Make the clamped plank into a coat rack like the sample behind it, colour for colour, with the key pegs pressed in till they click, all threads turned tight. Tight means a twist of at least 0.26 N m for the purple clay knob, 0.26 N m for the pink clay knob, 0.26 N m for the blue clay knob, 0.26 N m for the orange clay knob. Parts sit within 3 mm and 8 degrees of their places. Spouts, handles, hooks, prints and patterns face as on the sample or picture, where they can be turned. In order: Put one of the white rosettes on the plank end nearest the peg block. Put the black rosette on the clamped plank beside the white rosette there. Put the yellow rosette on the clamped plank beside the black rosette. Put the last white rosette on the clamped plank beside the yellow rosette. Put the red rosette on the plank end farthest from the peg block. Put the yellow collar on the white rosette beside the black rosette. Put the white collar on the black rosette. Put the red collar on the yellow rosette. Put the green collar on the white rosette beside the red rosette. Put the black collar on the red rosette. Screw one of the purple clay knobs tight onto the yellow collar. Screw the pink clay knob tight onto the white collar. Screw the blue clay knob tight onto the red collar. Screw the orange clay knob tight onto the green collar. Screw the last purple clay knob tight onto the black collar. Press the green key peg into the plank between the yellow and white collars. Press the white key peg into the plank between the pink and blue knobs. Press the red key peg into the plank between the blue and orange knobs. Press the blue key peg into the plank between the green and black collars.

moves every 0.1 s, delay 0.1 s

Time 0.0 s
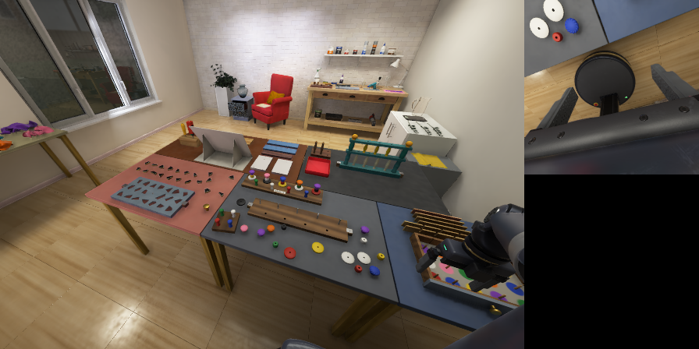C536 R626631302500600500591500460110e568533256

hold
B501504500
B505513500
B510525500
B515537500
B518547500
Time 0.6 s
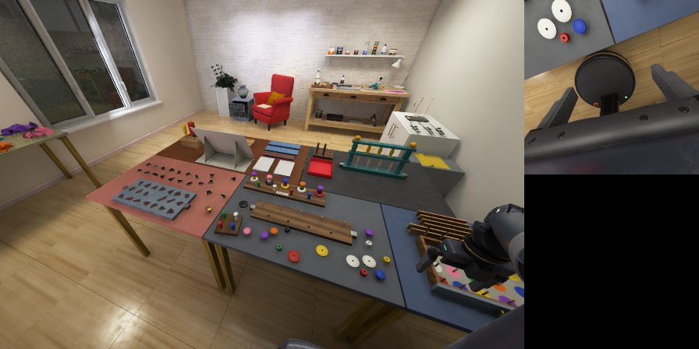C537 R626632305499600500592501460110e568535258

B520554500
B521556500
B522556500
B521554500
R500500500 B518548500
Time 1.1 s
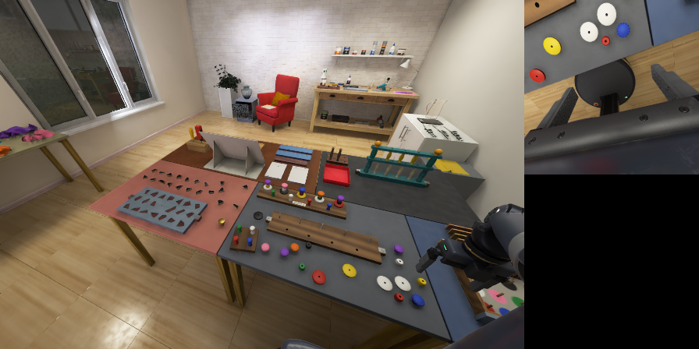C537 R627634303500600500592500461110e569536256

B515539500
B511530500
B506517500
hold
hold
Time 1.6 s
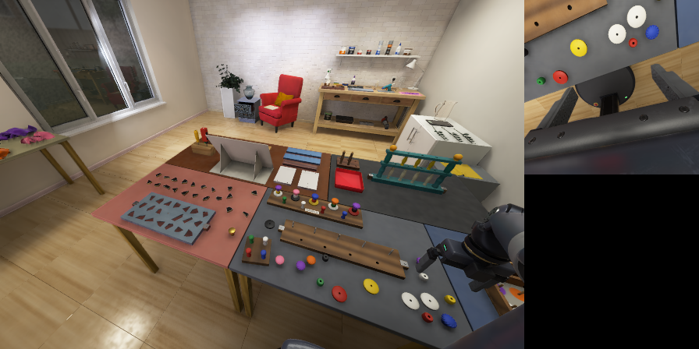C537 R623628305500600500592500460110e565530257

hold
hold
hold
hold
hold
R502510501500493500460
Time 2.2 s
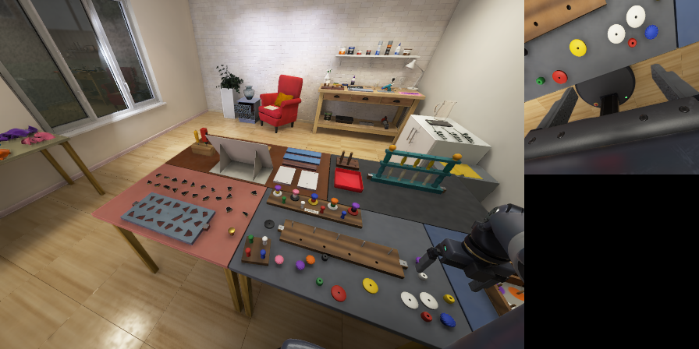C537 R622628305500600500592500460110e564530258

R504523502500485500460
R507535503500478500462
R509542504500472500500
R509546505500470500500
R509549505501470499500
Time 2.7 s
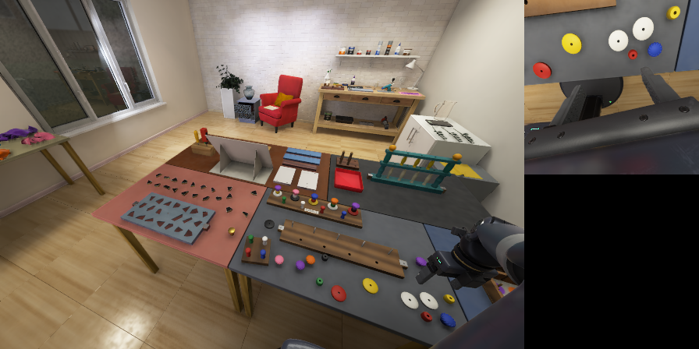C537 R625642306499600500600501491078e572534264

R509550505501470499500
R509548505500470500500
R509545505500470500500
R508539504500471499500
R505529502500476499500
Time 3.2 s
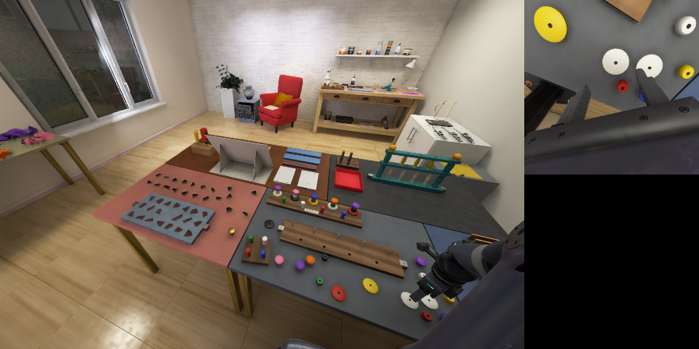C537 R630667309499600500591501542067e588546276

R503520502501482499500
R502510501501490500500
R500502500500497500500
R500499499
hold
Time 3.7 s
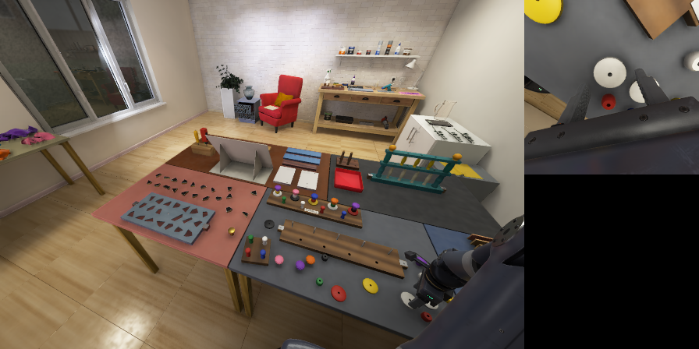C537 R632679310500600500572500570067e593551280

hold
hold
R499499499
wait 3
R499507499
R498515499
R499517500
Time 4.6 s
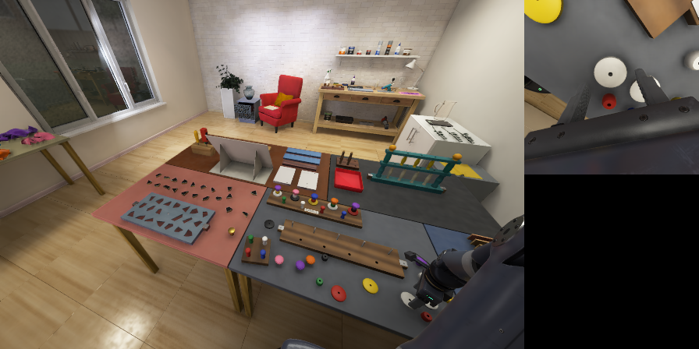C537 R632680310500600500572500569067e594552280

R499516500
R500511500
R499507499
R500503499
hold
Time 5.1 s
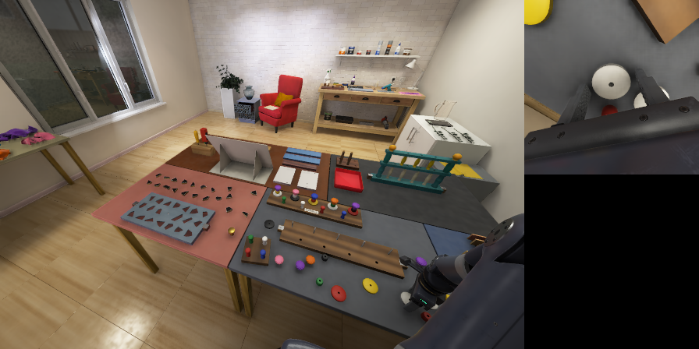C537 R632687310500600500572500569067e597556283

hold
R499499500500500500481
hold
hold
hold
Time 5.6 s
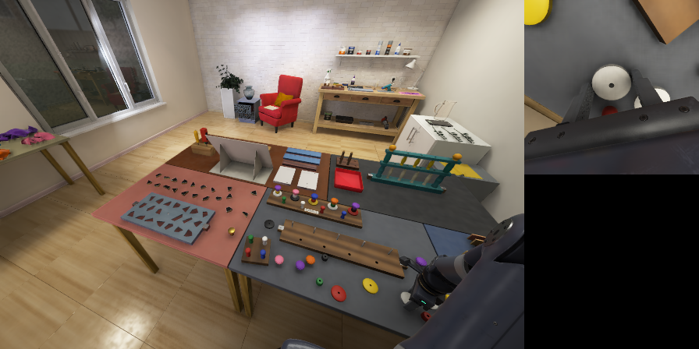C537 R632688310500600500572500569053e597557283

hold
R500500499500500500494
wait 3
R495493504
R488486509500501500500
R478484518500506500500
R469487525500511500500
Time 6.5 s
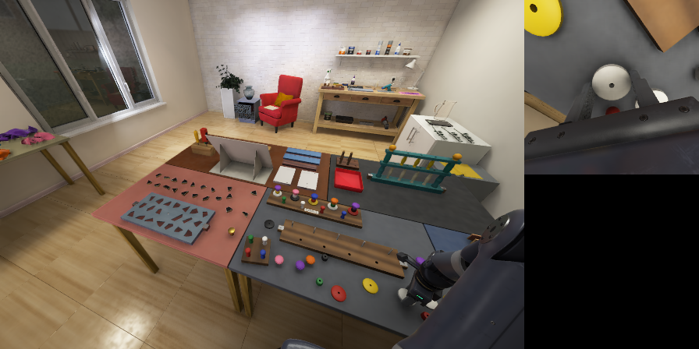C537 R628684313500600500573500568053e594554283

R463489530500513500500
R461491531501514500500
R461491532501514501500
R461492531500514501500
R461492532500514500500
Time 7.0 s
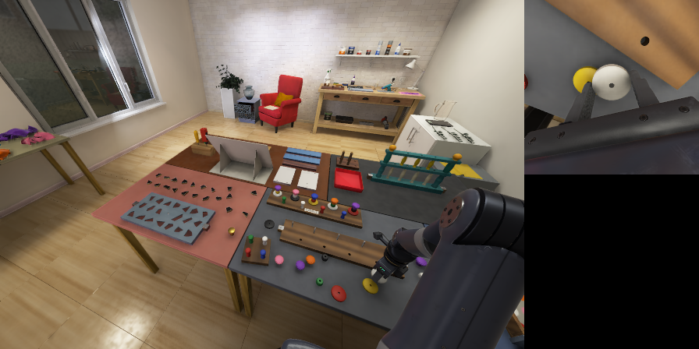C537 R608679330500600500588500547053e581550290

R462491532501514500500
R461491532501514501500
R460492531501514501500
R461492531500513500500
R461491532500514500500
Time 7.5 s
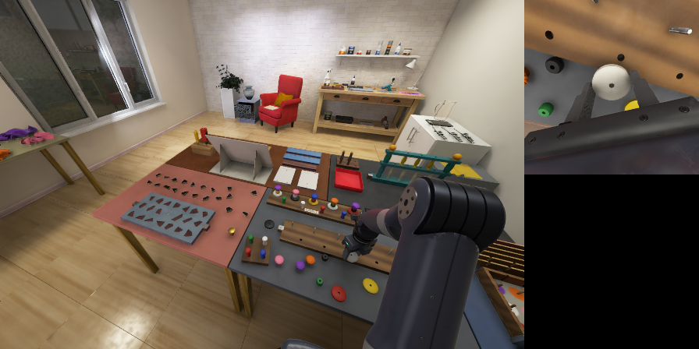C537 R586674347500600500597500523053e568550297

R461492532501514501500
R461492531501514501500
R462492531500514501500
R462491531500514500500
R461491531501514500500
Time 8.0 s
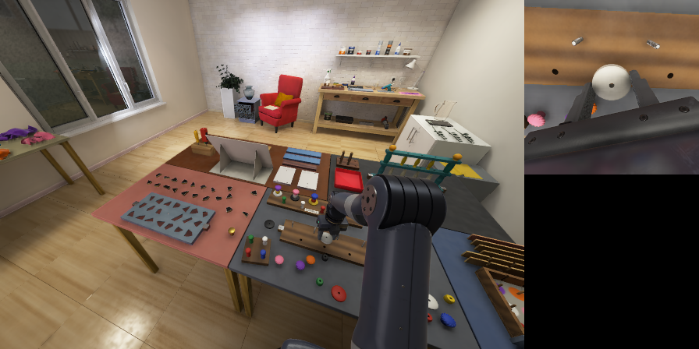C537 R565670365500600500600500496053e556552304

R461492531501514501500
R462493531500514501500
R462494531500513500500
R465498528501513500500
R469502524501514501500
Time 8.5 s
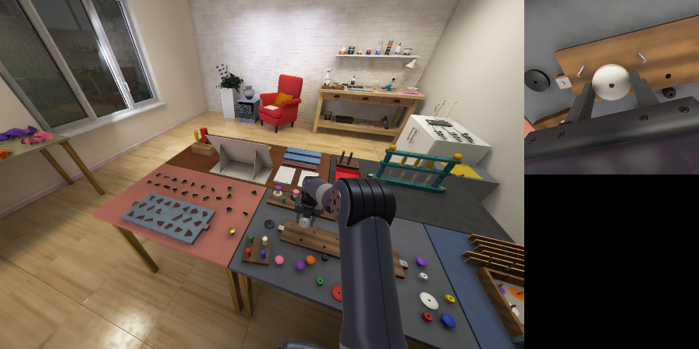C537 R544666383501600500596499470053e545559312

R480507516501514501500
R489509509500513500500
R496506504500508500500
hold
hold
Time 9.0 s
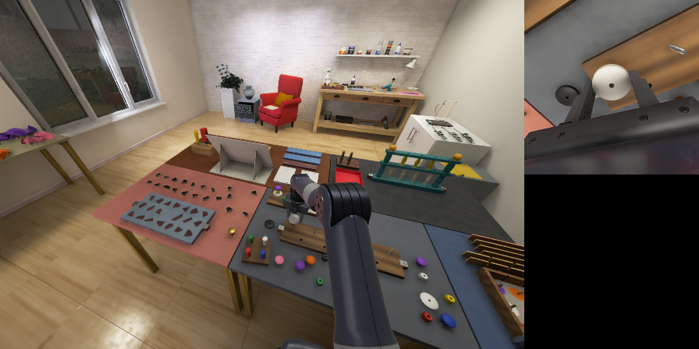C537 R536670389500600500587500451053e540567317

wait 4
R501499498
hold
hold
hold
R499499496
R497500494
R497501495
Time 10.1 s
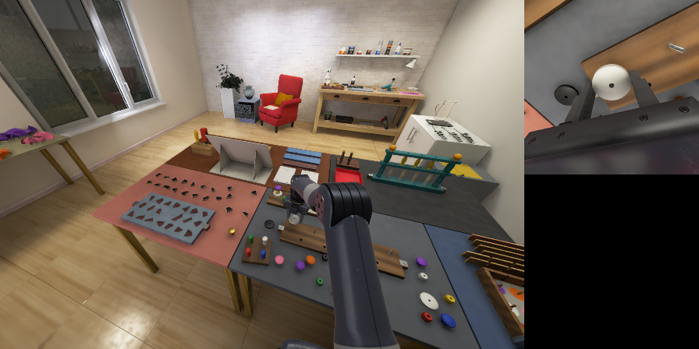C537 R535670388500600500587500451053e540567317

R499503496
R500506497
R500509499
R500513499
R501517498
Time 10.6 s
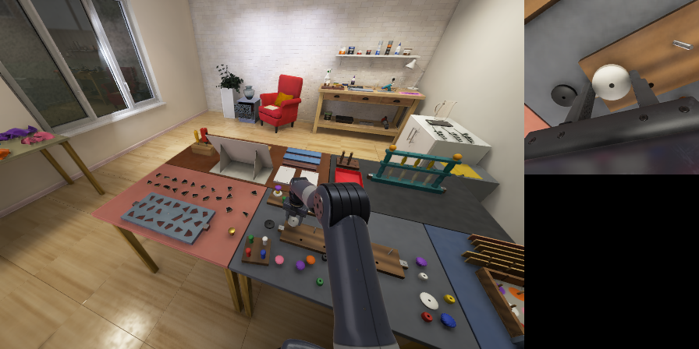C537 R535673388500600500587500451053e539567317

R501517499
R501516499
R501512499
R501507498
hold
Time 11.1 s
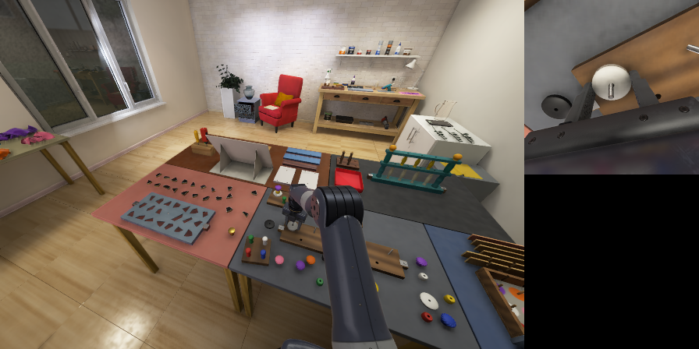C537 R535682388500600500587500452052e539572320

hold
hold
R501500499500500500512
hold
hold
hold
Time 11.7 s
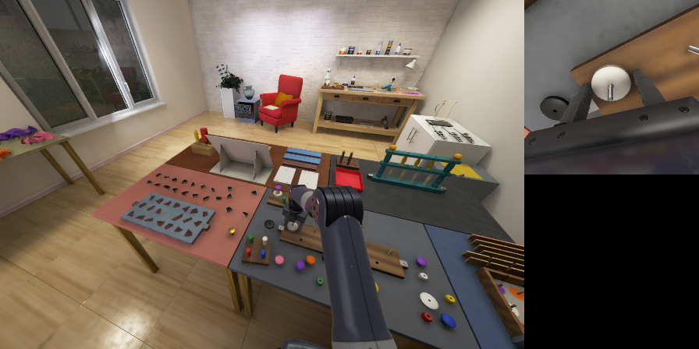C537 R535683388500600500587500452064e539573321

hold
hold
R500489498
R498478499500499500500
R494469501500493500500
R488466502500487500503
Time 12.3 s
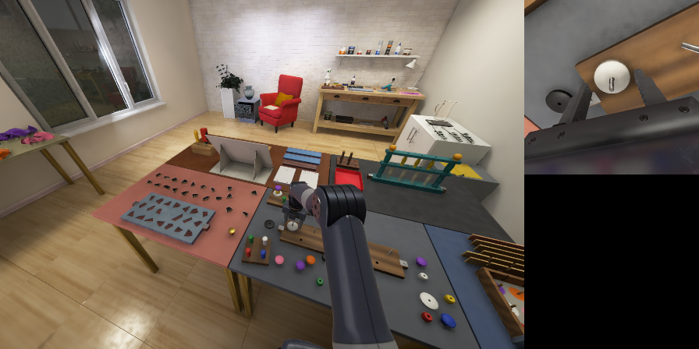C537 R534679388500600500588500452064e539570319

R476472504500485500500
R465484507500485500500
R459499509500484500500
R459510509500484500500
R464518507500484500500
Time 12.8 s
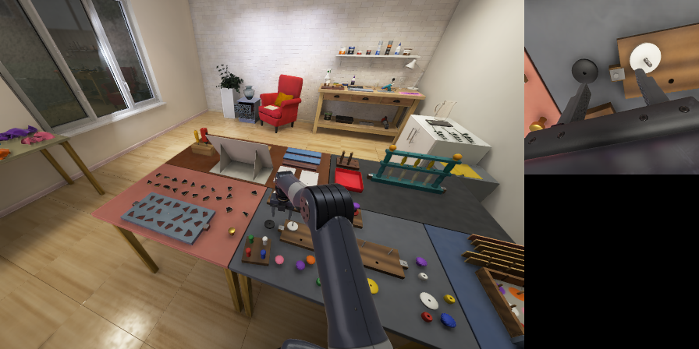C537 R517669392500600500598500481067e532569318

R473519505501484500500
R483518503501484501500
R491514501500486501500
R497507500500492500500
R499502499500497500500
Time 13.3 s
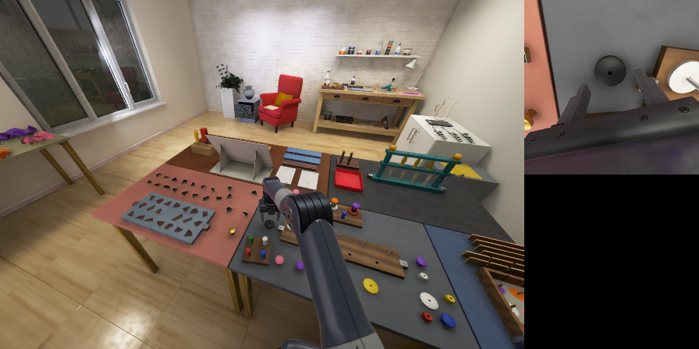C537 R506678394500600500600500507067e525579322

hold
hold
R501507500
R501515500
R501517499
R500515499
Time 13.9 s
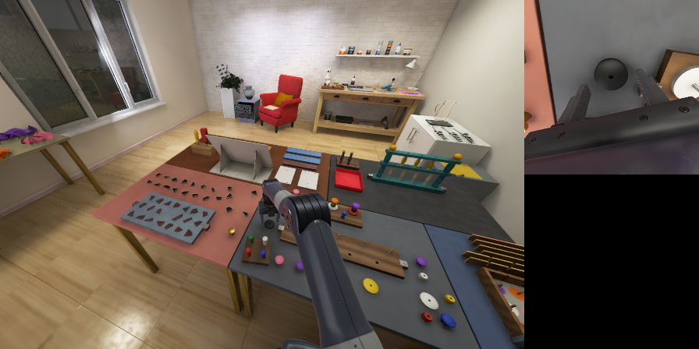C537 R506682395500600500600500510067e524582323

R500511499
R500507499
hold
R501500499
R501499499500500500481
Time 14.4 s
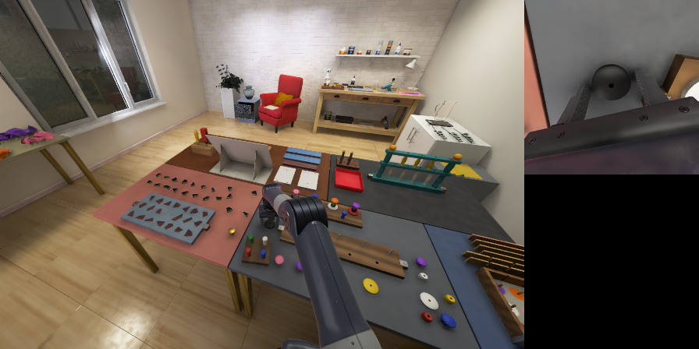C537 R506688395500600500600500510067e524585324

hold
hold
hold
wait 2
R500489498501500500494
R502478498
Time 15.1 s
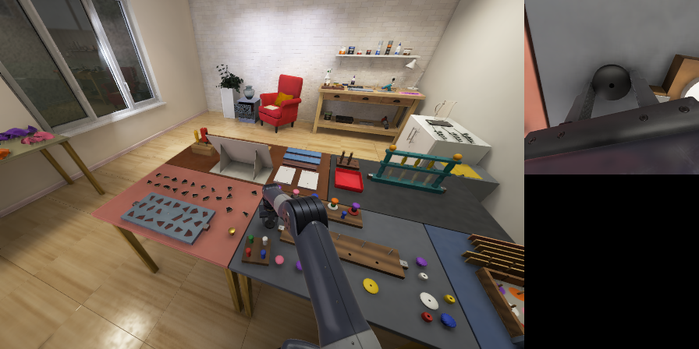C537 R506688395500600500600500510052e524585324

R508467497500501500500
R516464495499503500500
R527467491500503500500
R536474488500503500500
R543483486500503500500
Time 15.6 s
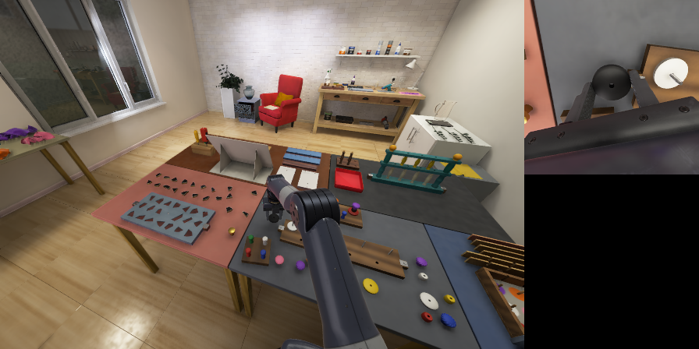C537 R511674393500600500600500507052e528573319

R545491485500503500500
R546496486500502500500
R547498486500503500500
R546499485500503500500
R546499485500503499500
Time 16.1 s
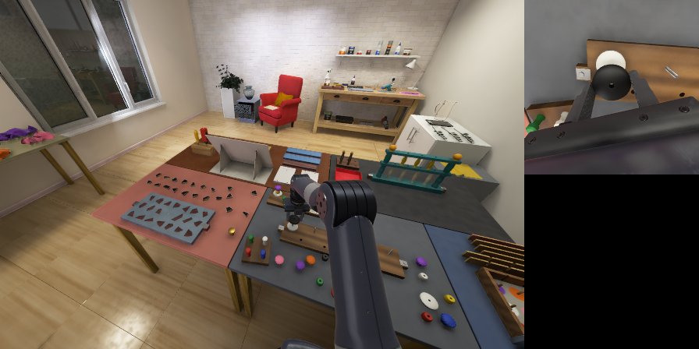C537 R537668386499600500600501501052e541563314

R542500487500503499500
R536502488500503500500
R527504491500503500500
R517505494
R508504497500501499500
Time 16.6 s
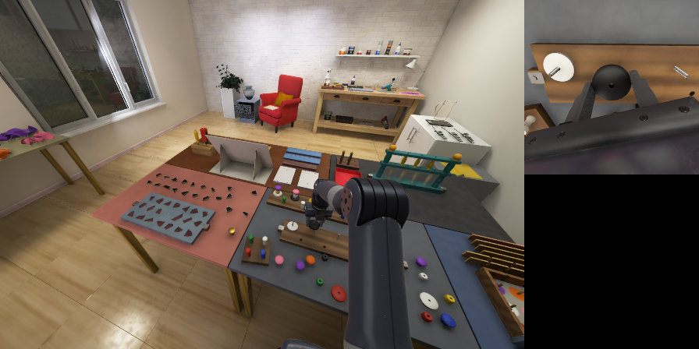C537 R557669379500600500600500496052e551560311

R503500498
hold
R500499499
hold
hold
R500501499
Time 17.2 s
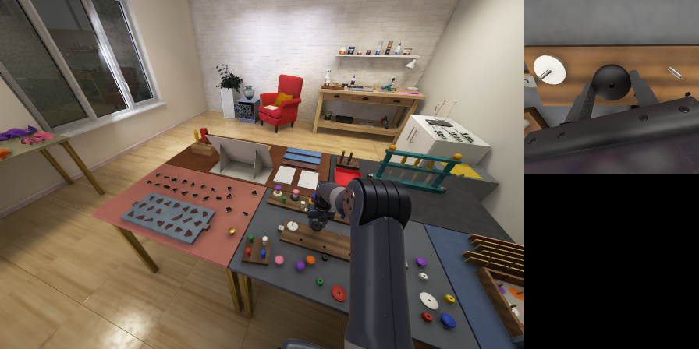C537 R560670379501600500600499495052e552560312

R500504499
R500507499
R501509499
R501513499
R501517499
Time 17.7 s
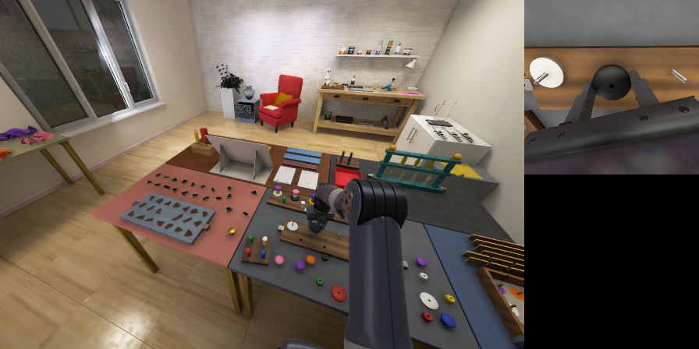C537 R560674379500600500600500495052e552562313

R501518498
R500517498
R501512499
R501506499
hold
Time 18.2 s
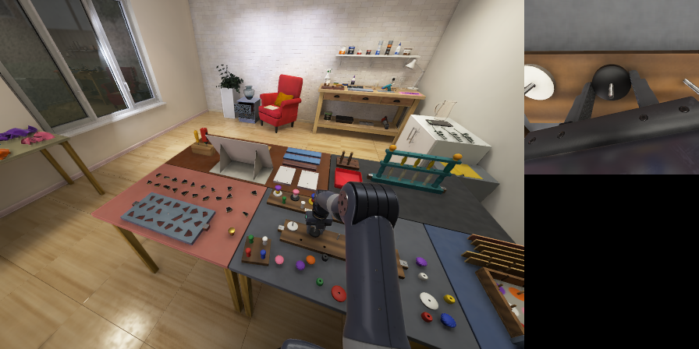C537 R560683379500600500600500495052e553566316

hold
hold
R501500498500500500512
hold
R500499499
hold
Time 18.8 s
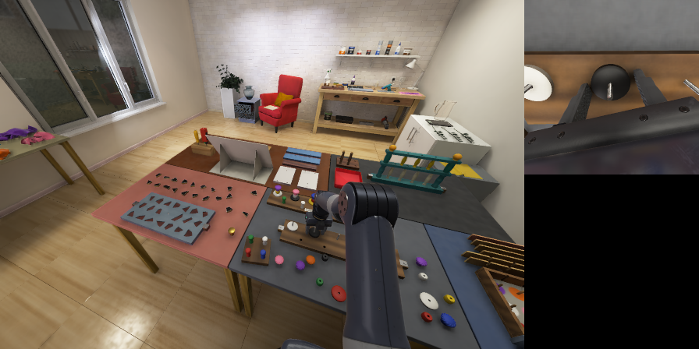C537 R560683378500600500600500495064e553567317

hold
hold
R501488498
R504477495
R513475482
R522480469500501500503
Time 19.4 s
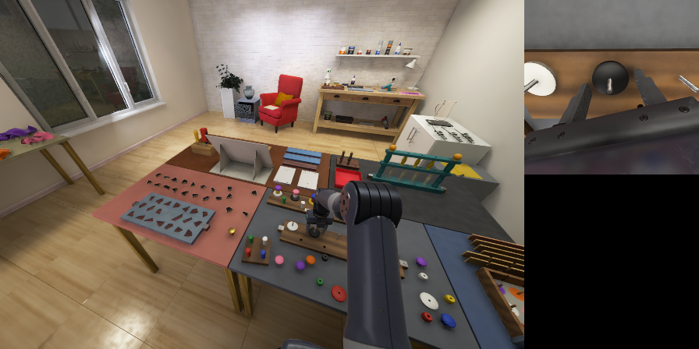C537 R561678378500600500600500495064e553564314

R528489461
R530497458
R532502456
R532504456
R532505456
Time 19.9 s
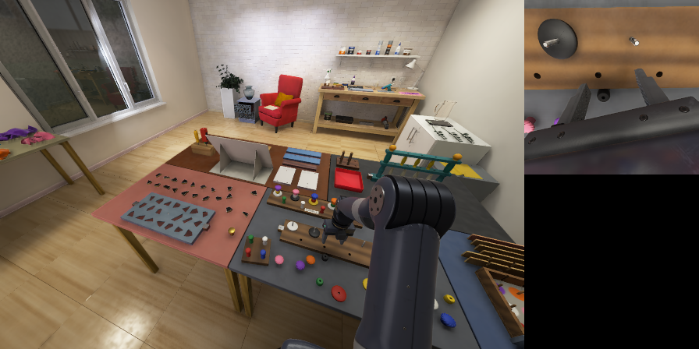C537 R575674358500600501600500494067e561552302

R532505456499501500500
R531505456
R531505457
R529505461
R525504465
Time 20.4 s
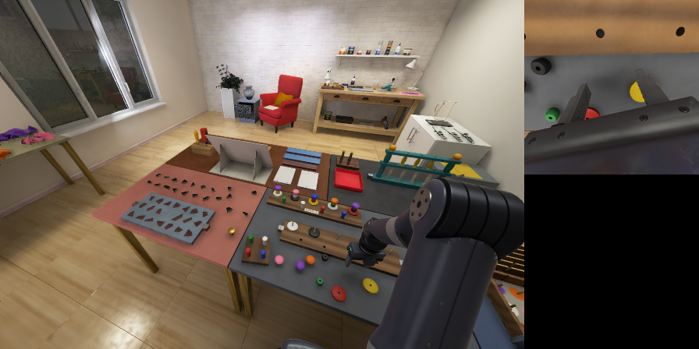C537 R593677334500600500600500493067e571547293

R519503473500501500500
R513502481
R507501490
hold
hold
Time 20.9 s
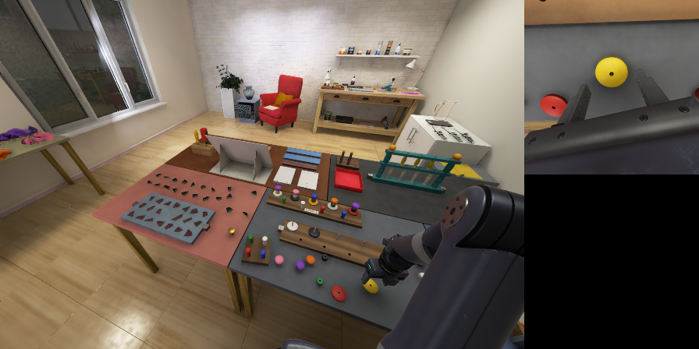C537 R602678322500600500600500492067e577546287

hold
hold
hold
R499500500
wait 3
R500508500
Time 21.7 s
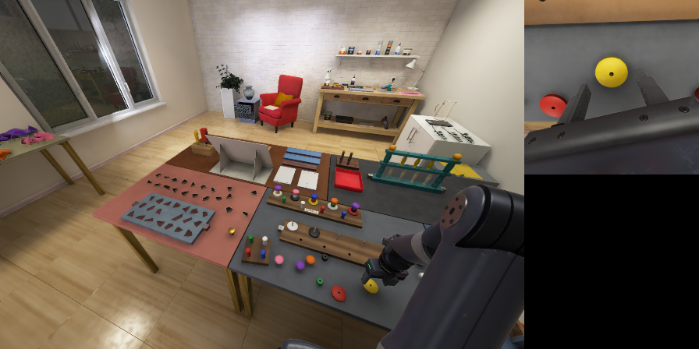C537 R602679322500600500600500492067e577546287

R500516500
R500518500
R500515499
R500511499
R500507499
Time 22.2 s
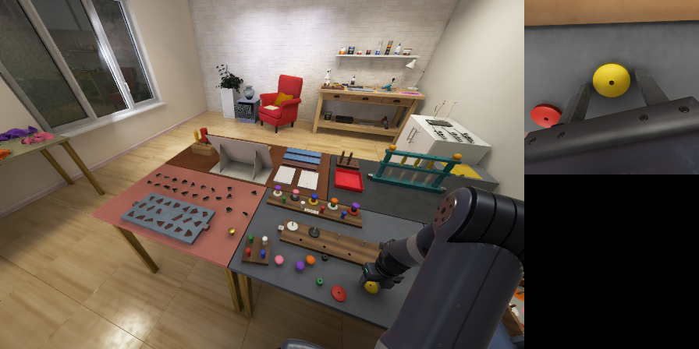C537 R602686322500600500600500492067e580551292

R500503500
hold
hold
R500500499500500500481
hold
hold
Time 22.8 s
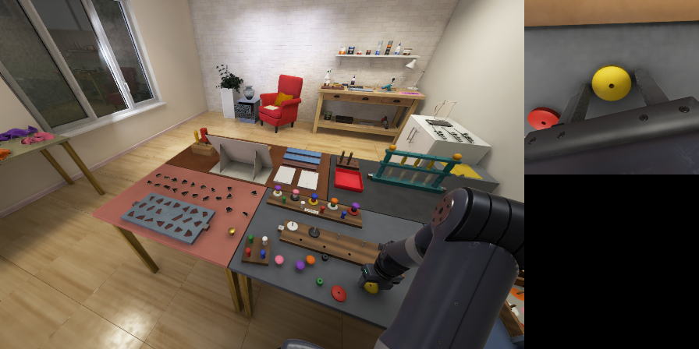C537 R602688322500600500600500492063e581552293

hold
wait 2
R498491504500500500494
R495484511
R492481522
R489480531500499500500
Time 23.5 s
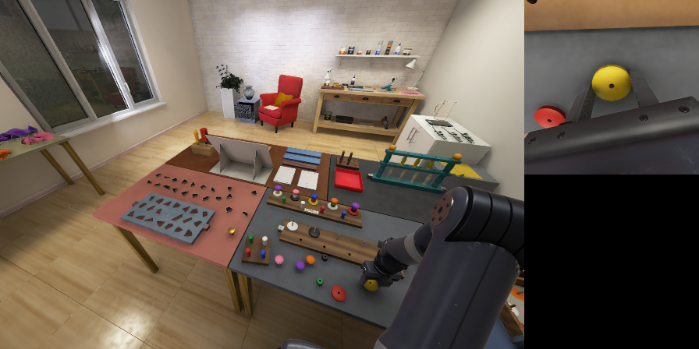C537 R601684324500600500600500492052e579551292

R486481538
R485482541
R486483541501499500500
R486483540
R485483541500499500500
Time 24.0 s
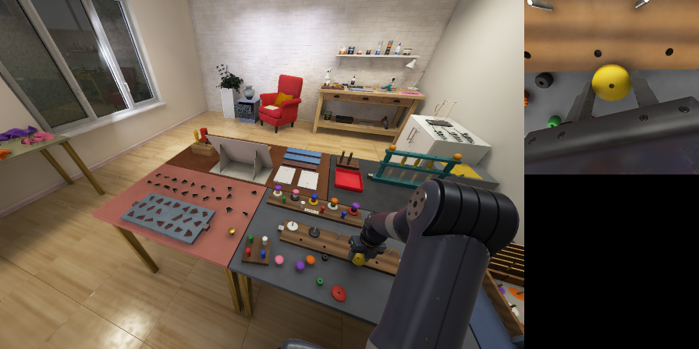C537 R594675342500600500600500493052e571550296

R485485541
R487490538
R488495534501499500500
R492502523
R496507513501499501500
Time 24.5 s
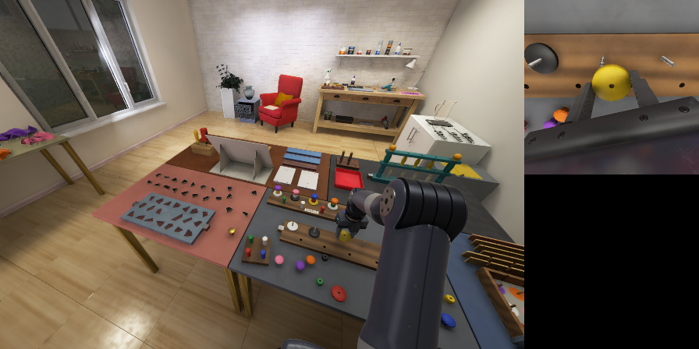C537 R586668366501600500600499495052e565556305

R498505505
R499501501
R500499499
hold
hold
hold
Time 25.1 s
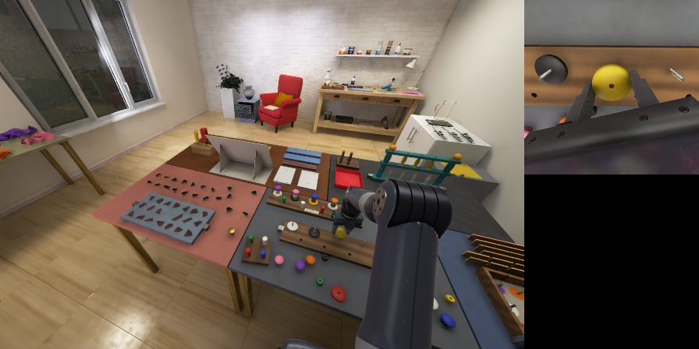C537 R585671370500600500600500496052e565558307

hold
R500499498
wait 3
R500501499
R500504499
R500507499
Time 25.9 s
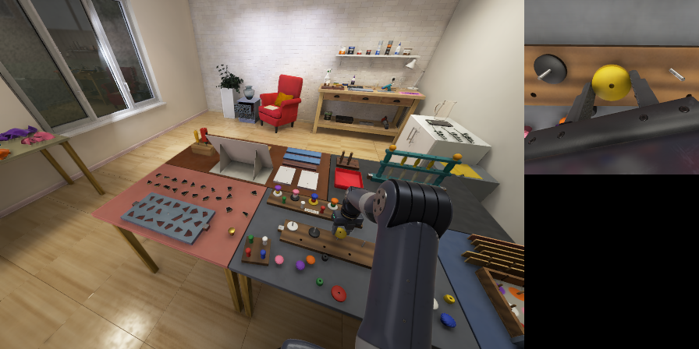C537 R585671370500600500600500496052e565558307

R501509499
R501513499
R500517499
R500518499
R500516499
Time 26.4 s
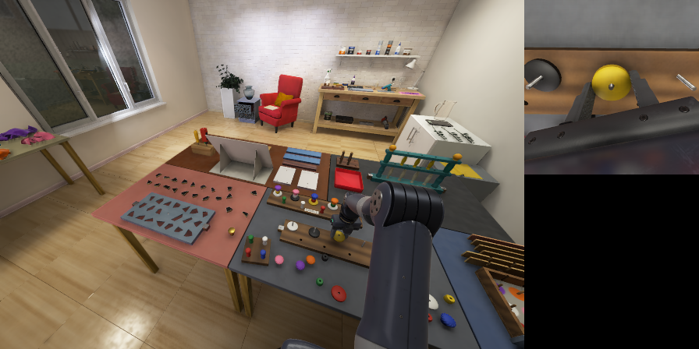C537 R585678370500600500600500496052e566562310

R500511499
R500507499
hold
hold
R500500499500500499512
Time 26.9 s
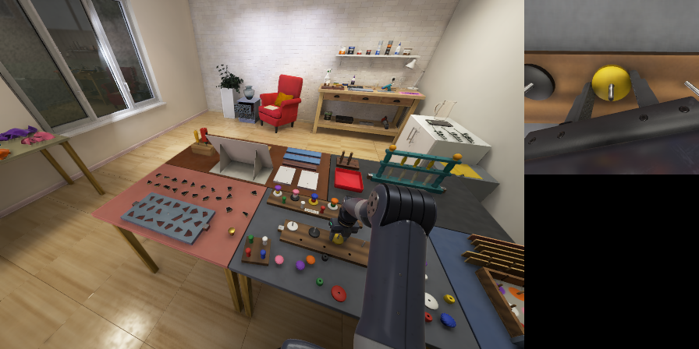C537 R585683370500600500600500496052e567565312

hold
hold
hold
hold
hold
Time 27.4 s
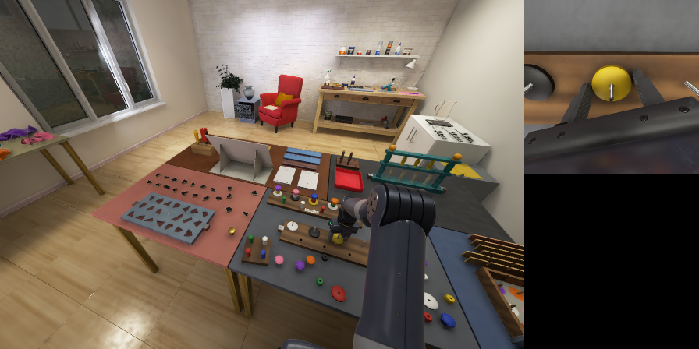C537 R585683370500600500600500496064e567565312

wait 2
R501488498
R503477496
R511470489
R520471480500500501503
R529479472
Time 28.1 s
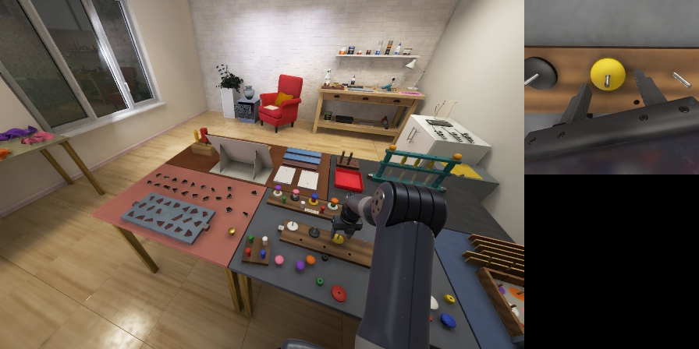C537 R586677369501600500600499496064e567560308

R535490466
R538498463
R539502463499499499500
R538503464
R537504464
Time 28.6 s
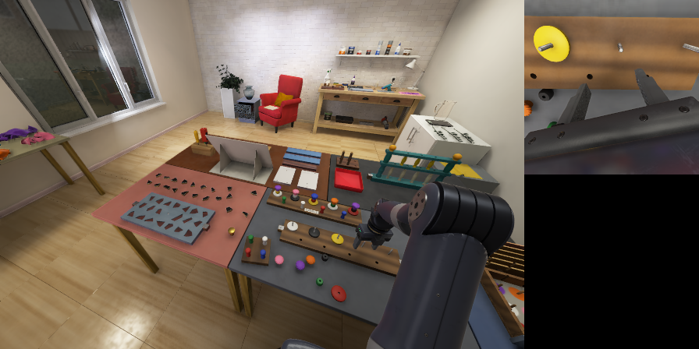C537 R606670350500600500600500497067e576553297

R537504463
R537504464
R538504464
R538504463
R538505463
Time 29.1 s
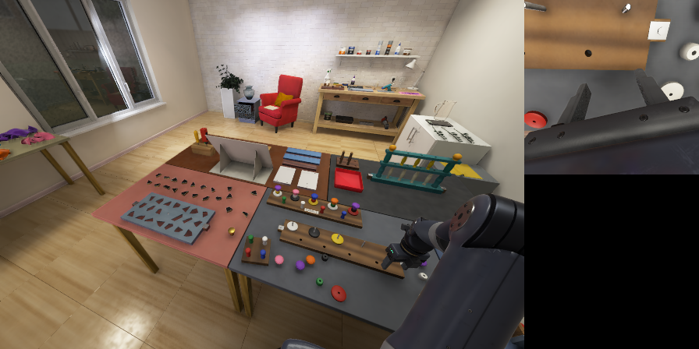C537 R626673331500600500600500497067e587553288

R537505464
R533506468
R529507471
R521508479
R514508487
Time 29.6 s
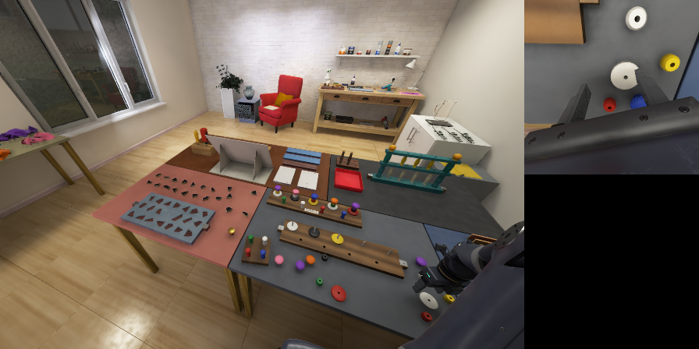C537 R645676313500600500600500497067e598556280

R506505494
hold
hold
R500499500
R500500500
R500507500
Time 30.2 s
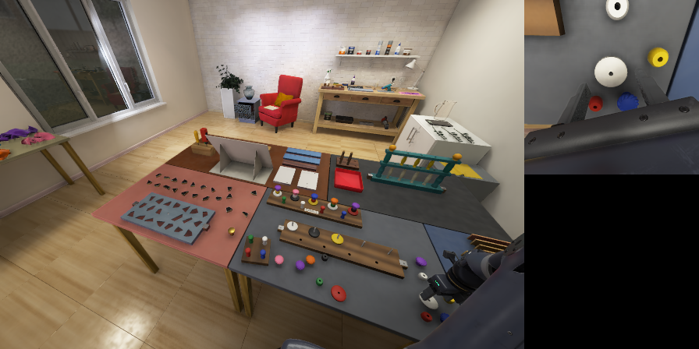C537 R649679309500600500600500497067e601558278

R500515500
R500517500
R499516500
R499511500
R499508499
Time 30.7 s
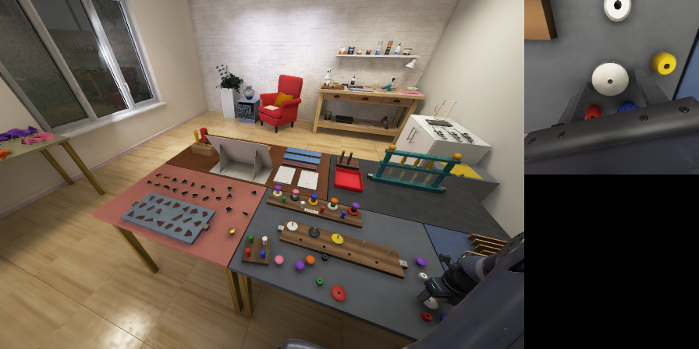C537 R649686310500600500600500497067e604562280

hold
hold
R499499500500500500481
hold
hold
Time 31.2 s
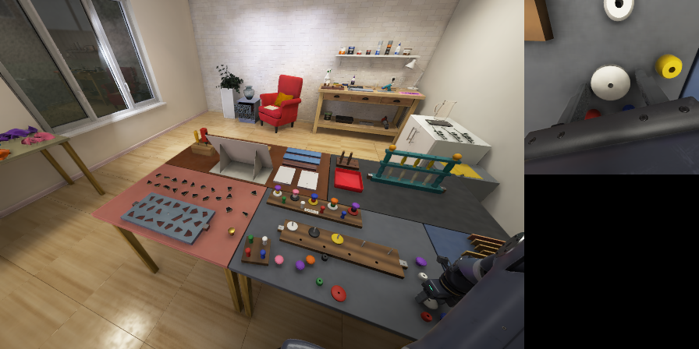C537 R649688310500600500600500497067e605563281

R500500499
hold
hold
R500500499500500500494
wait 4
R497490503
R493482507
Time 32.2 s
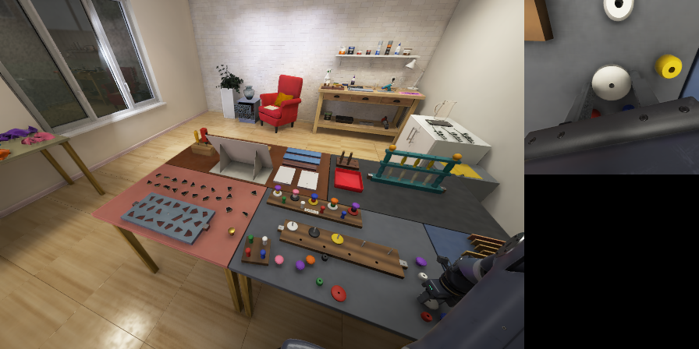C537 R649688310500600500600500497052e605563281

R486478517
R479480527
R474483534
R471486537
R471488537
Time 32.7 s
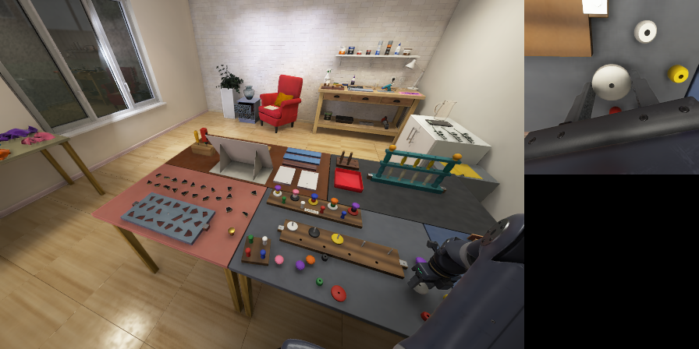C537 R641678321500600499600500497052e596557285

R471489537
R471490537
R470490538
R471490538
R471491537
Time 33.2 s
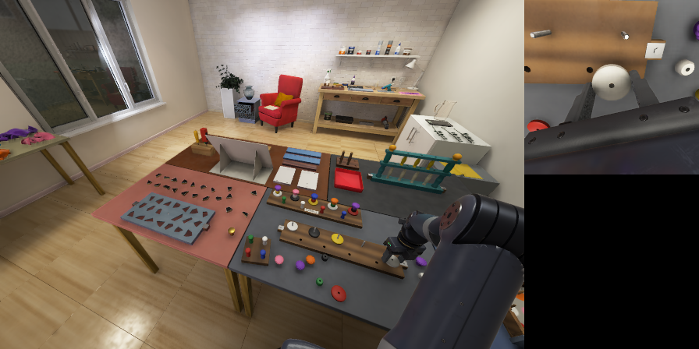C537 R625672342500600499600500497052e586556294

R473493534
R477495529
R483499522
R489502514501499500500
R494503506
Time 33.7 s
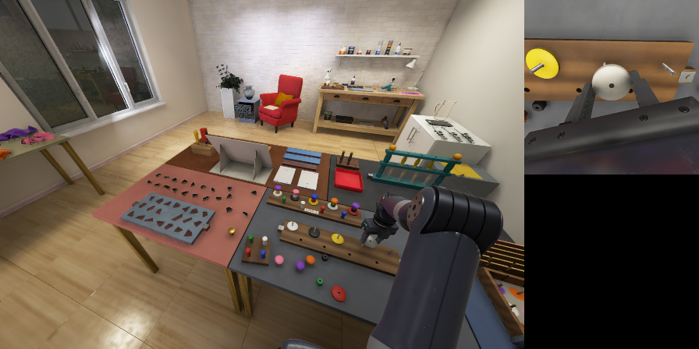C537 R612669358500600499600500497052e578559301

hold
hold
hold
R500501499
R500504499
R500507500
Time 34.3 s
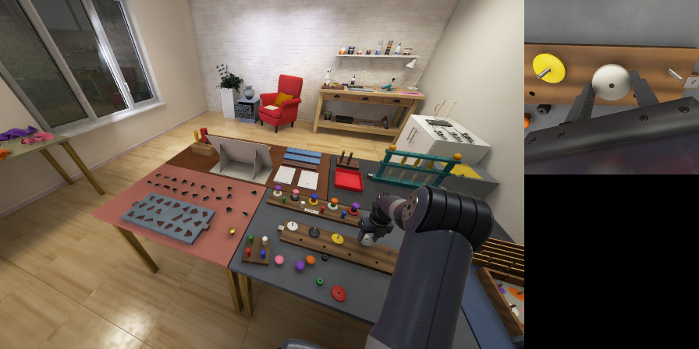C537 R610670361500600500600500498052e578560303

R500509500
R500513499
R500517498
R500518499
R500516499
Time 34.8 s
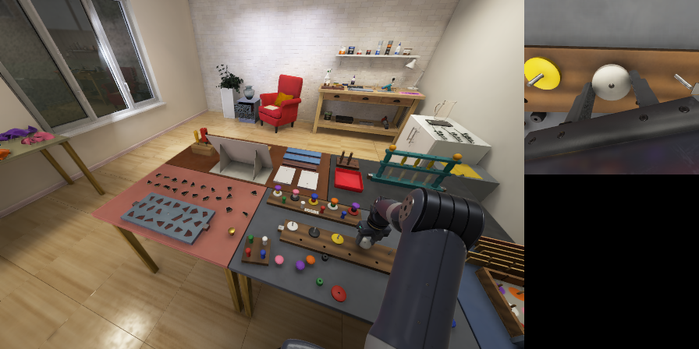C537 R610677361500600500600500498052e579563305

R500511499
R500506499
R500503499
hold
hold
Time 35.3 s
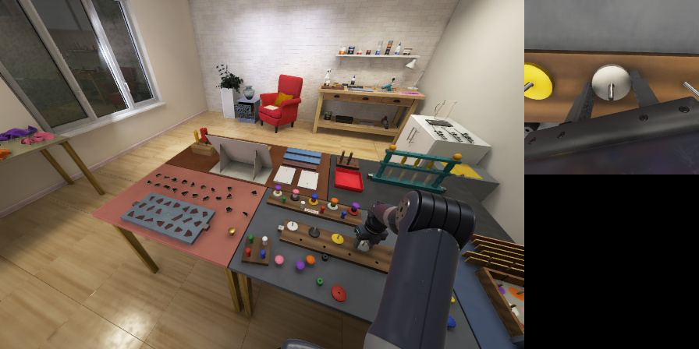C537 R610683361500600500600500498053e580566307

R500500499500500500512
hold
hold
hold
hold
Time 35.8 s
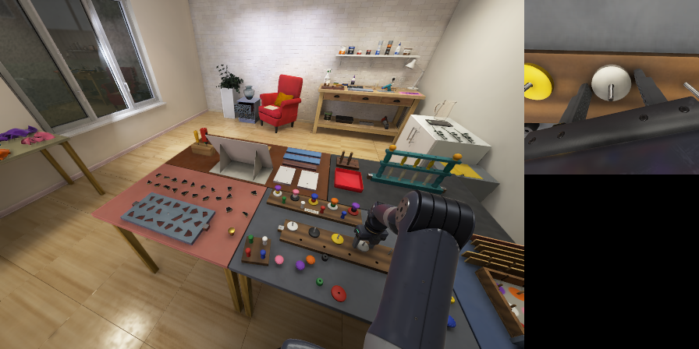C537 R610683361500600500600500498064e580566307

hold
R499489498
R496480495
R487480485500501500500
R478485475500501500503
R471490468
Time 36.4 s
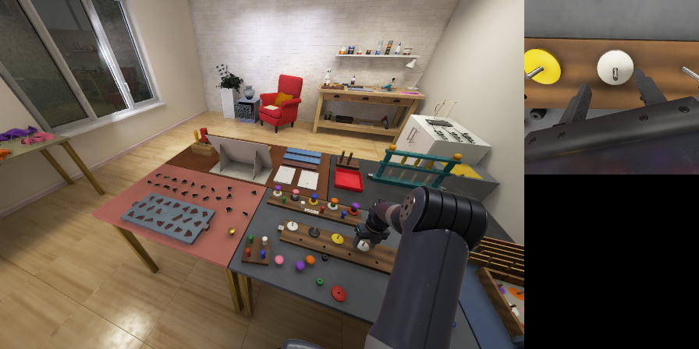C537 R606676357500600500600500497065e578561304

R469495465
R469498464500501501500
R469500465
R468501465500501500500
R468501464
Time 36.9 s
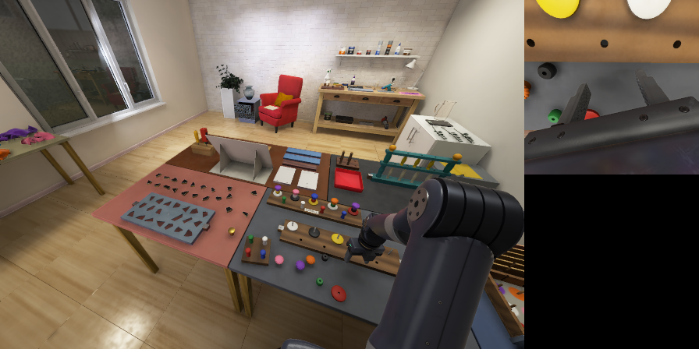C537 R591675340500600500600500496067e570548294

R469501465
R470502465
R472503468500501501500
R475504472
R482506480
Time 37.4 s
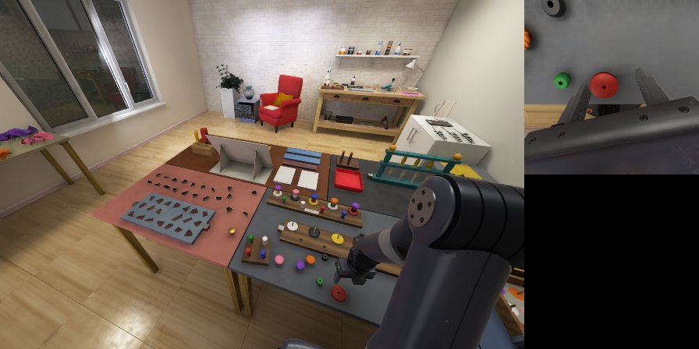C537 R573676320500600501600500494067e562541287

R488507487
R495504494499501500500
R499501497
R500500499500500500500
hold
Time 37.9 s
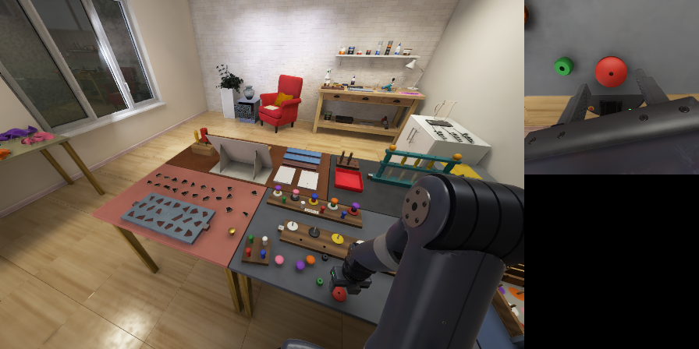C537 R569678315500600500600500493067e559540287

R500501500
R500508499
R501515499
R501517500
R500516500
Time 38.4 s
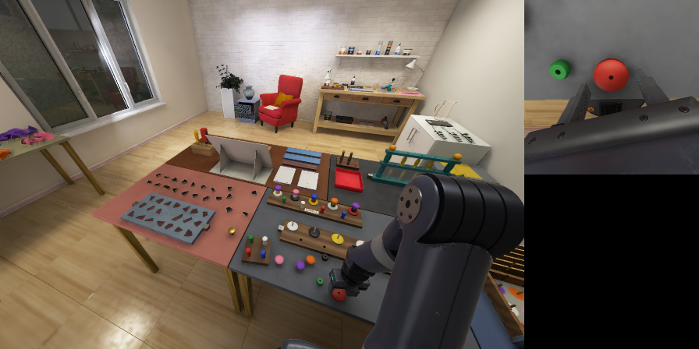C537 R569683315500600500600500494067e561543291

R500512499
R500507499
hold
hold
R500500499500500500481
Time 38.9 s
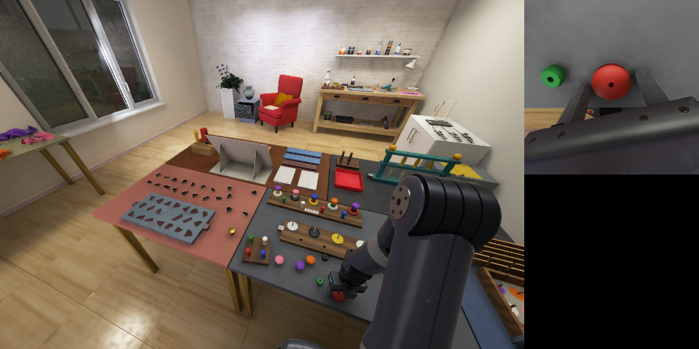C537 R569687315500600500600500494067e562547296

hold
hold
hold
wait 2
R506492502500500500494
R513485506
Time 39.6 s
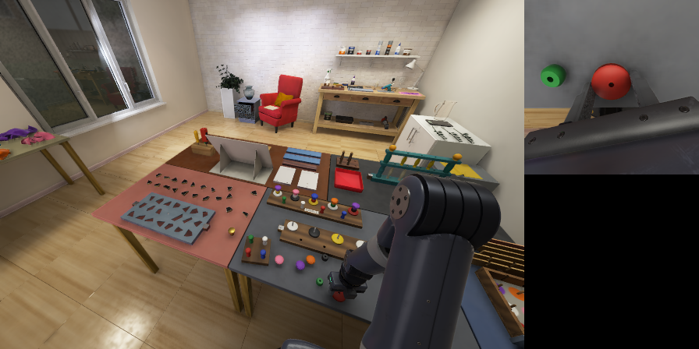C537 R569688315500600500600500494052e562547296

R523484512
R532486517
R539487521
R542488522
R541490522
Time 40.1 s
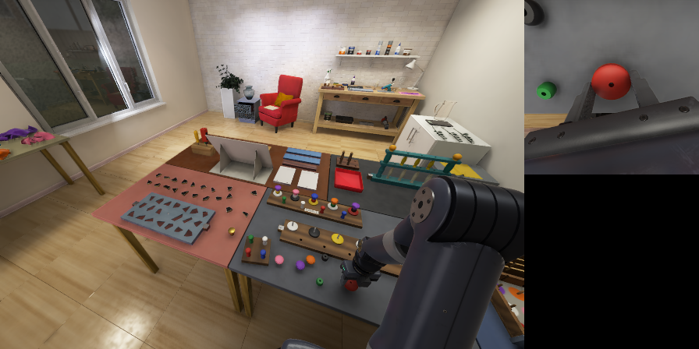C537 R583680323500600500600500494052e568545291

R542490522
R542489522
R542489522
R541490522
R541490522
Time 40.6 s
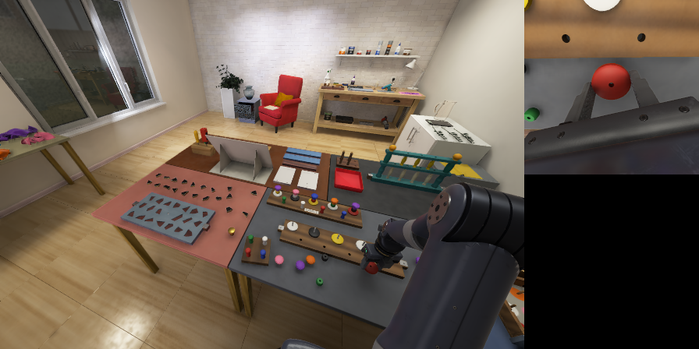C537 R603675334500600500600500494052e577549292

R541490522
R541490522
R537493520501501500500
R533496517
R525499513
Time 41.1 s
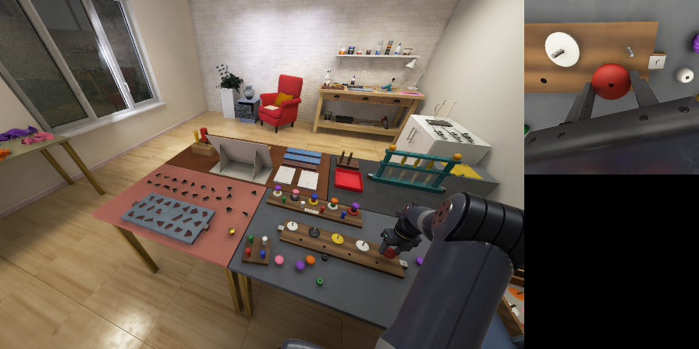C537 R628670347499600500600501493052e587558295

R516502509500500499500
R507502504
hold
hold
hold
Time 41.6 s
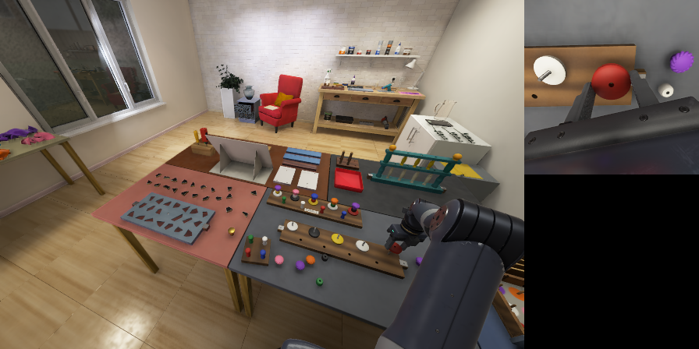C537 R636670352500600500600500493052e591564298

hold
R499500500
hold
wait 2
R500501499
R500504499
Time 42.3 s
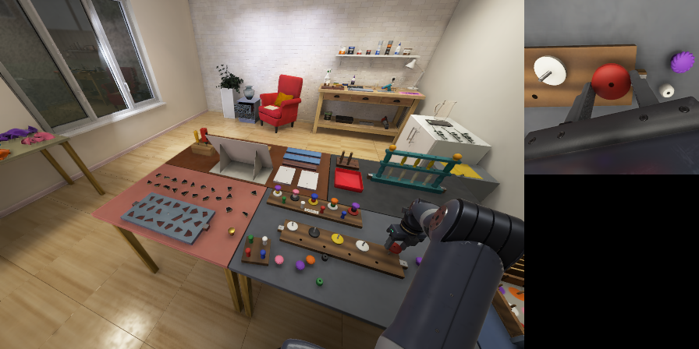C537 R635671352500600500600500493052e591564298

R500507499
R499509499
R499513499
R500517499
R500517499
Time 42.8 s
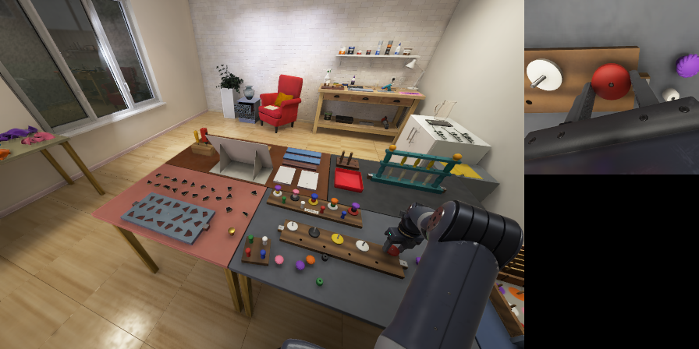C537 R635676352500600500600500493052e592567299

R500516499
R499512499
R500506499
R500502499
hold
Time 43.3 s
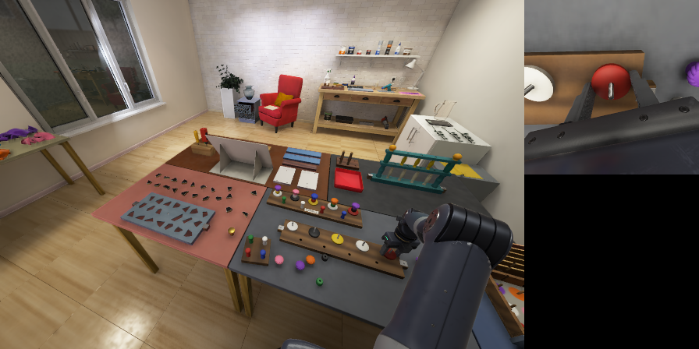C537 R635683352500600500600500493052e594571301

hold
R499500499500500500512
hold
hold
hold
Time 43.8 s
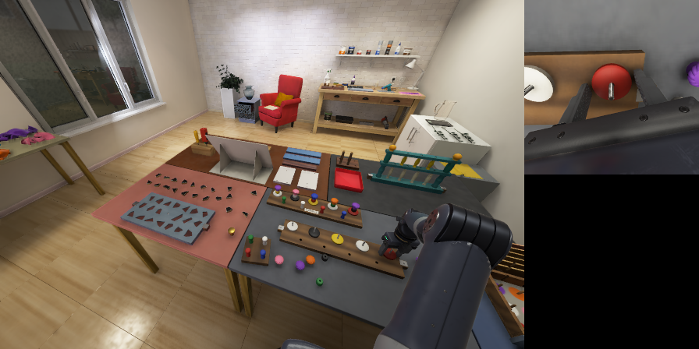C537 R635683352500600500600500493064e594571301

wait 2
R501489498
R503481495
R512481484
R521486473500499500475
R527492465
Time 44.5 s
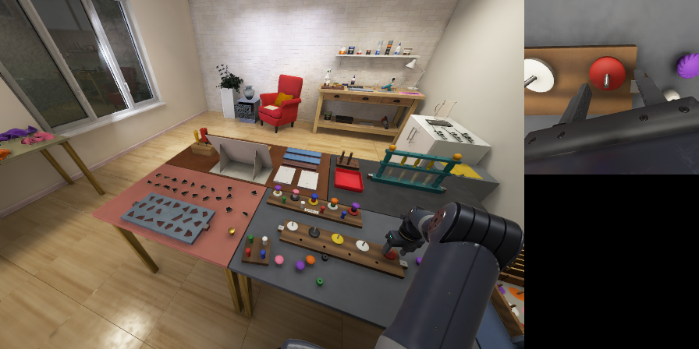C537 R636678350500600500600500493064e594567298

R528497463
R529500462500499500500
R529501462
R528502463500499500500
R528503463
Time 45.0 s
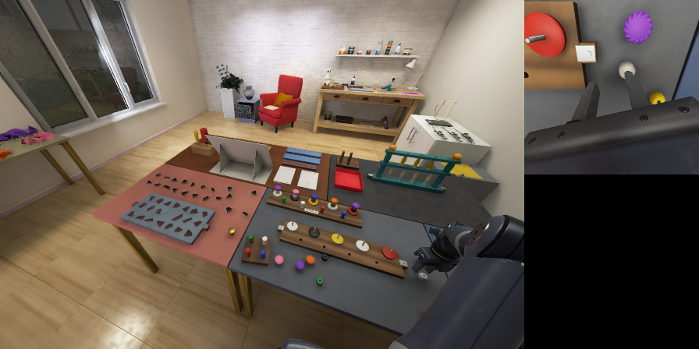C537 R653676329500600500600500495039e602565287

R526502466500499499500
R523502470
R517501477499499500500
R512501484499499500500
R505500492
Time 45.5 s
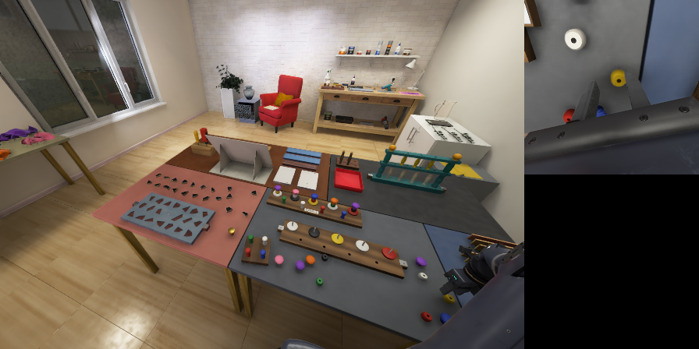C537 R666678313500600500600500497039e609567279

R501499497
hold
hold
R499508500
R499516500
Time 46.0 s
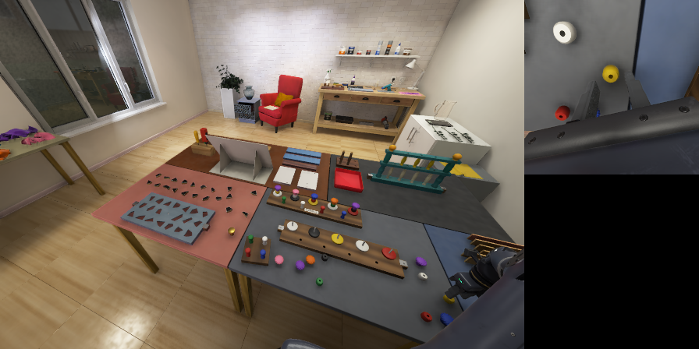C537 R668678311500600500600500497039e610567278

R499519500
R499517499
R500512499
R500507499
hold
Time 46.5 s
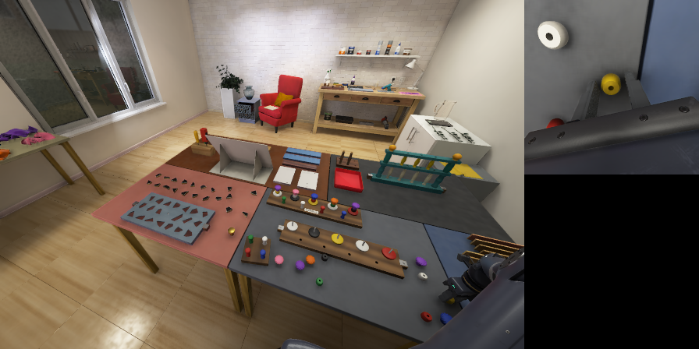C537 R668687311500600500600500497039e612572279

R499500500
R499500500500500500482
hold
hold
hold
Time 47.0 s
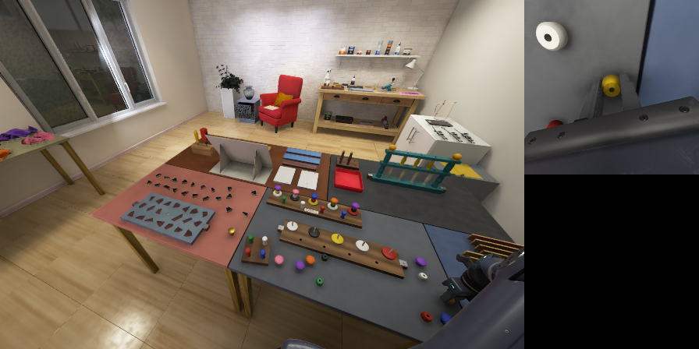C537 R668688311500600500600500497024e613573280

hold
R499499499500500500496
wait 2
R500499500
R499497500
R495490502
R489482506
R477480513
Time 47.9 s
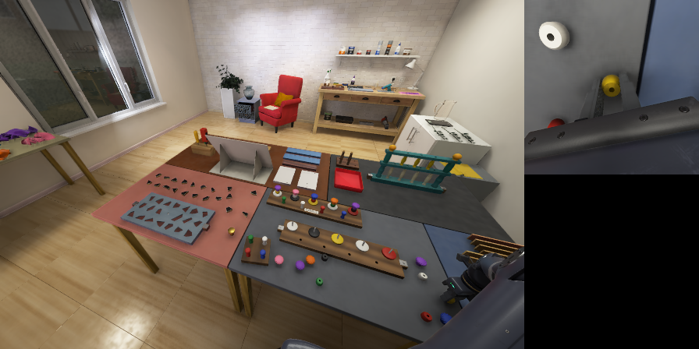C537 R667686311500600500600500497024e612571280

R465484519
R457488524
R454492526501499500500
R453494526
R453494526
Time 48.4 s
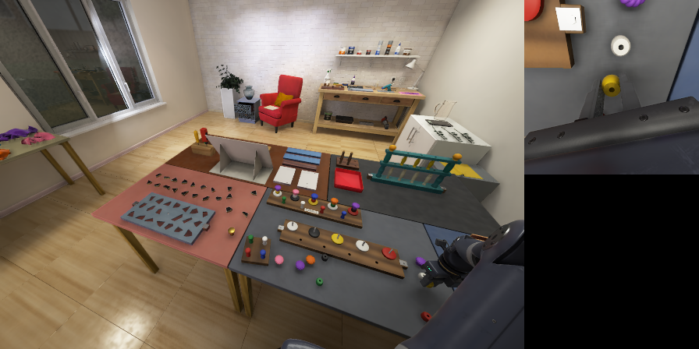C537 R649678322501600500600499498024e600561285

R454495526
R453495527500500501500
R453495526
R453495526
R454495526
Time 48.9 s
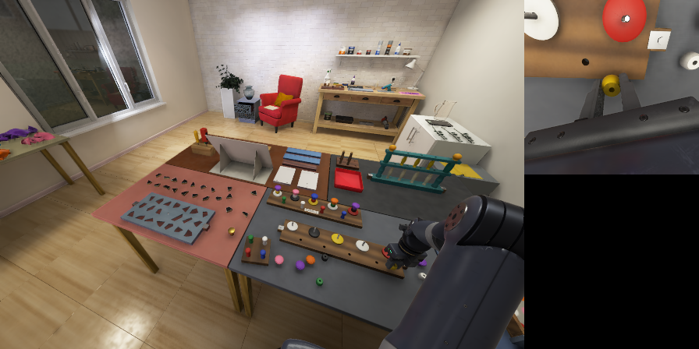C537 R626676335500600500600500498024e586555292

R454495527
R454495526
R454495526
R454495525
R454494526
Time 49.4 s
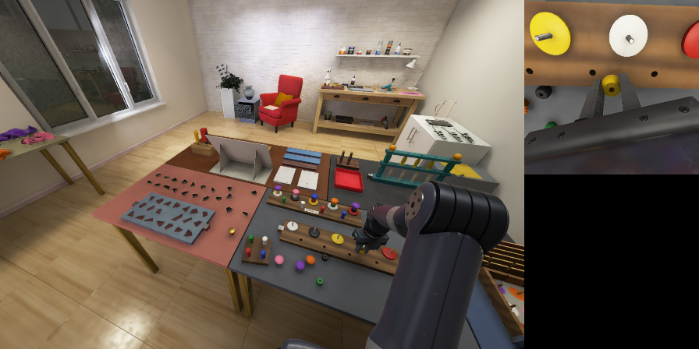C537 R598673351500600500600500498024e572553299

R455494526
R455495526
R454495525
R454495526
R454495526
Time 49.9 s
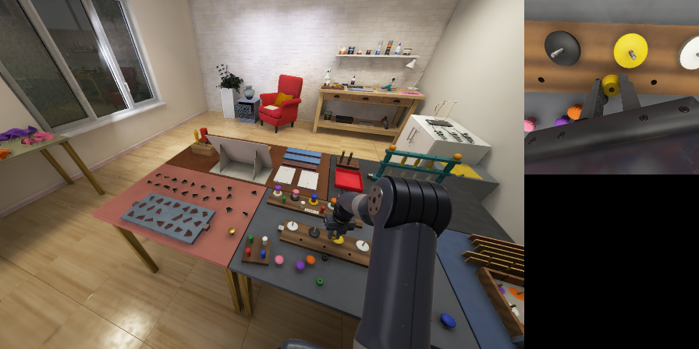C537 R573671366500600500600500498024e559554305

R454495526
R454495526
R455496525
R459497523501499500500
R463499520
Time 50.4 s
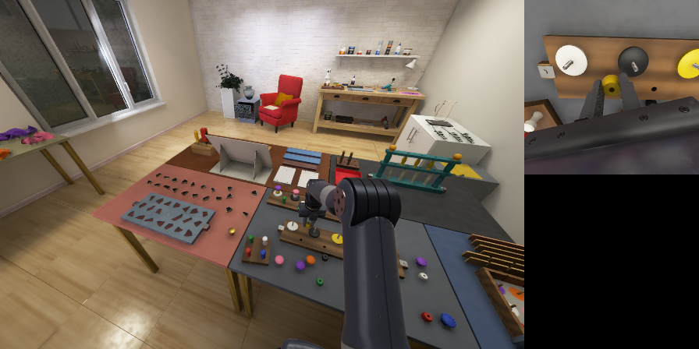C537 R550669379500600499600500498024e546560312

R474503514
R483505509
R492503504500500501500
hold
R501499499
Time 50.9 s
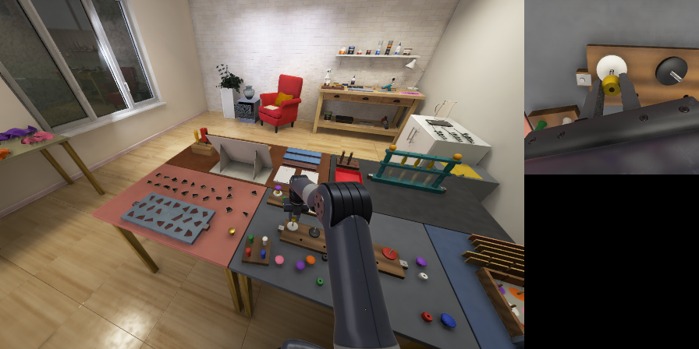C537 R534670388500600500600500499024e539566316

hold
hold
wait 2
R502499498
hold
hold
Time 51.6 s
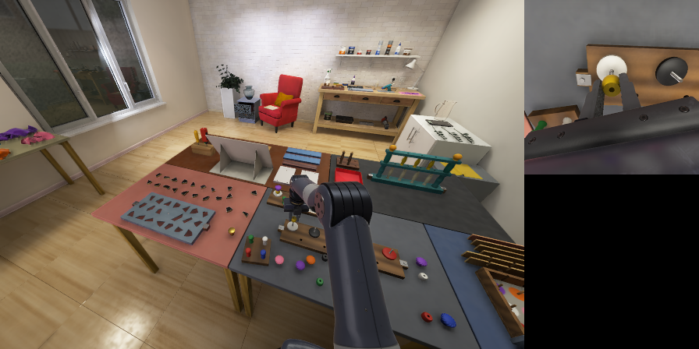C537 R535670388500600500600500499024e539566316

hold
R500501499
R500504499
R500506499
R501509499
R501514499
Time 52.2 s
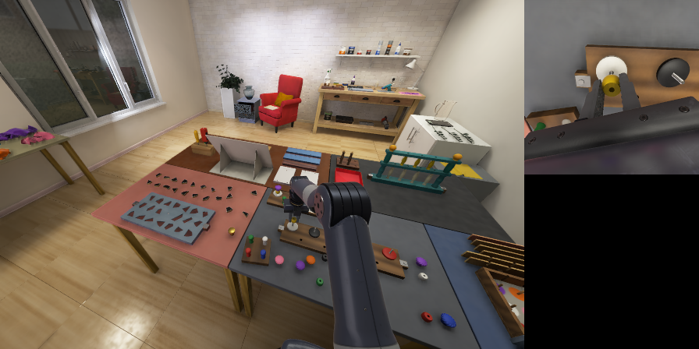C537 R535672388500600500600500499024e539567317

R501518499
R501515498
R501509499
hold
hold
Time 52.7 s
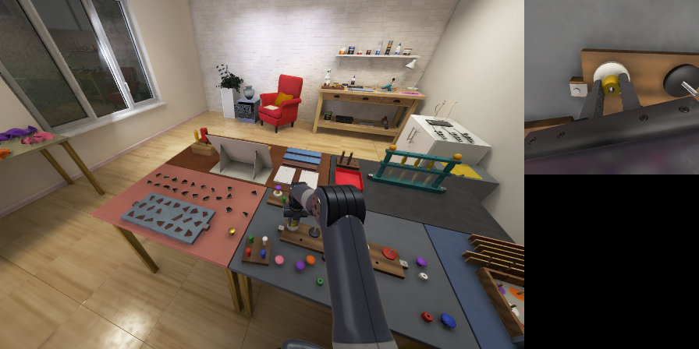C537 R535679388500600500600500499024e539571319

hold
R501499499500500500514
hold
hold
hold
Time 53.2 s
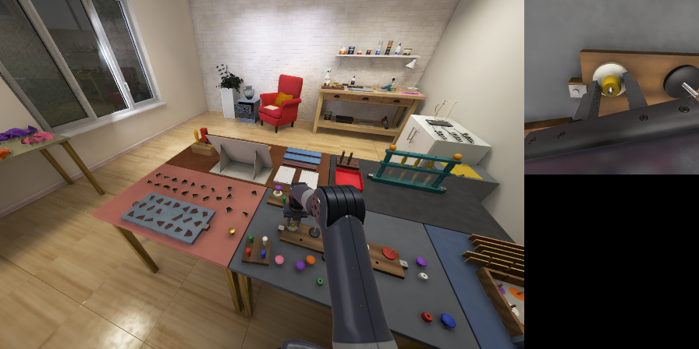C537 R535680388500600500600500499035e539571320

hold
hold
R500488498
R501475498
R509465495
R519463490
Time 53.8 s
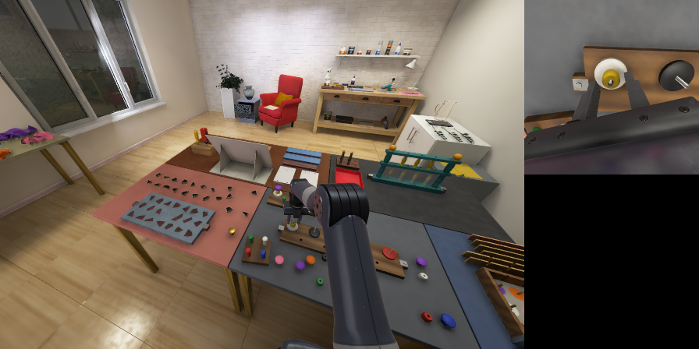C537 R535675388500600500600500499038e539568318

R533472484
R543486479
R548497477
R550502476
R550505475
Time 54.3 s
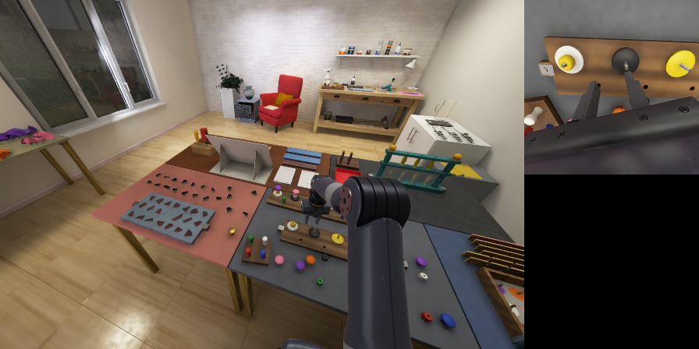C537 R553664379500600500600500499038e549557310

R549506476
R548505477
R548505476
R549506476
R549506476
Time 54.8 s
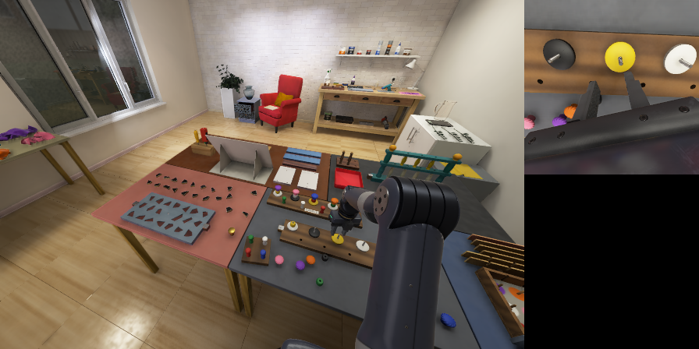C537 R583667365499600500600501499038e562554304

R549506476
R549506476
R548506476
R549506476
R548505477
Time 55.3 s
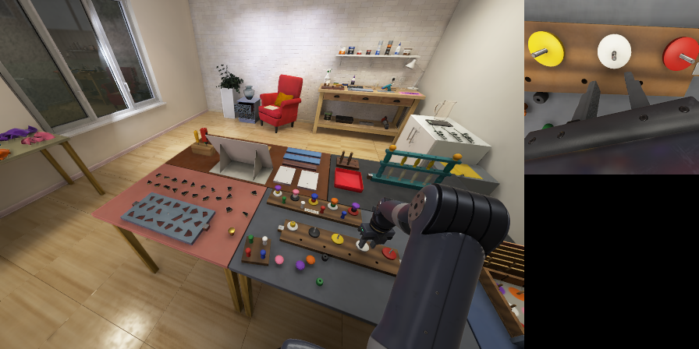C537 R610671353499600500600501499038e577555299

R548505477
R547506476500500499500
R548506476
R549506476
R547505477
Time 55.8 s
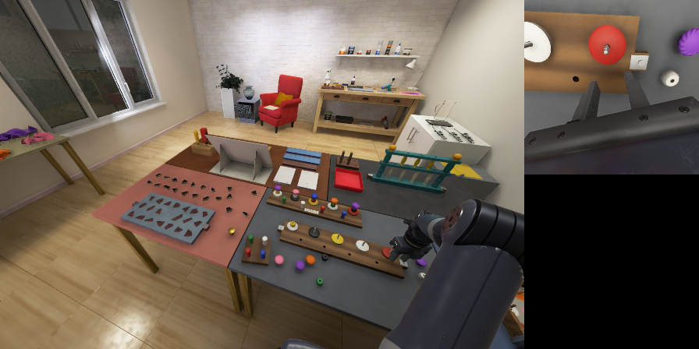C537 R636675340500600500600500499038e591560294

R544505479
R537504482
R528503485
R519502489
R510501495
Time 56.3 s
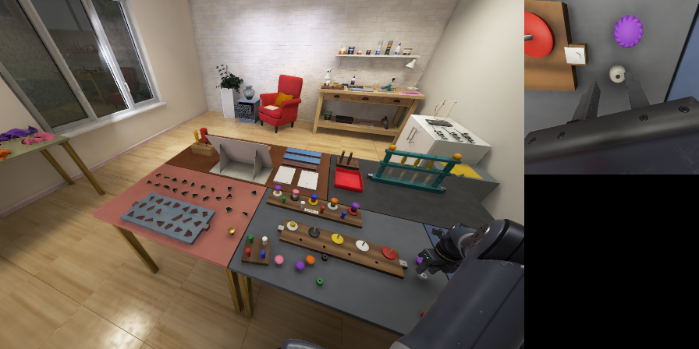C537 R655677331500600500600500499038e603568289

hold
R500499500
hold
R499500499
R499507499
R499515500
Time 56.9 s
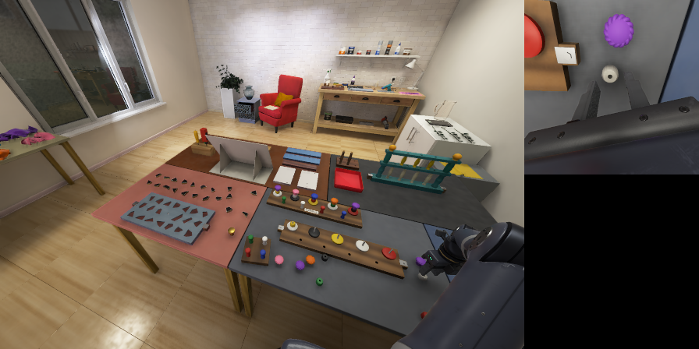C537 R658678330500600500600500499038e605569288

R499518500
R499516499
R500512499
R500507499
R499503499
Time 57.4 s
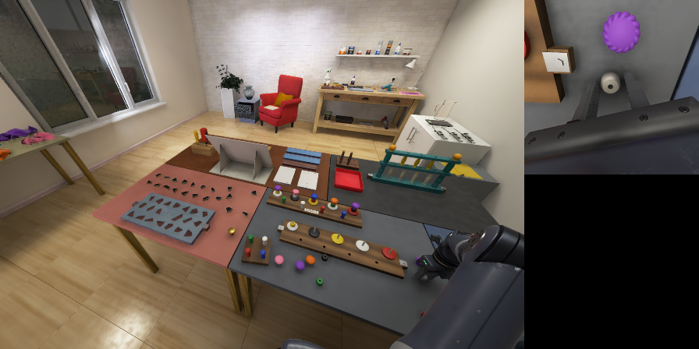C537 R658686330500600500600500499038e607574290

hold
hold
R500499500500500500483
hold
hold
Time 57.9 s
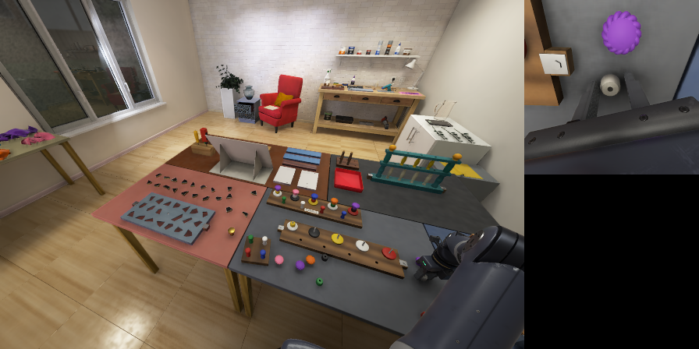C537 R658687330500600500600500499034e607574290

R499499499
hold
hold
R500499499500500500494
hold
hold
R499499500
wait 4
R498499500
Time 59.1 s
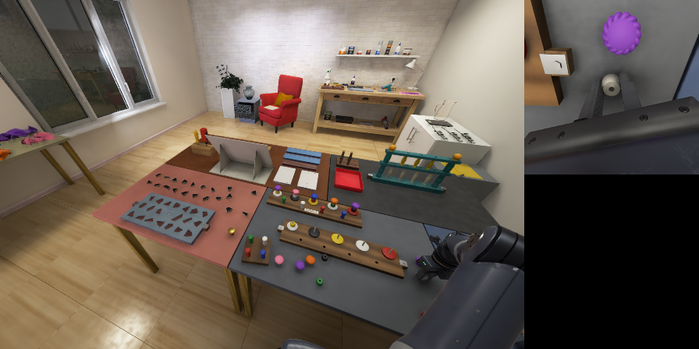C537 R658687330500600500600500499026e607574290

hold
hold
hold
R499489499
R496478501
R484472507
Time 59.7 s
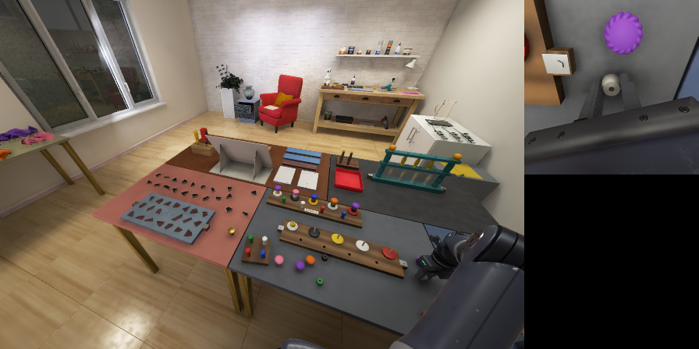C537 R658687330500600500600500499026e606573290

R471473514500501500500
R461478518
R457485520
R455491522
R454493522
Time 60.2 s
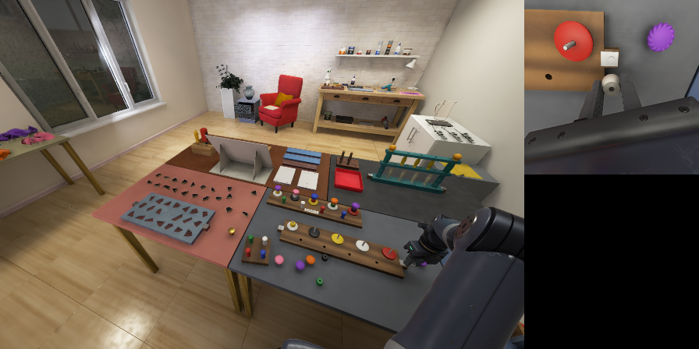C537 R642674338500600500600500498026e595562292

R454494522
R454494522501501500500
R454494522
R454494522
R453494523
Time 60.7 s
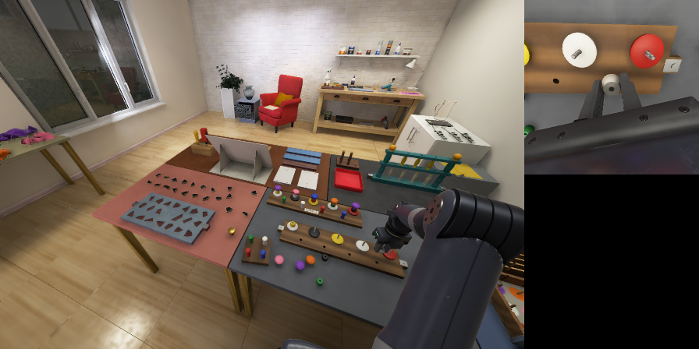C537 R617670350501600500600499497026e581556297

R453494522
R454494522500501501500
R455494522
R455494522
R454494522
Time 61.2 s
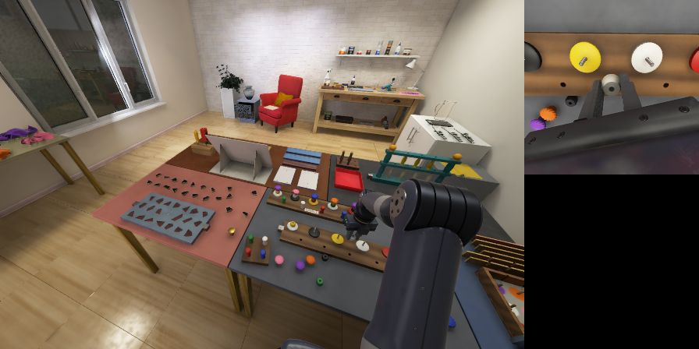C537 R592667363500600500600500496026e568554302

R454495522
R454496522500501500500
R458500520
R464504517
R476508511
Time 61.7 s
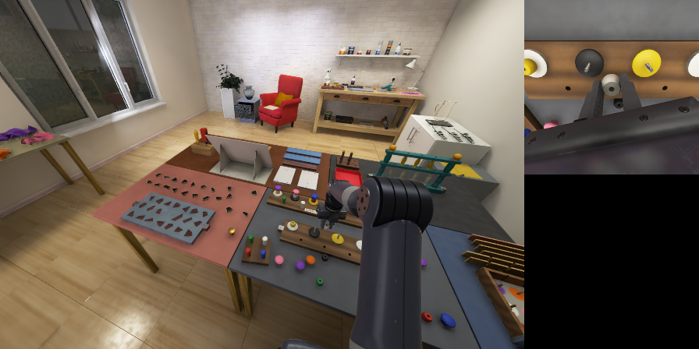C537 R567666375501600500600499495026e555557308

R487510506
R495507502
hold
hold
hold
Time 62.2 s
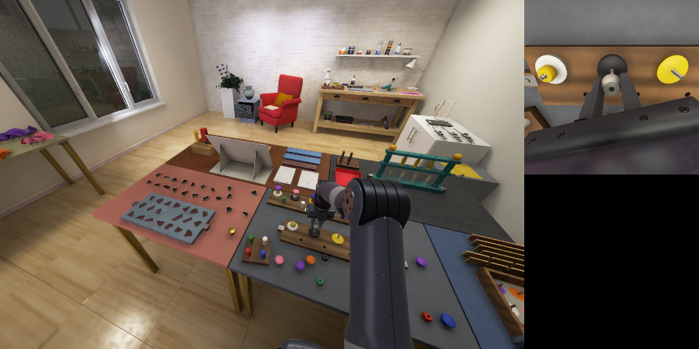C537 R560670379500600500600500495026e552560312

R500499499
hold
R501499498
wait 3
R500501499
R500504499
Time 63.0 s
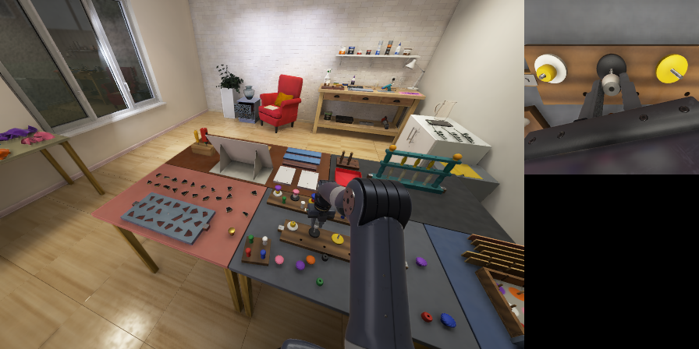C537 R560670379500600500600500495026e552560312

R500507499
R501510499
R501515499
R500518499
R500515499
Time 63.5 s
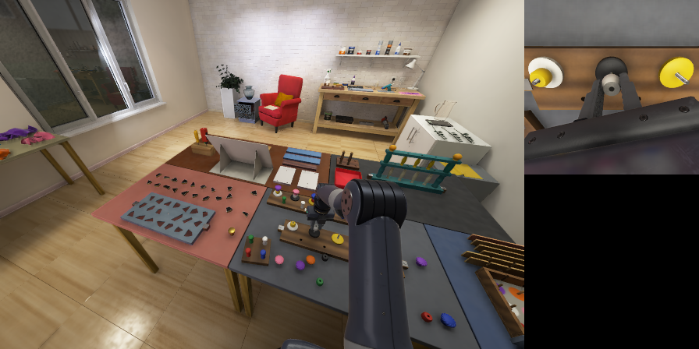C537 R560675379500600500600500495026e552563314

R500509498
R501503499
hold
hold
hold
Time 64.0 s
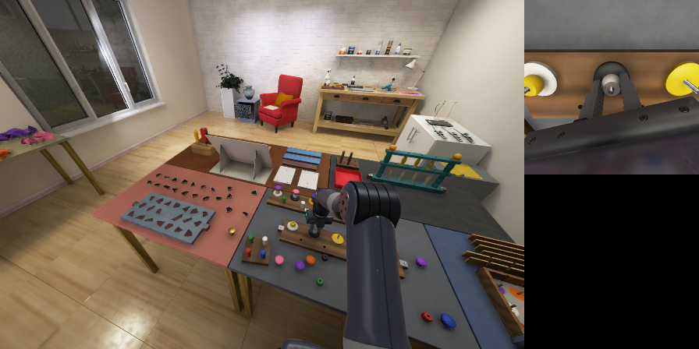C537 R560680379500600500600500495026e553565315

R500499499500501500512
hold
hold
hold
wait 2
R500488498
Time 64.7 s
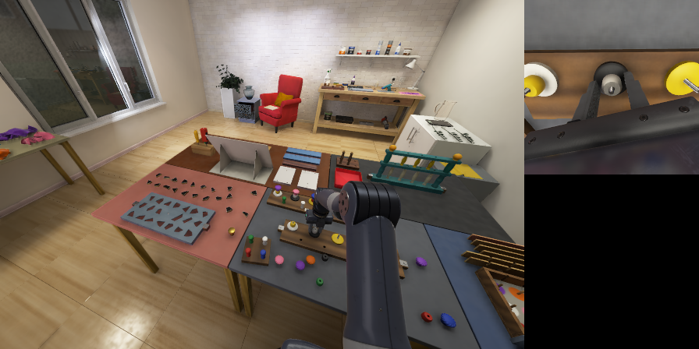C537 R560680379500600500600500494038e553565315

R502476497501499500500
R508466491501496500500
R516464482500494500503
R526473472500493500500
R533487464499493500500
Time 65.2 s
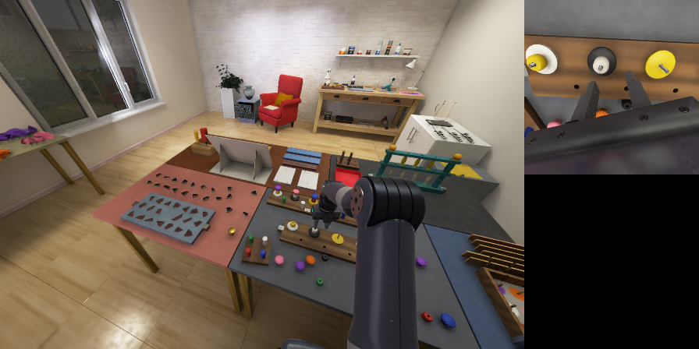C537 R565665374500600501600500501041e554556308

R536498461499493500500
R537504461500493500500
R538506461500493500500
R537507461500493500500
R536507461500493500500
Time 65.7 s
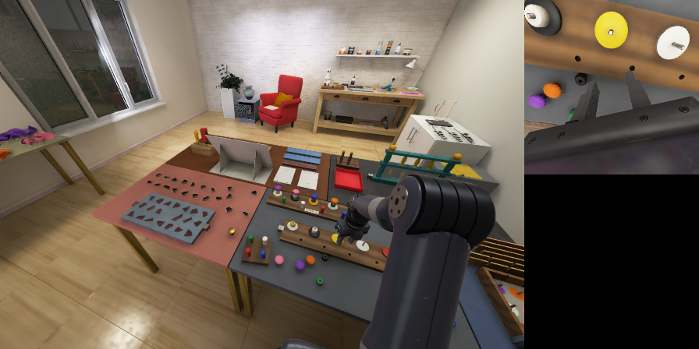C537 R583665355500600500599500513041e563548297

R536507461500493500500
R537508460499493499500
R536507461499493499500
R536507462500492500500
R536508462500492500500
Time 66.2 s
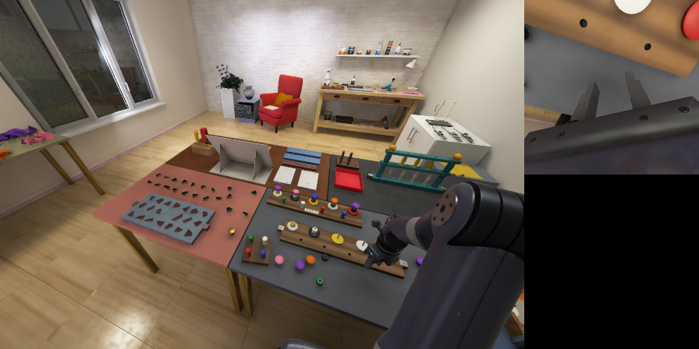C537 R603670334500600500596500527041e574546288

R537508461500493499500
R537507460499493499500
R537507461499493499500
R536507462500493500500
R532507465500493500500
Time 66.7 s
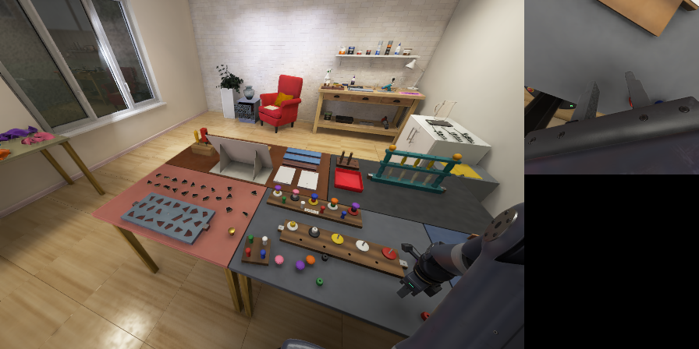C537 R623674313500600500592500540041e586547280

R528506469500493499500
R522504476499493499500
R515503484499493500500
R507501492
R502500497500499499500
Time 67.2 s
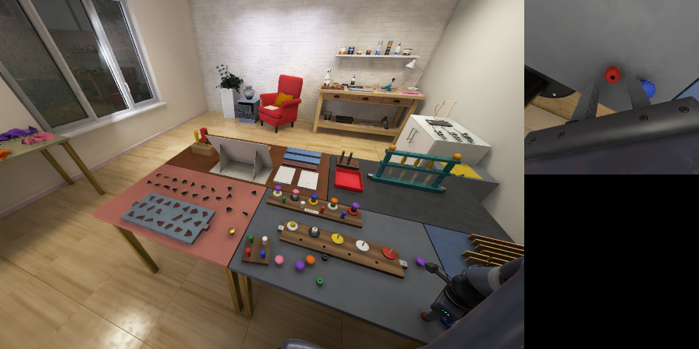C537 R637678298499600500585501553041e595550273

hold
hold
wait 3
R499500501
hold
R500499500
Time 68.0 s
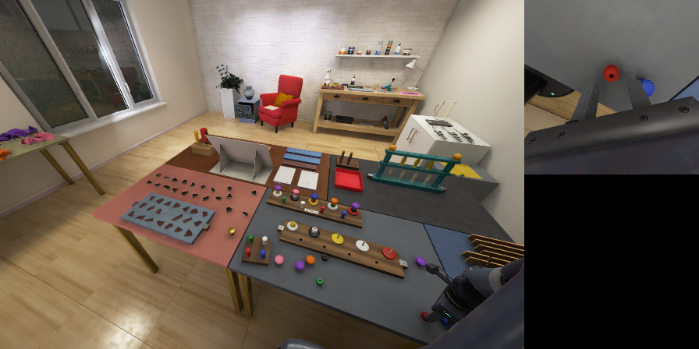C537 R637678297500600500585500553041e596550273

hold
hold
R500508499
R500516499
R499519500
R499517500
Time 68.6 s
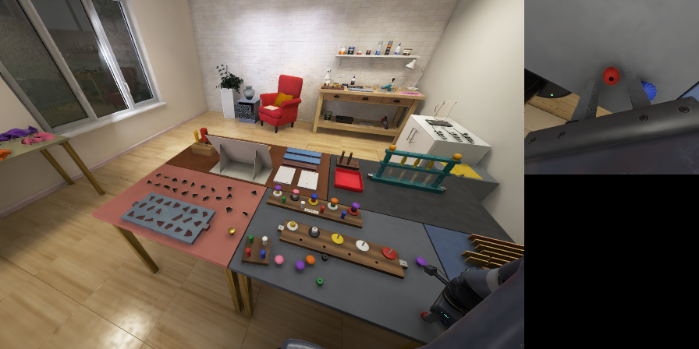C537 R637681298500600500585500553041e598552274

R499512500
R500507500
hold
R500501499
R500499499500500500481
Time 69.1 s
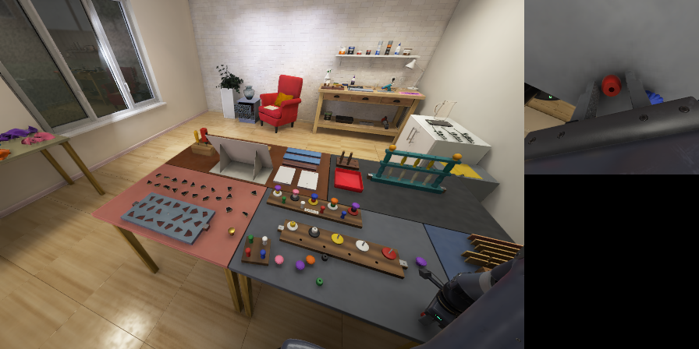C537 R637687298500600500585500553041e601555276

hold
hold
hold
R499500500500500500495
hold
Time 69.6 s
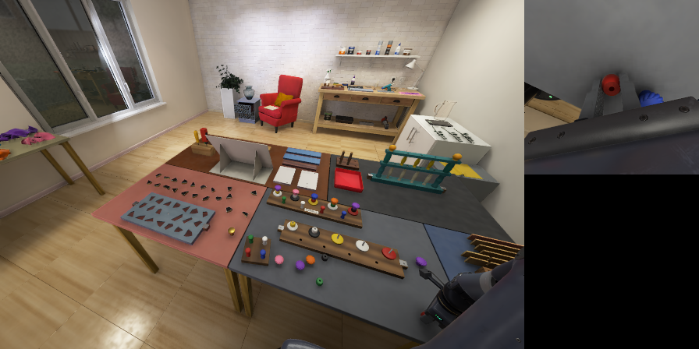C537 R637687298500600500585500553024e601555275

hold
hold
R495496506
R489492513
R482490523500504500500
R477490532501507500500
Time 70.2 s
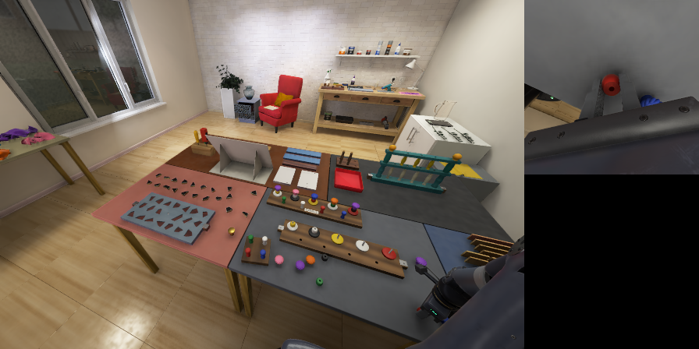C537 R634685302500600500585500552024e599554277

R473489537501508500500
R472489539500509500500
R472489539500509501500
R471489539501509501500
R471489538501508500500
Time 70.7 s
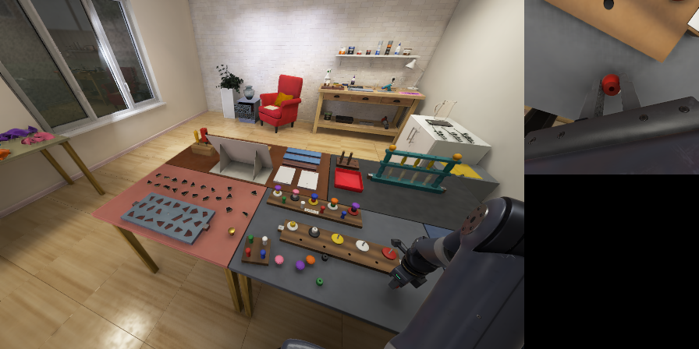C537 R621680320500600500592500539024e588552286

R471489539501508500500
R472490538500509501500
R472489539500509501500
R472489539500509500500
R472489538501508500500
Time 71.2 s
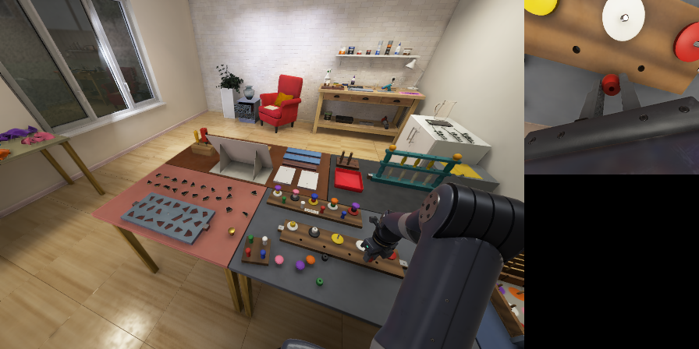C537 R604674344500600500598500522024e577552295

R472490538501508500500
R472490538501509500500
R474492535500509500500
R477495530500508501500
R483500523501508501500
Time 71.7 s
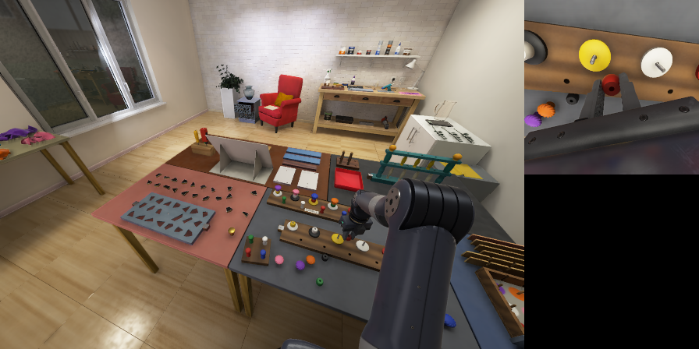C537 R590669363501600500600499507024e567555303

R489502514501508500500
R495502506500505500500
R499500502500502500500
hold
R500499498
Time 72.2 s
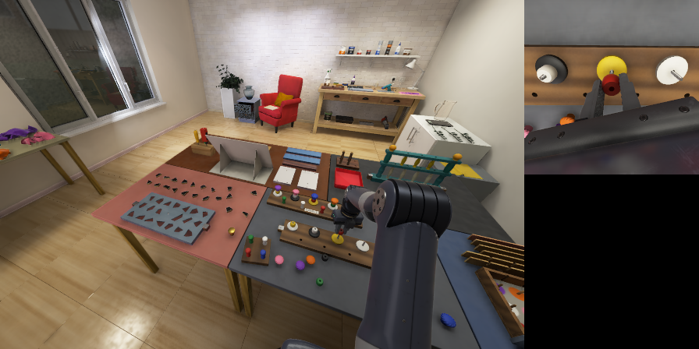C537 R585670370500600500600500496024e565558307

hold
R500501499
R500504499
R500507499
R500510499
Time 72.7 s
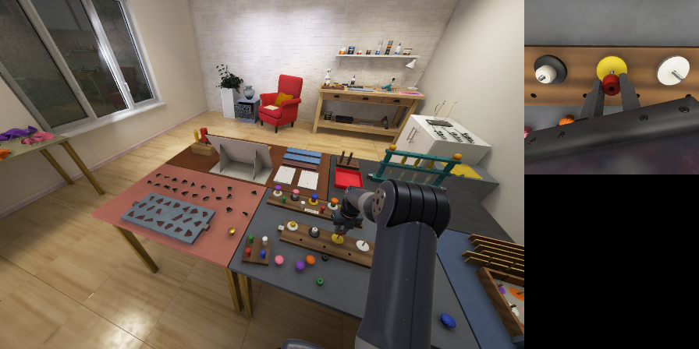C537 R585671370500600500600500496024e565559308

R500515499
R500518499
R500515499
R500509499
hold
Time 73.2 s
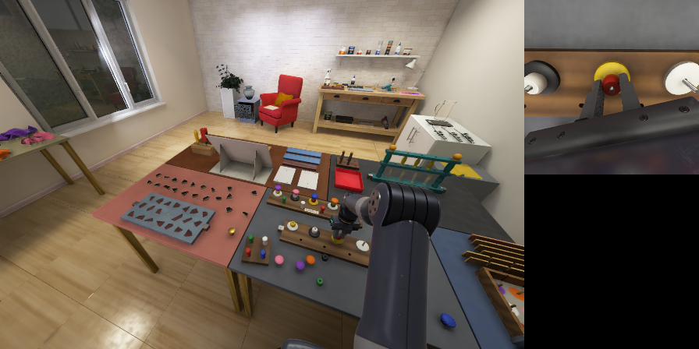C537 R585679370500600500600500496024e566563311

R500500499
hold
hold
R500500499500500500514
hold
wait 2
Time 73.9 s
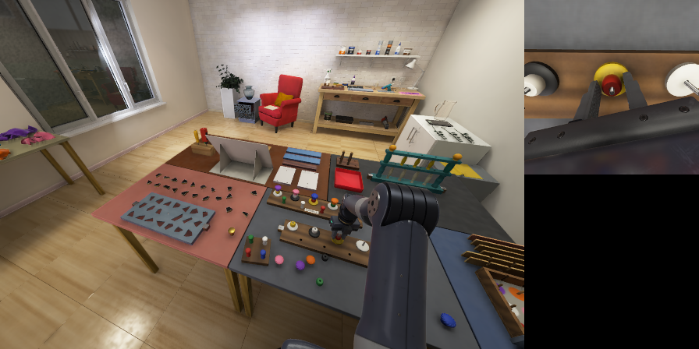C537 R585680370500600500600500496038e566563311

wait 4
R501499498
hold
hold
hold
R500489498
R499478497
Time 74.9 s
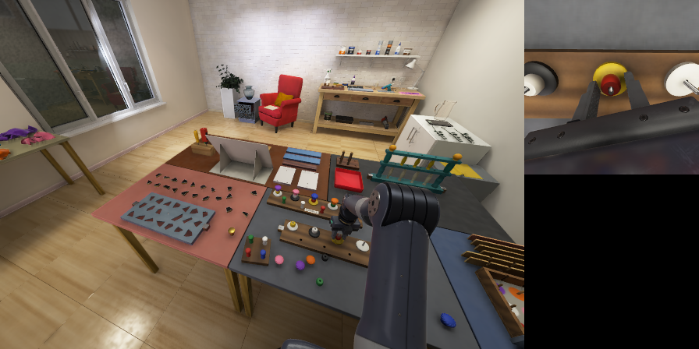C537 R585680370500600500600500496038e566563311

R495469492
R490468485
R483475475
R477487466
R474498463
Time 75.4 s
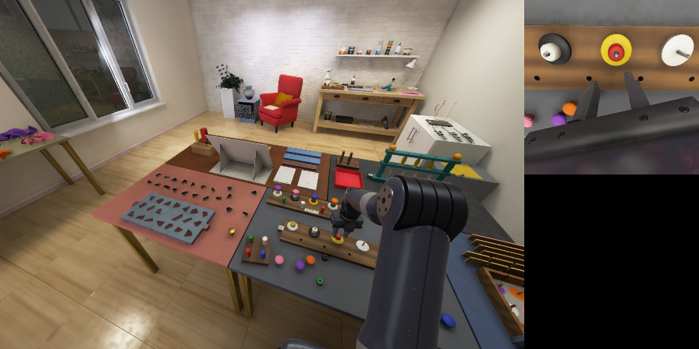C537 R581666363500600500600500496038e562552302

R473505462
R473509462
R473511462500501500500
R474512463
R474512464
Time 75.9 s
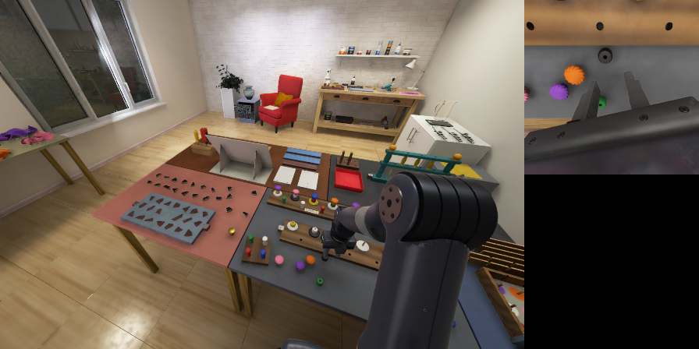C537 R566669343501600500600499495038e555543293

R477512467500500501500
R480513470
R486512479
R491510487
R496506494
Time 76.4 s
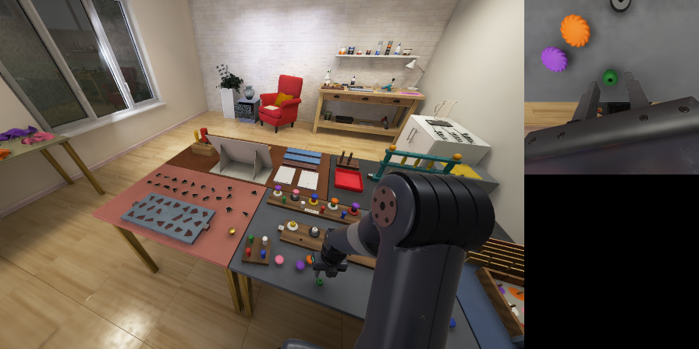C537 R554676326500600500600500495038e550541291

hold
R500499499
hold
R500501499
R500508498
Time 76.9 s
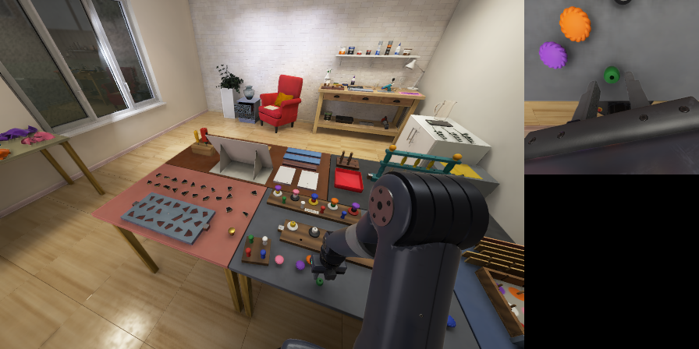C537 R553677325500600500600500495038e549541291

R500515497
R500518497
R501517498
R501512499
R500507500
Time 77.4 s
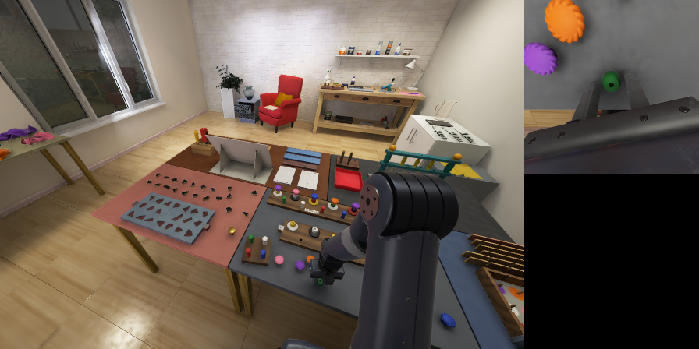C537 R553685324500600500600500495038e550546298

R500503499
hold
hold
R500500500500500500483
hold
hold
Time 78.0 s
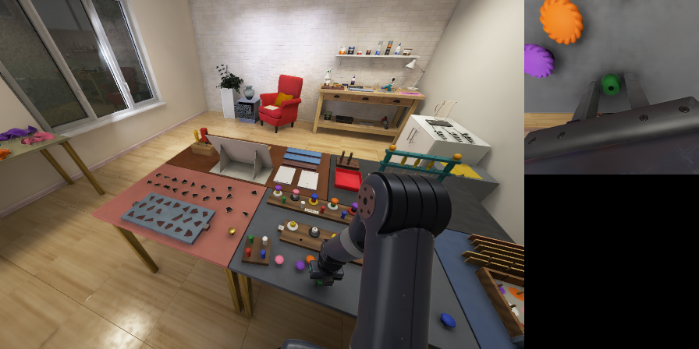C537 R553687324500600500600500495038e551548300

R501499499
hold
hold
R500499499500500500493
R500499499500500500504
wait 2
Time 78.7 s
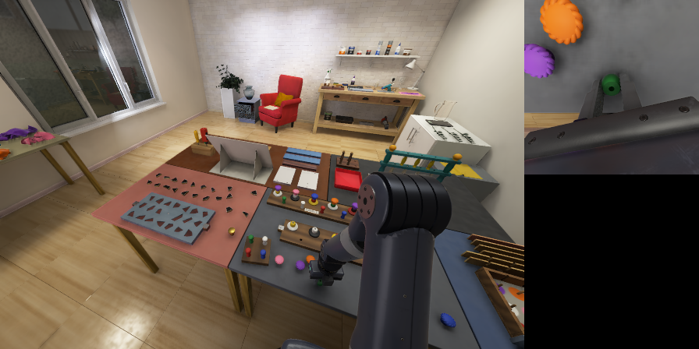C537 R553687324500600500600500495026e551547299

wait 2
R506493503
R512485507
R523483513
R533484519
R539486523
R540487525
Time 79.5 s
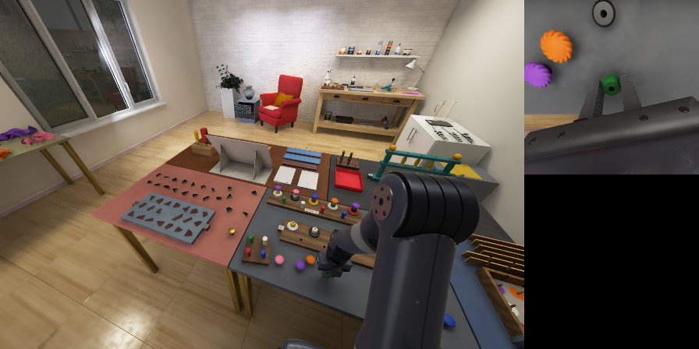C537 R560681329500600500600500495026e556545296

R542487525
R541488525501499499500
R541488525
R541488525
R542488525
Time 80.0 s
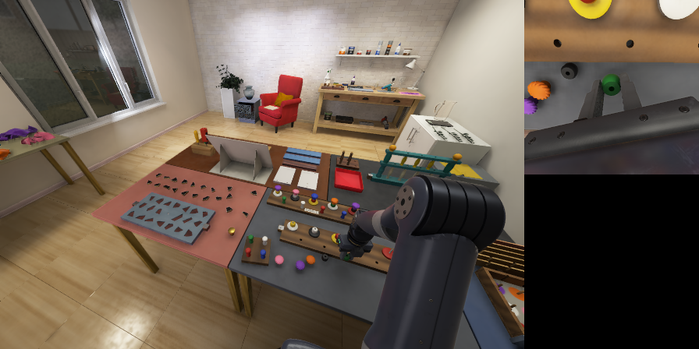C537 R585674345500600500600500496026e566548296

R540489524500499500500
R537491523
R533494520
R525499515
R517502509
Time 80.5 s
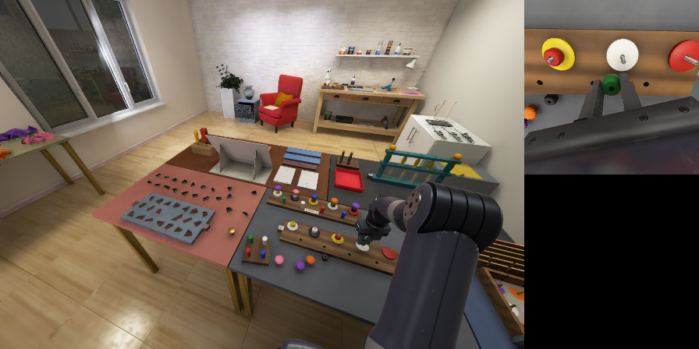C537 R606669358500600500600500497026e575556300

R508502504
hold
hold
hold
hold
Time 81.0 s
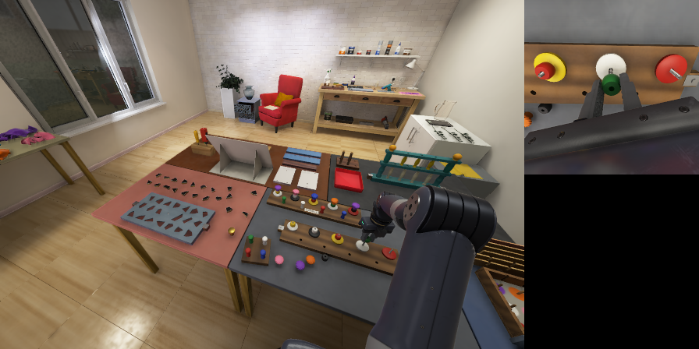C537 R610670361500600500600500497026e578559302

R499499500
hold
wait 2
R500502499
R500505499
R500507499
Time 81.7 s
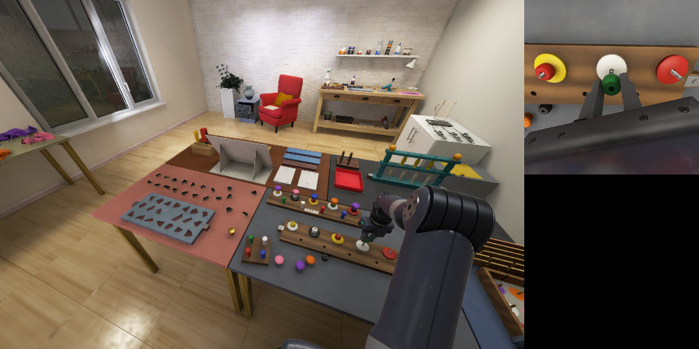C537 R610670361500600500600500497026e578559302

R500509499
R500514499
R500518499
R500515499
R500509499
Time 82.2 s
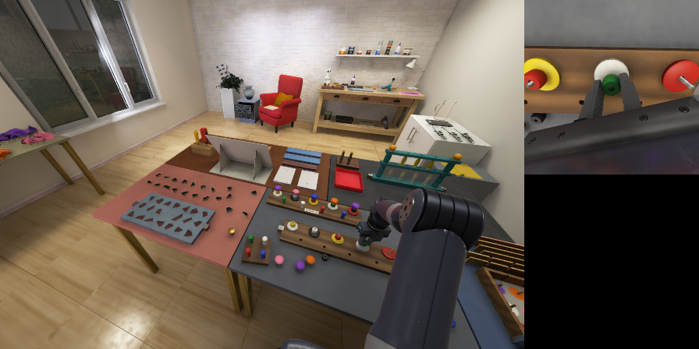C537 R610678361500600500600500497026e579563305

R499504499
hold
hold
hold
R500499499500500500512
hold
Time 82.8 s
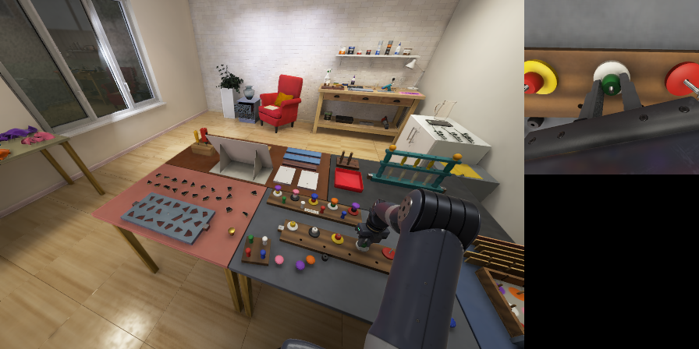C537 R610680361500600500600500497026e580564306

hold
hold
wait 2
R500489499
R499477499
R493466497500503500500
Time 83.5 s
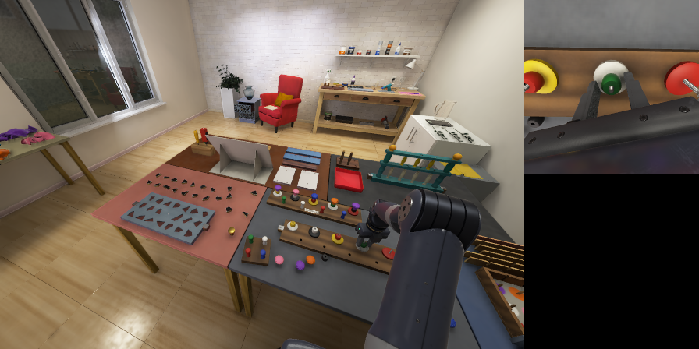C537 R610679361500600500600500497038e579563305

R484462495500506500503
R470473491500506500500
R459489489500506500500
R455504488500507500500
R455513487500507500500
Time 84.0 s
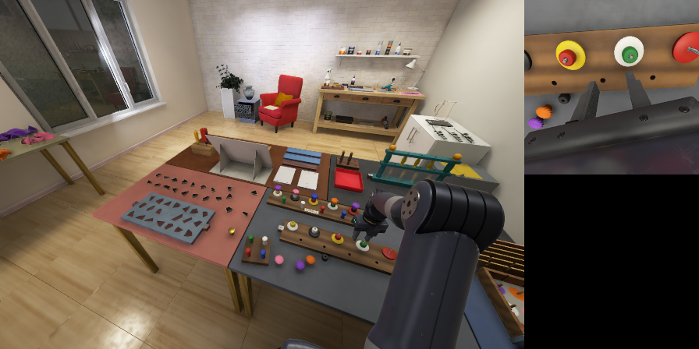C537 R598664358500600500599500488041e570552298

R455518487500507501500
R455520488500507501500
R460518489500507500500
R465516490500507500500
R473512492500507501500
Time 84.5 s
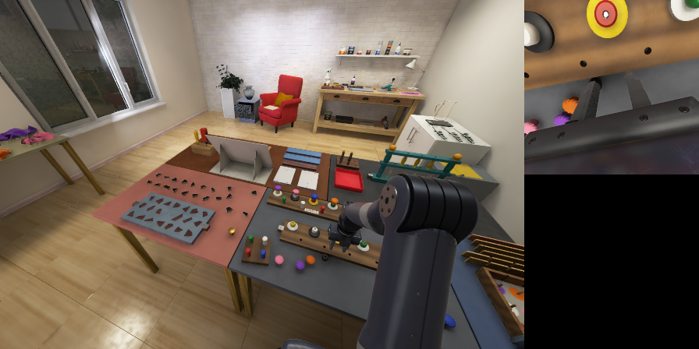C537 R574674351501600500597499474041e560549300

R481508494500506501500
R491503496
R498501498500501500500
hold
R500499500
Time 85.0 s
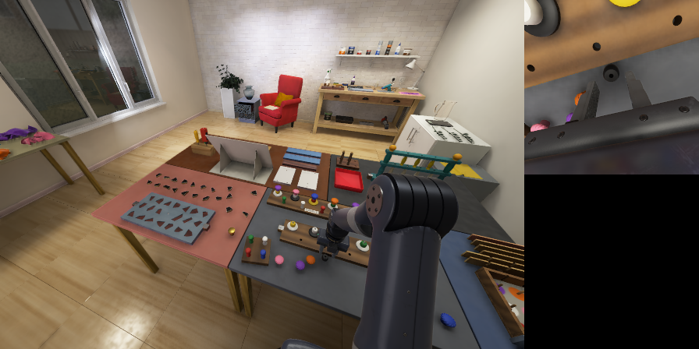C537 R565678349500600500594500466041e556550301

R500500499
R500507499
R501515499
R501518500
R500517500
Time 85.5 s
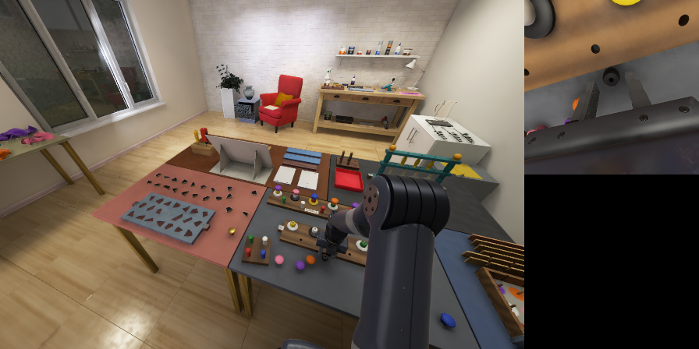C537 R565682349500600500594500466041e556552303

R500513499
R500507499
hold
R500500499
R500500499500500500481
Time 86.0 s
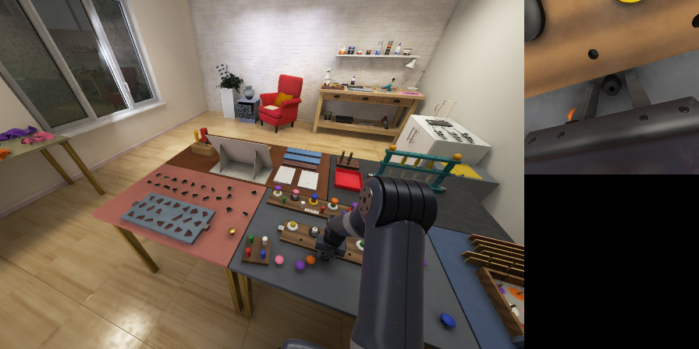C537 R565687349500600500594500466041e557555307

hold
hold
hold
R501499499500500500495
hold
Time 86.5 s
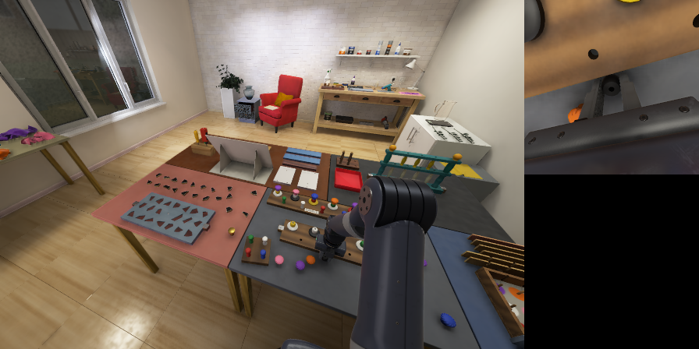C537 R565687349500600500594500466025e557556307

hold
R500499499
hold
R500497499
R500489499
R502478499
R509469500500498500500
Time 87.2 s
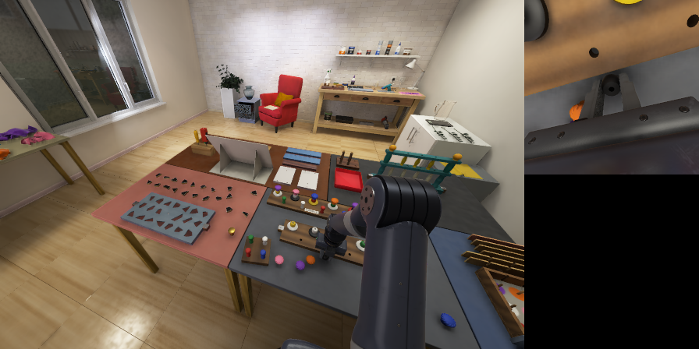C537 R565685349500600500594500466025e557554306

R518464500500496500500
R531468500500496500500
R541477500500496500500
R548486501500495500500
R549493501500496500500
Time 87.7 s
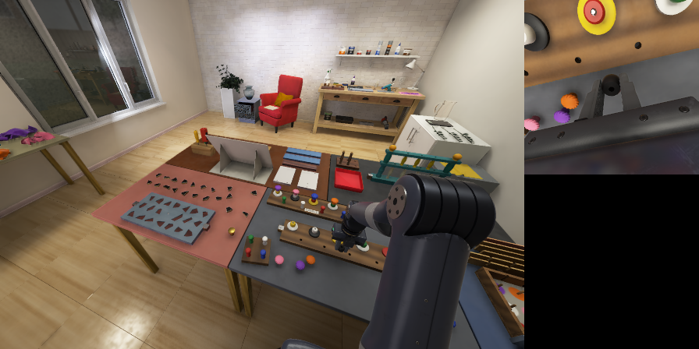C537 R578669350500600500596500472025e561547296

R549497502500496500500
R549498502500496499500
R550499501500496499500
R551499501500495499500
R550500501500495500500
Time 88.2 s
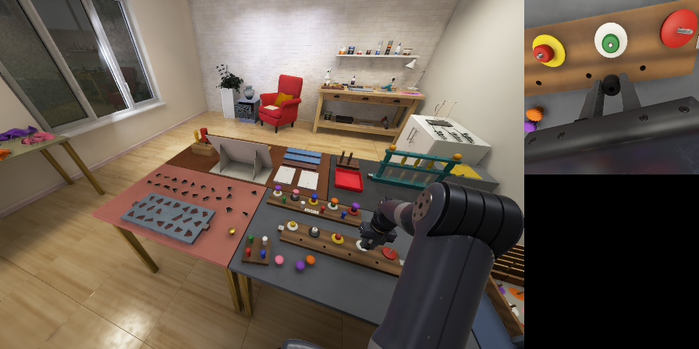C537 R608667351500600500598500481025e575552296

R548500501500496500500
R545501501501496499500
R540502500501495499500
R529504500500496500500
R518506500500496500500
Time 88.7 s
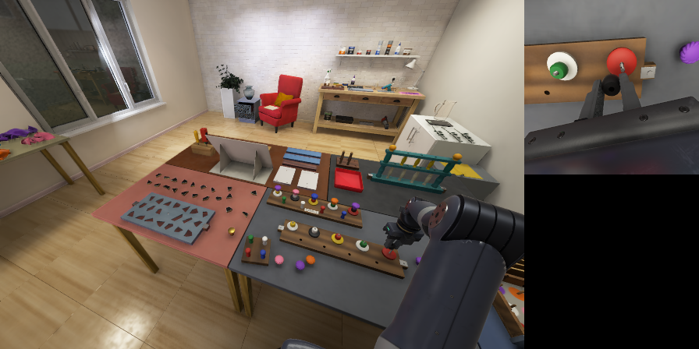C537 R630668352500600500599500489025e588561297

R508504500
R502501500500499499500
hold
hold
R500501499
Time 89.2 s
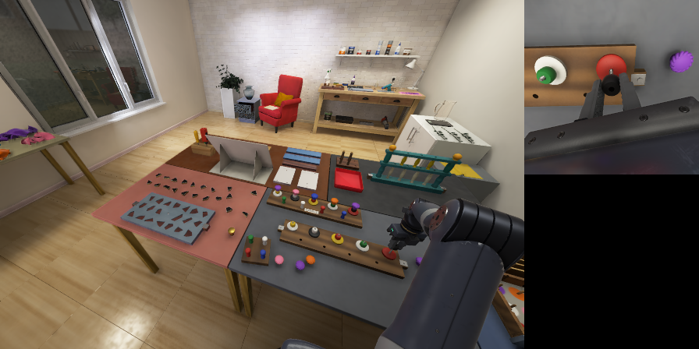C537 R635670352500600500600500493025e591564298

R500504499
R500507499
R499509499
R499514499
R500519499
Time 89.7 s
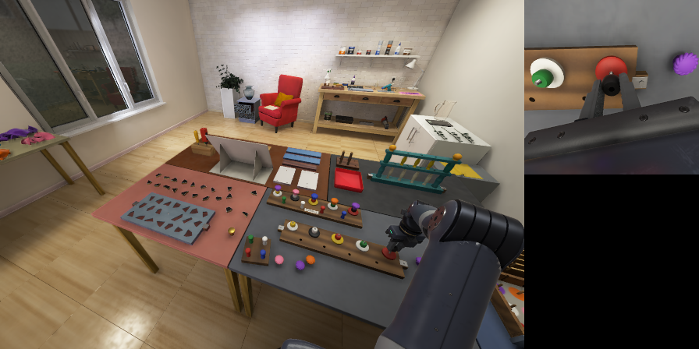C537 R635674352500600500600500493024e591566299

R500516499
R500509499
hold
hold
hold
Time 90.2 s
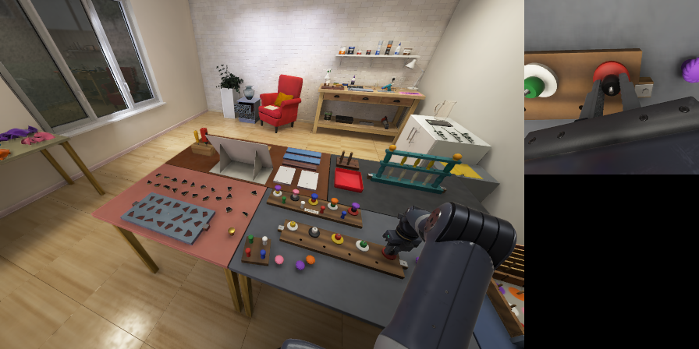C537 R635680352500600500600500493024e593569300

R500500499500500500514
hold
hold
hold
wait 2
R499487500
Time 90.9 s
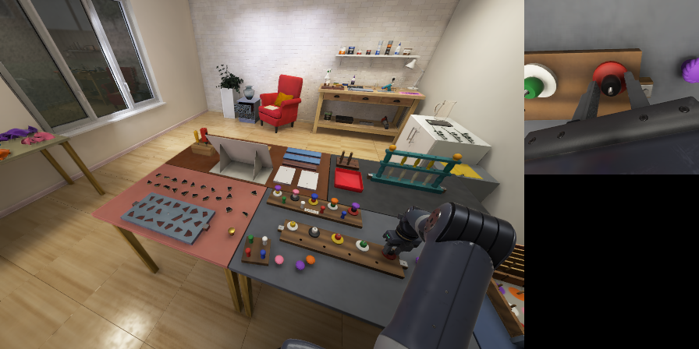C537 R635680352500600500600500493038e593569301

R498474499500499500500
R491464498500494500500
R482460497500487500513
R468466496500480500500
R455479494500476500500
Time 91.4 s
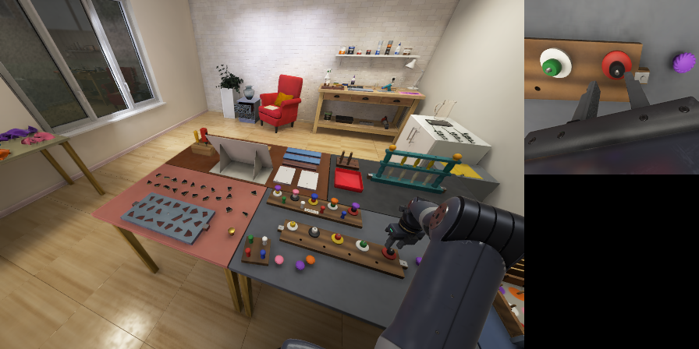C537 R631666352500600500600500503042e588560296

R449494493500474500500
R447503493500473500500
R447508493500473500500
R446509493500473501500
R447509493500473501500
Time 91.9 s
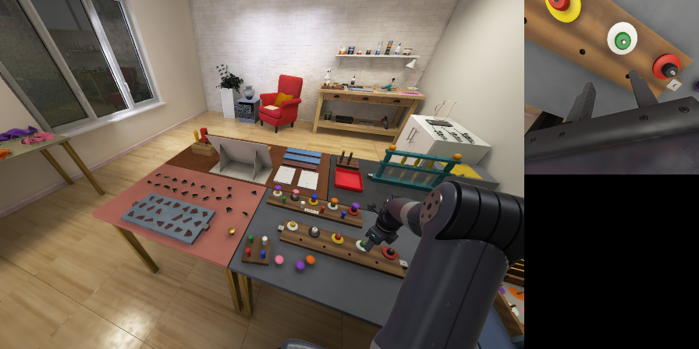C537 R604663348501600500587499550051e573548293

R446510493500473500500
R446510493500473500500
R447509493500473501500
R448509493500474501500
R447510493500473500500
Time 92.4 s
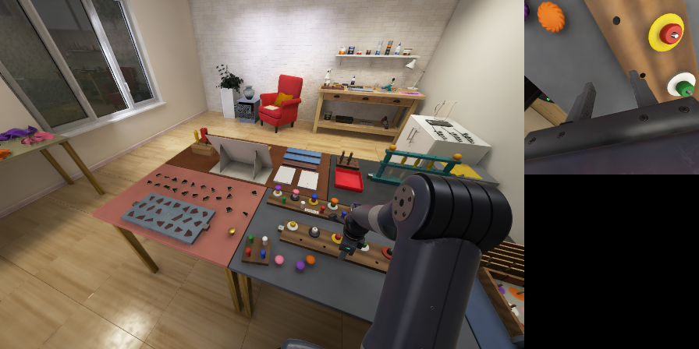C537 R575668345500600500550500586051e560544293

R446510493500473500500
R448509493500474500500
R452508493500473501500
R458508494500474501500
R468506495500479500500
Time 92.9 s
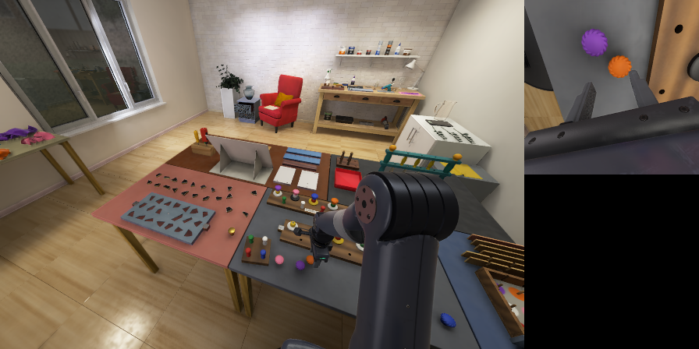C537 R547674341501600500501500600051e545544295

R478503497500484500500
R489501498500491501500
hold
hold
hold
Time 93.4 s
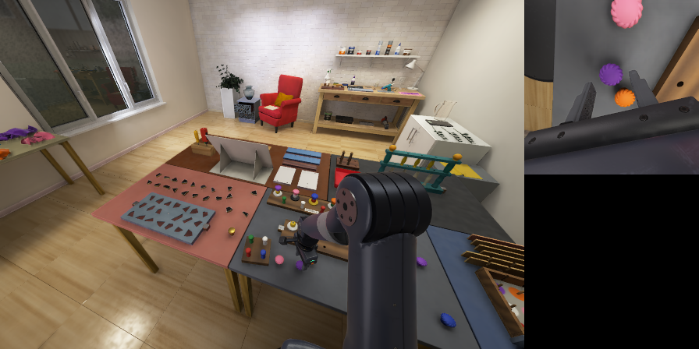C537 R536676340500600500476500597051e540545296

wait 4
R501499500
hold
R501500499
hold
R501504499
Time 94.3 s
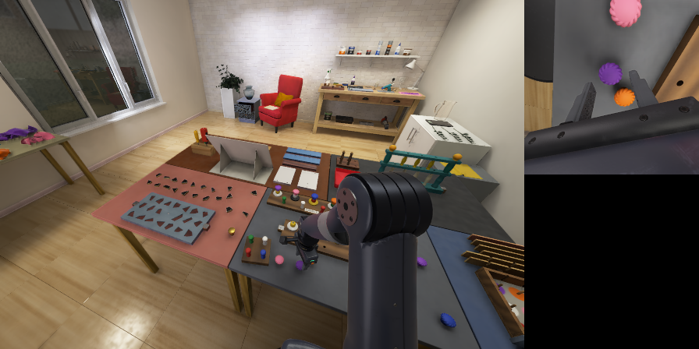C537 R536676340500600500476500597051e540545296

R501512499
R500517499
R500517500
R500514499
R501510499
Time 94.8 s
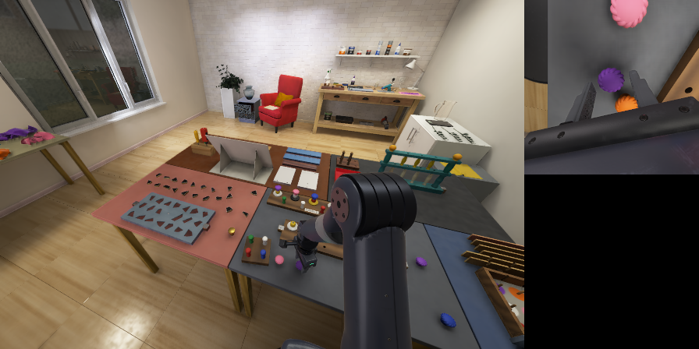C537 R536681340500600500476500597051e540549301

R501505499
hold
R500500499
R500500499500500500460
R500500499500500500460
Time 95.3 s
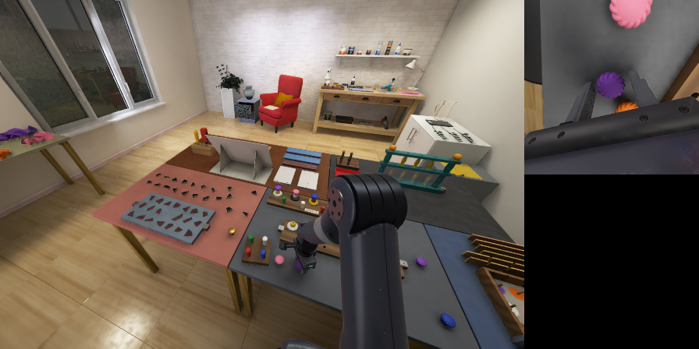C537 R536685340500600500476500597051e539550303

R501499499500500500460
R501499499500500500460
R501499499500500500490
R500499499500500500490
R500499499500500500490
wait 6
R500493508
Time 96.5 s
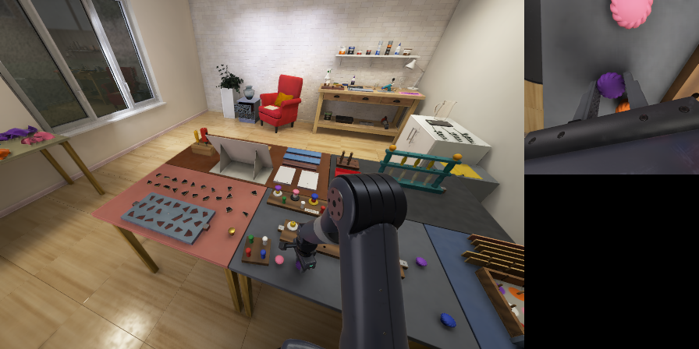C537 R536685340500600500476500597036e539550303

R500487518500499500500
R500482529500491500500
R499480539500481500500
R499478546500471500500
R499477548500465500500
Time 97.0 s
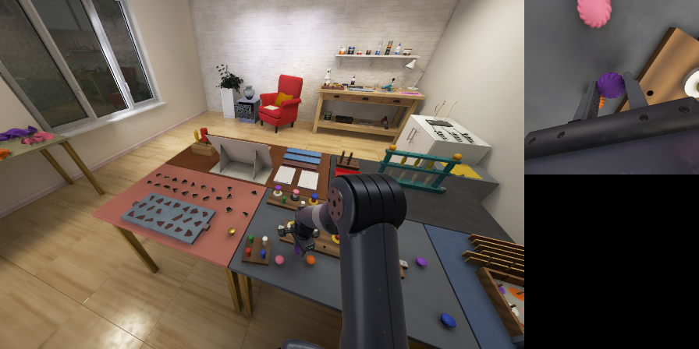C537 R536677355500600500457500590036e540551304

R499477549501462500500
R498479548501461500500
R499482545500460500500
R499488540500462500500
R499498529501469500500
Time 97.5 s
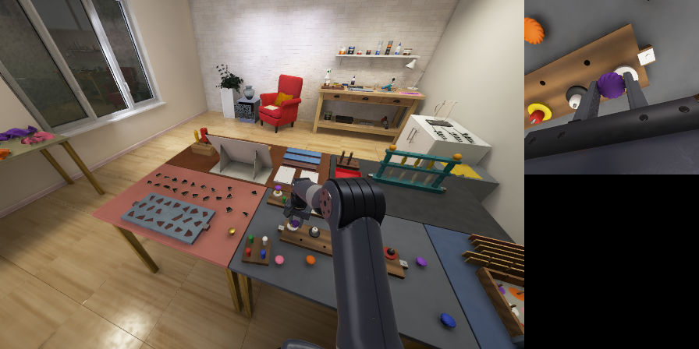C537 R535667379500600499411500545036e540559311

R500505517501476500500
R500505507501487500500
R500501501501496500500
R500499499
hold
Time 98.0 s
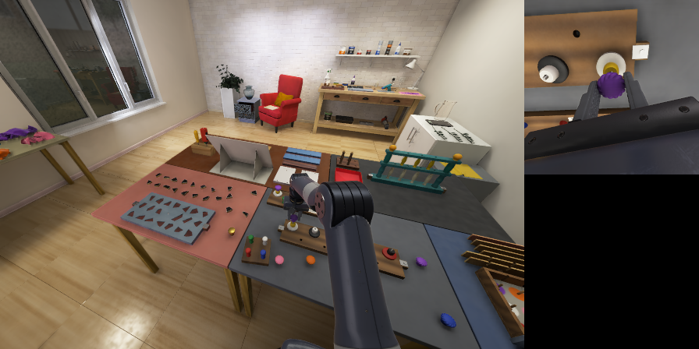C537 R534668388500600500401500510036e539565316

hold
R501501498
R501504498
R501505499
R501505499
R501505499
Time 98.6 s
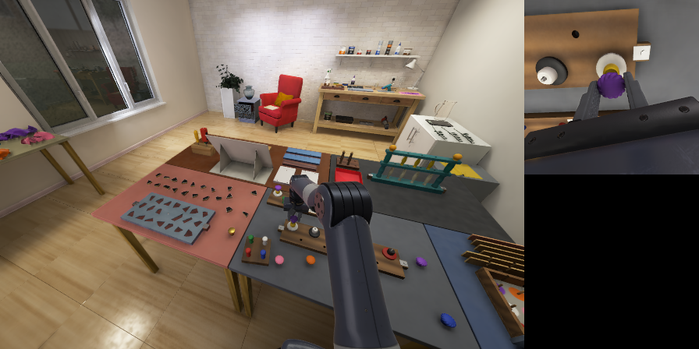C537 R535670388500600500401500510036e539566316

R500504499
R501502499
hold
hold
R501500499500515500500
R501500499500531500500
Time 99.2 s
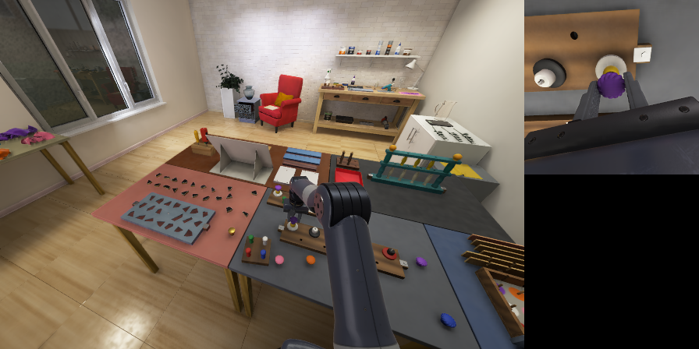C537 R535672388500600500401500510036e539567317

R501500499500543500500
R501500499500552500500
R501500499500555500500
R501500499501555500500
R501500499501556500500
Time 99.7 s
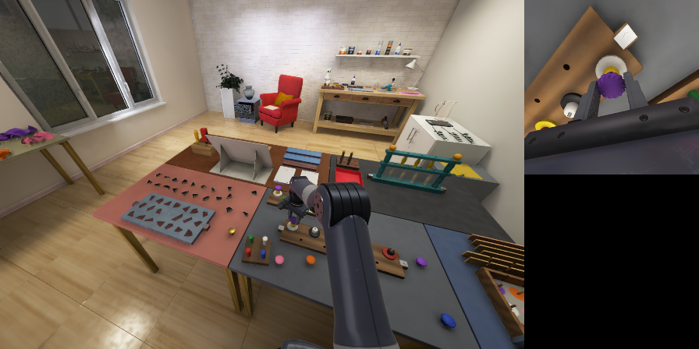C537 R535672388500600500439500579036e539567317

R501500499501555501500
R501500499501555501500
R501500499501556500500
R501500499501555500500
R501500499501555500500
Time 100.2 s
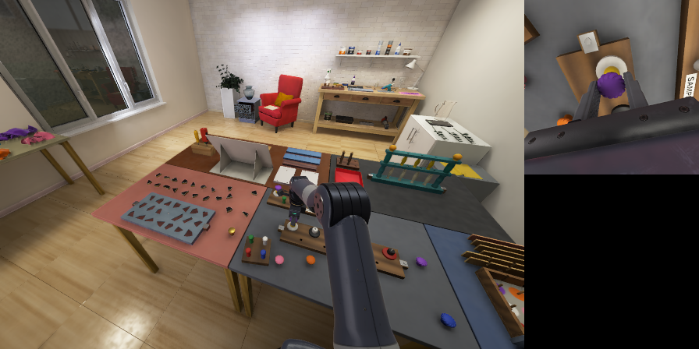C537 R535672388500600499528501596036e539567317

R501500499501555500500
R501499499501556500500
R501499499501556500500
R501499500501555500500
R501499500501555499500
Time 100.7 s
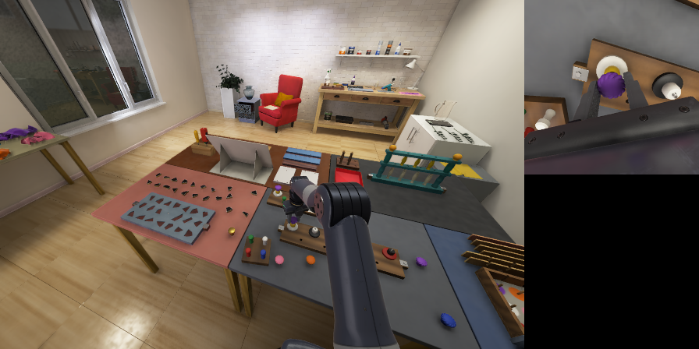C537 R535672388500600499597501524036e539567317

R501499500501555499500
R501499500501554499500
R501499500501556499500
R501499500501556499500
R501499499500555499500
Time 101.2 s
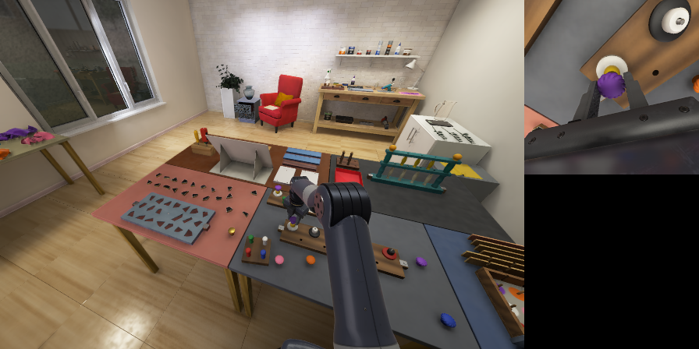C537 R534672388499600500561500421036e539567317

R501499500500554499500
R501499500500555500500
R501499499500555500500
R501499499500555500500
R501499499500556500500
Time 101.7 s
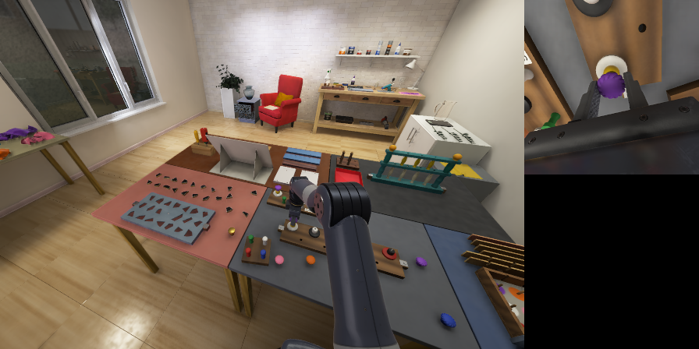C537 R534672388500600500463500407036e539567317

R501499499500554500500
R501499499500546500500
R501499499500537500500
R501499499500521500500
R501499499500507500500
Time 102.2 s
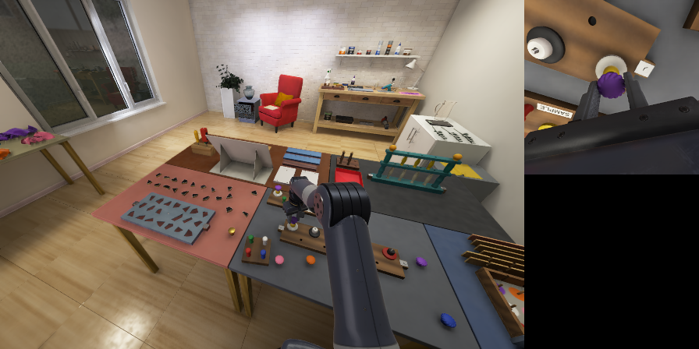C537 R535672388500600500406500467036e539567317

hold
hold
R501499499500500500510
hold
hold
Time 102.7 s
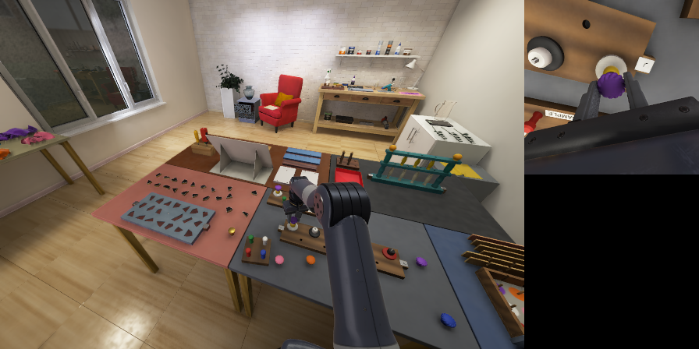C537 R535672388500600500402500479036e539567317

hold
R500499499500491500500
R500499499500477500500
R501499499500463500500
R501499498500452500500
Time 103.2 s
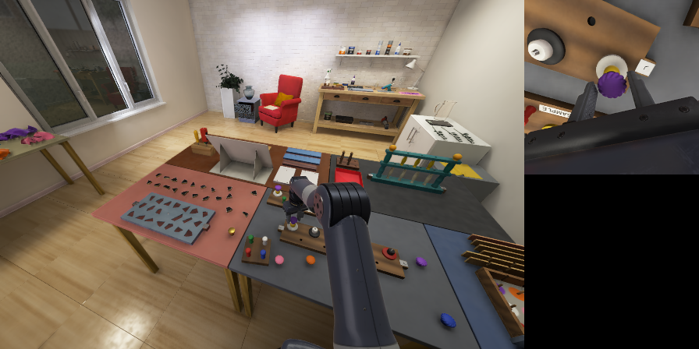C537 R535672388500600500405500469046e539567317

R501499498500447500500
R500499499500446500500
R500499499500445500500
R500499499500445500500
R501499499500445500500
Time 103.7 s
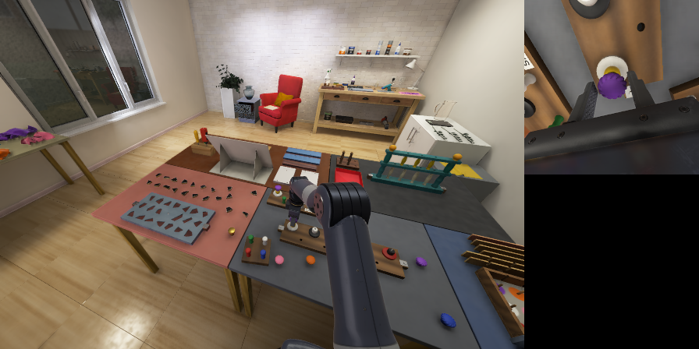C537 R535672388500600500479500402046e539567317

R501499499500445500500
R501499499500446500500
R500499499500445500500
R500499499500445500500
R500499498500445500500
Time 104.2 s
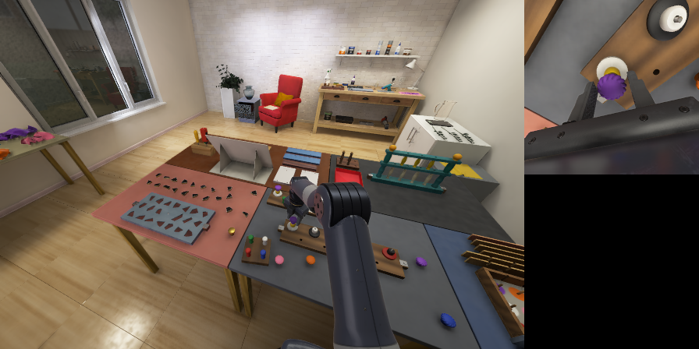C537 R535672388500600500573500432046e539567317

R501499498500446500500
R501498499500445499500
R501499499500445499500
R500499499500445500500
R500499499500445500500
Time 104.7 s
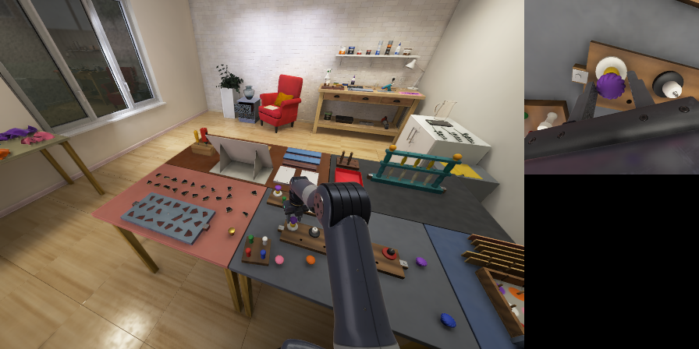C537 R535672388500600500596500530046e539567317

R501499499500446500500
R501499499500445500500
R501499499500445500500
R500499499500445499500
R500499498500445499500
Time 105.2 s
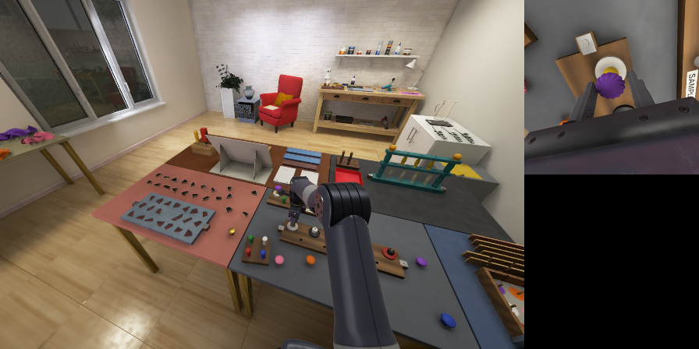C537 R535672388500600500523500597046e539567317

R500499498500445500500
R501499499500445500500
R501499499500445500500
R500499499500445500500
R500498499500450500500
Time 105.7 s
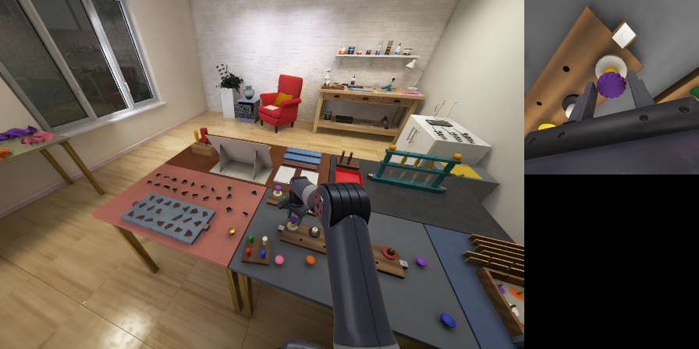C537 R535672388500600500427500569046e539567317

R501498499500457500500
R501499499500470500500
R501499499500486500500
R500499498
hold
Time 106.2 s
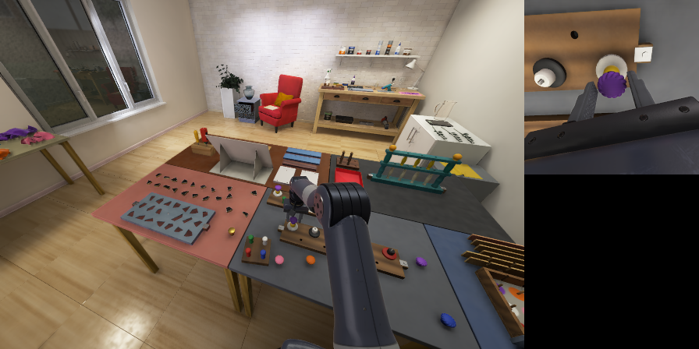C537 R535672388500600500400500509046e539567317

R500499499501500500460
R501499499501500500460
R501499499500500500460
R501499499500500500490
R501499499500500500490
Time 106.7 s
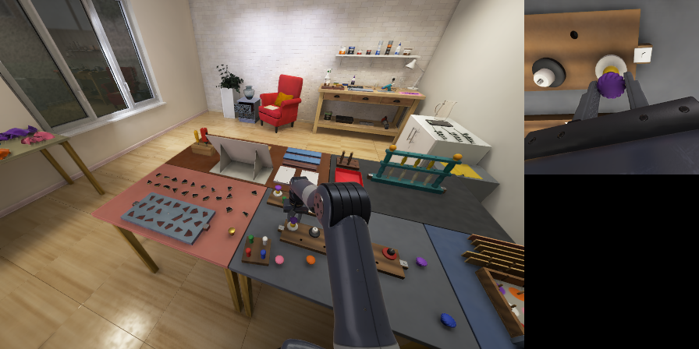C537 R535672388500600500400500509037e539567317

R501499499500500500490
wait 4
R501499499500516500500
R501499499500532500500
R501499499500544500500
R501499499500551500500
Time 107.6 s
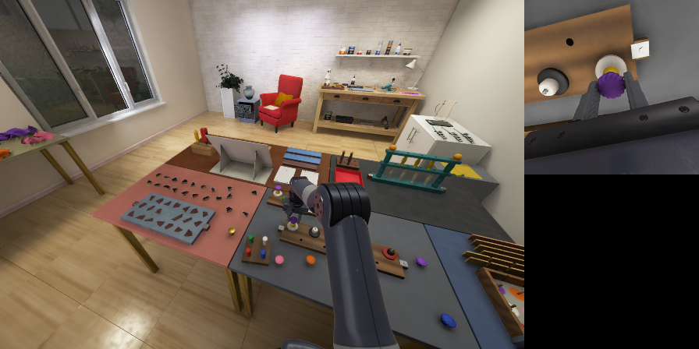C537 R535672388500600500405500532037e539567317

R501499499500554501500
R501499499501555501500
R501499499501555500500
R501499499501555500500
R501499499501556500500
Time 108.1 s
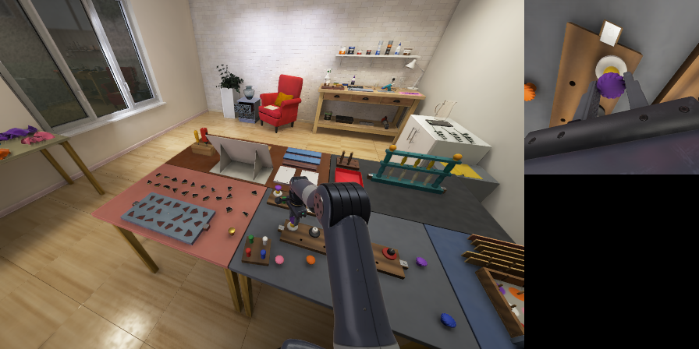C537 R535672388500600499476501597037e539567317

R501499499501555500500
R501499500501555500500
R501499500501555500500
R501499500501555500500
R501499500501555500500
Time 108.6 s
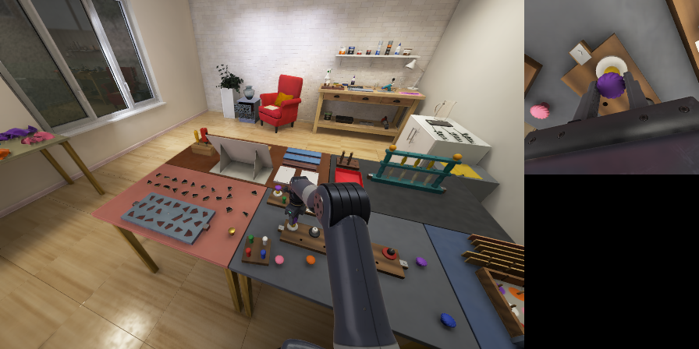C537 R535672388500600499572501569037e539567317

R501499500501556500500
R501499500501555499500
R501499500501555499500
R501499500501555499500
R502499500501555499500
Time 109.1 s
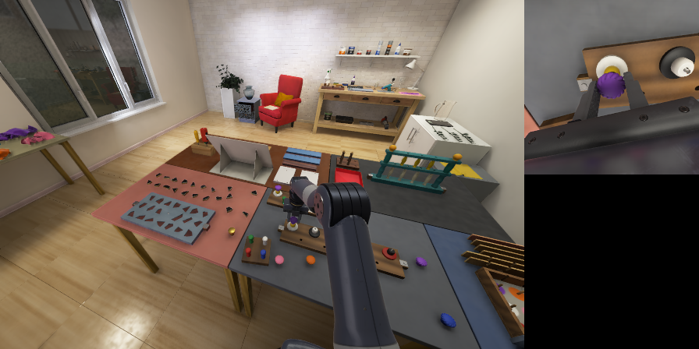C537 R534672388499600499598500483037e539567317

R502499500501555499500
R502499500501555499500
R502499500500556499500
R502499500500555499500
R502499500500555499500
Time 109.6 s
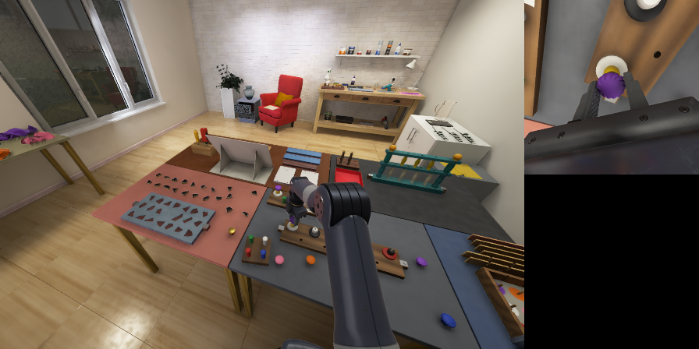C537 R534672388499600500525500403037e540567317

R502499499500556499500
R502499499500555500500
R502499499500555500500
R502499499500554500500
R502499499500548500500
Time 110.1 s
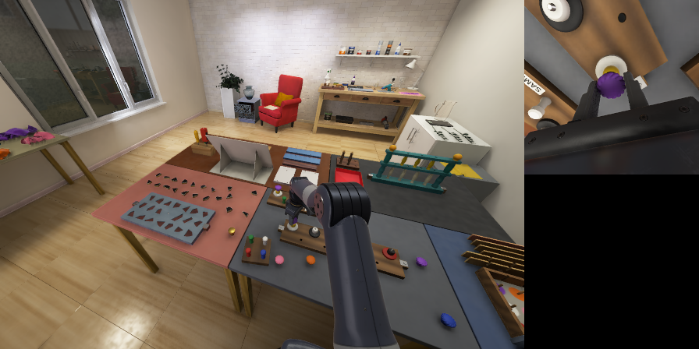C537 R535672388500600500429500430037e539567317

R502499499500538500500
R501499499500522500500
hold
hold
hold
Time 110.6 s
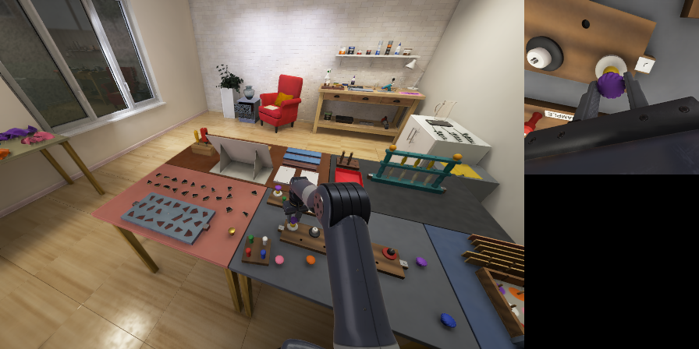C537 R535672388500600500402500479037e539567317

R502499499500500500510
hold
hold
hold
R499499499500491500500
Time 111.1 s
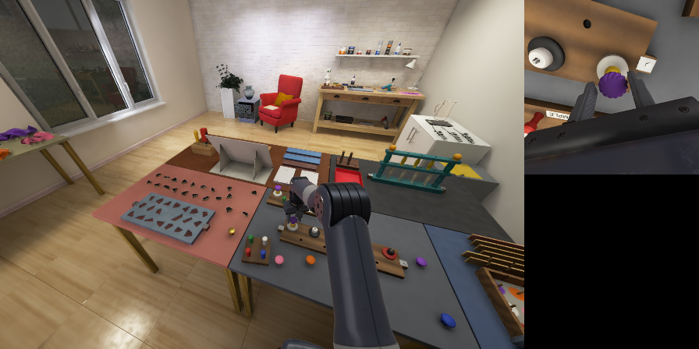C537 R535672388500600500402500479047e539567317

R500499498500476500500
R500499498500463500500
R501499499500453500500
R501499499500447500500
R501499499500445500500
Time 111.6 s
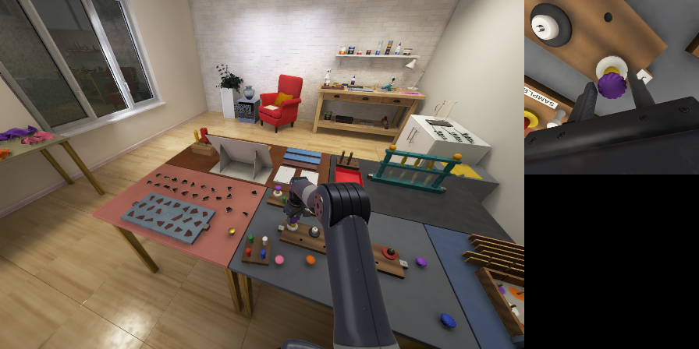C537 R535672388500600500419500442047e539567317

R500498499500446500500
R500498499500445500500
R500499499500445500500
R501499499500445500500
R501499499500444500500
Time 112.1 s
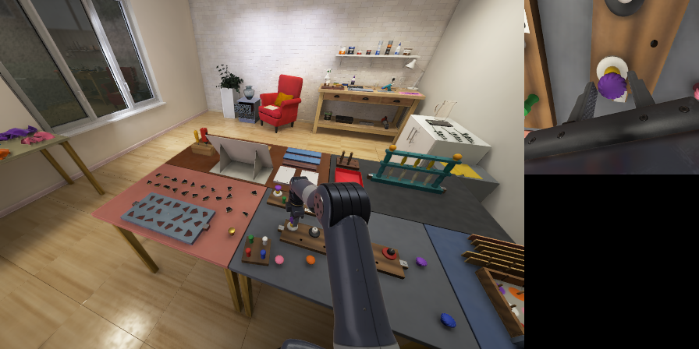C537 R535672388500600500519500402047e539567317

R500499498500445500500
R500499498500446500500
R500499499500445500500
R501499499500445500500
R501499499500445500500
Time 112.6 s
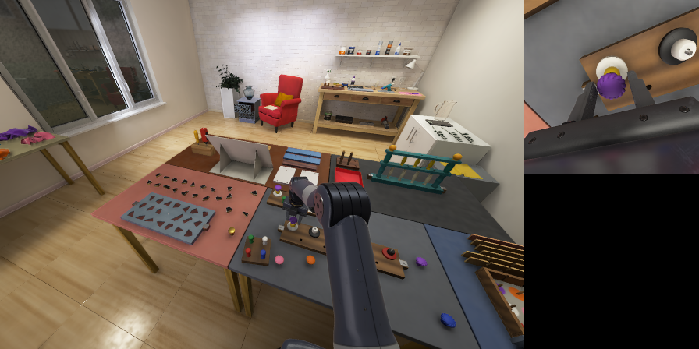C537 R535672388500600500595500468047e539567317

R501499499500445499500
R500499499500445499500
R500499498500445500500
R501499499500445500500
R501499499500445500500
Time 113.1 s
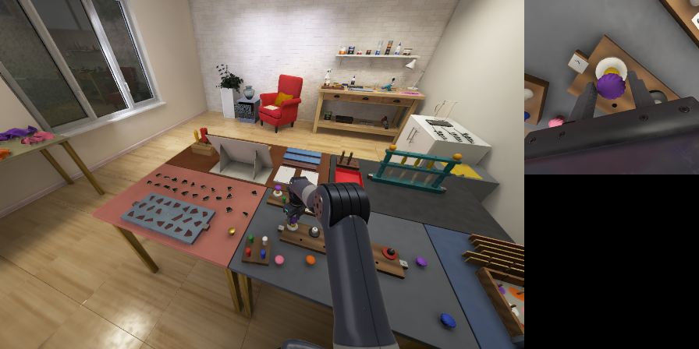C537 R535672388500600500576500565047e539567317

R500499499500445500500
R500499499500446500500
R501499499500445500500
R501499498500445500500
R501499498500445500500
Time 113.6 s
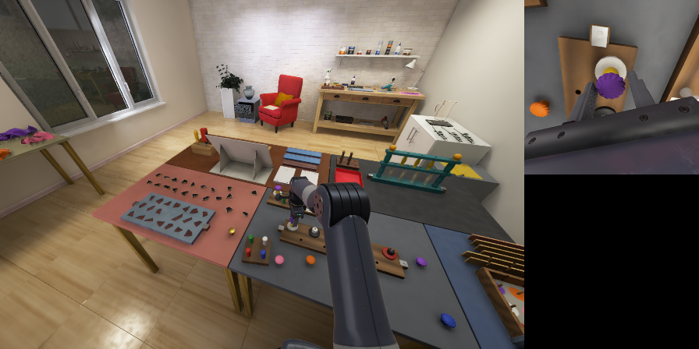C537 R535672388500600500481500598047e539567317

R500499499500445500500
R500499499500445500500
R500499499501450500500
R501498499501456500500
R501498499500470500500
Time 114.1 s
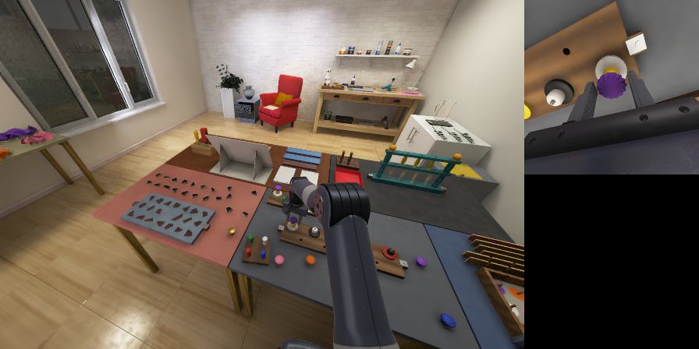C537 R535672388500600500407500536047e539567317

R501499499500486500500
hold
hold
R500499499500501500460
R500499499500501500460
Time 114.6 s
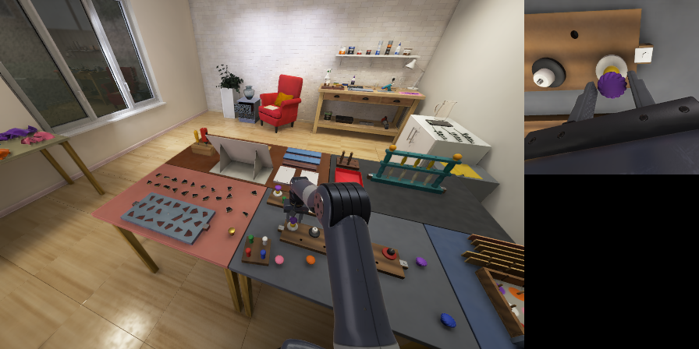C537 R535672388500600500400500509047e539567317

R500499498500500500460
R501499498500500500462
hold
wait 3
R501499498500515500500
R501499498500532500500
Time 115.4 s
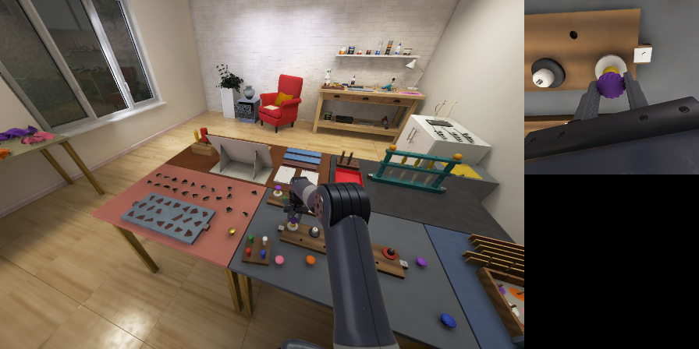C537 R535672388500600500401500513036e539567317

R501499498500544500500
R501499498500552500500
R501499498500555500500
R501499499500555500500
R500499499500555500500
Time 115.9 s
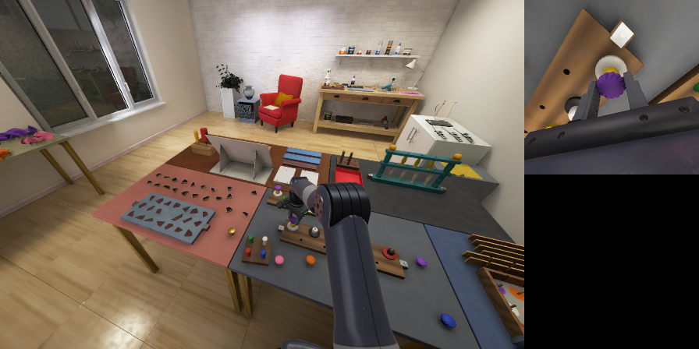C537 R535672388500600500447500585036e539567317

R500499499501556500500
R500499499501555500500
R500499499501555500500
R500499500501555500500
R500499500501554500500
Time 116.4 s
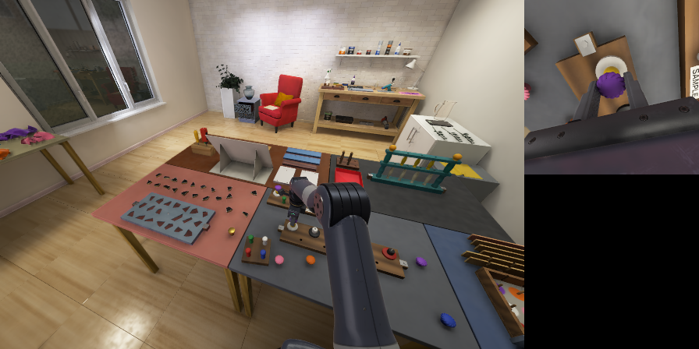C537 R535673388500600500538500592036e539567317

R501499500501555500500
R501499500501555500500
R501499500501556500500
R501499500501556500500
R501499501501555500500
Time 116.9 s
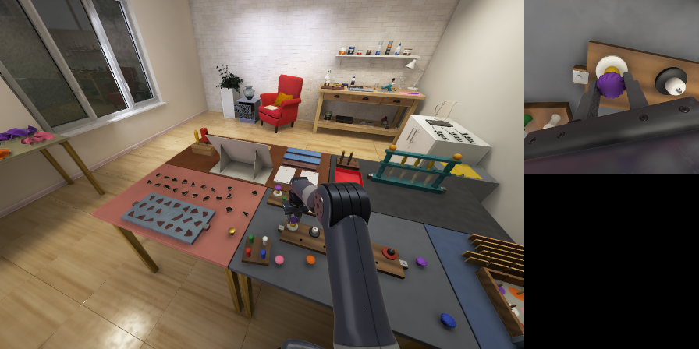C537 R535673388500600499599500514036e539567317

R501499501501555500500
R501499501501556500500
R502499500501555500500
R502499500501556500500
R502499500501555500500
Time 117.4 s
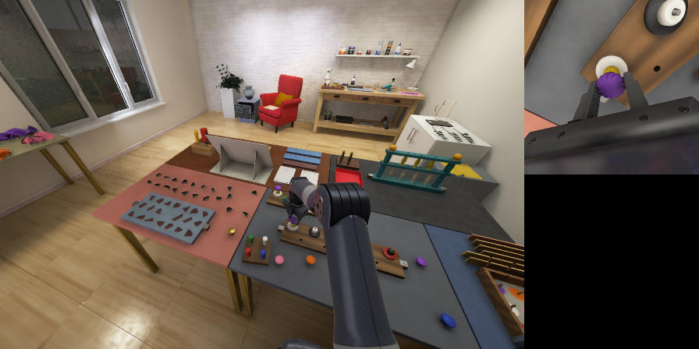C537 R534673388500600499553500416036e539567317

R502499500501555499500
R502499500501554499500
R502499500501555500500
R502499499501555500500
R502499499501556500500
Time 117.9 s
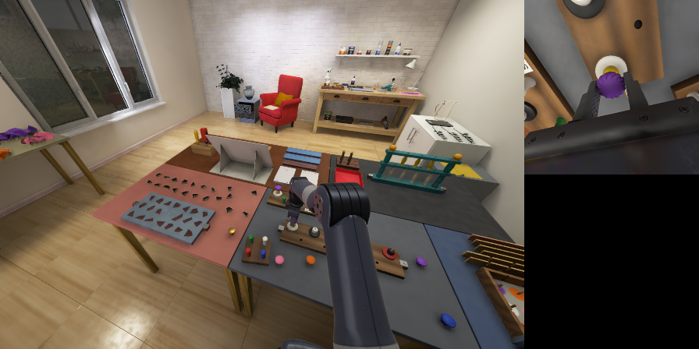C537 R534673388500600500454500411036e539567317

R502499499500554500500
R502499499500547500500
R502499499500537500500
R502499498500522500500
hold
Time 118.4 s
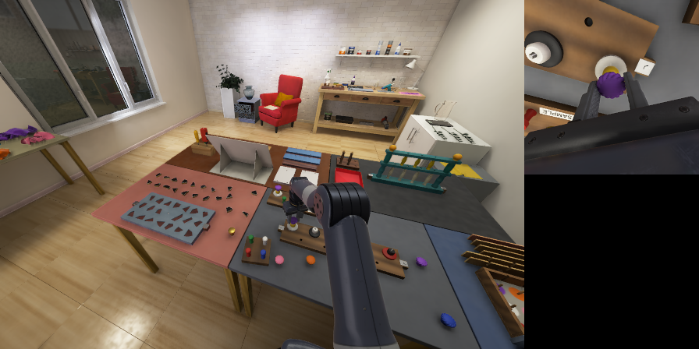C537 R534673388500600500404500472036e539567317

hold
hold
R502499498500500500510
hold
hold
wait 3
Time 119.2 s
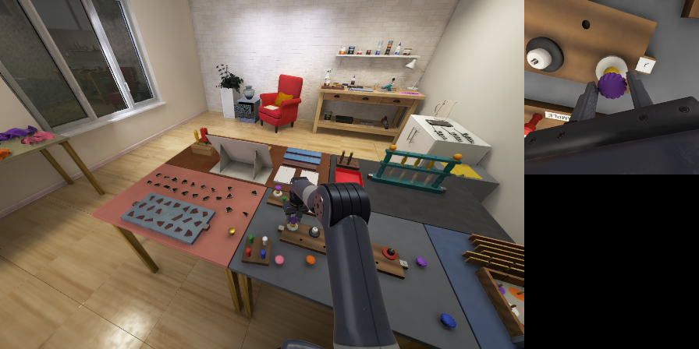C537 R535673388500600500402500479046e540567317

R500499499500491500500
R500499499500477500500
R500499499501463500500
R500499499501452500500
R501498499500447499500
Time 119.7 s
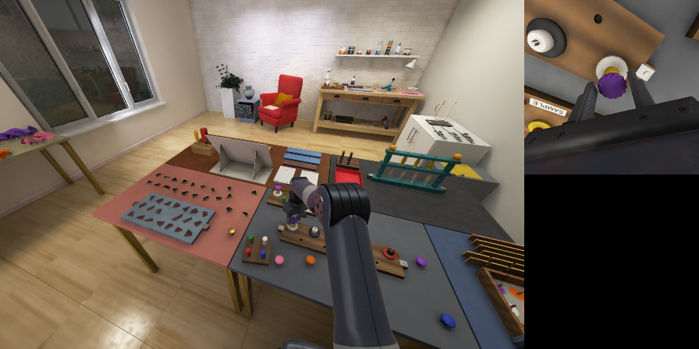C537 R535673388500600500414500449046e539567317

R501498499500445499500
R500499499500445500500
R500499499500445500500
R501499499500445500500
R501499498500445500500
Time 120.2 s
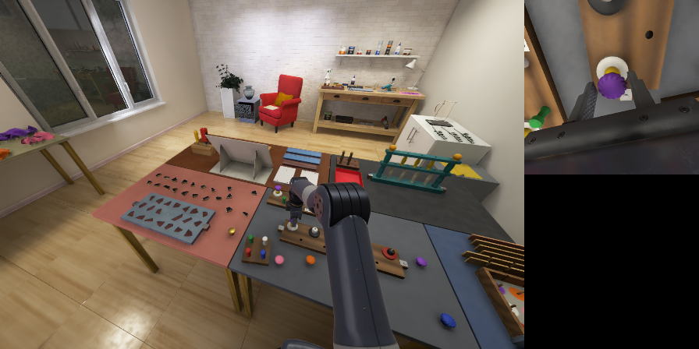C537 R535673388500600500499500400046e539567317

R501499498500445500500
R500499499500445500500
R500499499500445499500
R500499499500445499500
R501499499500445500500
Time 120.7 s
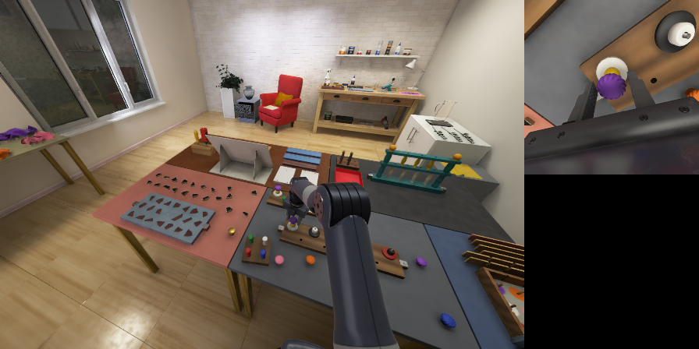C537 R535673388500600500580500440046e539567317

R501499499499445500500
R501499499500445500500
R500499499500446500500
R501499498500445499500
R500499499500444499500
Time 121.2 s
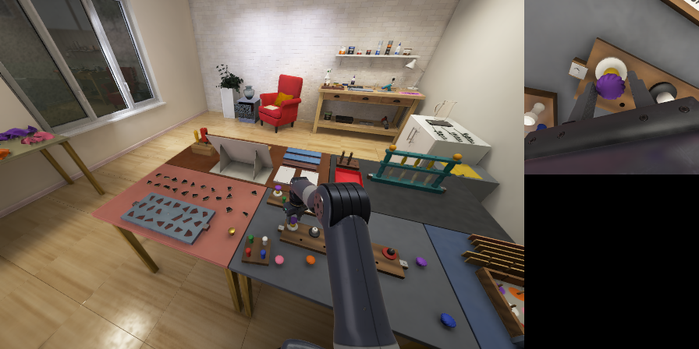C537 R535673388500600500588500548046e539567317

R500498499500445500500
R501499499500445500500
R501499498500446500500
R500499498500445500500
R500499499500445500500
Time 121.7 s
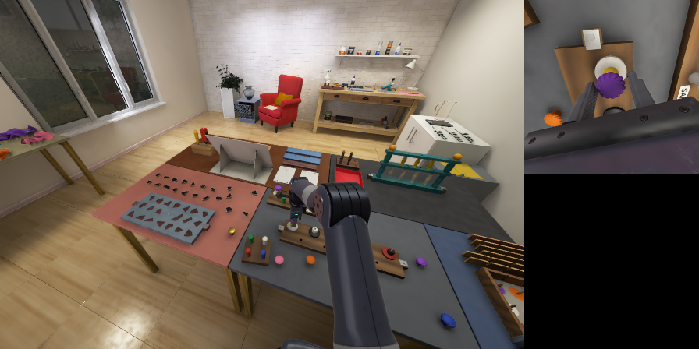C537 R535673388500600500503500600046e539567317

R501499499500445500500
R501499499500445500500
R501499499500445500500
R500499499500450500500
R500499499500457500500
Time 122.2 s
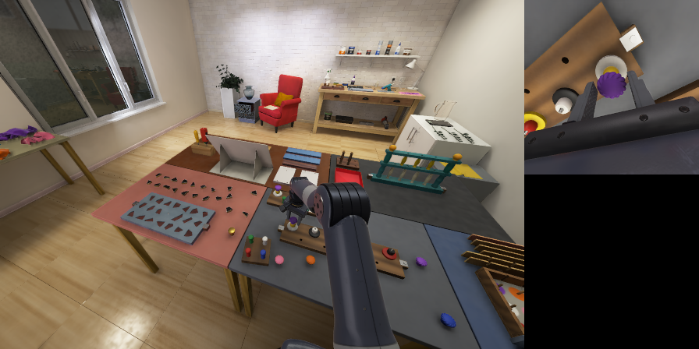C537 R535673388500600500415500552046e539567317

R500499499501471500500
R501499498501486500500
hold
hold
R500498499500501500460
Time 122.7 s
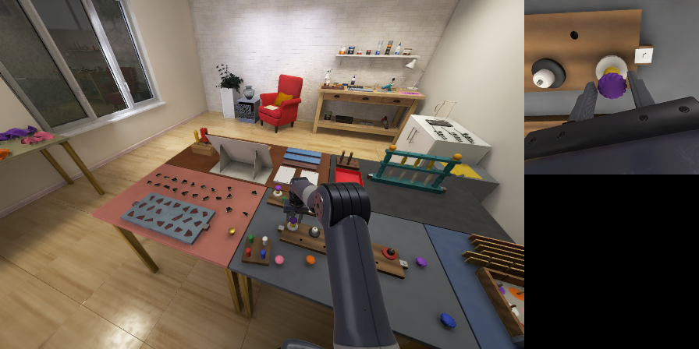C537 R535673388500600500400500509046e539567317

R500498499500501500460
R500499499500500500460
R501499499500500500490
R501499499500500500490
R501499499500500500490
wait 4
R501499499500512500500
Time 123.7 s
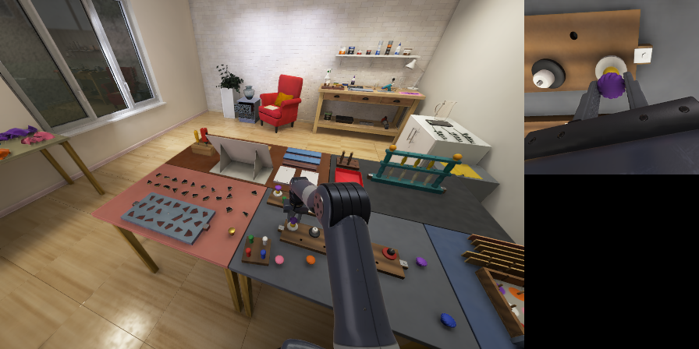C537 R535673388500600500400500510036e539567317

R501499499500525500500
R501499499500539500500
R501499499500550500500
R501499499500554500500
R501499499500554500500
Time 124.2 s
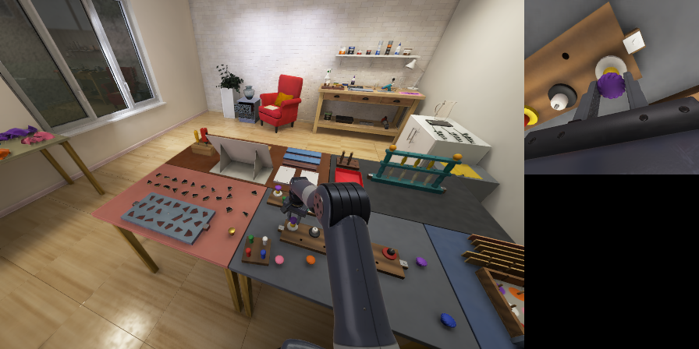C537 R535673388500600500421500561036e539567317

R501499499501555500500
R501499499501556500500
R501499499501555500500
R501499499501555500500
R501499500501555500500
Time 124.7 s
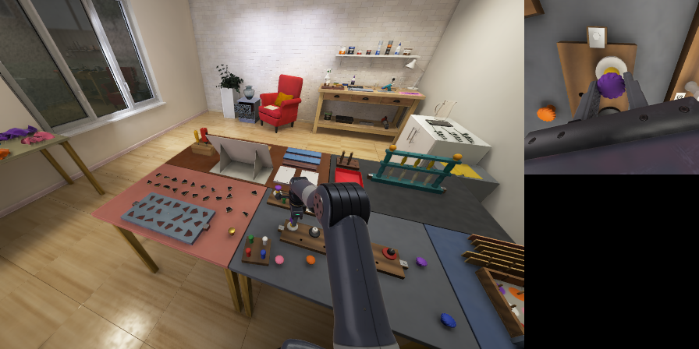C537 R535673388500600499512500599036e539567317

R501499500501555500500
R501499500501554500500
R501499500501555500500
R501499500501555500500
R501499500501555500500
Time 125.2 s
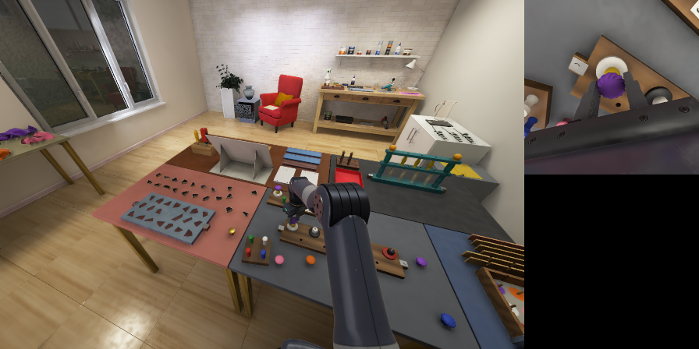C537 R535673388500600499592500540036e539568317

R501499500501555500500
R501499500501555500500
R501499500501554499500
R501499500501553499500
R501499500501544499500
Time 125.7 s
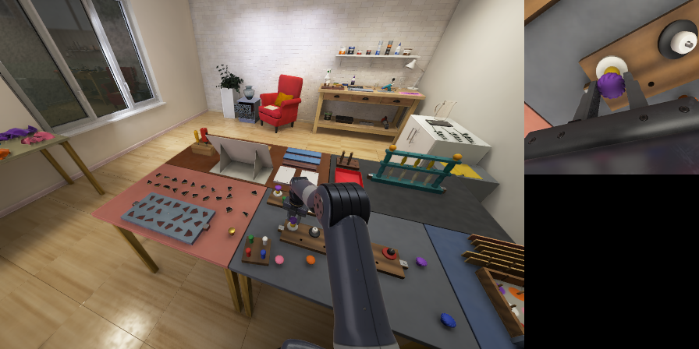C537 R534673388500600499587500450036e539568317

R502499500501531499500
R502499499501517499500
R502499499501506499500
hold
hold
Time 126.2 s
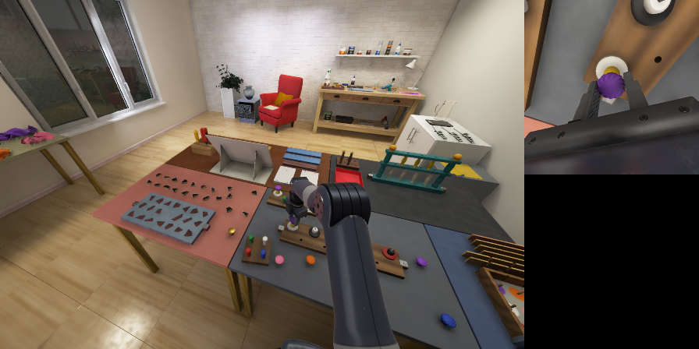C537 R535673388499600500543500410036e540567317

R501499500500515499500
R501499500500531499500
R501499500500543499500
R502499499500551499500
R502499499500554499500
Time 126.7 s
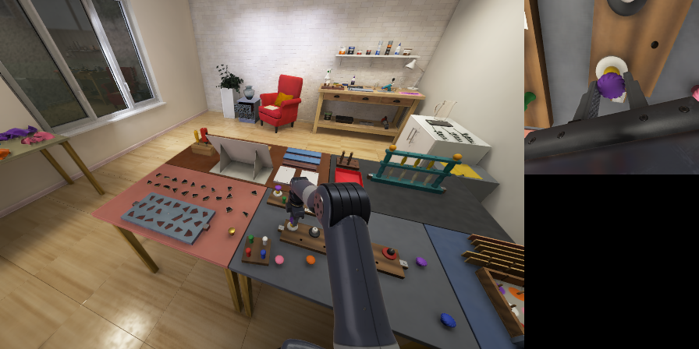C537 R534673388499600500503500400036e539567317

R502499499500554500500
R501499499500555500500
R501499499500554500500
R501499499500547500500
R501499499500537500500
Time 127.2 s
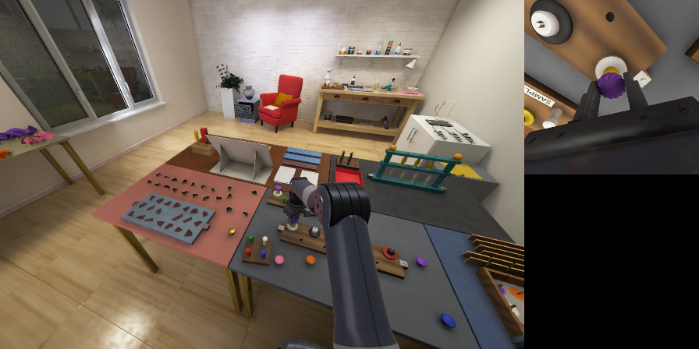C537 R535673388500600500422500438036e539567317

R501499499500522500500
R501499499500508500500
hold
hold
R501499499500499500510
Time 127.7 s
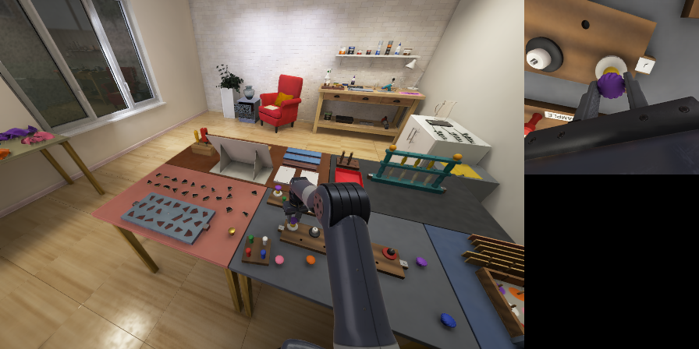C537 R535673388500600500402500479036e539567317

hold
hold
hold
R500499499500494500500
R501499499500482500500
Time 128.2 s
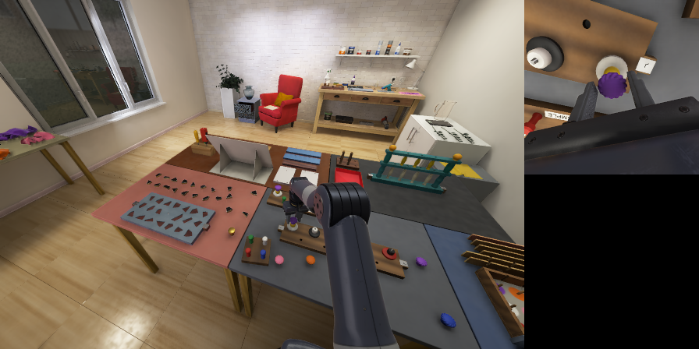C537 R535673388500600500402500479046e539567317

R501499499500468500500
R500499499500455500500
R500499499500448500500
R501499498500446500500
R501499498500445500500
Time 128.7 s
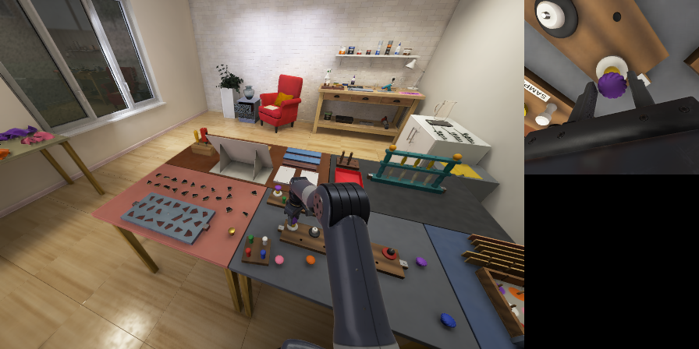C537 R535673388500600500436500423046e539568317

R500499499500445500500
R500499499500446500500
R501499499500445500500
R501499499500445500500
R500499499500445500500
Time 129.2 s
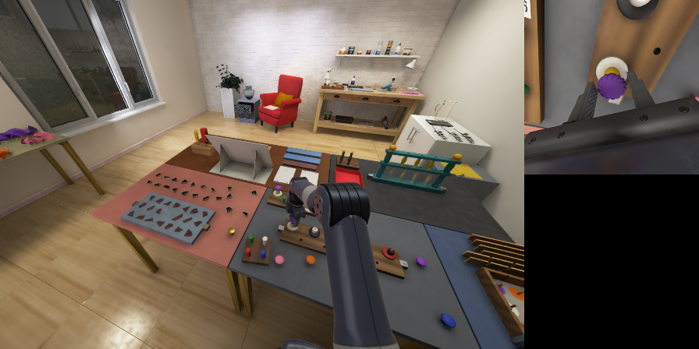C537 R535673388500600500534500406046e539567317

R500499499500445500500
R501499499500445500500
R501499498500445500500
R500499498500445499500
R500498499500445499500
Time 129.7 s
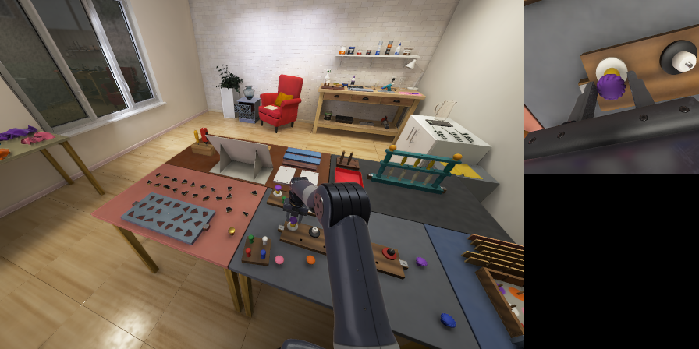C537 R535673388500600500598500482046e539567317

R500498499500446500500
R501499499500444500500
R501499499500445500500
R501499499500445500500
R501499499500445500500
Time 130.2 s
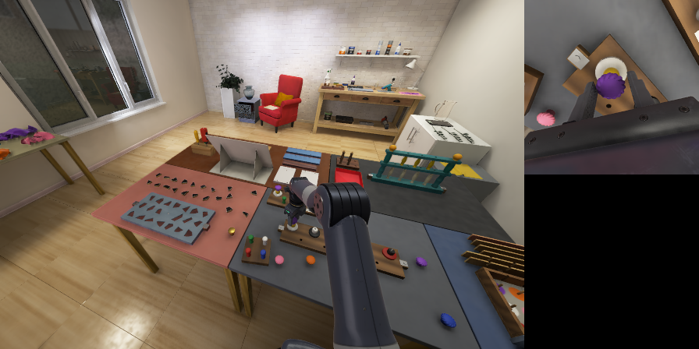C537 R535673388500600500565500576046e539567317

R500499499500446500500
R500499499500445499500
R500499498500445499500
R501499498500445500500
R501499499500451500500
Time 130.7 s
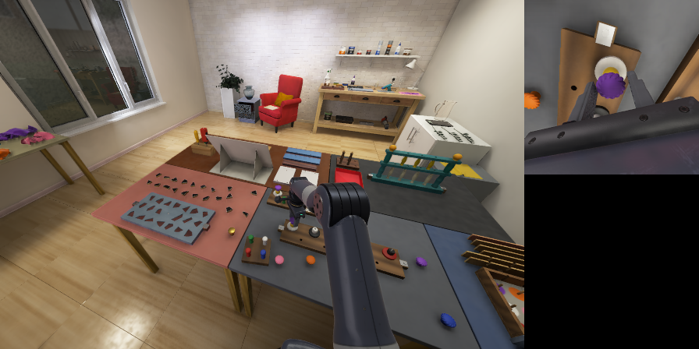C537 R535673388500600500467500594046e539567317

R501499499500461500500
R500499499500475500500
hold
hold
R501499499500500500500
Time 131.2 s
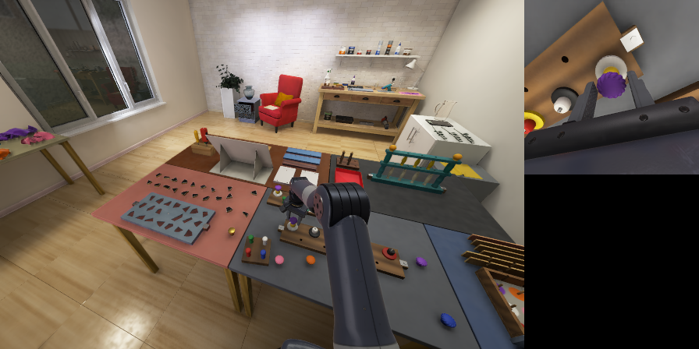C537 R535673388500600500419500559046e539568317

R501499499500500500460
R500499499500500500460
R500499498501500500460
R500499498501500500490
R500499498500500500490
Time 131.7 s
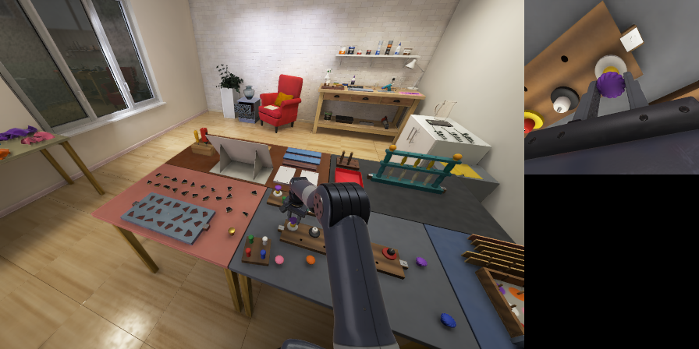C537 R535673388500600500419500559036e539567317

R500499498500500501490
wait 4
R500499498500514501500
R500499498500529501500
R500499498500541501500
R500499498500550501500
R500499499501555501500
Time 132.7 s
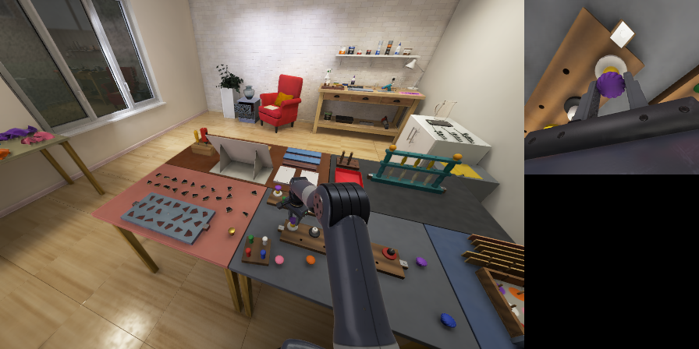C537 R535673388501600500446501584036e539567317

R500499499501557501500
R500499499501557501500
R500499500501558500500
R501499500500558500500
R501499500500560501500
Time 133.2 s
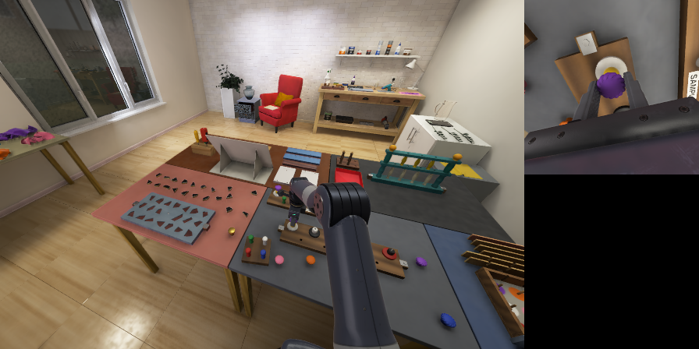C537 R535673388500600500542500591036e539567317

R501499500501560501490
R501499500501559500490
R501499500501559500490
R501499500501557500500
R501499499500549500500
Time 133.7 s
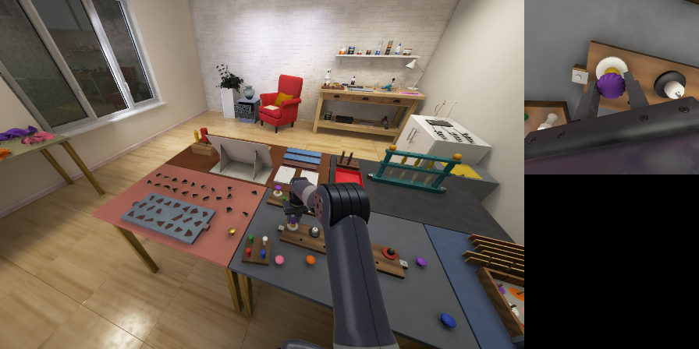C537 R535673388500600500600500509038e539567317

R501499499500539500500
R501499499500522500500
R501499499500510500500
hold
hold
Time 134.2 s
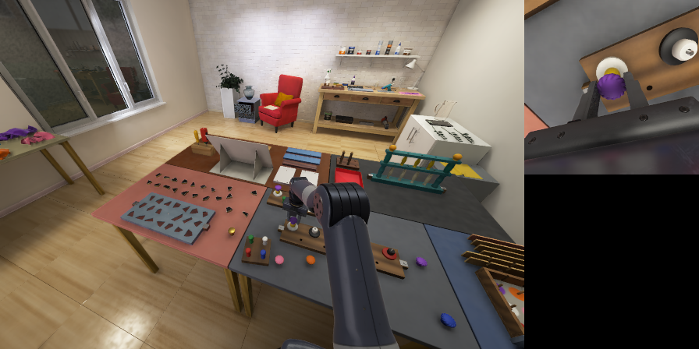C537 R535673388500600500590500457037e539568317

hold
hold
R501498498
hold
hold
R501498498500502500512
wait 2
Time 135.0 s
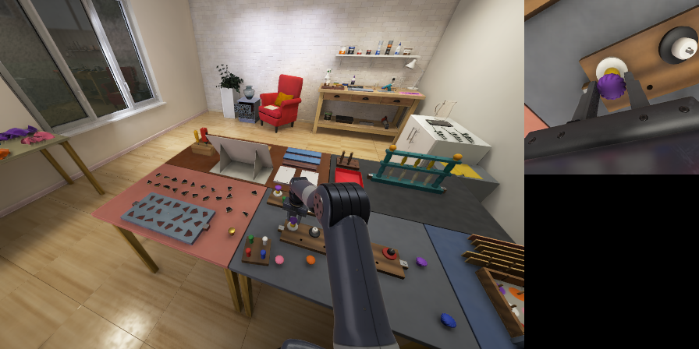C537 R535673388500600500590500456043e539567317

hold
hold
hold
R500491498
R499482496501498500500
R496476489501490500500
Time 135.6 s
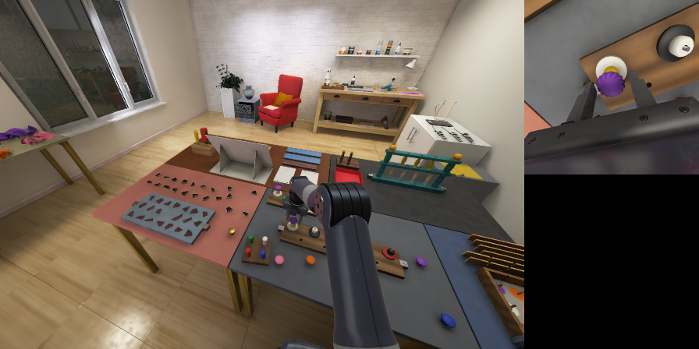C537 R535670388500600500589500455049e539567317

R493476481500480500503
R489484473499469500500
R486495467499461500500
R484504465500458500500
R484509466500458500500
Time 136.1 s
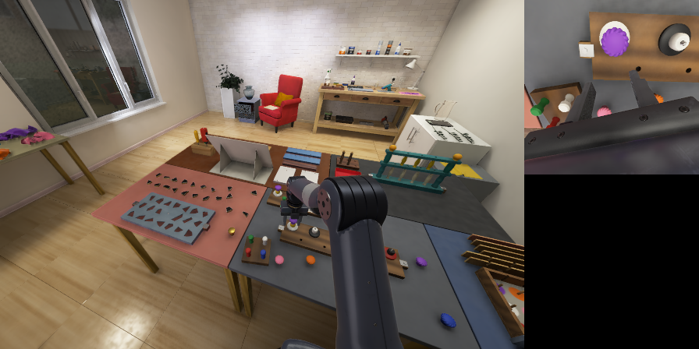C537 R529663375500600500600500506052e537555308

R485513466500457500500
R486514466500457500500
R485514466499457500500
R485514467499457500500
R487513470500457500500
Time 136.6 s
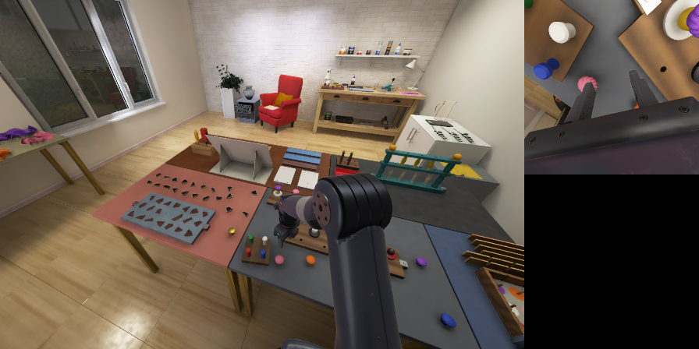C537 R521670359500600500571500571052e532550301

R489511473500459500500
R491508479500465500500
R494505486500474500500
R497502492500486500500
R500500497500496500500
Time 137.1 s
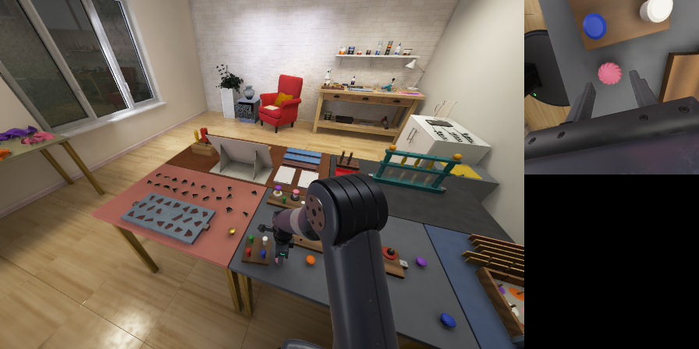C537 R515676346500600500506500600052e528548298

hold
hold
hold
R501508499
R501516499
R501519499
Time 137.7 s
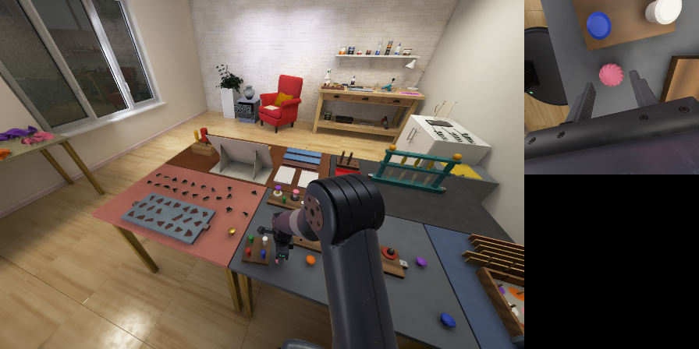C537 R515678346500600500505500600052e528549299

R500516500
R501512499
R501507499
R501503499
hold
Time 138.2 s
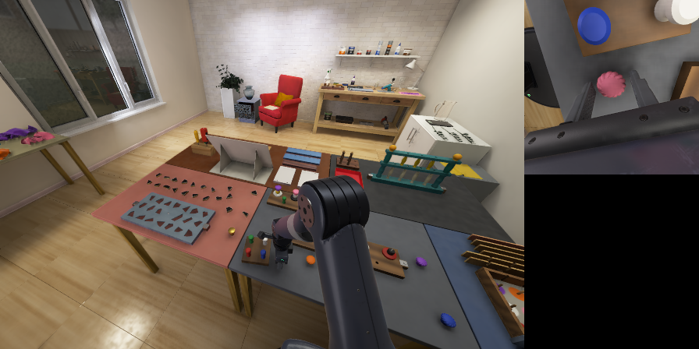C537 R515685345500600500505500600052e527553304

hold
R500499499500500500460
R500499499500500500460
R501499499500500500460
R501500499500500500460
hold
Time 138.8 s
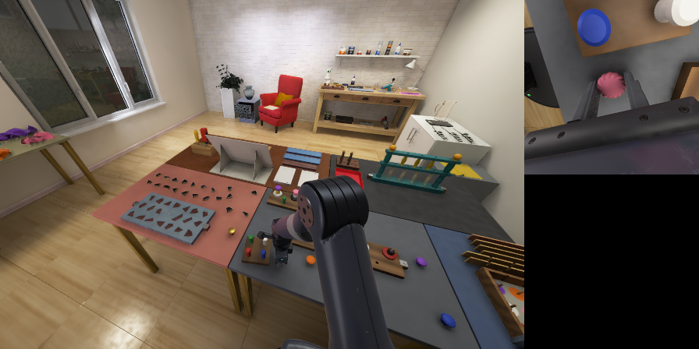C537 R515685346500600500505500600037e527554304

hold
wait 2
R507494504
R514488509500498500500
R524484516500492500500
R532483522500484500500
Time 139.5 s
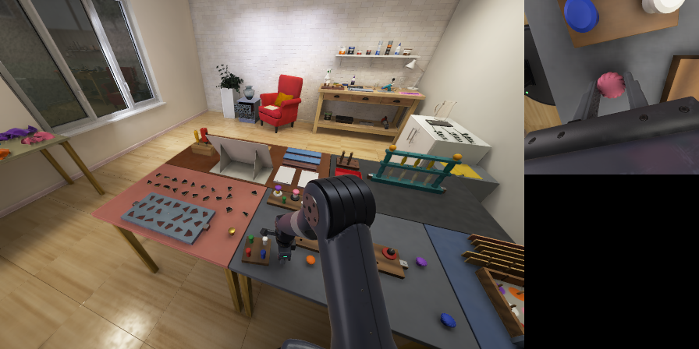C537 R519682348500600500502500600036e529553304

R536482526500475500500
R537481527500469500500
R538481527500467500500
R539481527501465500500
R539481527501465499500
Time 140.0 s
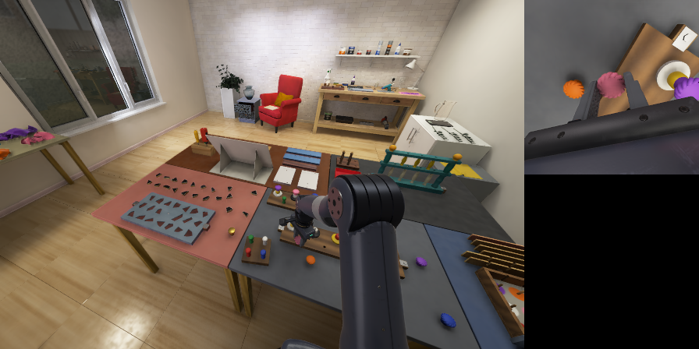C537 R537673362500600499458500591036e541552305

R538482527500465499500
R535487525500466500500
R531492522500467500500
R522501515501472499500
R513507509501479499500
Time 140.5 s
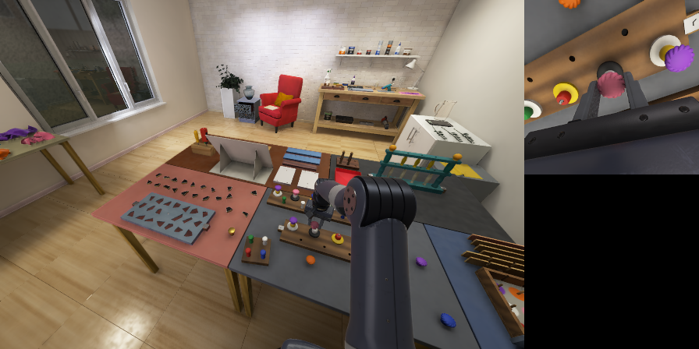C537 R557666377500600500409500542036e550557309

R506505503500488500500
R502501500
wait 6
R500499499
hold
hold
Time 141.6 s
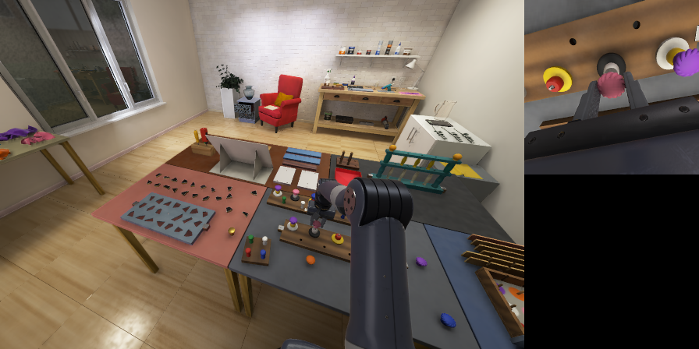C537 R560668379500600500404500528036e552559311

R500501499
R500504498
R500505498
R500505499
R500505499
R500504499
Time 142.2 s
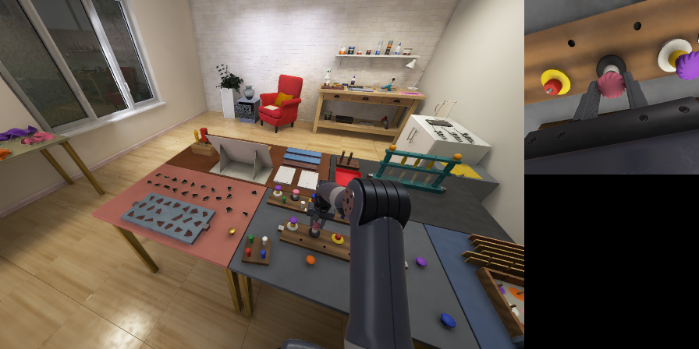C537 R560670379500600500404500528036e552560312

hold
R500500499
hold
hold
R500500498500515500500
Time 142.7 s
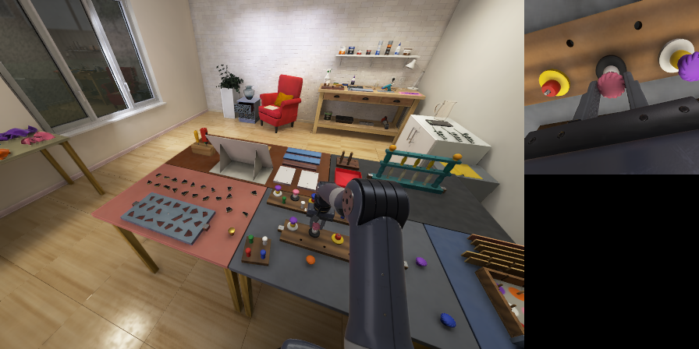C537 R560671379500600500404500528036e552561312

R500500498501531500500
R500500498500544500500
R500500498500552500500
R500500498500555500500
R500500498500555500500
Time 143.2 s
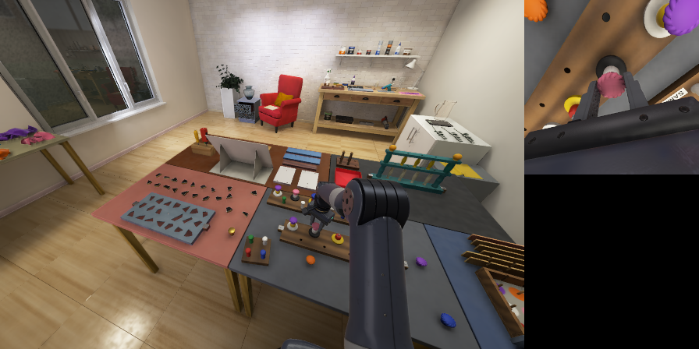C537 R560672379500600500446500584036e552561312

R500500499501555500500
R500500499501556500500
R500500499501554500500
R500500499501554500500
R500500499501555500500
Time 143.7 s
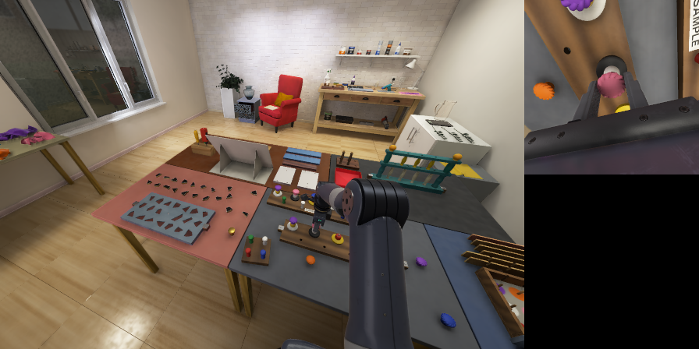C537 R560672379500600500536500593036e552561312

R500500499501555500500
R500500499501555500500
R500500499501555500500
R500500499501556500500
R501500499501555500500
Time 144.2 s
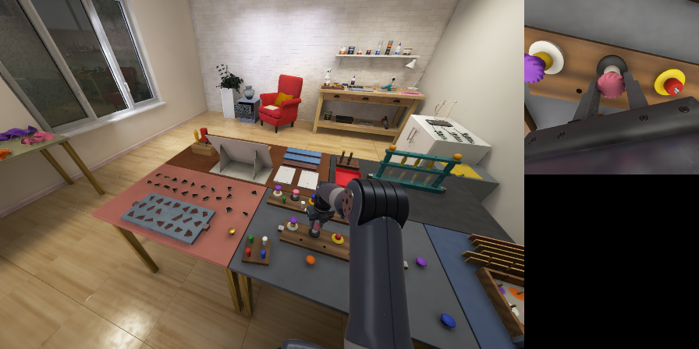C537 R560672379500600499599500516036e552561312

R501500499501555500500
R501500499501555500500
R501500499501555500500
R501500499501555500500
R501499499501555500500
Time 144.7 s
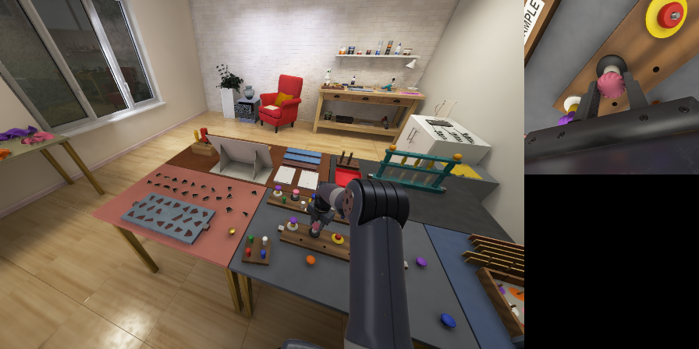C537 R560672379500600500555500417036e552561312

R501499499501555500500
R501499499501555500500
R501499499500555500500
R501499499500555500500
R501499498501554499500
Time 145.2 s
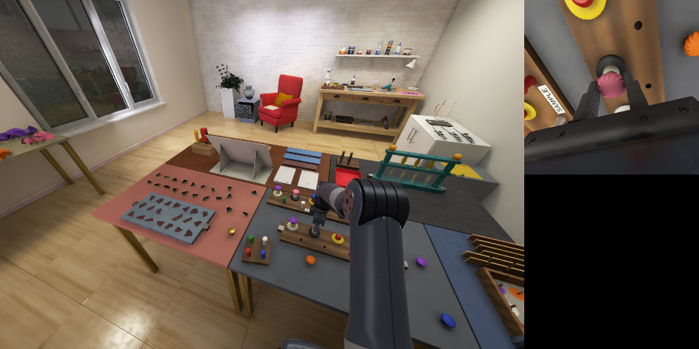C537 R560672379499600500465499406036e552561312

R501499498500555500500
R501499498500555500500
R501499498500547499500
R500499498500537500500
R500499498500521500500
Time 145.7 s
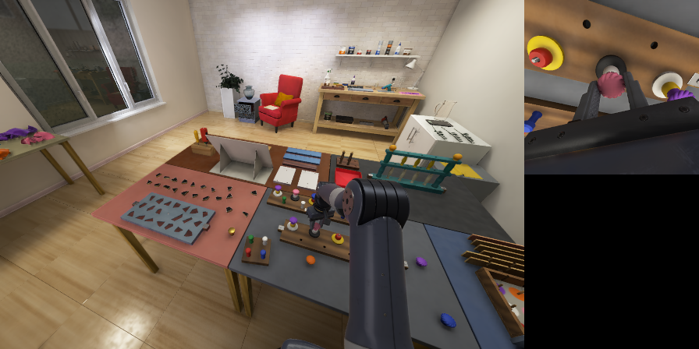C537 R560672379500600500401500484036e552561312

hold
hold
R501499498500500500510
hold
R500499499
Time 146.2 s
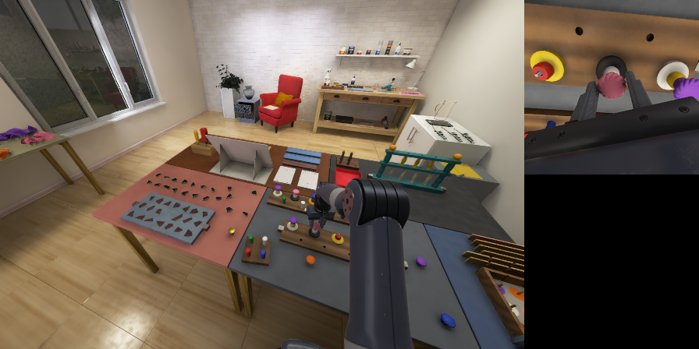C537 R560672378500600500400500497046e552561312

hold
R500499499500497500500
R500499499500485500500
R500499499500470500500
R500499499500457500500
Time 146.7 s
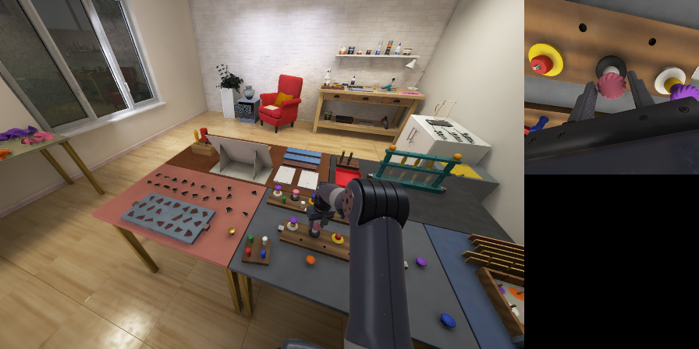C537 R560672379500600500402500481046e552561312

R501499499500449500500
R501499499500446500500
R501499499500445500500
R500499499500445500500
R500499499500445500500
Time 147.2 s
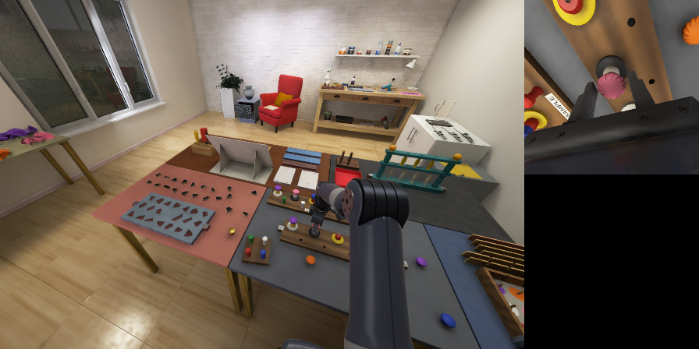C537 R560672379500600500461500408046e552561312

R500499499500444500500
R500499499500445500500
R500499499500445500500
R501499499500446500500
R501499499500445500500
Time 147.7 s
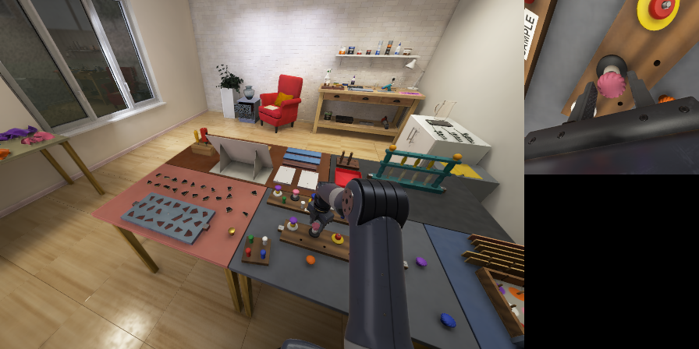C537 R560672379500600500560500420046e552561312

R500499498500445500500
R500499498500445500500
R500499499500445500500
R501499499500444500500
R500500499500444500500
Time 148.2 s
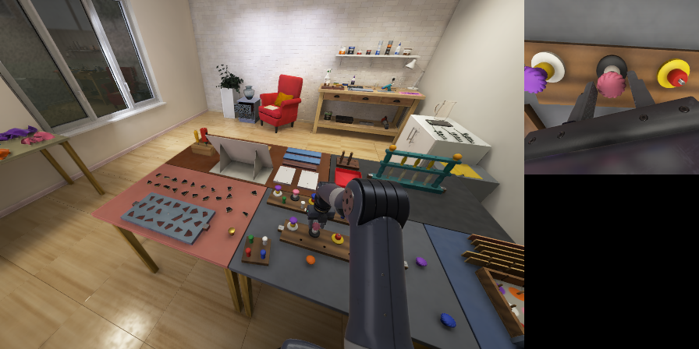C537 R560672379500600500599500512046e552561312

R500499499500446500500
R500499499500445499500
R501499499500445499500
R500499499500445500500
R500499499500445500500
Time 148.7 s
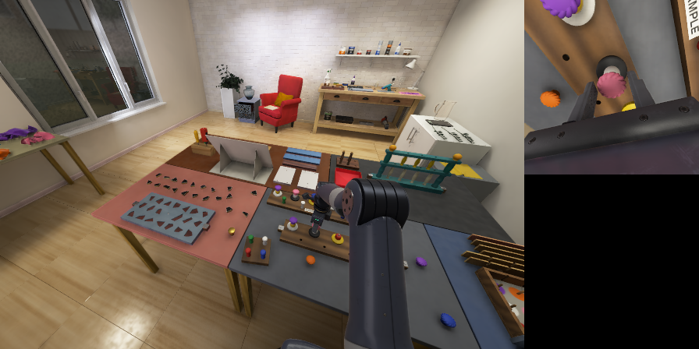C537 R560672379500600500540500592046e552561312

R501499499500445500500
R501499499500446500500
R500499499500445500500
R500499498500445500500
R500499499500446500500
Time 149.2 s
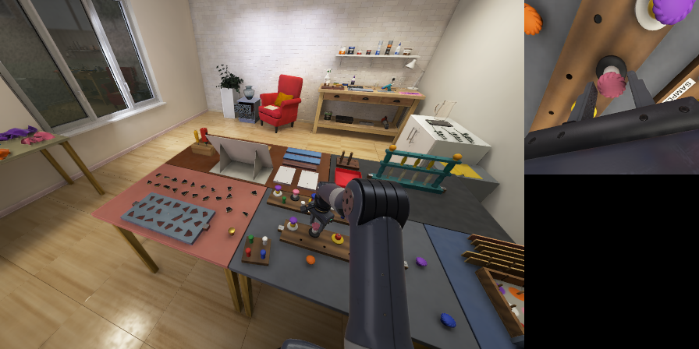C537 R560672379500600500441500581046e552561312

R500499499500453500500
R500499499500463500500
R500499499500479500500
R501499499
R501500499501499500500
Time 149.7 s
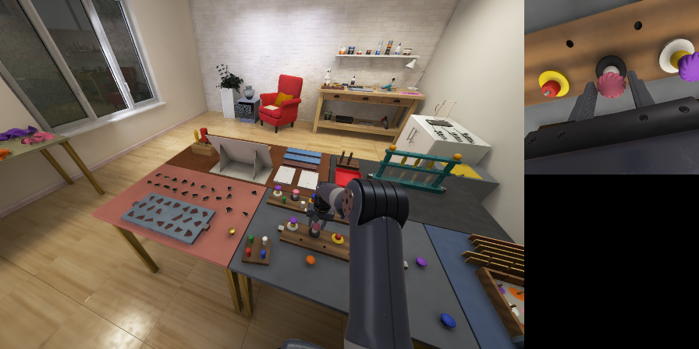C537 R560672379500600500404500527046e552561312

R500499499501500500460
R500499498500500500460
R500499498500500500460
R500499499500500500490
R500499499500500500490
R500499499500500500490
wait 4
R501499499500516500500
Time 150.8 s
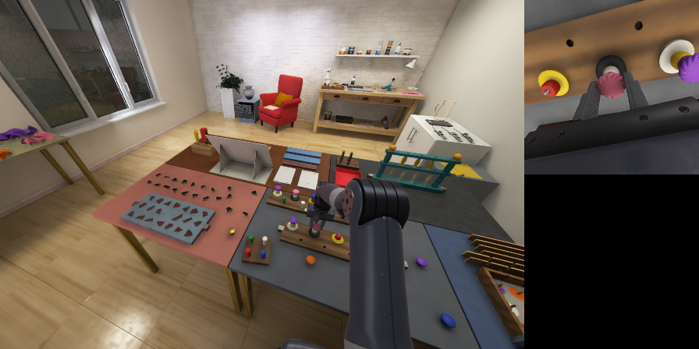C537 R560672379500600500404500527037e552561312

R501499499500532500500
R500499499500544500500
R500499499500551500500
R500499499500554500500
R500499499500555500500
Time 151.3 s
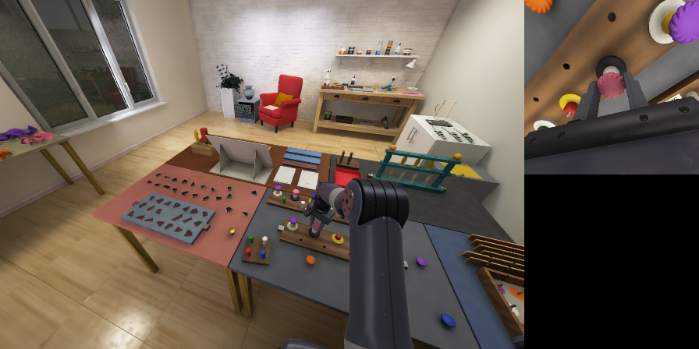C537 R560672379500600500430500571037e552561312

R501500499501555500500
R501500499501555500500
R501499499501555501500
R500499499501556500500
R500499499501556500500
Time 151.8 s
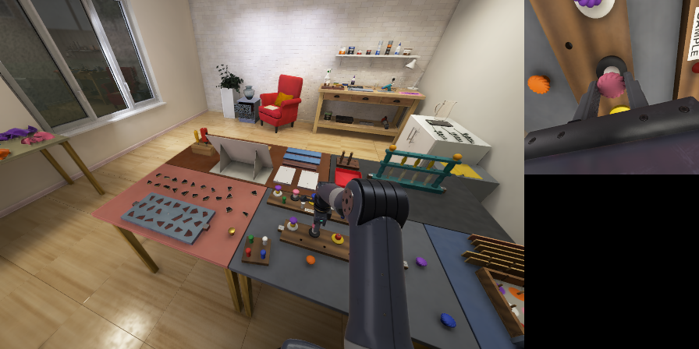C537 R560672379500600500535500594037e552561312

R500499499501555500500
R501499498501555500500
R501499498501555500500
R501499498501555500500
R500499498501555500500
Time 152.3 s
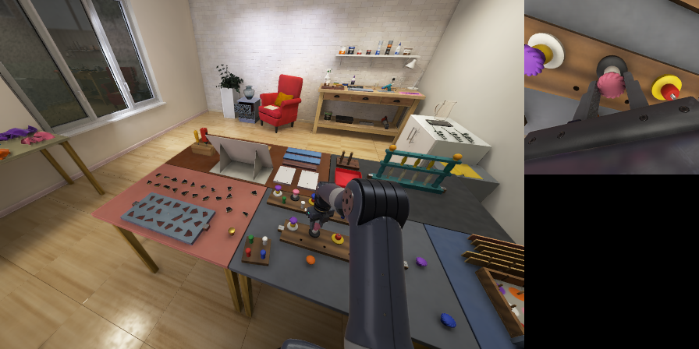C537 R560672379500600499599500516037e552561312

R500499498501556500500
R500499498501555500500
R500499498500554500500
R500499498500556500500
R500500498501555500500
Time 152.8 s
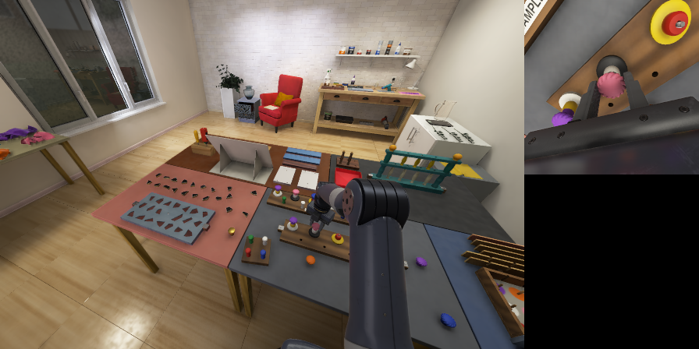C537 R560672379500600500564500423037e552561312

R500500499501554500500
R500499499501554500500
R500499499501555500500
R500499499501556500500
R500499499501556500500
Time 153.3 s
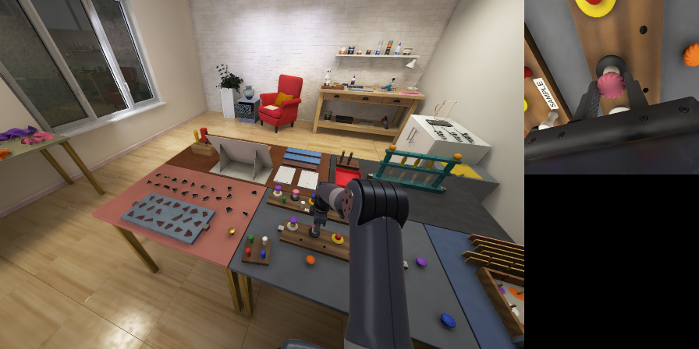C537 R560672379500600500476500403037e552561312

R500499499501555500500
R500499499501554500500
R500499499501547500500
R500499499501538500500
R500499499501522500500
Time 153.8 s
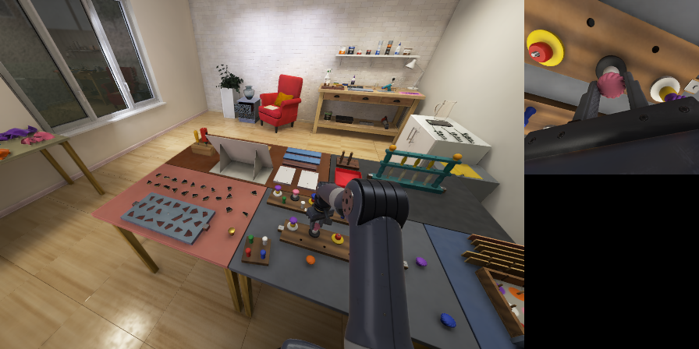C537 R560672379500600499403500477037e552561312

hold
hold
R500499499501500500510
hold
hold
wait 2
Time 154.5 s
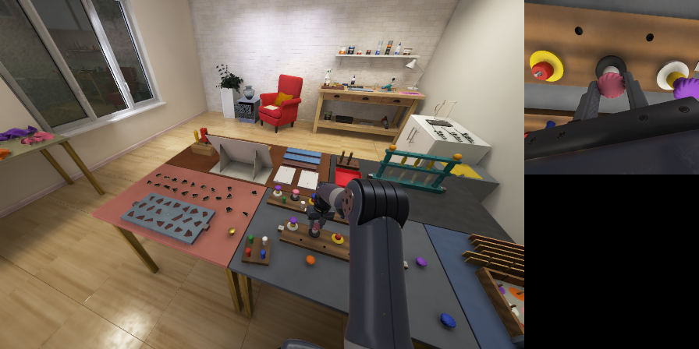C537 R560672379500600500400500497037e552561312

hold
R501499499500497500500
R501499499500485500500
R501500499500470500500
R500500499500457499500
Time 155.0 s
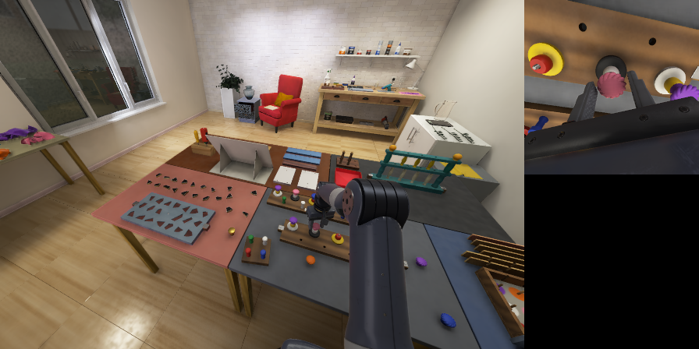C537 R560672379500600500402500481047e552561312

R500499499500449499500
R500498499500446500500
R501499498500446500500
R501499498500446500500
R500499499500444500500
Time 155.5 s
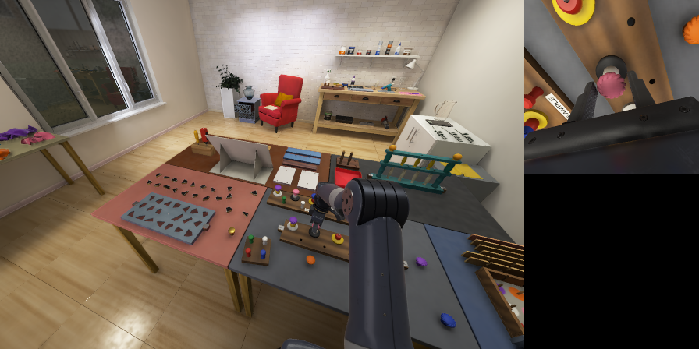C537 R560672379501600500461500408047e552561312

R500499499500445500500
R500499499500445500500
R501499499500445500500
R501499499500445500500
R500499499500445500500
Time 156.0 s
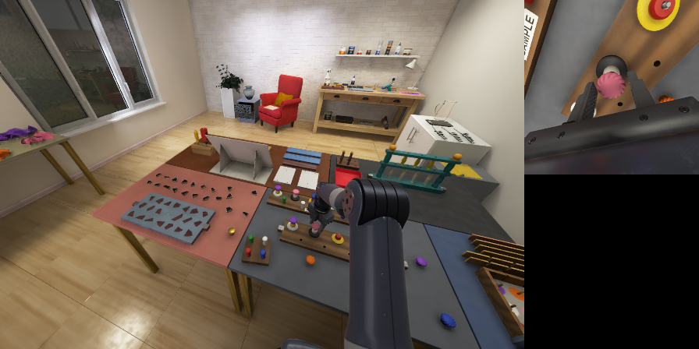C537 R560672379500600500560500420047e552561312

R500499499500445500500
R500499499500445499500
R500499499500446499500
R500499499499445500500
R501499499499446500500
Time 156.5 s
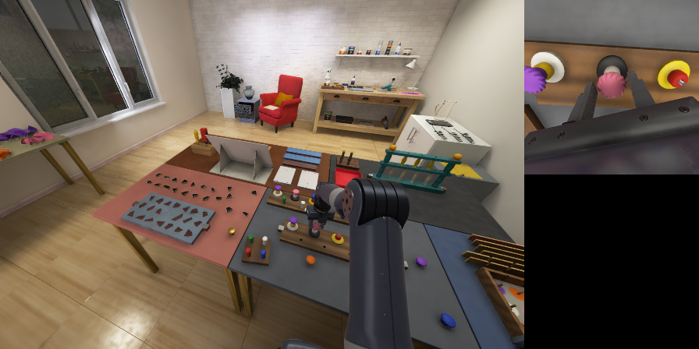C537 R560672379500600500599500511047e552561312

R501500499500445500500
R500499498500444500500
R500499498500445500500
R500499499500445500500
R500499499500445500500
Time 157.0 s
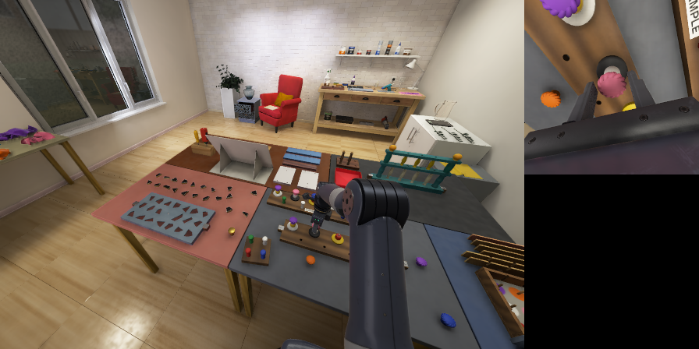C537 R560672379500600500541500591047e552561312

R500499499500445500500
R500499499500445500500
R501499499501445500500
R501499499501445500500
R500499499500447499500
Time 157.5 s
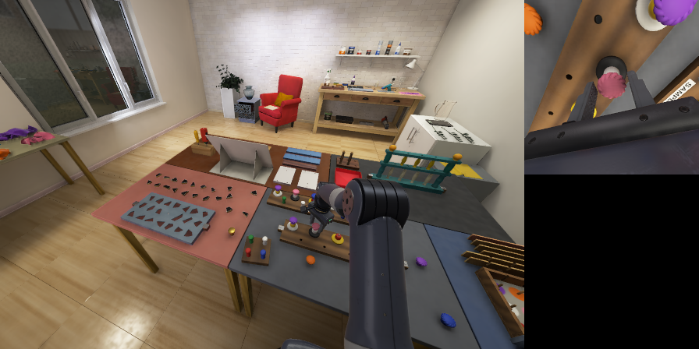C537 R560672379500600500441500581047e552561312

R500499499500453499500
R500499499500463500500
R501499499500479500500
R501499499500493500500
hold
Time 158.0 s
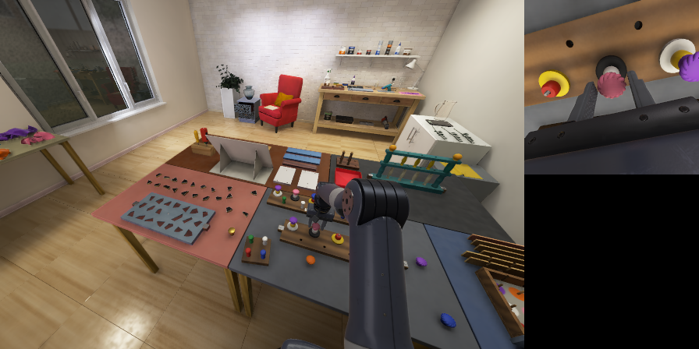C537 R560672379500600500404500528047e552561312

R500499499500500500460
R500499499500500500460
R500499498500500500460
R500499498500500500490
R500499498500500500490
R500499498500500500490
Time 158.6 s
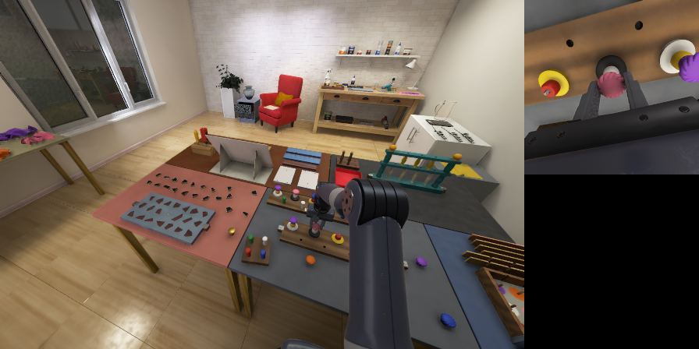C537 R560672379501600500404501527036e552561312

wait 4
R500499498500515501500
R500499498501531501500
R500499498501543501500
R500499498501551501500
R500499499501556501500
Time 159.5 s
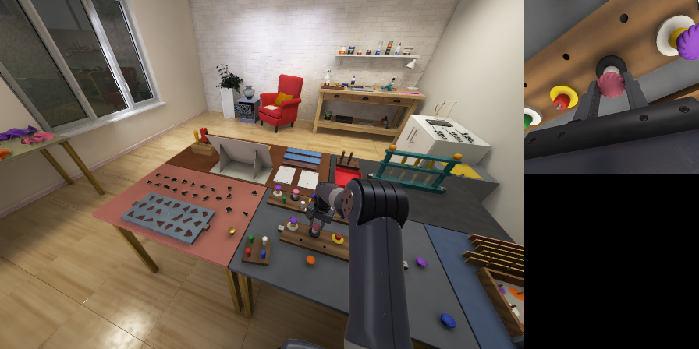C537 R560672379501600500422501562036e552561312

R500499499501556501500
R500499499501556501500
R500499499502555500500
R500499499502556500500
R500499499502556500500
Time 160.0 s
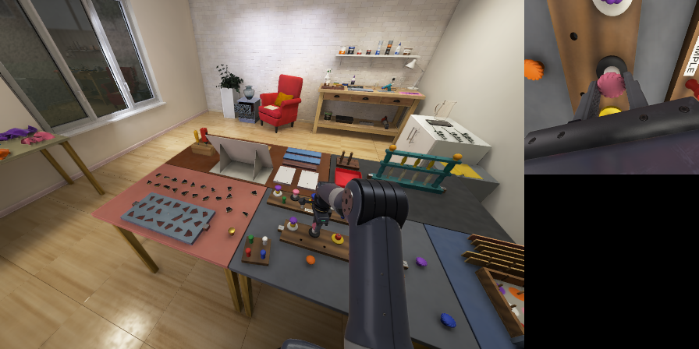C537 R560672379500600499515501599036e552561313

R500499499502555500500
R500499499502555500500
R500499499501555499500
R500499499501555499500
R501499499501556499500
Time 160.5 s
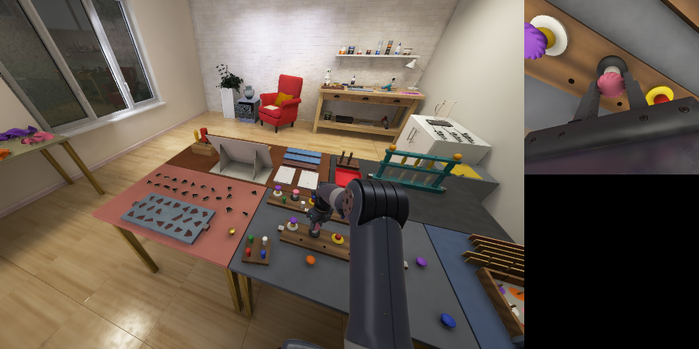C537 R560672379499600499588501547036e552561312

R501499499501555499500
R501499499500555499500
R500499499500555499500
R500499499500555499500
R500499499500555499500
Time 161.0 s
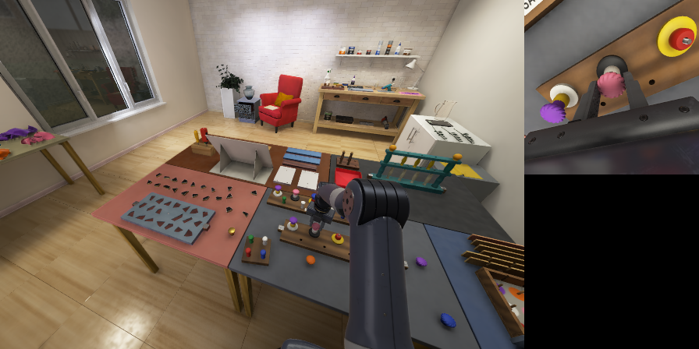C537 R560672379499600500578501438036e552561312

R501499498500555500500
R501499498500554500500
R501499498500555500500
R500499499500555500500
R500499499500555500500
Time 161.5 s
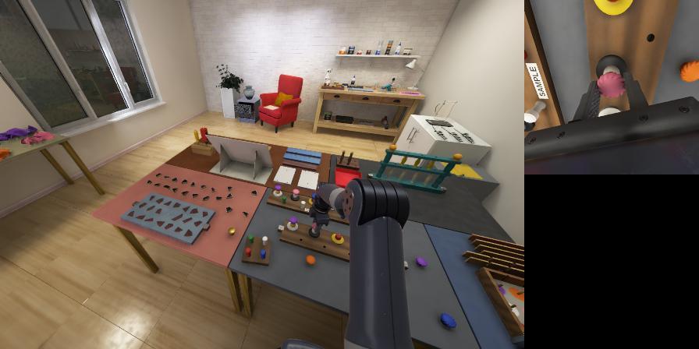C537 R560672379500600500486500401036e552561312

R500499498500555500500
R501499498500555500500
R501499498500553500500
R500499498500548500500
R500499498500537501500
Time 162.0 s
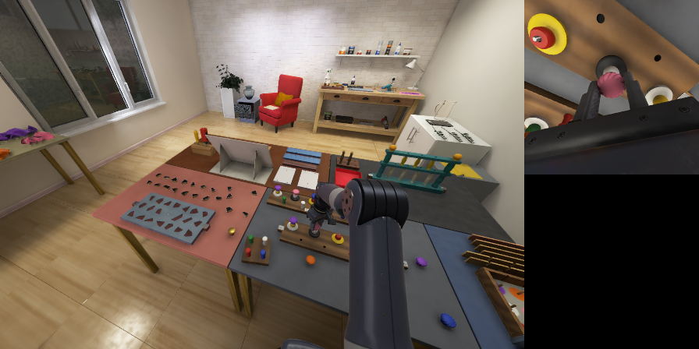C537 R560672379500600500408500462036e552561312

R500499498500521501500
hold
hold
R500499498500500501510
hold
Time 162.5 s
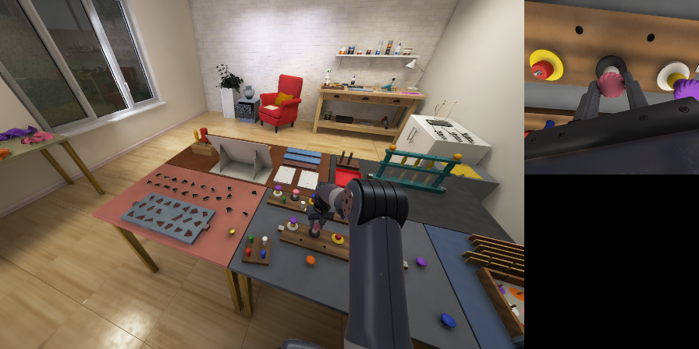C537 R560672379501600500400501496036e552561312

hold
hold
R501500500501497500500
R501499499501485500500
R500499499500470500500
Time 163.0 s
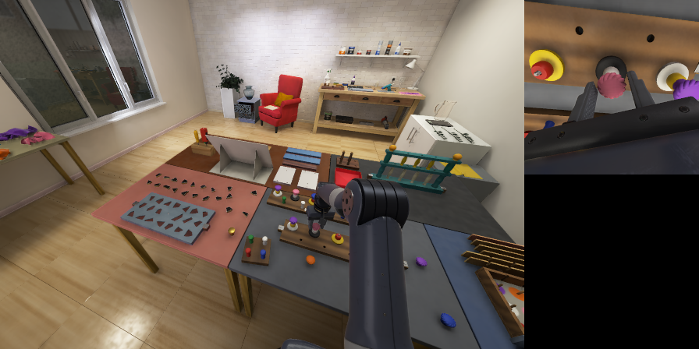C537 R560672379500600500400500494046e552561312

R500499499500457500500
R500499499500449500500
R500499499500446500500
R500499499500445500500
R500499499500445499500
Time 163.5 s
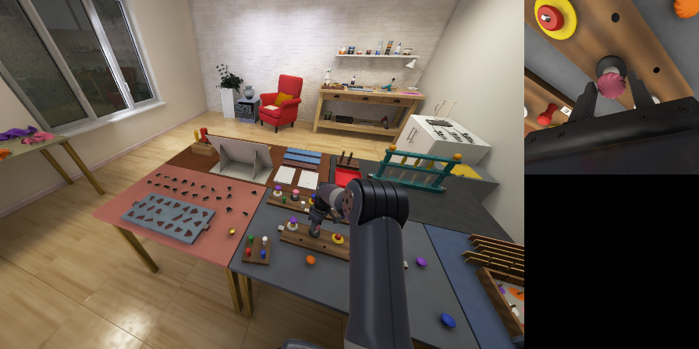C537 R560672379500600500435500424046e552561312

R501499499500446499500
R501499499500445500500
R501499499500444500500
R500499499500445500500
R500499498500444500500
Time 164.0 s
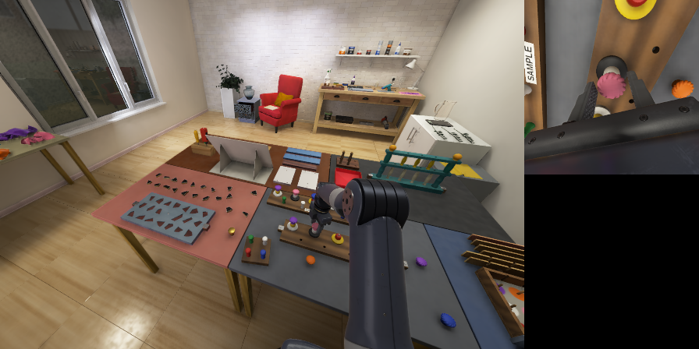C537 R560672379500600500533500405046e552561312

R500499499500444500500
R500499499500445500500
R500499499500445499500
R501499499500445499500
R500499499500444500500
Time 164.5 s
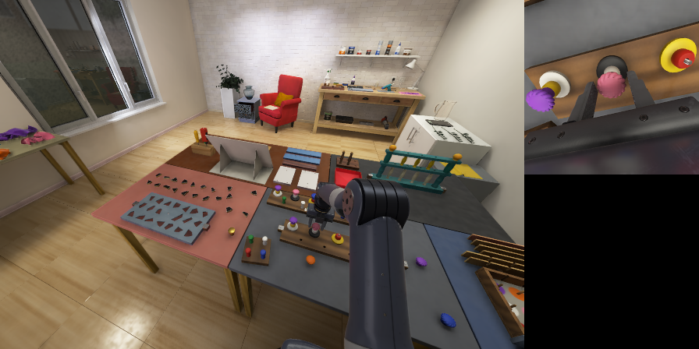C537 R560672379500600500598500480046e552561312

R500500499499445500500
R500499498500445499500
R500499499500445500500
R501499499500446500500
R501500499500445500500
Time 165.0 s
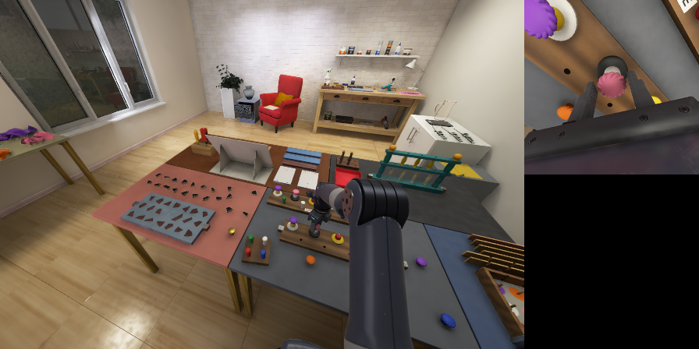C537 R560672379500600500573500568046e552561312

R500499499500445500500
R500499499500445499500
R500499499500444499500
R500499498500445500500
R501499499500445500500
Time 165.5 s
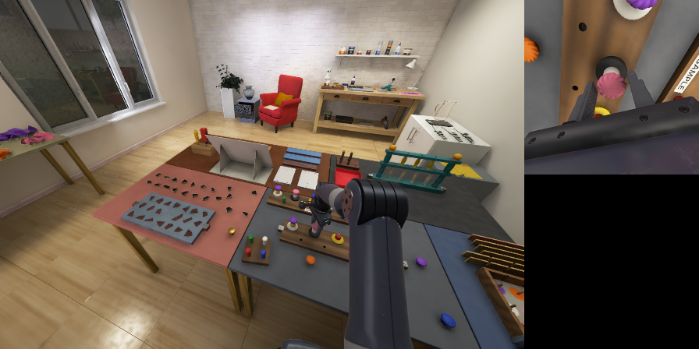C537 R560672379500600500468500595046e552561313

R501499499500447500500
R500499499500453500500
R500499499500462500500
R500499499500478500500
hold
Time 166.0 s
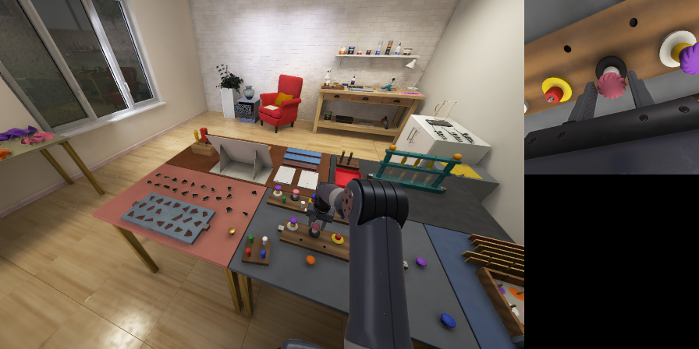C537 R560672379500600500406500533046e552561313

hold
R501499499500500500460
R501499499500500500460
R500499498500501500460
hold
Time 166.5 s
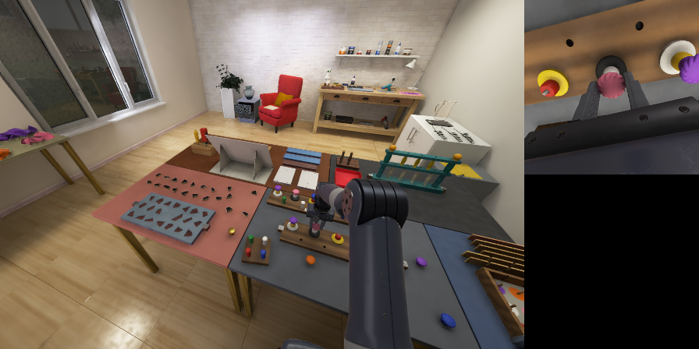C537 R560672379500600500404500526037e552561313

hold
hold
R500499498500515500500
R500499498501531500500
R500499498501544500500
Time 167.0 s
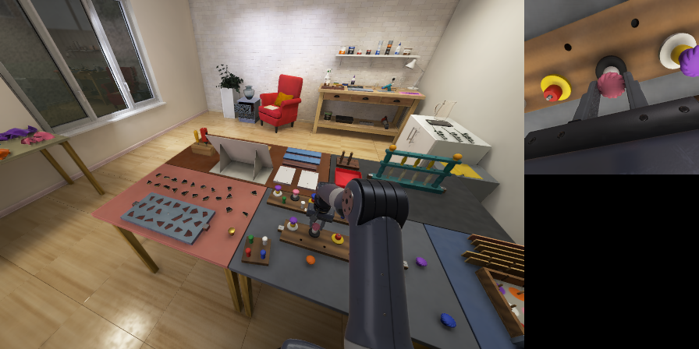C537 R560672379500600500409500542036e552561312

R500499498500552500500
R500499498500554500500
R500499498500556501500
R500499498501556501500
R500499499501556500500
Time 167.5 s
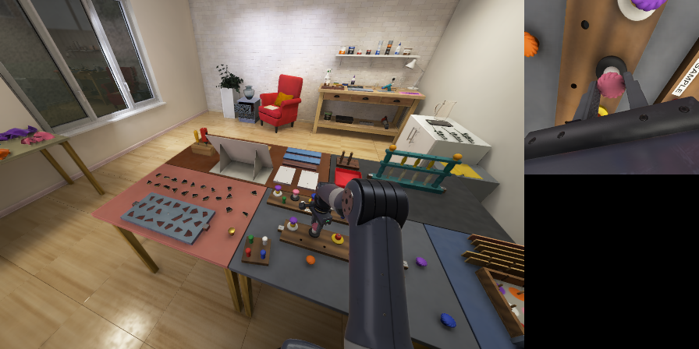C537 R560672379500600500483500599036e552561312

R500499499501556501500
R500499499501555500500
R500499499501555500500
R500499499501555500500
R500499499501555500500
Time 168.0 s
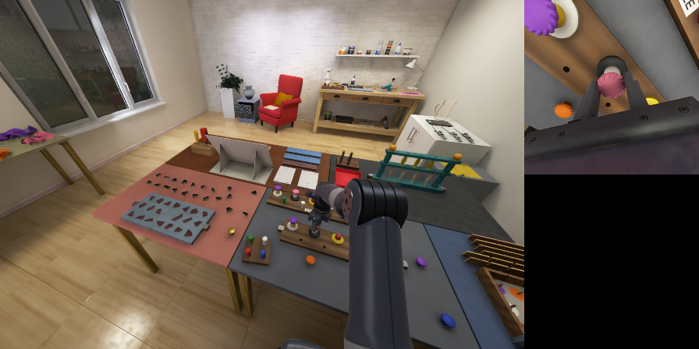C537 R560672379500600499570501571036e552562313

R500499499501556500500
R500499499501555500500
R500499499501555500500
R501499499501556499500
R501499499501556499500
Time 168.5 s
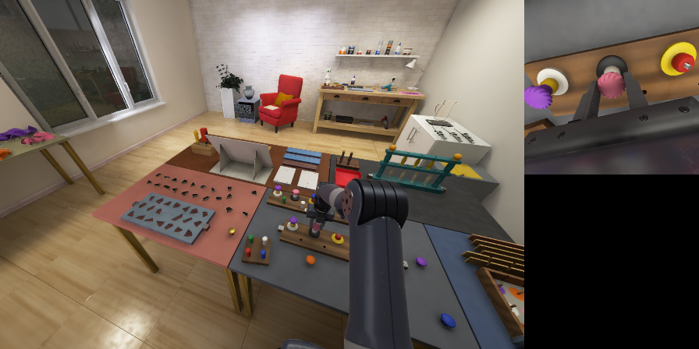C537 R560672379499600499594500465036e552562313

R501499499501555499500
R501499499501555499500
R501499499500554500500
R500499499500555500500
R500499499500556500500
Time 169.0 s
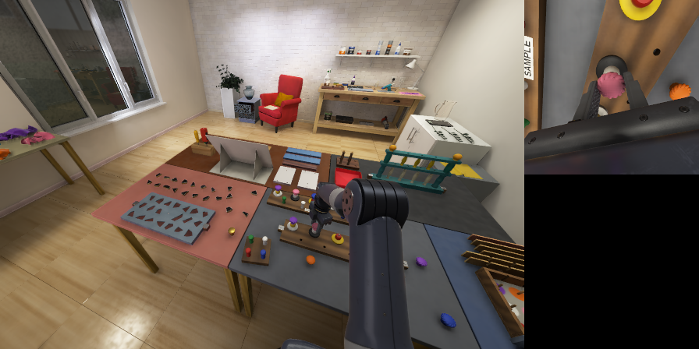C537 R560672379500600500518500402036e552561313

R500499499500555500500
R501499498500555500500
R501499498501556500500
R501499498501555500500
R501499498501553500500
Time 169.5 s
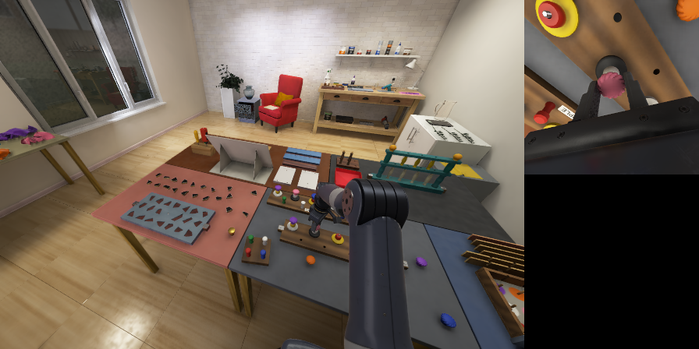C537 R560672379500600500424500435036e552561312

R500499498501547500500
R500499498500537500500
R500499498500521500500
R501499498500508500500
hold
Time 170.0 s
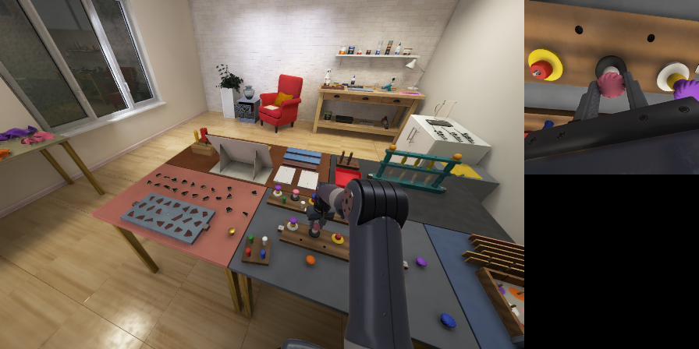C537 R560672379500600500400500496036e552561312

hold
R500499498500500500510
hold
hold
hold
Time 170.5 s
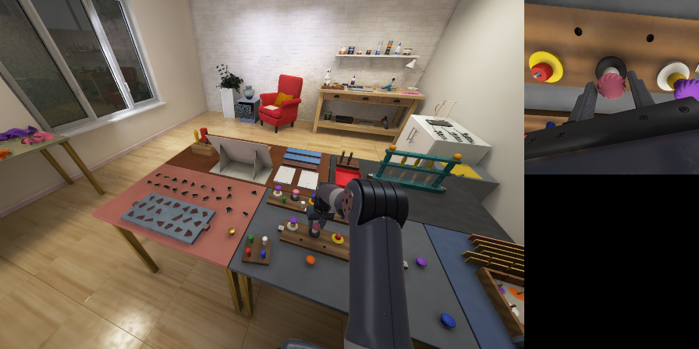C537 R560672379500600500400500497046e552561313

R501499499500493500500
R501499499500483500500
R501499499500470500500
R500499499500457500500
R500499499500450500500
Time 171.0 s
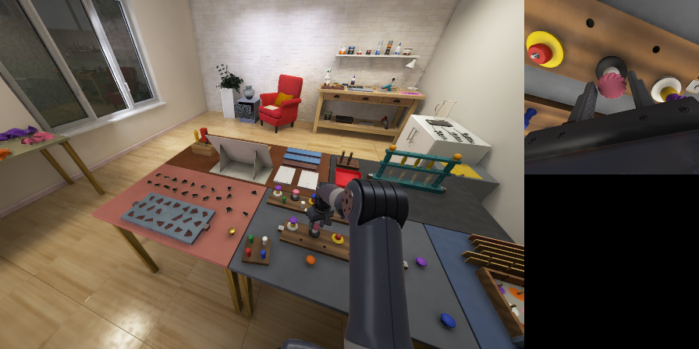C537 R560672379500600500404500471046e552561313

R500499499500447500500
R500499499500448500500
R500499499500447500500
R500499499500447500500
R501499499500447500500
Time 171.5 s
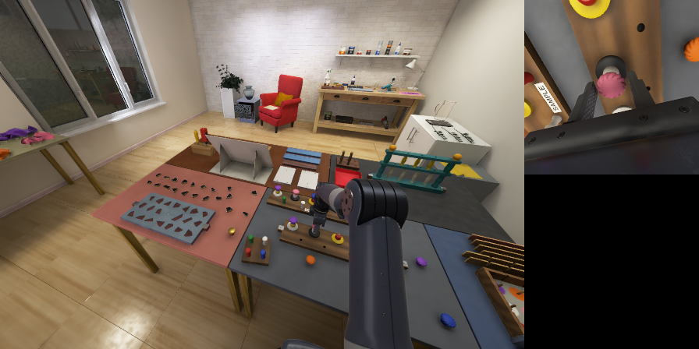C537 R560672379500600500480500402046e552561313

R501499499500447500500
R500499499500448500500
R500499499500448500500
R500499499500447500500
R501499498500447500500
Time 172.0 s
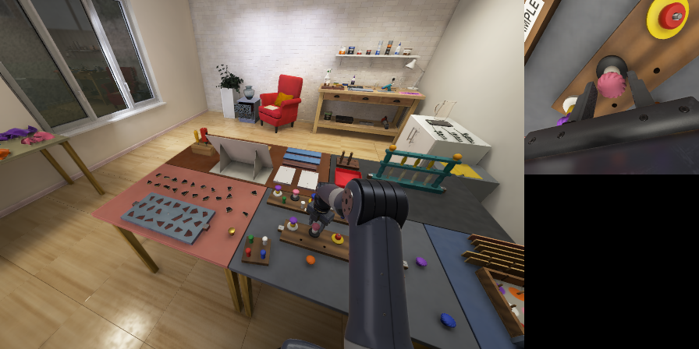C537 R560672379500600500564500423046e552561313

R501499498500448500500
R500499499500447500500
R500499499500447500500
R500500499500453500500
R500499499500464500500
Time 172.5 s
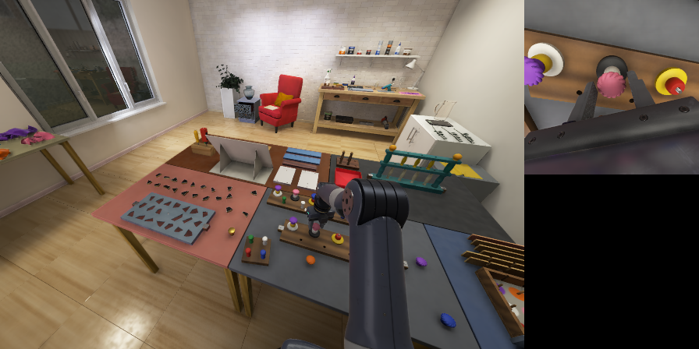C537 R560672379500600500599500513046e552561312

R500499499500477500500
hold
hold
hold
R501499499500500500460
R501499499500500500460
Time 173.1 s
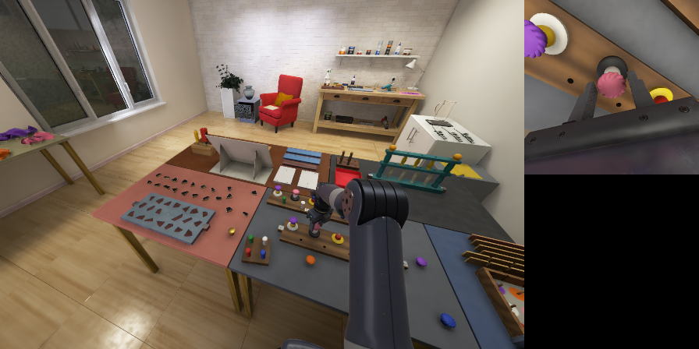C537 R560672379500600500587500549046e552561313

R500499499500500500460
hold
hold
hold
R500499499500511500500
R500499499500525500500
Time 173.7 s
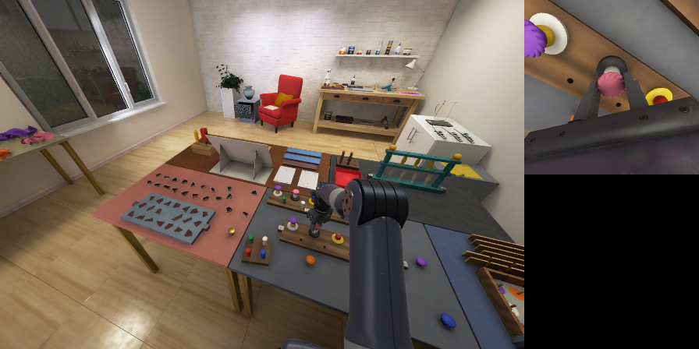C537 R560672379500600500588500547036e552561313

R500499499501539500500
R500499499501549500500
R500499499500554500500
R500499499500555500500
R501499499501557500500
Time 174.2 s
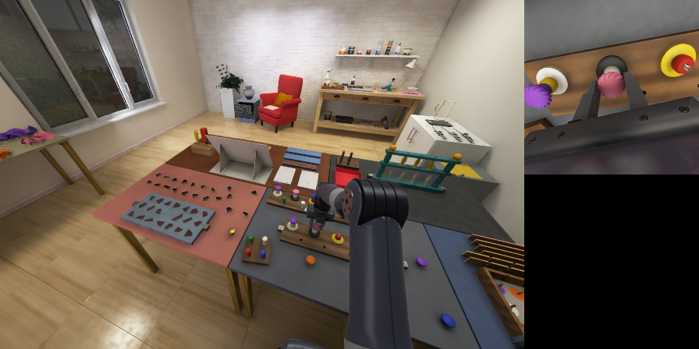C537 R560672379500600500598500478036e552561313

R501499499501555500500
R500499499500546500500
R500499499500535500500
R500499499500522500500
hold
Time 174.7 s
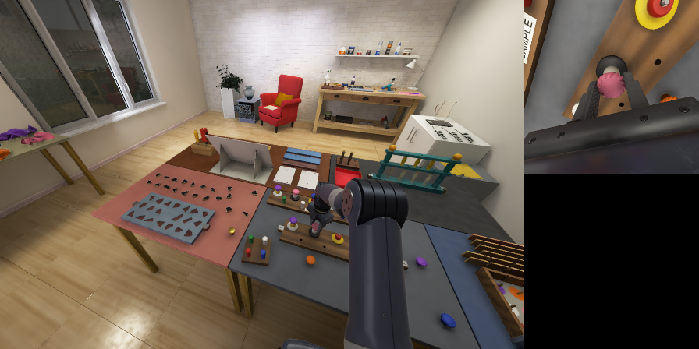C537 R560672379500600500545500411037e552561313

hold
R501499499500503500512
hold
hold
hold
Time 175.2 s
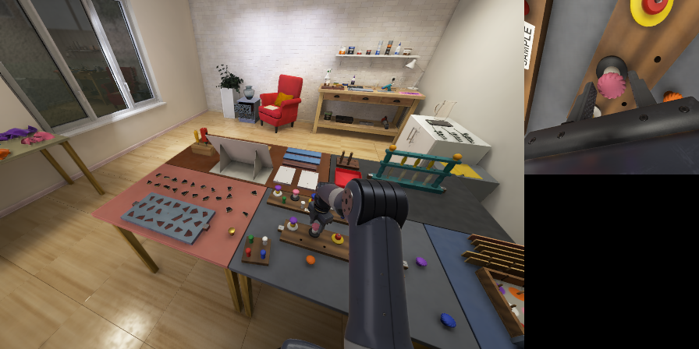C537 R560672379500600500542499409049e552561313

hold
hold
R500488498
R501476497501499500500
R510470490501494500500
R520472481500487500503
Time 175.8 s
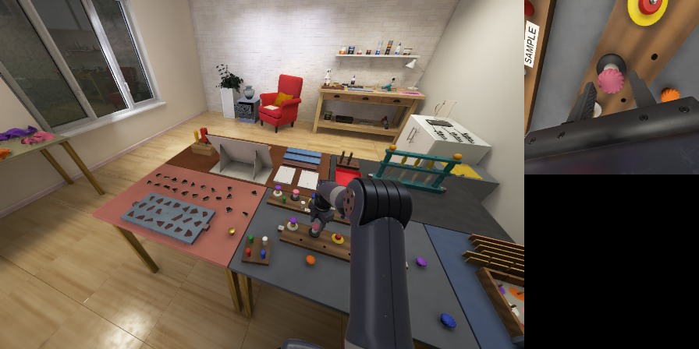C537 R560667378501600500542500409049e552559310

R530482472499481500500
R537494466499476500500
R539502464500474500500
R540506463500473500500
R539507463500473500500
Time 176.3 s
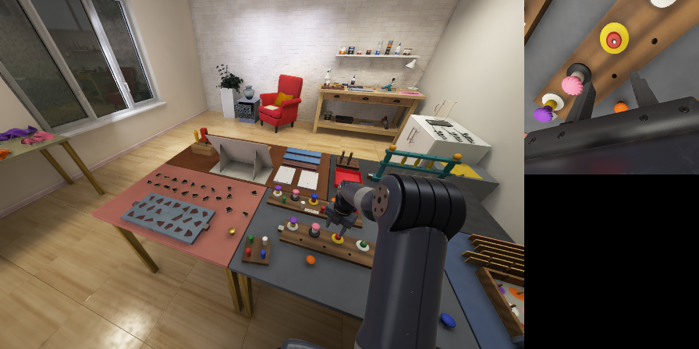C537 R576660364500600500572500431052e559549299

R539507463500473500500
R539507463499473499500
R540508463499473499500
R539507465500474500500
R539507464500473500500
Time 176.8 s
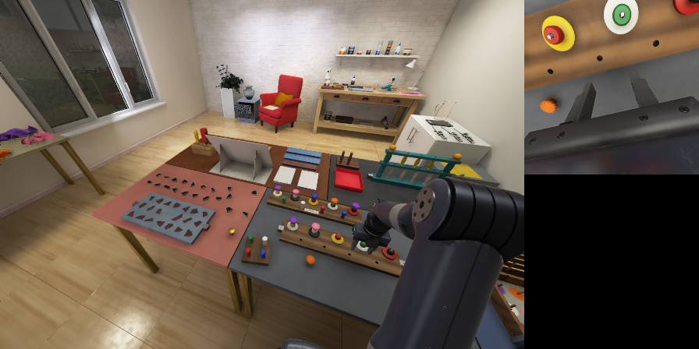C537 R598665344500600500597500475052e570546291

R539507464500473499500
R539508463499474499500
R539507464499474499500
R539507464500473500500
R538508464500473500500
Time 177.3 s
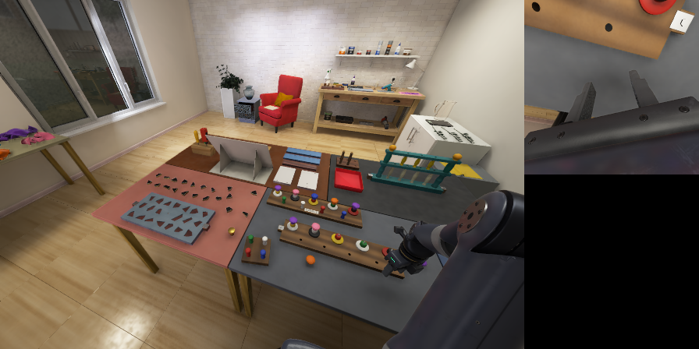C537 R620669325500600500597500524052e582547283

R539508464500473499500
R539507464500473499500
R538507464499473499500
R535507467499473499500
R531506471500474499500
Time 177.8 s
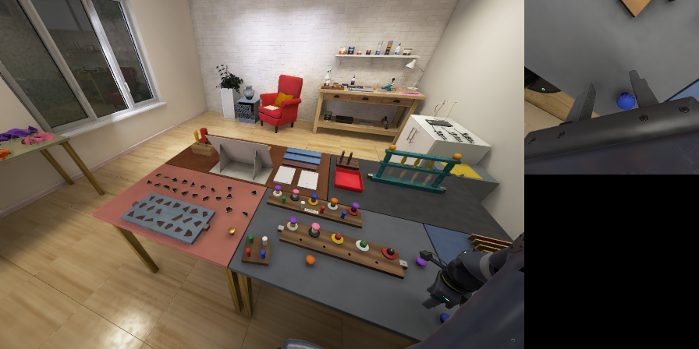C537 R641674305500600500573500569052e595550275

R524504478500478500500
R516502485499484500500
R507501492499492499500
R502500497500497499500
hold
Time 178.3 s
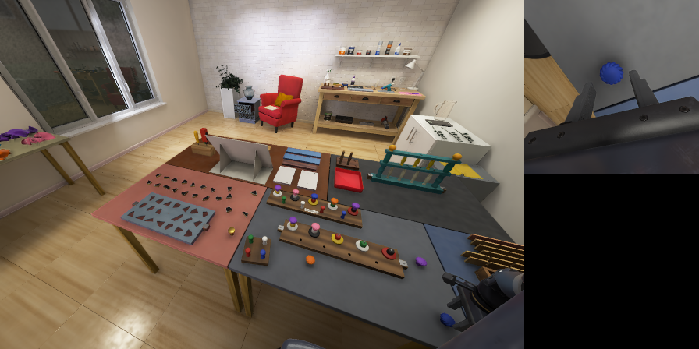C537 R652676295500600500545500589052e602554270

hold
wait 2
R499500501
hold
hold
R499499500
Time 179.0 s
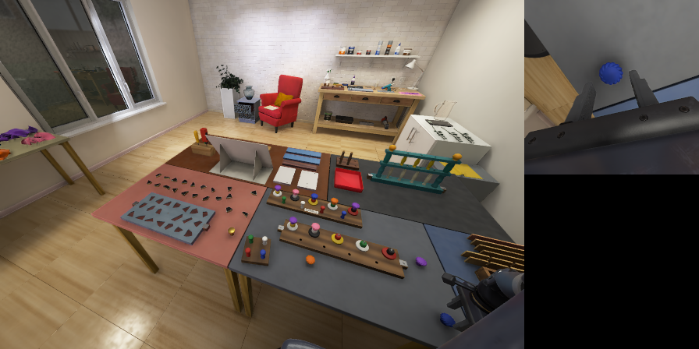C537 R652676295500600500544500590052e602554270

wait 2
R499508499
R499516499
R499519500
R500516500
R500512500
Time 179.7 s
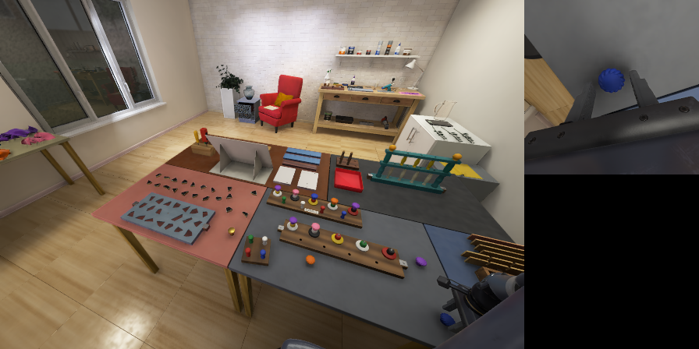C537 R652682295500600500544500590052e604557271

R500507499
R499503499
hold
hold
R500499500500500500460
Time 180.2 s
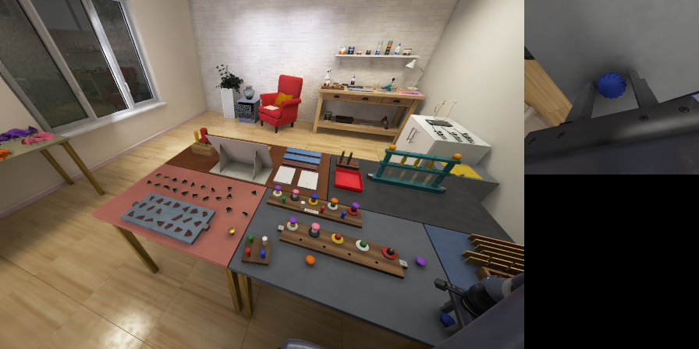C537 R652686295500600500544500590052e606559272

R500499500500500500460
R500500500500500500460
R499500500500500500460
hold
hold
hold
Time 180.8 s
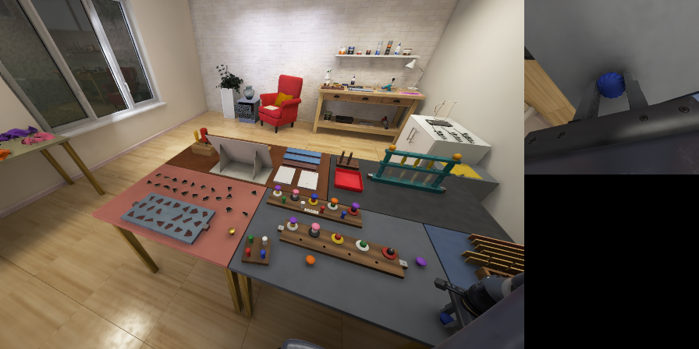C537 R652685295500600500544500590036e606559272

hold
R495496504
R489492511500499500500
R482491520500492500500
R476491527500485500500
R472491531500482500500
R470491532500482500500
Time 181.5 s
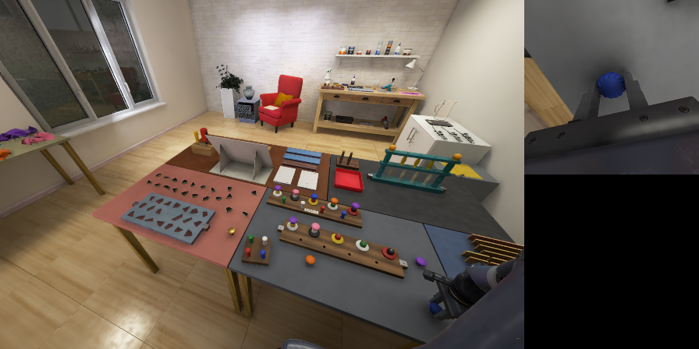C537 R645682303500600500534500594036e601556276

R469491533501481500500
R470491532501481501500
R471491532500482501500
R471491532500482500500
R470491532500482500500
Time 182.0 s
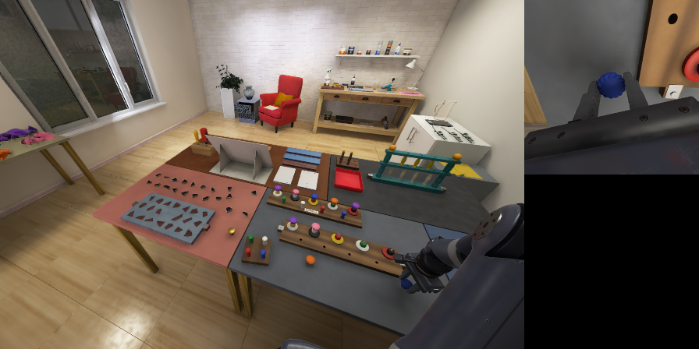C537 R630678319500600500502500600036e590553285

R470491532500482500500
R471491532501482500500
R471491532501482500500
R470491532500482501500
R470491532500482501500
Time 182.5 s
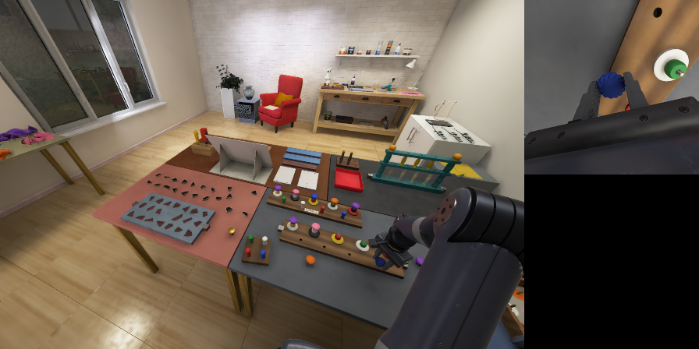C537 R612673339501600500464500593036e580551293

R471491532500482500500
R471491532501482500500
R471492532501481500500
R471493531500482500500
R473494529500482500500
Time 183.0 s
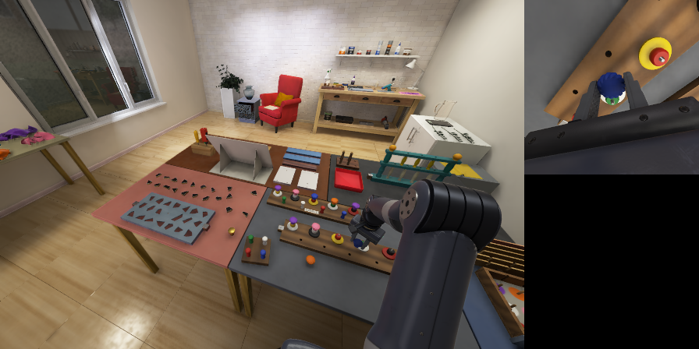C537 R598669355500600500437500578036e570553300

R476496525500482500500
R482500519500481501500
R489503512500483501500
R495502505501490500500
hold
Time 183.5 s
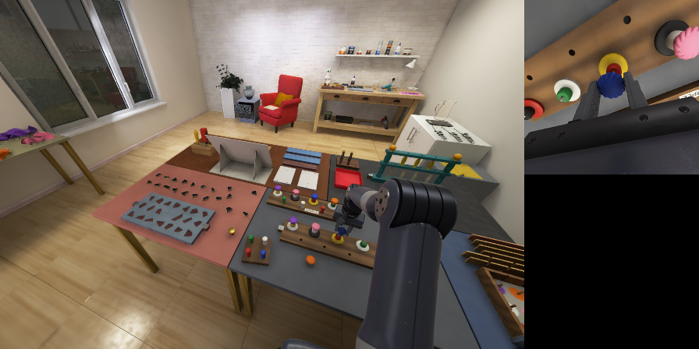C537 R585668370500600499413500549036e565557306

hold
hold
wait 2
R501499498
hold
hold
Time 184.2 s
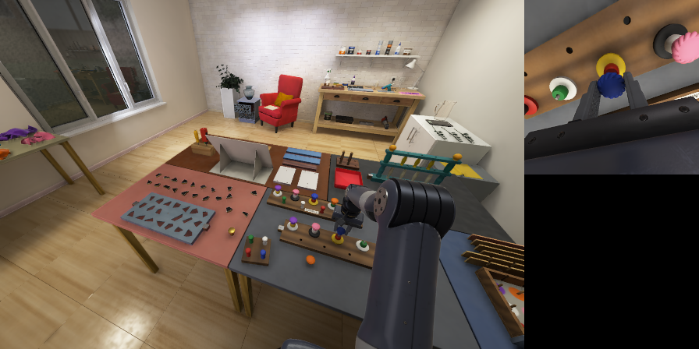C537 R585668370500600500411500546036e565557306

hold
R501502499
R501504499
R500505499
R500505499
R500505499
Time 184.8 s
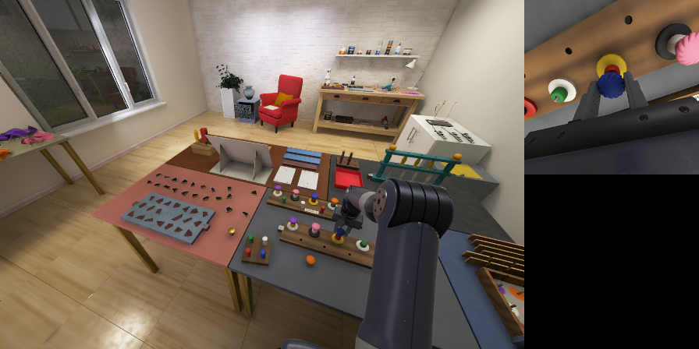C537 R585670370500600500411500546036e565558307

R500504499
hold
hold
R501500498500515500500
R501500498500531500500
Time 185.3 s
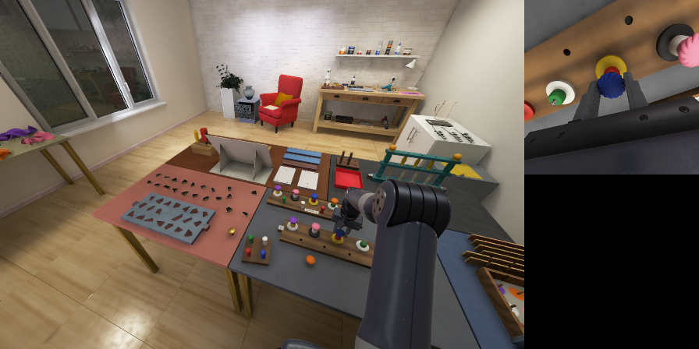C537 R585672370500600500413500549036e565559308

R501500498500543500500
R500500499500551500500
R500500499500555500500
R500500499500555500500
R501500499500554500500
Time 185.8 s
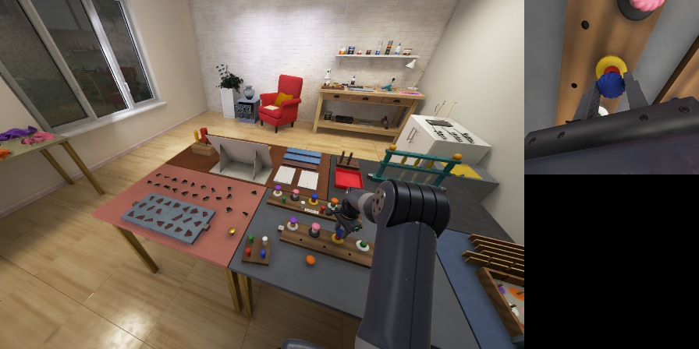C537 R585672370500600500483500599036e565559308

R501500499501555500500
R501500499501555500500
R501500499501555500500
R501500499501555500500
R501500499501555500500
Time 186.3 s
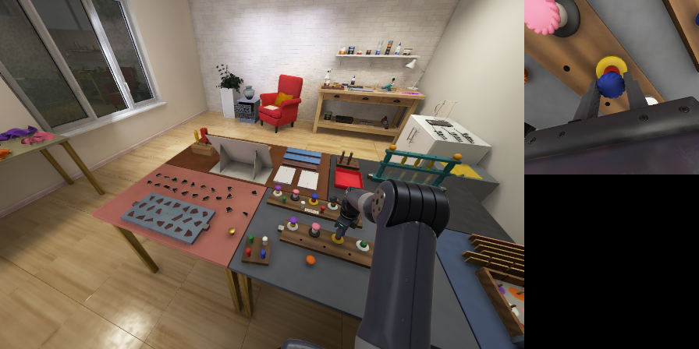C537 R585672370500600500577500564036e565559308

R501500499501555500500
R501500499501556500500
R501500499501556500500
R501500499501555500500
R501500499501554500500
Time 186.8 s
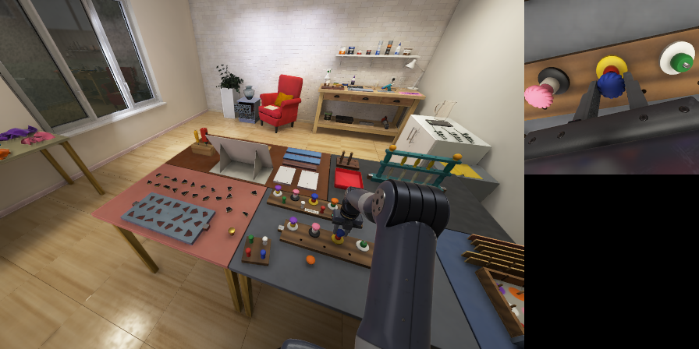C537 R585672370500600499594500466036e565559308

R501500499501555499500
R501500499501555499500
R501499499501555499500
R501499499501556499500
R501499499501555499500
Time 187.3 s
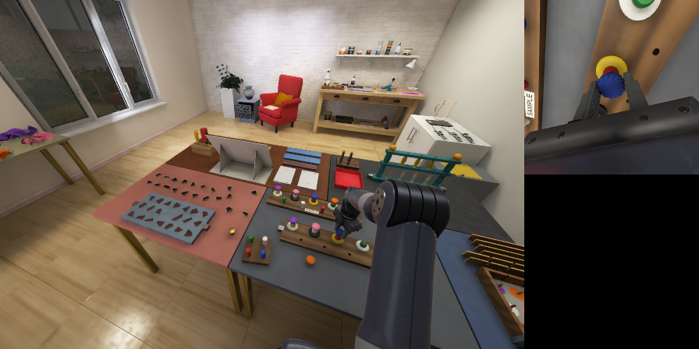C537 R585672370500600499529500404036e565559308

R501499499501556499500
R501499499501555499500
R501499498501555499500
R501499498500555499500
R501499498500555499500
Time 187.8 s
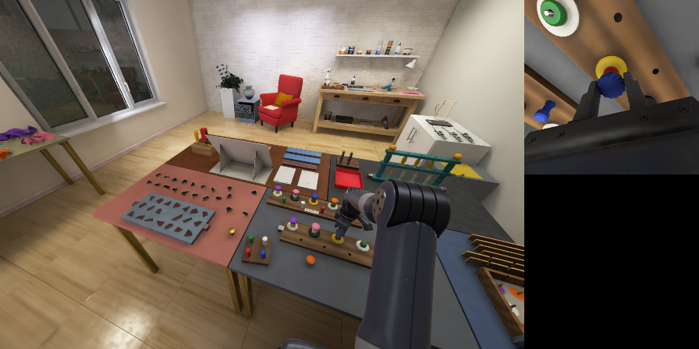C537 R585672370499600500424499435036e565559308

R501499498500553499500
R501499498500546499500
R501499498500538499500
R501499498500521499500
hold
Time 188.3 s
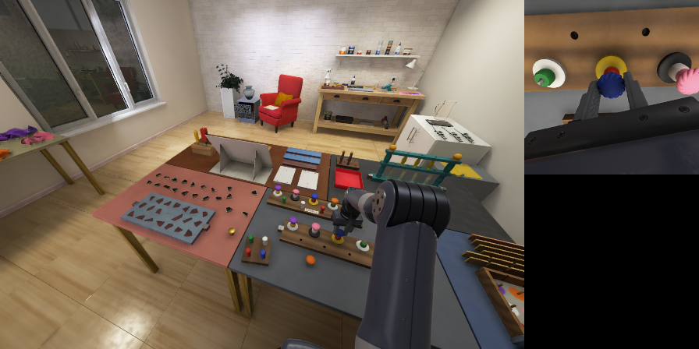C537 R585672370500600500401500513036e565559308

R501499498500501499500
hold
R501499498500500500510
hold
R500499499500499499500
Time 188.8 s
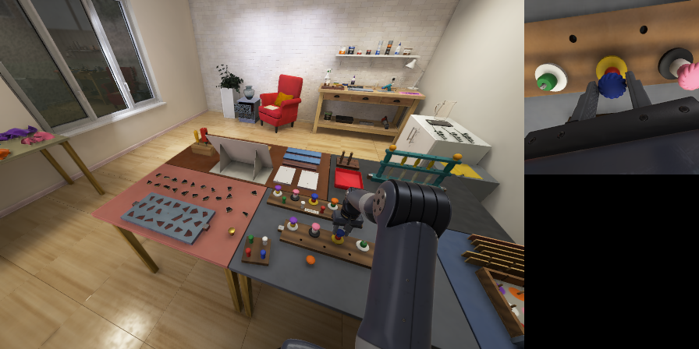C537 R585672370499600500401499516045e566559307

hold
R500500499500497500500
R500500499500485500500
R500499500500470500500
R500499500500457500500
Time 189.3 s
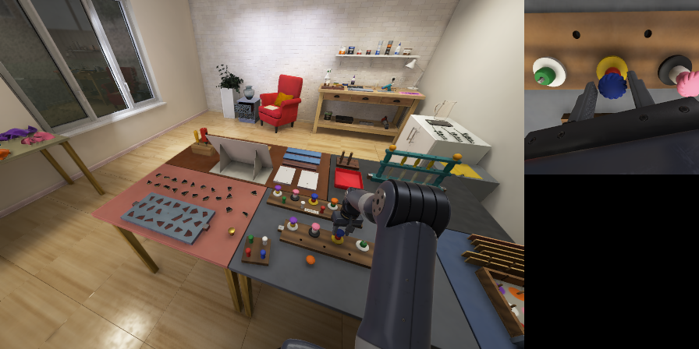C537 R585672370500600500400500500046e565559308

R500499499500449500500
R500499498500446500500
R500499499500445500500
R500499499500446500500
R500499499500445500500
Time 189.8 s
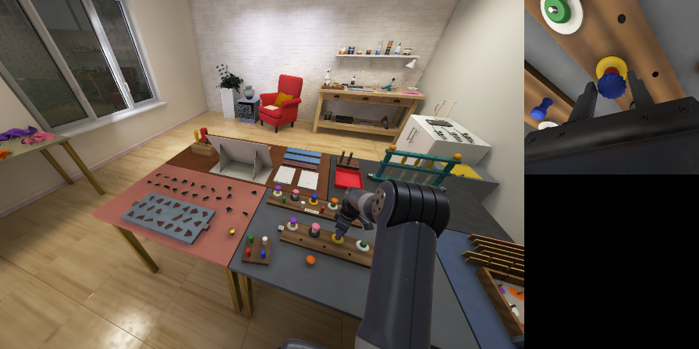C537 R585672370500600500444500417046e565559308

R500499499500444500500
R500499499500444500500
R500499499500445500500
R500499499500446500500
R501499499500445500500
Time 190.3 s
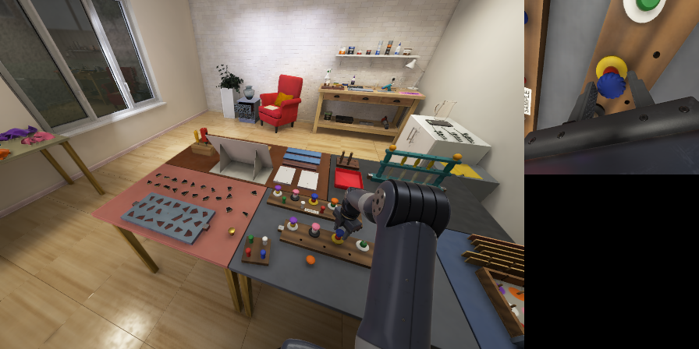C537 R585672370500600500544500410046e565559308

R501499499500445500500
R500500499500445500500
R500500499500446499500
R500499499500445499500
R500499499500444500500
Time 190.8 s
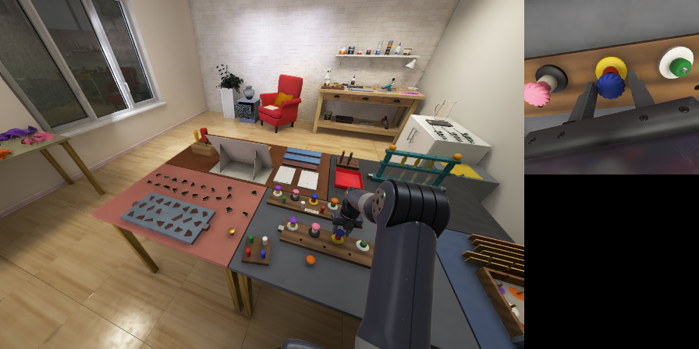C537 R585672370500600500600500492046e565559308

R500499499500445500500
R500499499500446500500
R500499499500445500500
R500499499500446500500
R500499498500445499500
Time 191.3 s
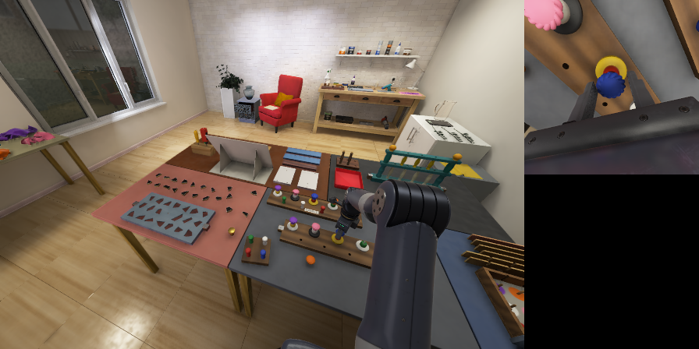C537 R585672370500600500557500582046e565559308

R500499499500445499500
R500499499500445500500
R500499499500444500500
R500499499500445500500
R500499499500446500500
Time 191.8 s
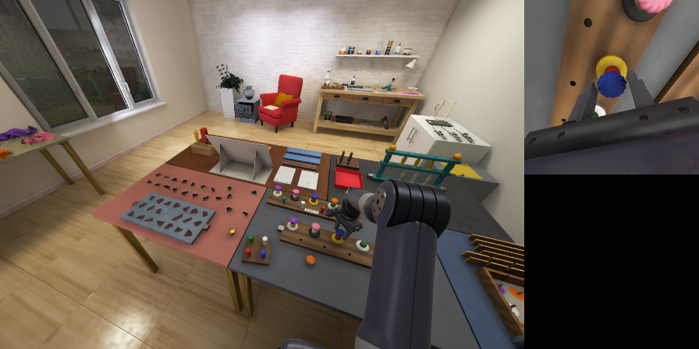C537 R585672370500600500457500590046e565559308

R500500499500453500500
R500500499500463500500
R500499499500479500500
hold
hold
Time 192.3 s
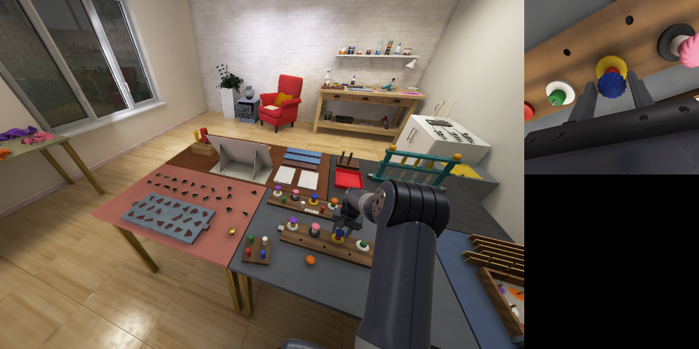C537 R585672370500600500411500545046e565559308

R500499499500501500460
R500499499500500500460
R500499499501500500460
R501499498501500500462
R501499498500500500500
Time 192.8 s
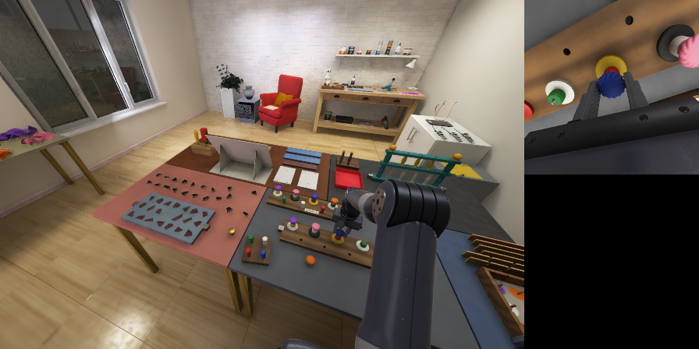C537 R585672370500600500411500545036e565559308

hold
hold
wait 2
R501499498500516500500
R501499498500532500500
R501499498500544500500
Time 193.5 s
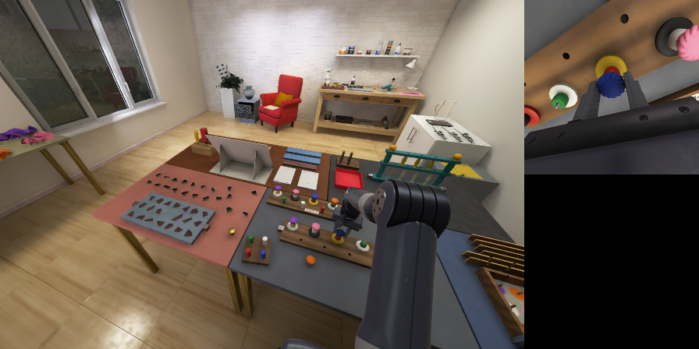C537 R585672370500600500415500553036e565559308

R501499498500552500500
R501500498500555500500
R501500499500555500500
R501500499500557500500
R501500499501556500500
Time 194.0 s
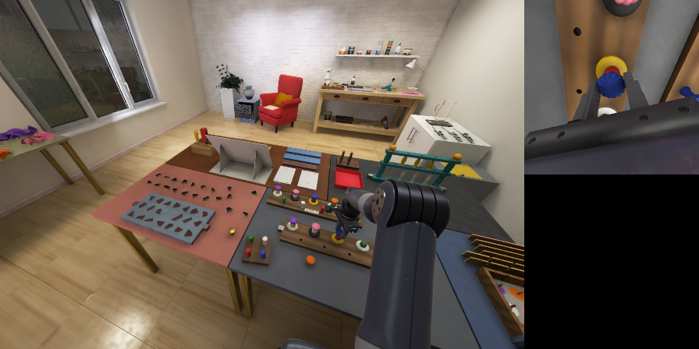C537 R585672370500600500503500600036e565559308

R501500499501556500500
R501499499501556500500
R501499499501555500500
R501500499501556500500
R501500499501556500500
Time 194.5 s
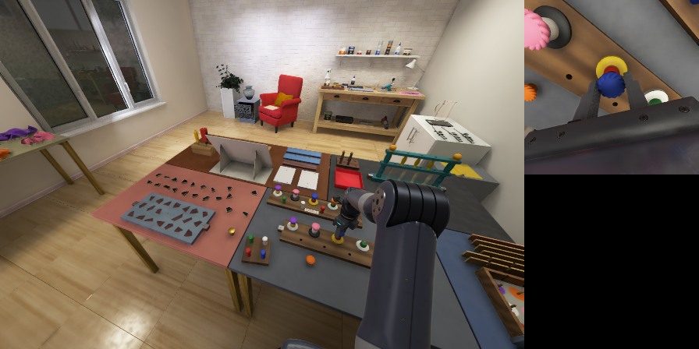C537 R585672370500600500588500547036e565559308

R501500499501555500500
R501499499501555500500
R501499499501555500500
R501499499501555499500
R501499499501555499500
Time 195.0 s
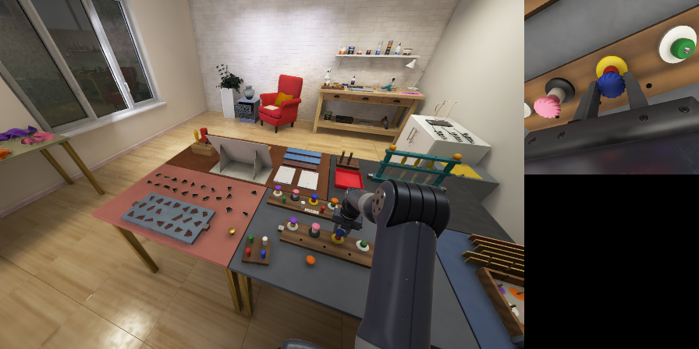C537 R585672370500600500585500448036e565559308

R501500499501556500500
R501500499500555500500
R501500499500555500500
R501500499501554500500
R501500499500555500500
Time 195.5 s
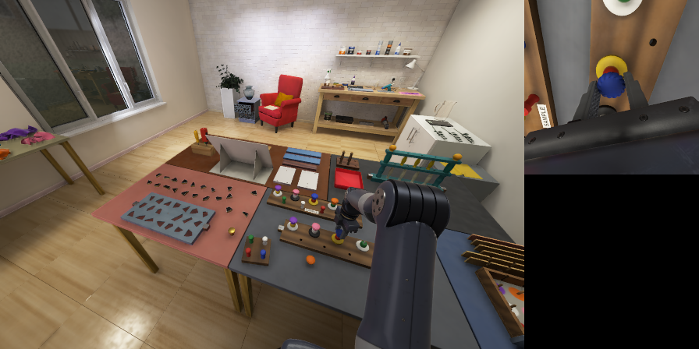C537 R585672370500600500497500400036e565559308

R501499499500555500500
R501499499501556500500
R501500498500555500500
R501500498500555500500
R501500498500554500500
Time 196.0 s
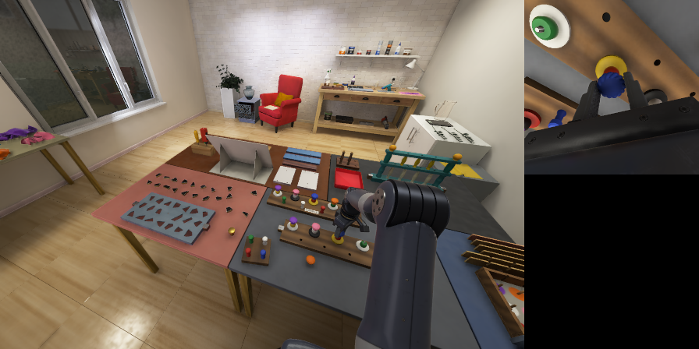C537 R585672370500600500412500452036e565559308

R501500498500547500500
R501499498500537500500
R501499498500522500500
hold
hold
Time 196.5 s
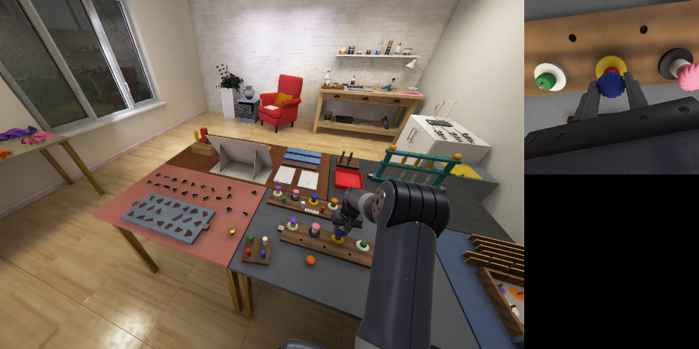C537 R585672370500600500401500517036e565559308

hold
R501499498500500500510
hold
hold
hold
R500500499500493500500
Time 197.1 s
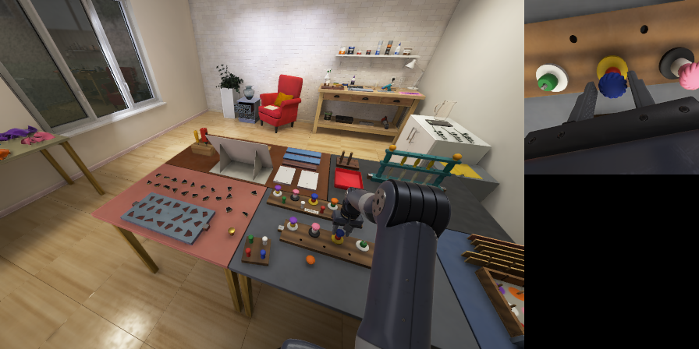C537 R585672370500600500401500517046e565559308

R500500499500483500500
R500499499500470500500
R500499499500457500500
R500499499501450500500
R500499499501448500500
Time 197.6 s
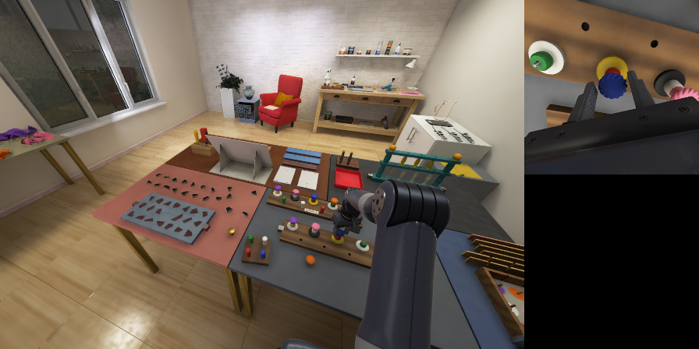C537 R585672370500600500401500483046e565559308

R500499499500448499500
R500499499500448499500
R500499499500448500500
R500499499500447500500
R500499499500448500500
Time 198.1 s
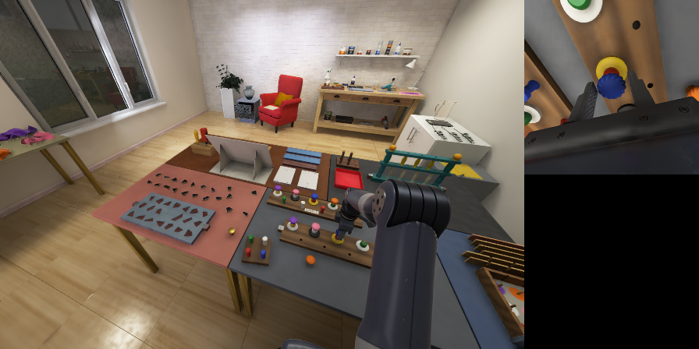C537 R585672370500600500469500405046e565559308

R500499499499448500500
R500499499499447500500
R500500499500448500500
R500499499500448500500
R500499499500447500500
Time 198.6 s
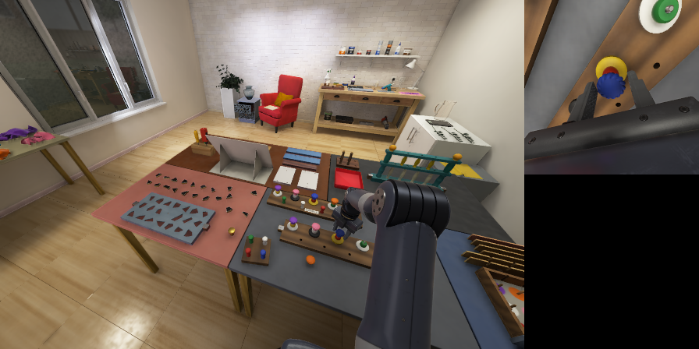C537 R585672370500600500563500422046e565559308

R500499499500447500500
R500499499500448500500
R500499499500448500500
R500499499500448500500
R500499499500447499500
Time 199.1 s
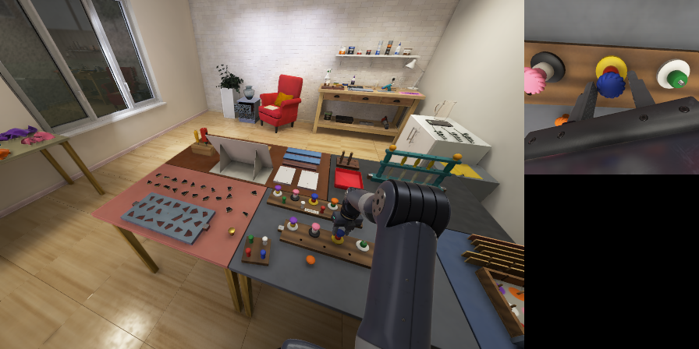C537 R585672370500600500599500510046e565559308

R500500499500448499500
R500499499500448500500
R500499499500447500500
R501499499500448500500
R500499499500448500500
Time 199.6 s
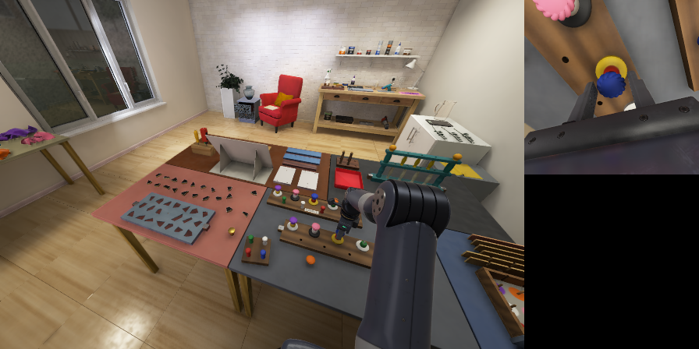C537 R585672370500600500545500589046e565559308

R500499499500448500500
R500499499500447500500
R500500499500447500500
R500500499500448500500
R500499499500454499500
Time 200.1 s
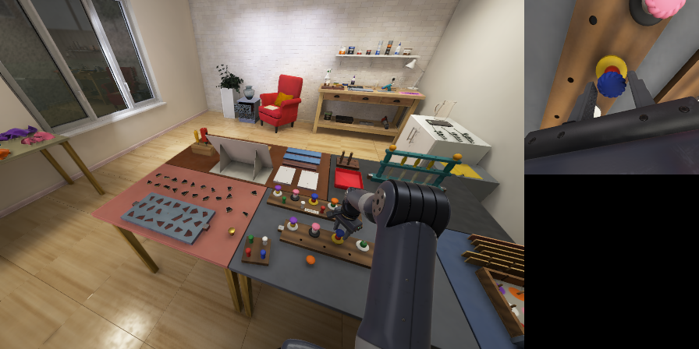C537 R585672370500600500449500586046e565559308

R500499499500464499500
R500499499500477500500
hold
hold
hold
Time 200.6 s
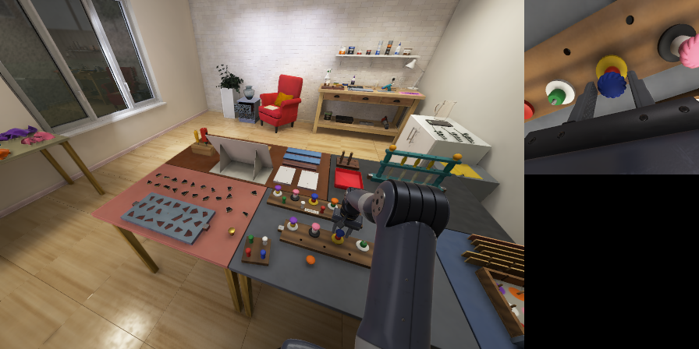C537 R585672370500600500411500545046e565559308

R500499499500500500460
R500499499500500500460
R500499499500500500460
R501499498500500500490
R501499498500500500490
R501499498500500500490
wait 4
R501499498500515500500
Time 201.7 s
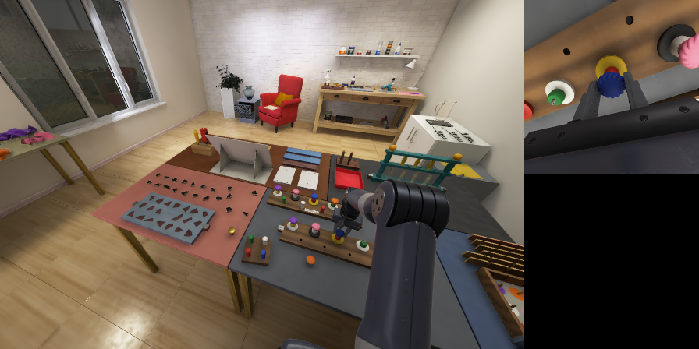C537 R585672370500600500411500545036e565559308

R501499498501532500500
R501499498501544500500
R501499498501551500500
R500499498501555500500
R500499498501556500500
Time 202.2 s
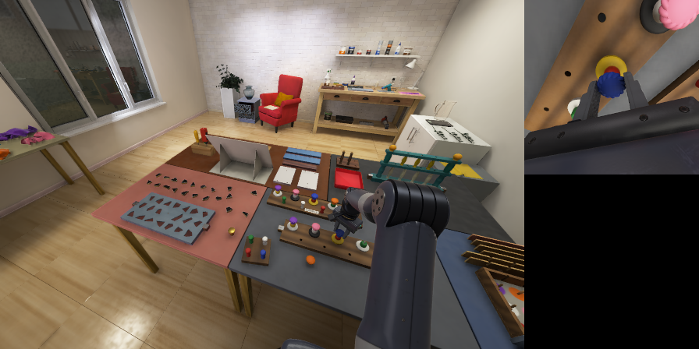C537 R585672370500600500452500588036e565559308

R500499499501556500500
R501499499501556500500
R501499499501556500500
R501499499501555500500
R501499499501555500500
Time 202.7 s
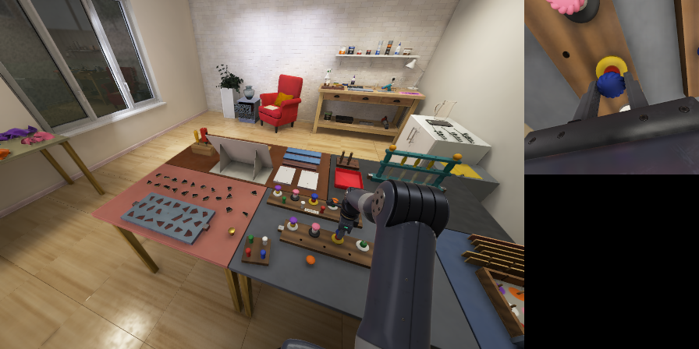C537 R585672370500600499544501590036e565559308

R501499499501555500500
R501499499501554499500
R501499499501555499500
R501499499501555499500
R501499499501555499500
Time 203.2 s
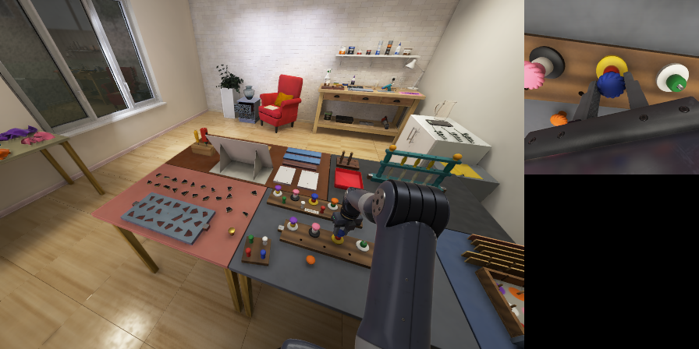C537 R585672370499600499600501497036e566559308

R501499499501556499500
R501499499501555499500
R501499499500555499500
R501499499500555499500
R501499499500555499500
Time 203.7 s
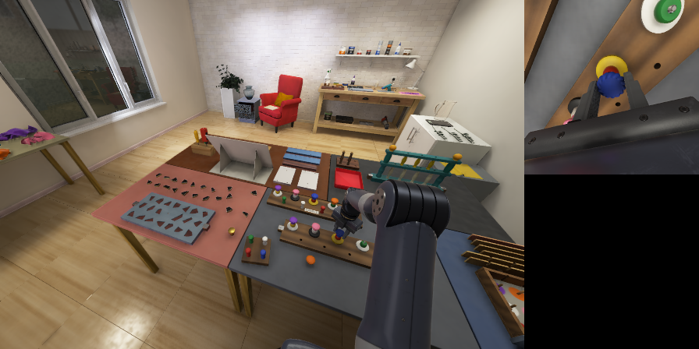C537 R585672370499600500548500412036e565559308

R502499499500555499500
R502499499500555500500
R502499499500555500500
R501499498500555500500
R501499498500555500500
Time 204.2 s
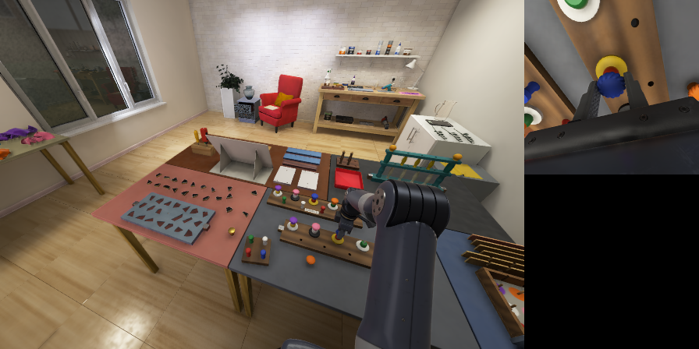C537 R585672370500600500457500410036e566559308

R501499498500555500500
R501499498500553500500
R501499498500548500500
R501499498500538500500
R501499498500521500500
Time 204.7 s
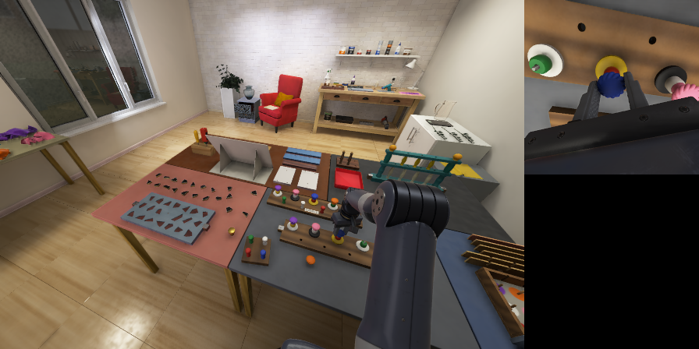C537 R585672370500600500400500497036e565559308

R501499498500507500500
hold
hold
R501499498500500500510
hold
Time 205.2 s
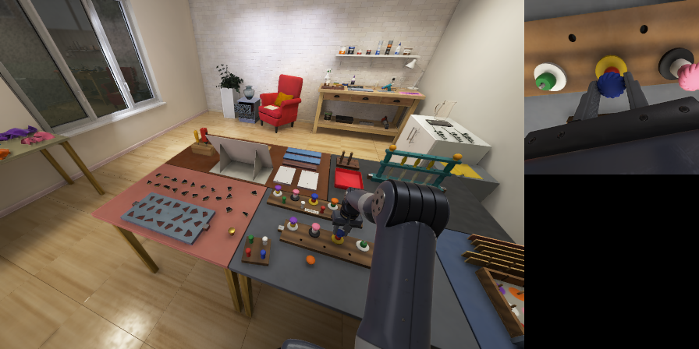C537 R585672370500600500401500516036e565559308

hold
hold
R500500499500491500500
R500499499500477500500
R500499499500463500500
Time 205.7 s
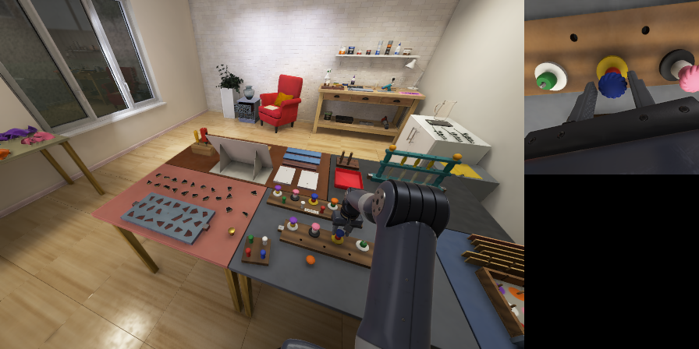C537 R585672370500600500401500511046e565559308

R500499499500453500500
R500499499500447500500
R500499499500445500500
R500499499500444500500
R500499499500445500500
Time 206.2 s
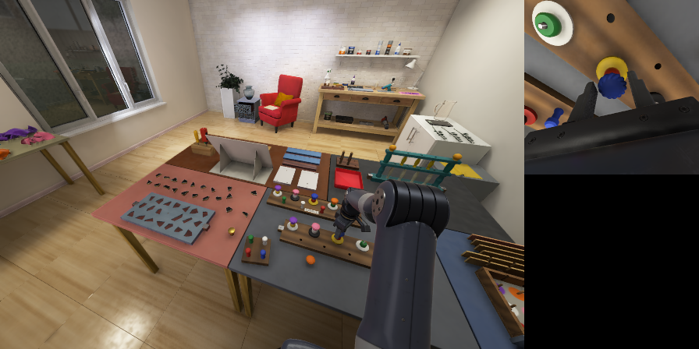C537 R585672370500600500428500430046e565559308

R500499499500446500500
R500499499500445500500
R500499499500444500500
R500499499500445500500
R500500499500445500500
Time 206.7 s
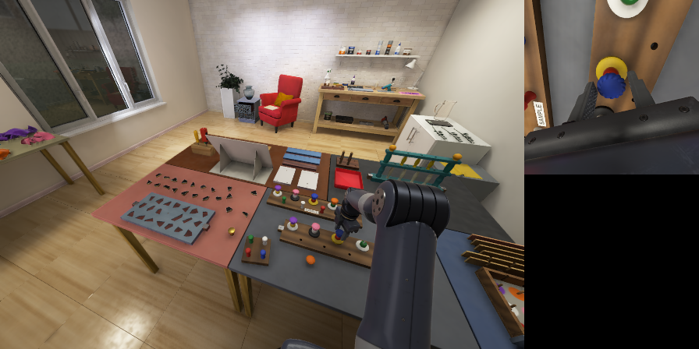C537 R585672370500600500524500403046e565559308

R500500499500445500500
R500499499500446500500
R500499499500445499500
R500499499500445499500
R500499499500444500500
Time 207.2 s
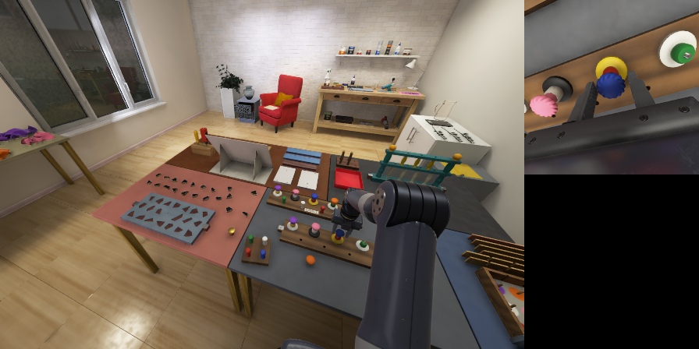C537 R585672370500600500596500471046e565559308

R500499499500445500500
R500499499500446500500
R500499499500445500500
R500499499500445499500
R500499499500446499500
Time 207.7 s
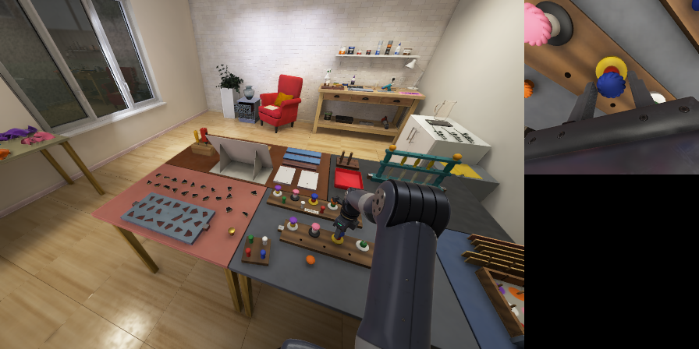C537 R585672370500600500572500569046e565559308

R500499499500445500500
R501500499500444500500
R500500499500446499500
R500499499500446499500
R500499499500445500500
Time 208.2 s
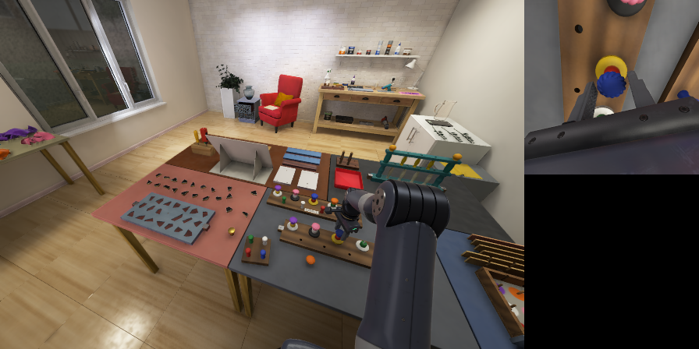C537 R585672370500600500477500597046e565559308

R500499499500449500500
R500499499500457500500
R500499499500471500500
R500499499500487500500
hold
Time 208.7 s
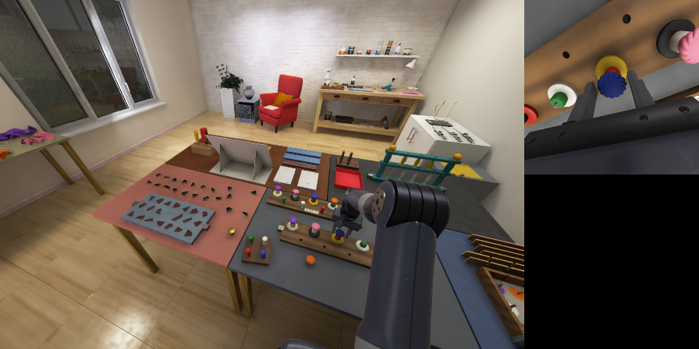C537 R585672370500600500412500548046e565559308

R500499499500500500500
R500499499500500500460
R500499499500500500460
R500499499500500500460
hold
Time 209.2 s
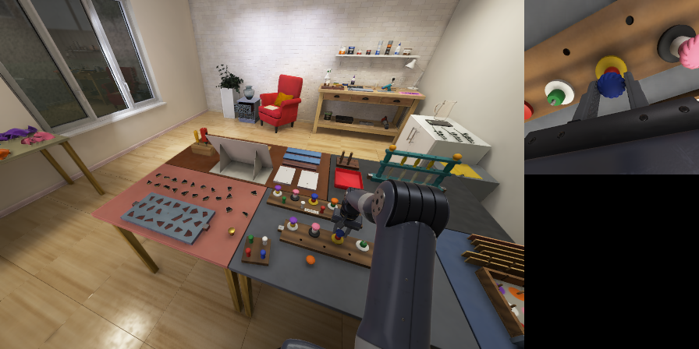C537 R585672370500600500411500545037e565559308

hold
hold
R501499498500515500500
R501499498500532500500
R501499498500544500500
R501499499500551500500
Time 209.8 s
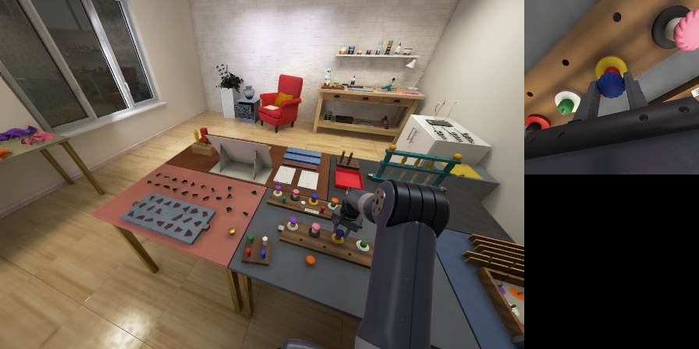C537 R585672370500600500429500571036e565559308

R501499499500555500500
R501499499501556500500
R501499499501555500500
R501499499501556500500
R501499499501556500500
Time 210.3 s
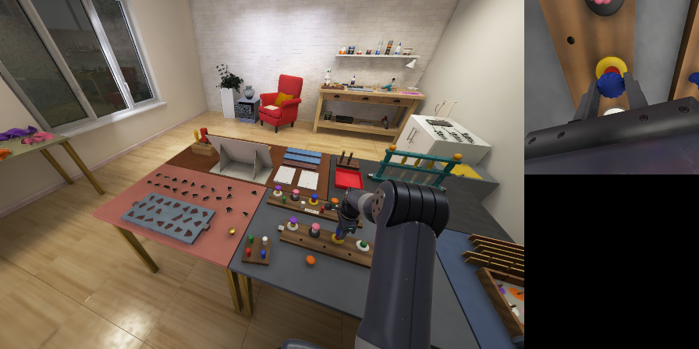C537 R585672370500600500524500597036e565559308

R501499499501555500500
R501499499501555500500
R501499499501555500500
R501499499501556500500
R501499499501556500500
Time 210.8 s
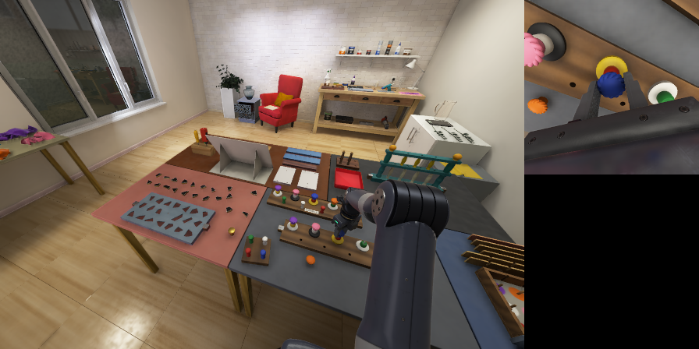C537 R585672370500600499596500529036e565559308

R501499499501556500500
R501499499501556500500
R501499499501555500500
R501499499501555500500
R501499499501556499500
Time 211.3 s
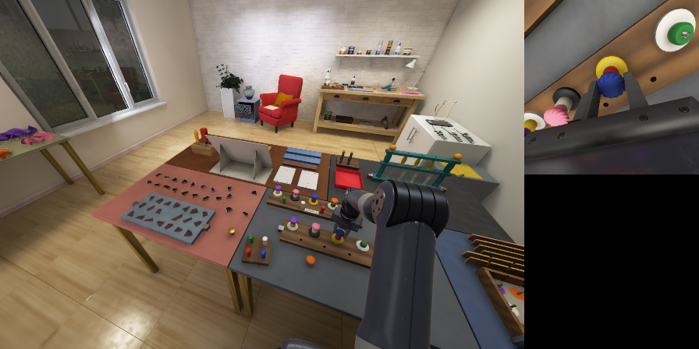C537 R585672370500600499580500440036e565559308

R501499499501556499500
R501499499501555500500
R501499499501554500500
R501499499501555499500
R501499499501555499500
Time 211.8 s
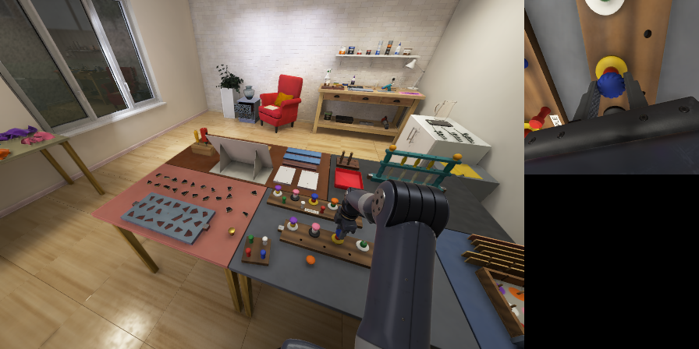C537 R585672370500600500478500403036e565559308

R501499499501556500500
R501499499501555499500
R501499499500554499500
R501499498500554499500
R501499498500548499500
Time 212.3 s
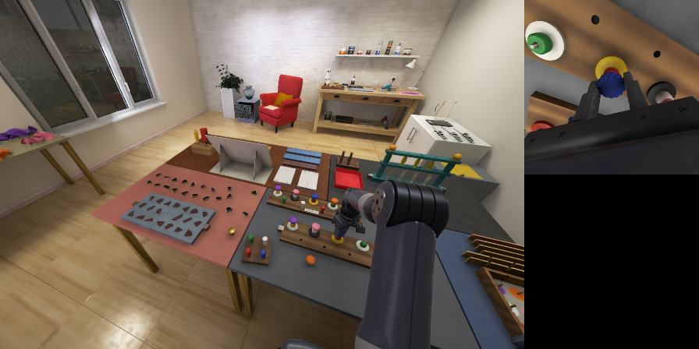C537 R585672370499600500405499470036e565559308

R501499498500538499500
R501499498500522499500
hold
hold
hold
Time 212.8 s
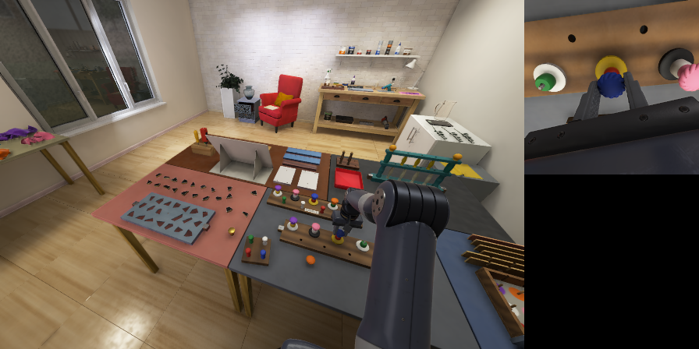C537 R585672370500600500401500516036e565559308

R501499498500500499510
hold
hold
hold
R500500500500494500500
R500500500500484500500
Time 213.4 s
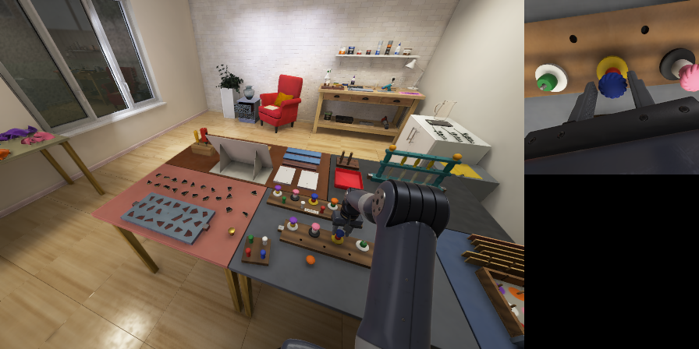C537 R585672370500600500401500516046e565559308

R500499499500471500500
R500499499500459500500
R500499499500453500500
R500499499500452500500
R500499499500451500500
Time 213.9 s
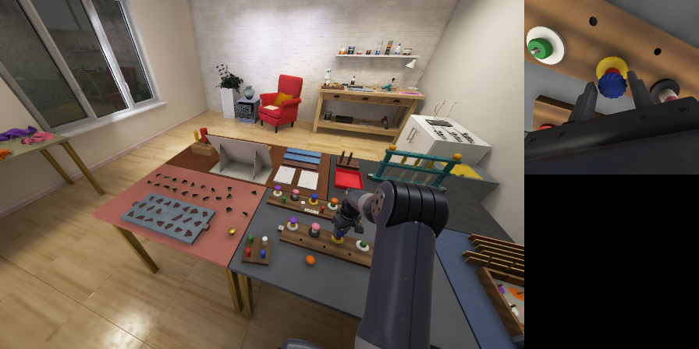C537 R585673370500600500409500457046e565560308

R500499499500450500500
R500499499500450500500
R500499499500451500500
R500499499500450500500
R500499498500450500500
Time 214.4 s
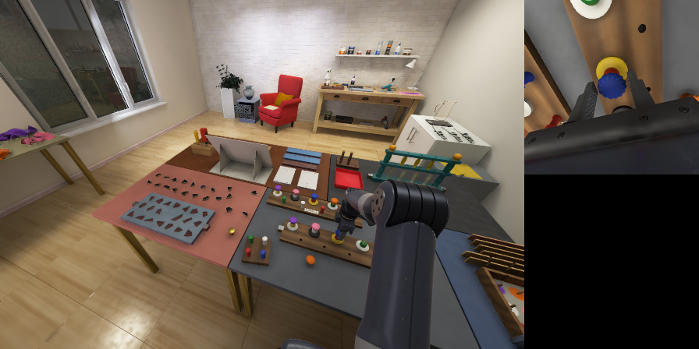C537 R585673370500600500471500404046e565559308

R500499498500456500500
R500499499500466500500
R500499500500479500500
R500500499500490500500
hold
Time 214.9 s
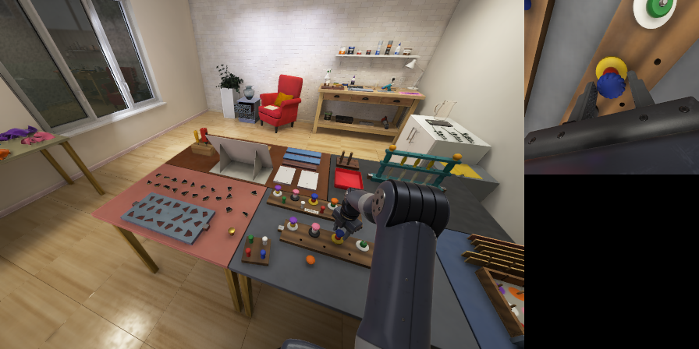C537 R585672370500600500549500413046e565559308

hold
R500499499500501500460
R500499499500501500460
R500499499500500500460
R501499498500500500490
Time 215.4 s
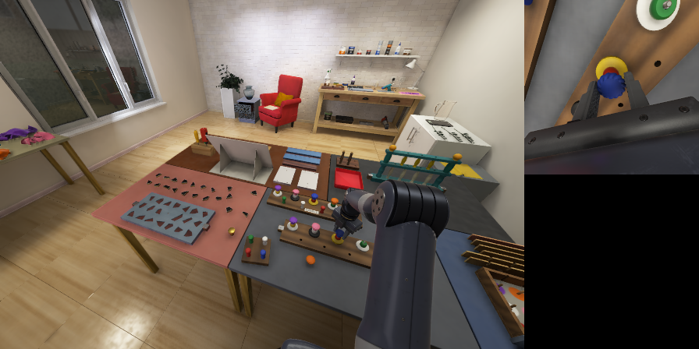C537 R585673370500600500550500414037e565559308

R501499499500500500490
R501499499500500500490
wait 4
R501499499500511500500
R501499499500525500500
R501499499500539500500
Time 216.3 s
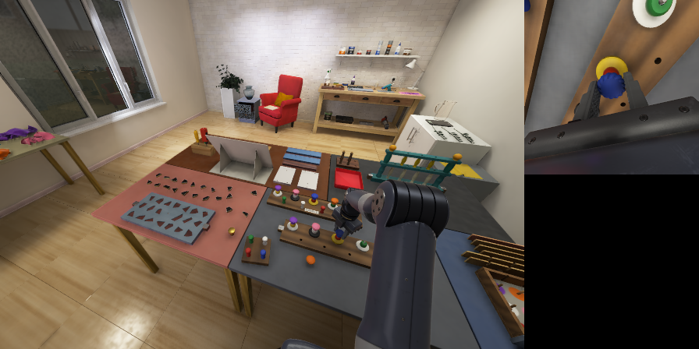C537 R585673370500600500545500411036e565559308

R501499499500549500500
R501499499500553500500
R501499499501555500500
R501499499501557500500
R501499499501556500500
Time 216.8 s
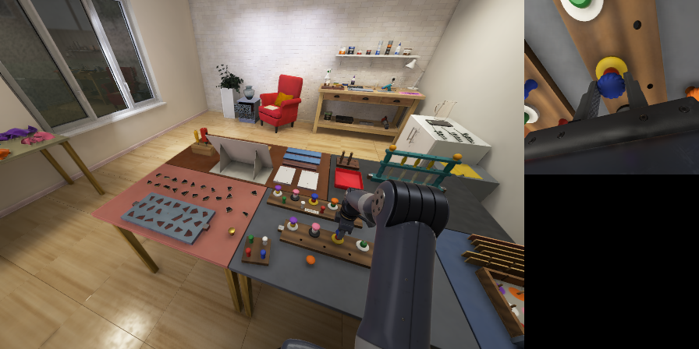C537 R585673370500600500462500408036e565559308

R501499499500546500500
R500499499500535500500
R500499500501521500500
hold
hold
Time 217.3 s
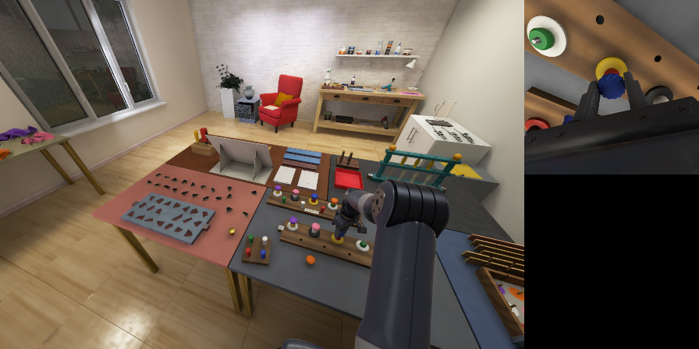C537 R585673370500600500412500453037e565559308

R500499500500503500512
hold
hold
hold
hold
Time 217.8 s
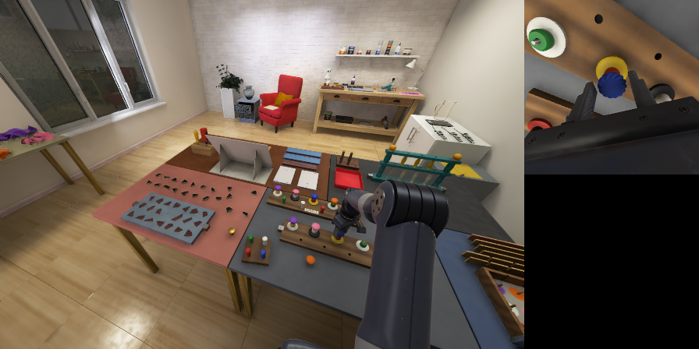C537 R585673370500600500410500456048e565560308

hold
R500494498
R500488498500498500500
R500482498500489500500
R498479498500479500503
R491483493500468500500
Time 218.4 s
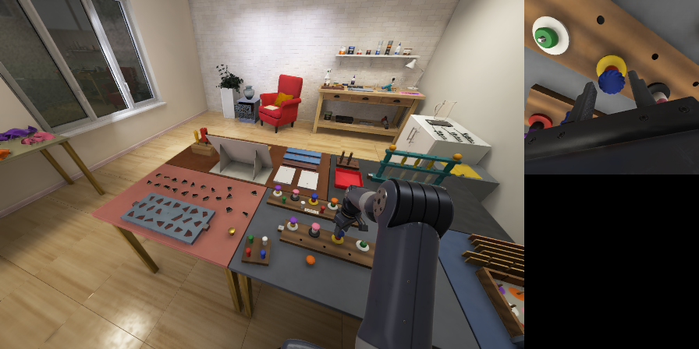C537 R585668370500600500413500450048e565557306

R483491488500459500500
R480498486500455500500
R479502485500454500500
R479505485500455500500
R480506485500455500500
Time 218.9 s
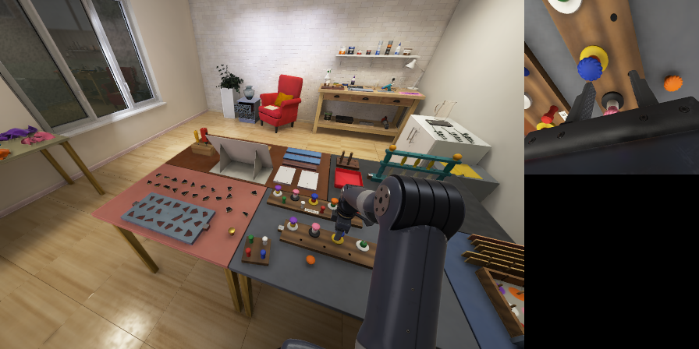C537 R577664364500600500470500405051e560551302

R480507486500455500500
R480507486500456500500
R480508486500456500500
R480508486500455500500
R480508486500455500500
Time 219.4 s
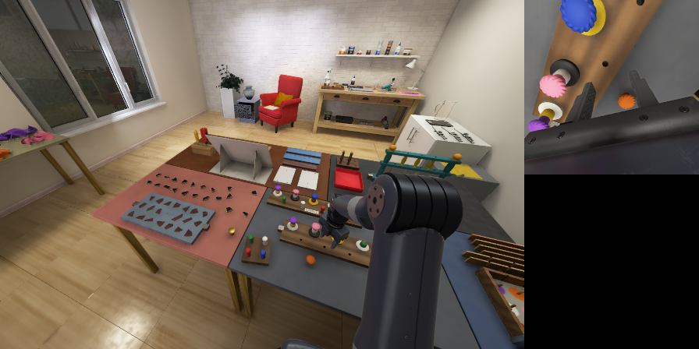C537 R566668357500600500545500411051e555548300

R481508486499455500500
R481508486499455500500
R481508486500455500500
R482507487500456500500
R484506489500457500500
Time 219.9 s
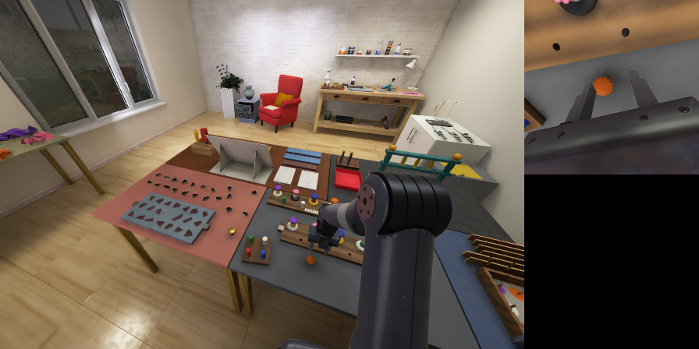C537 R555673350500600500597500476051e549547299

R488504491500463500500
R492503493500473500500
R496501496500485500500
hold
hold
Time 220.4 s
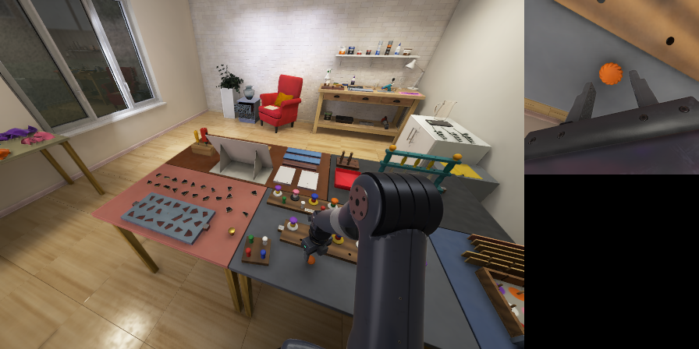C537 R549676345500600500591500541051e546547299

R501508500
R500516500
R500518499
R500516499
R501512499
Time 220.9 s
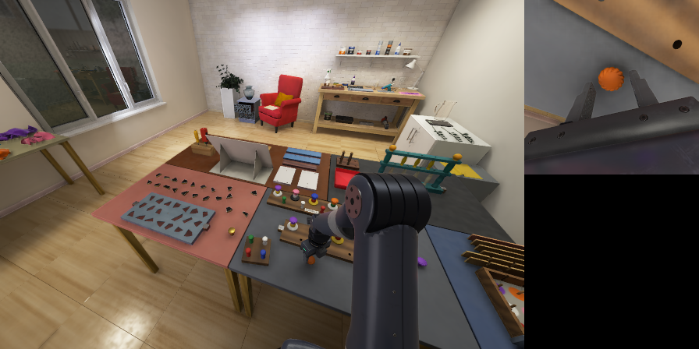C537 R548680346500600500591500542051e547550302

R501508499
hold
hold
R500499499500500500460
R500500499500500500460
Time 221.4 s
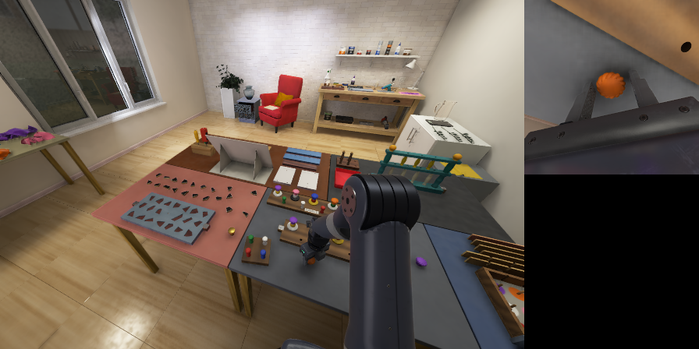C537 R549685345500600500591500542051e547552305

R500500500500500500460
R500499500500500500462
R501499499
hold
hold
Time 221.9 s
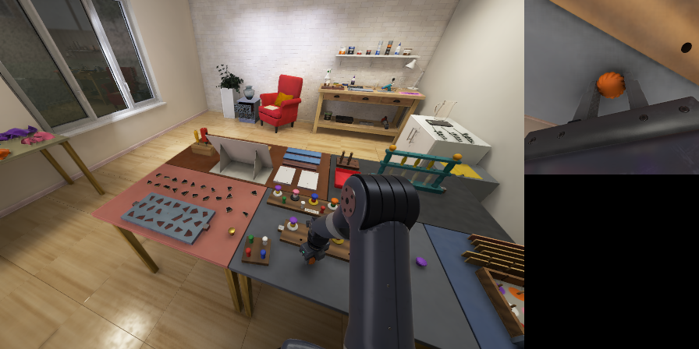C537 R548685346500600500591500542036e547552305

hold
R502489500
R507478501500498500500
R519473504500490500500
R532473507500479500500
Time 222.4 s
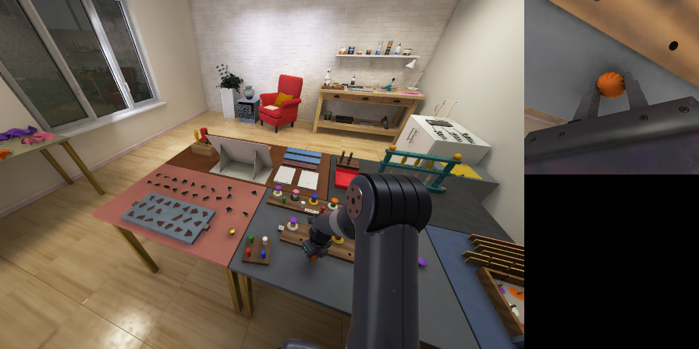C537 R550681346501600500590500543036e547550302

R541476509500468500500
R546480510500461500500
R549484511500457500500
R549486511500456499500
R549487511500456499500
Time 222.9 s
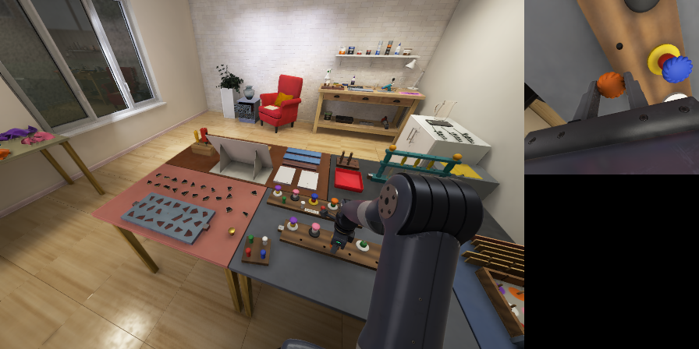C537 R574668352499600500542500591036e558547297

R549487511500456499500
R550488511500455499500
R548491511500456499500
R544498510500456500500
R537505508500458500500
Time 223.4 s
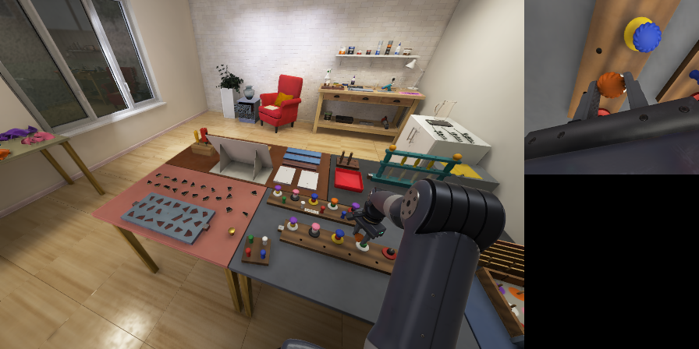C537 R601663359500600500461500592036e571551298

R525511506500465499500
R512514503501473499500
R504509500501485500500
hold
hold
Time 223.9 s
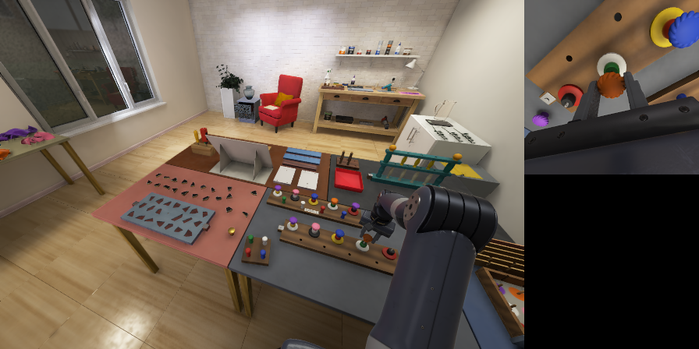C537 R610668361500600500422500563036e578558302

hold
hold
hold
R499500500
hold
R499499499
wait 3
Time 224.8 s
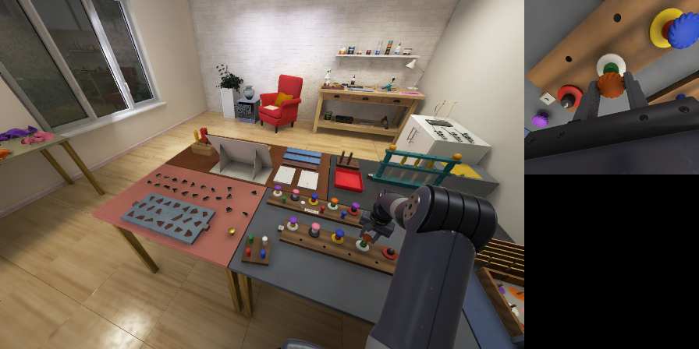C537 R610668361500600500422500563036e577558302

R500501499
R500504499
R500506499
R500506499
R500505499
R500504499
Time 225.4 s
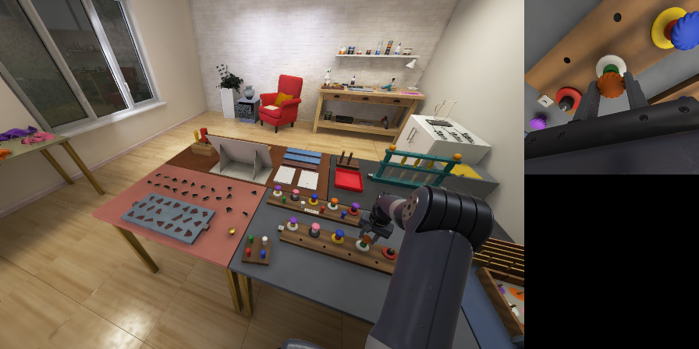C537 R610670361500600500422500563036e578560303

hold
hold
R500500499500514499500
R500500499500531499500
R500500499500543500500
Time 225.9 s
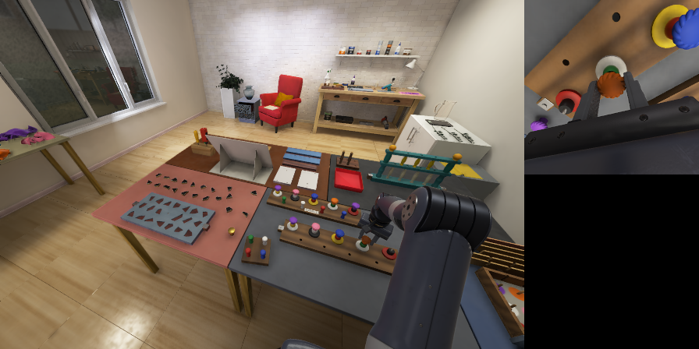C537 R610672361500600500428500569036e578560303

R500500499500550500500
R500500499500555500500
R500500499500555500500
R500500499500555500500
R500500499500556500500
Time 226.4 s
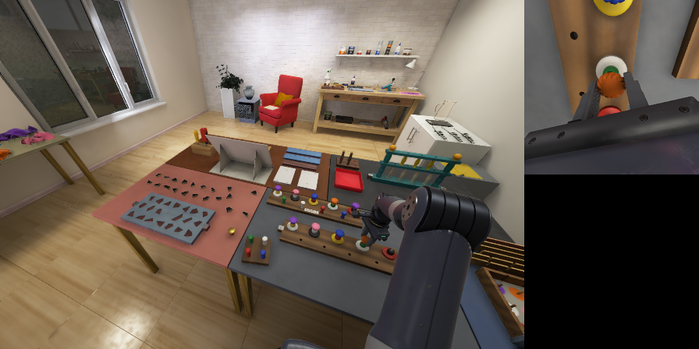C537 R610672361500600500513500599036e578560303

R500500499500555500500
R500500499501554500500
R500500499501555500500
R500500499501555500500
R500500499501555500500
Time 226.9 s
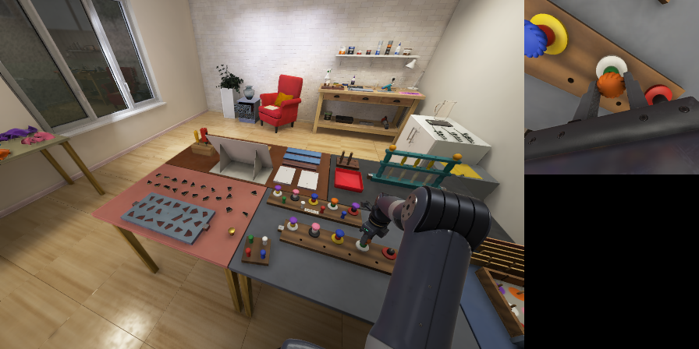C537 R610672361500600500588500548036e578560303

R500500499501555500500
R500500499501555500500
R500500499501555500500
R500500499501555500500
R500500499501556500500
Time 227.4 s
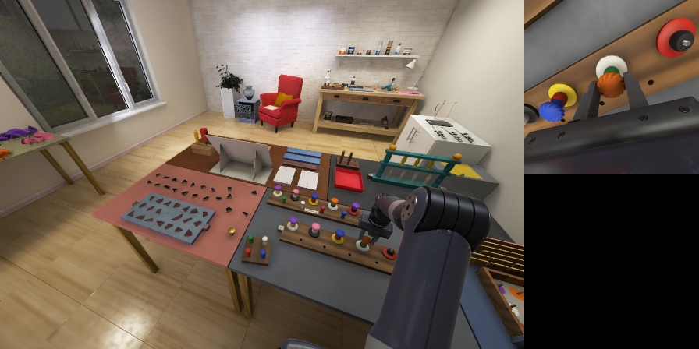C537 R610672361500600500586500449036e578560303

R500500499501555500500
R500500499501554500500
R500500499501555500500
R500500499501555499500
R500500499501555499500
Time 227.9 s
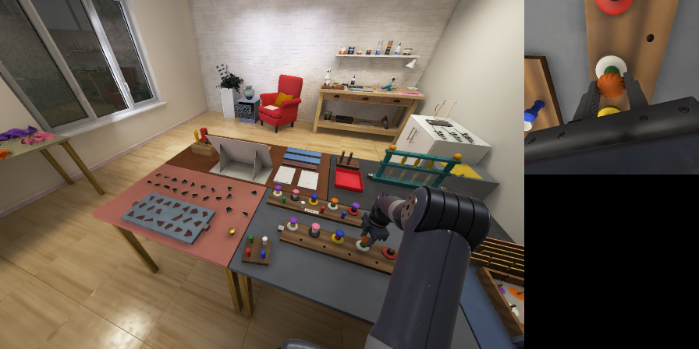C537 R610672361500600499488499401036e578560303

R500499499501555499500
R500499499501555499500
R500499499501554499500
R500499499501555499500
R500499499501554499500
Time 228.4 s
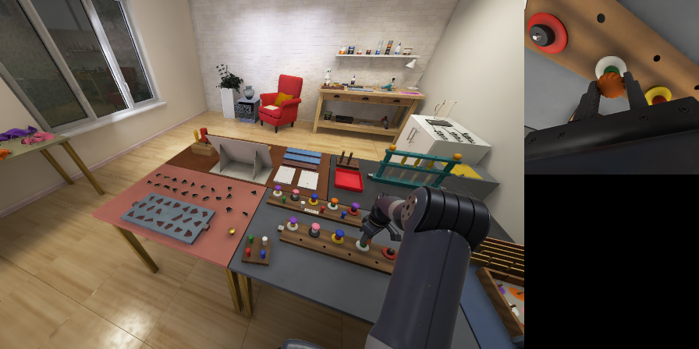C537 R610672361499600500408499460036e578560303

R500499499500547499500
R500499499500537499500
R500499499500521499500
R500499499500507499500
hold
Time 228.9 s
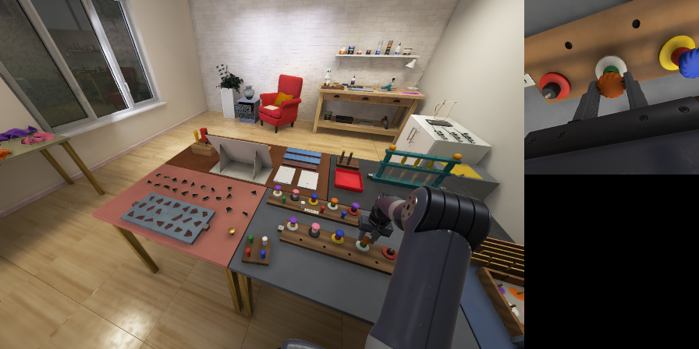C537 R610672361500600500406499534036e578560303

hold
R500499499500500500510
hold
R500499499500500499500
hold
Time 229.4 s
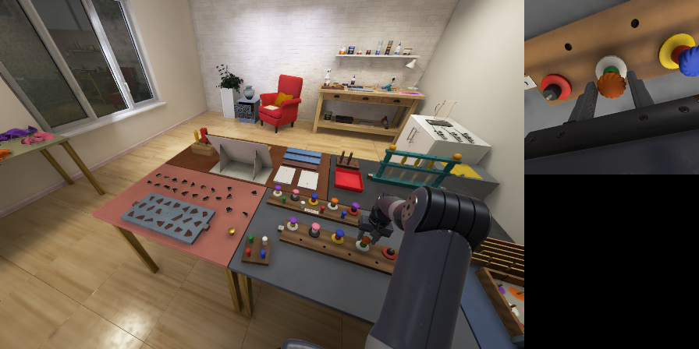C537 R610672361499600500406499535045e578560303

R500500499500492500500
R500499499500477500500
R500499499500463500500
R500499499500453500500
R500499499500447500500
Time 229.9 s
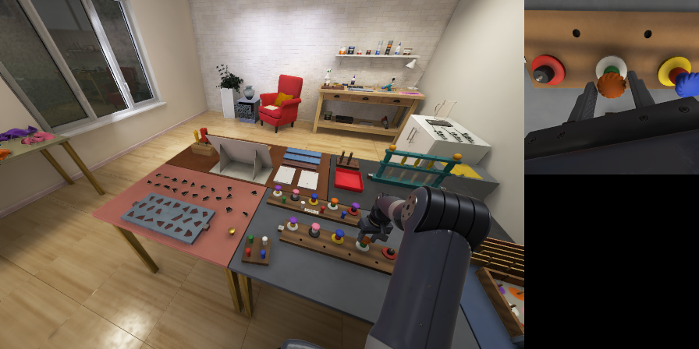C537 R610672361500600500400500494046e578560303

R500499499500446500500
R500499499500446500500
R500500499500445500500
R500500499500444500500
R500499499500445500500
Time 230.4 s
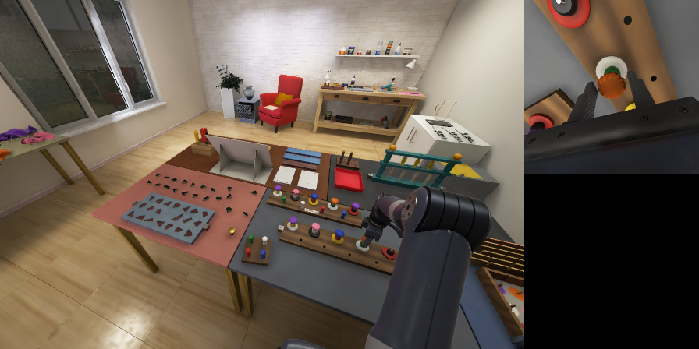C537 R610672361500600500454500411046e578560303

R500499499500446500500
R499499499500445499500
R499499499500445499500
R500499499500445500500
R500499499500445500500
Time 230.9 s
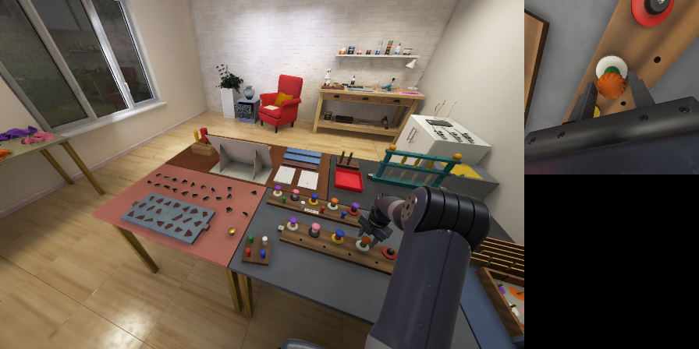C537 R610672361500600500554500416046e578560303

R500499499500446500500
R500499499499445500500
R500499499499445500500
R500499499500445500500
R500499499500446500500
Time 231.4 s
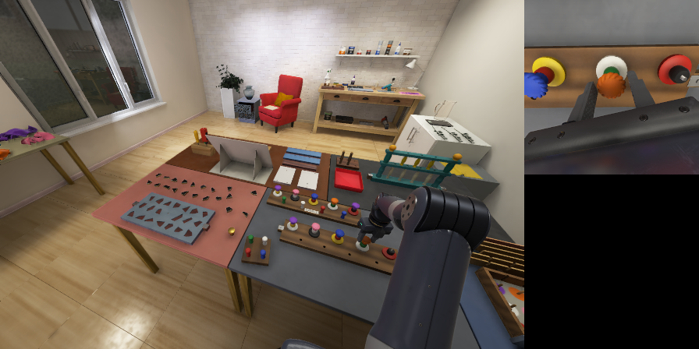C537 R610672361500600500600500504046e578560303

R500500499500446500500
R499500499500445500500
R500499499500445500500
R500499499500446499500
R500499499500445499500
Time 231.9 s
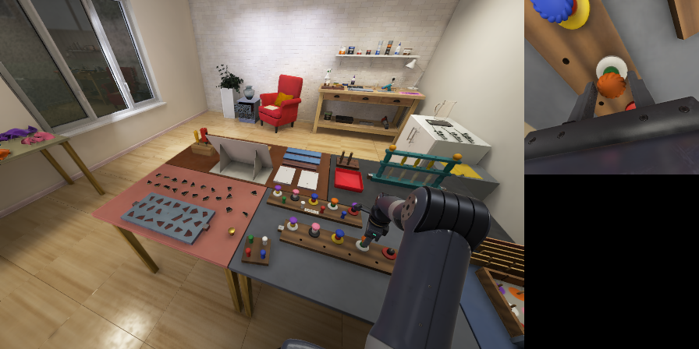C537 R610672361500600500547500588046e578560303

R500499499500445500500
R500499499500445500500
R500499499500446500500
R500499499500449500500
R500499499500457500500
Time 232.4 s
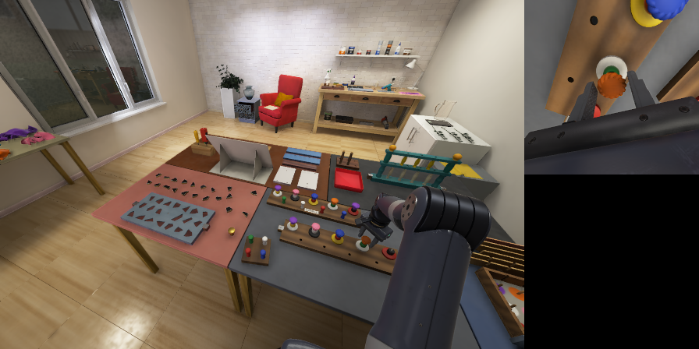C537 R610672361500600500448500586046e578560303

R500499499500471500500
R500499499500487500500
hold
hold
R499499499500500500460
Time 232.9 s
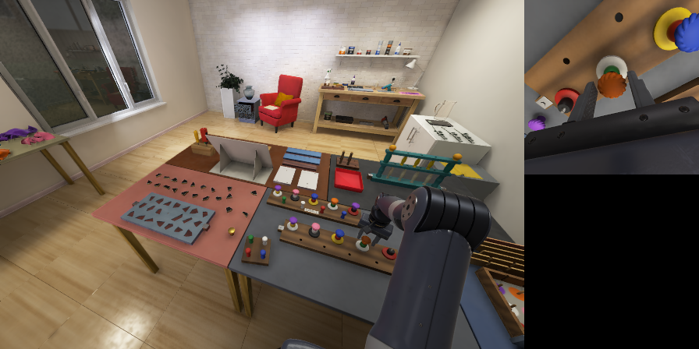C537 R610672361500600500422500562046e578560303

R499499499500500500460
R500499499500500500460
hold
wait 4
R500500499501515500500
R500500499501531500500
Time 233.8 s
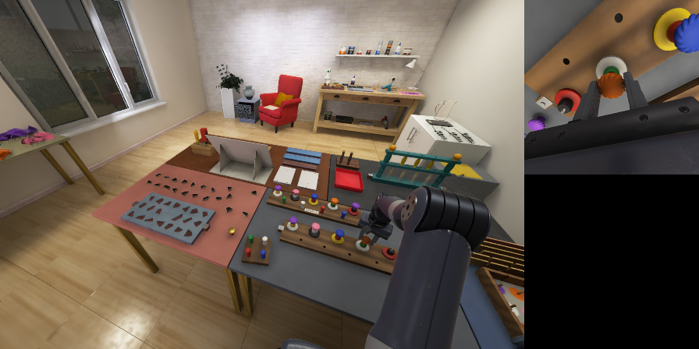C537 R610672361500600500422500562036e578560303

R500500499501543500500
R500500499501551500500
R500500499501554500500
R500500499501555500500
R500500499501555500500
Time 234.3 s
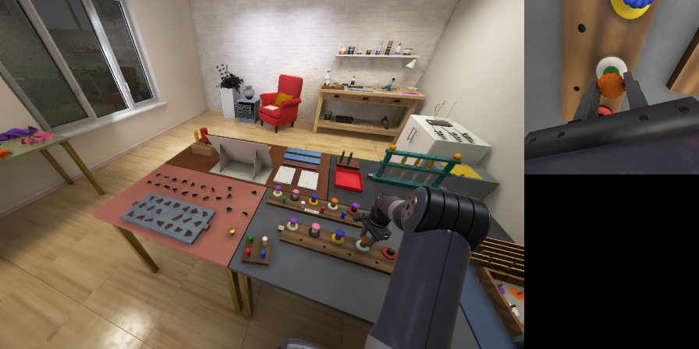C537 R610672361500600500492500600036e578560303

R500500499501555500500
R500500499501554500500
R500500499501556500500
R500500499501556499500
R500500499501555499500
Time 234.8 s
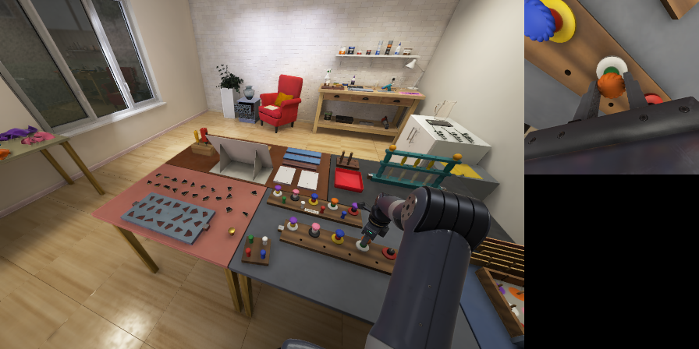C537 R610672361499600499582501557036e578560303

R500500499501555499500
R500500499501556499500
R500500499501555499500
R500500499500555499500
R500500499500555500500
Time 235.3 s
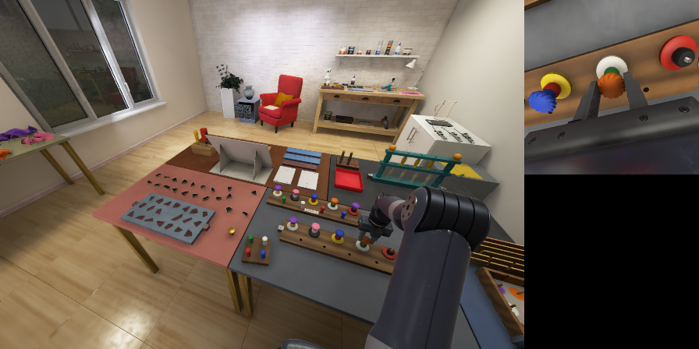C537 R610672361500600500591500458036e578560303

R500500499500555500500
R500500499500555500500
R500500499500555500500
R500500499500556500500
R500500499500555500500
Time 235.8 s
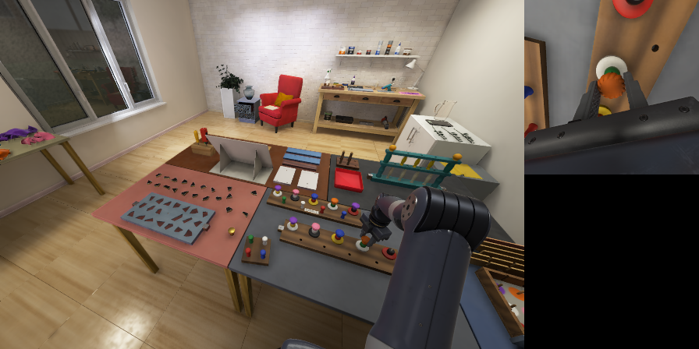C537 R610672361500600500510500400036e578560303

R500500499500554500500
R500500499500555500500
R500500499500555500500
R500500499501555500500
R500500499501555500500
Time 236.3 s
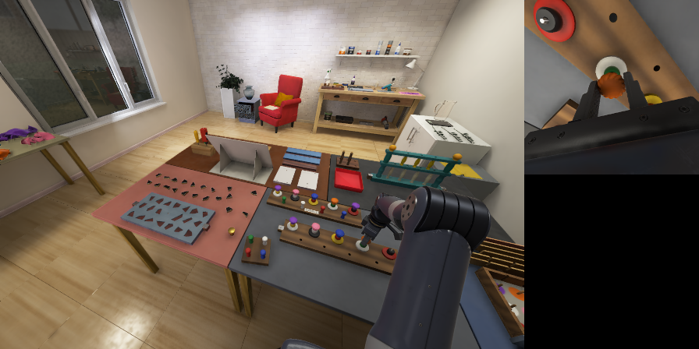C537 R610672361500600500419500442036e578560303

R500500499500554500500
R500500499500546500500
R500500499500538500500
R500500499500522500500
hold
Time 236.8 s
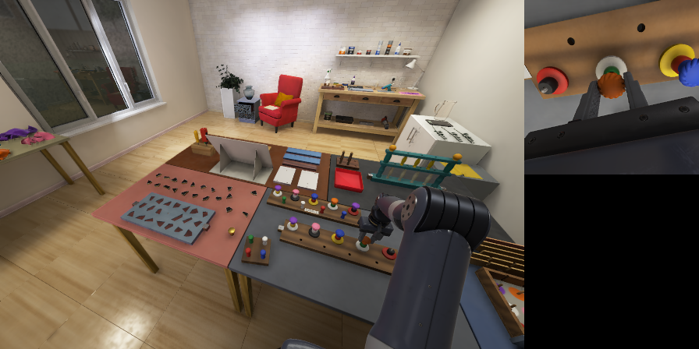C537 R610672361500600500404500528036e578560303

hold
R500500499500500500510
hold
hold
hold
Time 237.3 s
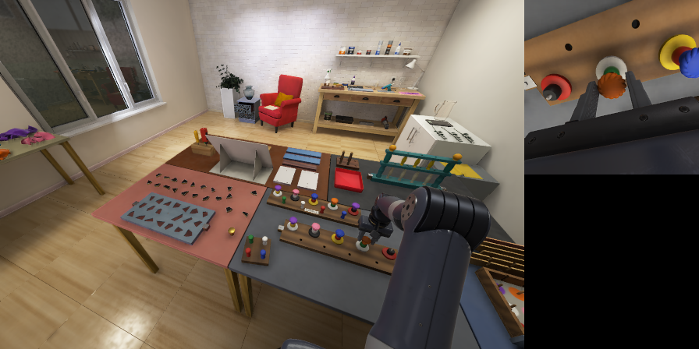C537 R610672361500600500406500534041e578560303

R500498500501498500500
R500498500501485500500
R500499499500470500500
R500500499500458499500
R500499499500449499500
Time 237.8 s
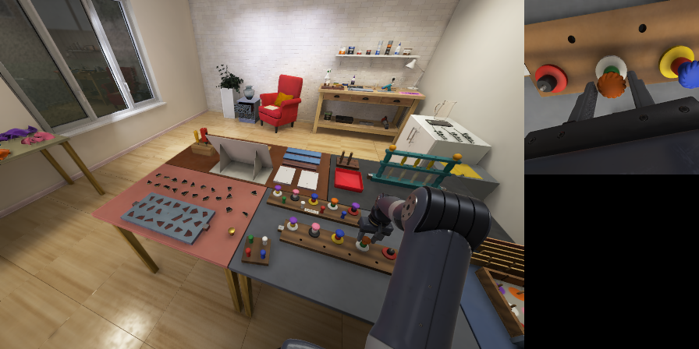C537 R610672361500600500401500512046e578560303

R500499499500446500500
R500499499499445500500
R500499499500445500500
R499499499500445500500
R500499499500445500500
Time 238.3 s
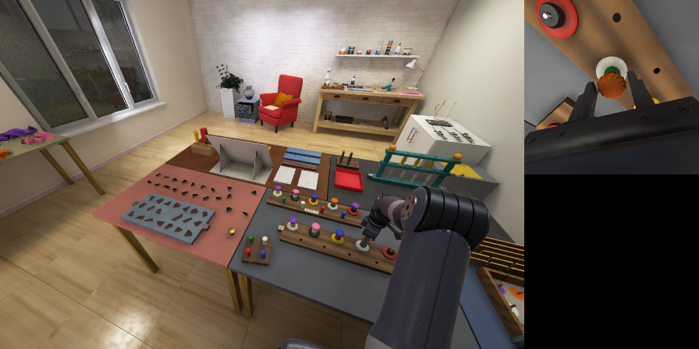C537 R610672361500600500437500423046e578560303

R500499499500445500500
R500499499500444500500
R500499499500445500500
R500499499500445500500
R500500499500445499500
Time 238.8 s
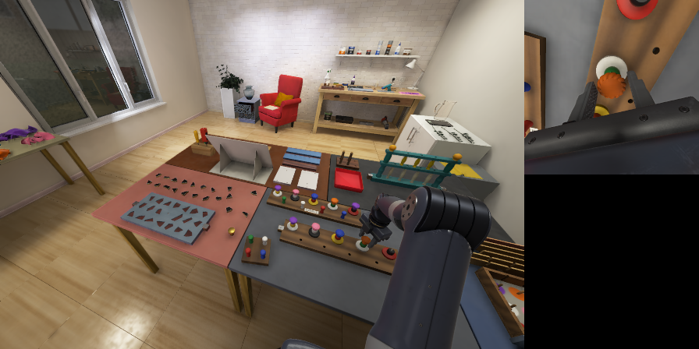C537 R610672361500600500535500406046e578560303

R500500499500444499500
R499499499499445500500
R500499499499445500500
R500499499500445500500
R500499499500445500500
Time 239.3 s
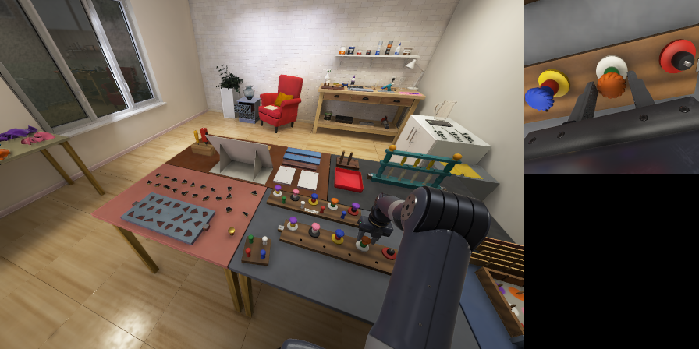C537 R610672361500600500599500483046e578560303

R500499499500445500500
R500500499500445500500
R500499499500444500500
R500499499500444500500
R500499499500445499500
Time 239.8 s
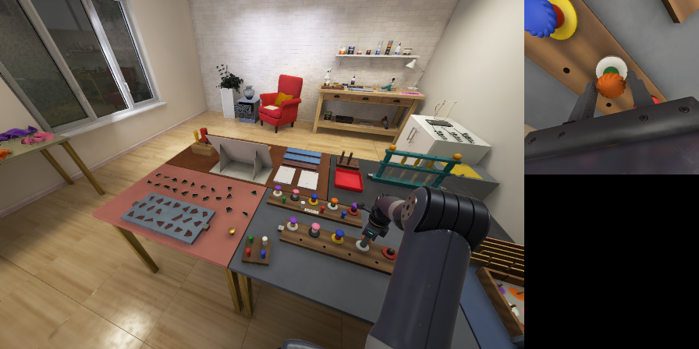C537 R610672361500600500564500577046e578560303

R499499499500445499500
R499499499500446500500
R500499499500446500500
R500499499500446500500
R500499499500453500500
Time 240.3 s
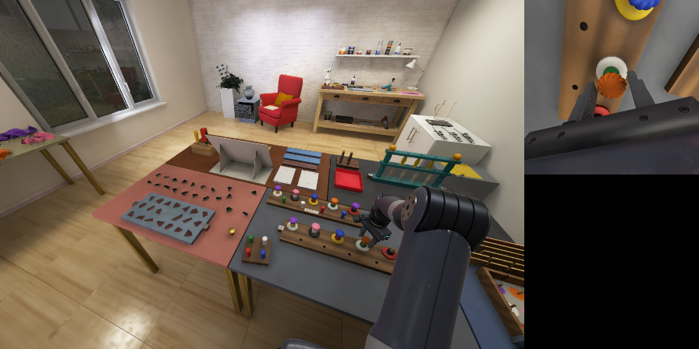C537 R610672361500600500467500594046e578560303

R500499499500463500500
R500500499500479500500
R500500499500493500500
R500499499
R500499499500500500460
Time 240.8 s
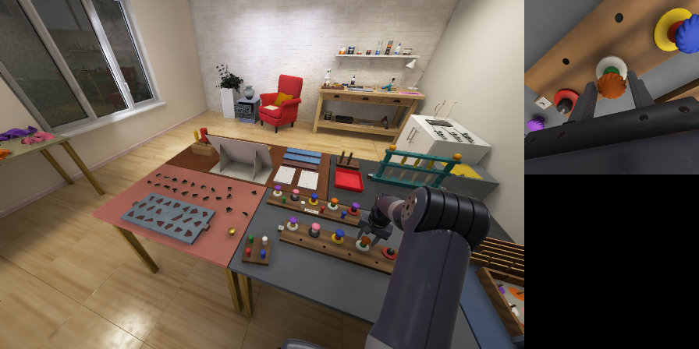C537 R610672361500600500421500562046e578560303

R500499499500500500460
R500499499500500500460
R500499499500500500462
hold
hold
R500499499501516500500
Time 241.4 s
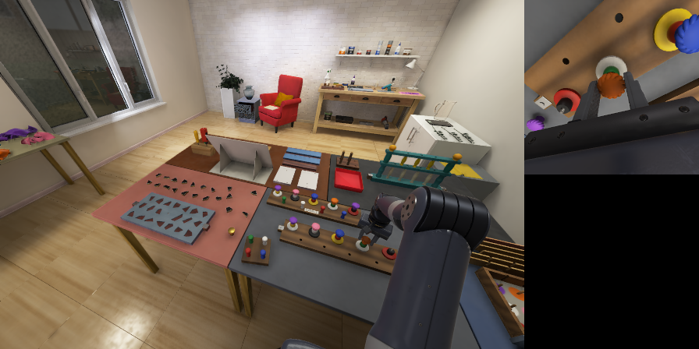C537 R610672361500600500421500562036e578560303

R500499499501532500500
R500499499501543500500
R500499499501550500500
R500499499501555500500
R500499499501555500500
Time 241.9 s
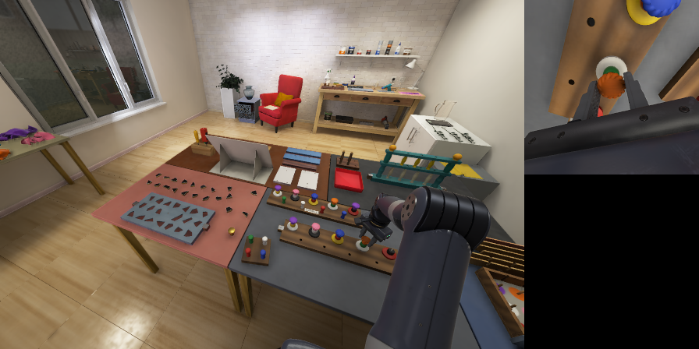C537 R610672361500600500462500592036e578560303

R500499499501555500500
R500499499501555500500
R500499499501555500500
R500499499501556500500
R500499499501554500500
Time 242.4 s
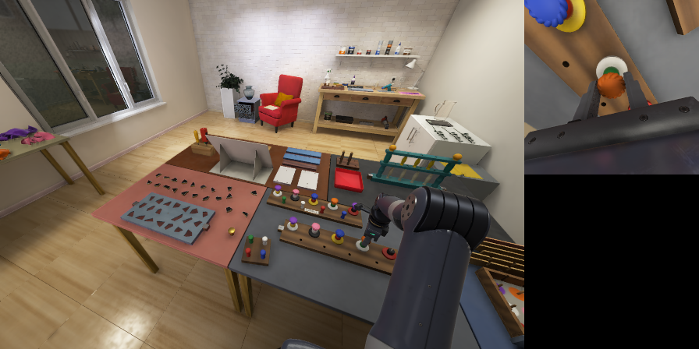C537 R610672361500600499569501572036e578561303

R500499499501555499500
R500499499501555499500
R500499499501555499500
R500499499501555499500
R500499499501555499500
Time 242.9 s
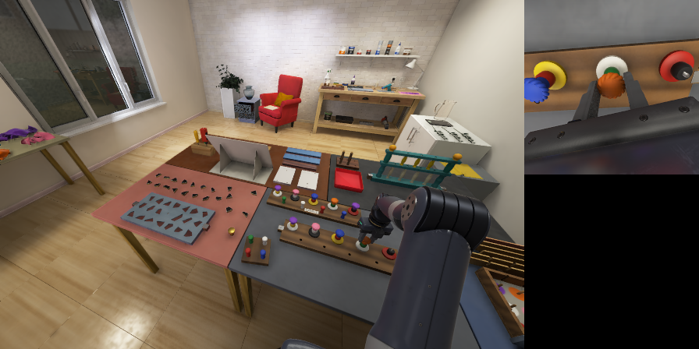C537 R610672361499600500597501477036e578561303

R500499499500555499500
R500499499500555500500
R500499499500554500500
R500499499500555500500
R500499499500555500500
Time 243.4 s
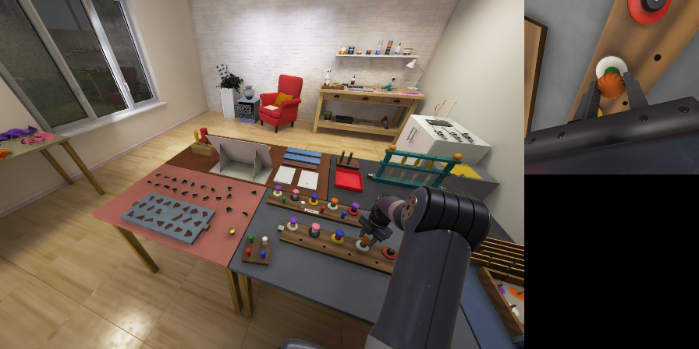C537 R610672361500600500530500405036e578560303

R500499499500555500500
R500499499500555500500
R500499499500556500500
R500499499500555500500
R500499499500555500500
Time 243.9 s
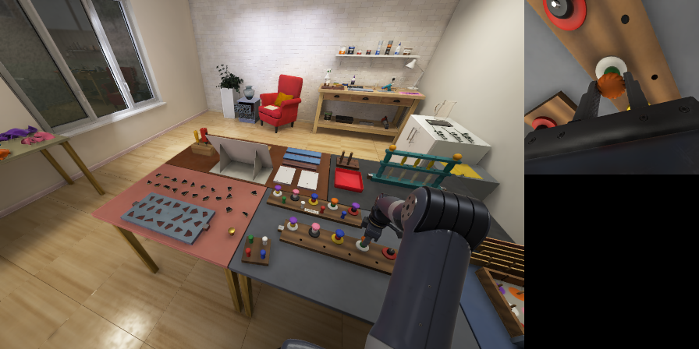C537 R610672361500600500433500426036e578560303

R500499499501555500500
R500499499501555500500
R500499499501547500500
R500499499501537500500
R500499499500521500500
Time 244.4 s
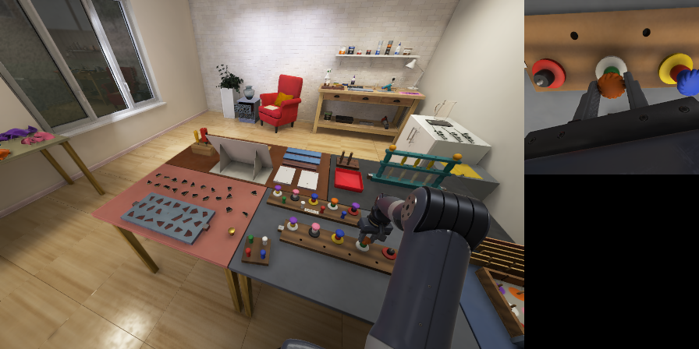C537 R610672361500600500401500517036e578561303

hold
R500499499500501500500
hold
R500499499500500500510
hold
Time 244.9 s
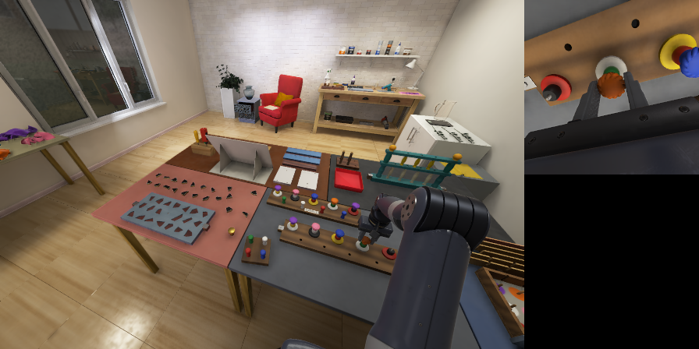C537 R610672361500600500406500535036e578561303

hold
hold
R500499499501498500500
R500499499500485500500
R500499499500470500500
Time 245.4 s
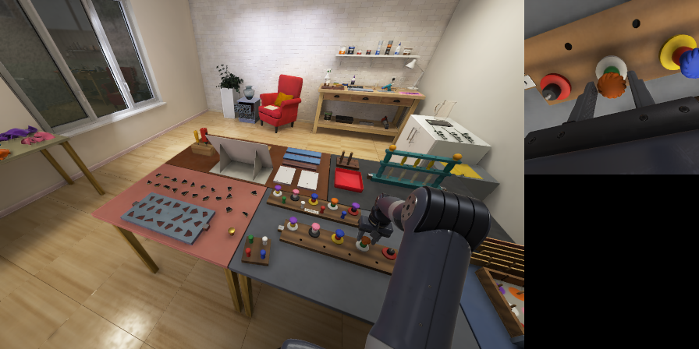C537 R610672361500600500405500531046e578560303

R499500499500457500500
R500499499500449500500
R500499499500446500500
R500499499500445500500
R500499499500446500500
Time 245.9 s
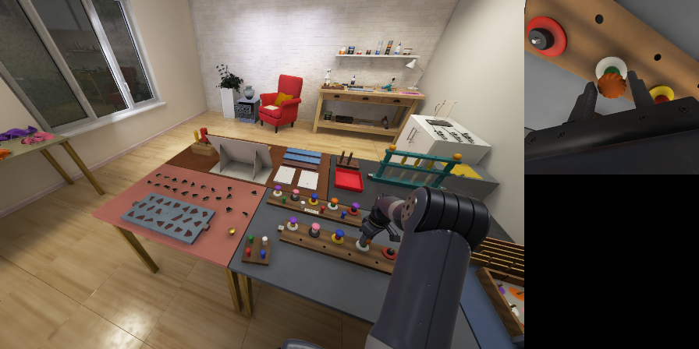C537 R610672361500600500416500446046e578561303

R500499499500445500500
R500499499500444500500
R500499499500445500500
R500499499500446500500
R500499499500445500500
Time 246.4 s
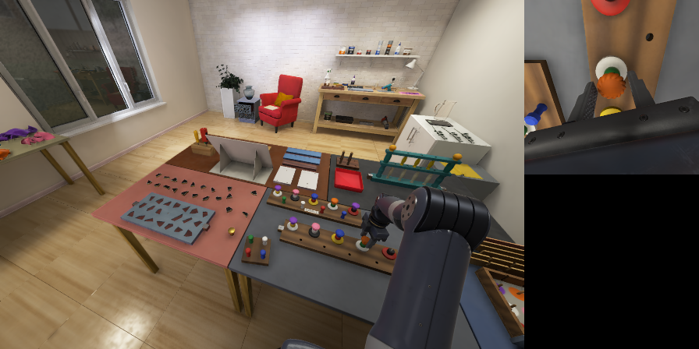C537 R610672361500600500504500400046e578561303

R499499499500445500500
R499500499500445500500
R500500499500445500500
R500499499500444500500
R500499499500445500500
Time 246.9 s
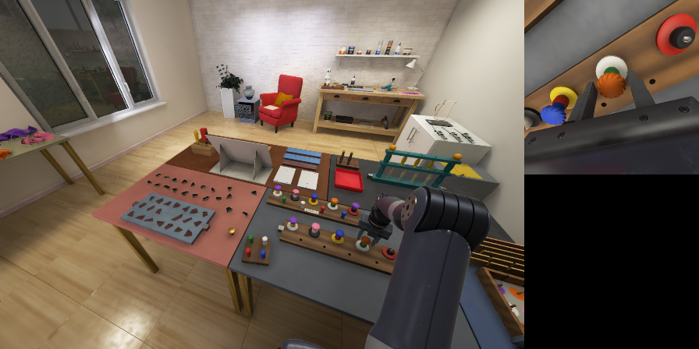C537 R610672361500600500589500454046e578561303

R500499499500446499500
R500499499500445499500
R500499499500445500500
R500499499500445500500
R500499499500445500500
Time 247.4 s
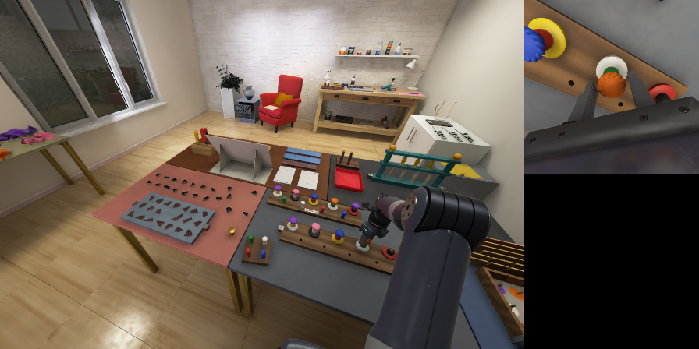C537 R610672361500600500590500544046e578560303

R500499499500445500500
R500499499500444500500
R500499499500445499500
R500499499500445499500
R499499499500445500500
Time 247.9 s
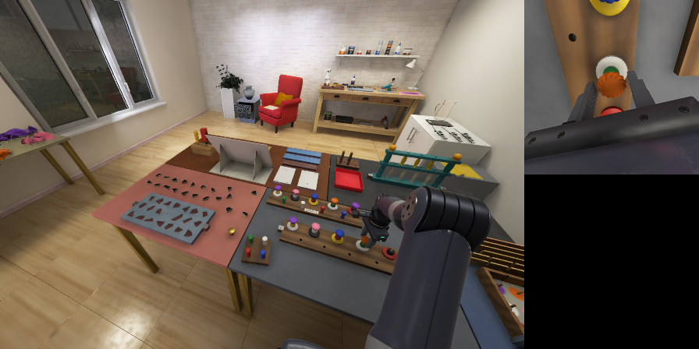C537 R610672361500600500497500600046e578560303

R500500499500447500500
R500500499500453500500
R500499499500462500500
R500499500500478500500
hold
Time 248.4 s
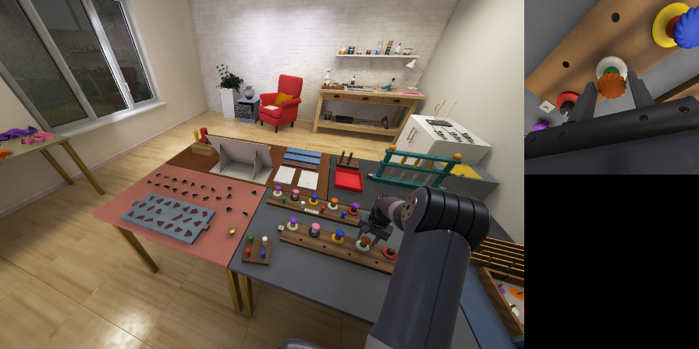C537 R610672361500600500423500564046e578560303

hold
R499499498500500500460
R500499498500500500460
R500499499500500500460
hold
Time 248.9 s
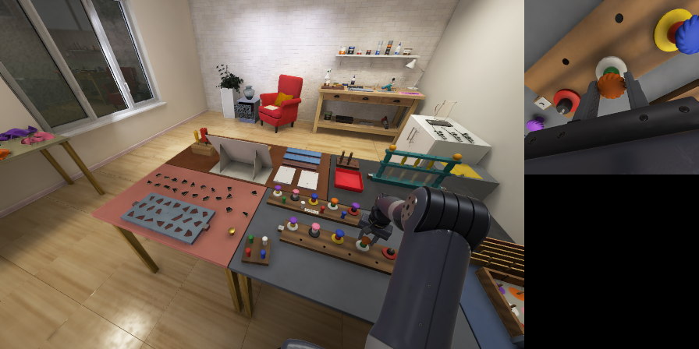C537 R610672361500600500421500562037e578560303

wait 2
R500499499500516500500
R500499499500532500500
R500499499500544500500
R500499499500551500500
R500499499500554500500
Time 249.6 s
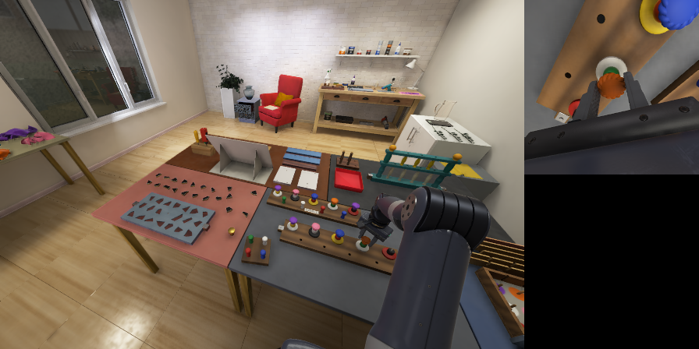C537 R610672361500600500453500588036e578561303

R500499499501555500500
R501499499501556500500
R501499499500556500500
R500499499501555500500
R500499499501554500500
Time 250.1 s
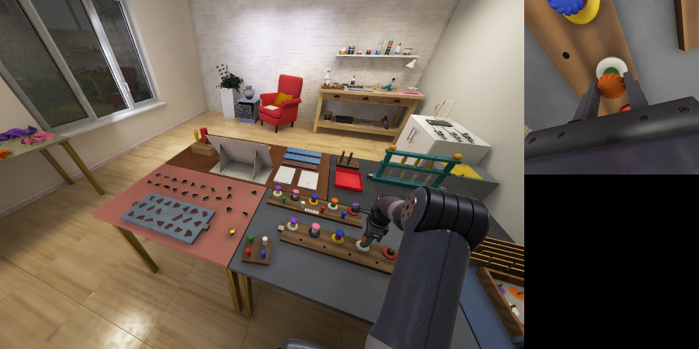C537 R610672361500600500553500585036e578561303

R500499499501555500500
R500499499501555500500
R500499499501554500500
R500499498501555500500
R500499498501556500500
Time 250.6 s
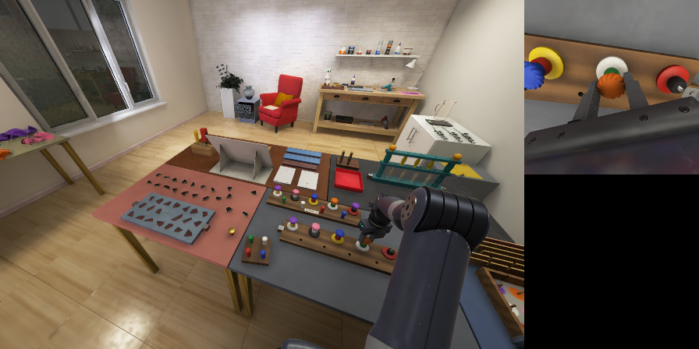C537 R610672361500600500600500509036e578561303

R500499498500555500500
R500499499500555500500
R500499499500554500500
R500499499500555500500
R500499499500556500500
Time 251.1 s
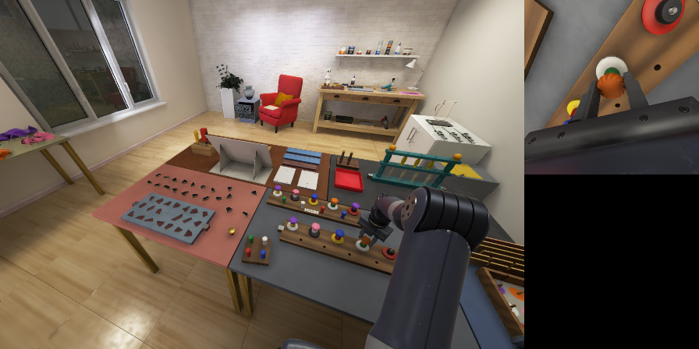C537 R610673361500600500549500413036e578561303

R500499499501555500500
R499499499501555500500
R499499499501555500500
R499499499501555500500
R500499499501554500500
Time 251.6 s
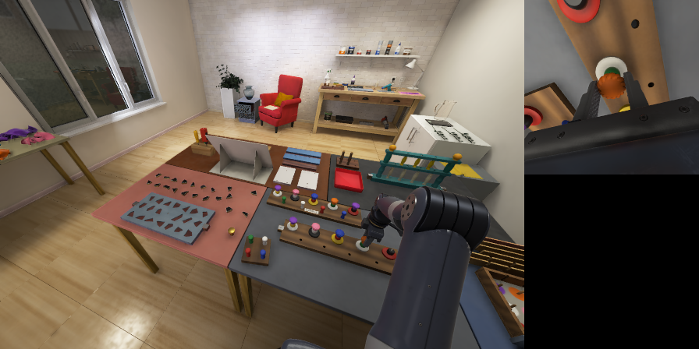C537 R610673361500600500458500409036e578561303

R500499499501555500500
R500499499501555500500
R500499500501555500500
R500499500501548500500
R500499500501537500500
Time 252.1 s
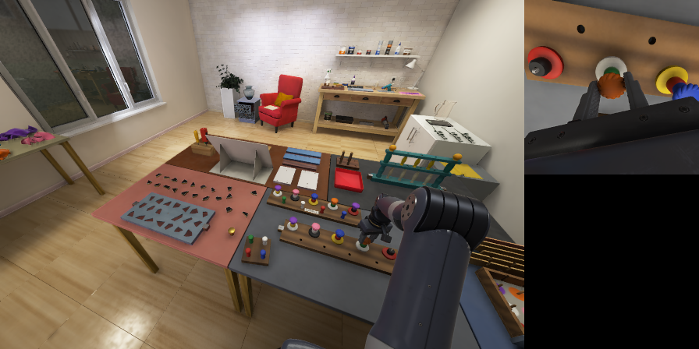C537 R610673361500600500400500501036e578561303

R500499500501521499500
R500499500501507499500
hold
hold
R500499499500500499510
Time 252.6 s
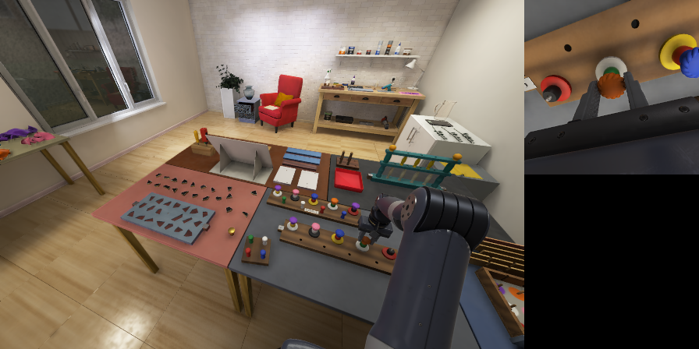C537 R610673361500600500406500535036e578561303

hold
hold
R500499499501500500500
R500499499501498500500
R500499499500489500500
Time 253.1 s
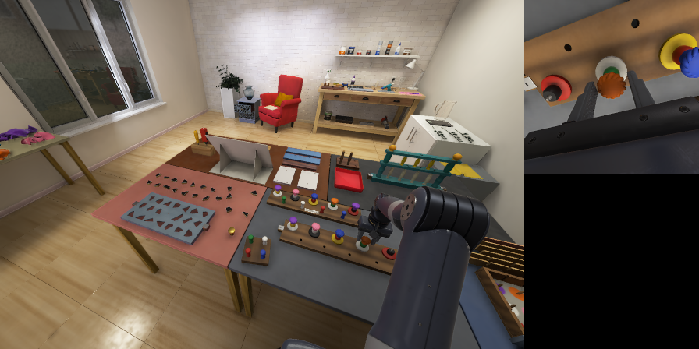C537 R610673361500600500406500535046e578561303

R500499499500478500500
R500500499500466500500
R500499499500455500500
R500499499500451500500
R500499499500451500500
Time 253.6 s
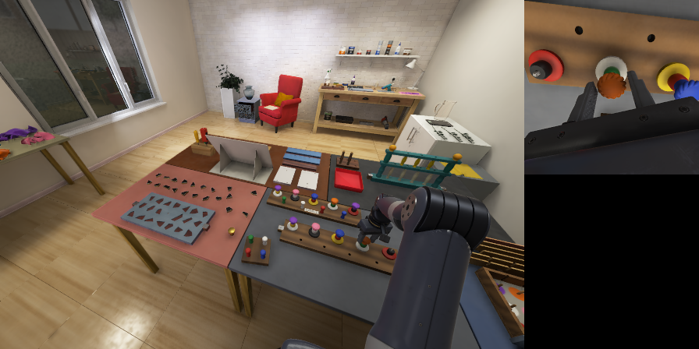C537 R610673361500600500400500495046e578561303

R500499499500451500500
R500499499500449500500
R500499499500451500500
R500500499500451499500
R500500499500450499500
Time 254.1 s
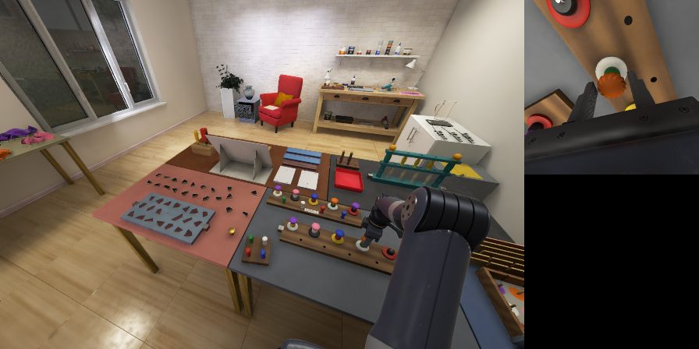C537 R610672361500600500453500412046e578561303

R499499499500452500500
R500499499500461500500
R500499499500471500500
R500499499500485500500
hold
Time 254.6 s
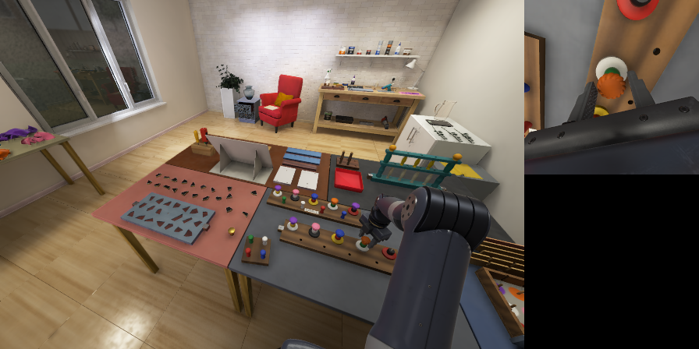C537 R610673361500600500530500404046e578560303

hold
R500499499500500500460
R500499499500500500460
R500499499500500500460
R500499499500500500462
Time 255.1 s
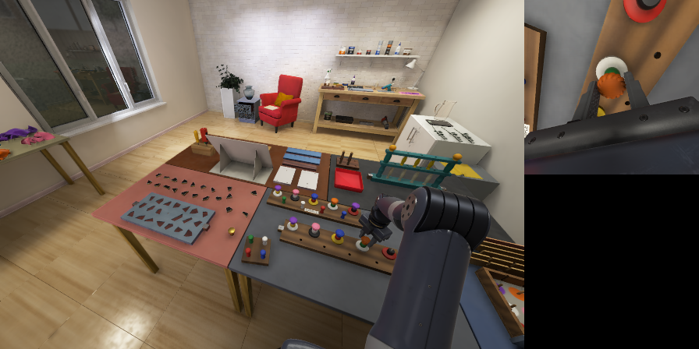C537 R610673361500600500534500406037e578560303

hold
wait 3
R500499499500512500500
R500499499500525500500
R500499499500538500500
R500499499500549500500
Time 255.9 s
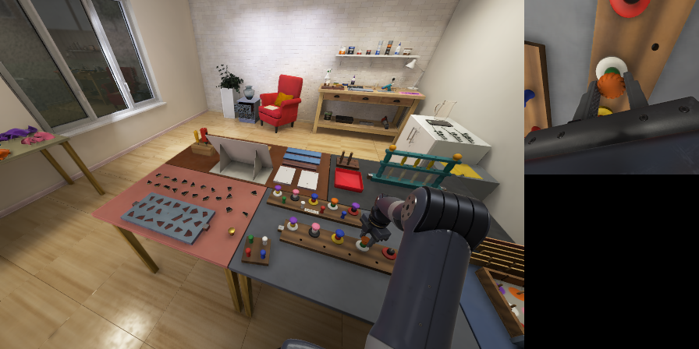C537 R610673361500600500509500400036e578561303

R500499499500554500500
R500499499500556500500
R500499499501556500500
R500499499501555500500
R500499499501546500500
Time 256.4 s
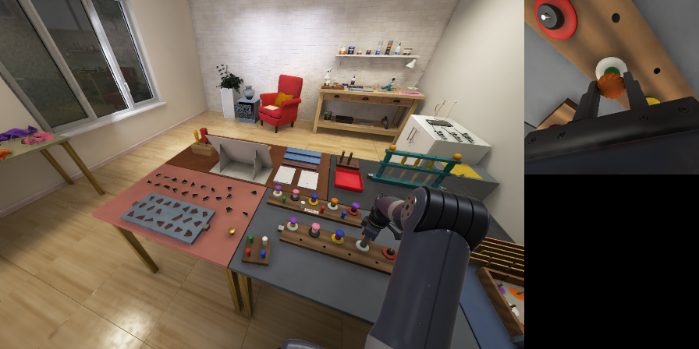C537 R610673361500600500422500437038e578561303

R500500499501535500500
R500500499500520500500
hold
hold
R500499500501504500512
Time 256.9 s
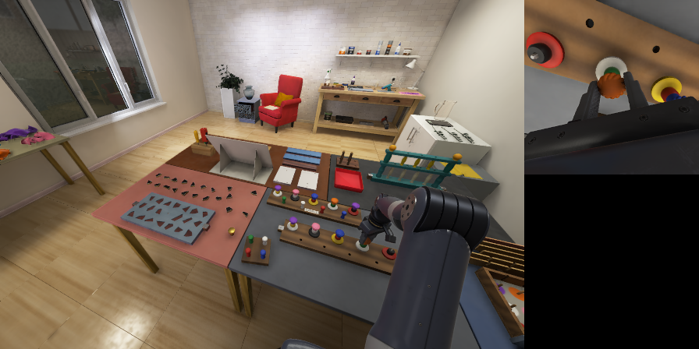C537 R610673361500600500404500472036e578561303

hold
hold
hold
hold
hold
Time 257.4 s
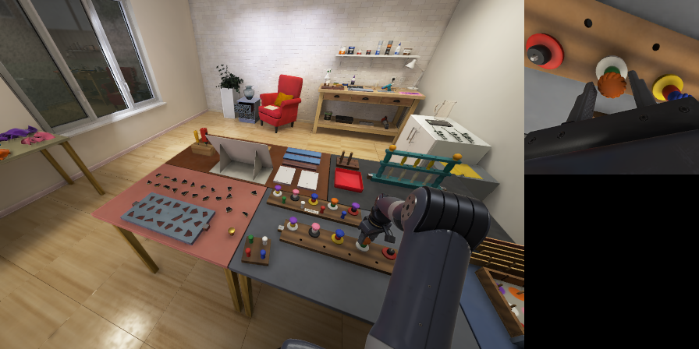C537 R610673361500600500403500475048e578561303

R500493499
R500485499500498500500
R502477498500490500500
R506474497500479500503
R516480494500468500500
R525489490499459500500
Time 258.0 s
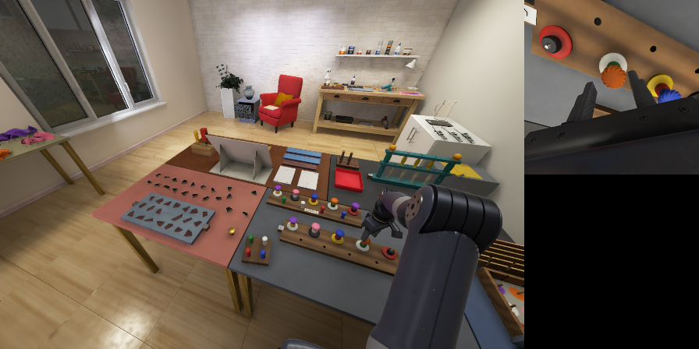C537 R611664361500600500408500460048e577557300

R530497489499455500500
R531503489500455500500
R531507489500455500500
R530508489500454500500
R530509490500454499500
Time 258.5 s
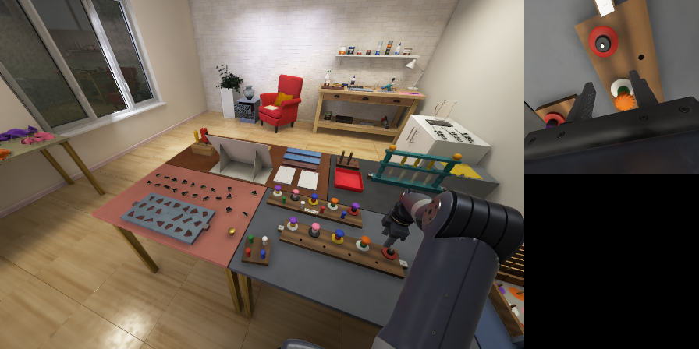C537 R627663356500600500467500406051e585559298

R529509490500455499500
R529510489500455500500
R530509490500455500500
R530509490500455499500
R530509489500454499500
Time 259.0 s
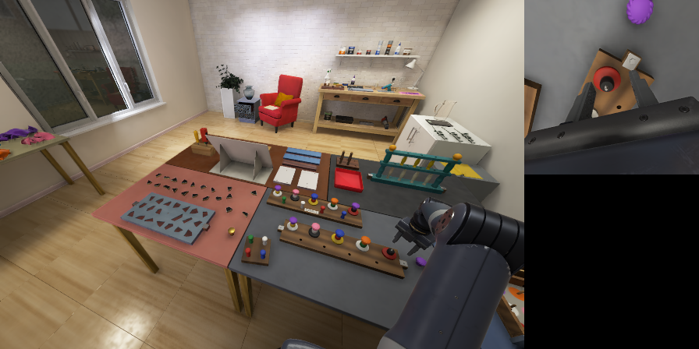C537 R643668351500600500550500413051e595566297

R529509490500455500500
R529509490500455500500
R526509490500456499500
R523507491500457499500
R518505494500463499500
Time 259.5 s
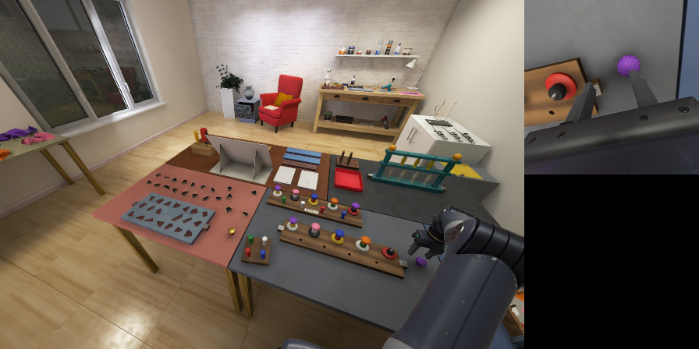C537 R659674345500600500598500481051e604576295

R511503496500473500500
R505502497499485500500
R502500499500495499500
hold
hold
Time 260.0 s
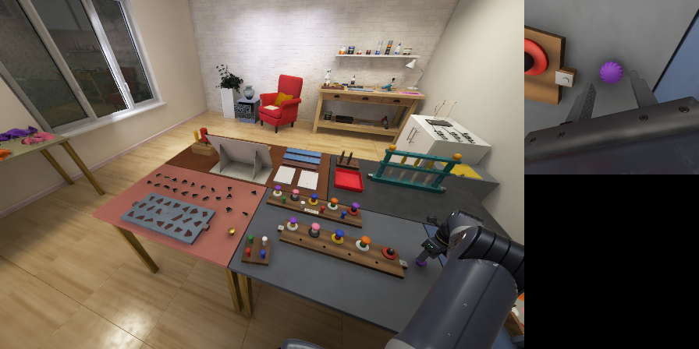C537 R665676344500600500597500523051e607580294

R500507500
R500515500
R500518500
R500516500
R499512500
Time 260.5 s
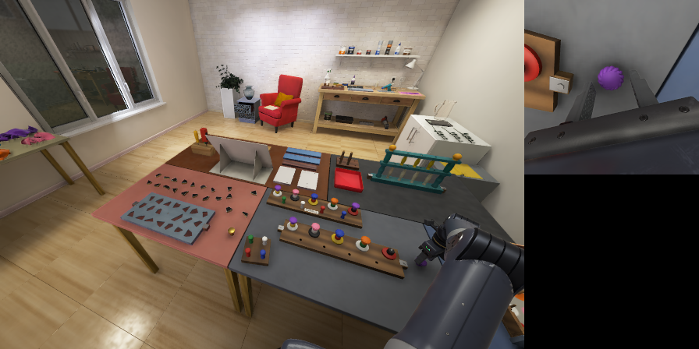C537 R666682344500600500597500523051e608583295

R499507500
hold
R500500499
R500499499500500500460
R499499499500500500460
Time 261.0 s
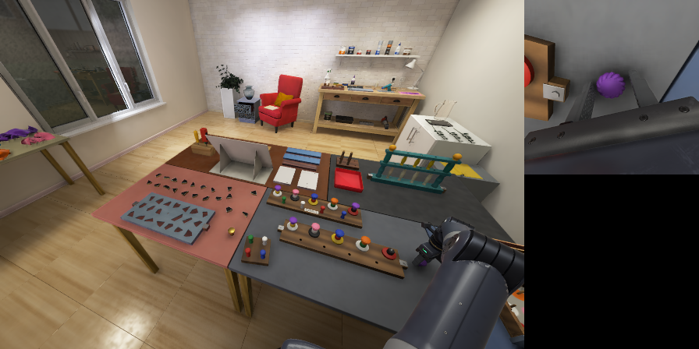C537 R666685344500600500597500523051e609586296

R499499499500500500460
R499499499500500500461
hold
hold
R498494500
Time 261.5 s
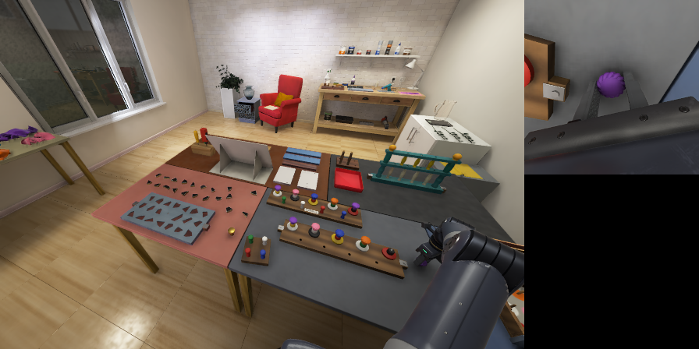C537 R665685344500600500597500523036e609586296

R496488501500498500500
R490484502500490500500
R484483503500480500500
R480482505500468500500
R478483506500460500500
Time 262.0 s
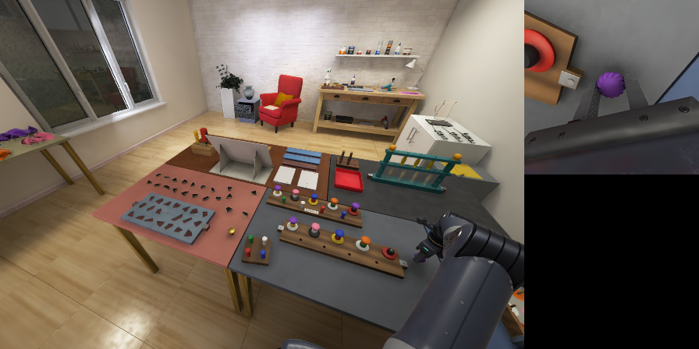C537 R661680345500600500592500538036e606580296

R477483506500456500500
R477484505500456500500
R477484506500456500500
R477485506499456500500
R476486506499456500500
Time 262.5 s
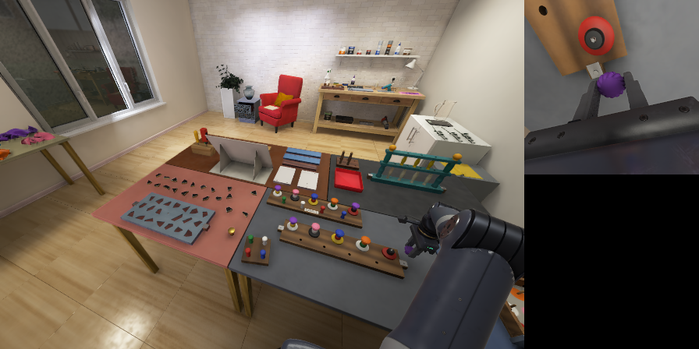C537 R648670349500600500529500596036e598569296

R475488505500456500500
R477491505500456500500
R480496504500458500500
R486502503500464501500
R493506501500474501500
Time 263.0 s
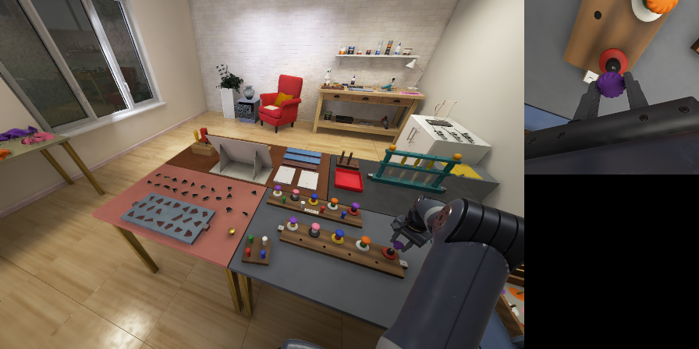C537 R636666352500600500450500586036e591563297

R498504500500486500500
R499501500
hold
hold
R500502499
R500504499
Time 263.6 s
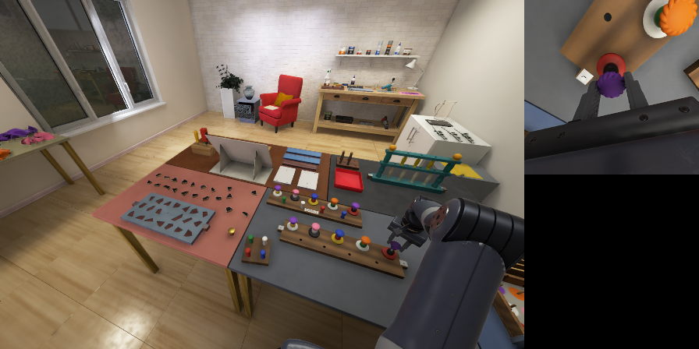C537 R635668352500600500435500576036e590563297

R499505499
R499505499
R500505499
R500504499
R500502499
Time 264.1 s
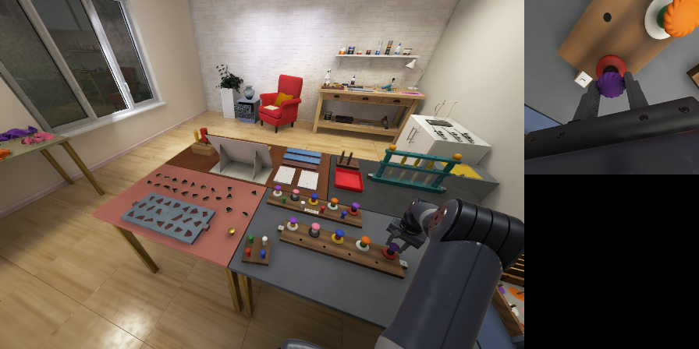C537 R635671352500600500435500576036e591565298

hold
R499500499500499500500
hold
hold
R499500499500515500500
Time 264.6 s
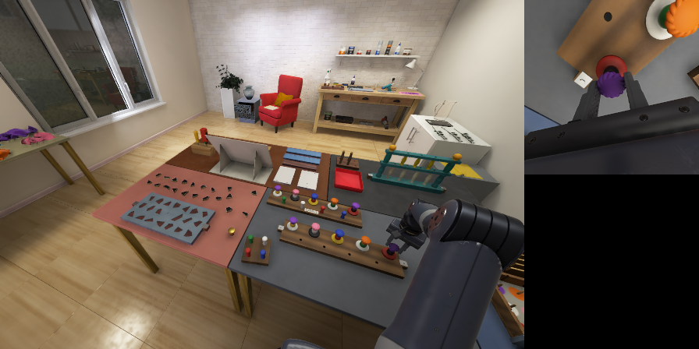C537 R635672352500600500435500576036e591565298

R500500498500531500500
R500500498500544500500
R499500498500552500500
R499500499500553500500
R499500499500554500500
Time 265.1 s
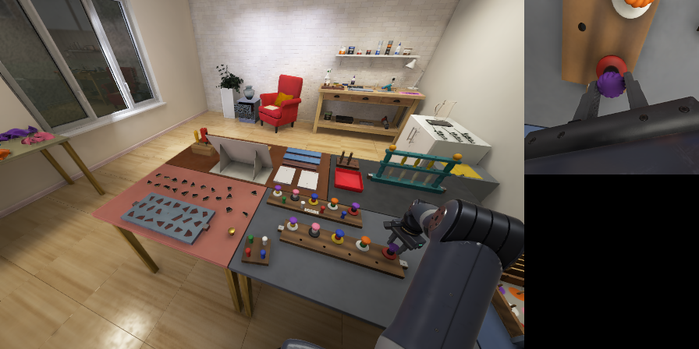C537 R635672352500600500491500600036e591565298

R499500499501556500500
R499500499501556500500
R499500499501555500500
R499500499501555500500
R500500499500555500500
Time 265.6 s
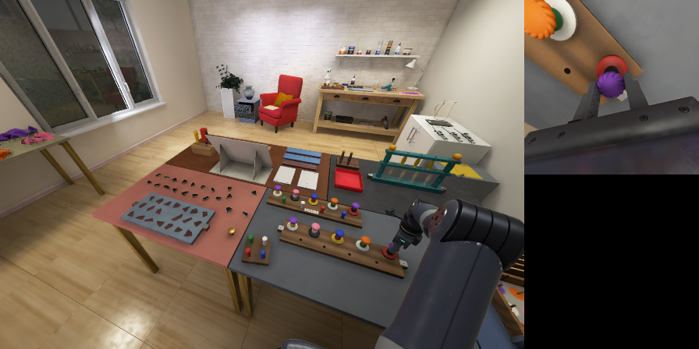C537 R635672352500600500574500567036e591565298

R500500499500555500500
R500500499501556500500
R500500499501554500500
R500500499500554500500
R500500499500555500500
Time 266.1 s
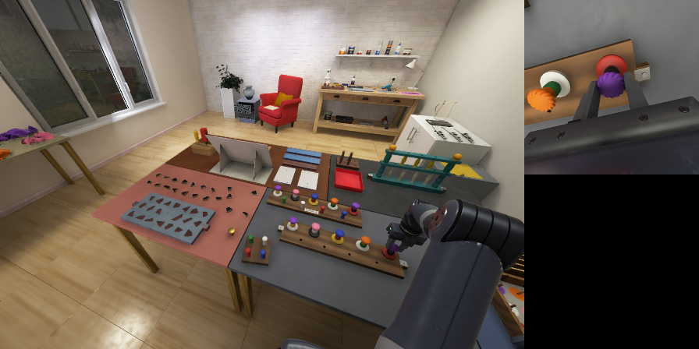C537 R635672352500600500592500460036e591565298

R500500499501555499500
R500500499500555500500
R500499499500555500500
R500499499501554500500
R500499499501555500500
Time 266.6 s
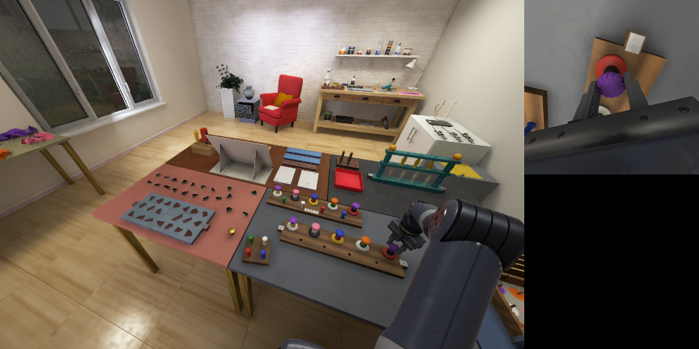C537 R635672352500600500522500402036e591565298

R500499499500555500500
R500499499501556500500
R500499499501555500500
R500499499500554500500
R500499498500555500500
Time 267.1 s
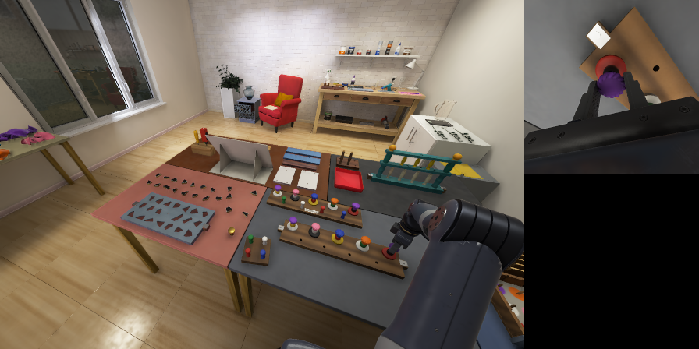C537 R635672352500600500420500440036e591565298

R500499498500556500500
R500499498500554500500
R500499498500546500500
R500499498500537500500
R500499498500521499500
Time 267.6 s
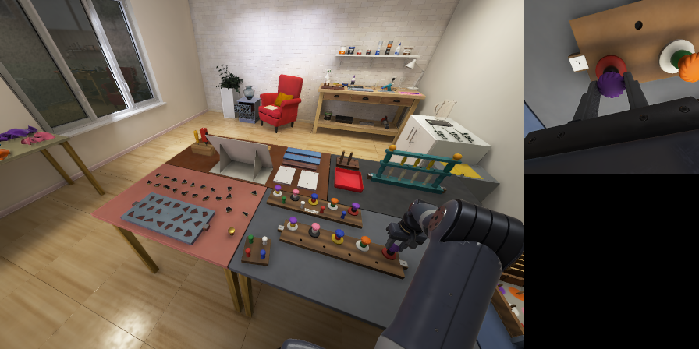C537 R635672352500600500406500534036e591565298

hold
R500499498500501500500
hold
hold
R500499498500500500510
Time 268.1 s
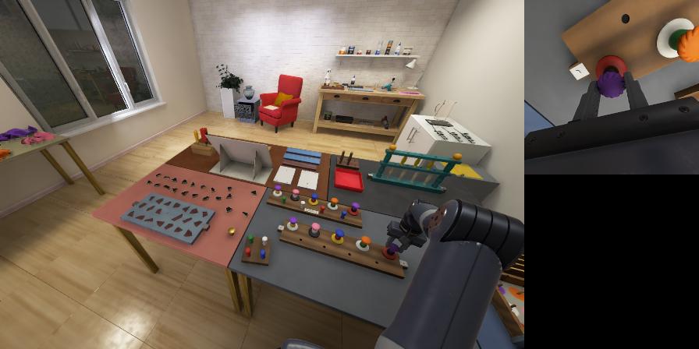C537 R635672352500600500414500552036e591565298

hold
R500499499
hold
R499499500500497499500
R499499499500484499500
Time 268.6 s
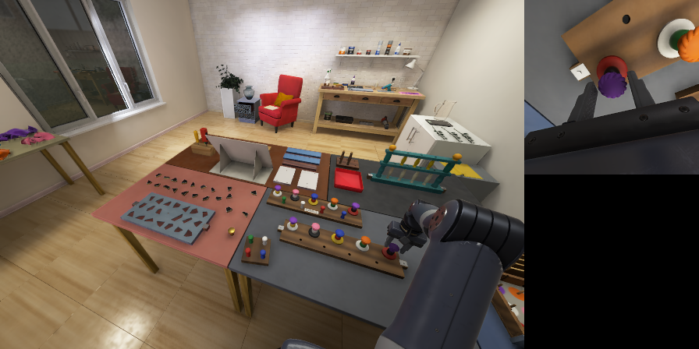C537 R635672352500600500414500552046e591565298

R499499499500469500500
R500499499500457500500
R500499499500449500500
R500499499500446500500
R500499500500445500500
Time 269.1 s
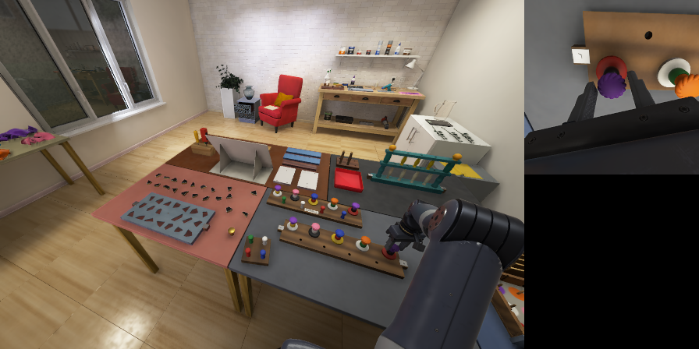C537 R635672352500600500400500502046e591565298

R500499500500445500500
R499500499500446500500
R499500499500445500500
R500499499500445500500
R500499499500445500500
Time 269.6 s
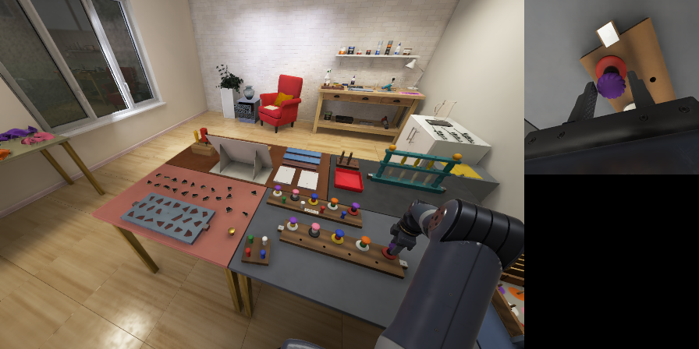C537 R635672352500600500447500415046e591565298

R500499499500445500500
R499499499500445499500
R500499499500445499500
R500499499499445500500
R500499499499445500500
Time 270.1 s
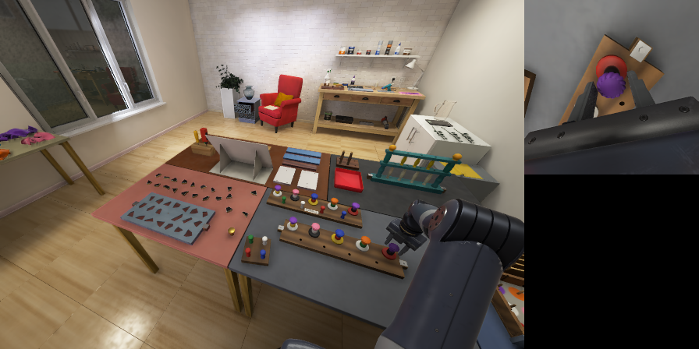C537 R635672352500600500556500417046e591565298

R499499499500445500500
R499499499500445500500
R500499499500444500500
R500499499500444500500
R500499499500446500500
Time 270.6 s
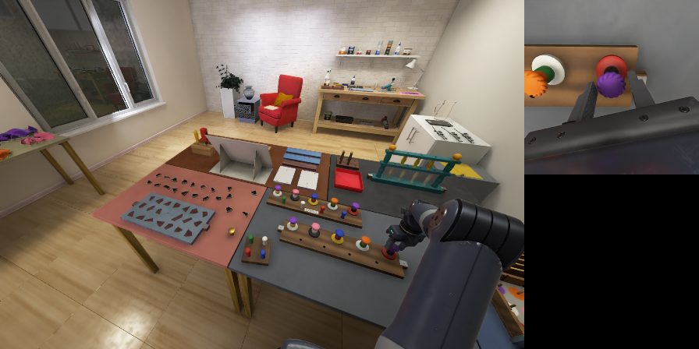C537 R635672352500600500600500507046e591565298

R499500499500445499500
R499500499500444499500
R500499499500445500500
R500498500500445500500
R500499499500445500500
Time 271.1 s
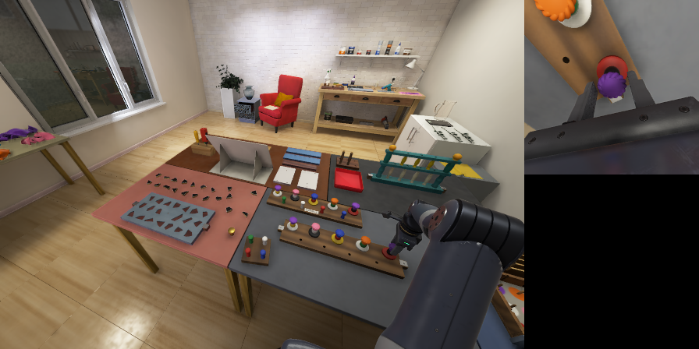C537 R635672352500600500545500589046e591565298

R499499499500445500500
R500499499500446499500
R500499499500453499500
R499499499500463500500
R499499499500478500500
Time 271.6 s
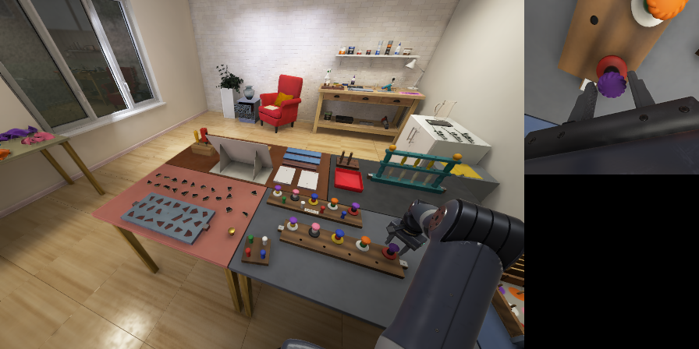C537 R635672352500600500450500587046e591565298

hold
R500499500500499500500
R500499500500500500460
R500500499500500500460
R499500498500500500460
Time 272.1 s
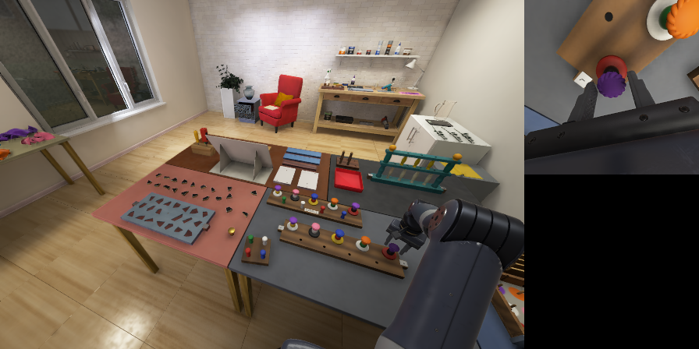C537 R635672352500600500434500575046e591565298

R500499499500501500463
hold
R500499499500500500500
hold
hold
R500499499500515500500
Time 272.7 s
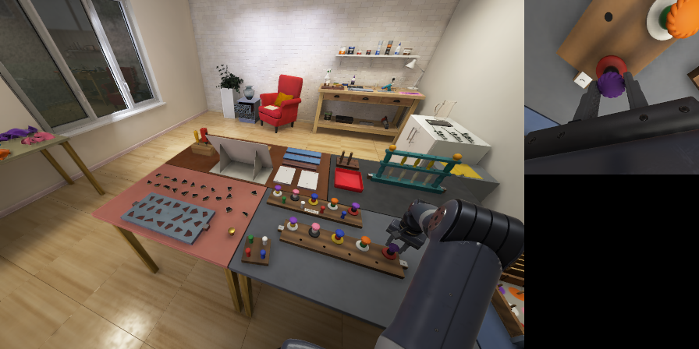C537 R635672352500600500434500575036e591565298

R500499499500532500500
R500499499500544500500
R500499499501551500500
R500499499501554500500
R500499499501554500500
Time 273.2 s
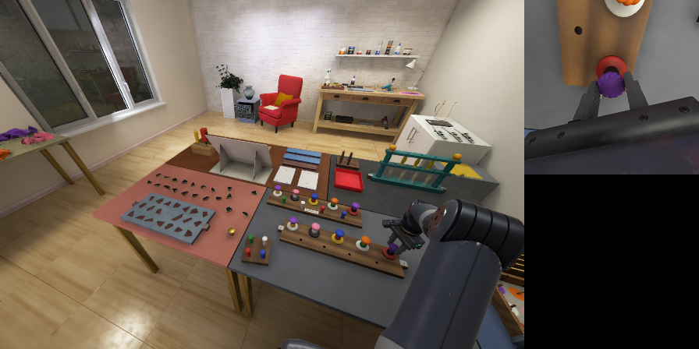C537 R635672352500600500499500600036e591565298

R500500499501556500500
R500500499501556500500
R500499499501554500500
R500499499501555500500
R500499499501556499500
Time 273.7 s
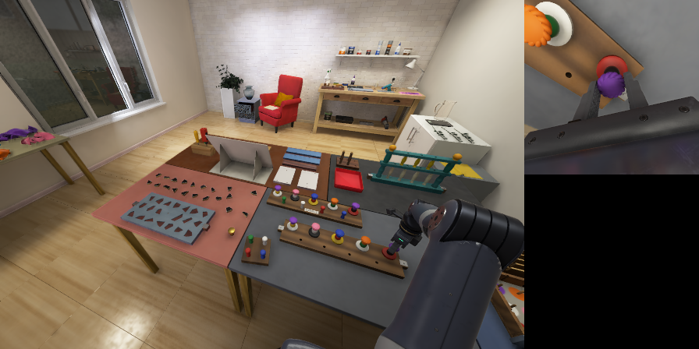C537 R635672352500600499580501560036e591565298

R500499499501555499500
R500499499501555499500
R500499499501555499500
R500499499501555499500
R500499499500554499500
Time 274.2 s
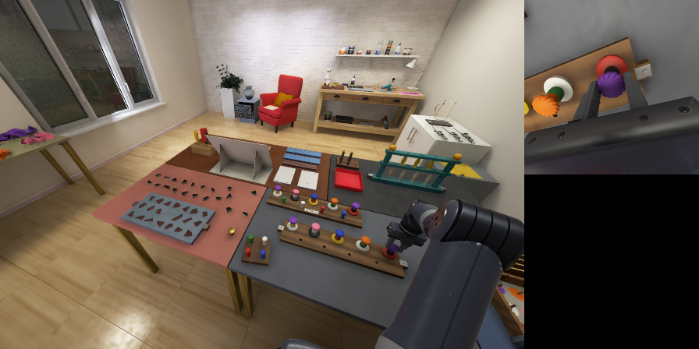C537 R635672352499600500587500451036e591565298

R500499499500555499500
R500499499500555499500
R500499499500556499500
R500499499500555499500
R500500499500555500500
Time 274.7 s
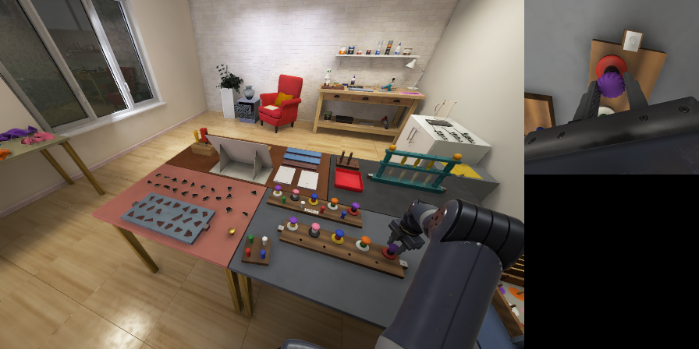C537 R635672352500600500512500401036e591565298

R500500499500555500500
R500499499500555500500
R500499499500555500500
R500499499500556500500
R500499499500556500500
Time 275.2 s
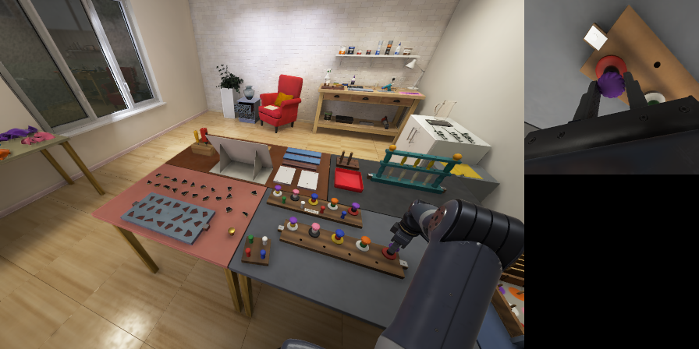C537 R635672352500600500415500448036e591565298

R500499498500555500500
R500499498500553500500
R500499498500547500500
R500499499500538500500
R500499499500522500500
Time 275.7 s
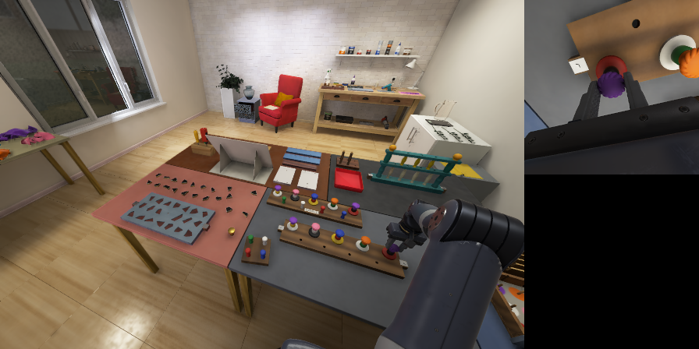C537 R635672352500600500406500533036e591565298

hold
hold
hold
R500499499500500500510
hold
hold
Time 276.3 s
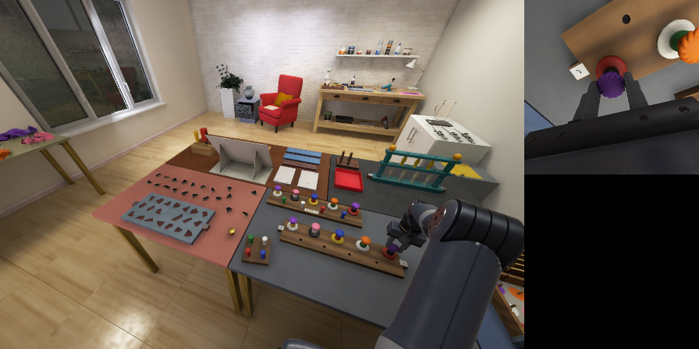C537 R635672352500600500414500551036e591565298

hold
R499500499500492500500
R499500499500478500500
R499499499500464500500
R500499499500452500500
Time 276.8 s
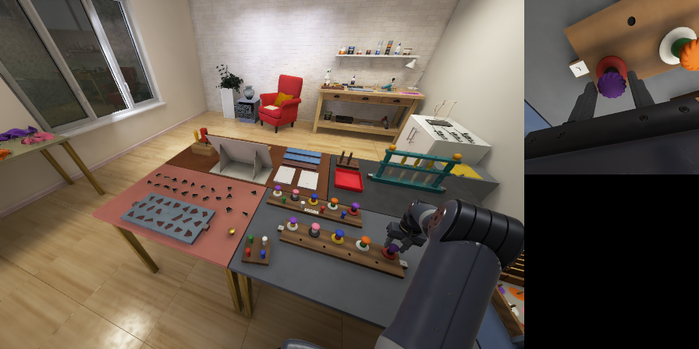C537 R635672352500600500407500537046e591565299

R500499499500446500500
R500499499500446500500
R499499499500445500500
R499499499500445500500
R500499499500445500500
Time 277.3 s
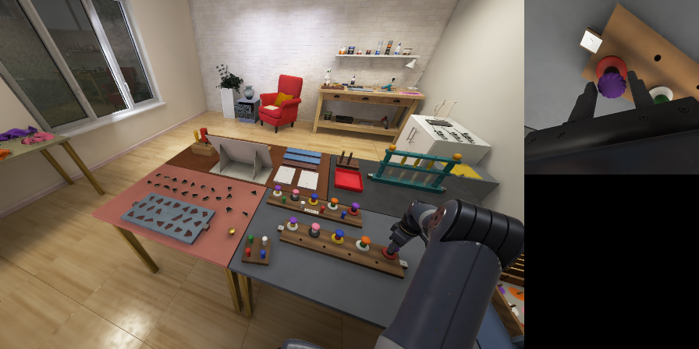C537 R635672352500600500417500444046e591565298

R500499499500445500500
R500499499500445500500
R499499499500445500500
R500499499500445500500
R500499499500445500500
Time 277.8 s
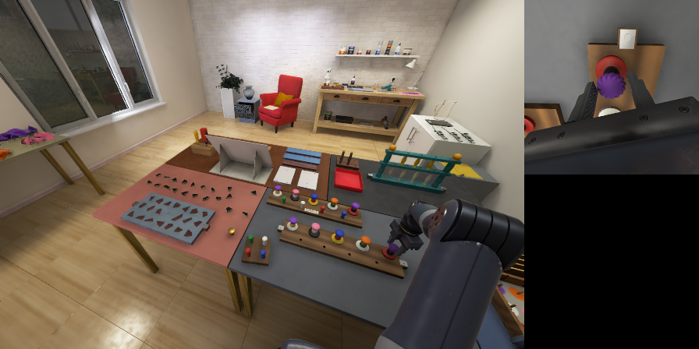C537 R635672352500600500507500400046e591565298

R500499499500445500500
R499499499500444500500
R499499500500445499500
R500499500500445499500
R500499499499446500500
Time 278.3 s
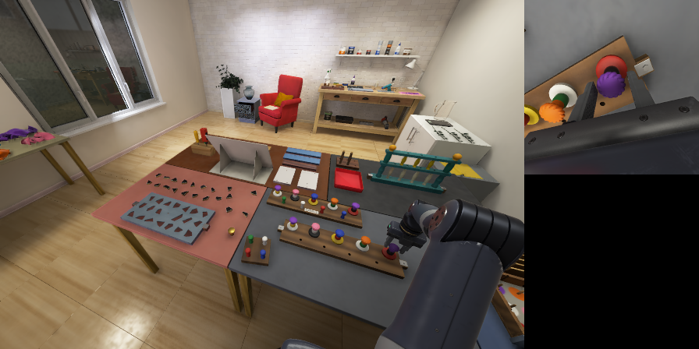C537 R635672352500600500590500456046e591565298

R500500499499445500500
R499500499500445500500
R499499499500445500500
R500499499500445500500
R500499499500445500500
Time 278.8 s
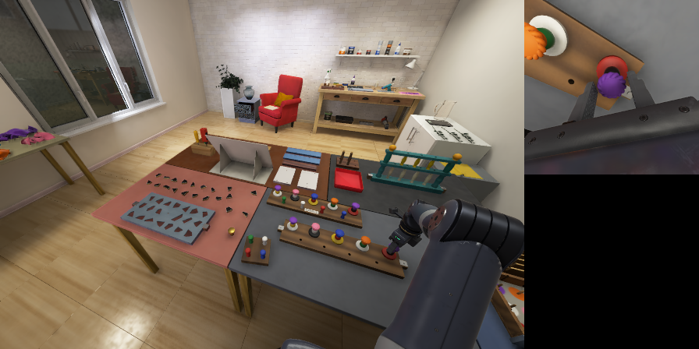C537 R635672352500600500583500555046e591565298

R500499499500445500500
R500499499500445499500
R499499499500445499500
R499499499500444500500
R500499499500449500500
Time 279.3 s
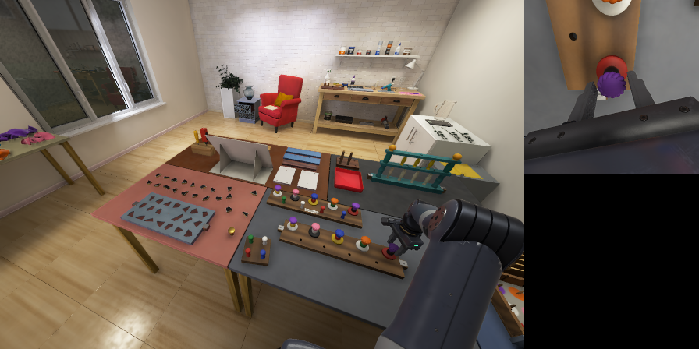C537 R635672352500600500494500600046e591565298

R500499499500457500500
R500499499500471500500
R500499499500487500500
hold
hold
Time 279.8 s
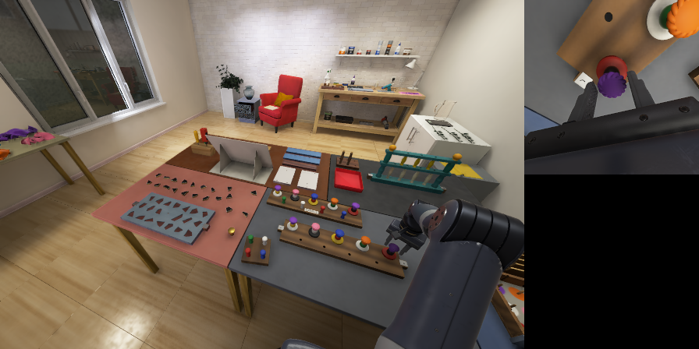C537 R635672352500600500434500575046e591565298

R499499500500501500460
R499499500500500500460
R500500499500500500460
R500500499500500500490
R500500499500500500490
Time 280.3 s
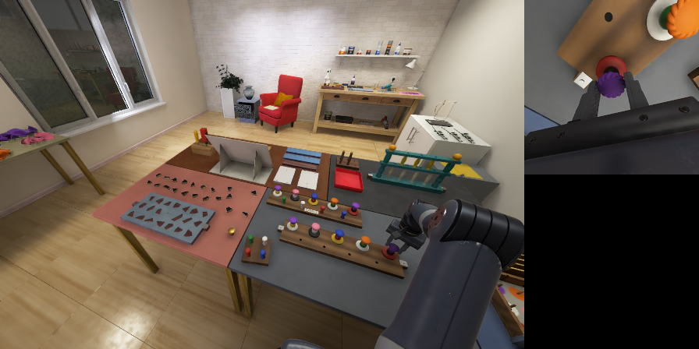C537 R635672352500600500434500575036e591565298

R500500499500500500490
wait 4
R500500499500515500500
R500500499500532500500
R500500499500544500500
R500500499501551500500
R500500499501554500500
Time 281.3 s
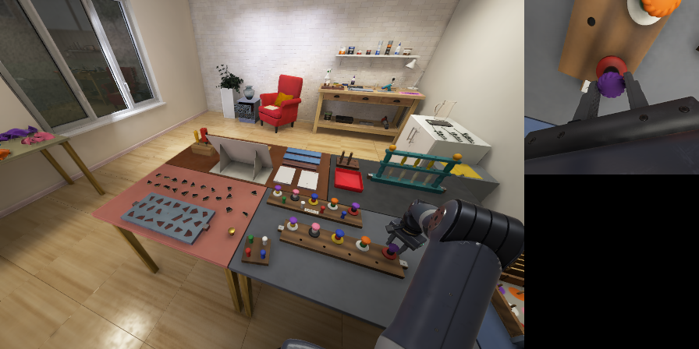C537 R635672352500600500470500595036e591565298

R500500499501555500500
R500500499501555500500
R500500499501555500500
R500500499501554500500
R500500499501555500500
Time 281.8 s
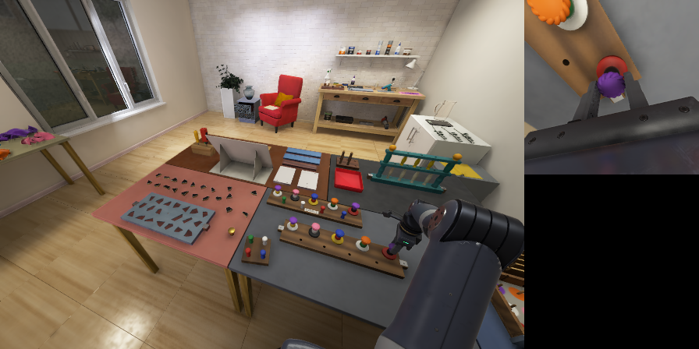C537 R635672352500600500558500581036e591565298

R500500499501555499500
R500500499501556499500
R500500499501555499500
R500500499501555499500
R500500499501555499500
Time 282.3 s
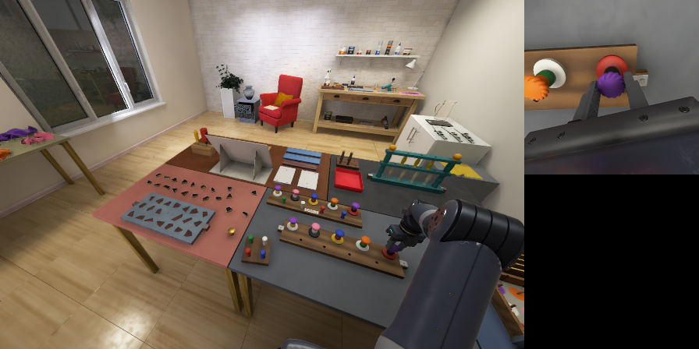C537 R635672352499600500598501480036e591565298

R500500499500555499500
R500500499500555499500
R500500499500555499500
R500500499500555500500
R500500499500556500500
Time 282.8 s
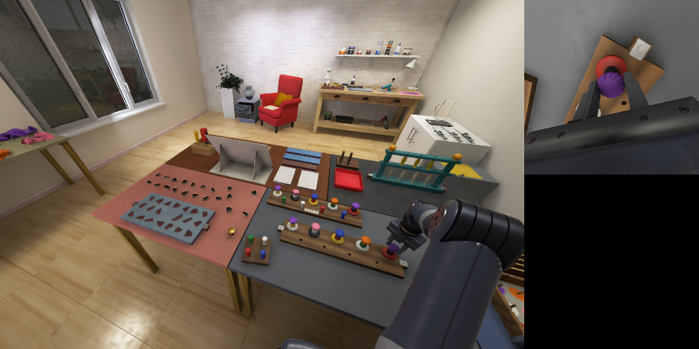C537 R635672352500600500533500405036e591565298

R500500499500556500500
R500500499500555500500
R500500499500555500500
R500500499500556500500
R500500499500554500500
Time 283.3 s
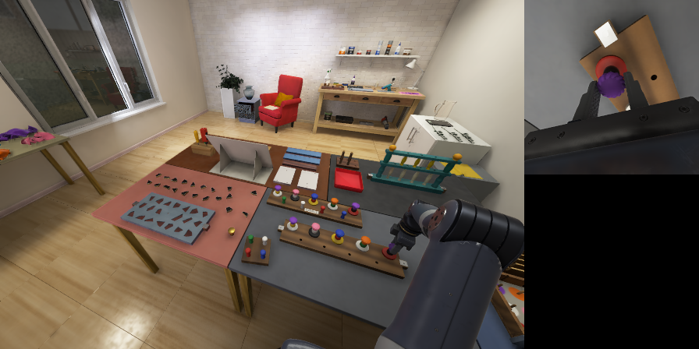C537 R635672352500600500434500425036e591565298

R500500499500555500500
R500500499500555500500
R500500499500553500500
R500500499500547500500
R500500499500538500500
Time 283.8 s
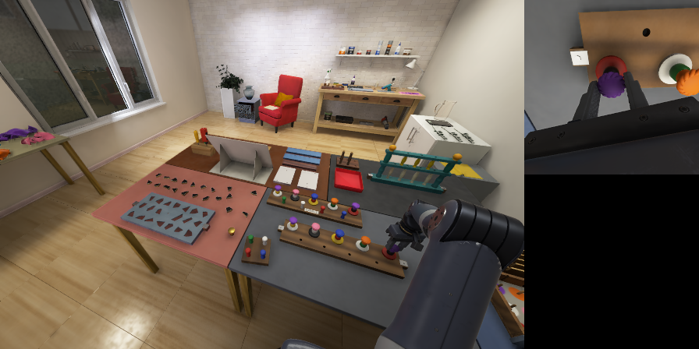C537 R635672352500600500402500518036e591565299

R500500499500522500500
hold
hold
R500500499500500500510
hold
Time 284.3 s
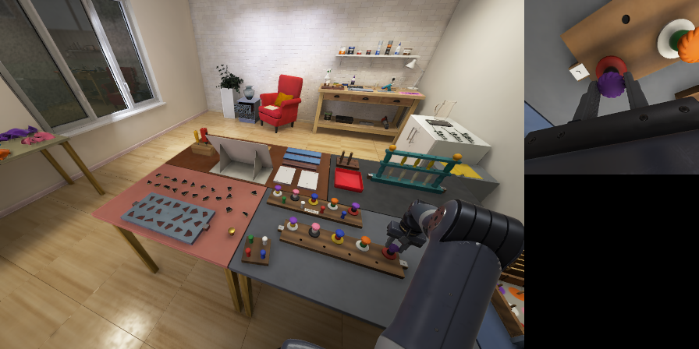C537 R635672352500600500414500551036e591565299

R500499499
hold
R499499499501497500500
R499499499501485500500
R500499499500470499500
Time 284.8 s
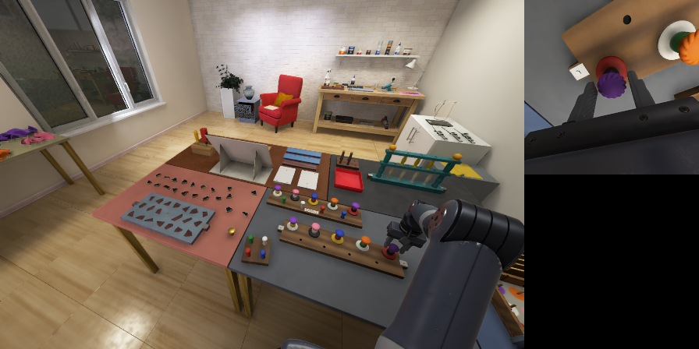C537 R635672352500600500413500550046e591565298

R500499499500457499500
R499499500500449500500
R500499499500446500500
R500499499500446500500
R500499499500445500500
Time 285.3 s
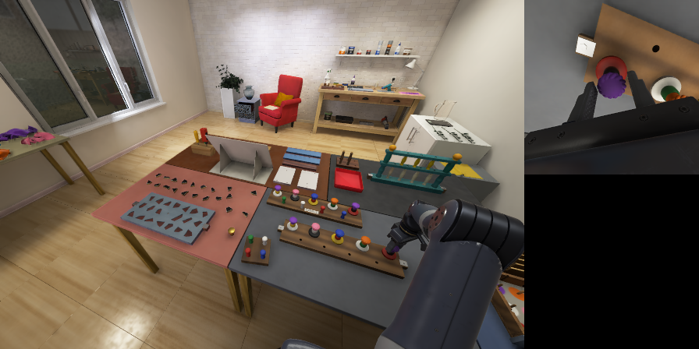C537 R635672352500600500407500463046e591565298

R500499500500444500500
R499499499500446500500
R499499499500445499500
R500499499500445499500
R500499499499445500500
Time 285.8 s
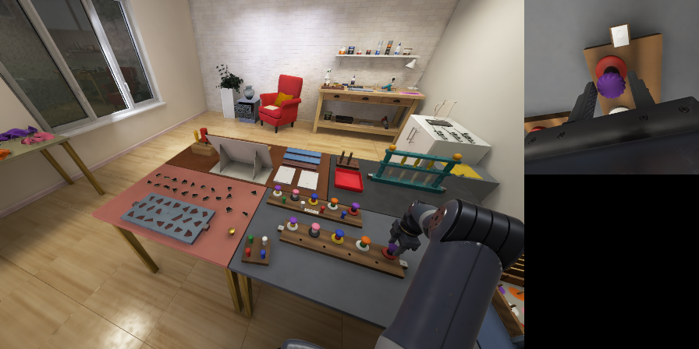C537 R635672352500600500486500401046e591565298

R500499499499445500500
R499500499500445500500
R499499499500445500500
R500499499500446500500
R500499499500445500500
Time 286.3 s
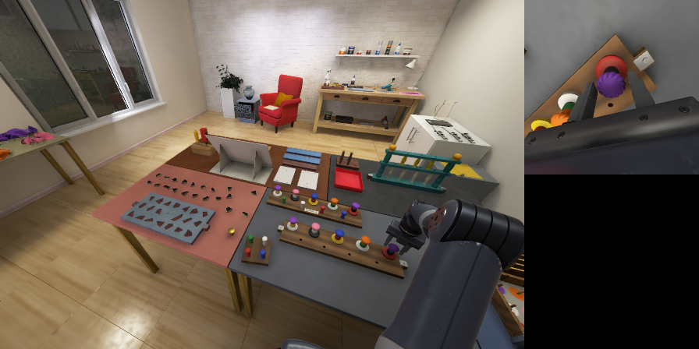C537 R635672352500600500571500430046e591565298

R500499499500445500500
R500499499500445500500
R500499499500445499500
R499500499500446499500
R499499500500445500500
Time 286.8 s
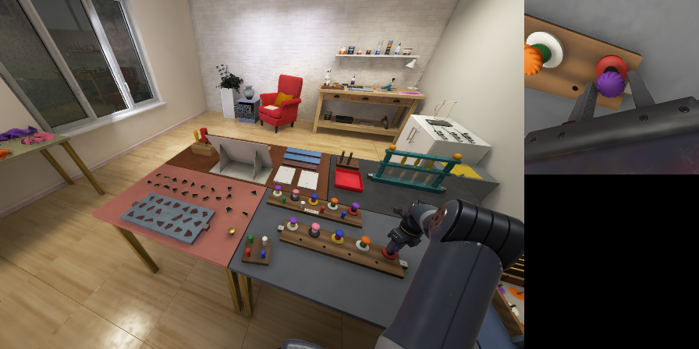C537 R635672352500600500593500537046e591565298

R500499500499446500500
R500499499500446500500
R499500499500445500500
R500499499500445499500
R500499499500444499500
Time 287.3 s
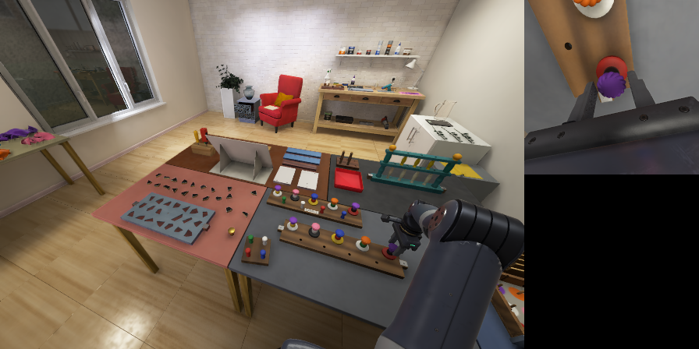C537 R635672352500600500526500597046e591565298

R499499499500446500500
R499499499500453500500
R500499499500463500500
R500499499500479500500
R500499499500493500500
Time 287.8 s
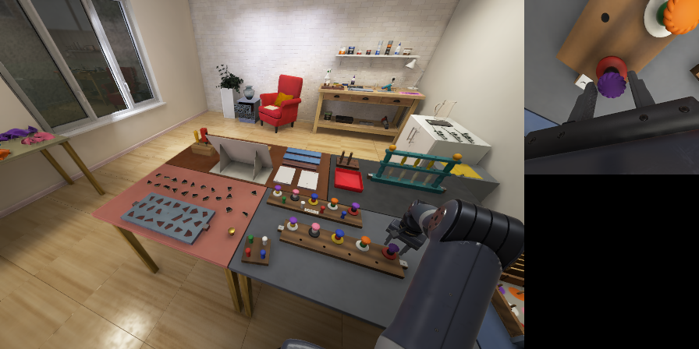C537 R635672352500600500439500579046e591565298

hold
R500499499500500500460
R500499499500500500460
R499500499500500500460
R500500499500501500462
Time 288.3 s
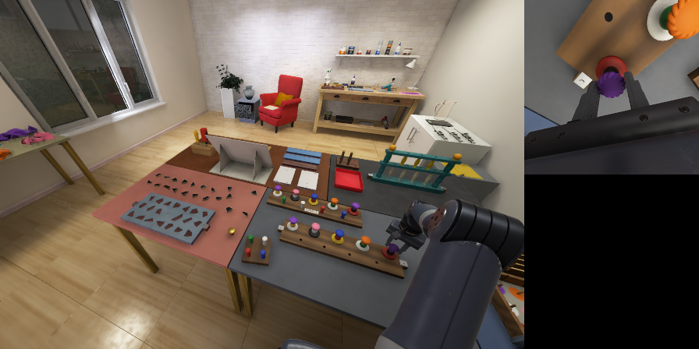C537 R635672352500600500434500575037e591565298

hold
hold
R500500499500515500500
R500500499500531500500
R500500499500544500500
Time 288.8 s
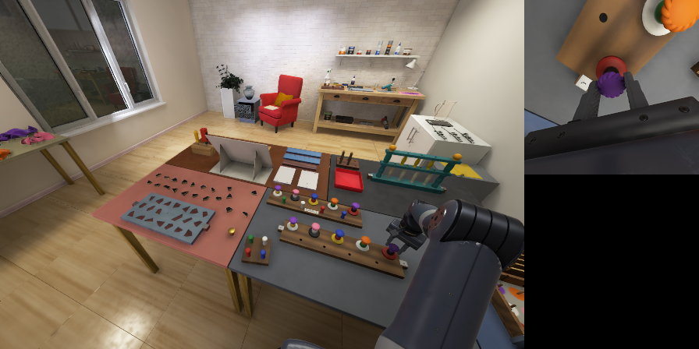C537 R635672352500600500447500585036e591565298

R500500499500551500500
R500500499500553500500
R500500499501555500500
R500500499501555500500
R500500499501556500500
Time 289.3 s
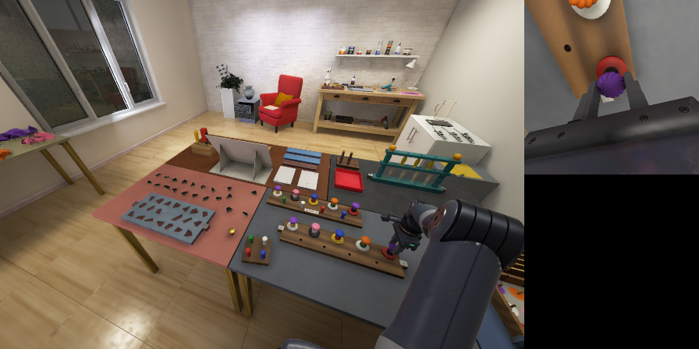C537 R635672352500600500540500592036e591565298

R500500499501556500500
R500500499501555500500
R500500499501555500500
R500500499501555500500
R500500499501554499500
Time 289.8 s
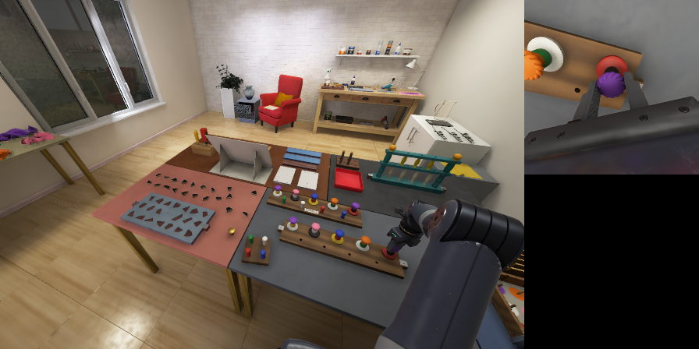C537 R635672352500600500599500511036e591565298

R500500499501555499500
R500500499501555499500
R500500499500556500500
R500500499500555500500
R500500499500555500500
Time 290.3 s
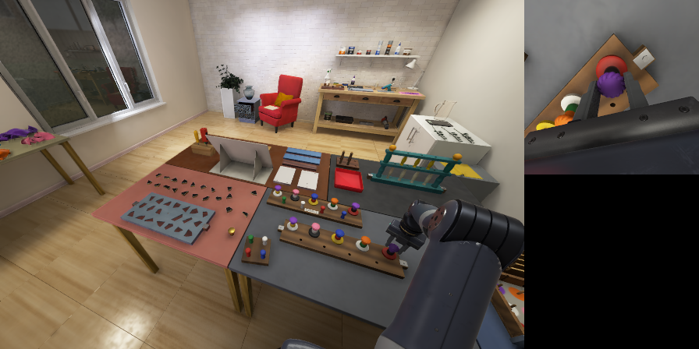C537 R635672352500600500559500419036e591565298

R500500499500554500500
R500500499500555500500
R500500499500555500500
R500500499500555500500
R500500499500555500500
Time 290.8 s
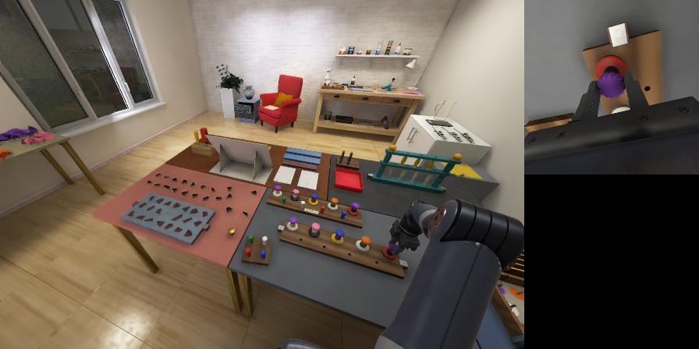C537 R635672352500600500461500408036e591565299

R500500499500554500500
R500500499500555500500
R500500499500556500500
R500500499500556500500
R500500499500553500500
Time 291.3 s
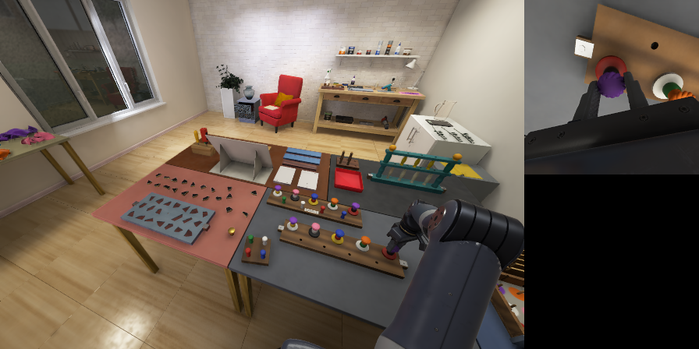C537 R635672352500600500403500478036e591565299

R500500499500548500500
R500500499500538499500
R500500499500522499500
hold
hold
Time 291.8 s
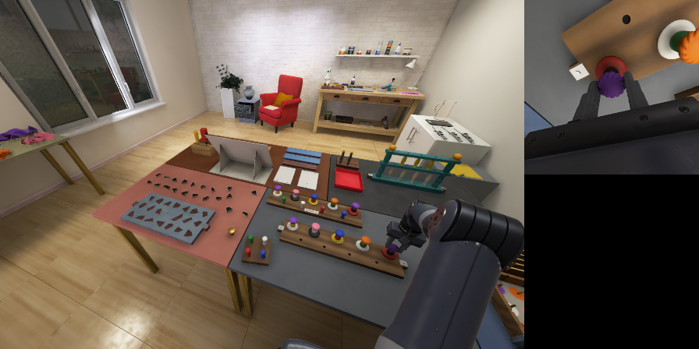C537 R635672352500600500414500551036e591565299

R500500499500500499510
hold
R500499499
hold
R500499499501498500500
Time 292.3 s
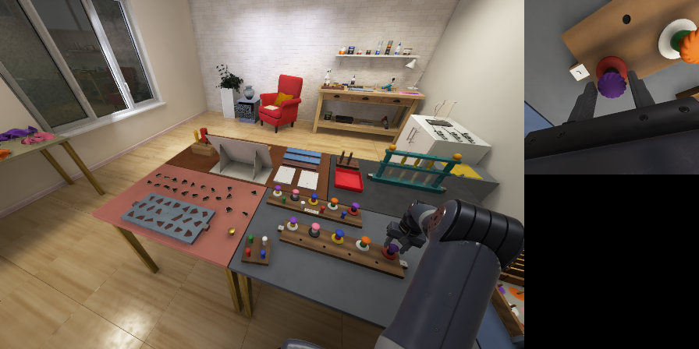C537 R635673352500600500414500551046e591565299

R499499499500489500500
R500499499500479500500
R500499500500466500500
R500499499500455500500
R499499499500451500500
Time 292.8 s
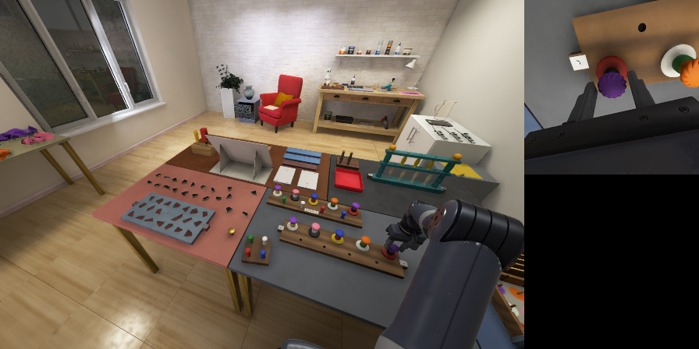C537 R635672352500600500402500522046e591565299

R499499499500450500500
R500499499500451500500
R500499499500451500500
R500499499500450500500
R499499499500450500500
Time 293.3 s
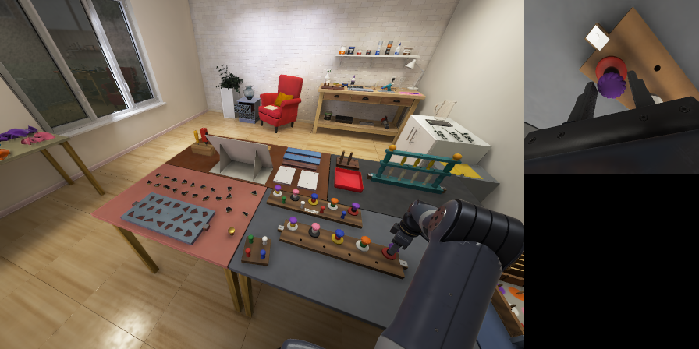C537 R635672352500600500424500435046e591565298

R499499499500450500500
R500499499500452500500
R500499500500461500500
R500500499500472500500
R499500499500485500500
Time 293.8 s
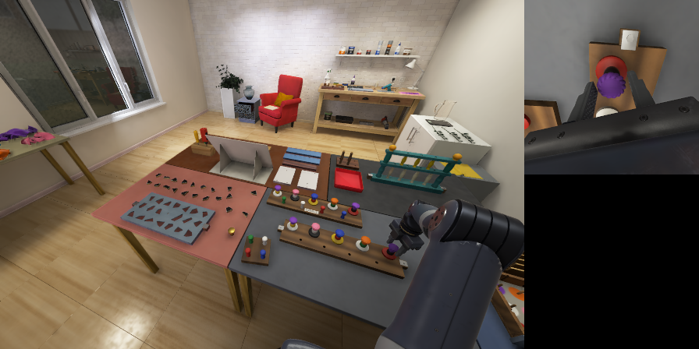C537 R635672352500600500507500400046e591565298

R500499499500495500500
hold
R500499499500500500460
R499500499500500500460
R499500499500500500460
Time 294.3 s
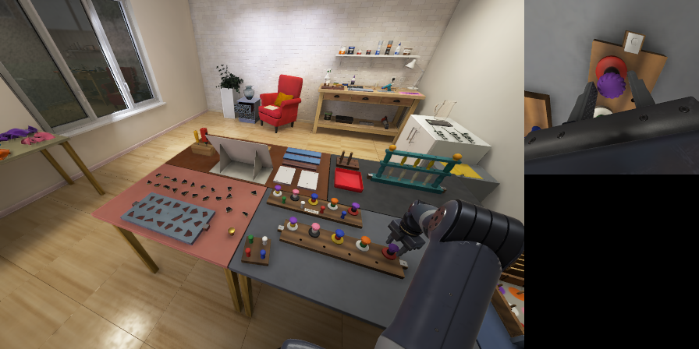C537 R635672352500600500516500401042e591565298

R499499499500500500462
hold
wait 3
R499499499500512500500
R499499499500525500500
R499499499500539500500
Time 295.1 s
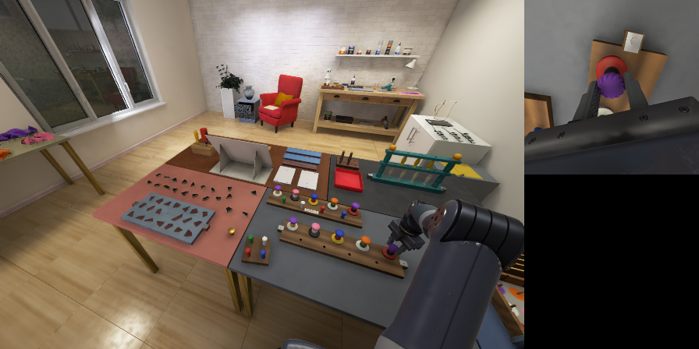C537 R635672352500600500514500401036e591565298

R499499499500549500500
R499499499500555500500
R499499499500556500500
R500499499501556500500
R500499499501554500500
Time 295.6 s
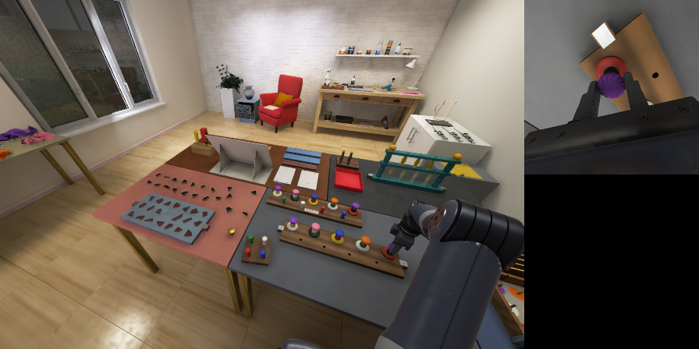C537 R635672352500600500429500429036e591565298

R500499499500546500500
R500499499500535500500
R500500500500520500500
hold
hold
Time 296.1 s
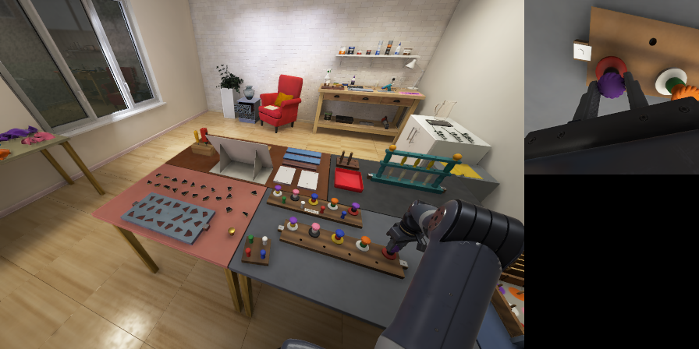C537 R635672352500600500401500487036e591565299

R500499499500504500513
hold
hold
hold
hold
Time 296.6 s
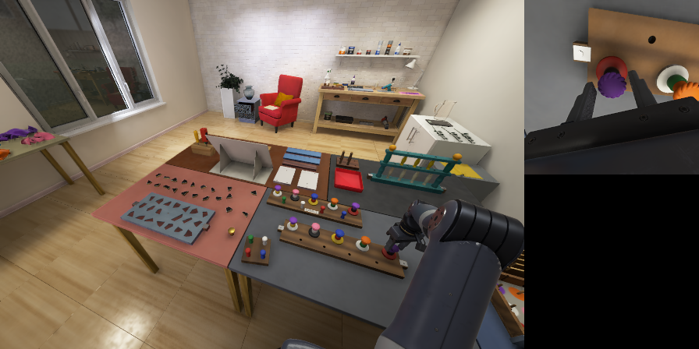C537 R635672352500600500400500492049e591565299

hold
R499488499
R497476499501499500500
R486469500501493500500
R473470502500486500487
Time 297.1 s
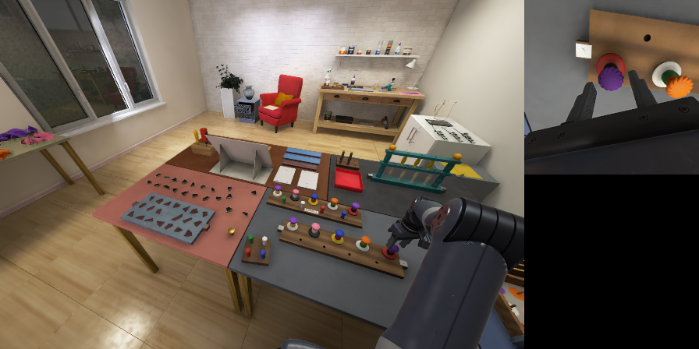C537 R634666352500600500400500491049e590562297

R459478504500483499500
R450491504500483500500
R445498505499482500500
R446502505500483500500
R446503505500483500500
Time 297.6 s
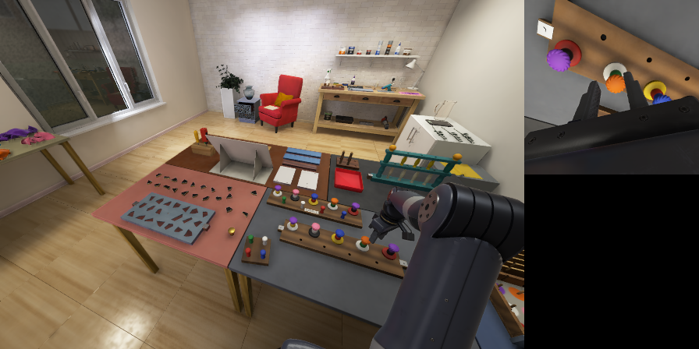C537 R610659355501600500408501460036e576552295

R446503504500483501500
R446503504500483501500
R445503505500483500500
R447503505500484500500
R446504505500483501500
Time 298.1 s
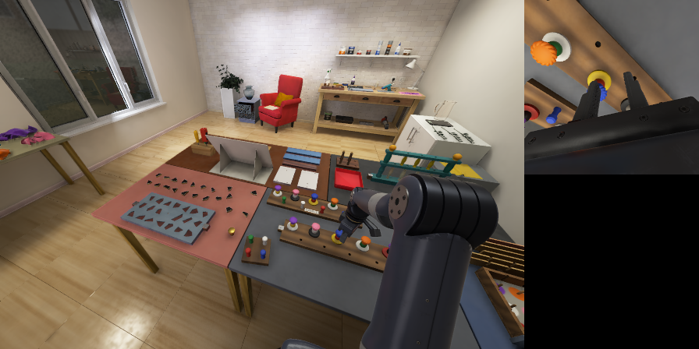C537 R580661358501600500426501433036e562547296

R446504504500483501500
R446503504500483500500
R447503504500483500500
R446503505500483501500
R447503505500483501500
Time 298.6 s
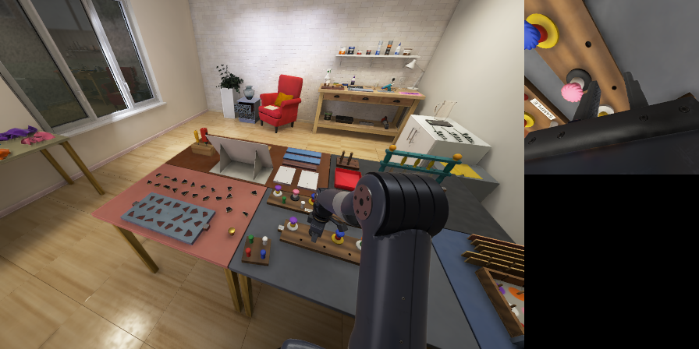C537 R550663360501600500452500412036e548546298

R446503505500483501500
R446503504500483501500
R446503504500483500500
R447503504501484500500
R447504505501483501500
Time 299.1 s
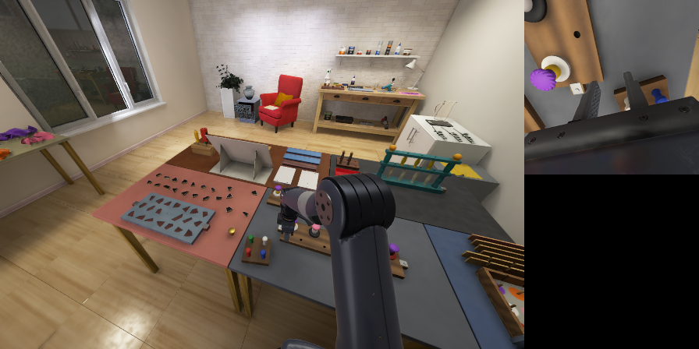C537 R520665363501600500482500402036e533550301

R446503505500483501500
R447503504500483501500
R452503503500483501500
R458502503500483500500
R468501503500483500500
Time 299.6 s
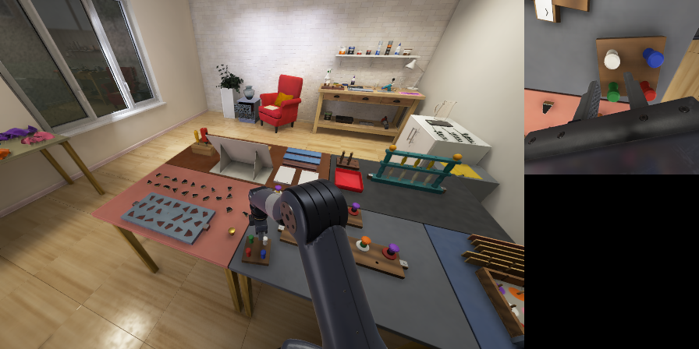C537 R494667366500600500512500401036e519556304

R478501502500484501500
R489500501500491501500
R497500499500497500500
hold
R501499499
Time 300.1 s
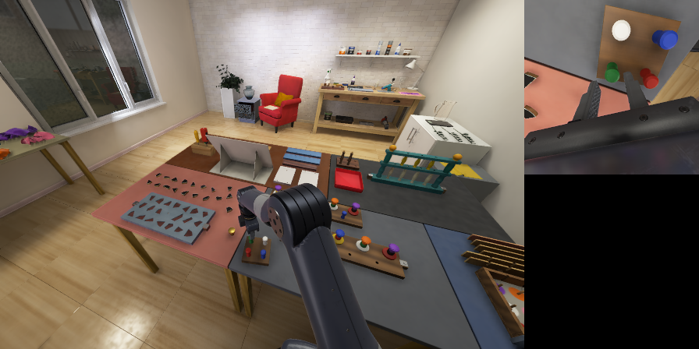C537 R484668367500600500533500406036e514560305

hold
hold
hold
R502499499
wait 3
R501507499
R501515499
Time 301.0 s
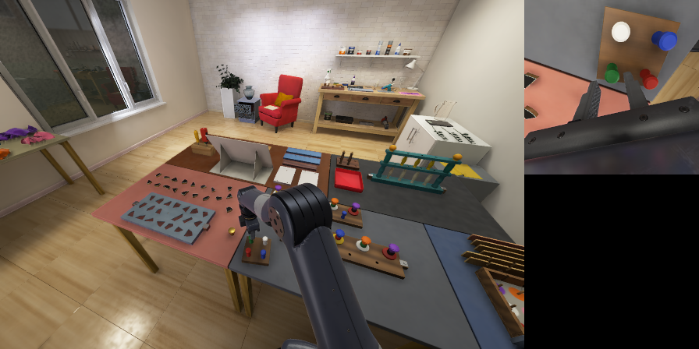C537 R484668367500600500533500406036e514560305

R501517499
R501515499
R501511499
R500507499
R500503499
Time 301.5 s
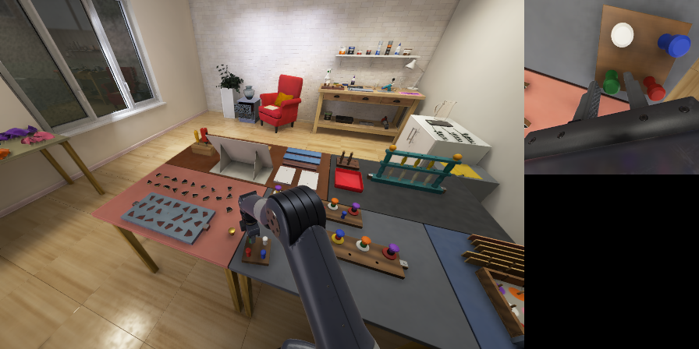C537 R484676367500600500533499406036e513563308

hold
R501499499500500500464
hold
hold
hold
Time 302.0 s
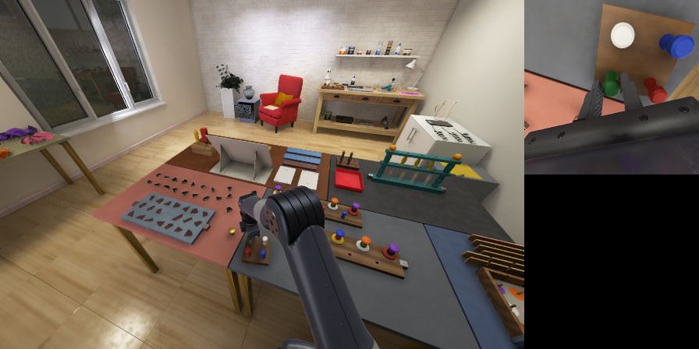C537 R484677367500600500533499406023e512564308

hold
hold
R500490499
R501479499501499500500
R504468499501492500500
R508463500500484500500
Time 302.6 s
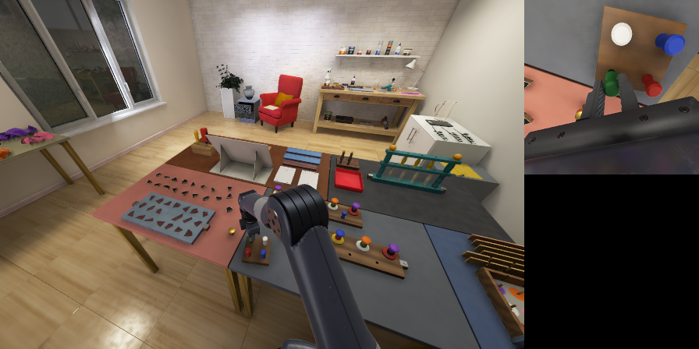C537 R485671366500600500535500406022e513562306

R520465500499481500500
R531473501499481500500
R540486502500482500500
R544498502500481500500
R544507501500481500500
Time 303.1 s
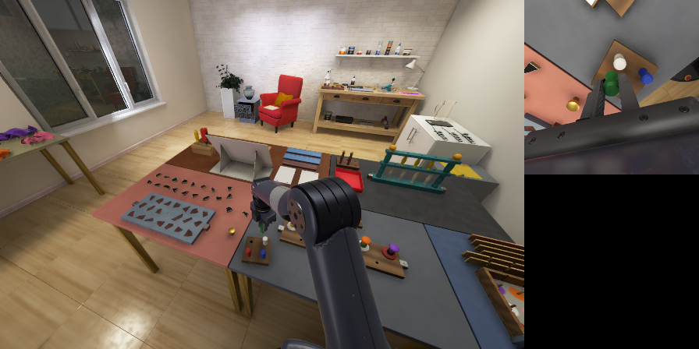C537 R499658368500600500565500424022e522552301

R544511502500481500500
R543513502500481499500
R544513501500481499500
R543513501500481500500
R543513502500481500500
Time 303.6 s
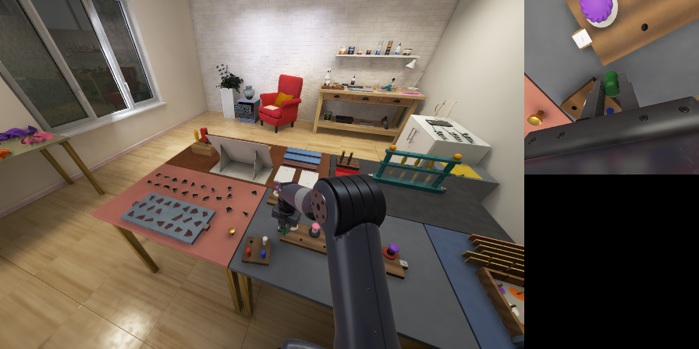C537 R523665369500600500588500452022e533552304

R540511502501481499500
R535510501501481499500
R527507500500481500500
R518505500500483500500
R509502499500489500500
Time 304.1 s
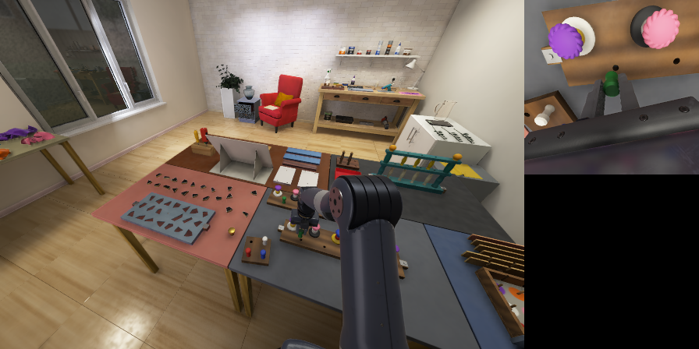C537 R540670370500600500599500483022e542555307

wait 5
R500499499
hold
hold
R500503499
R500507499
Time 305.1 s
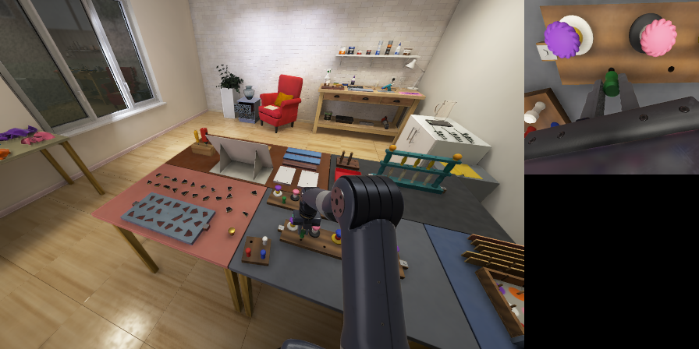C537 R542671370500600500600500493022e543555308

R500507499
R501506499
R501505499
R501504499
hold
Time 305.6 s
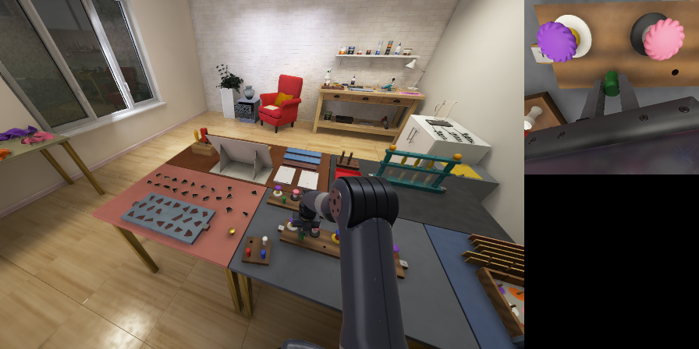C537 R542675370500600500600500493022e543557309

hold
R500503499
R500506499
R500508498
R500509499
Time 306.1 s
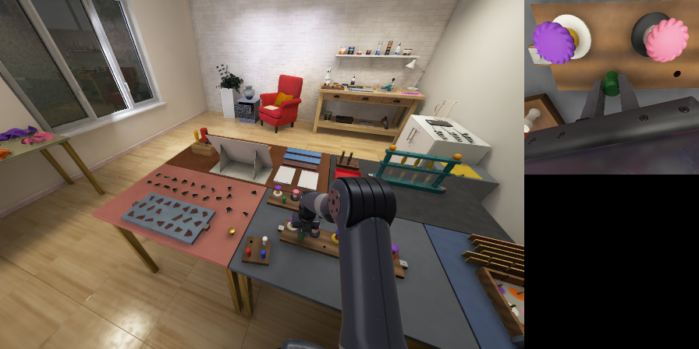C537 R542676370500600500600500493022e543558310

R500511499
R501513499
R501513498
R501513498
hold
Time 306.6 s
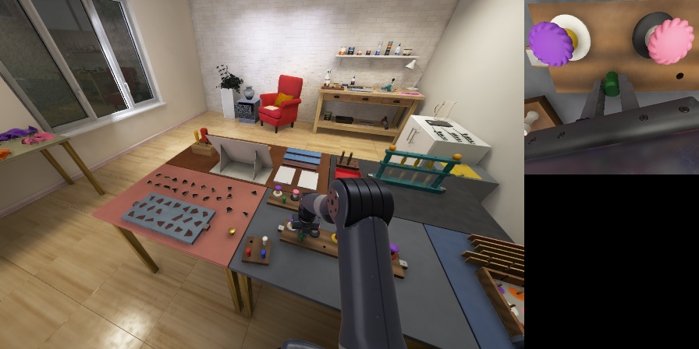C537 R542678371500600501600500493022e543559312

hold
hold
R501506498
R501502498
R501500498
R501498498
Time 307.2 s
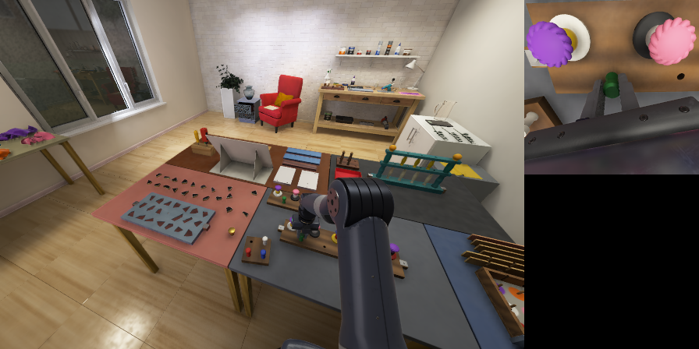C537 R542678370500600501600500493022e543559311

hold
hold
R501498499500500499513
hold
hold
hold
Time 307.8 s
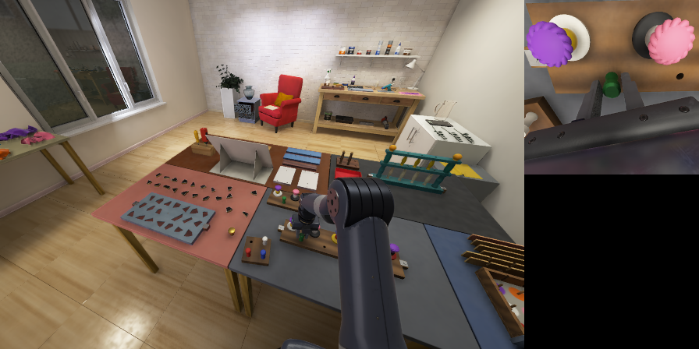C537 R542678370500600500600500493034e543559311

hold
hold
R500489498
R500479498
R496470498
R490468498
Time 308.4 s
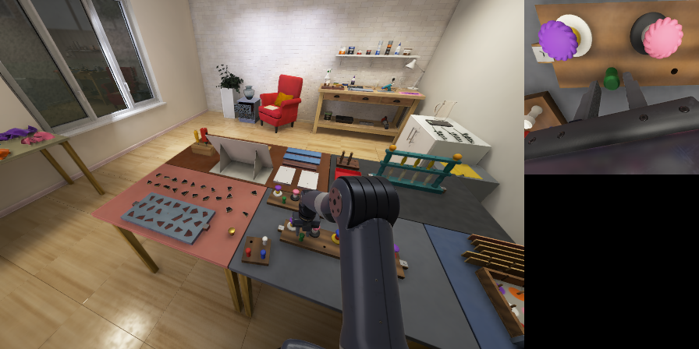C537 R542674370501600500600499493035e543556309

R476478496
R462490494
R455497493
R455499493
R455501493500501501500
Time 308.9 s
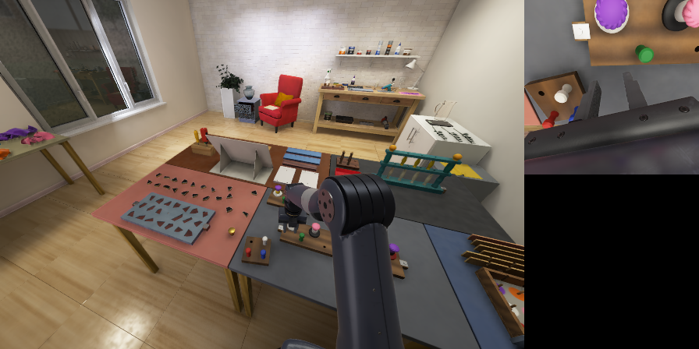C537 R524664368501600500600499493035e536551303

R456502494
R460503494
R465504494
R475506496
R484507497
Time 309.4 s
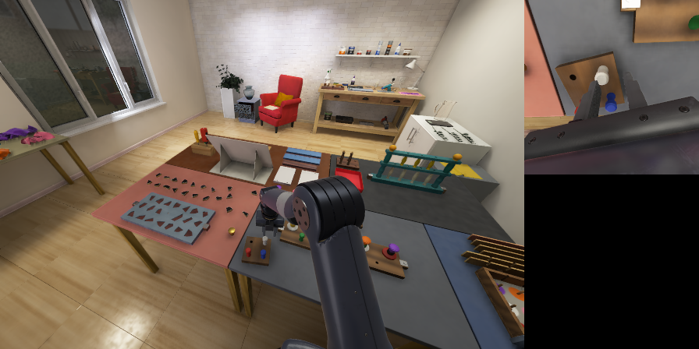C537 R503666365500600500600500492035e524553303

R493504498
hold
hold
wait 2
R500507499
R500515499
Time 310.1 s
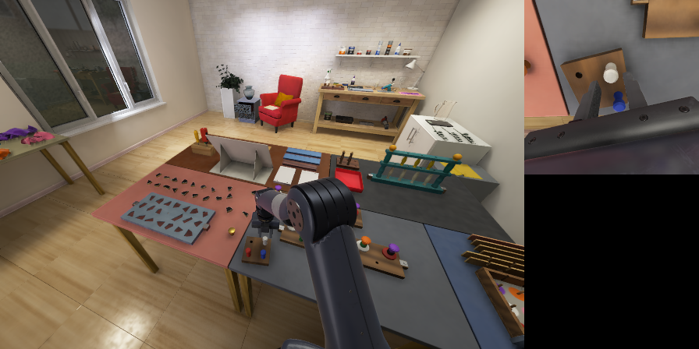C537 R500668364500600500600500492035e522554304

R500518499
R500515499
R501511499
R501507499
hold
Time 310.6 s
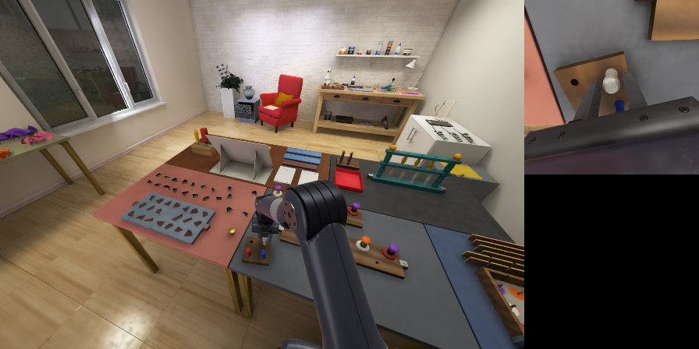C537 R500676364500600500600500492035e521559307

hold
R500499499500500500465
hold
hold
hold
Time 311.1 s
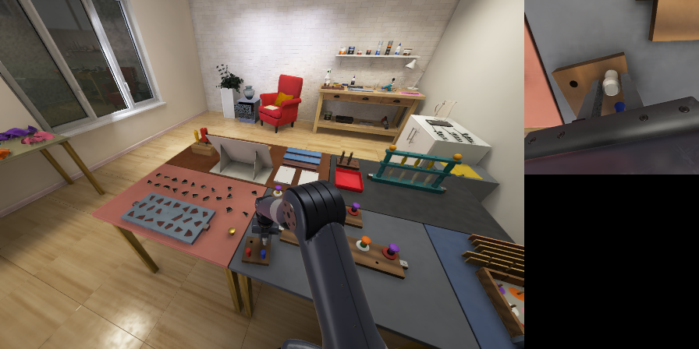C537 R500677364500600500600500492024e520559307

hold
hold
R501488499
R505477499
R520474498
R537477497
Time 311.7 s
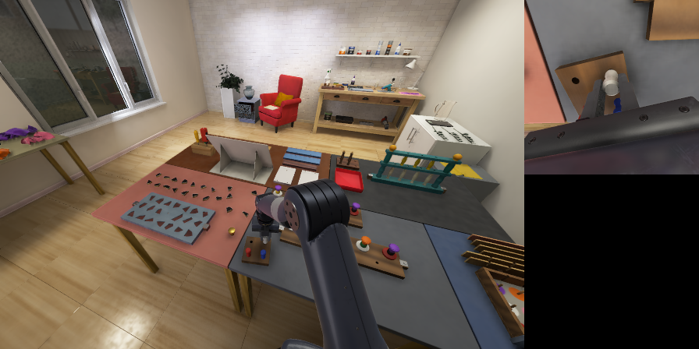C537 R501672364500600500600500492022e522556305

R548483497
R552490496
R555494496
R556495496
R556496496
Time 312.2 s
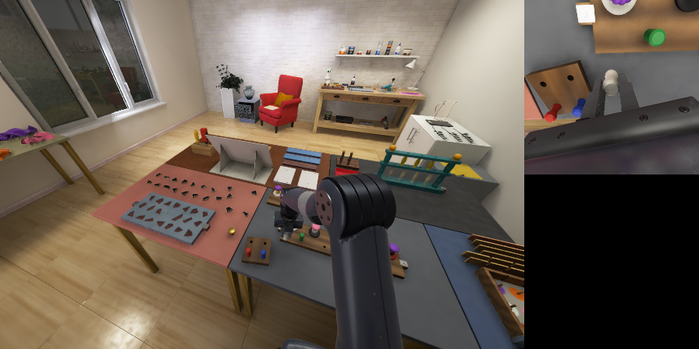C537 R522665363500600500600500492022e535549301

R555496496
R555497496500499499500
R554500495
R549507496
R540512497
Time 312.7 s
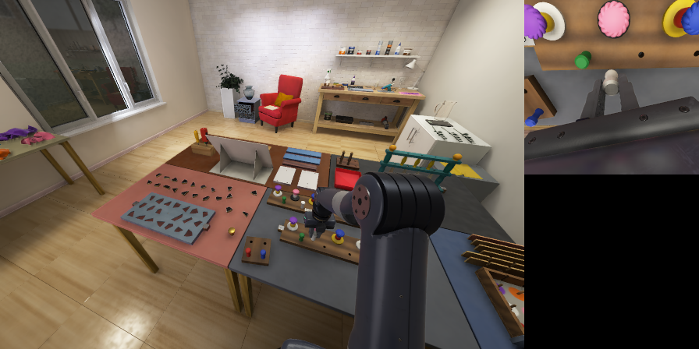C537 R552663361500600500600500493022e550547299

R526515498
R513516498
R504510499
hold
R500499499
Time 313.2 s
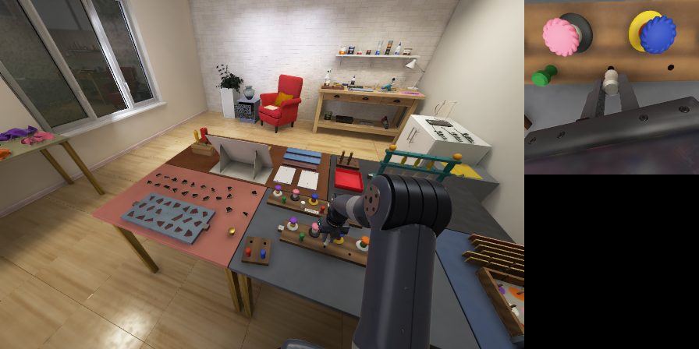C537 R568671360500600500600500493022e556551303

hold
R500500499
R500503499
R500506499
R500507499
R500506499
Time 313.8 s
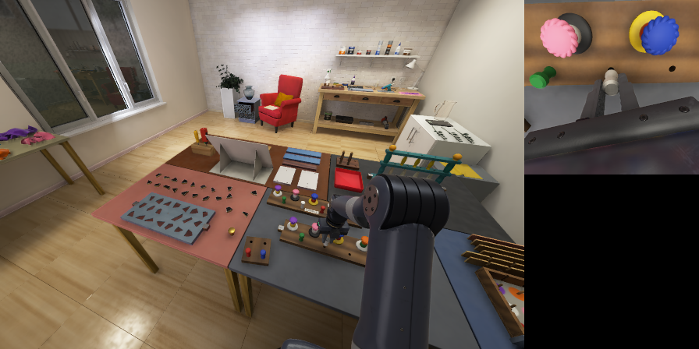C537 R568673361500600500600500493022e556552304

R500505499
R501504499
hold
hold
R500503499
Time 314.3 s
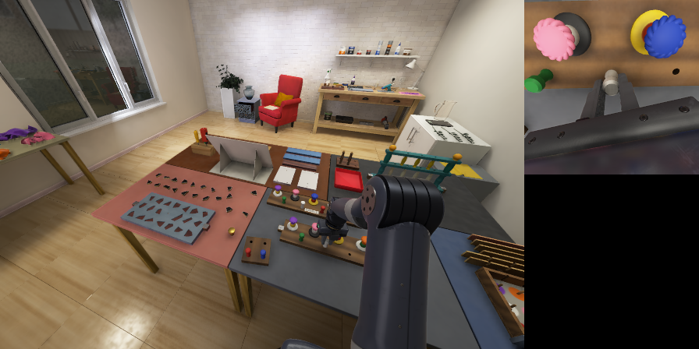C537 R568675361500600500600500493022e557554305

R500506499
R501508499
R501509499
R501511499
R501511499
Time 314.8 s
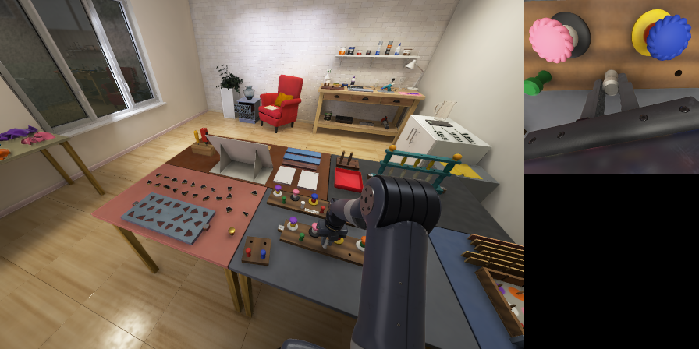C537 R568677361500600500600500493022e557555306

R501511499
R501513499
hold
hold
hold
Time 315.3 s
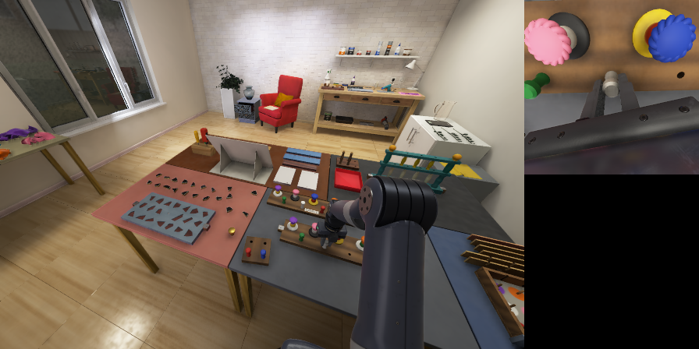C537 R568679361500600501600500492022e557556307

R501506498
R501502498
R501500498
R501498498
hold
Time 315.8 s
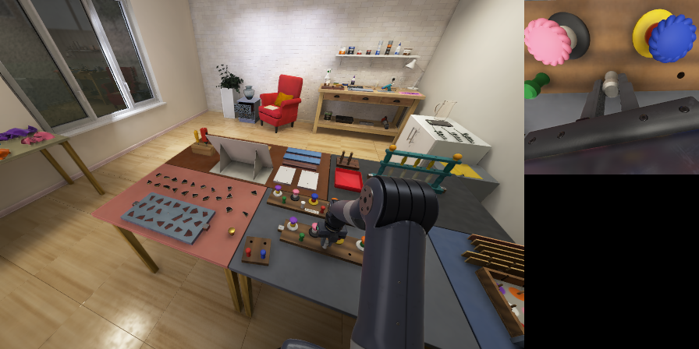C537 R568679361500600501600500492022e557555307

hold
R501498498500500500513
hold
hold
R500499499
hold
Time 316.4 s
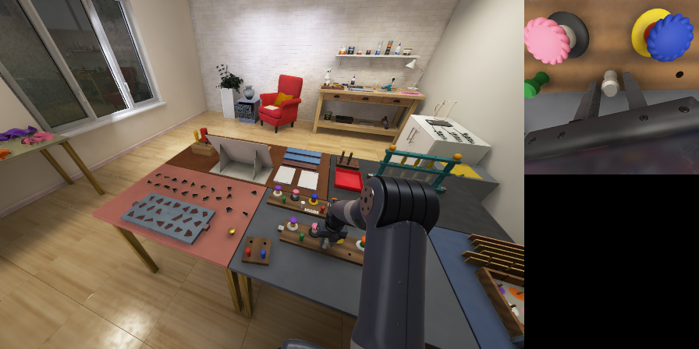C537 R568678360500600500600500493035e557555306

hold
R500488499
R499476499
R492464498
R484460497500499500503
R470466496
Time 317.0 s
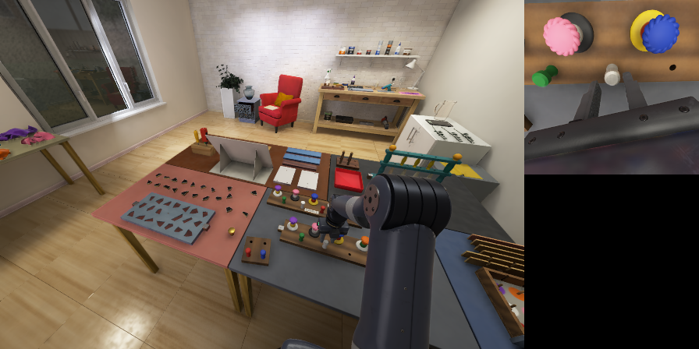C537 R567671360500600500600500492035e555550301

R458478494
R450490493
R448500493
R448505494
R448507494
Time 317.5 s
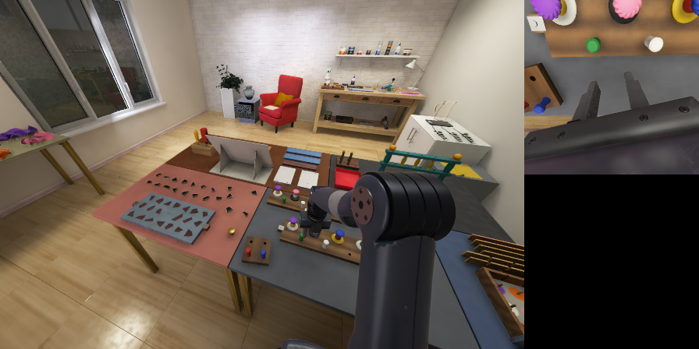C537 R543659358501600500600499493038e544543295

R447508493
R448507493500499501500
R448507493
R449507493
R448507493
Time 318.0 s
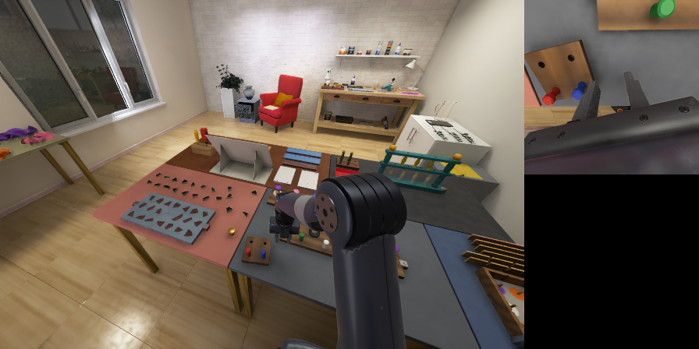C537 R515663354500600500600500494038e530545296

R449507494
R452507494
R459505494500499501500
R470504495
R479503497
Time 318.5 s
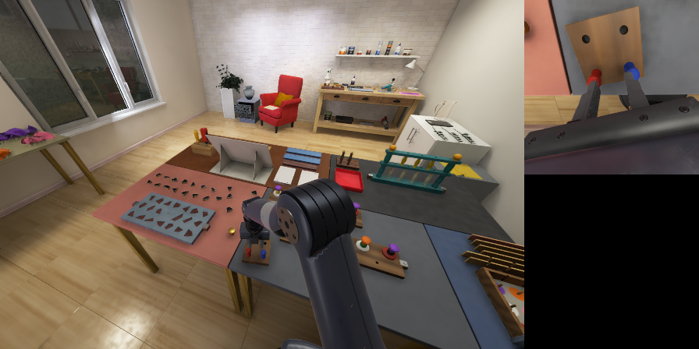C537 R488667351500600500600500495038e516550296

R489501498
hold
hold
R501499500
R501501500
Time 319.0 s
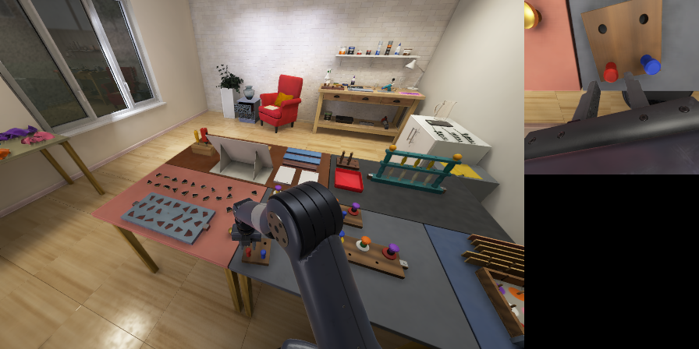C537 R482668350500600500600500495038e513552296

R501507500
R501514499
R500517499
R500516500
R501511500
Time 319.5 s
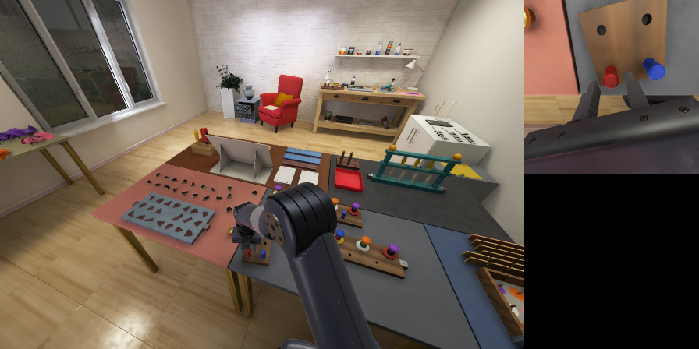C537 R482672351500600500600500495038e512554299

R501507499
hold
hold
R501500499500500500462
hold
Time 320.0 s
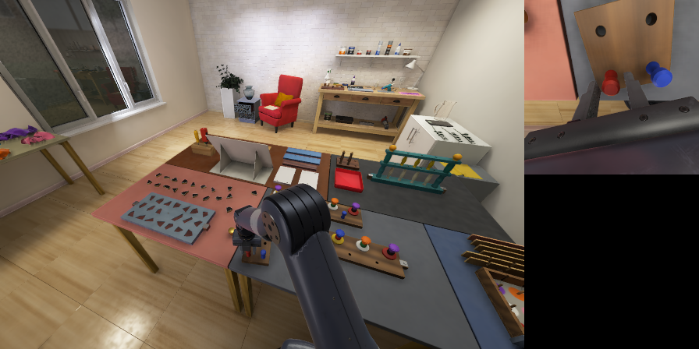C537 R482677351500600500600500495038e511556300

hold
R500499500
hold
hold
R501499499
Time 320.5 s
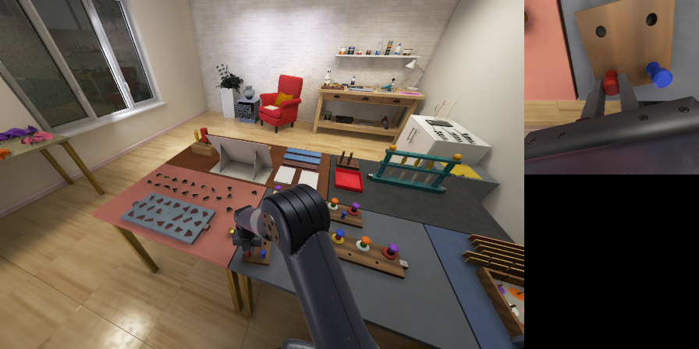C537 R482677351500600500600500495021e511557301

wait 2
R500488499
R501475499
R507463499
R516458499
R531465500
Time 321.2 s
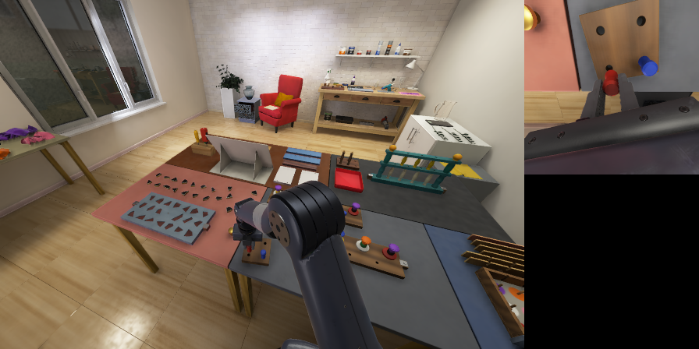C537 R484665351500600500600500495021e514551296

R544478500500499499500
R551492500
R554501500
R555506500500500500500
R555507499
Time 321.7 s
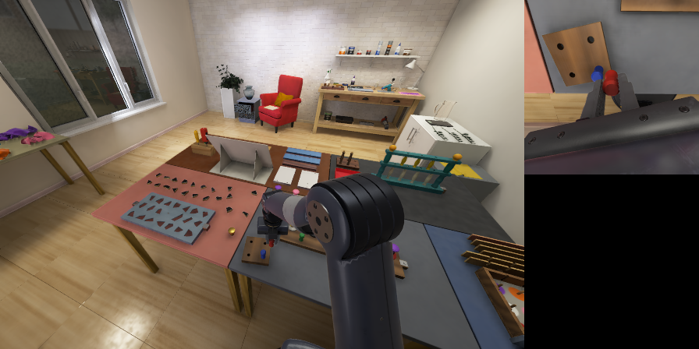C537 R509659351500600500600500496021e527543291

R555507499500499500500
R555507500
R555508500
R554508500
R554507499
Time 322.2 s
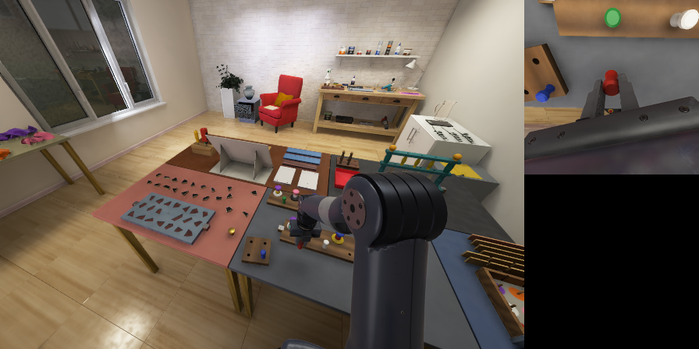C537 R539663351499600500600501497021e540542293

R554507499500499499500
R555508499
R555508500
R554507500
R553507499
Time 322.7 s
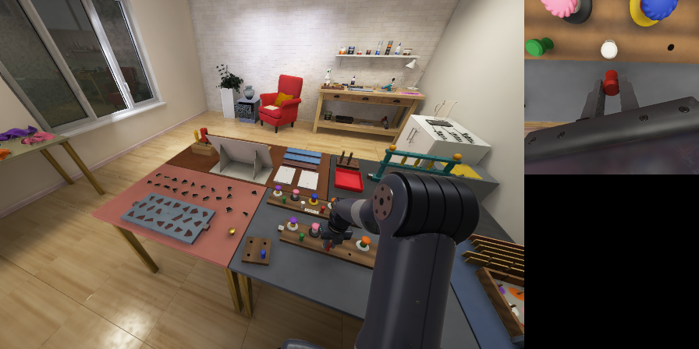C537 R565667351499600500600501498021e555545296

R549506500
R543506499500499499500
R533504499
R522502499
R511501499
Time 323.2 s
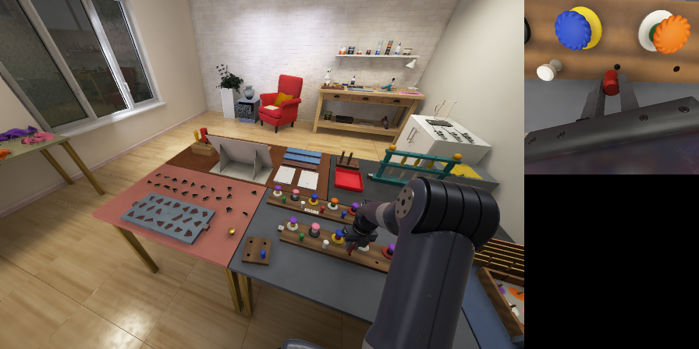C537 R591671351500600500600500499021e568550298

hold
hold
R500499499
hold
R500503499
R500507499
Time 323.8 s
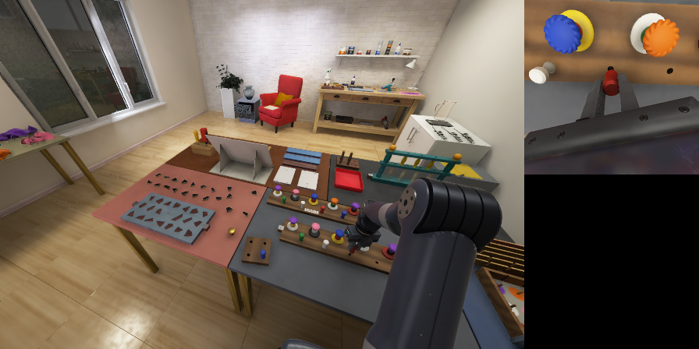C537 R593671352500600500600500499021e569551298

R500508499
R500506500
R500505500
R500504499
hold
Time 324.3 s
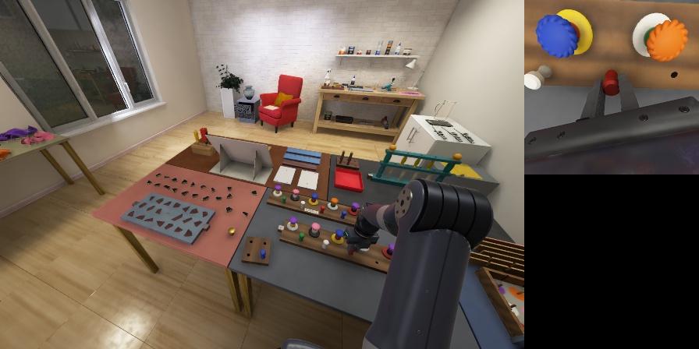C537 R593675352500600500600500499021e570553300

hold
R500503499
R500506499
R500508499
R500509499
R500511499
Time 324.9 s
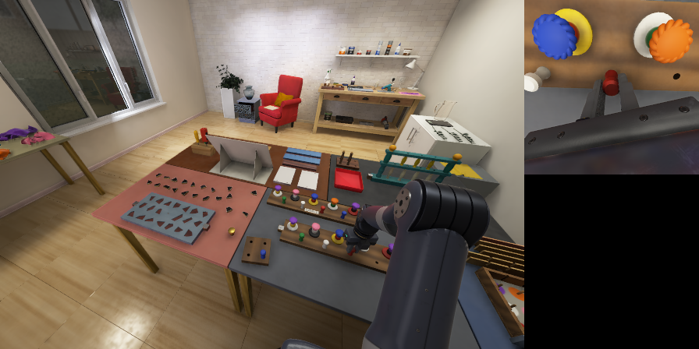C537 R593677352500600500600500499021e570554301

R501513499
R501512499
R501513499
hold
hold
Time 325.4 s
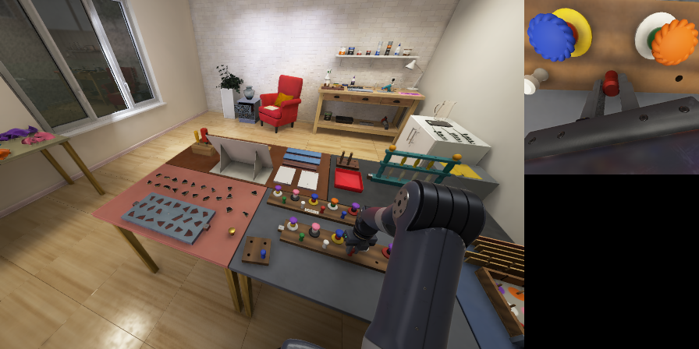C537 R593679352500600500600500499022e571555303

hold
R501506498
R501502498
R501500498
R501498498
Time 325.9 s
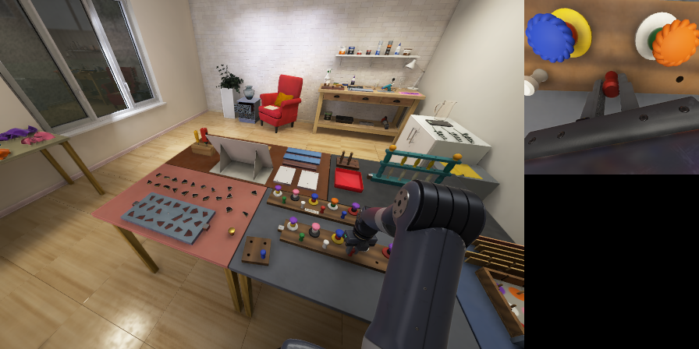C537 R593679352500600500600500499021e571555302

hold
hold
R501498498500500500513
hold
hold
hold
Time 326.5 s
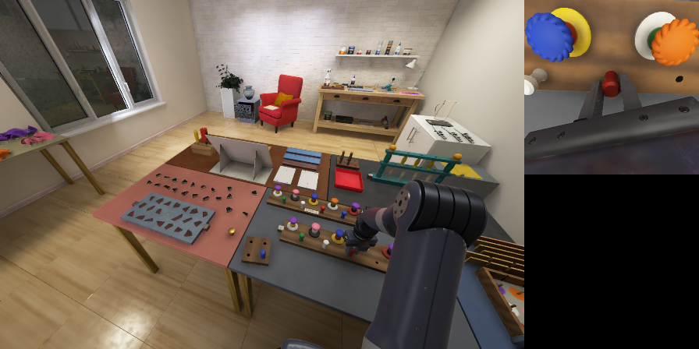C537 R593679351500600501600500499030e571555302

hold
hold
hold
R500488499
R499476499
R496465499
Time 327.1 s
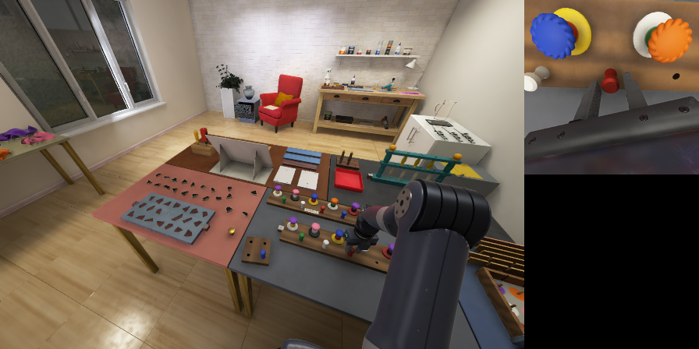C537 R593675351500600500600500499034e570554301

R489460499500500500503
R473468498
R457482498
R449494498
R447500498
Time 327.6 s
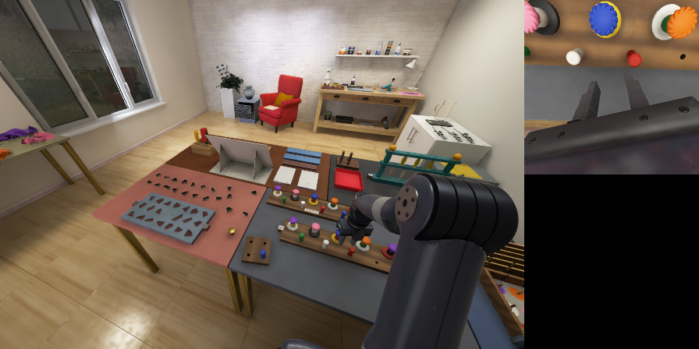C537 R579660351500600500600500499037e561544293

R448504497
R449505497
R448505497
R447505498
R448505498
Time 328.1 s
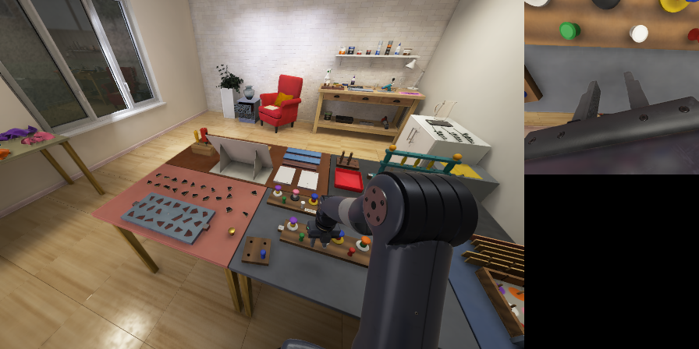C537 R550663350501600500600499499037e548542292

R448505497
R449505497
R449504497
R448504498
R449505498
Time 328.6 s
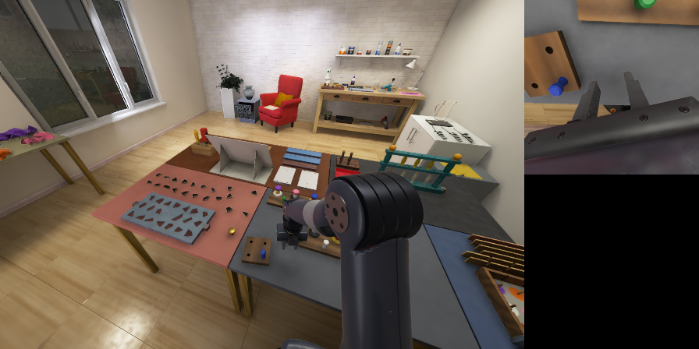C537 R521666349501600500600499499037e534543294

R453505497
R459503498
R469502498
R479501499
R490501499
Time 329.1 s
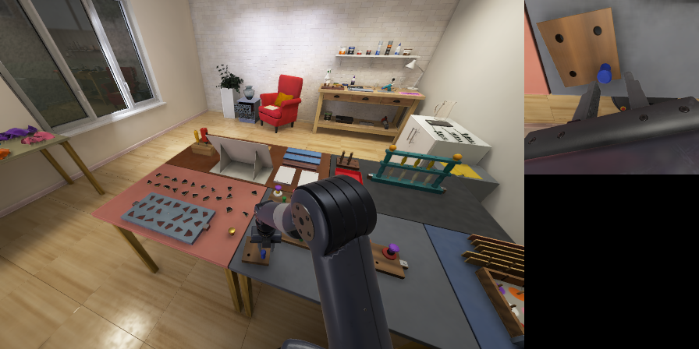C537 R499668348501600500600499499037e522547295

hold
hold
R501499499
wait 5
R501508499
R501515500
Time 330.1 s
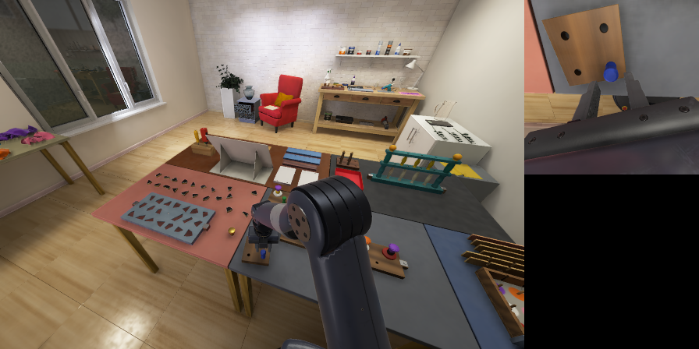C537 R498668348500600500600500499037e521547295

R501518500
R501516499
R501511499
R500506499
R500503500
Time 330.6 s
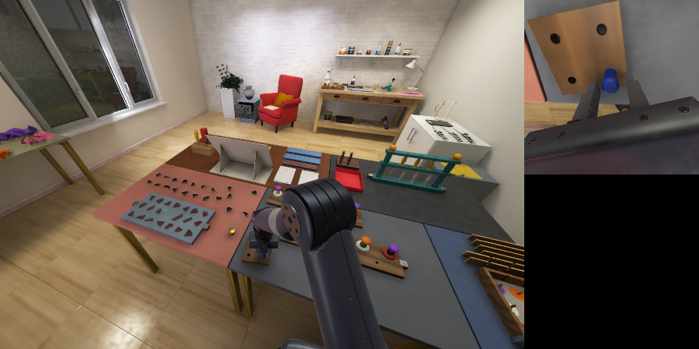C537 R498677348501600500600499499037e519552299

hold
hold
R501499499500500500462
hold
hold
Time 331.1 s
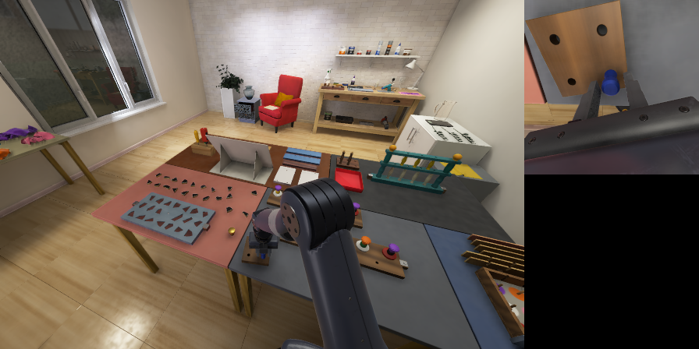C537 R498677348501600500600499499031e519552300

hold
hold
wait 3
R501488499
R504477499
R518475498
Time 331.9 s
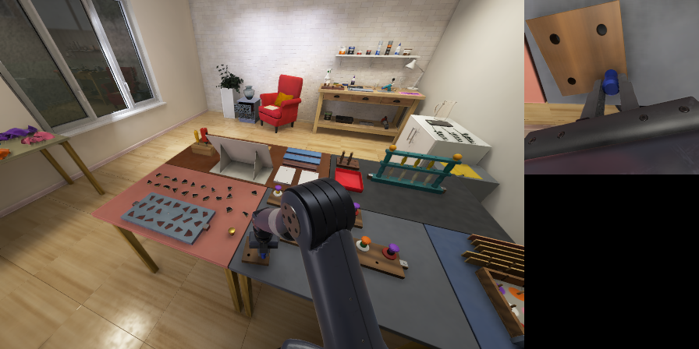C537 R498677348501600500600499499022e519551299

R534479498
R545485497
R550492497
R551496497
R552497497
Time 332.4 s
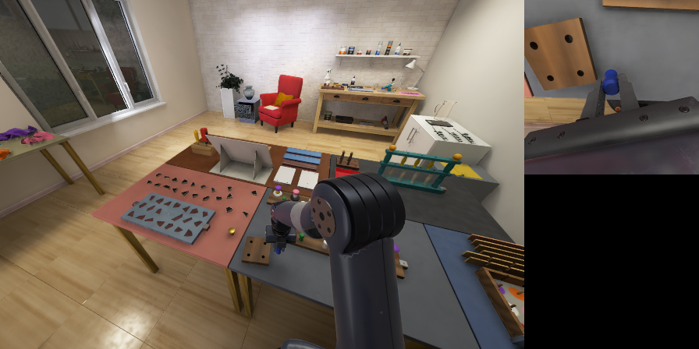C537 R516666347500600500600500499022e531544293

R552497497
R552497497
R552498496
R552498496
R553498497
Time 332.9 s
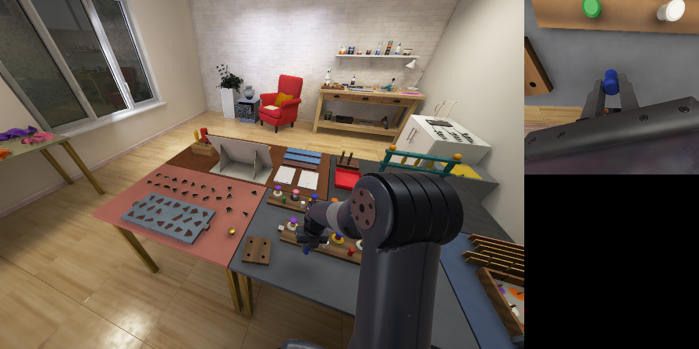C537 R544665346500600500600500499022e544541292

R553498497
R552497497
R552497497
R552498497
R551498496
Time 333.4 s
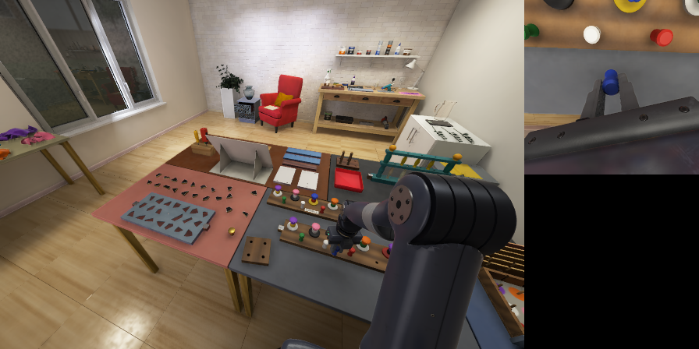C537 R570664345500600500600500499022e558542290

R551498497
R552498497
R552500496
R550502496
R545508497
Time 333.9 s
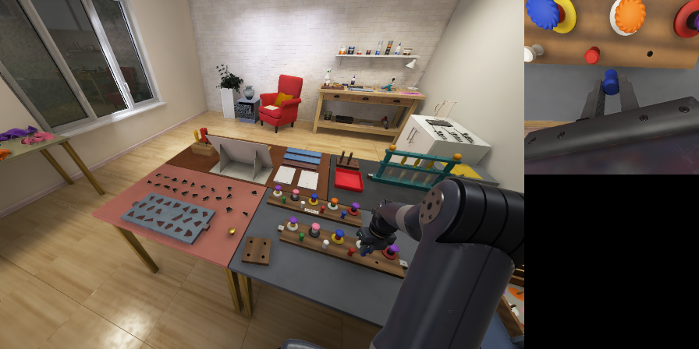C537 R599663344500600500600500499022e572546290

R537514498
R523517499
R511516499
R503509499
hold
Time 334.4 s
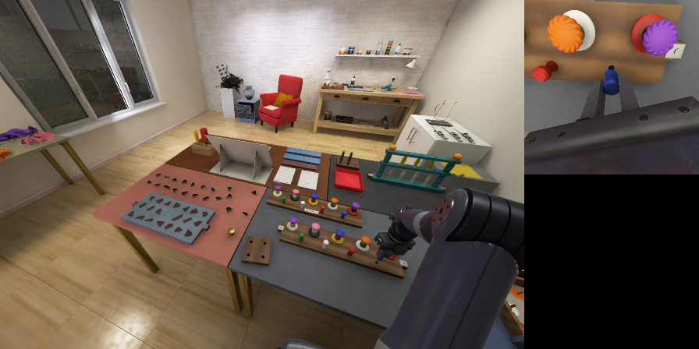C537 R618671343500600500600500499022e582553293

hold
hold
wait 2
R499499500
hold
hold
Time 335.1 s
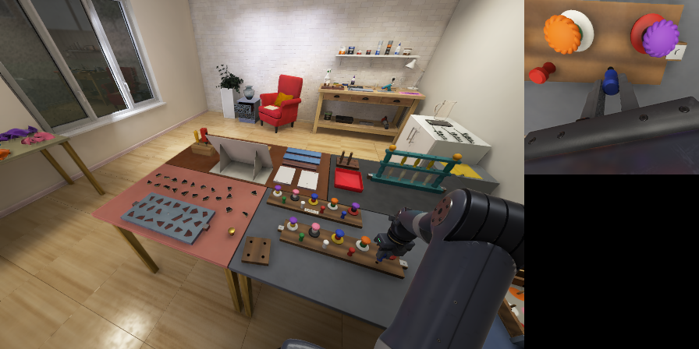C537 R618671343500600500600500499022e582554294

hold
R500503499
R500507498
R500507498
R499506499
R499505499
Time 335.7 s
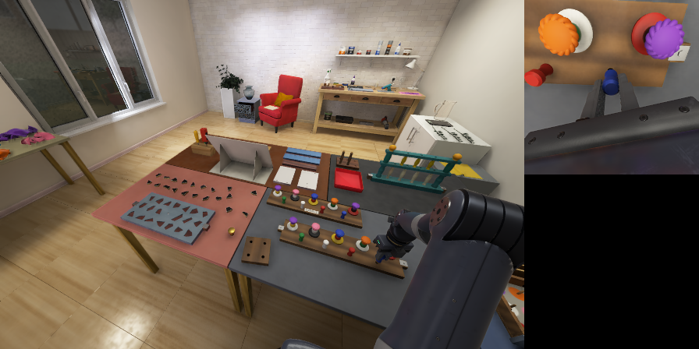C537 R618674343500600500600500499022e583555294

R500504499
hold
hold
R500503500
R500506500
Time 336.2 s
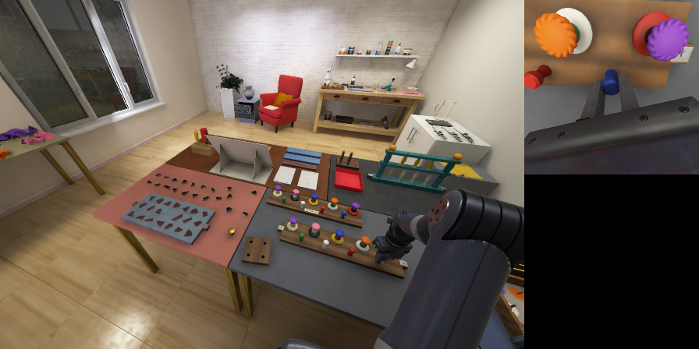C537 R618675343500600500600500499022e583556295

R500508499
R500509499
R500512499
R500513499
R500512499
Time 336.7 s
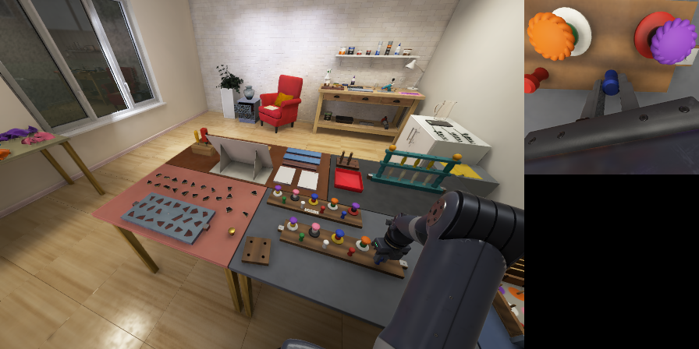C537 R618678343500600500600500499022e584557296

R500513499
hold
hold
hold
R500506499
R500502499
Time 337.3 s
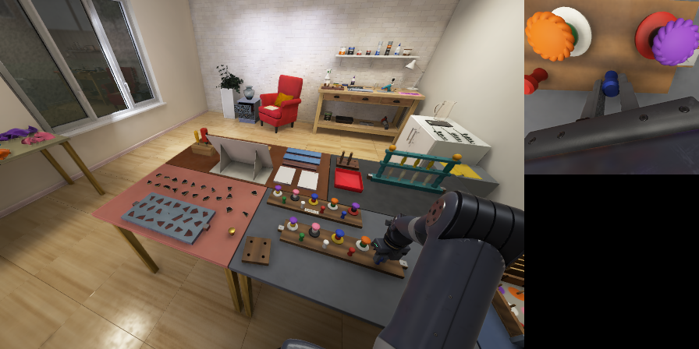C537 R618679343500600501600500499022e585558297

R500500499
R500498499
hold
hold
R501498499500500500510
R501498499500500500509
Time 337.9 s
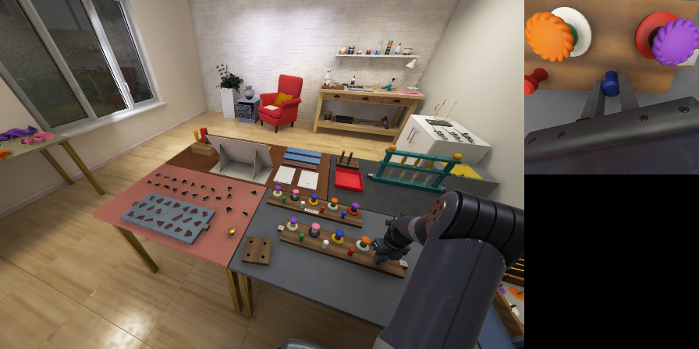C537 R618679343500600500600500499021e584557296

hold
hold
R499495499
R499487500
R499483500
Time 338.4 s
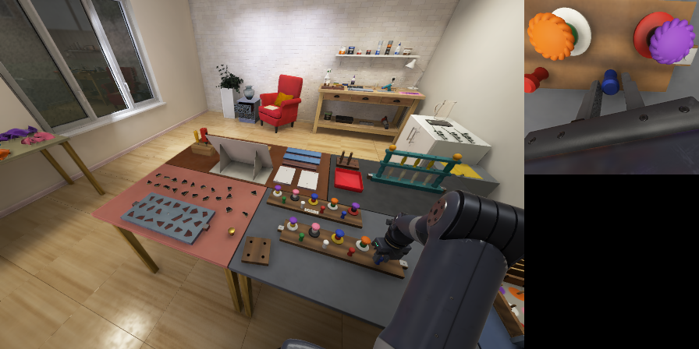C537 R618678343500600500600500499030e584557296

R499484500
R500490500
R500495499
hold
hold
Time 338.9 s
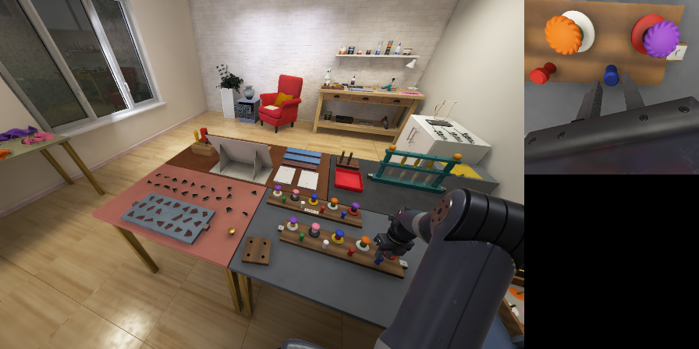C537 R618671343500600500600500499030e582554294

R500500499500500500469
hold
hold
hold
hold
hold
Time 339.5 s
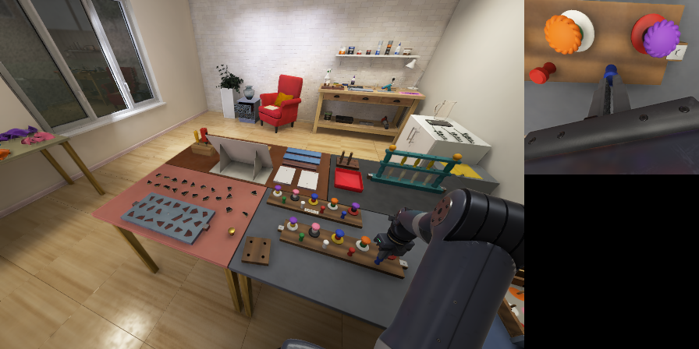C537 R618671343500600500600500499007e582554294

R500501500
R500505500
R500508499
R499510499
R499511499
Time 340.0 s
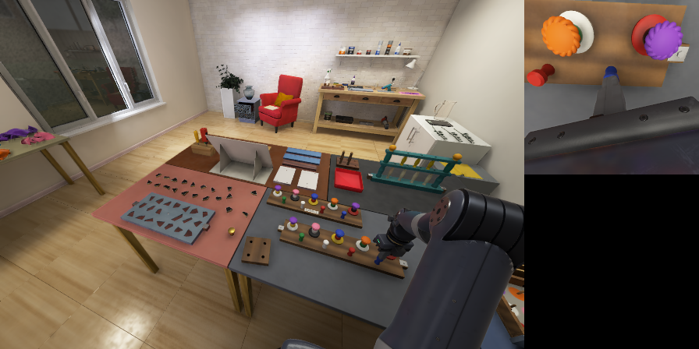C537 R618673343500600500600500499000e583555294

R499514499
R499515499
hold
hold
R499505499
R499494498
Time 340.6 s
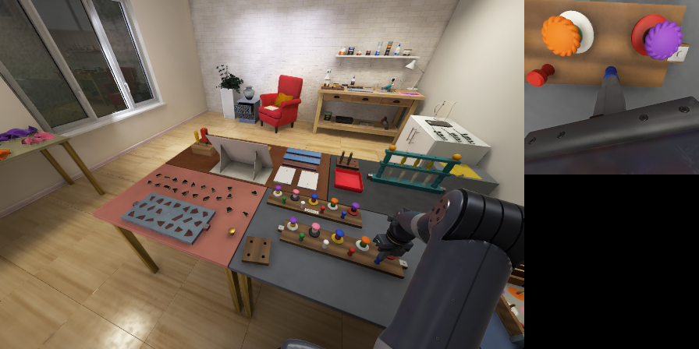C537 R618673344500600501600500499000e583555295

R498477496
R495461493500501500540
R489459486500501500540
R485463479500500500540
R483468476500500500540
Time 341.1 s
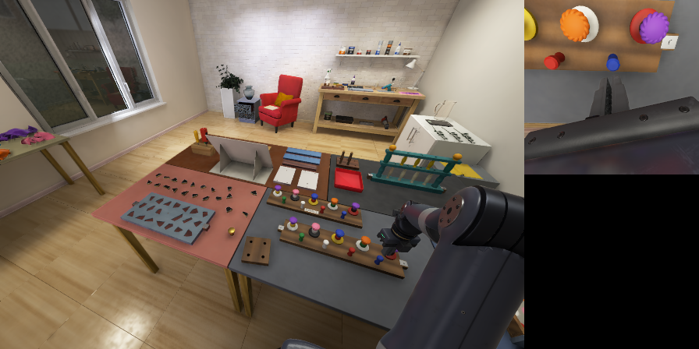C537 R615660340500600500600500498009e577547287

R483474476500500500540
R486482481500500500540
R491488487500500500534
R496494493
hold
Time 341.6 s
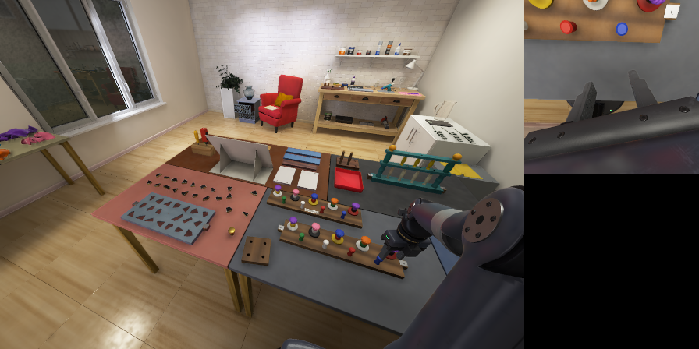C537 R608648330500600501600500498050e568537275

hold
R500500500
hold
hold
hold
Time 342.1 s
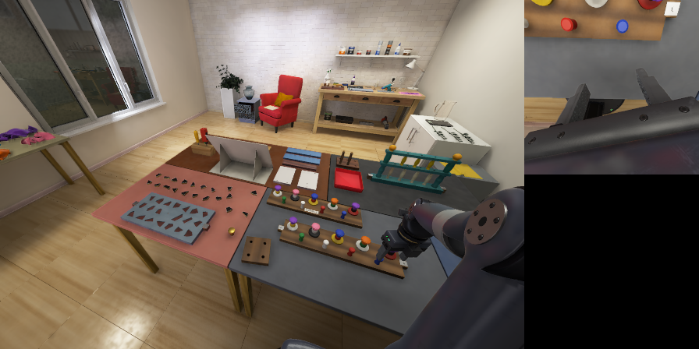C537 R608647329500600500600500498070e568536275

hold
hold
hold
hold
hold
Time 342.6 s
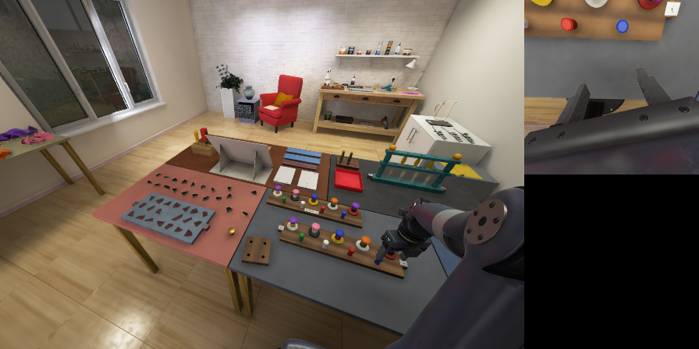C537 R608647329500600500600500498070e568536275

done
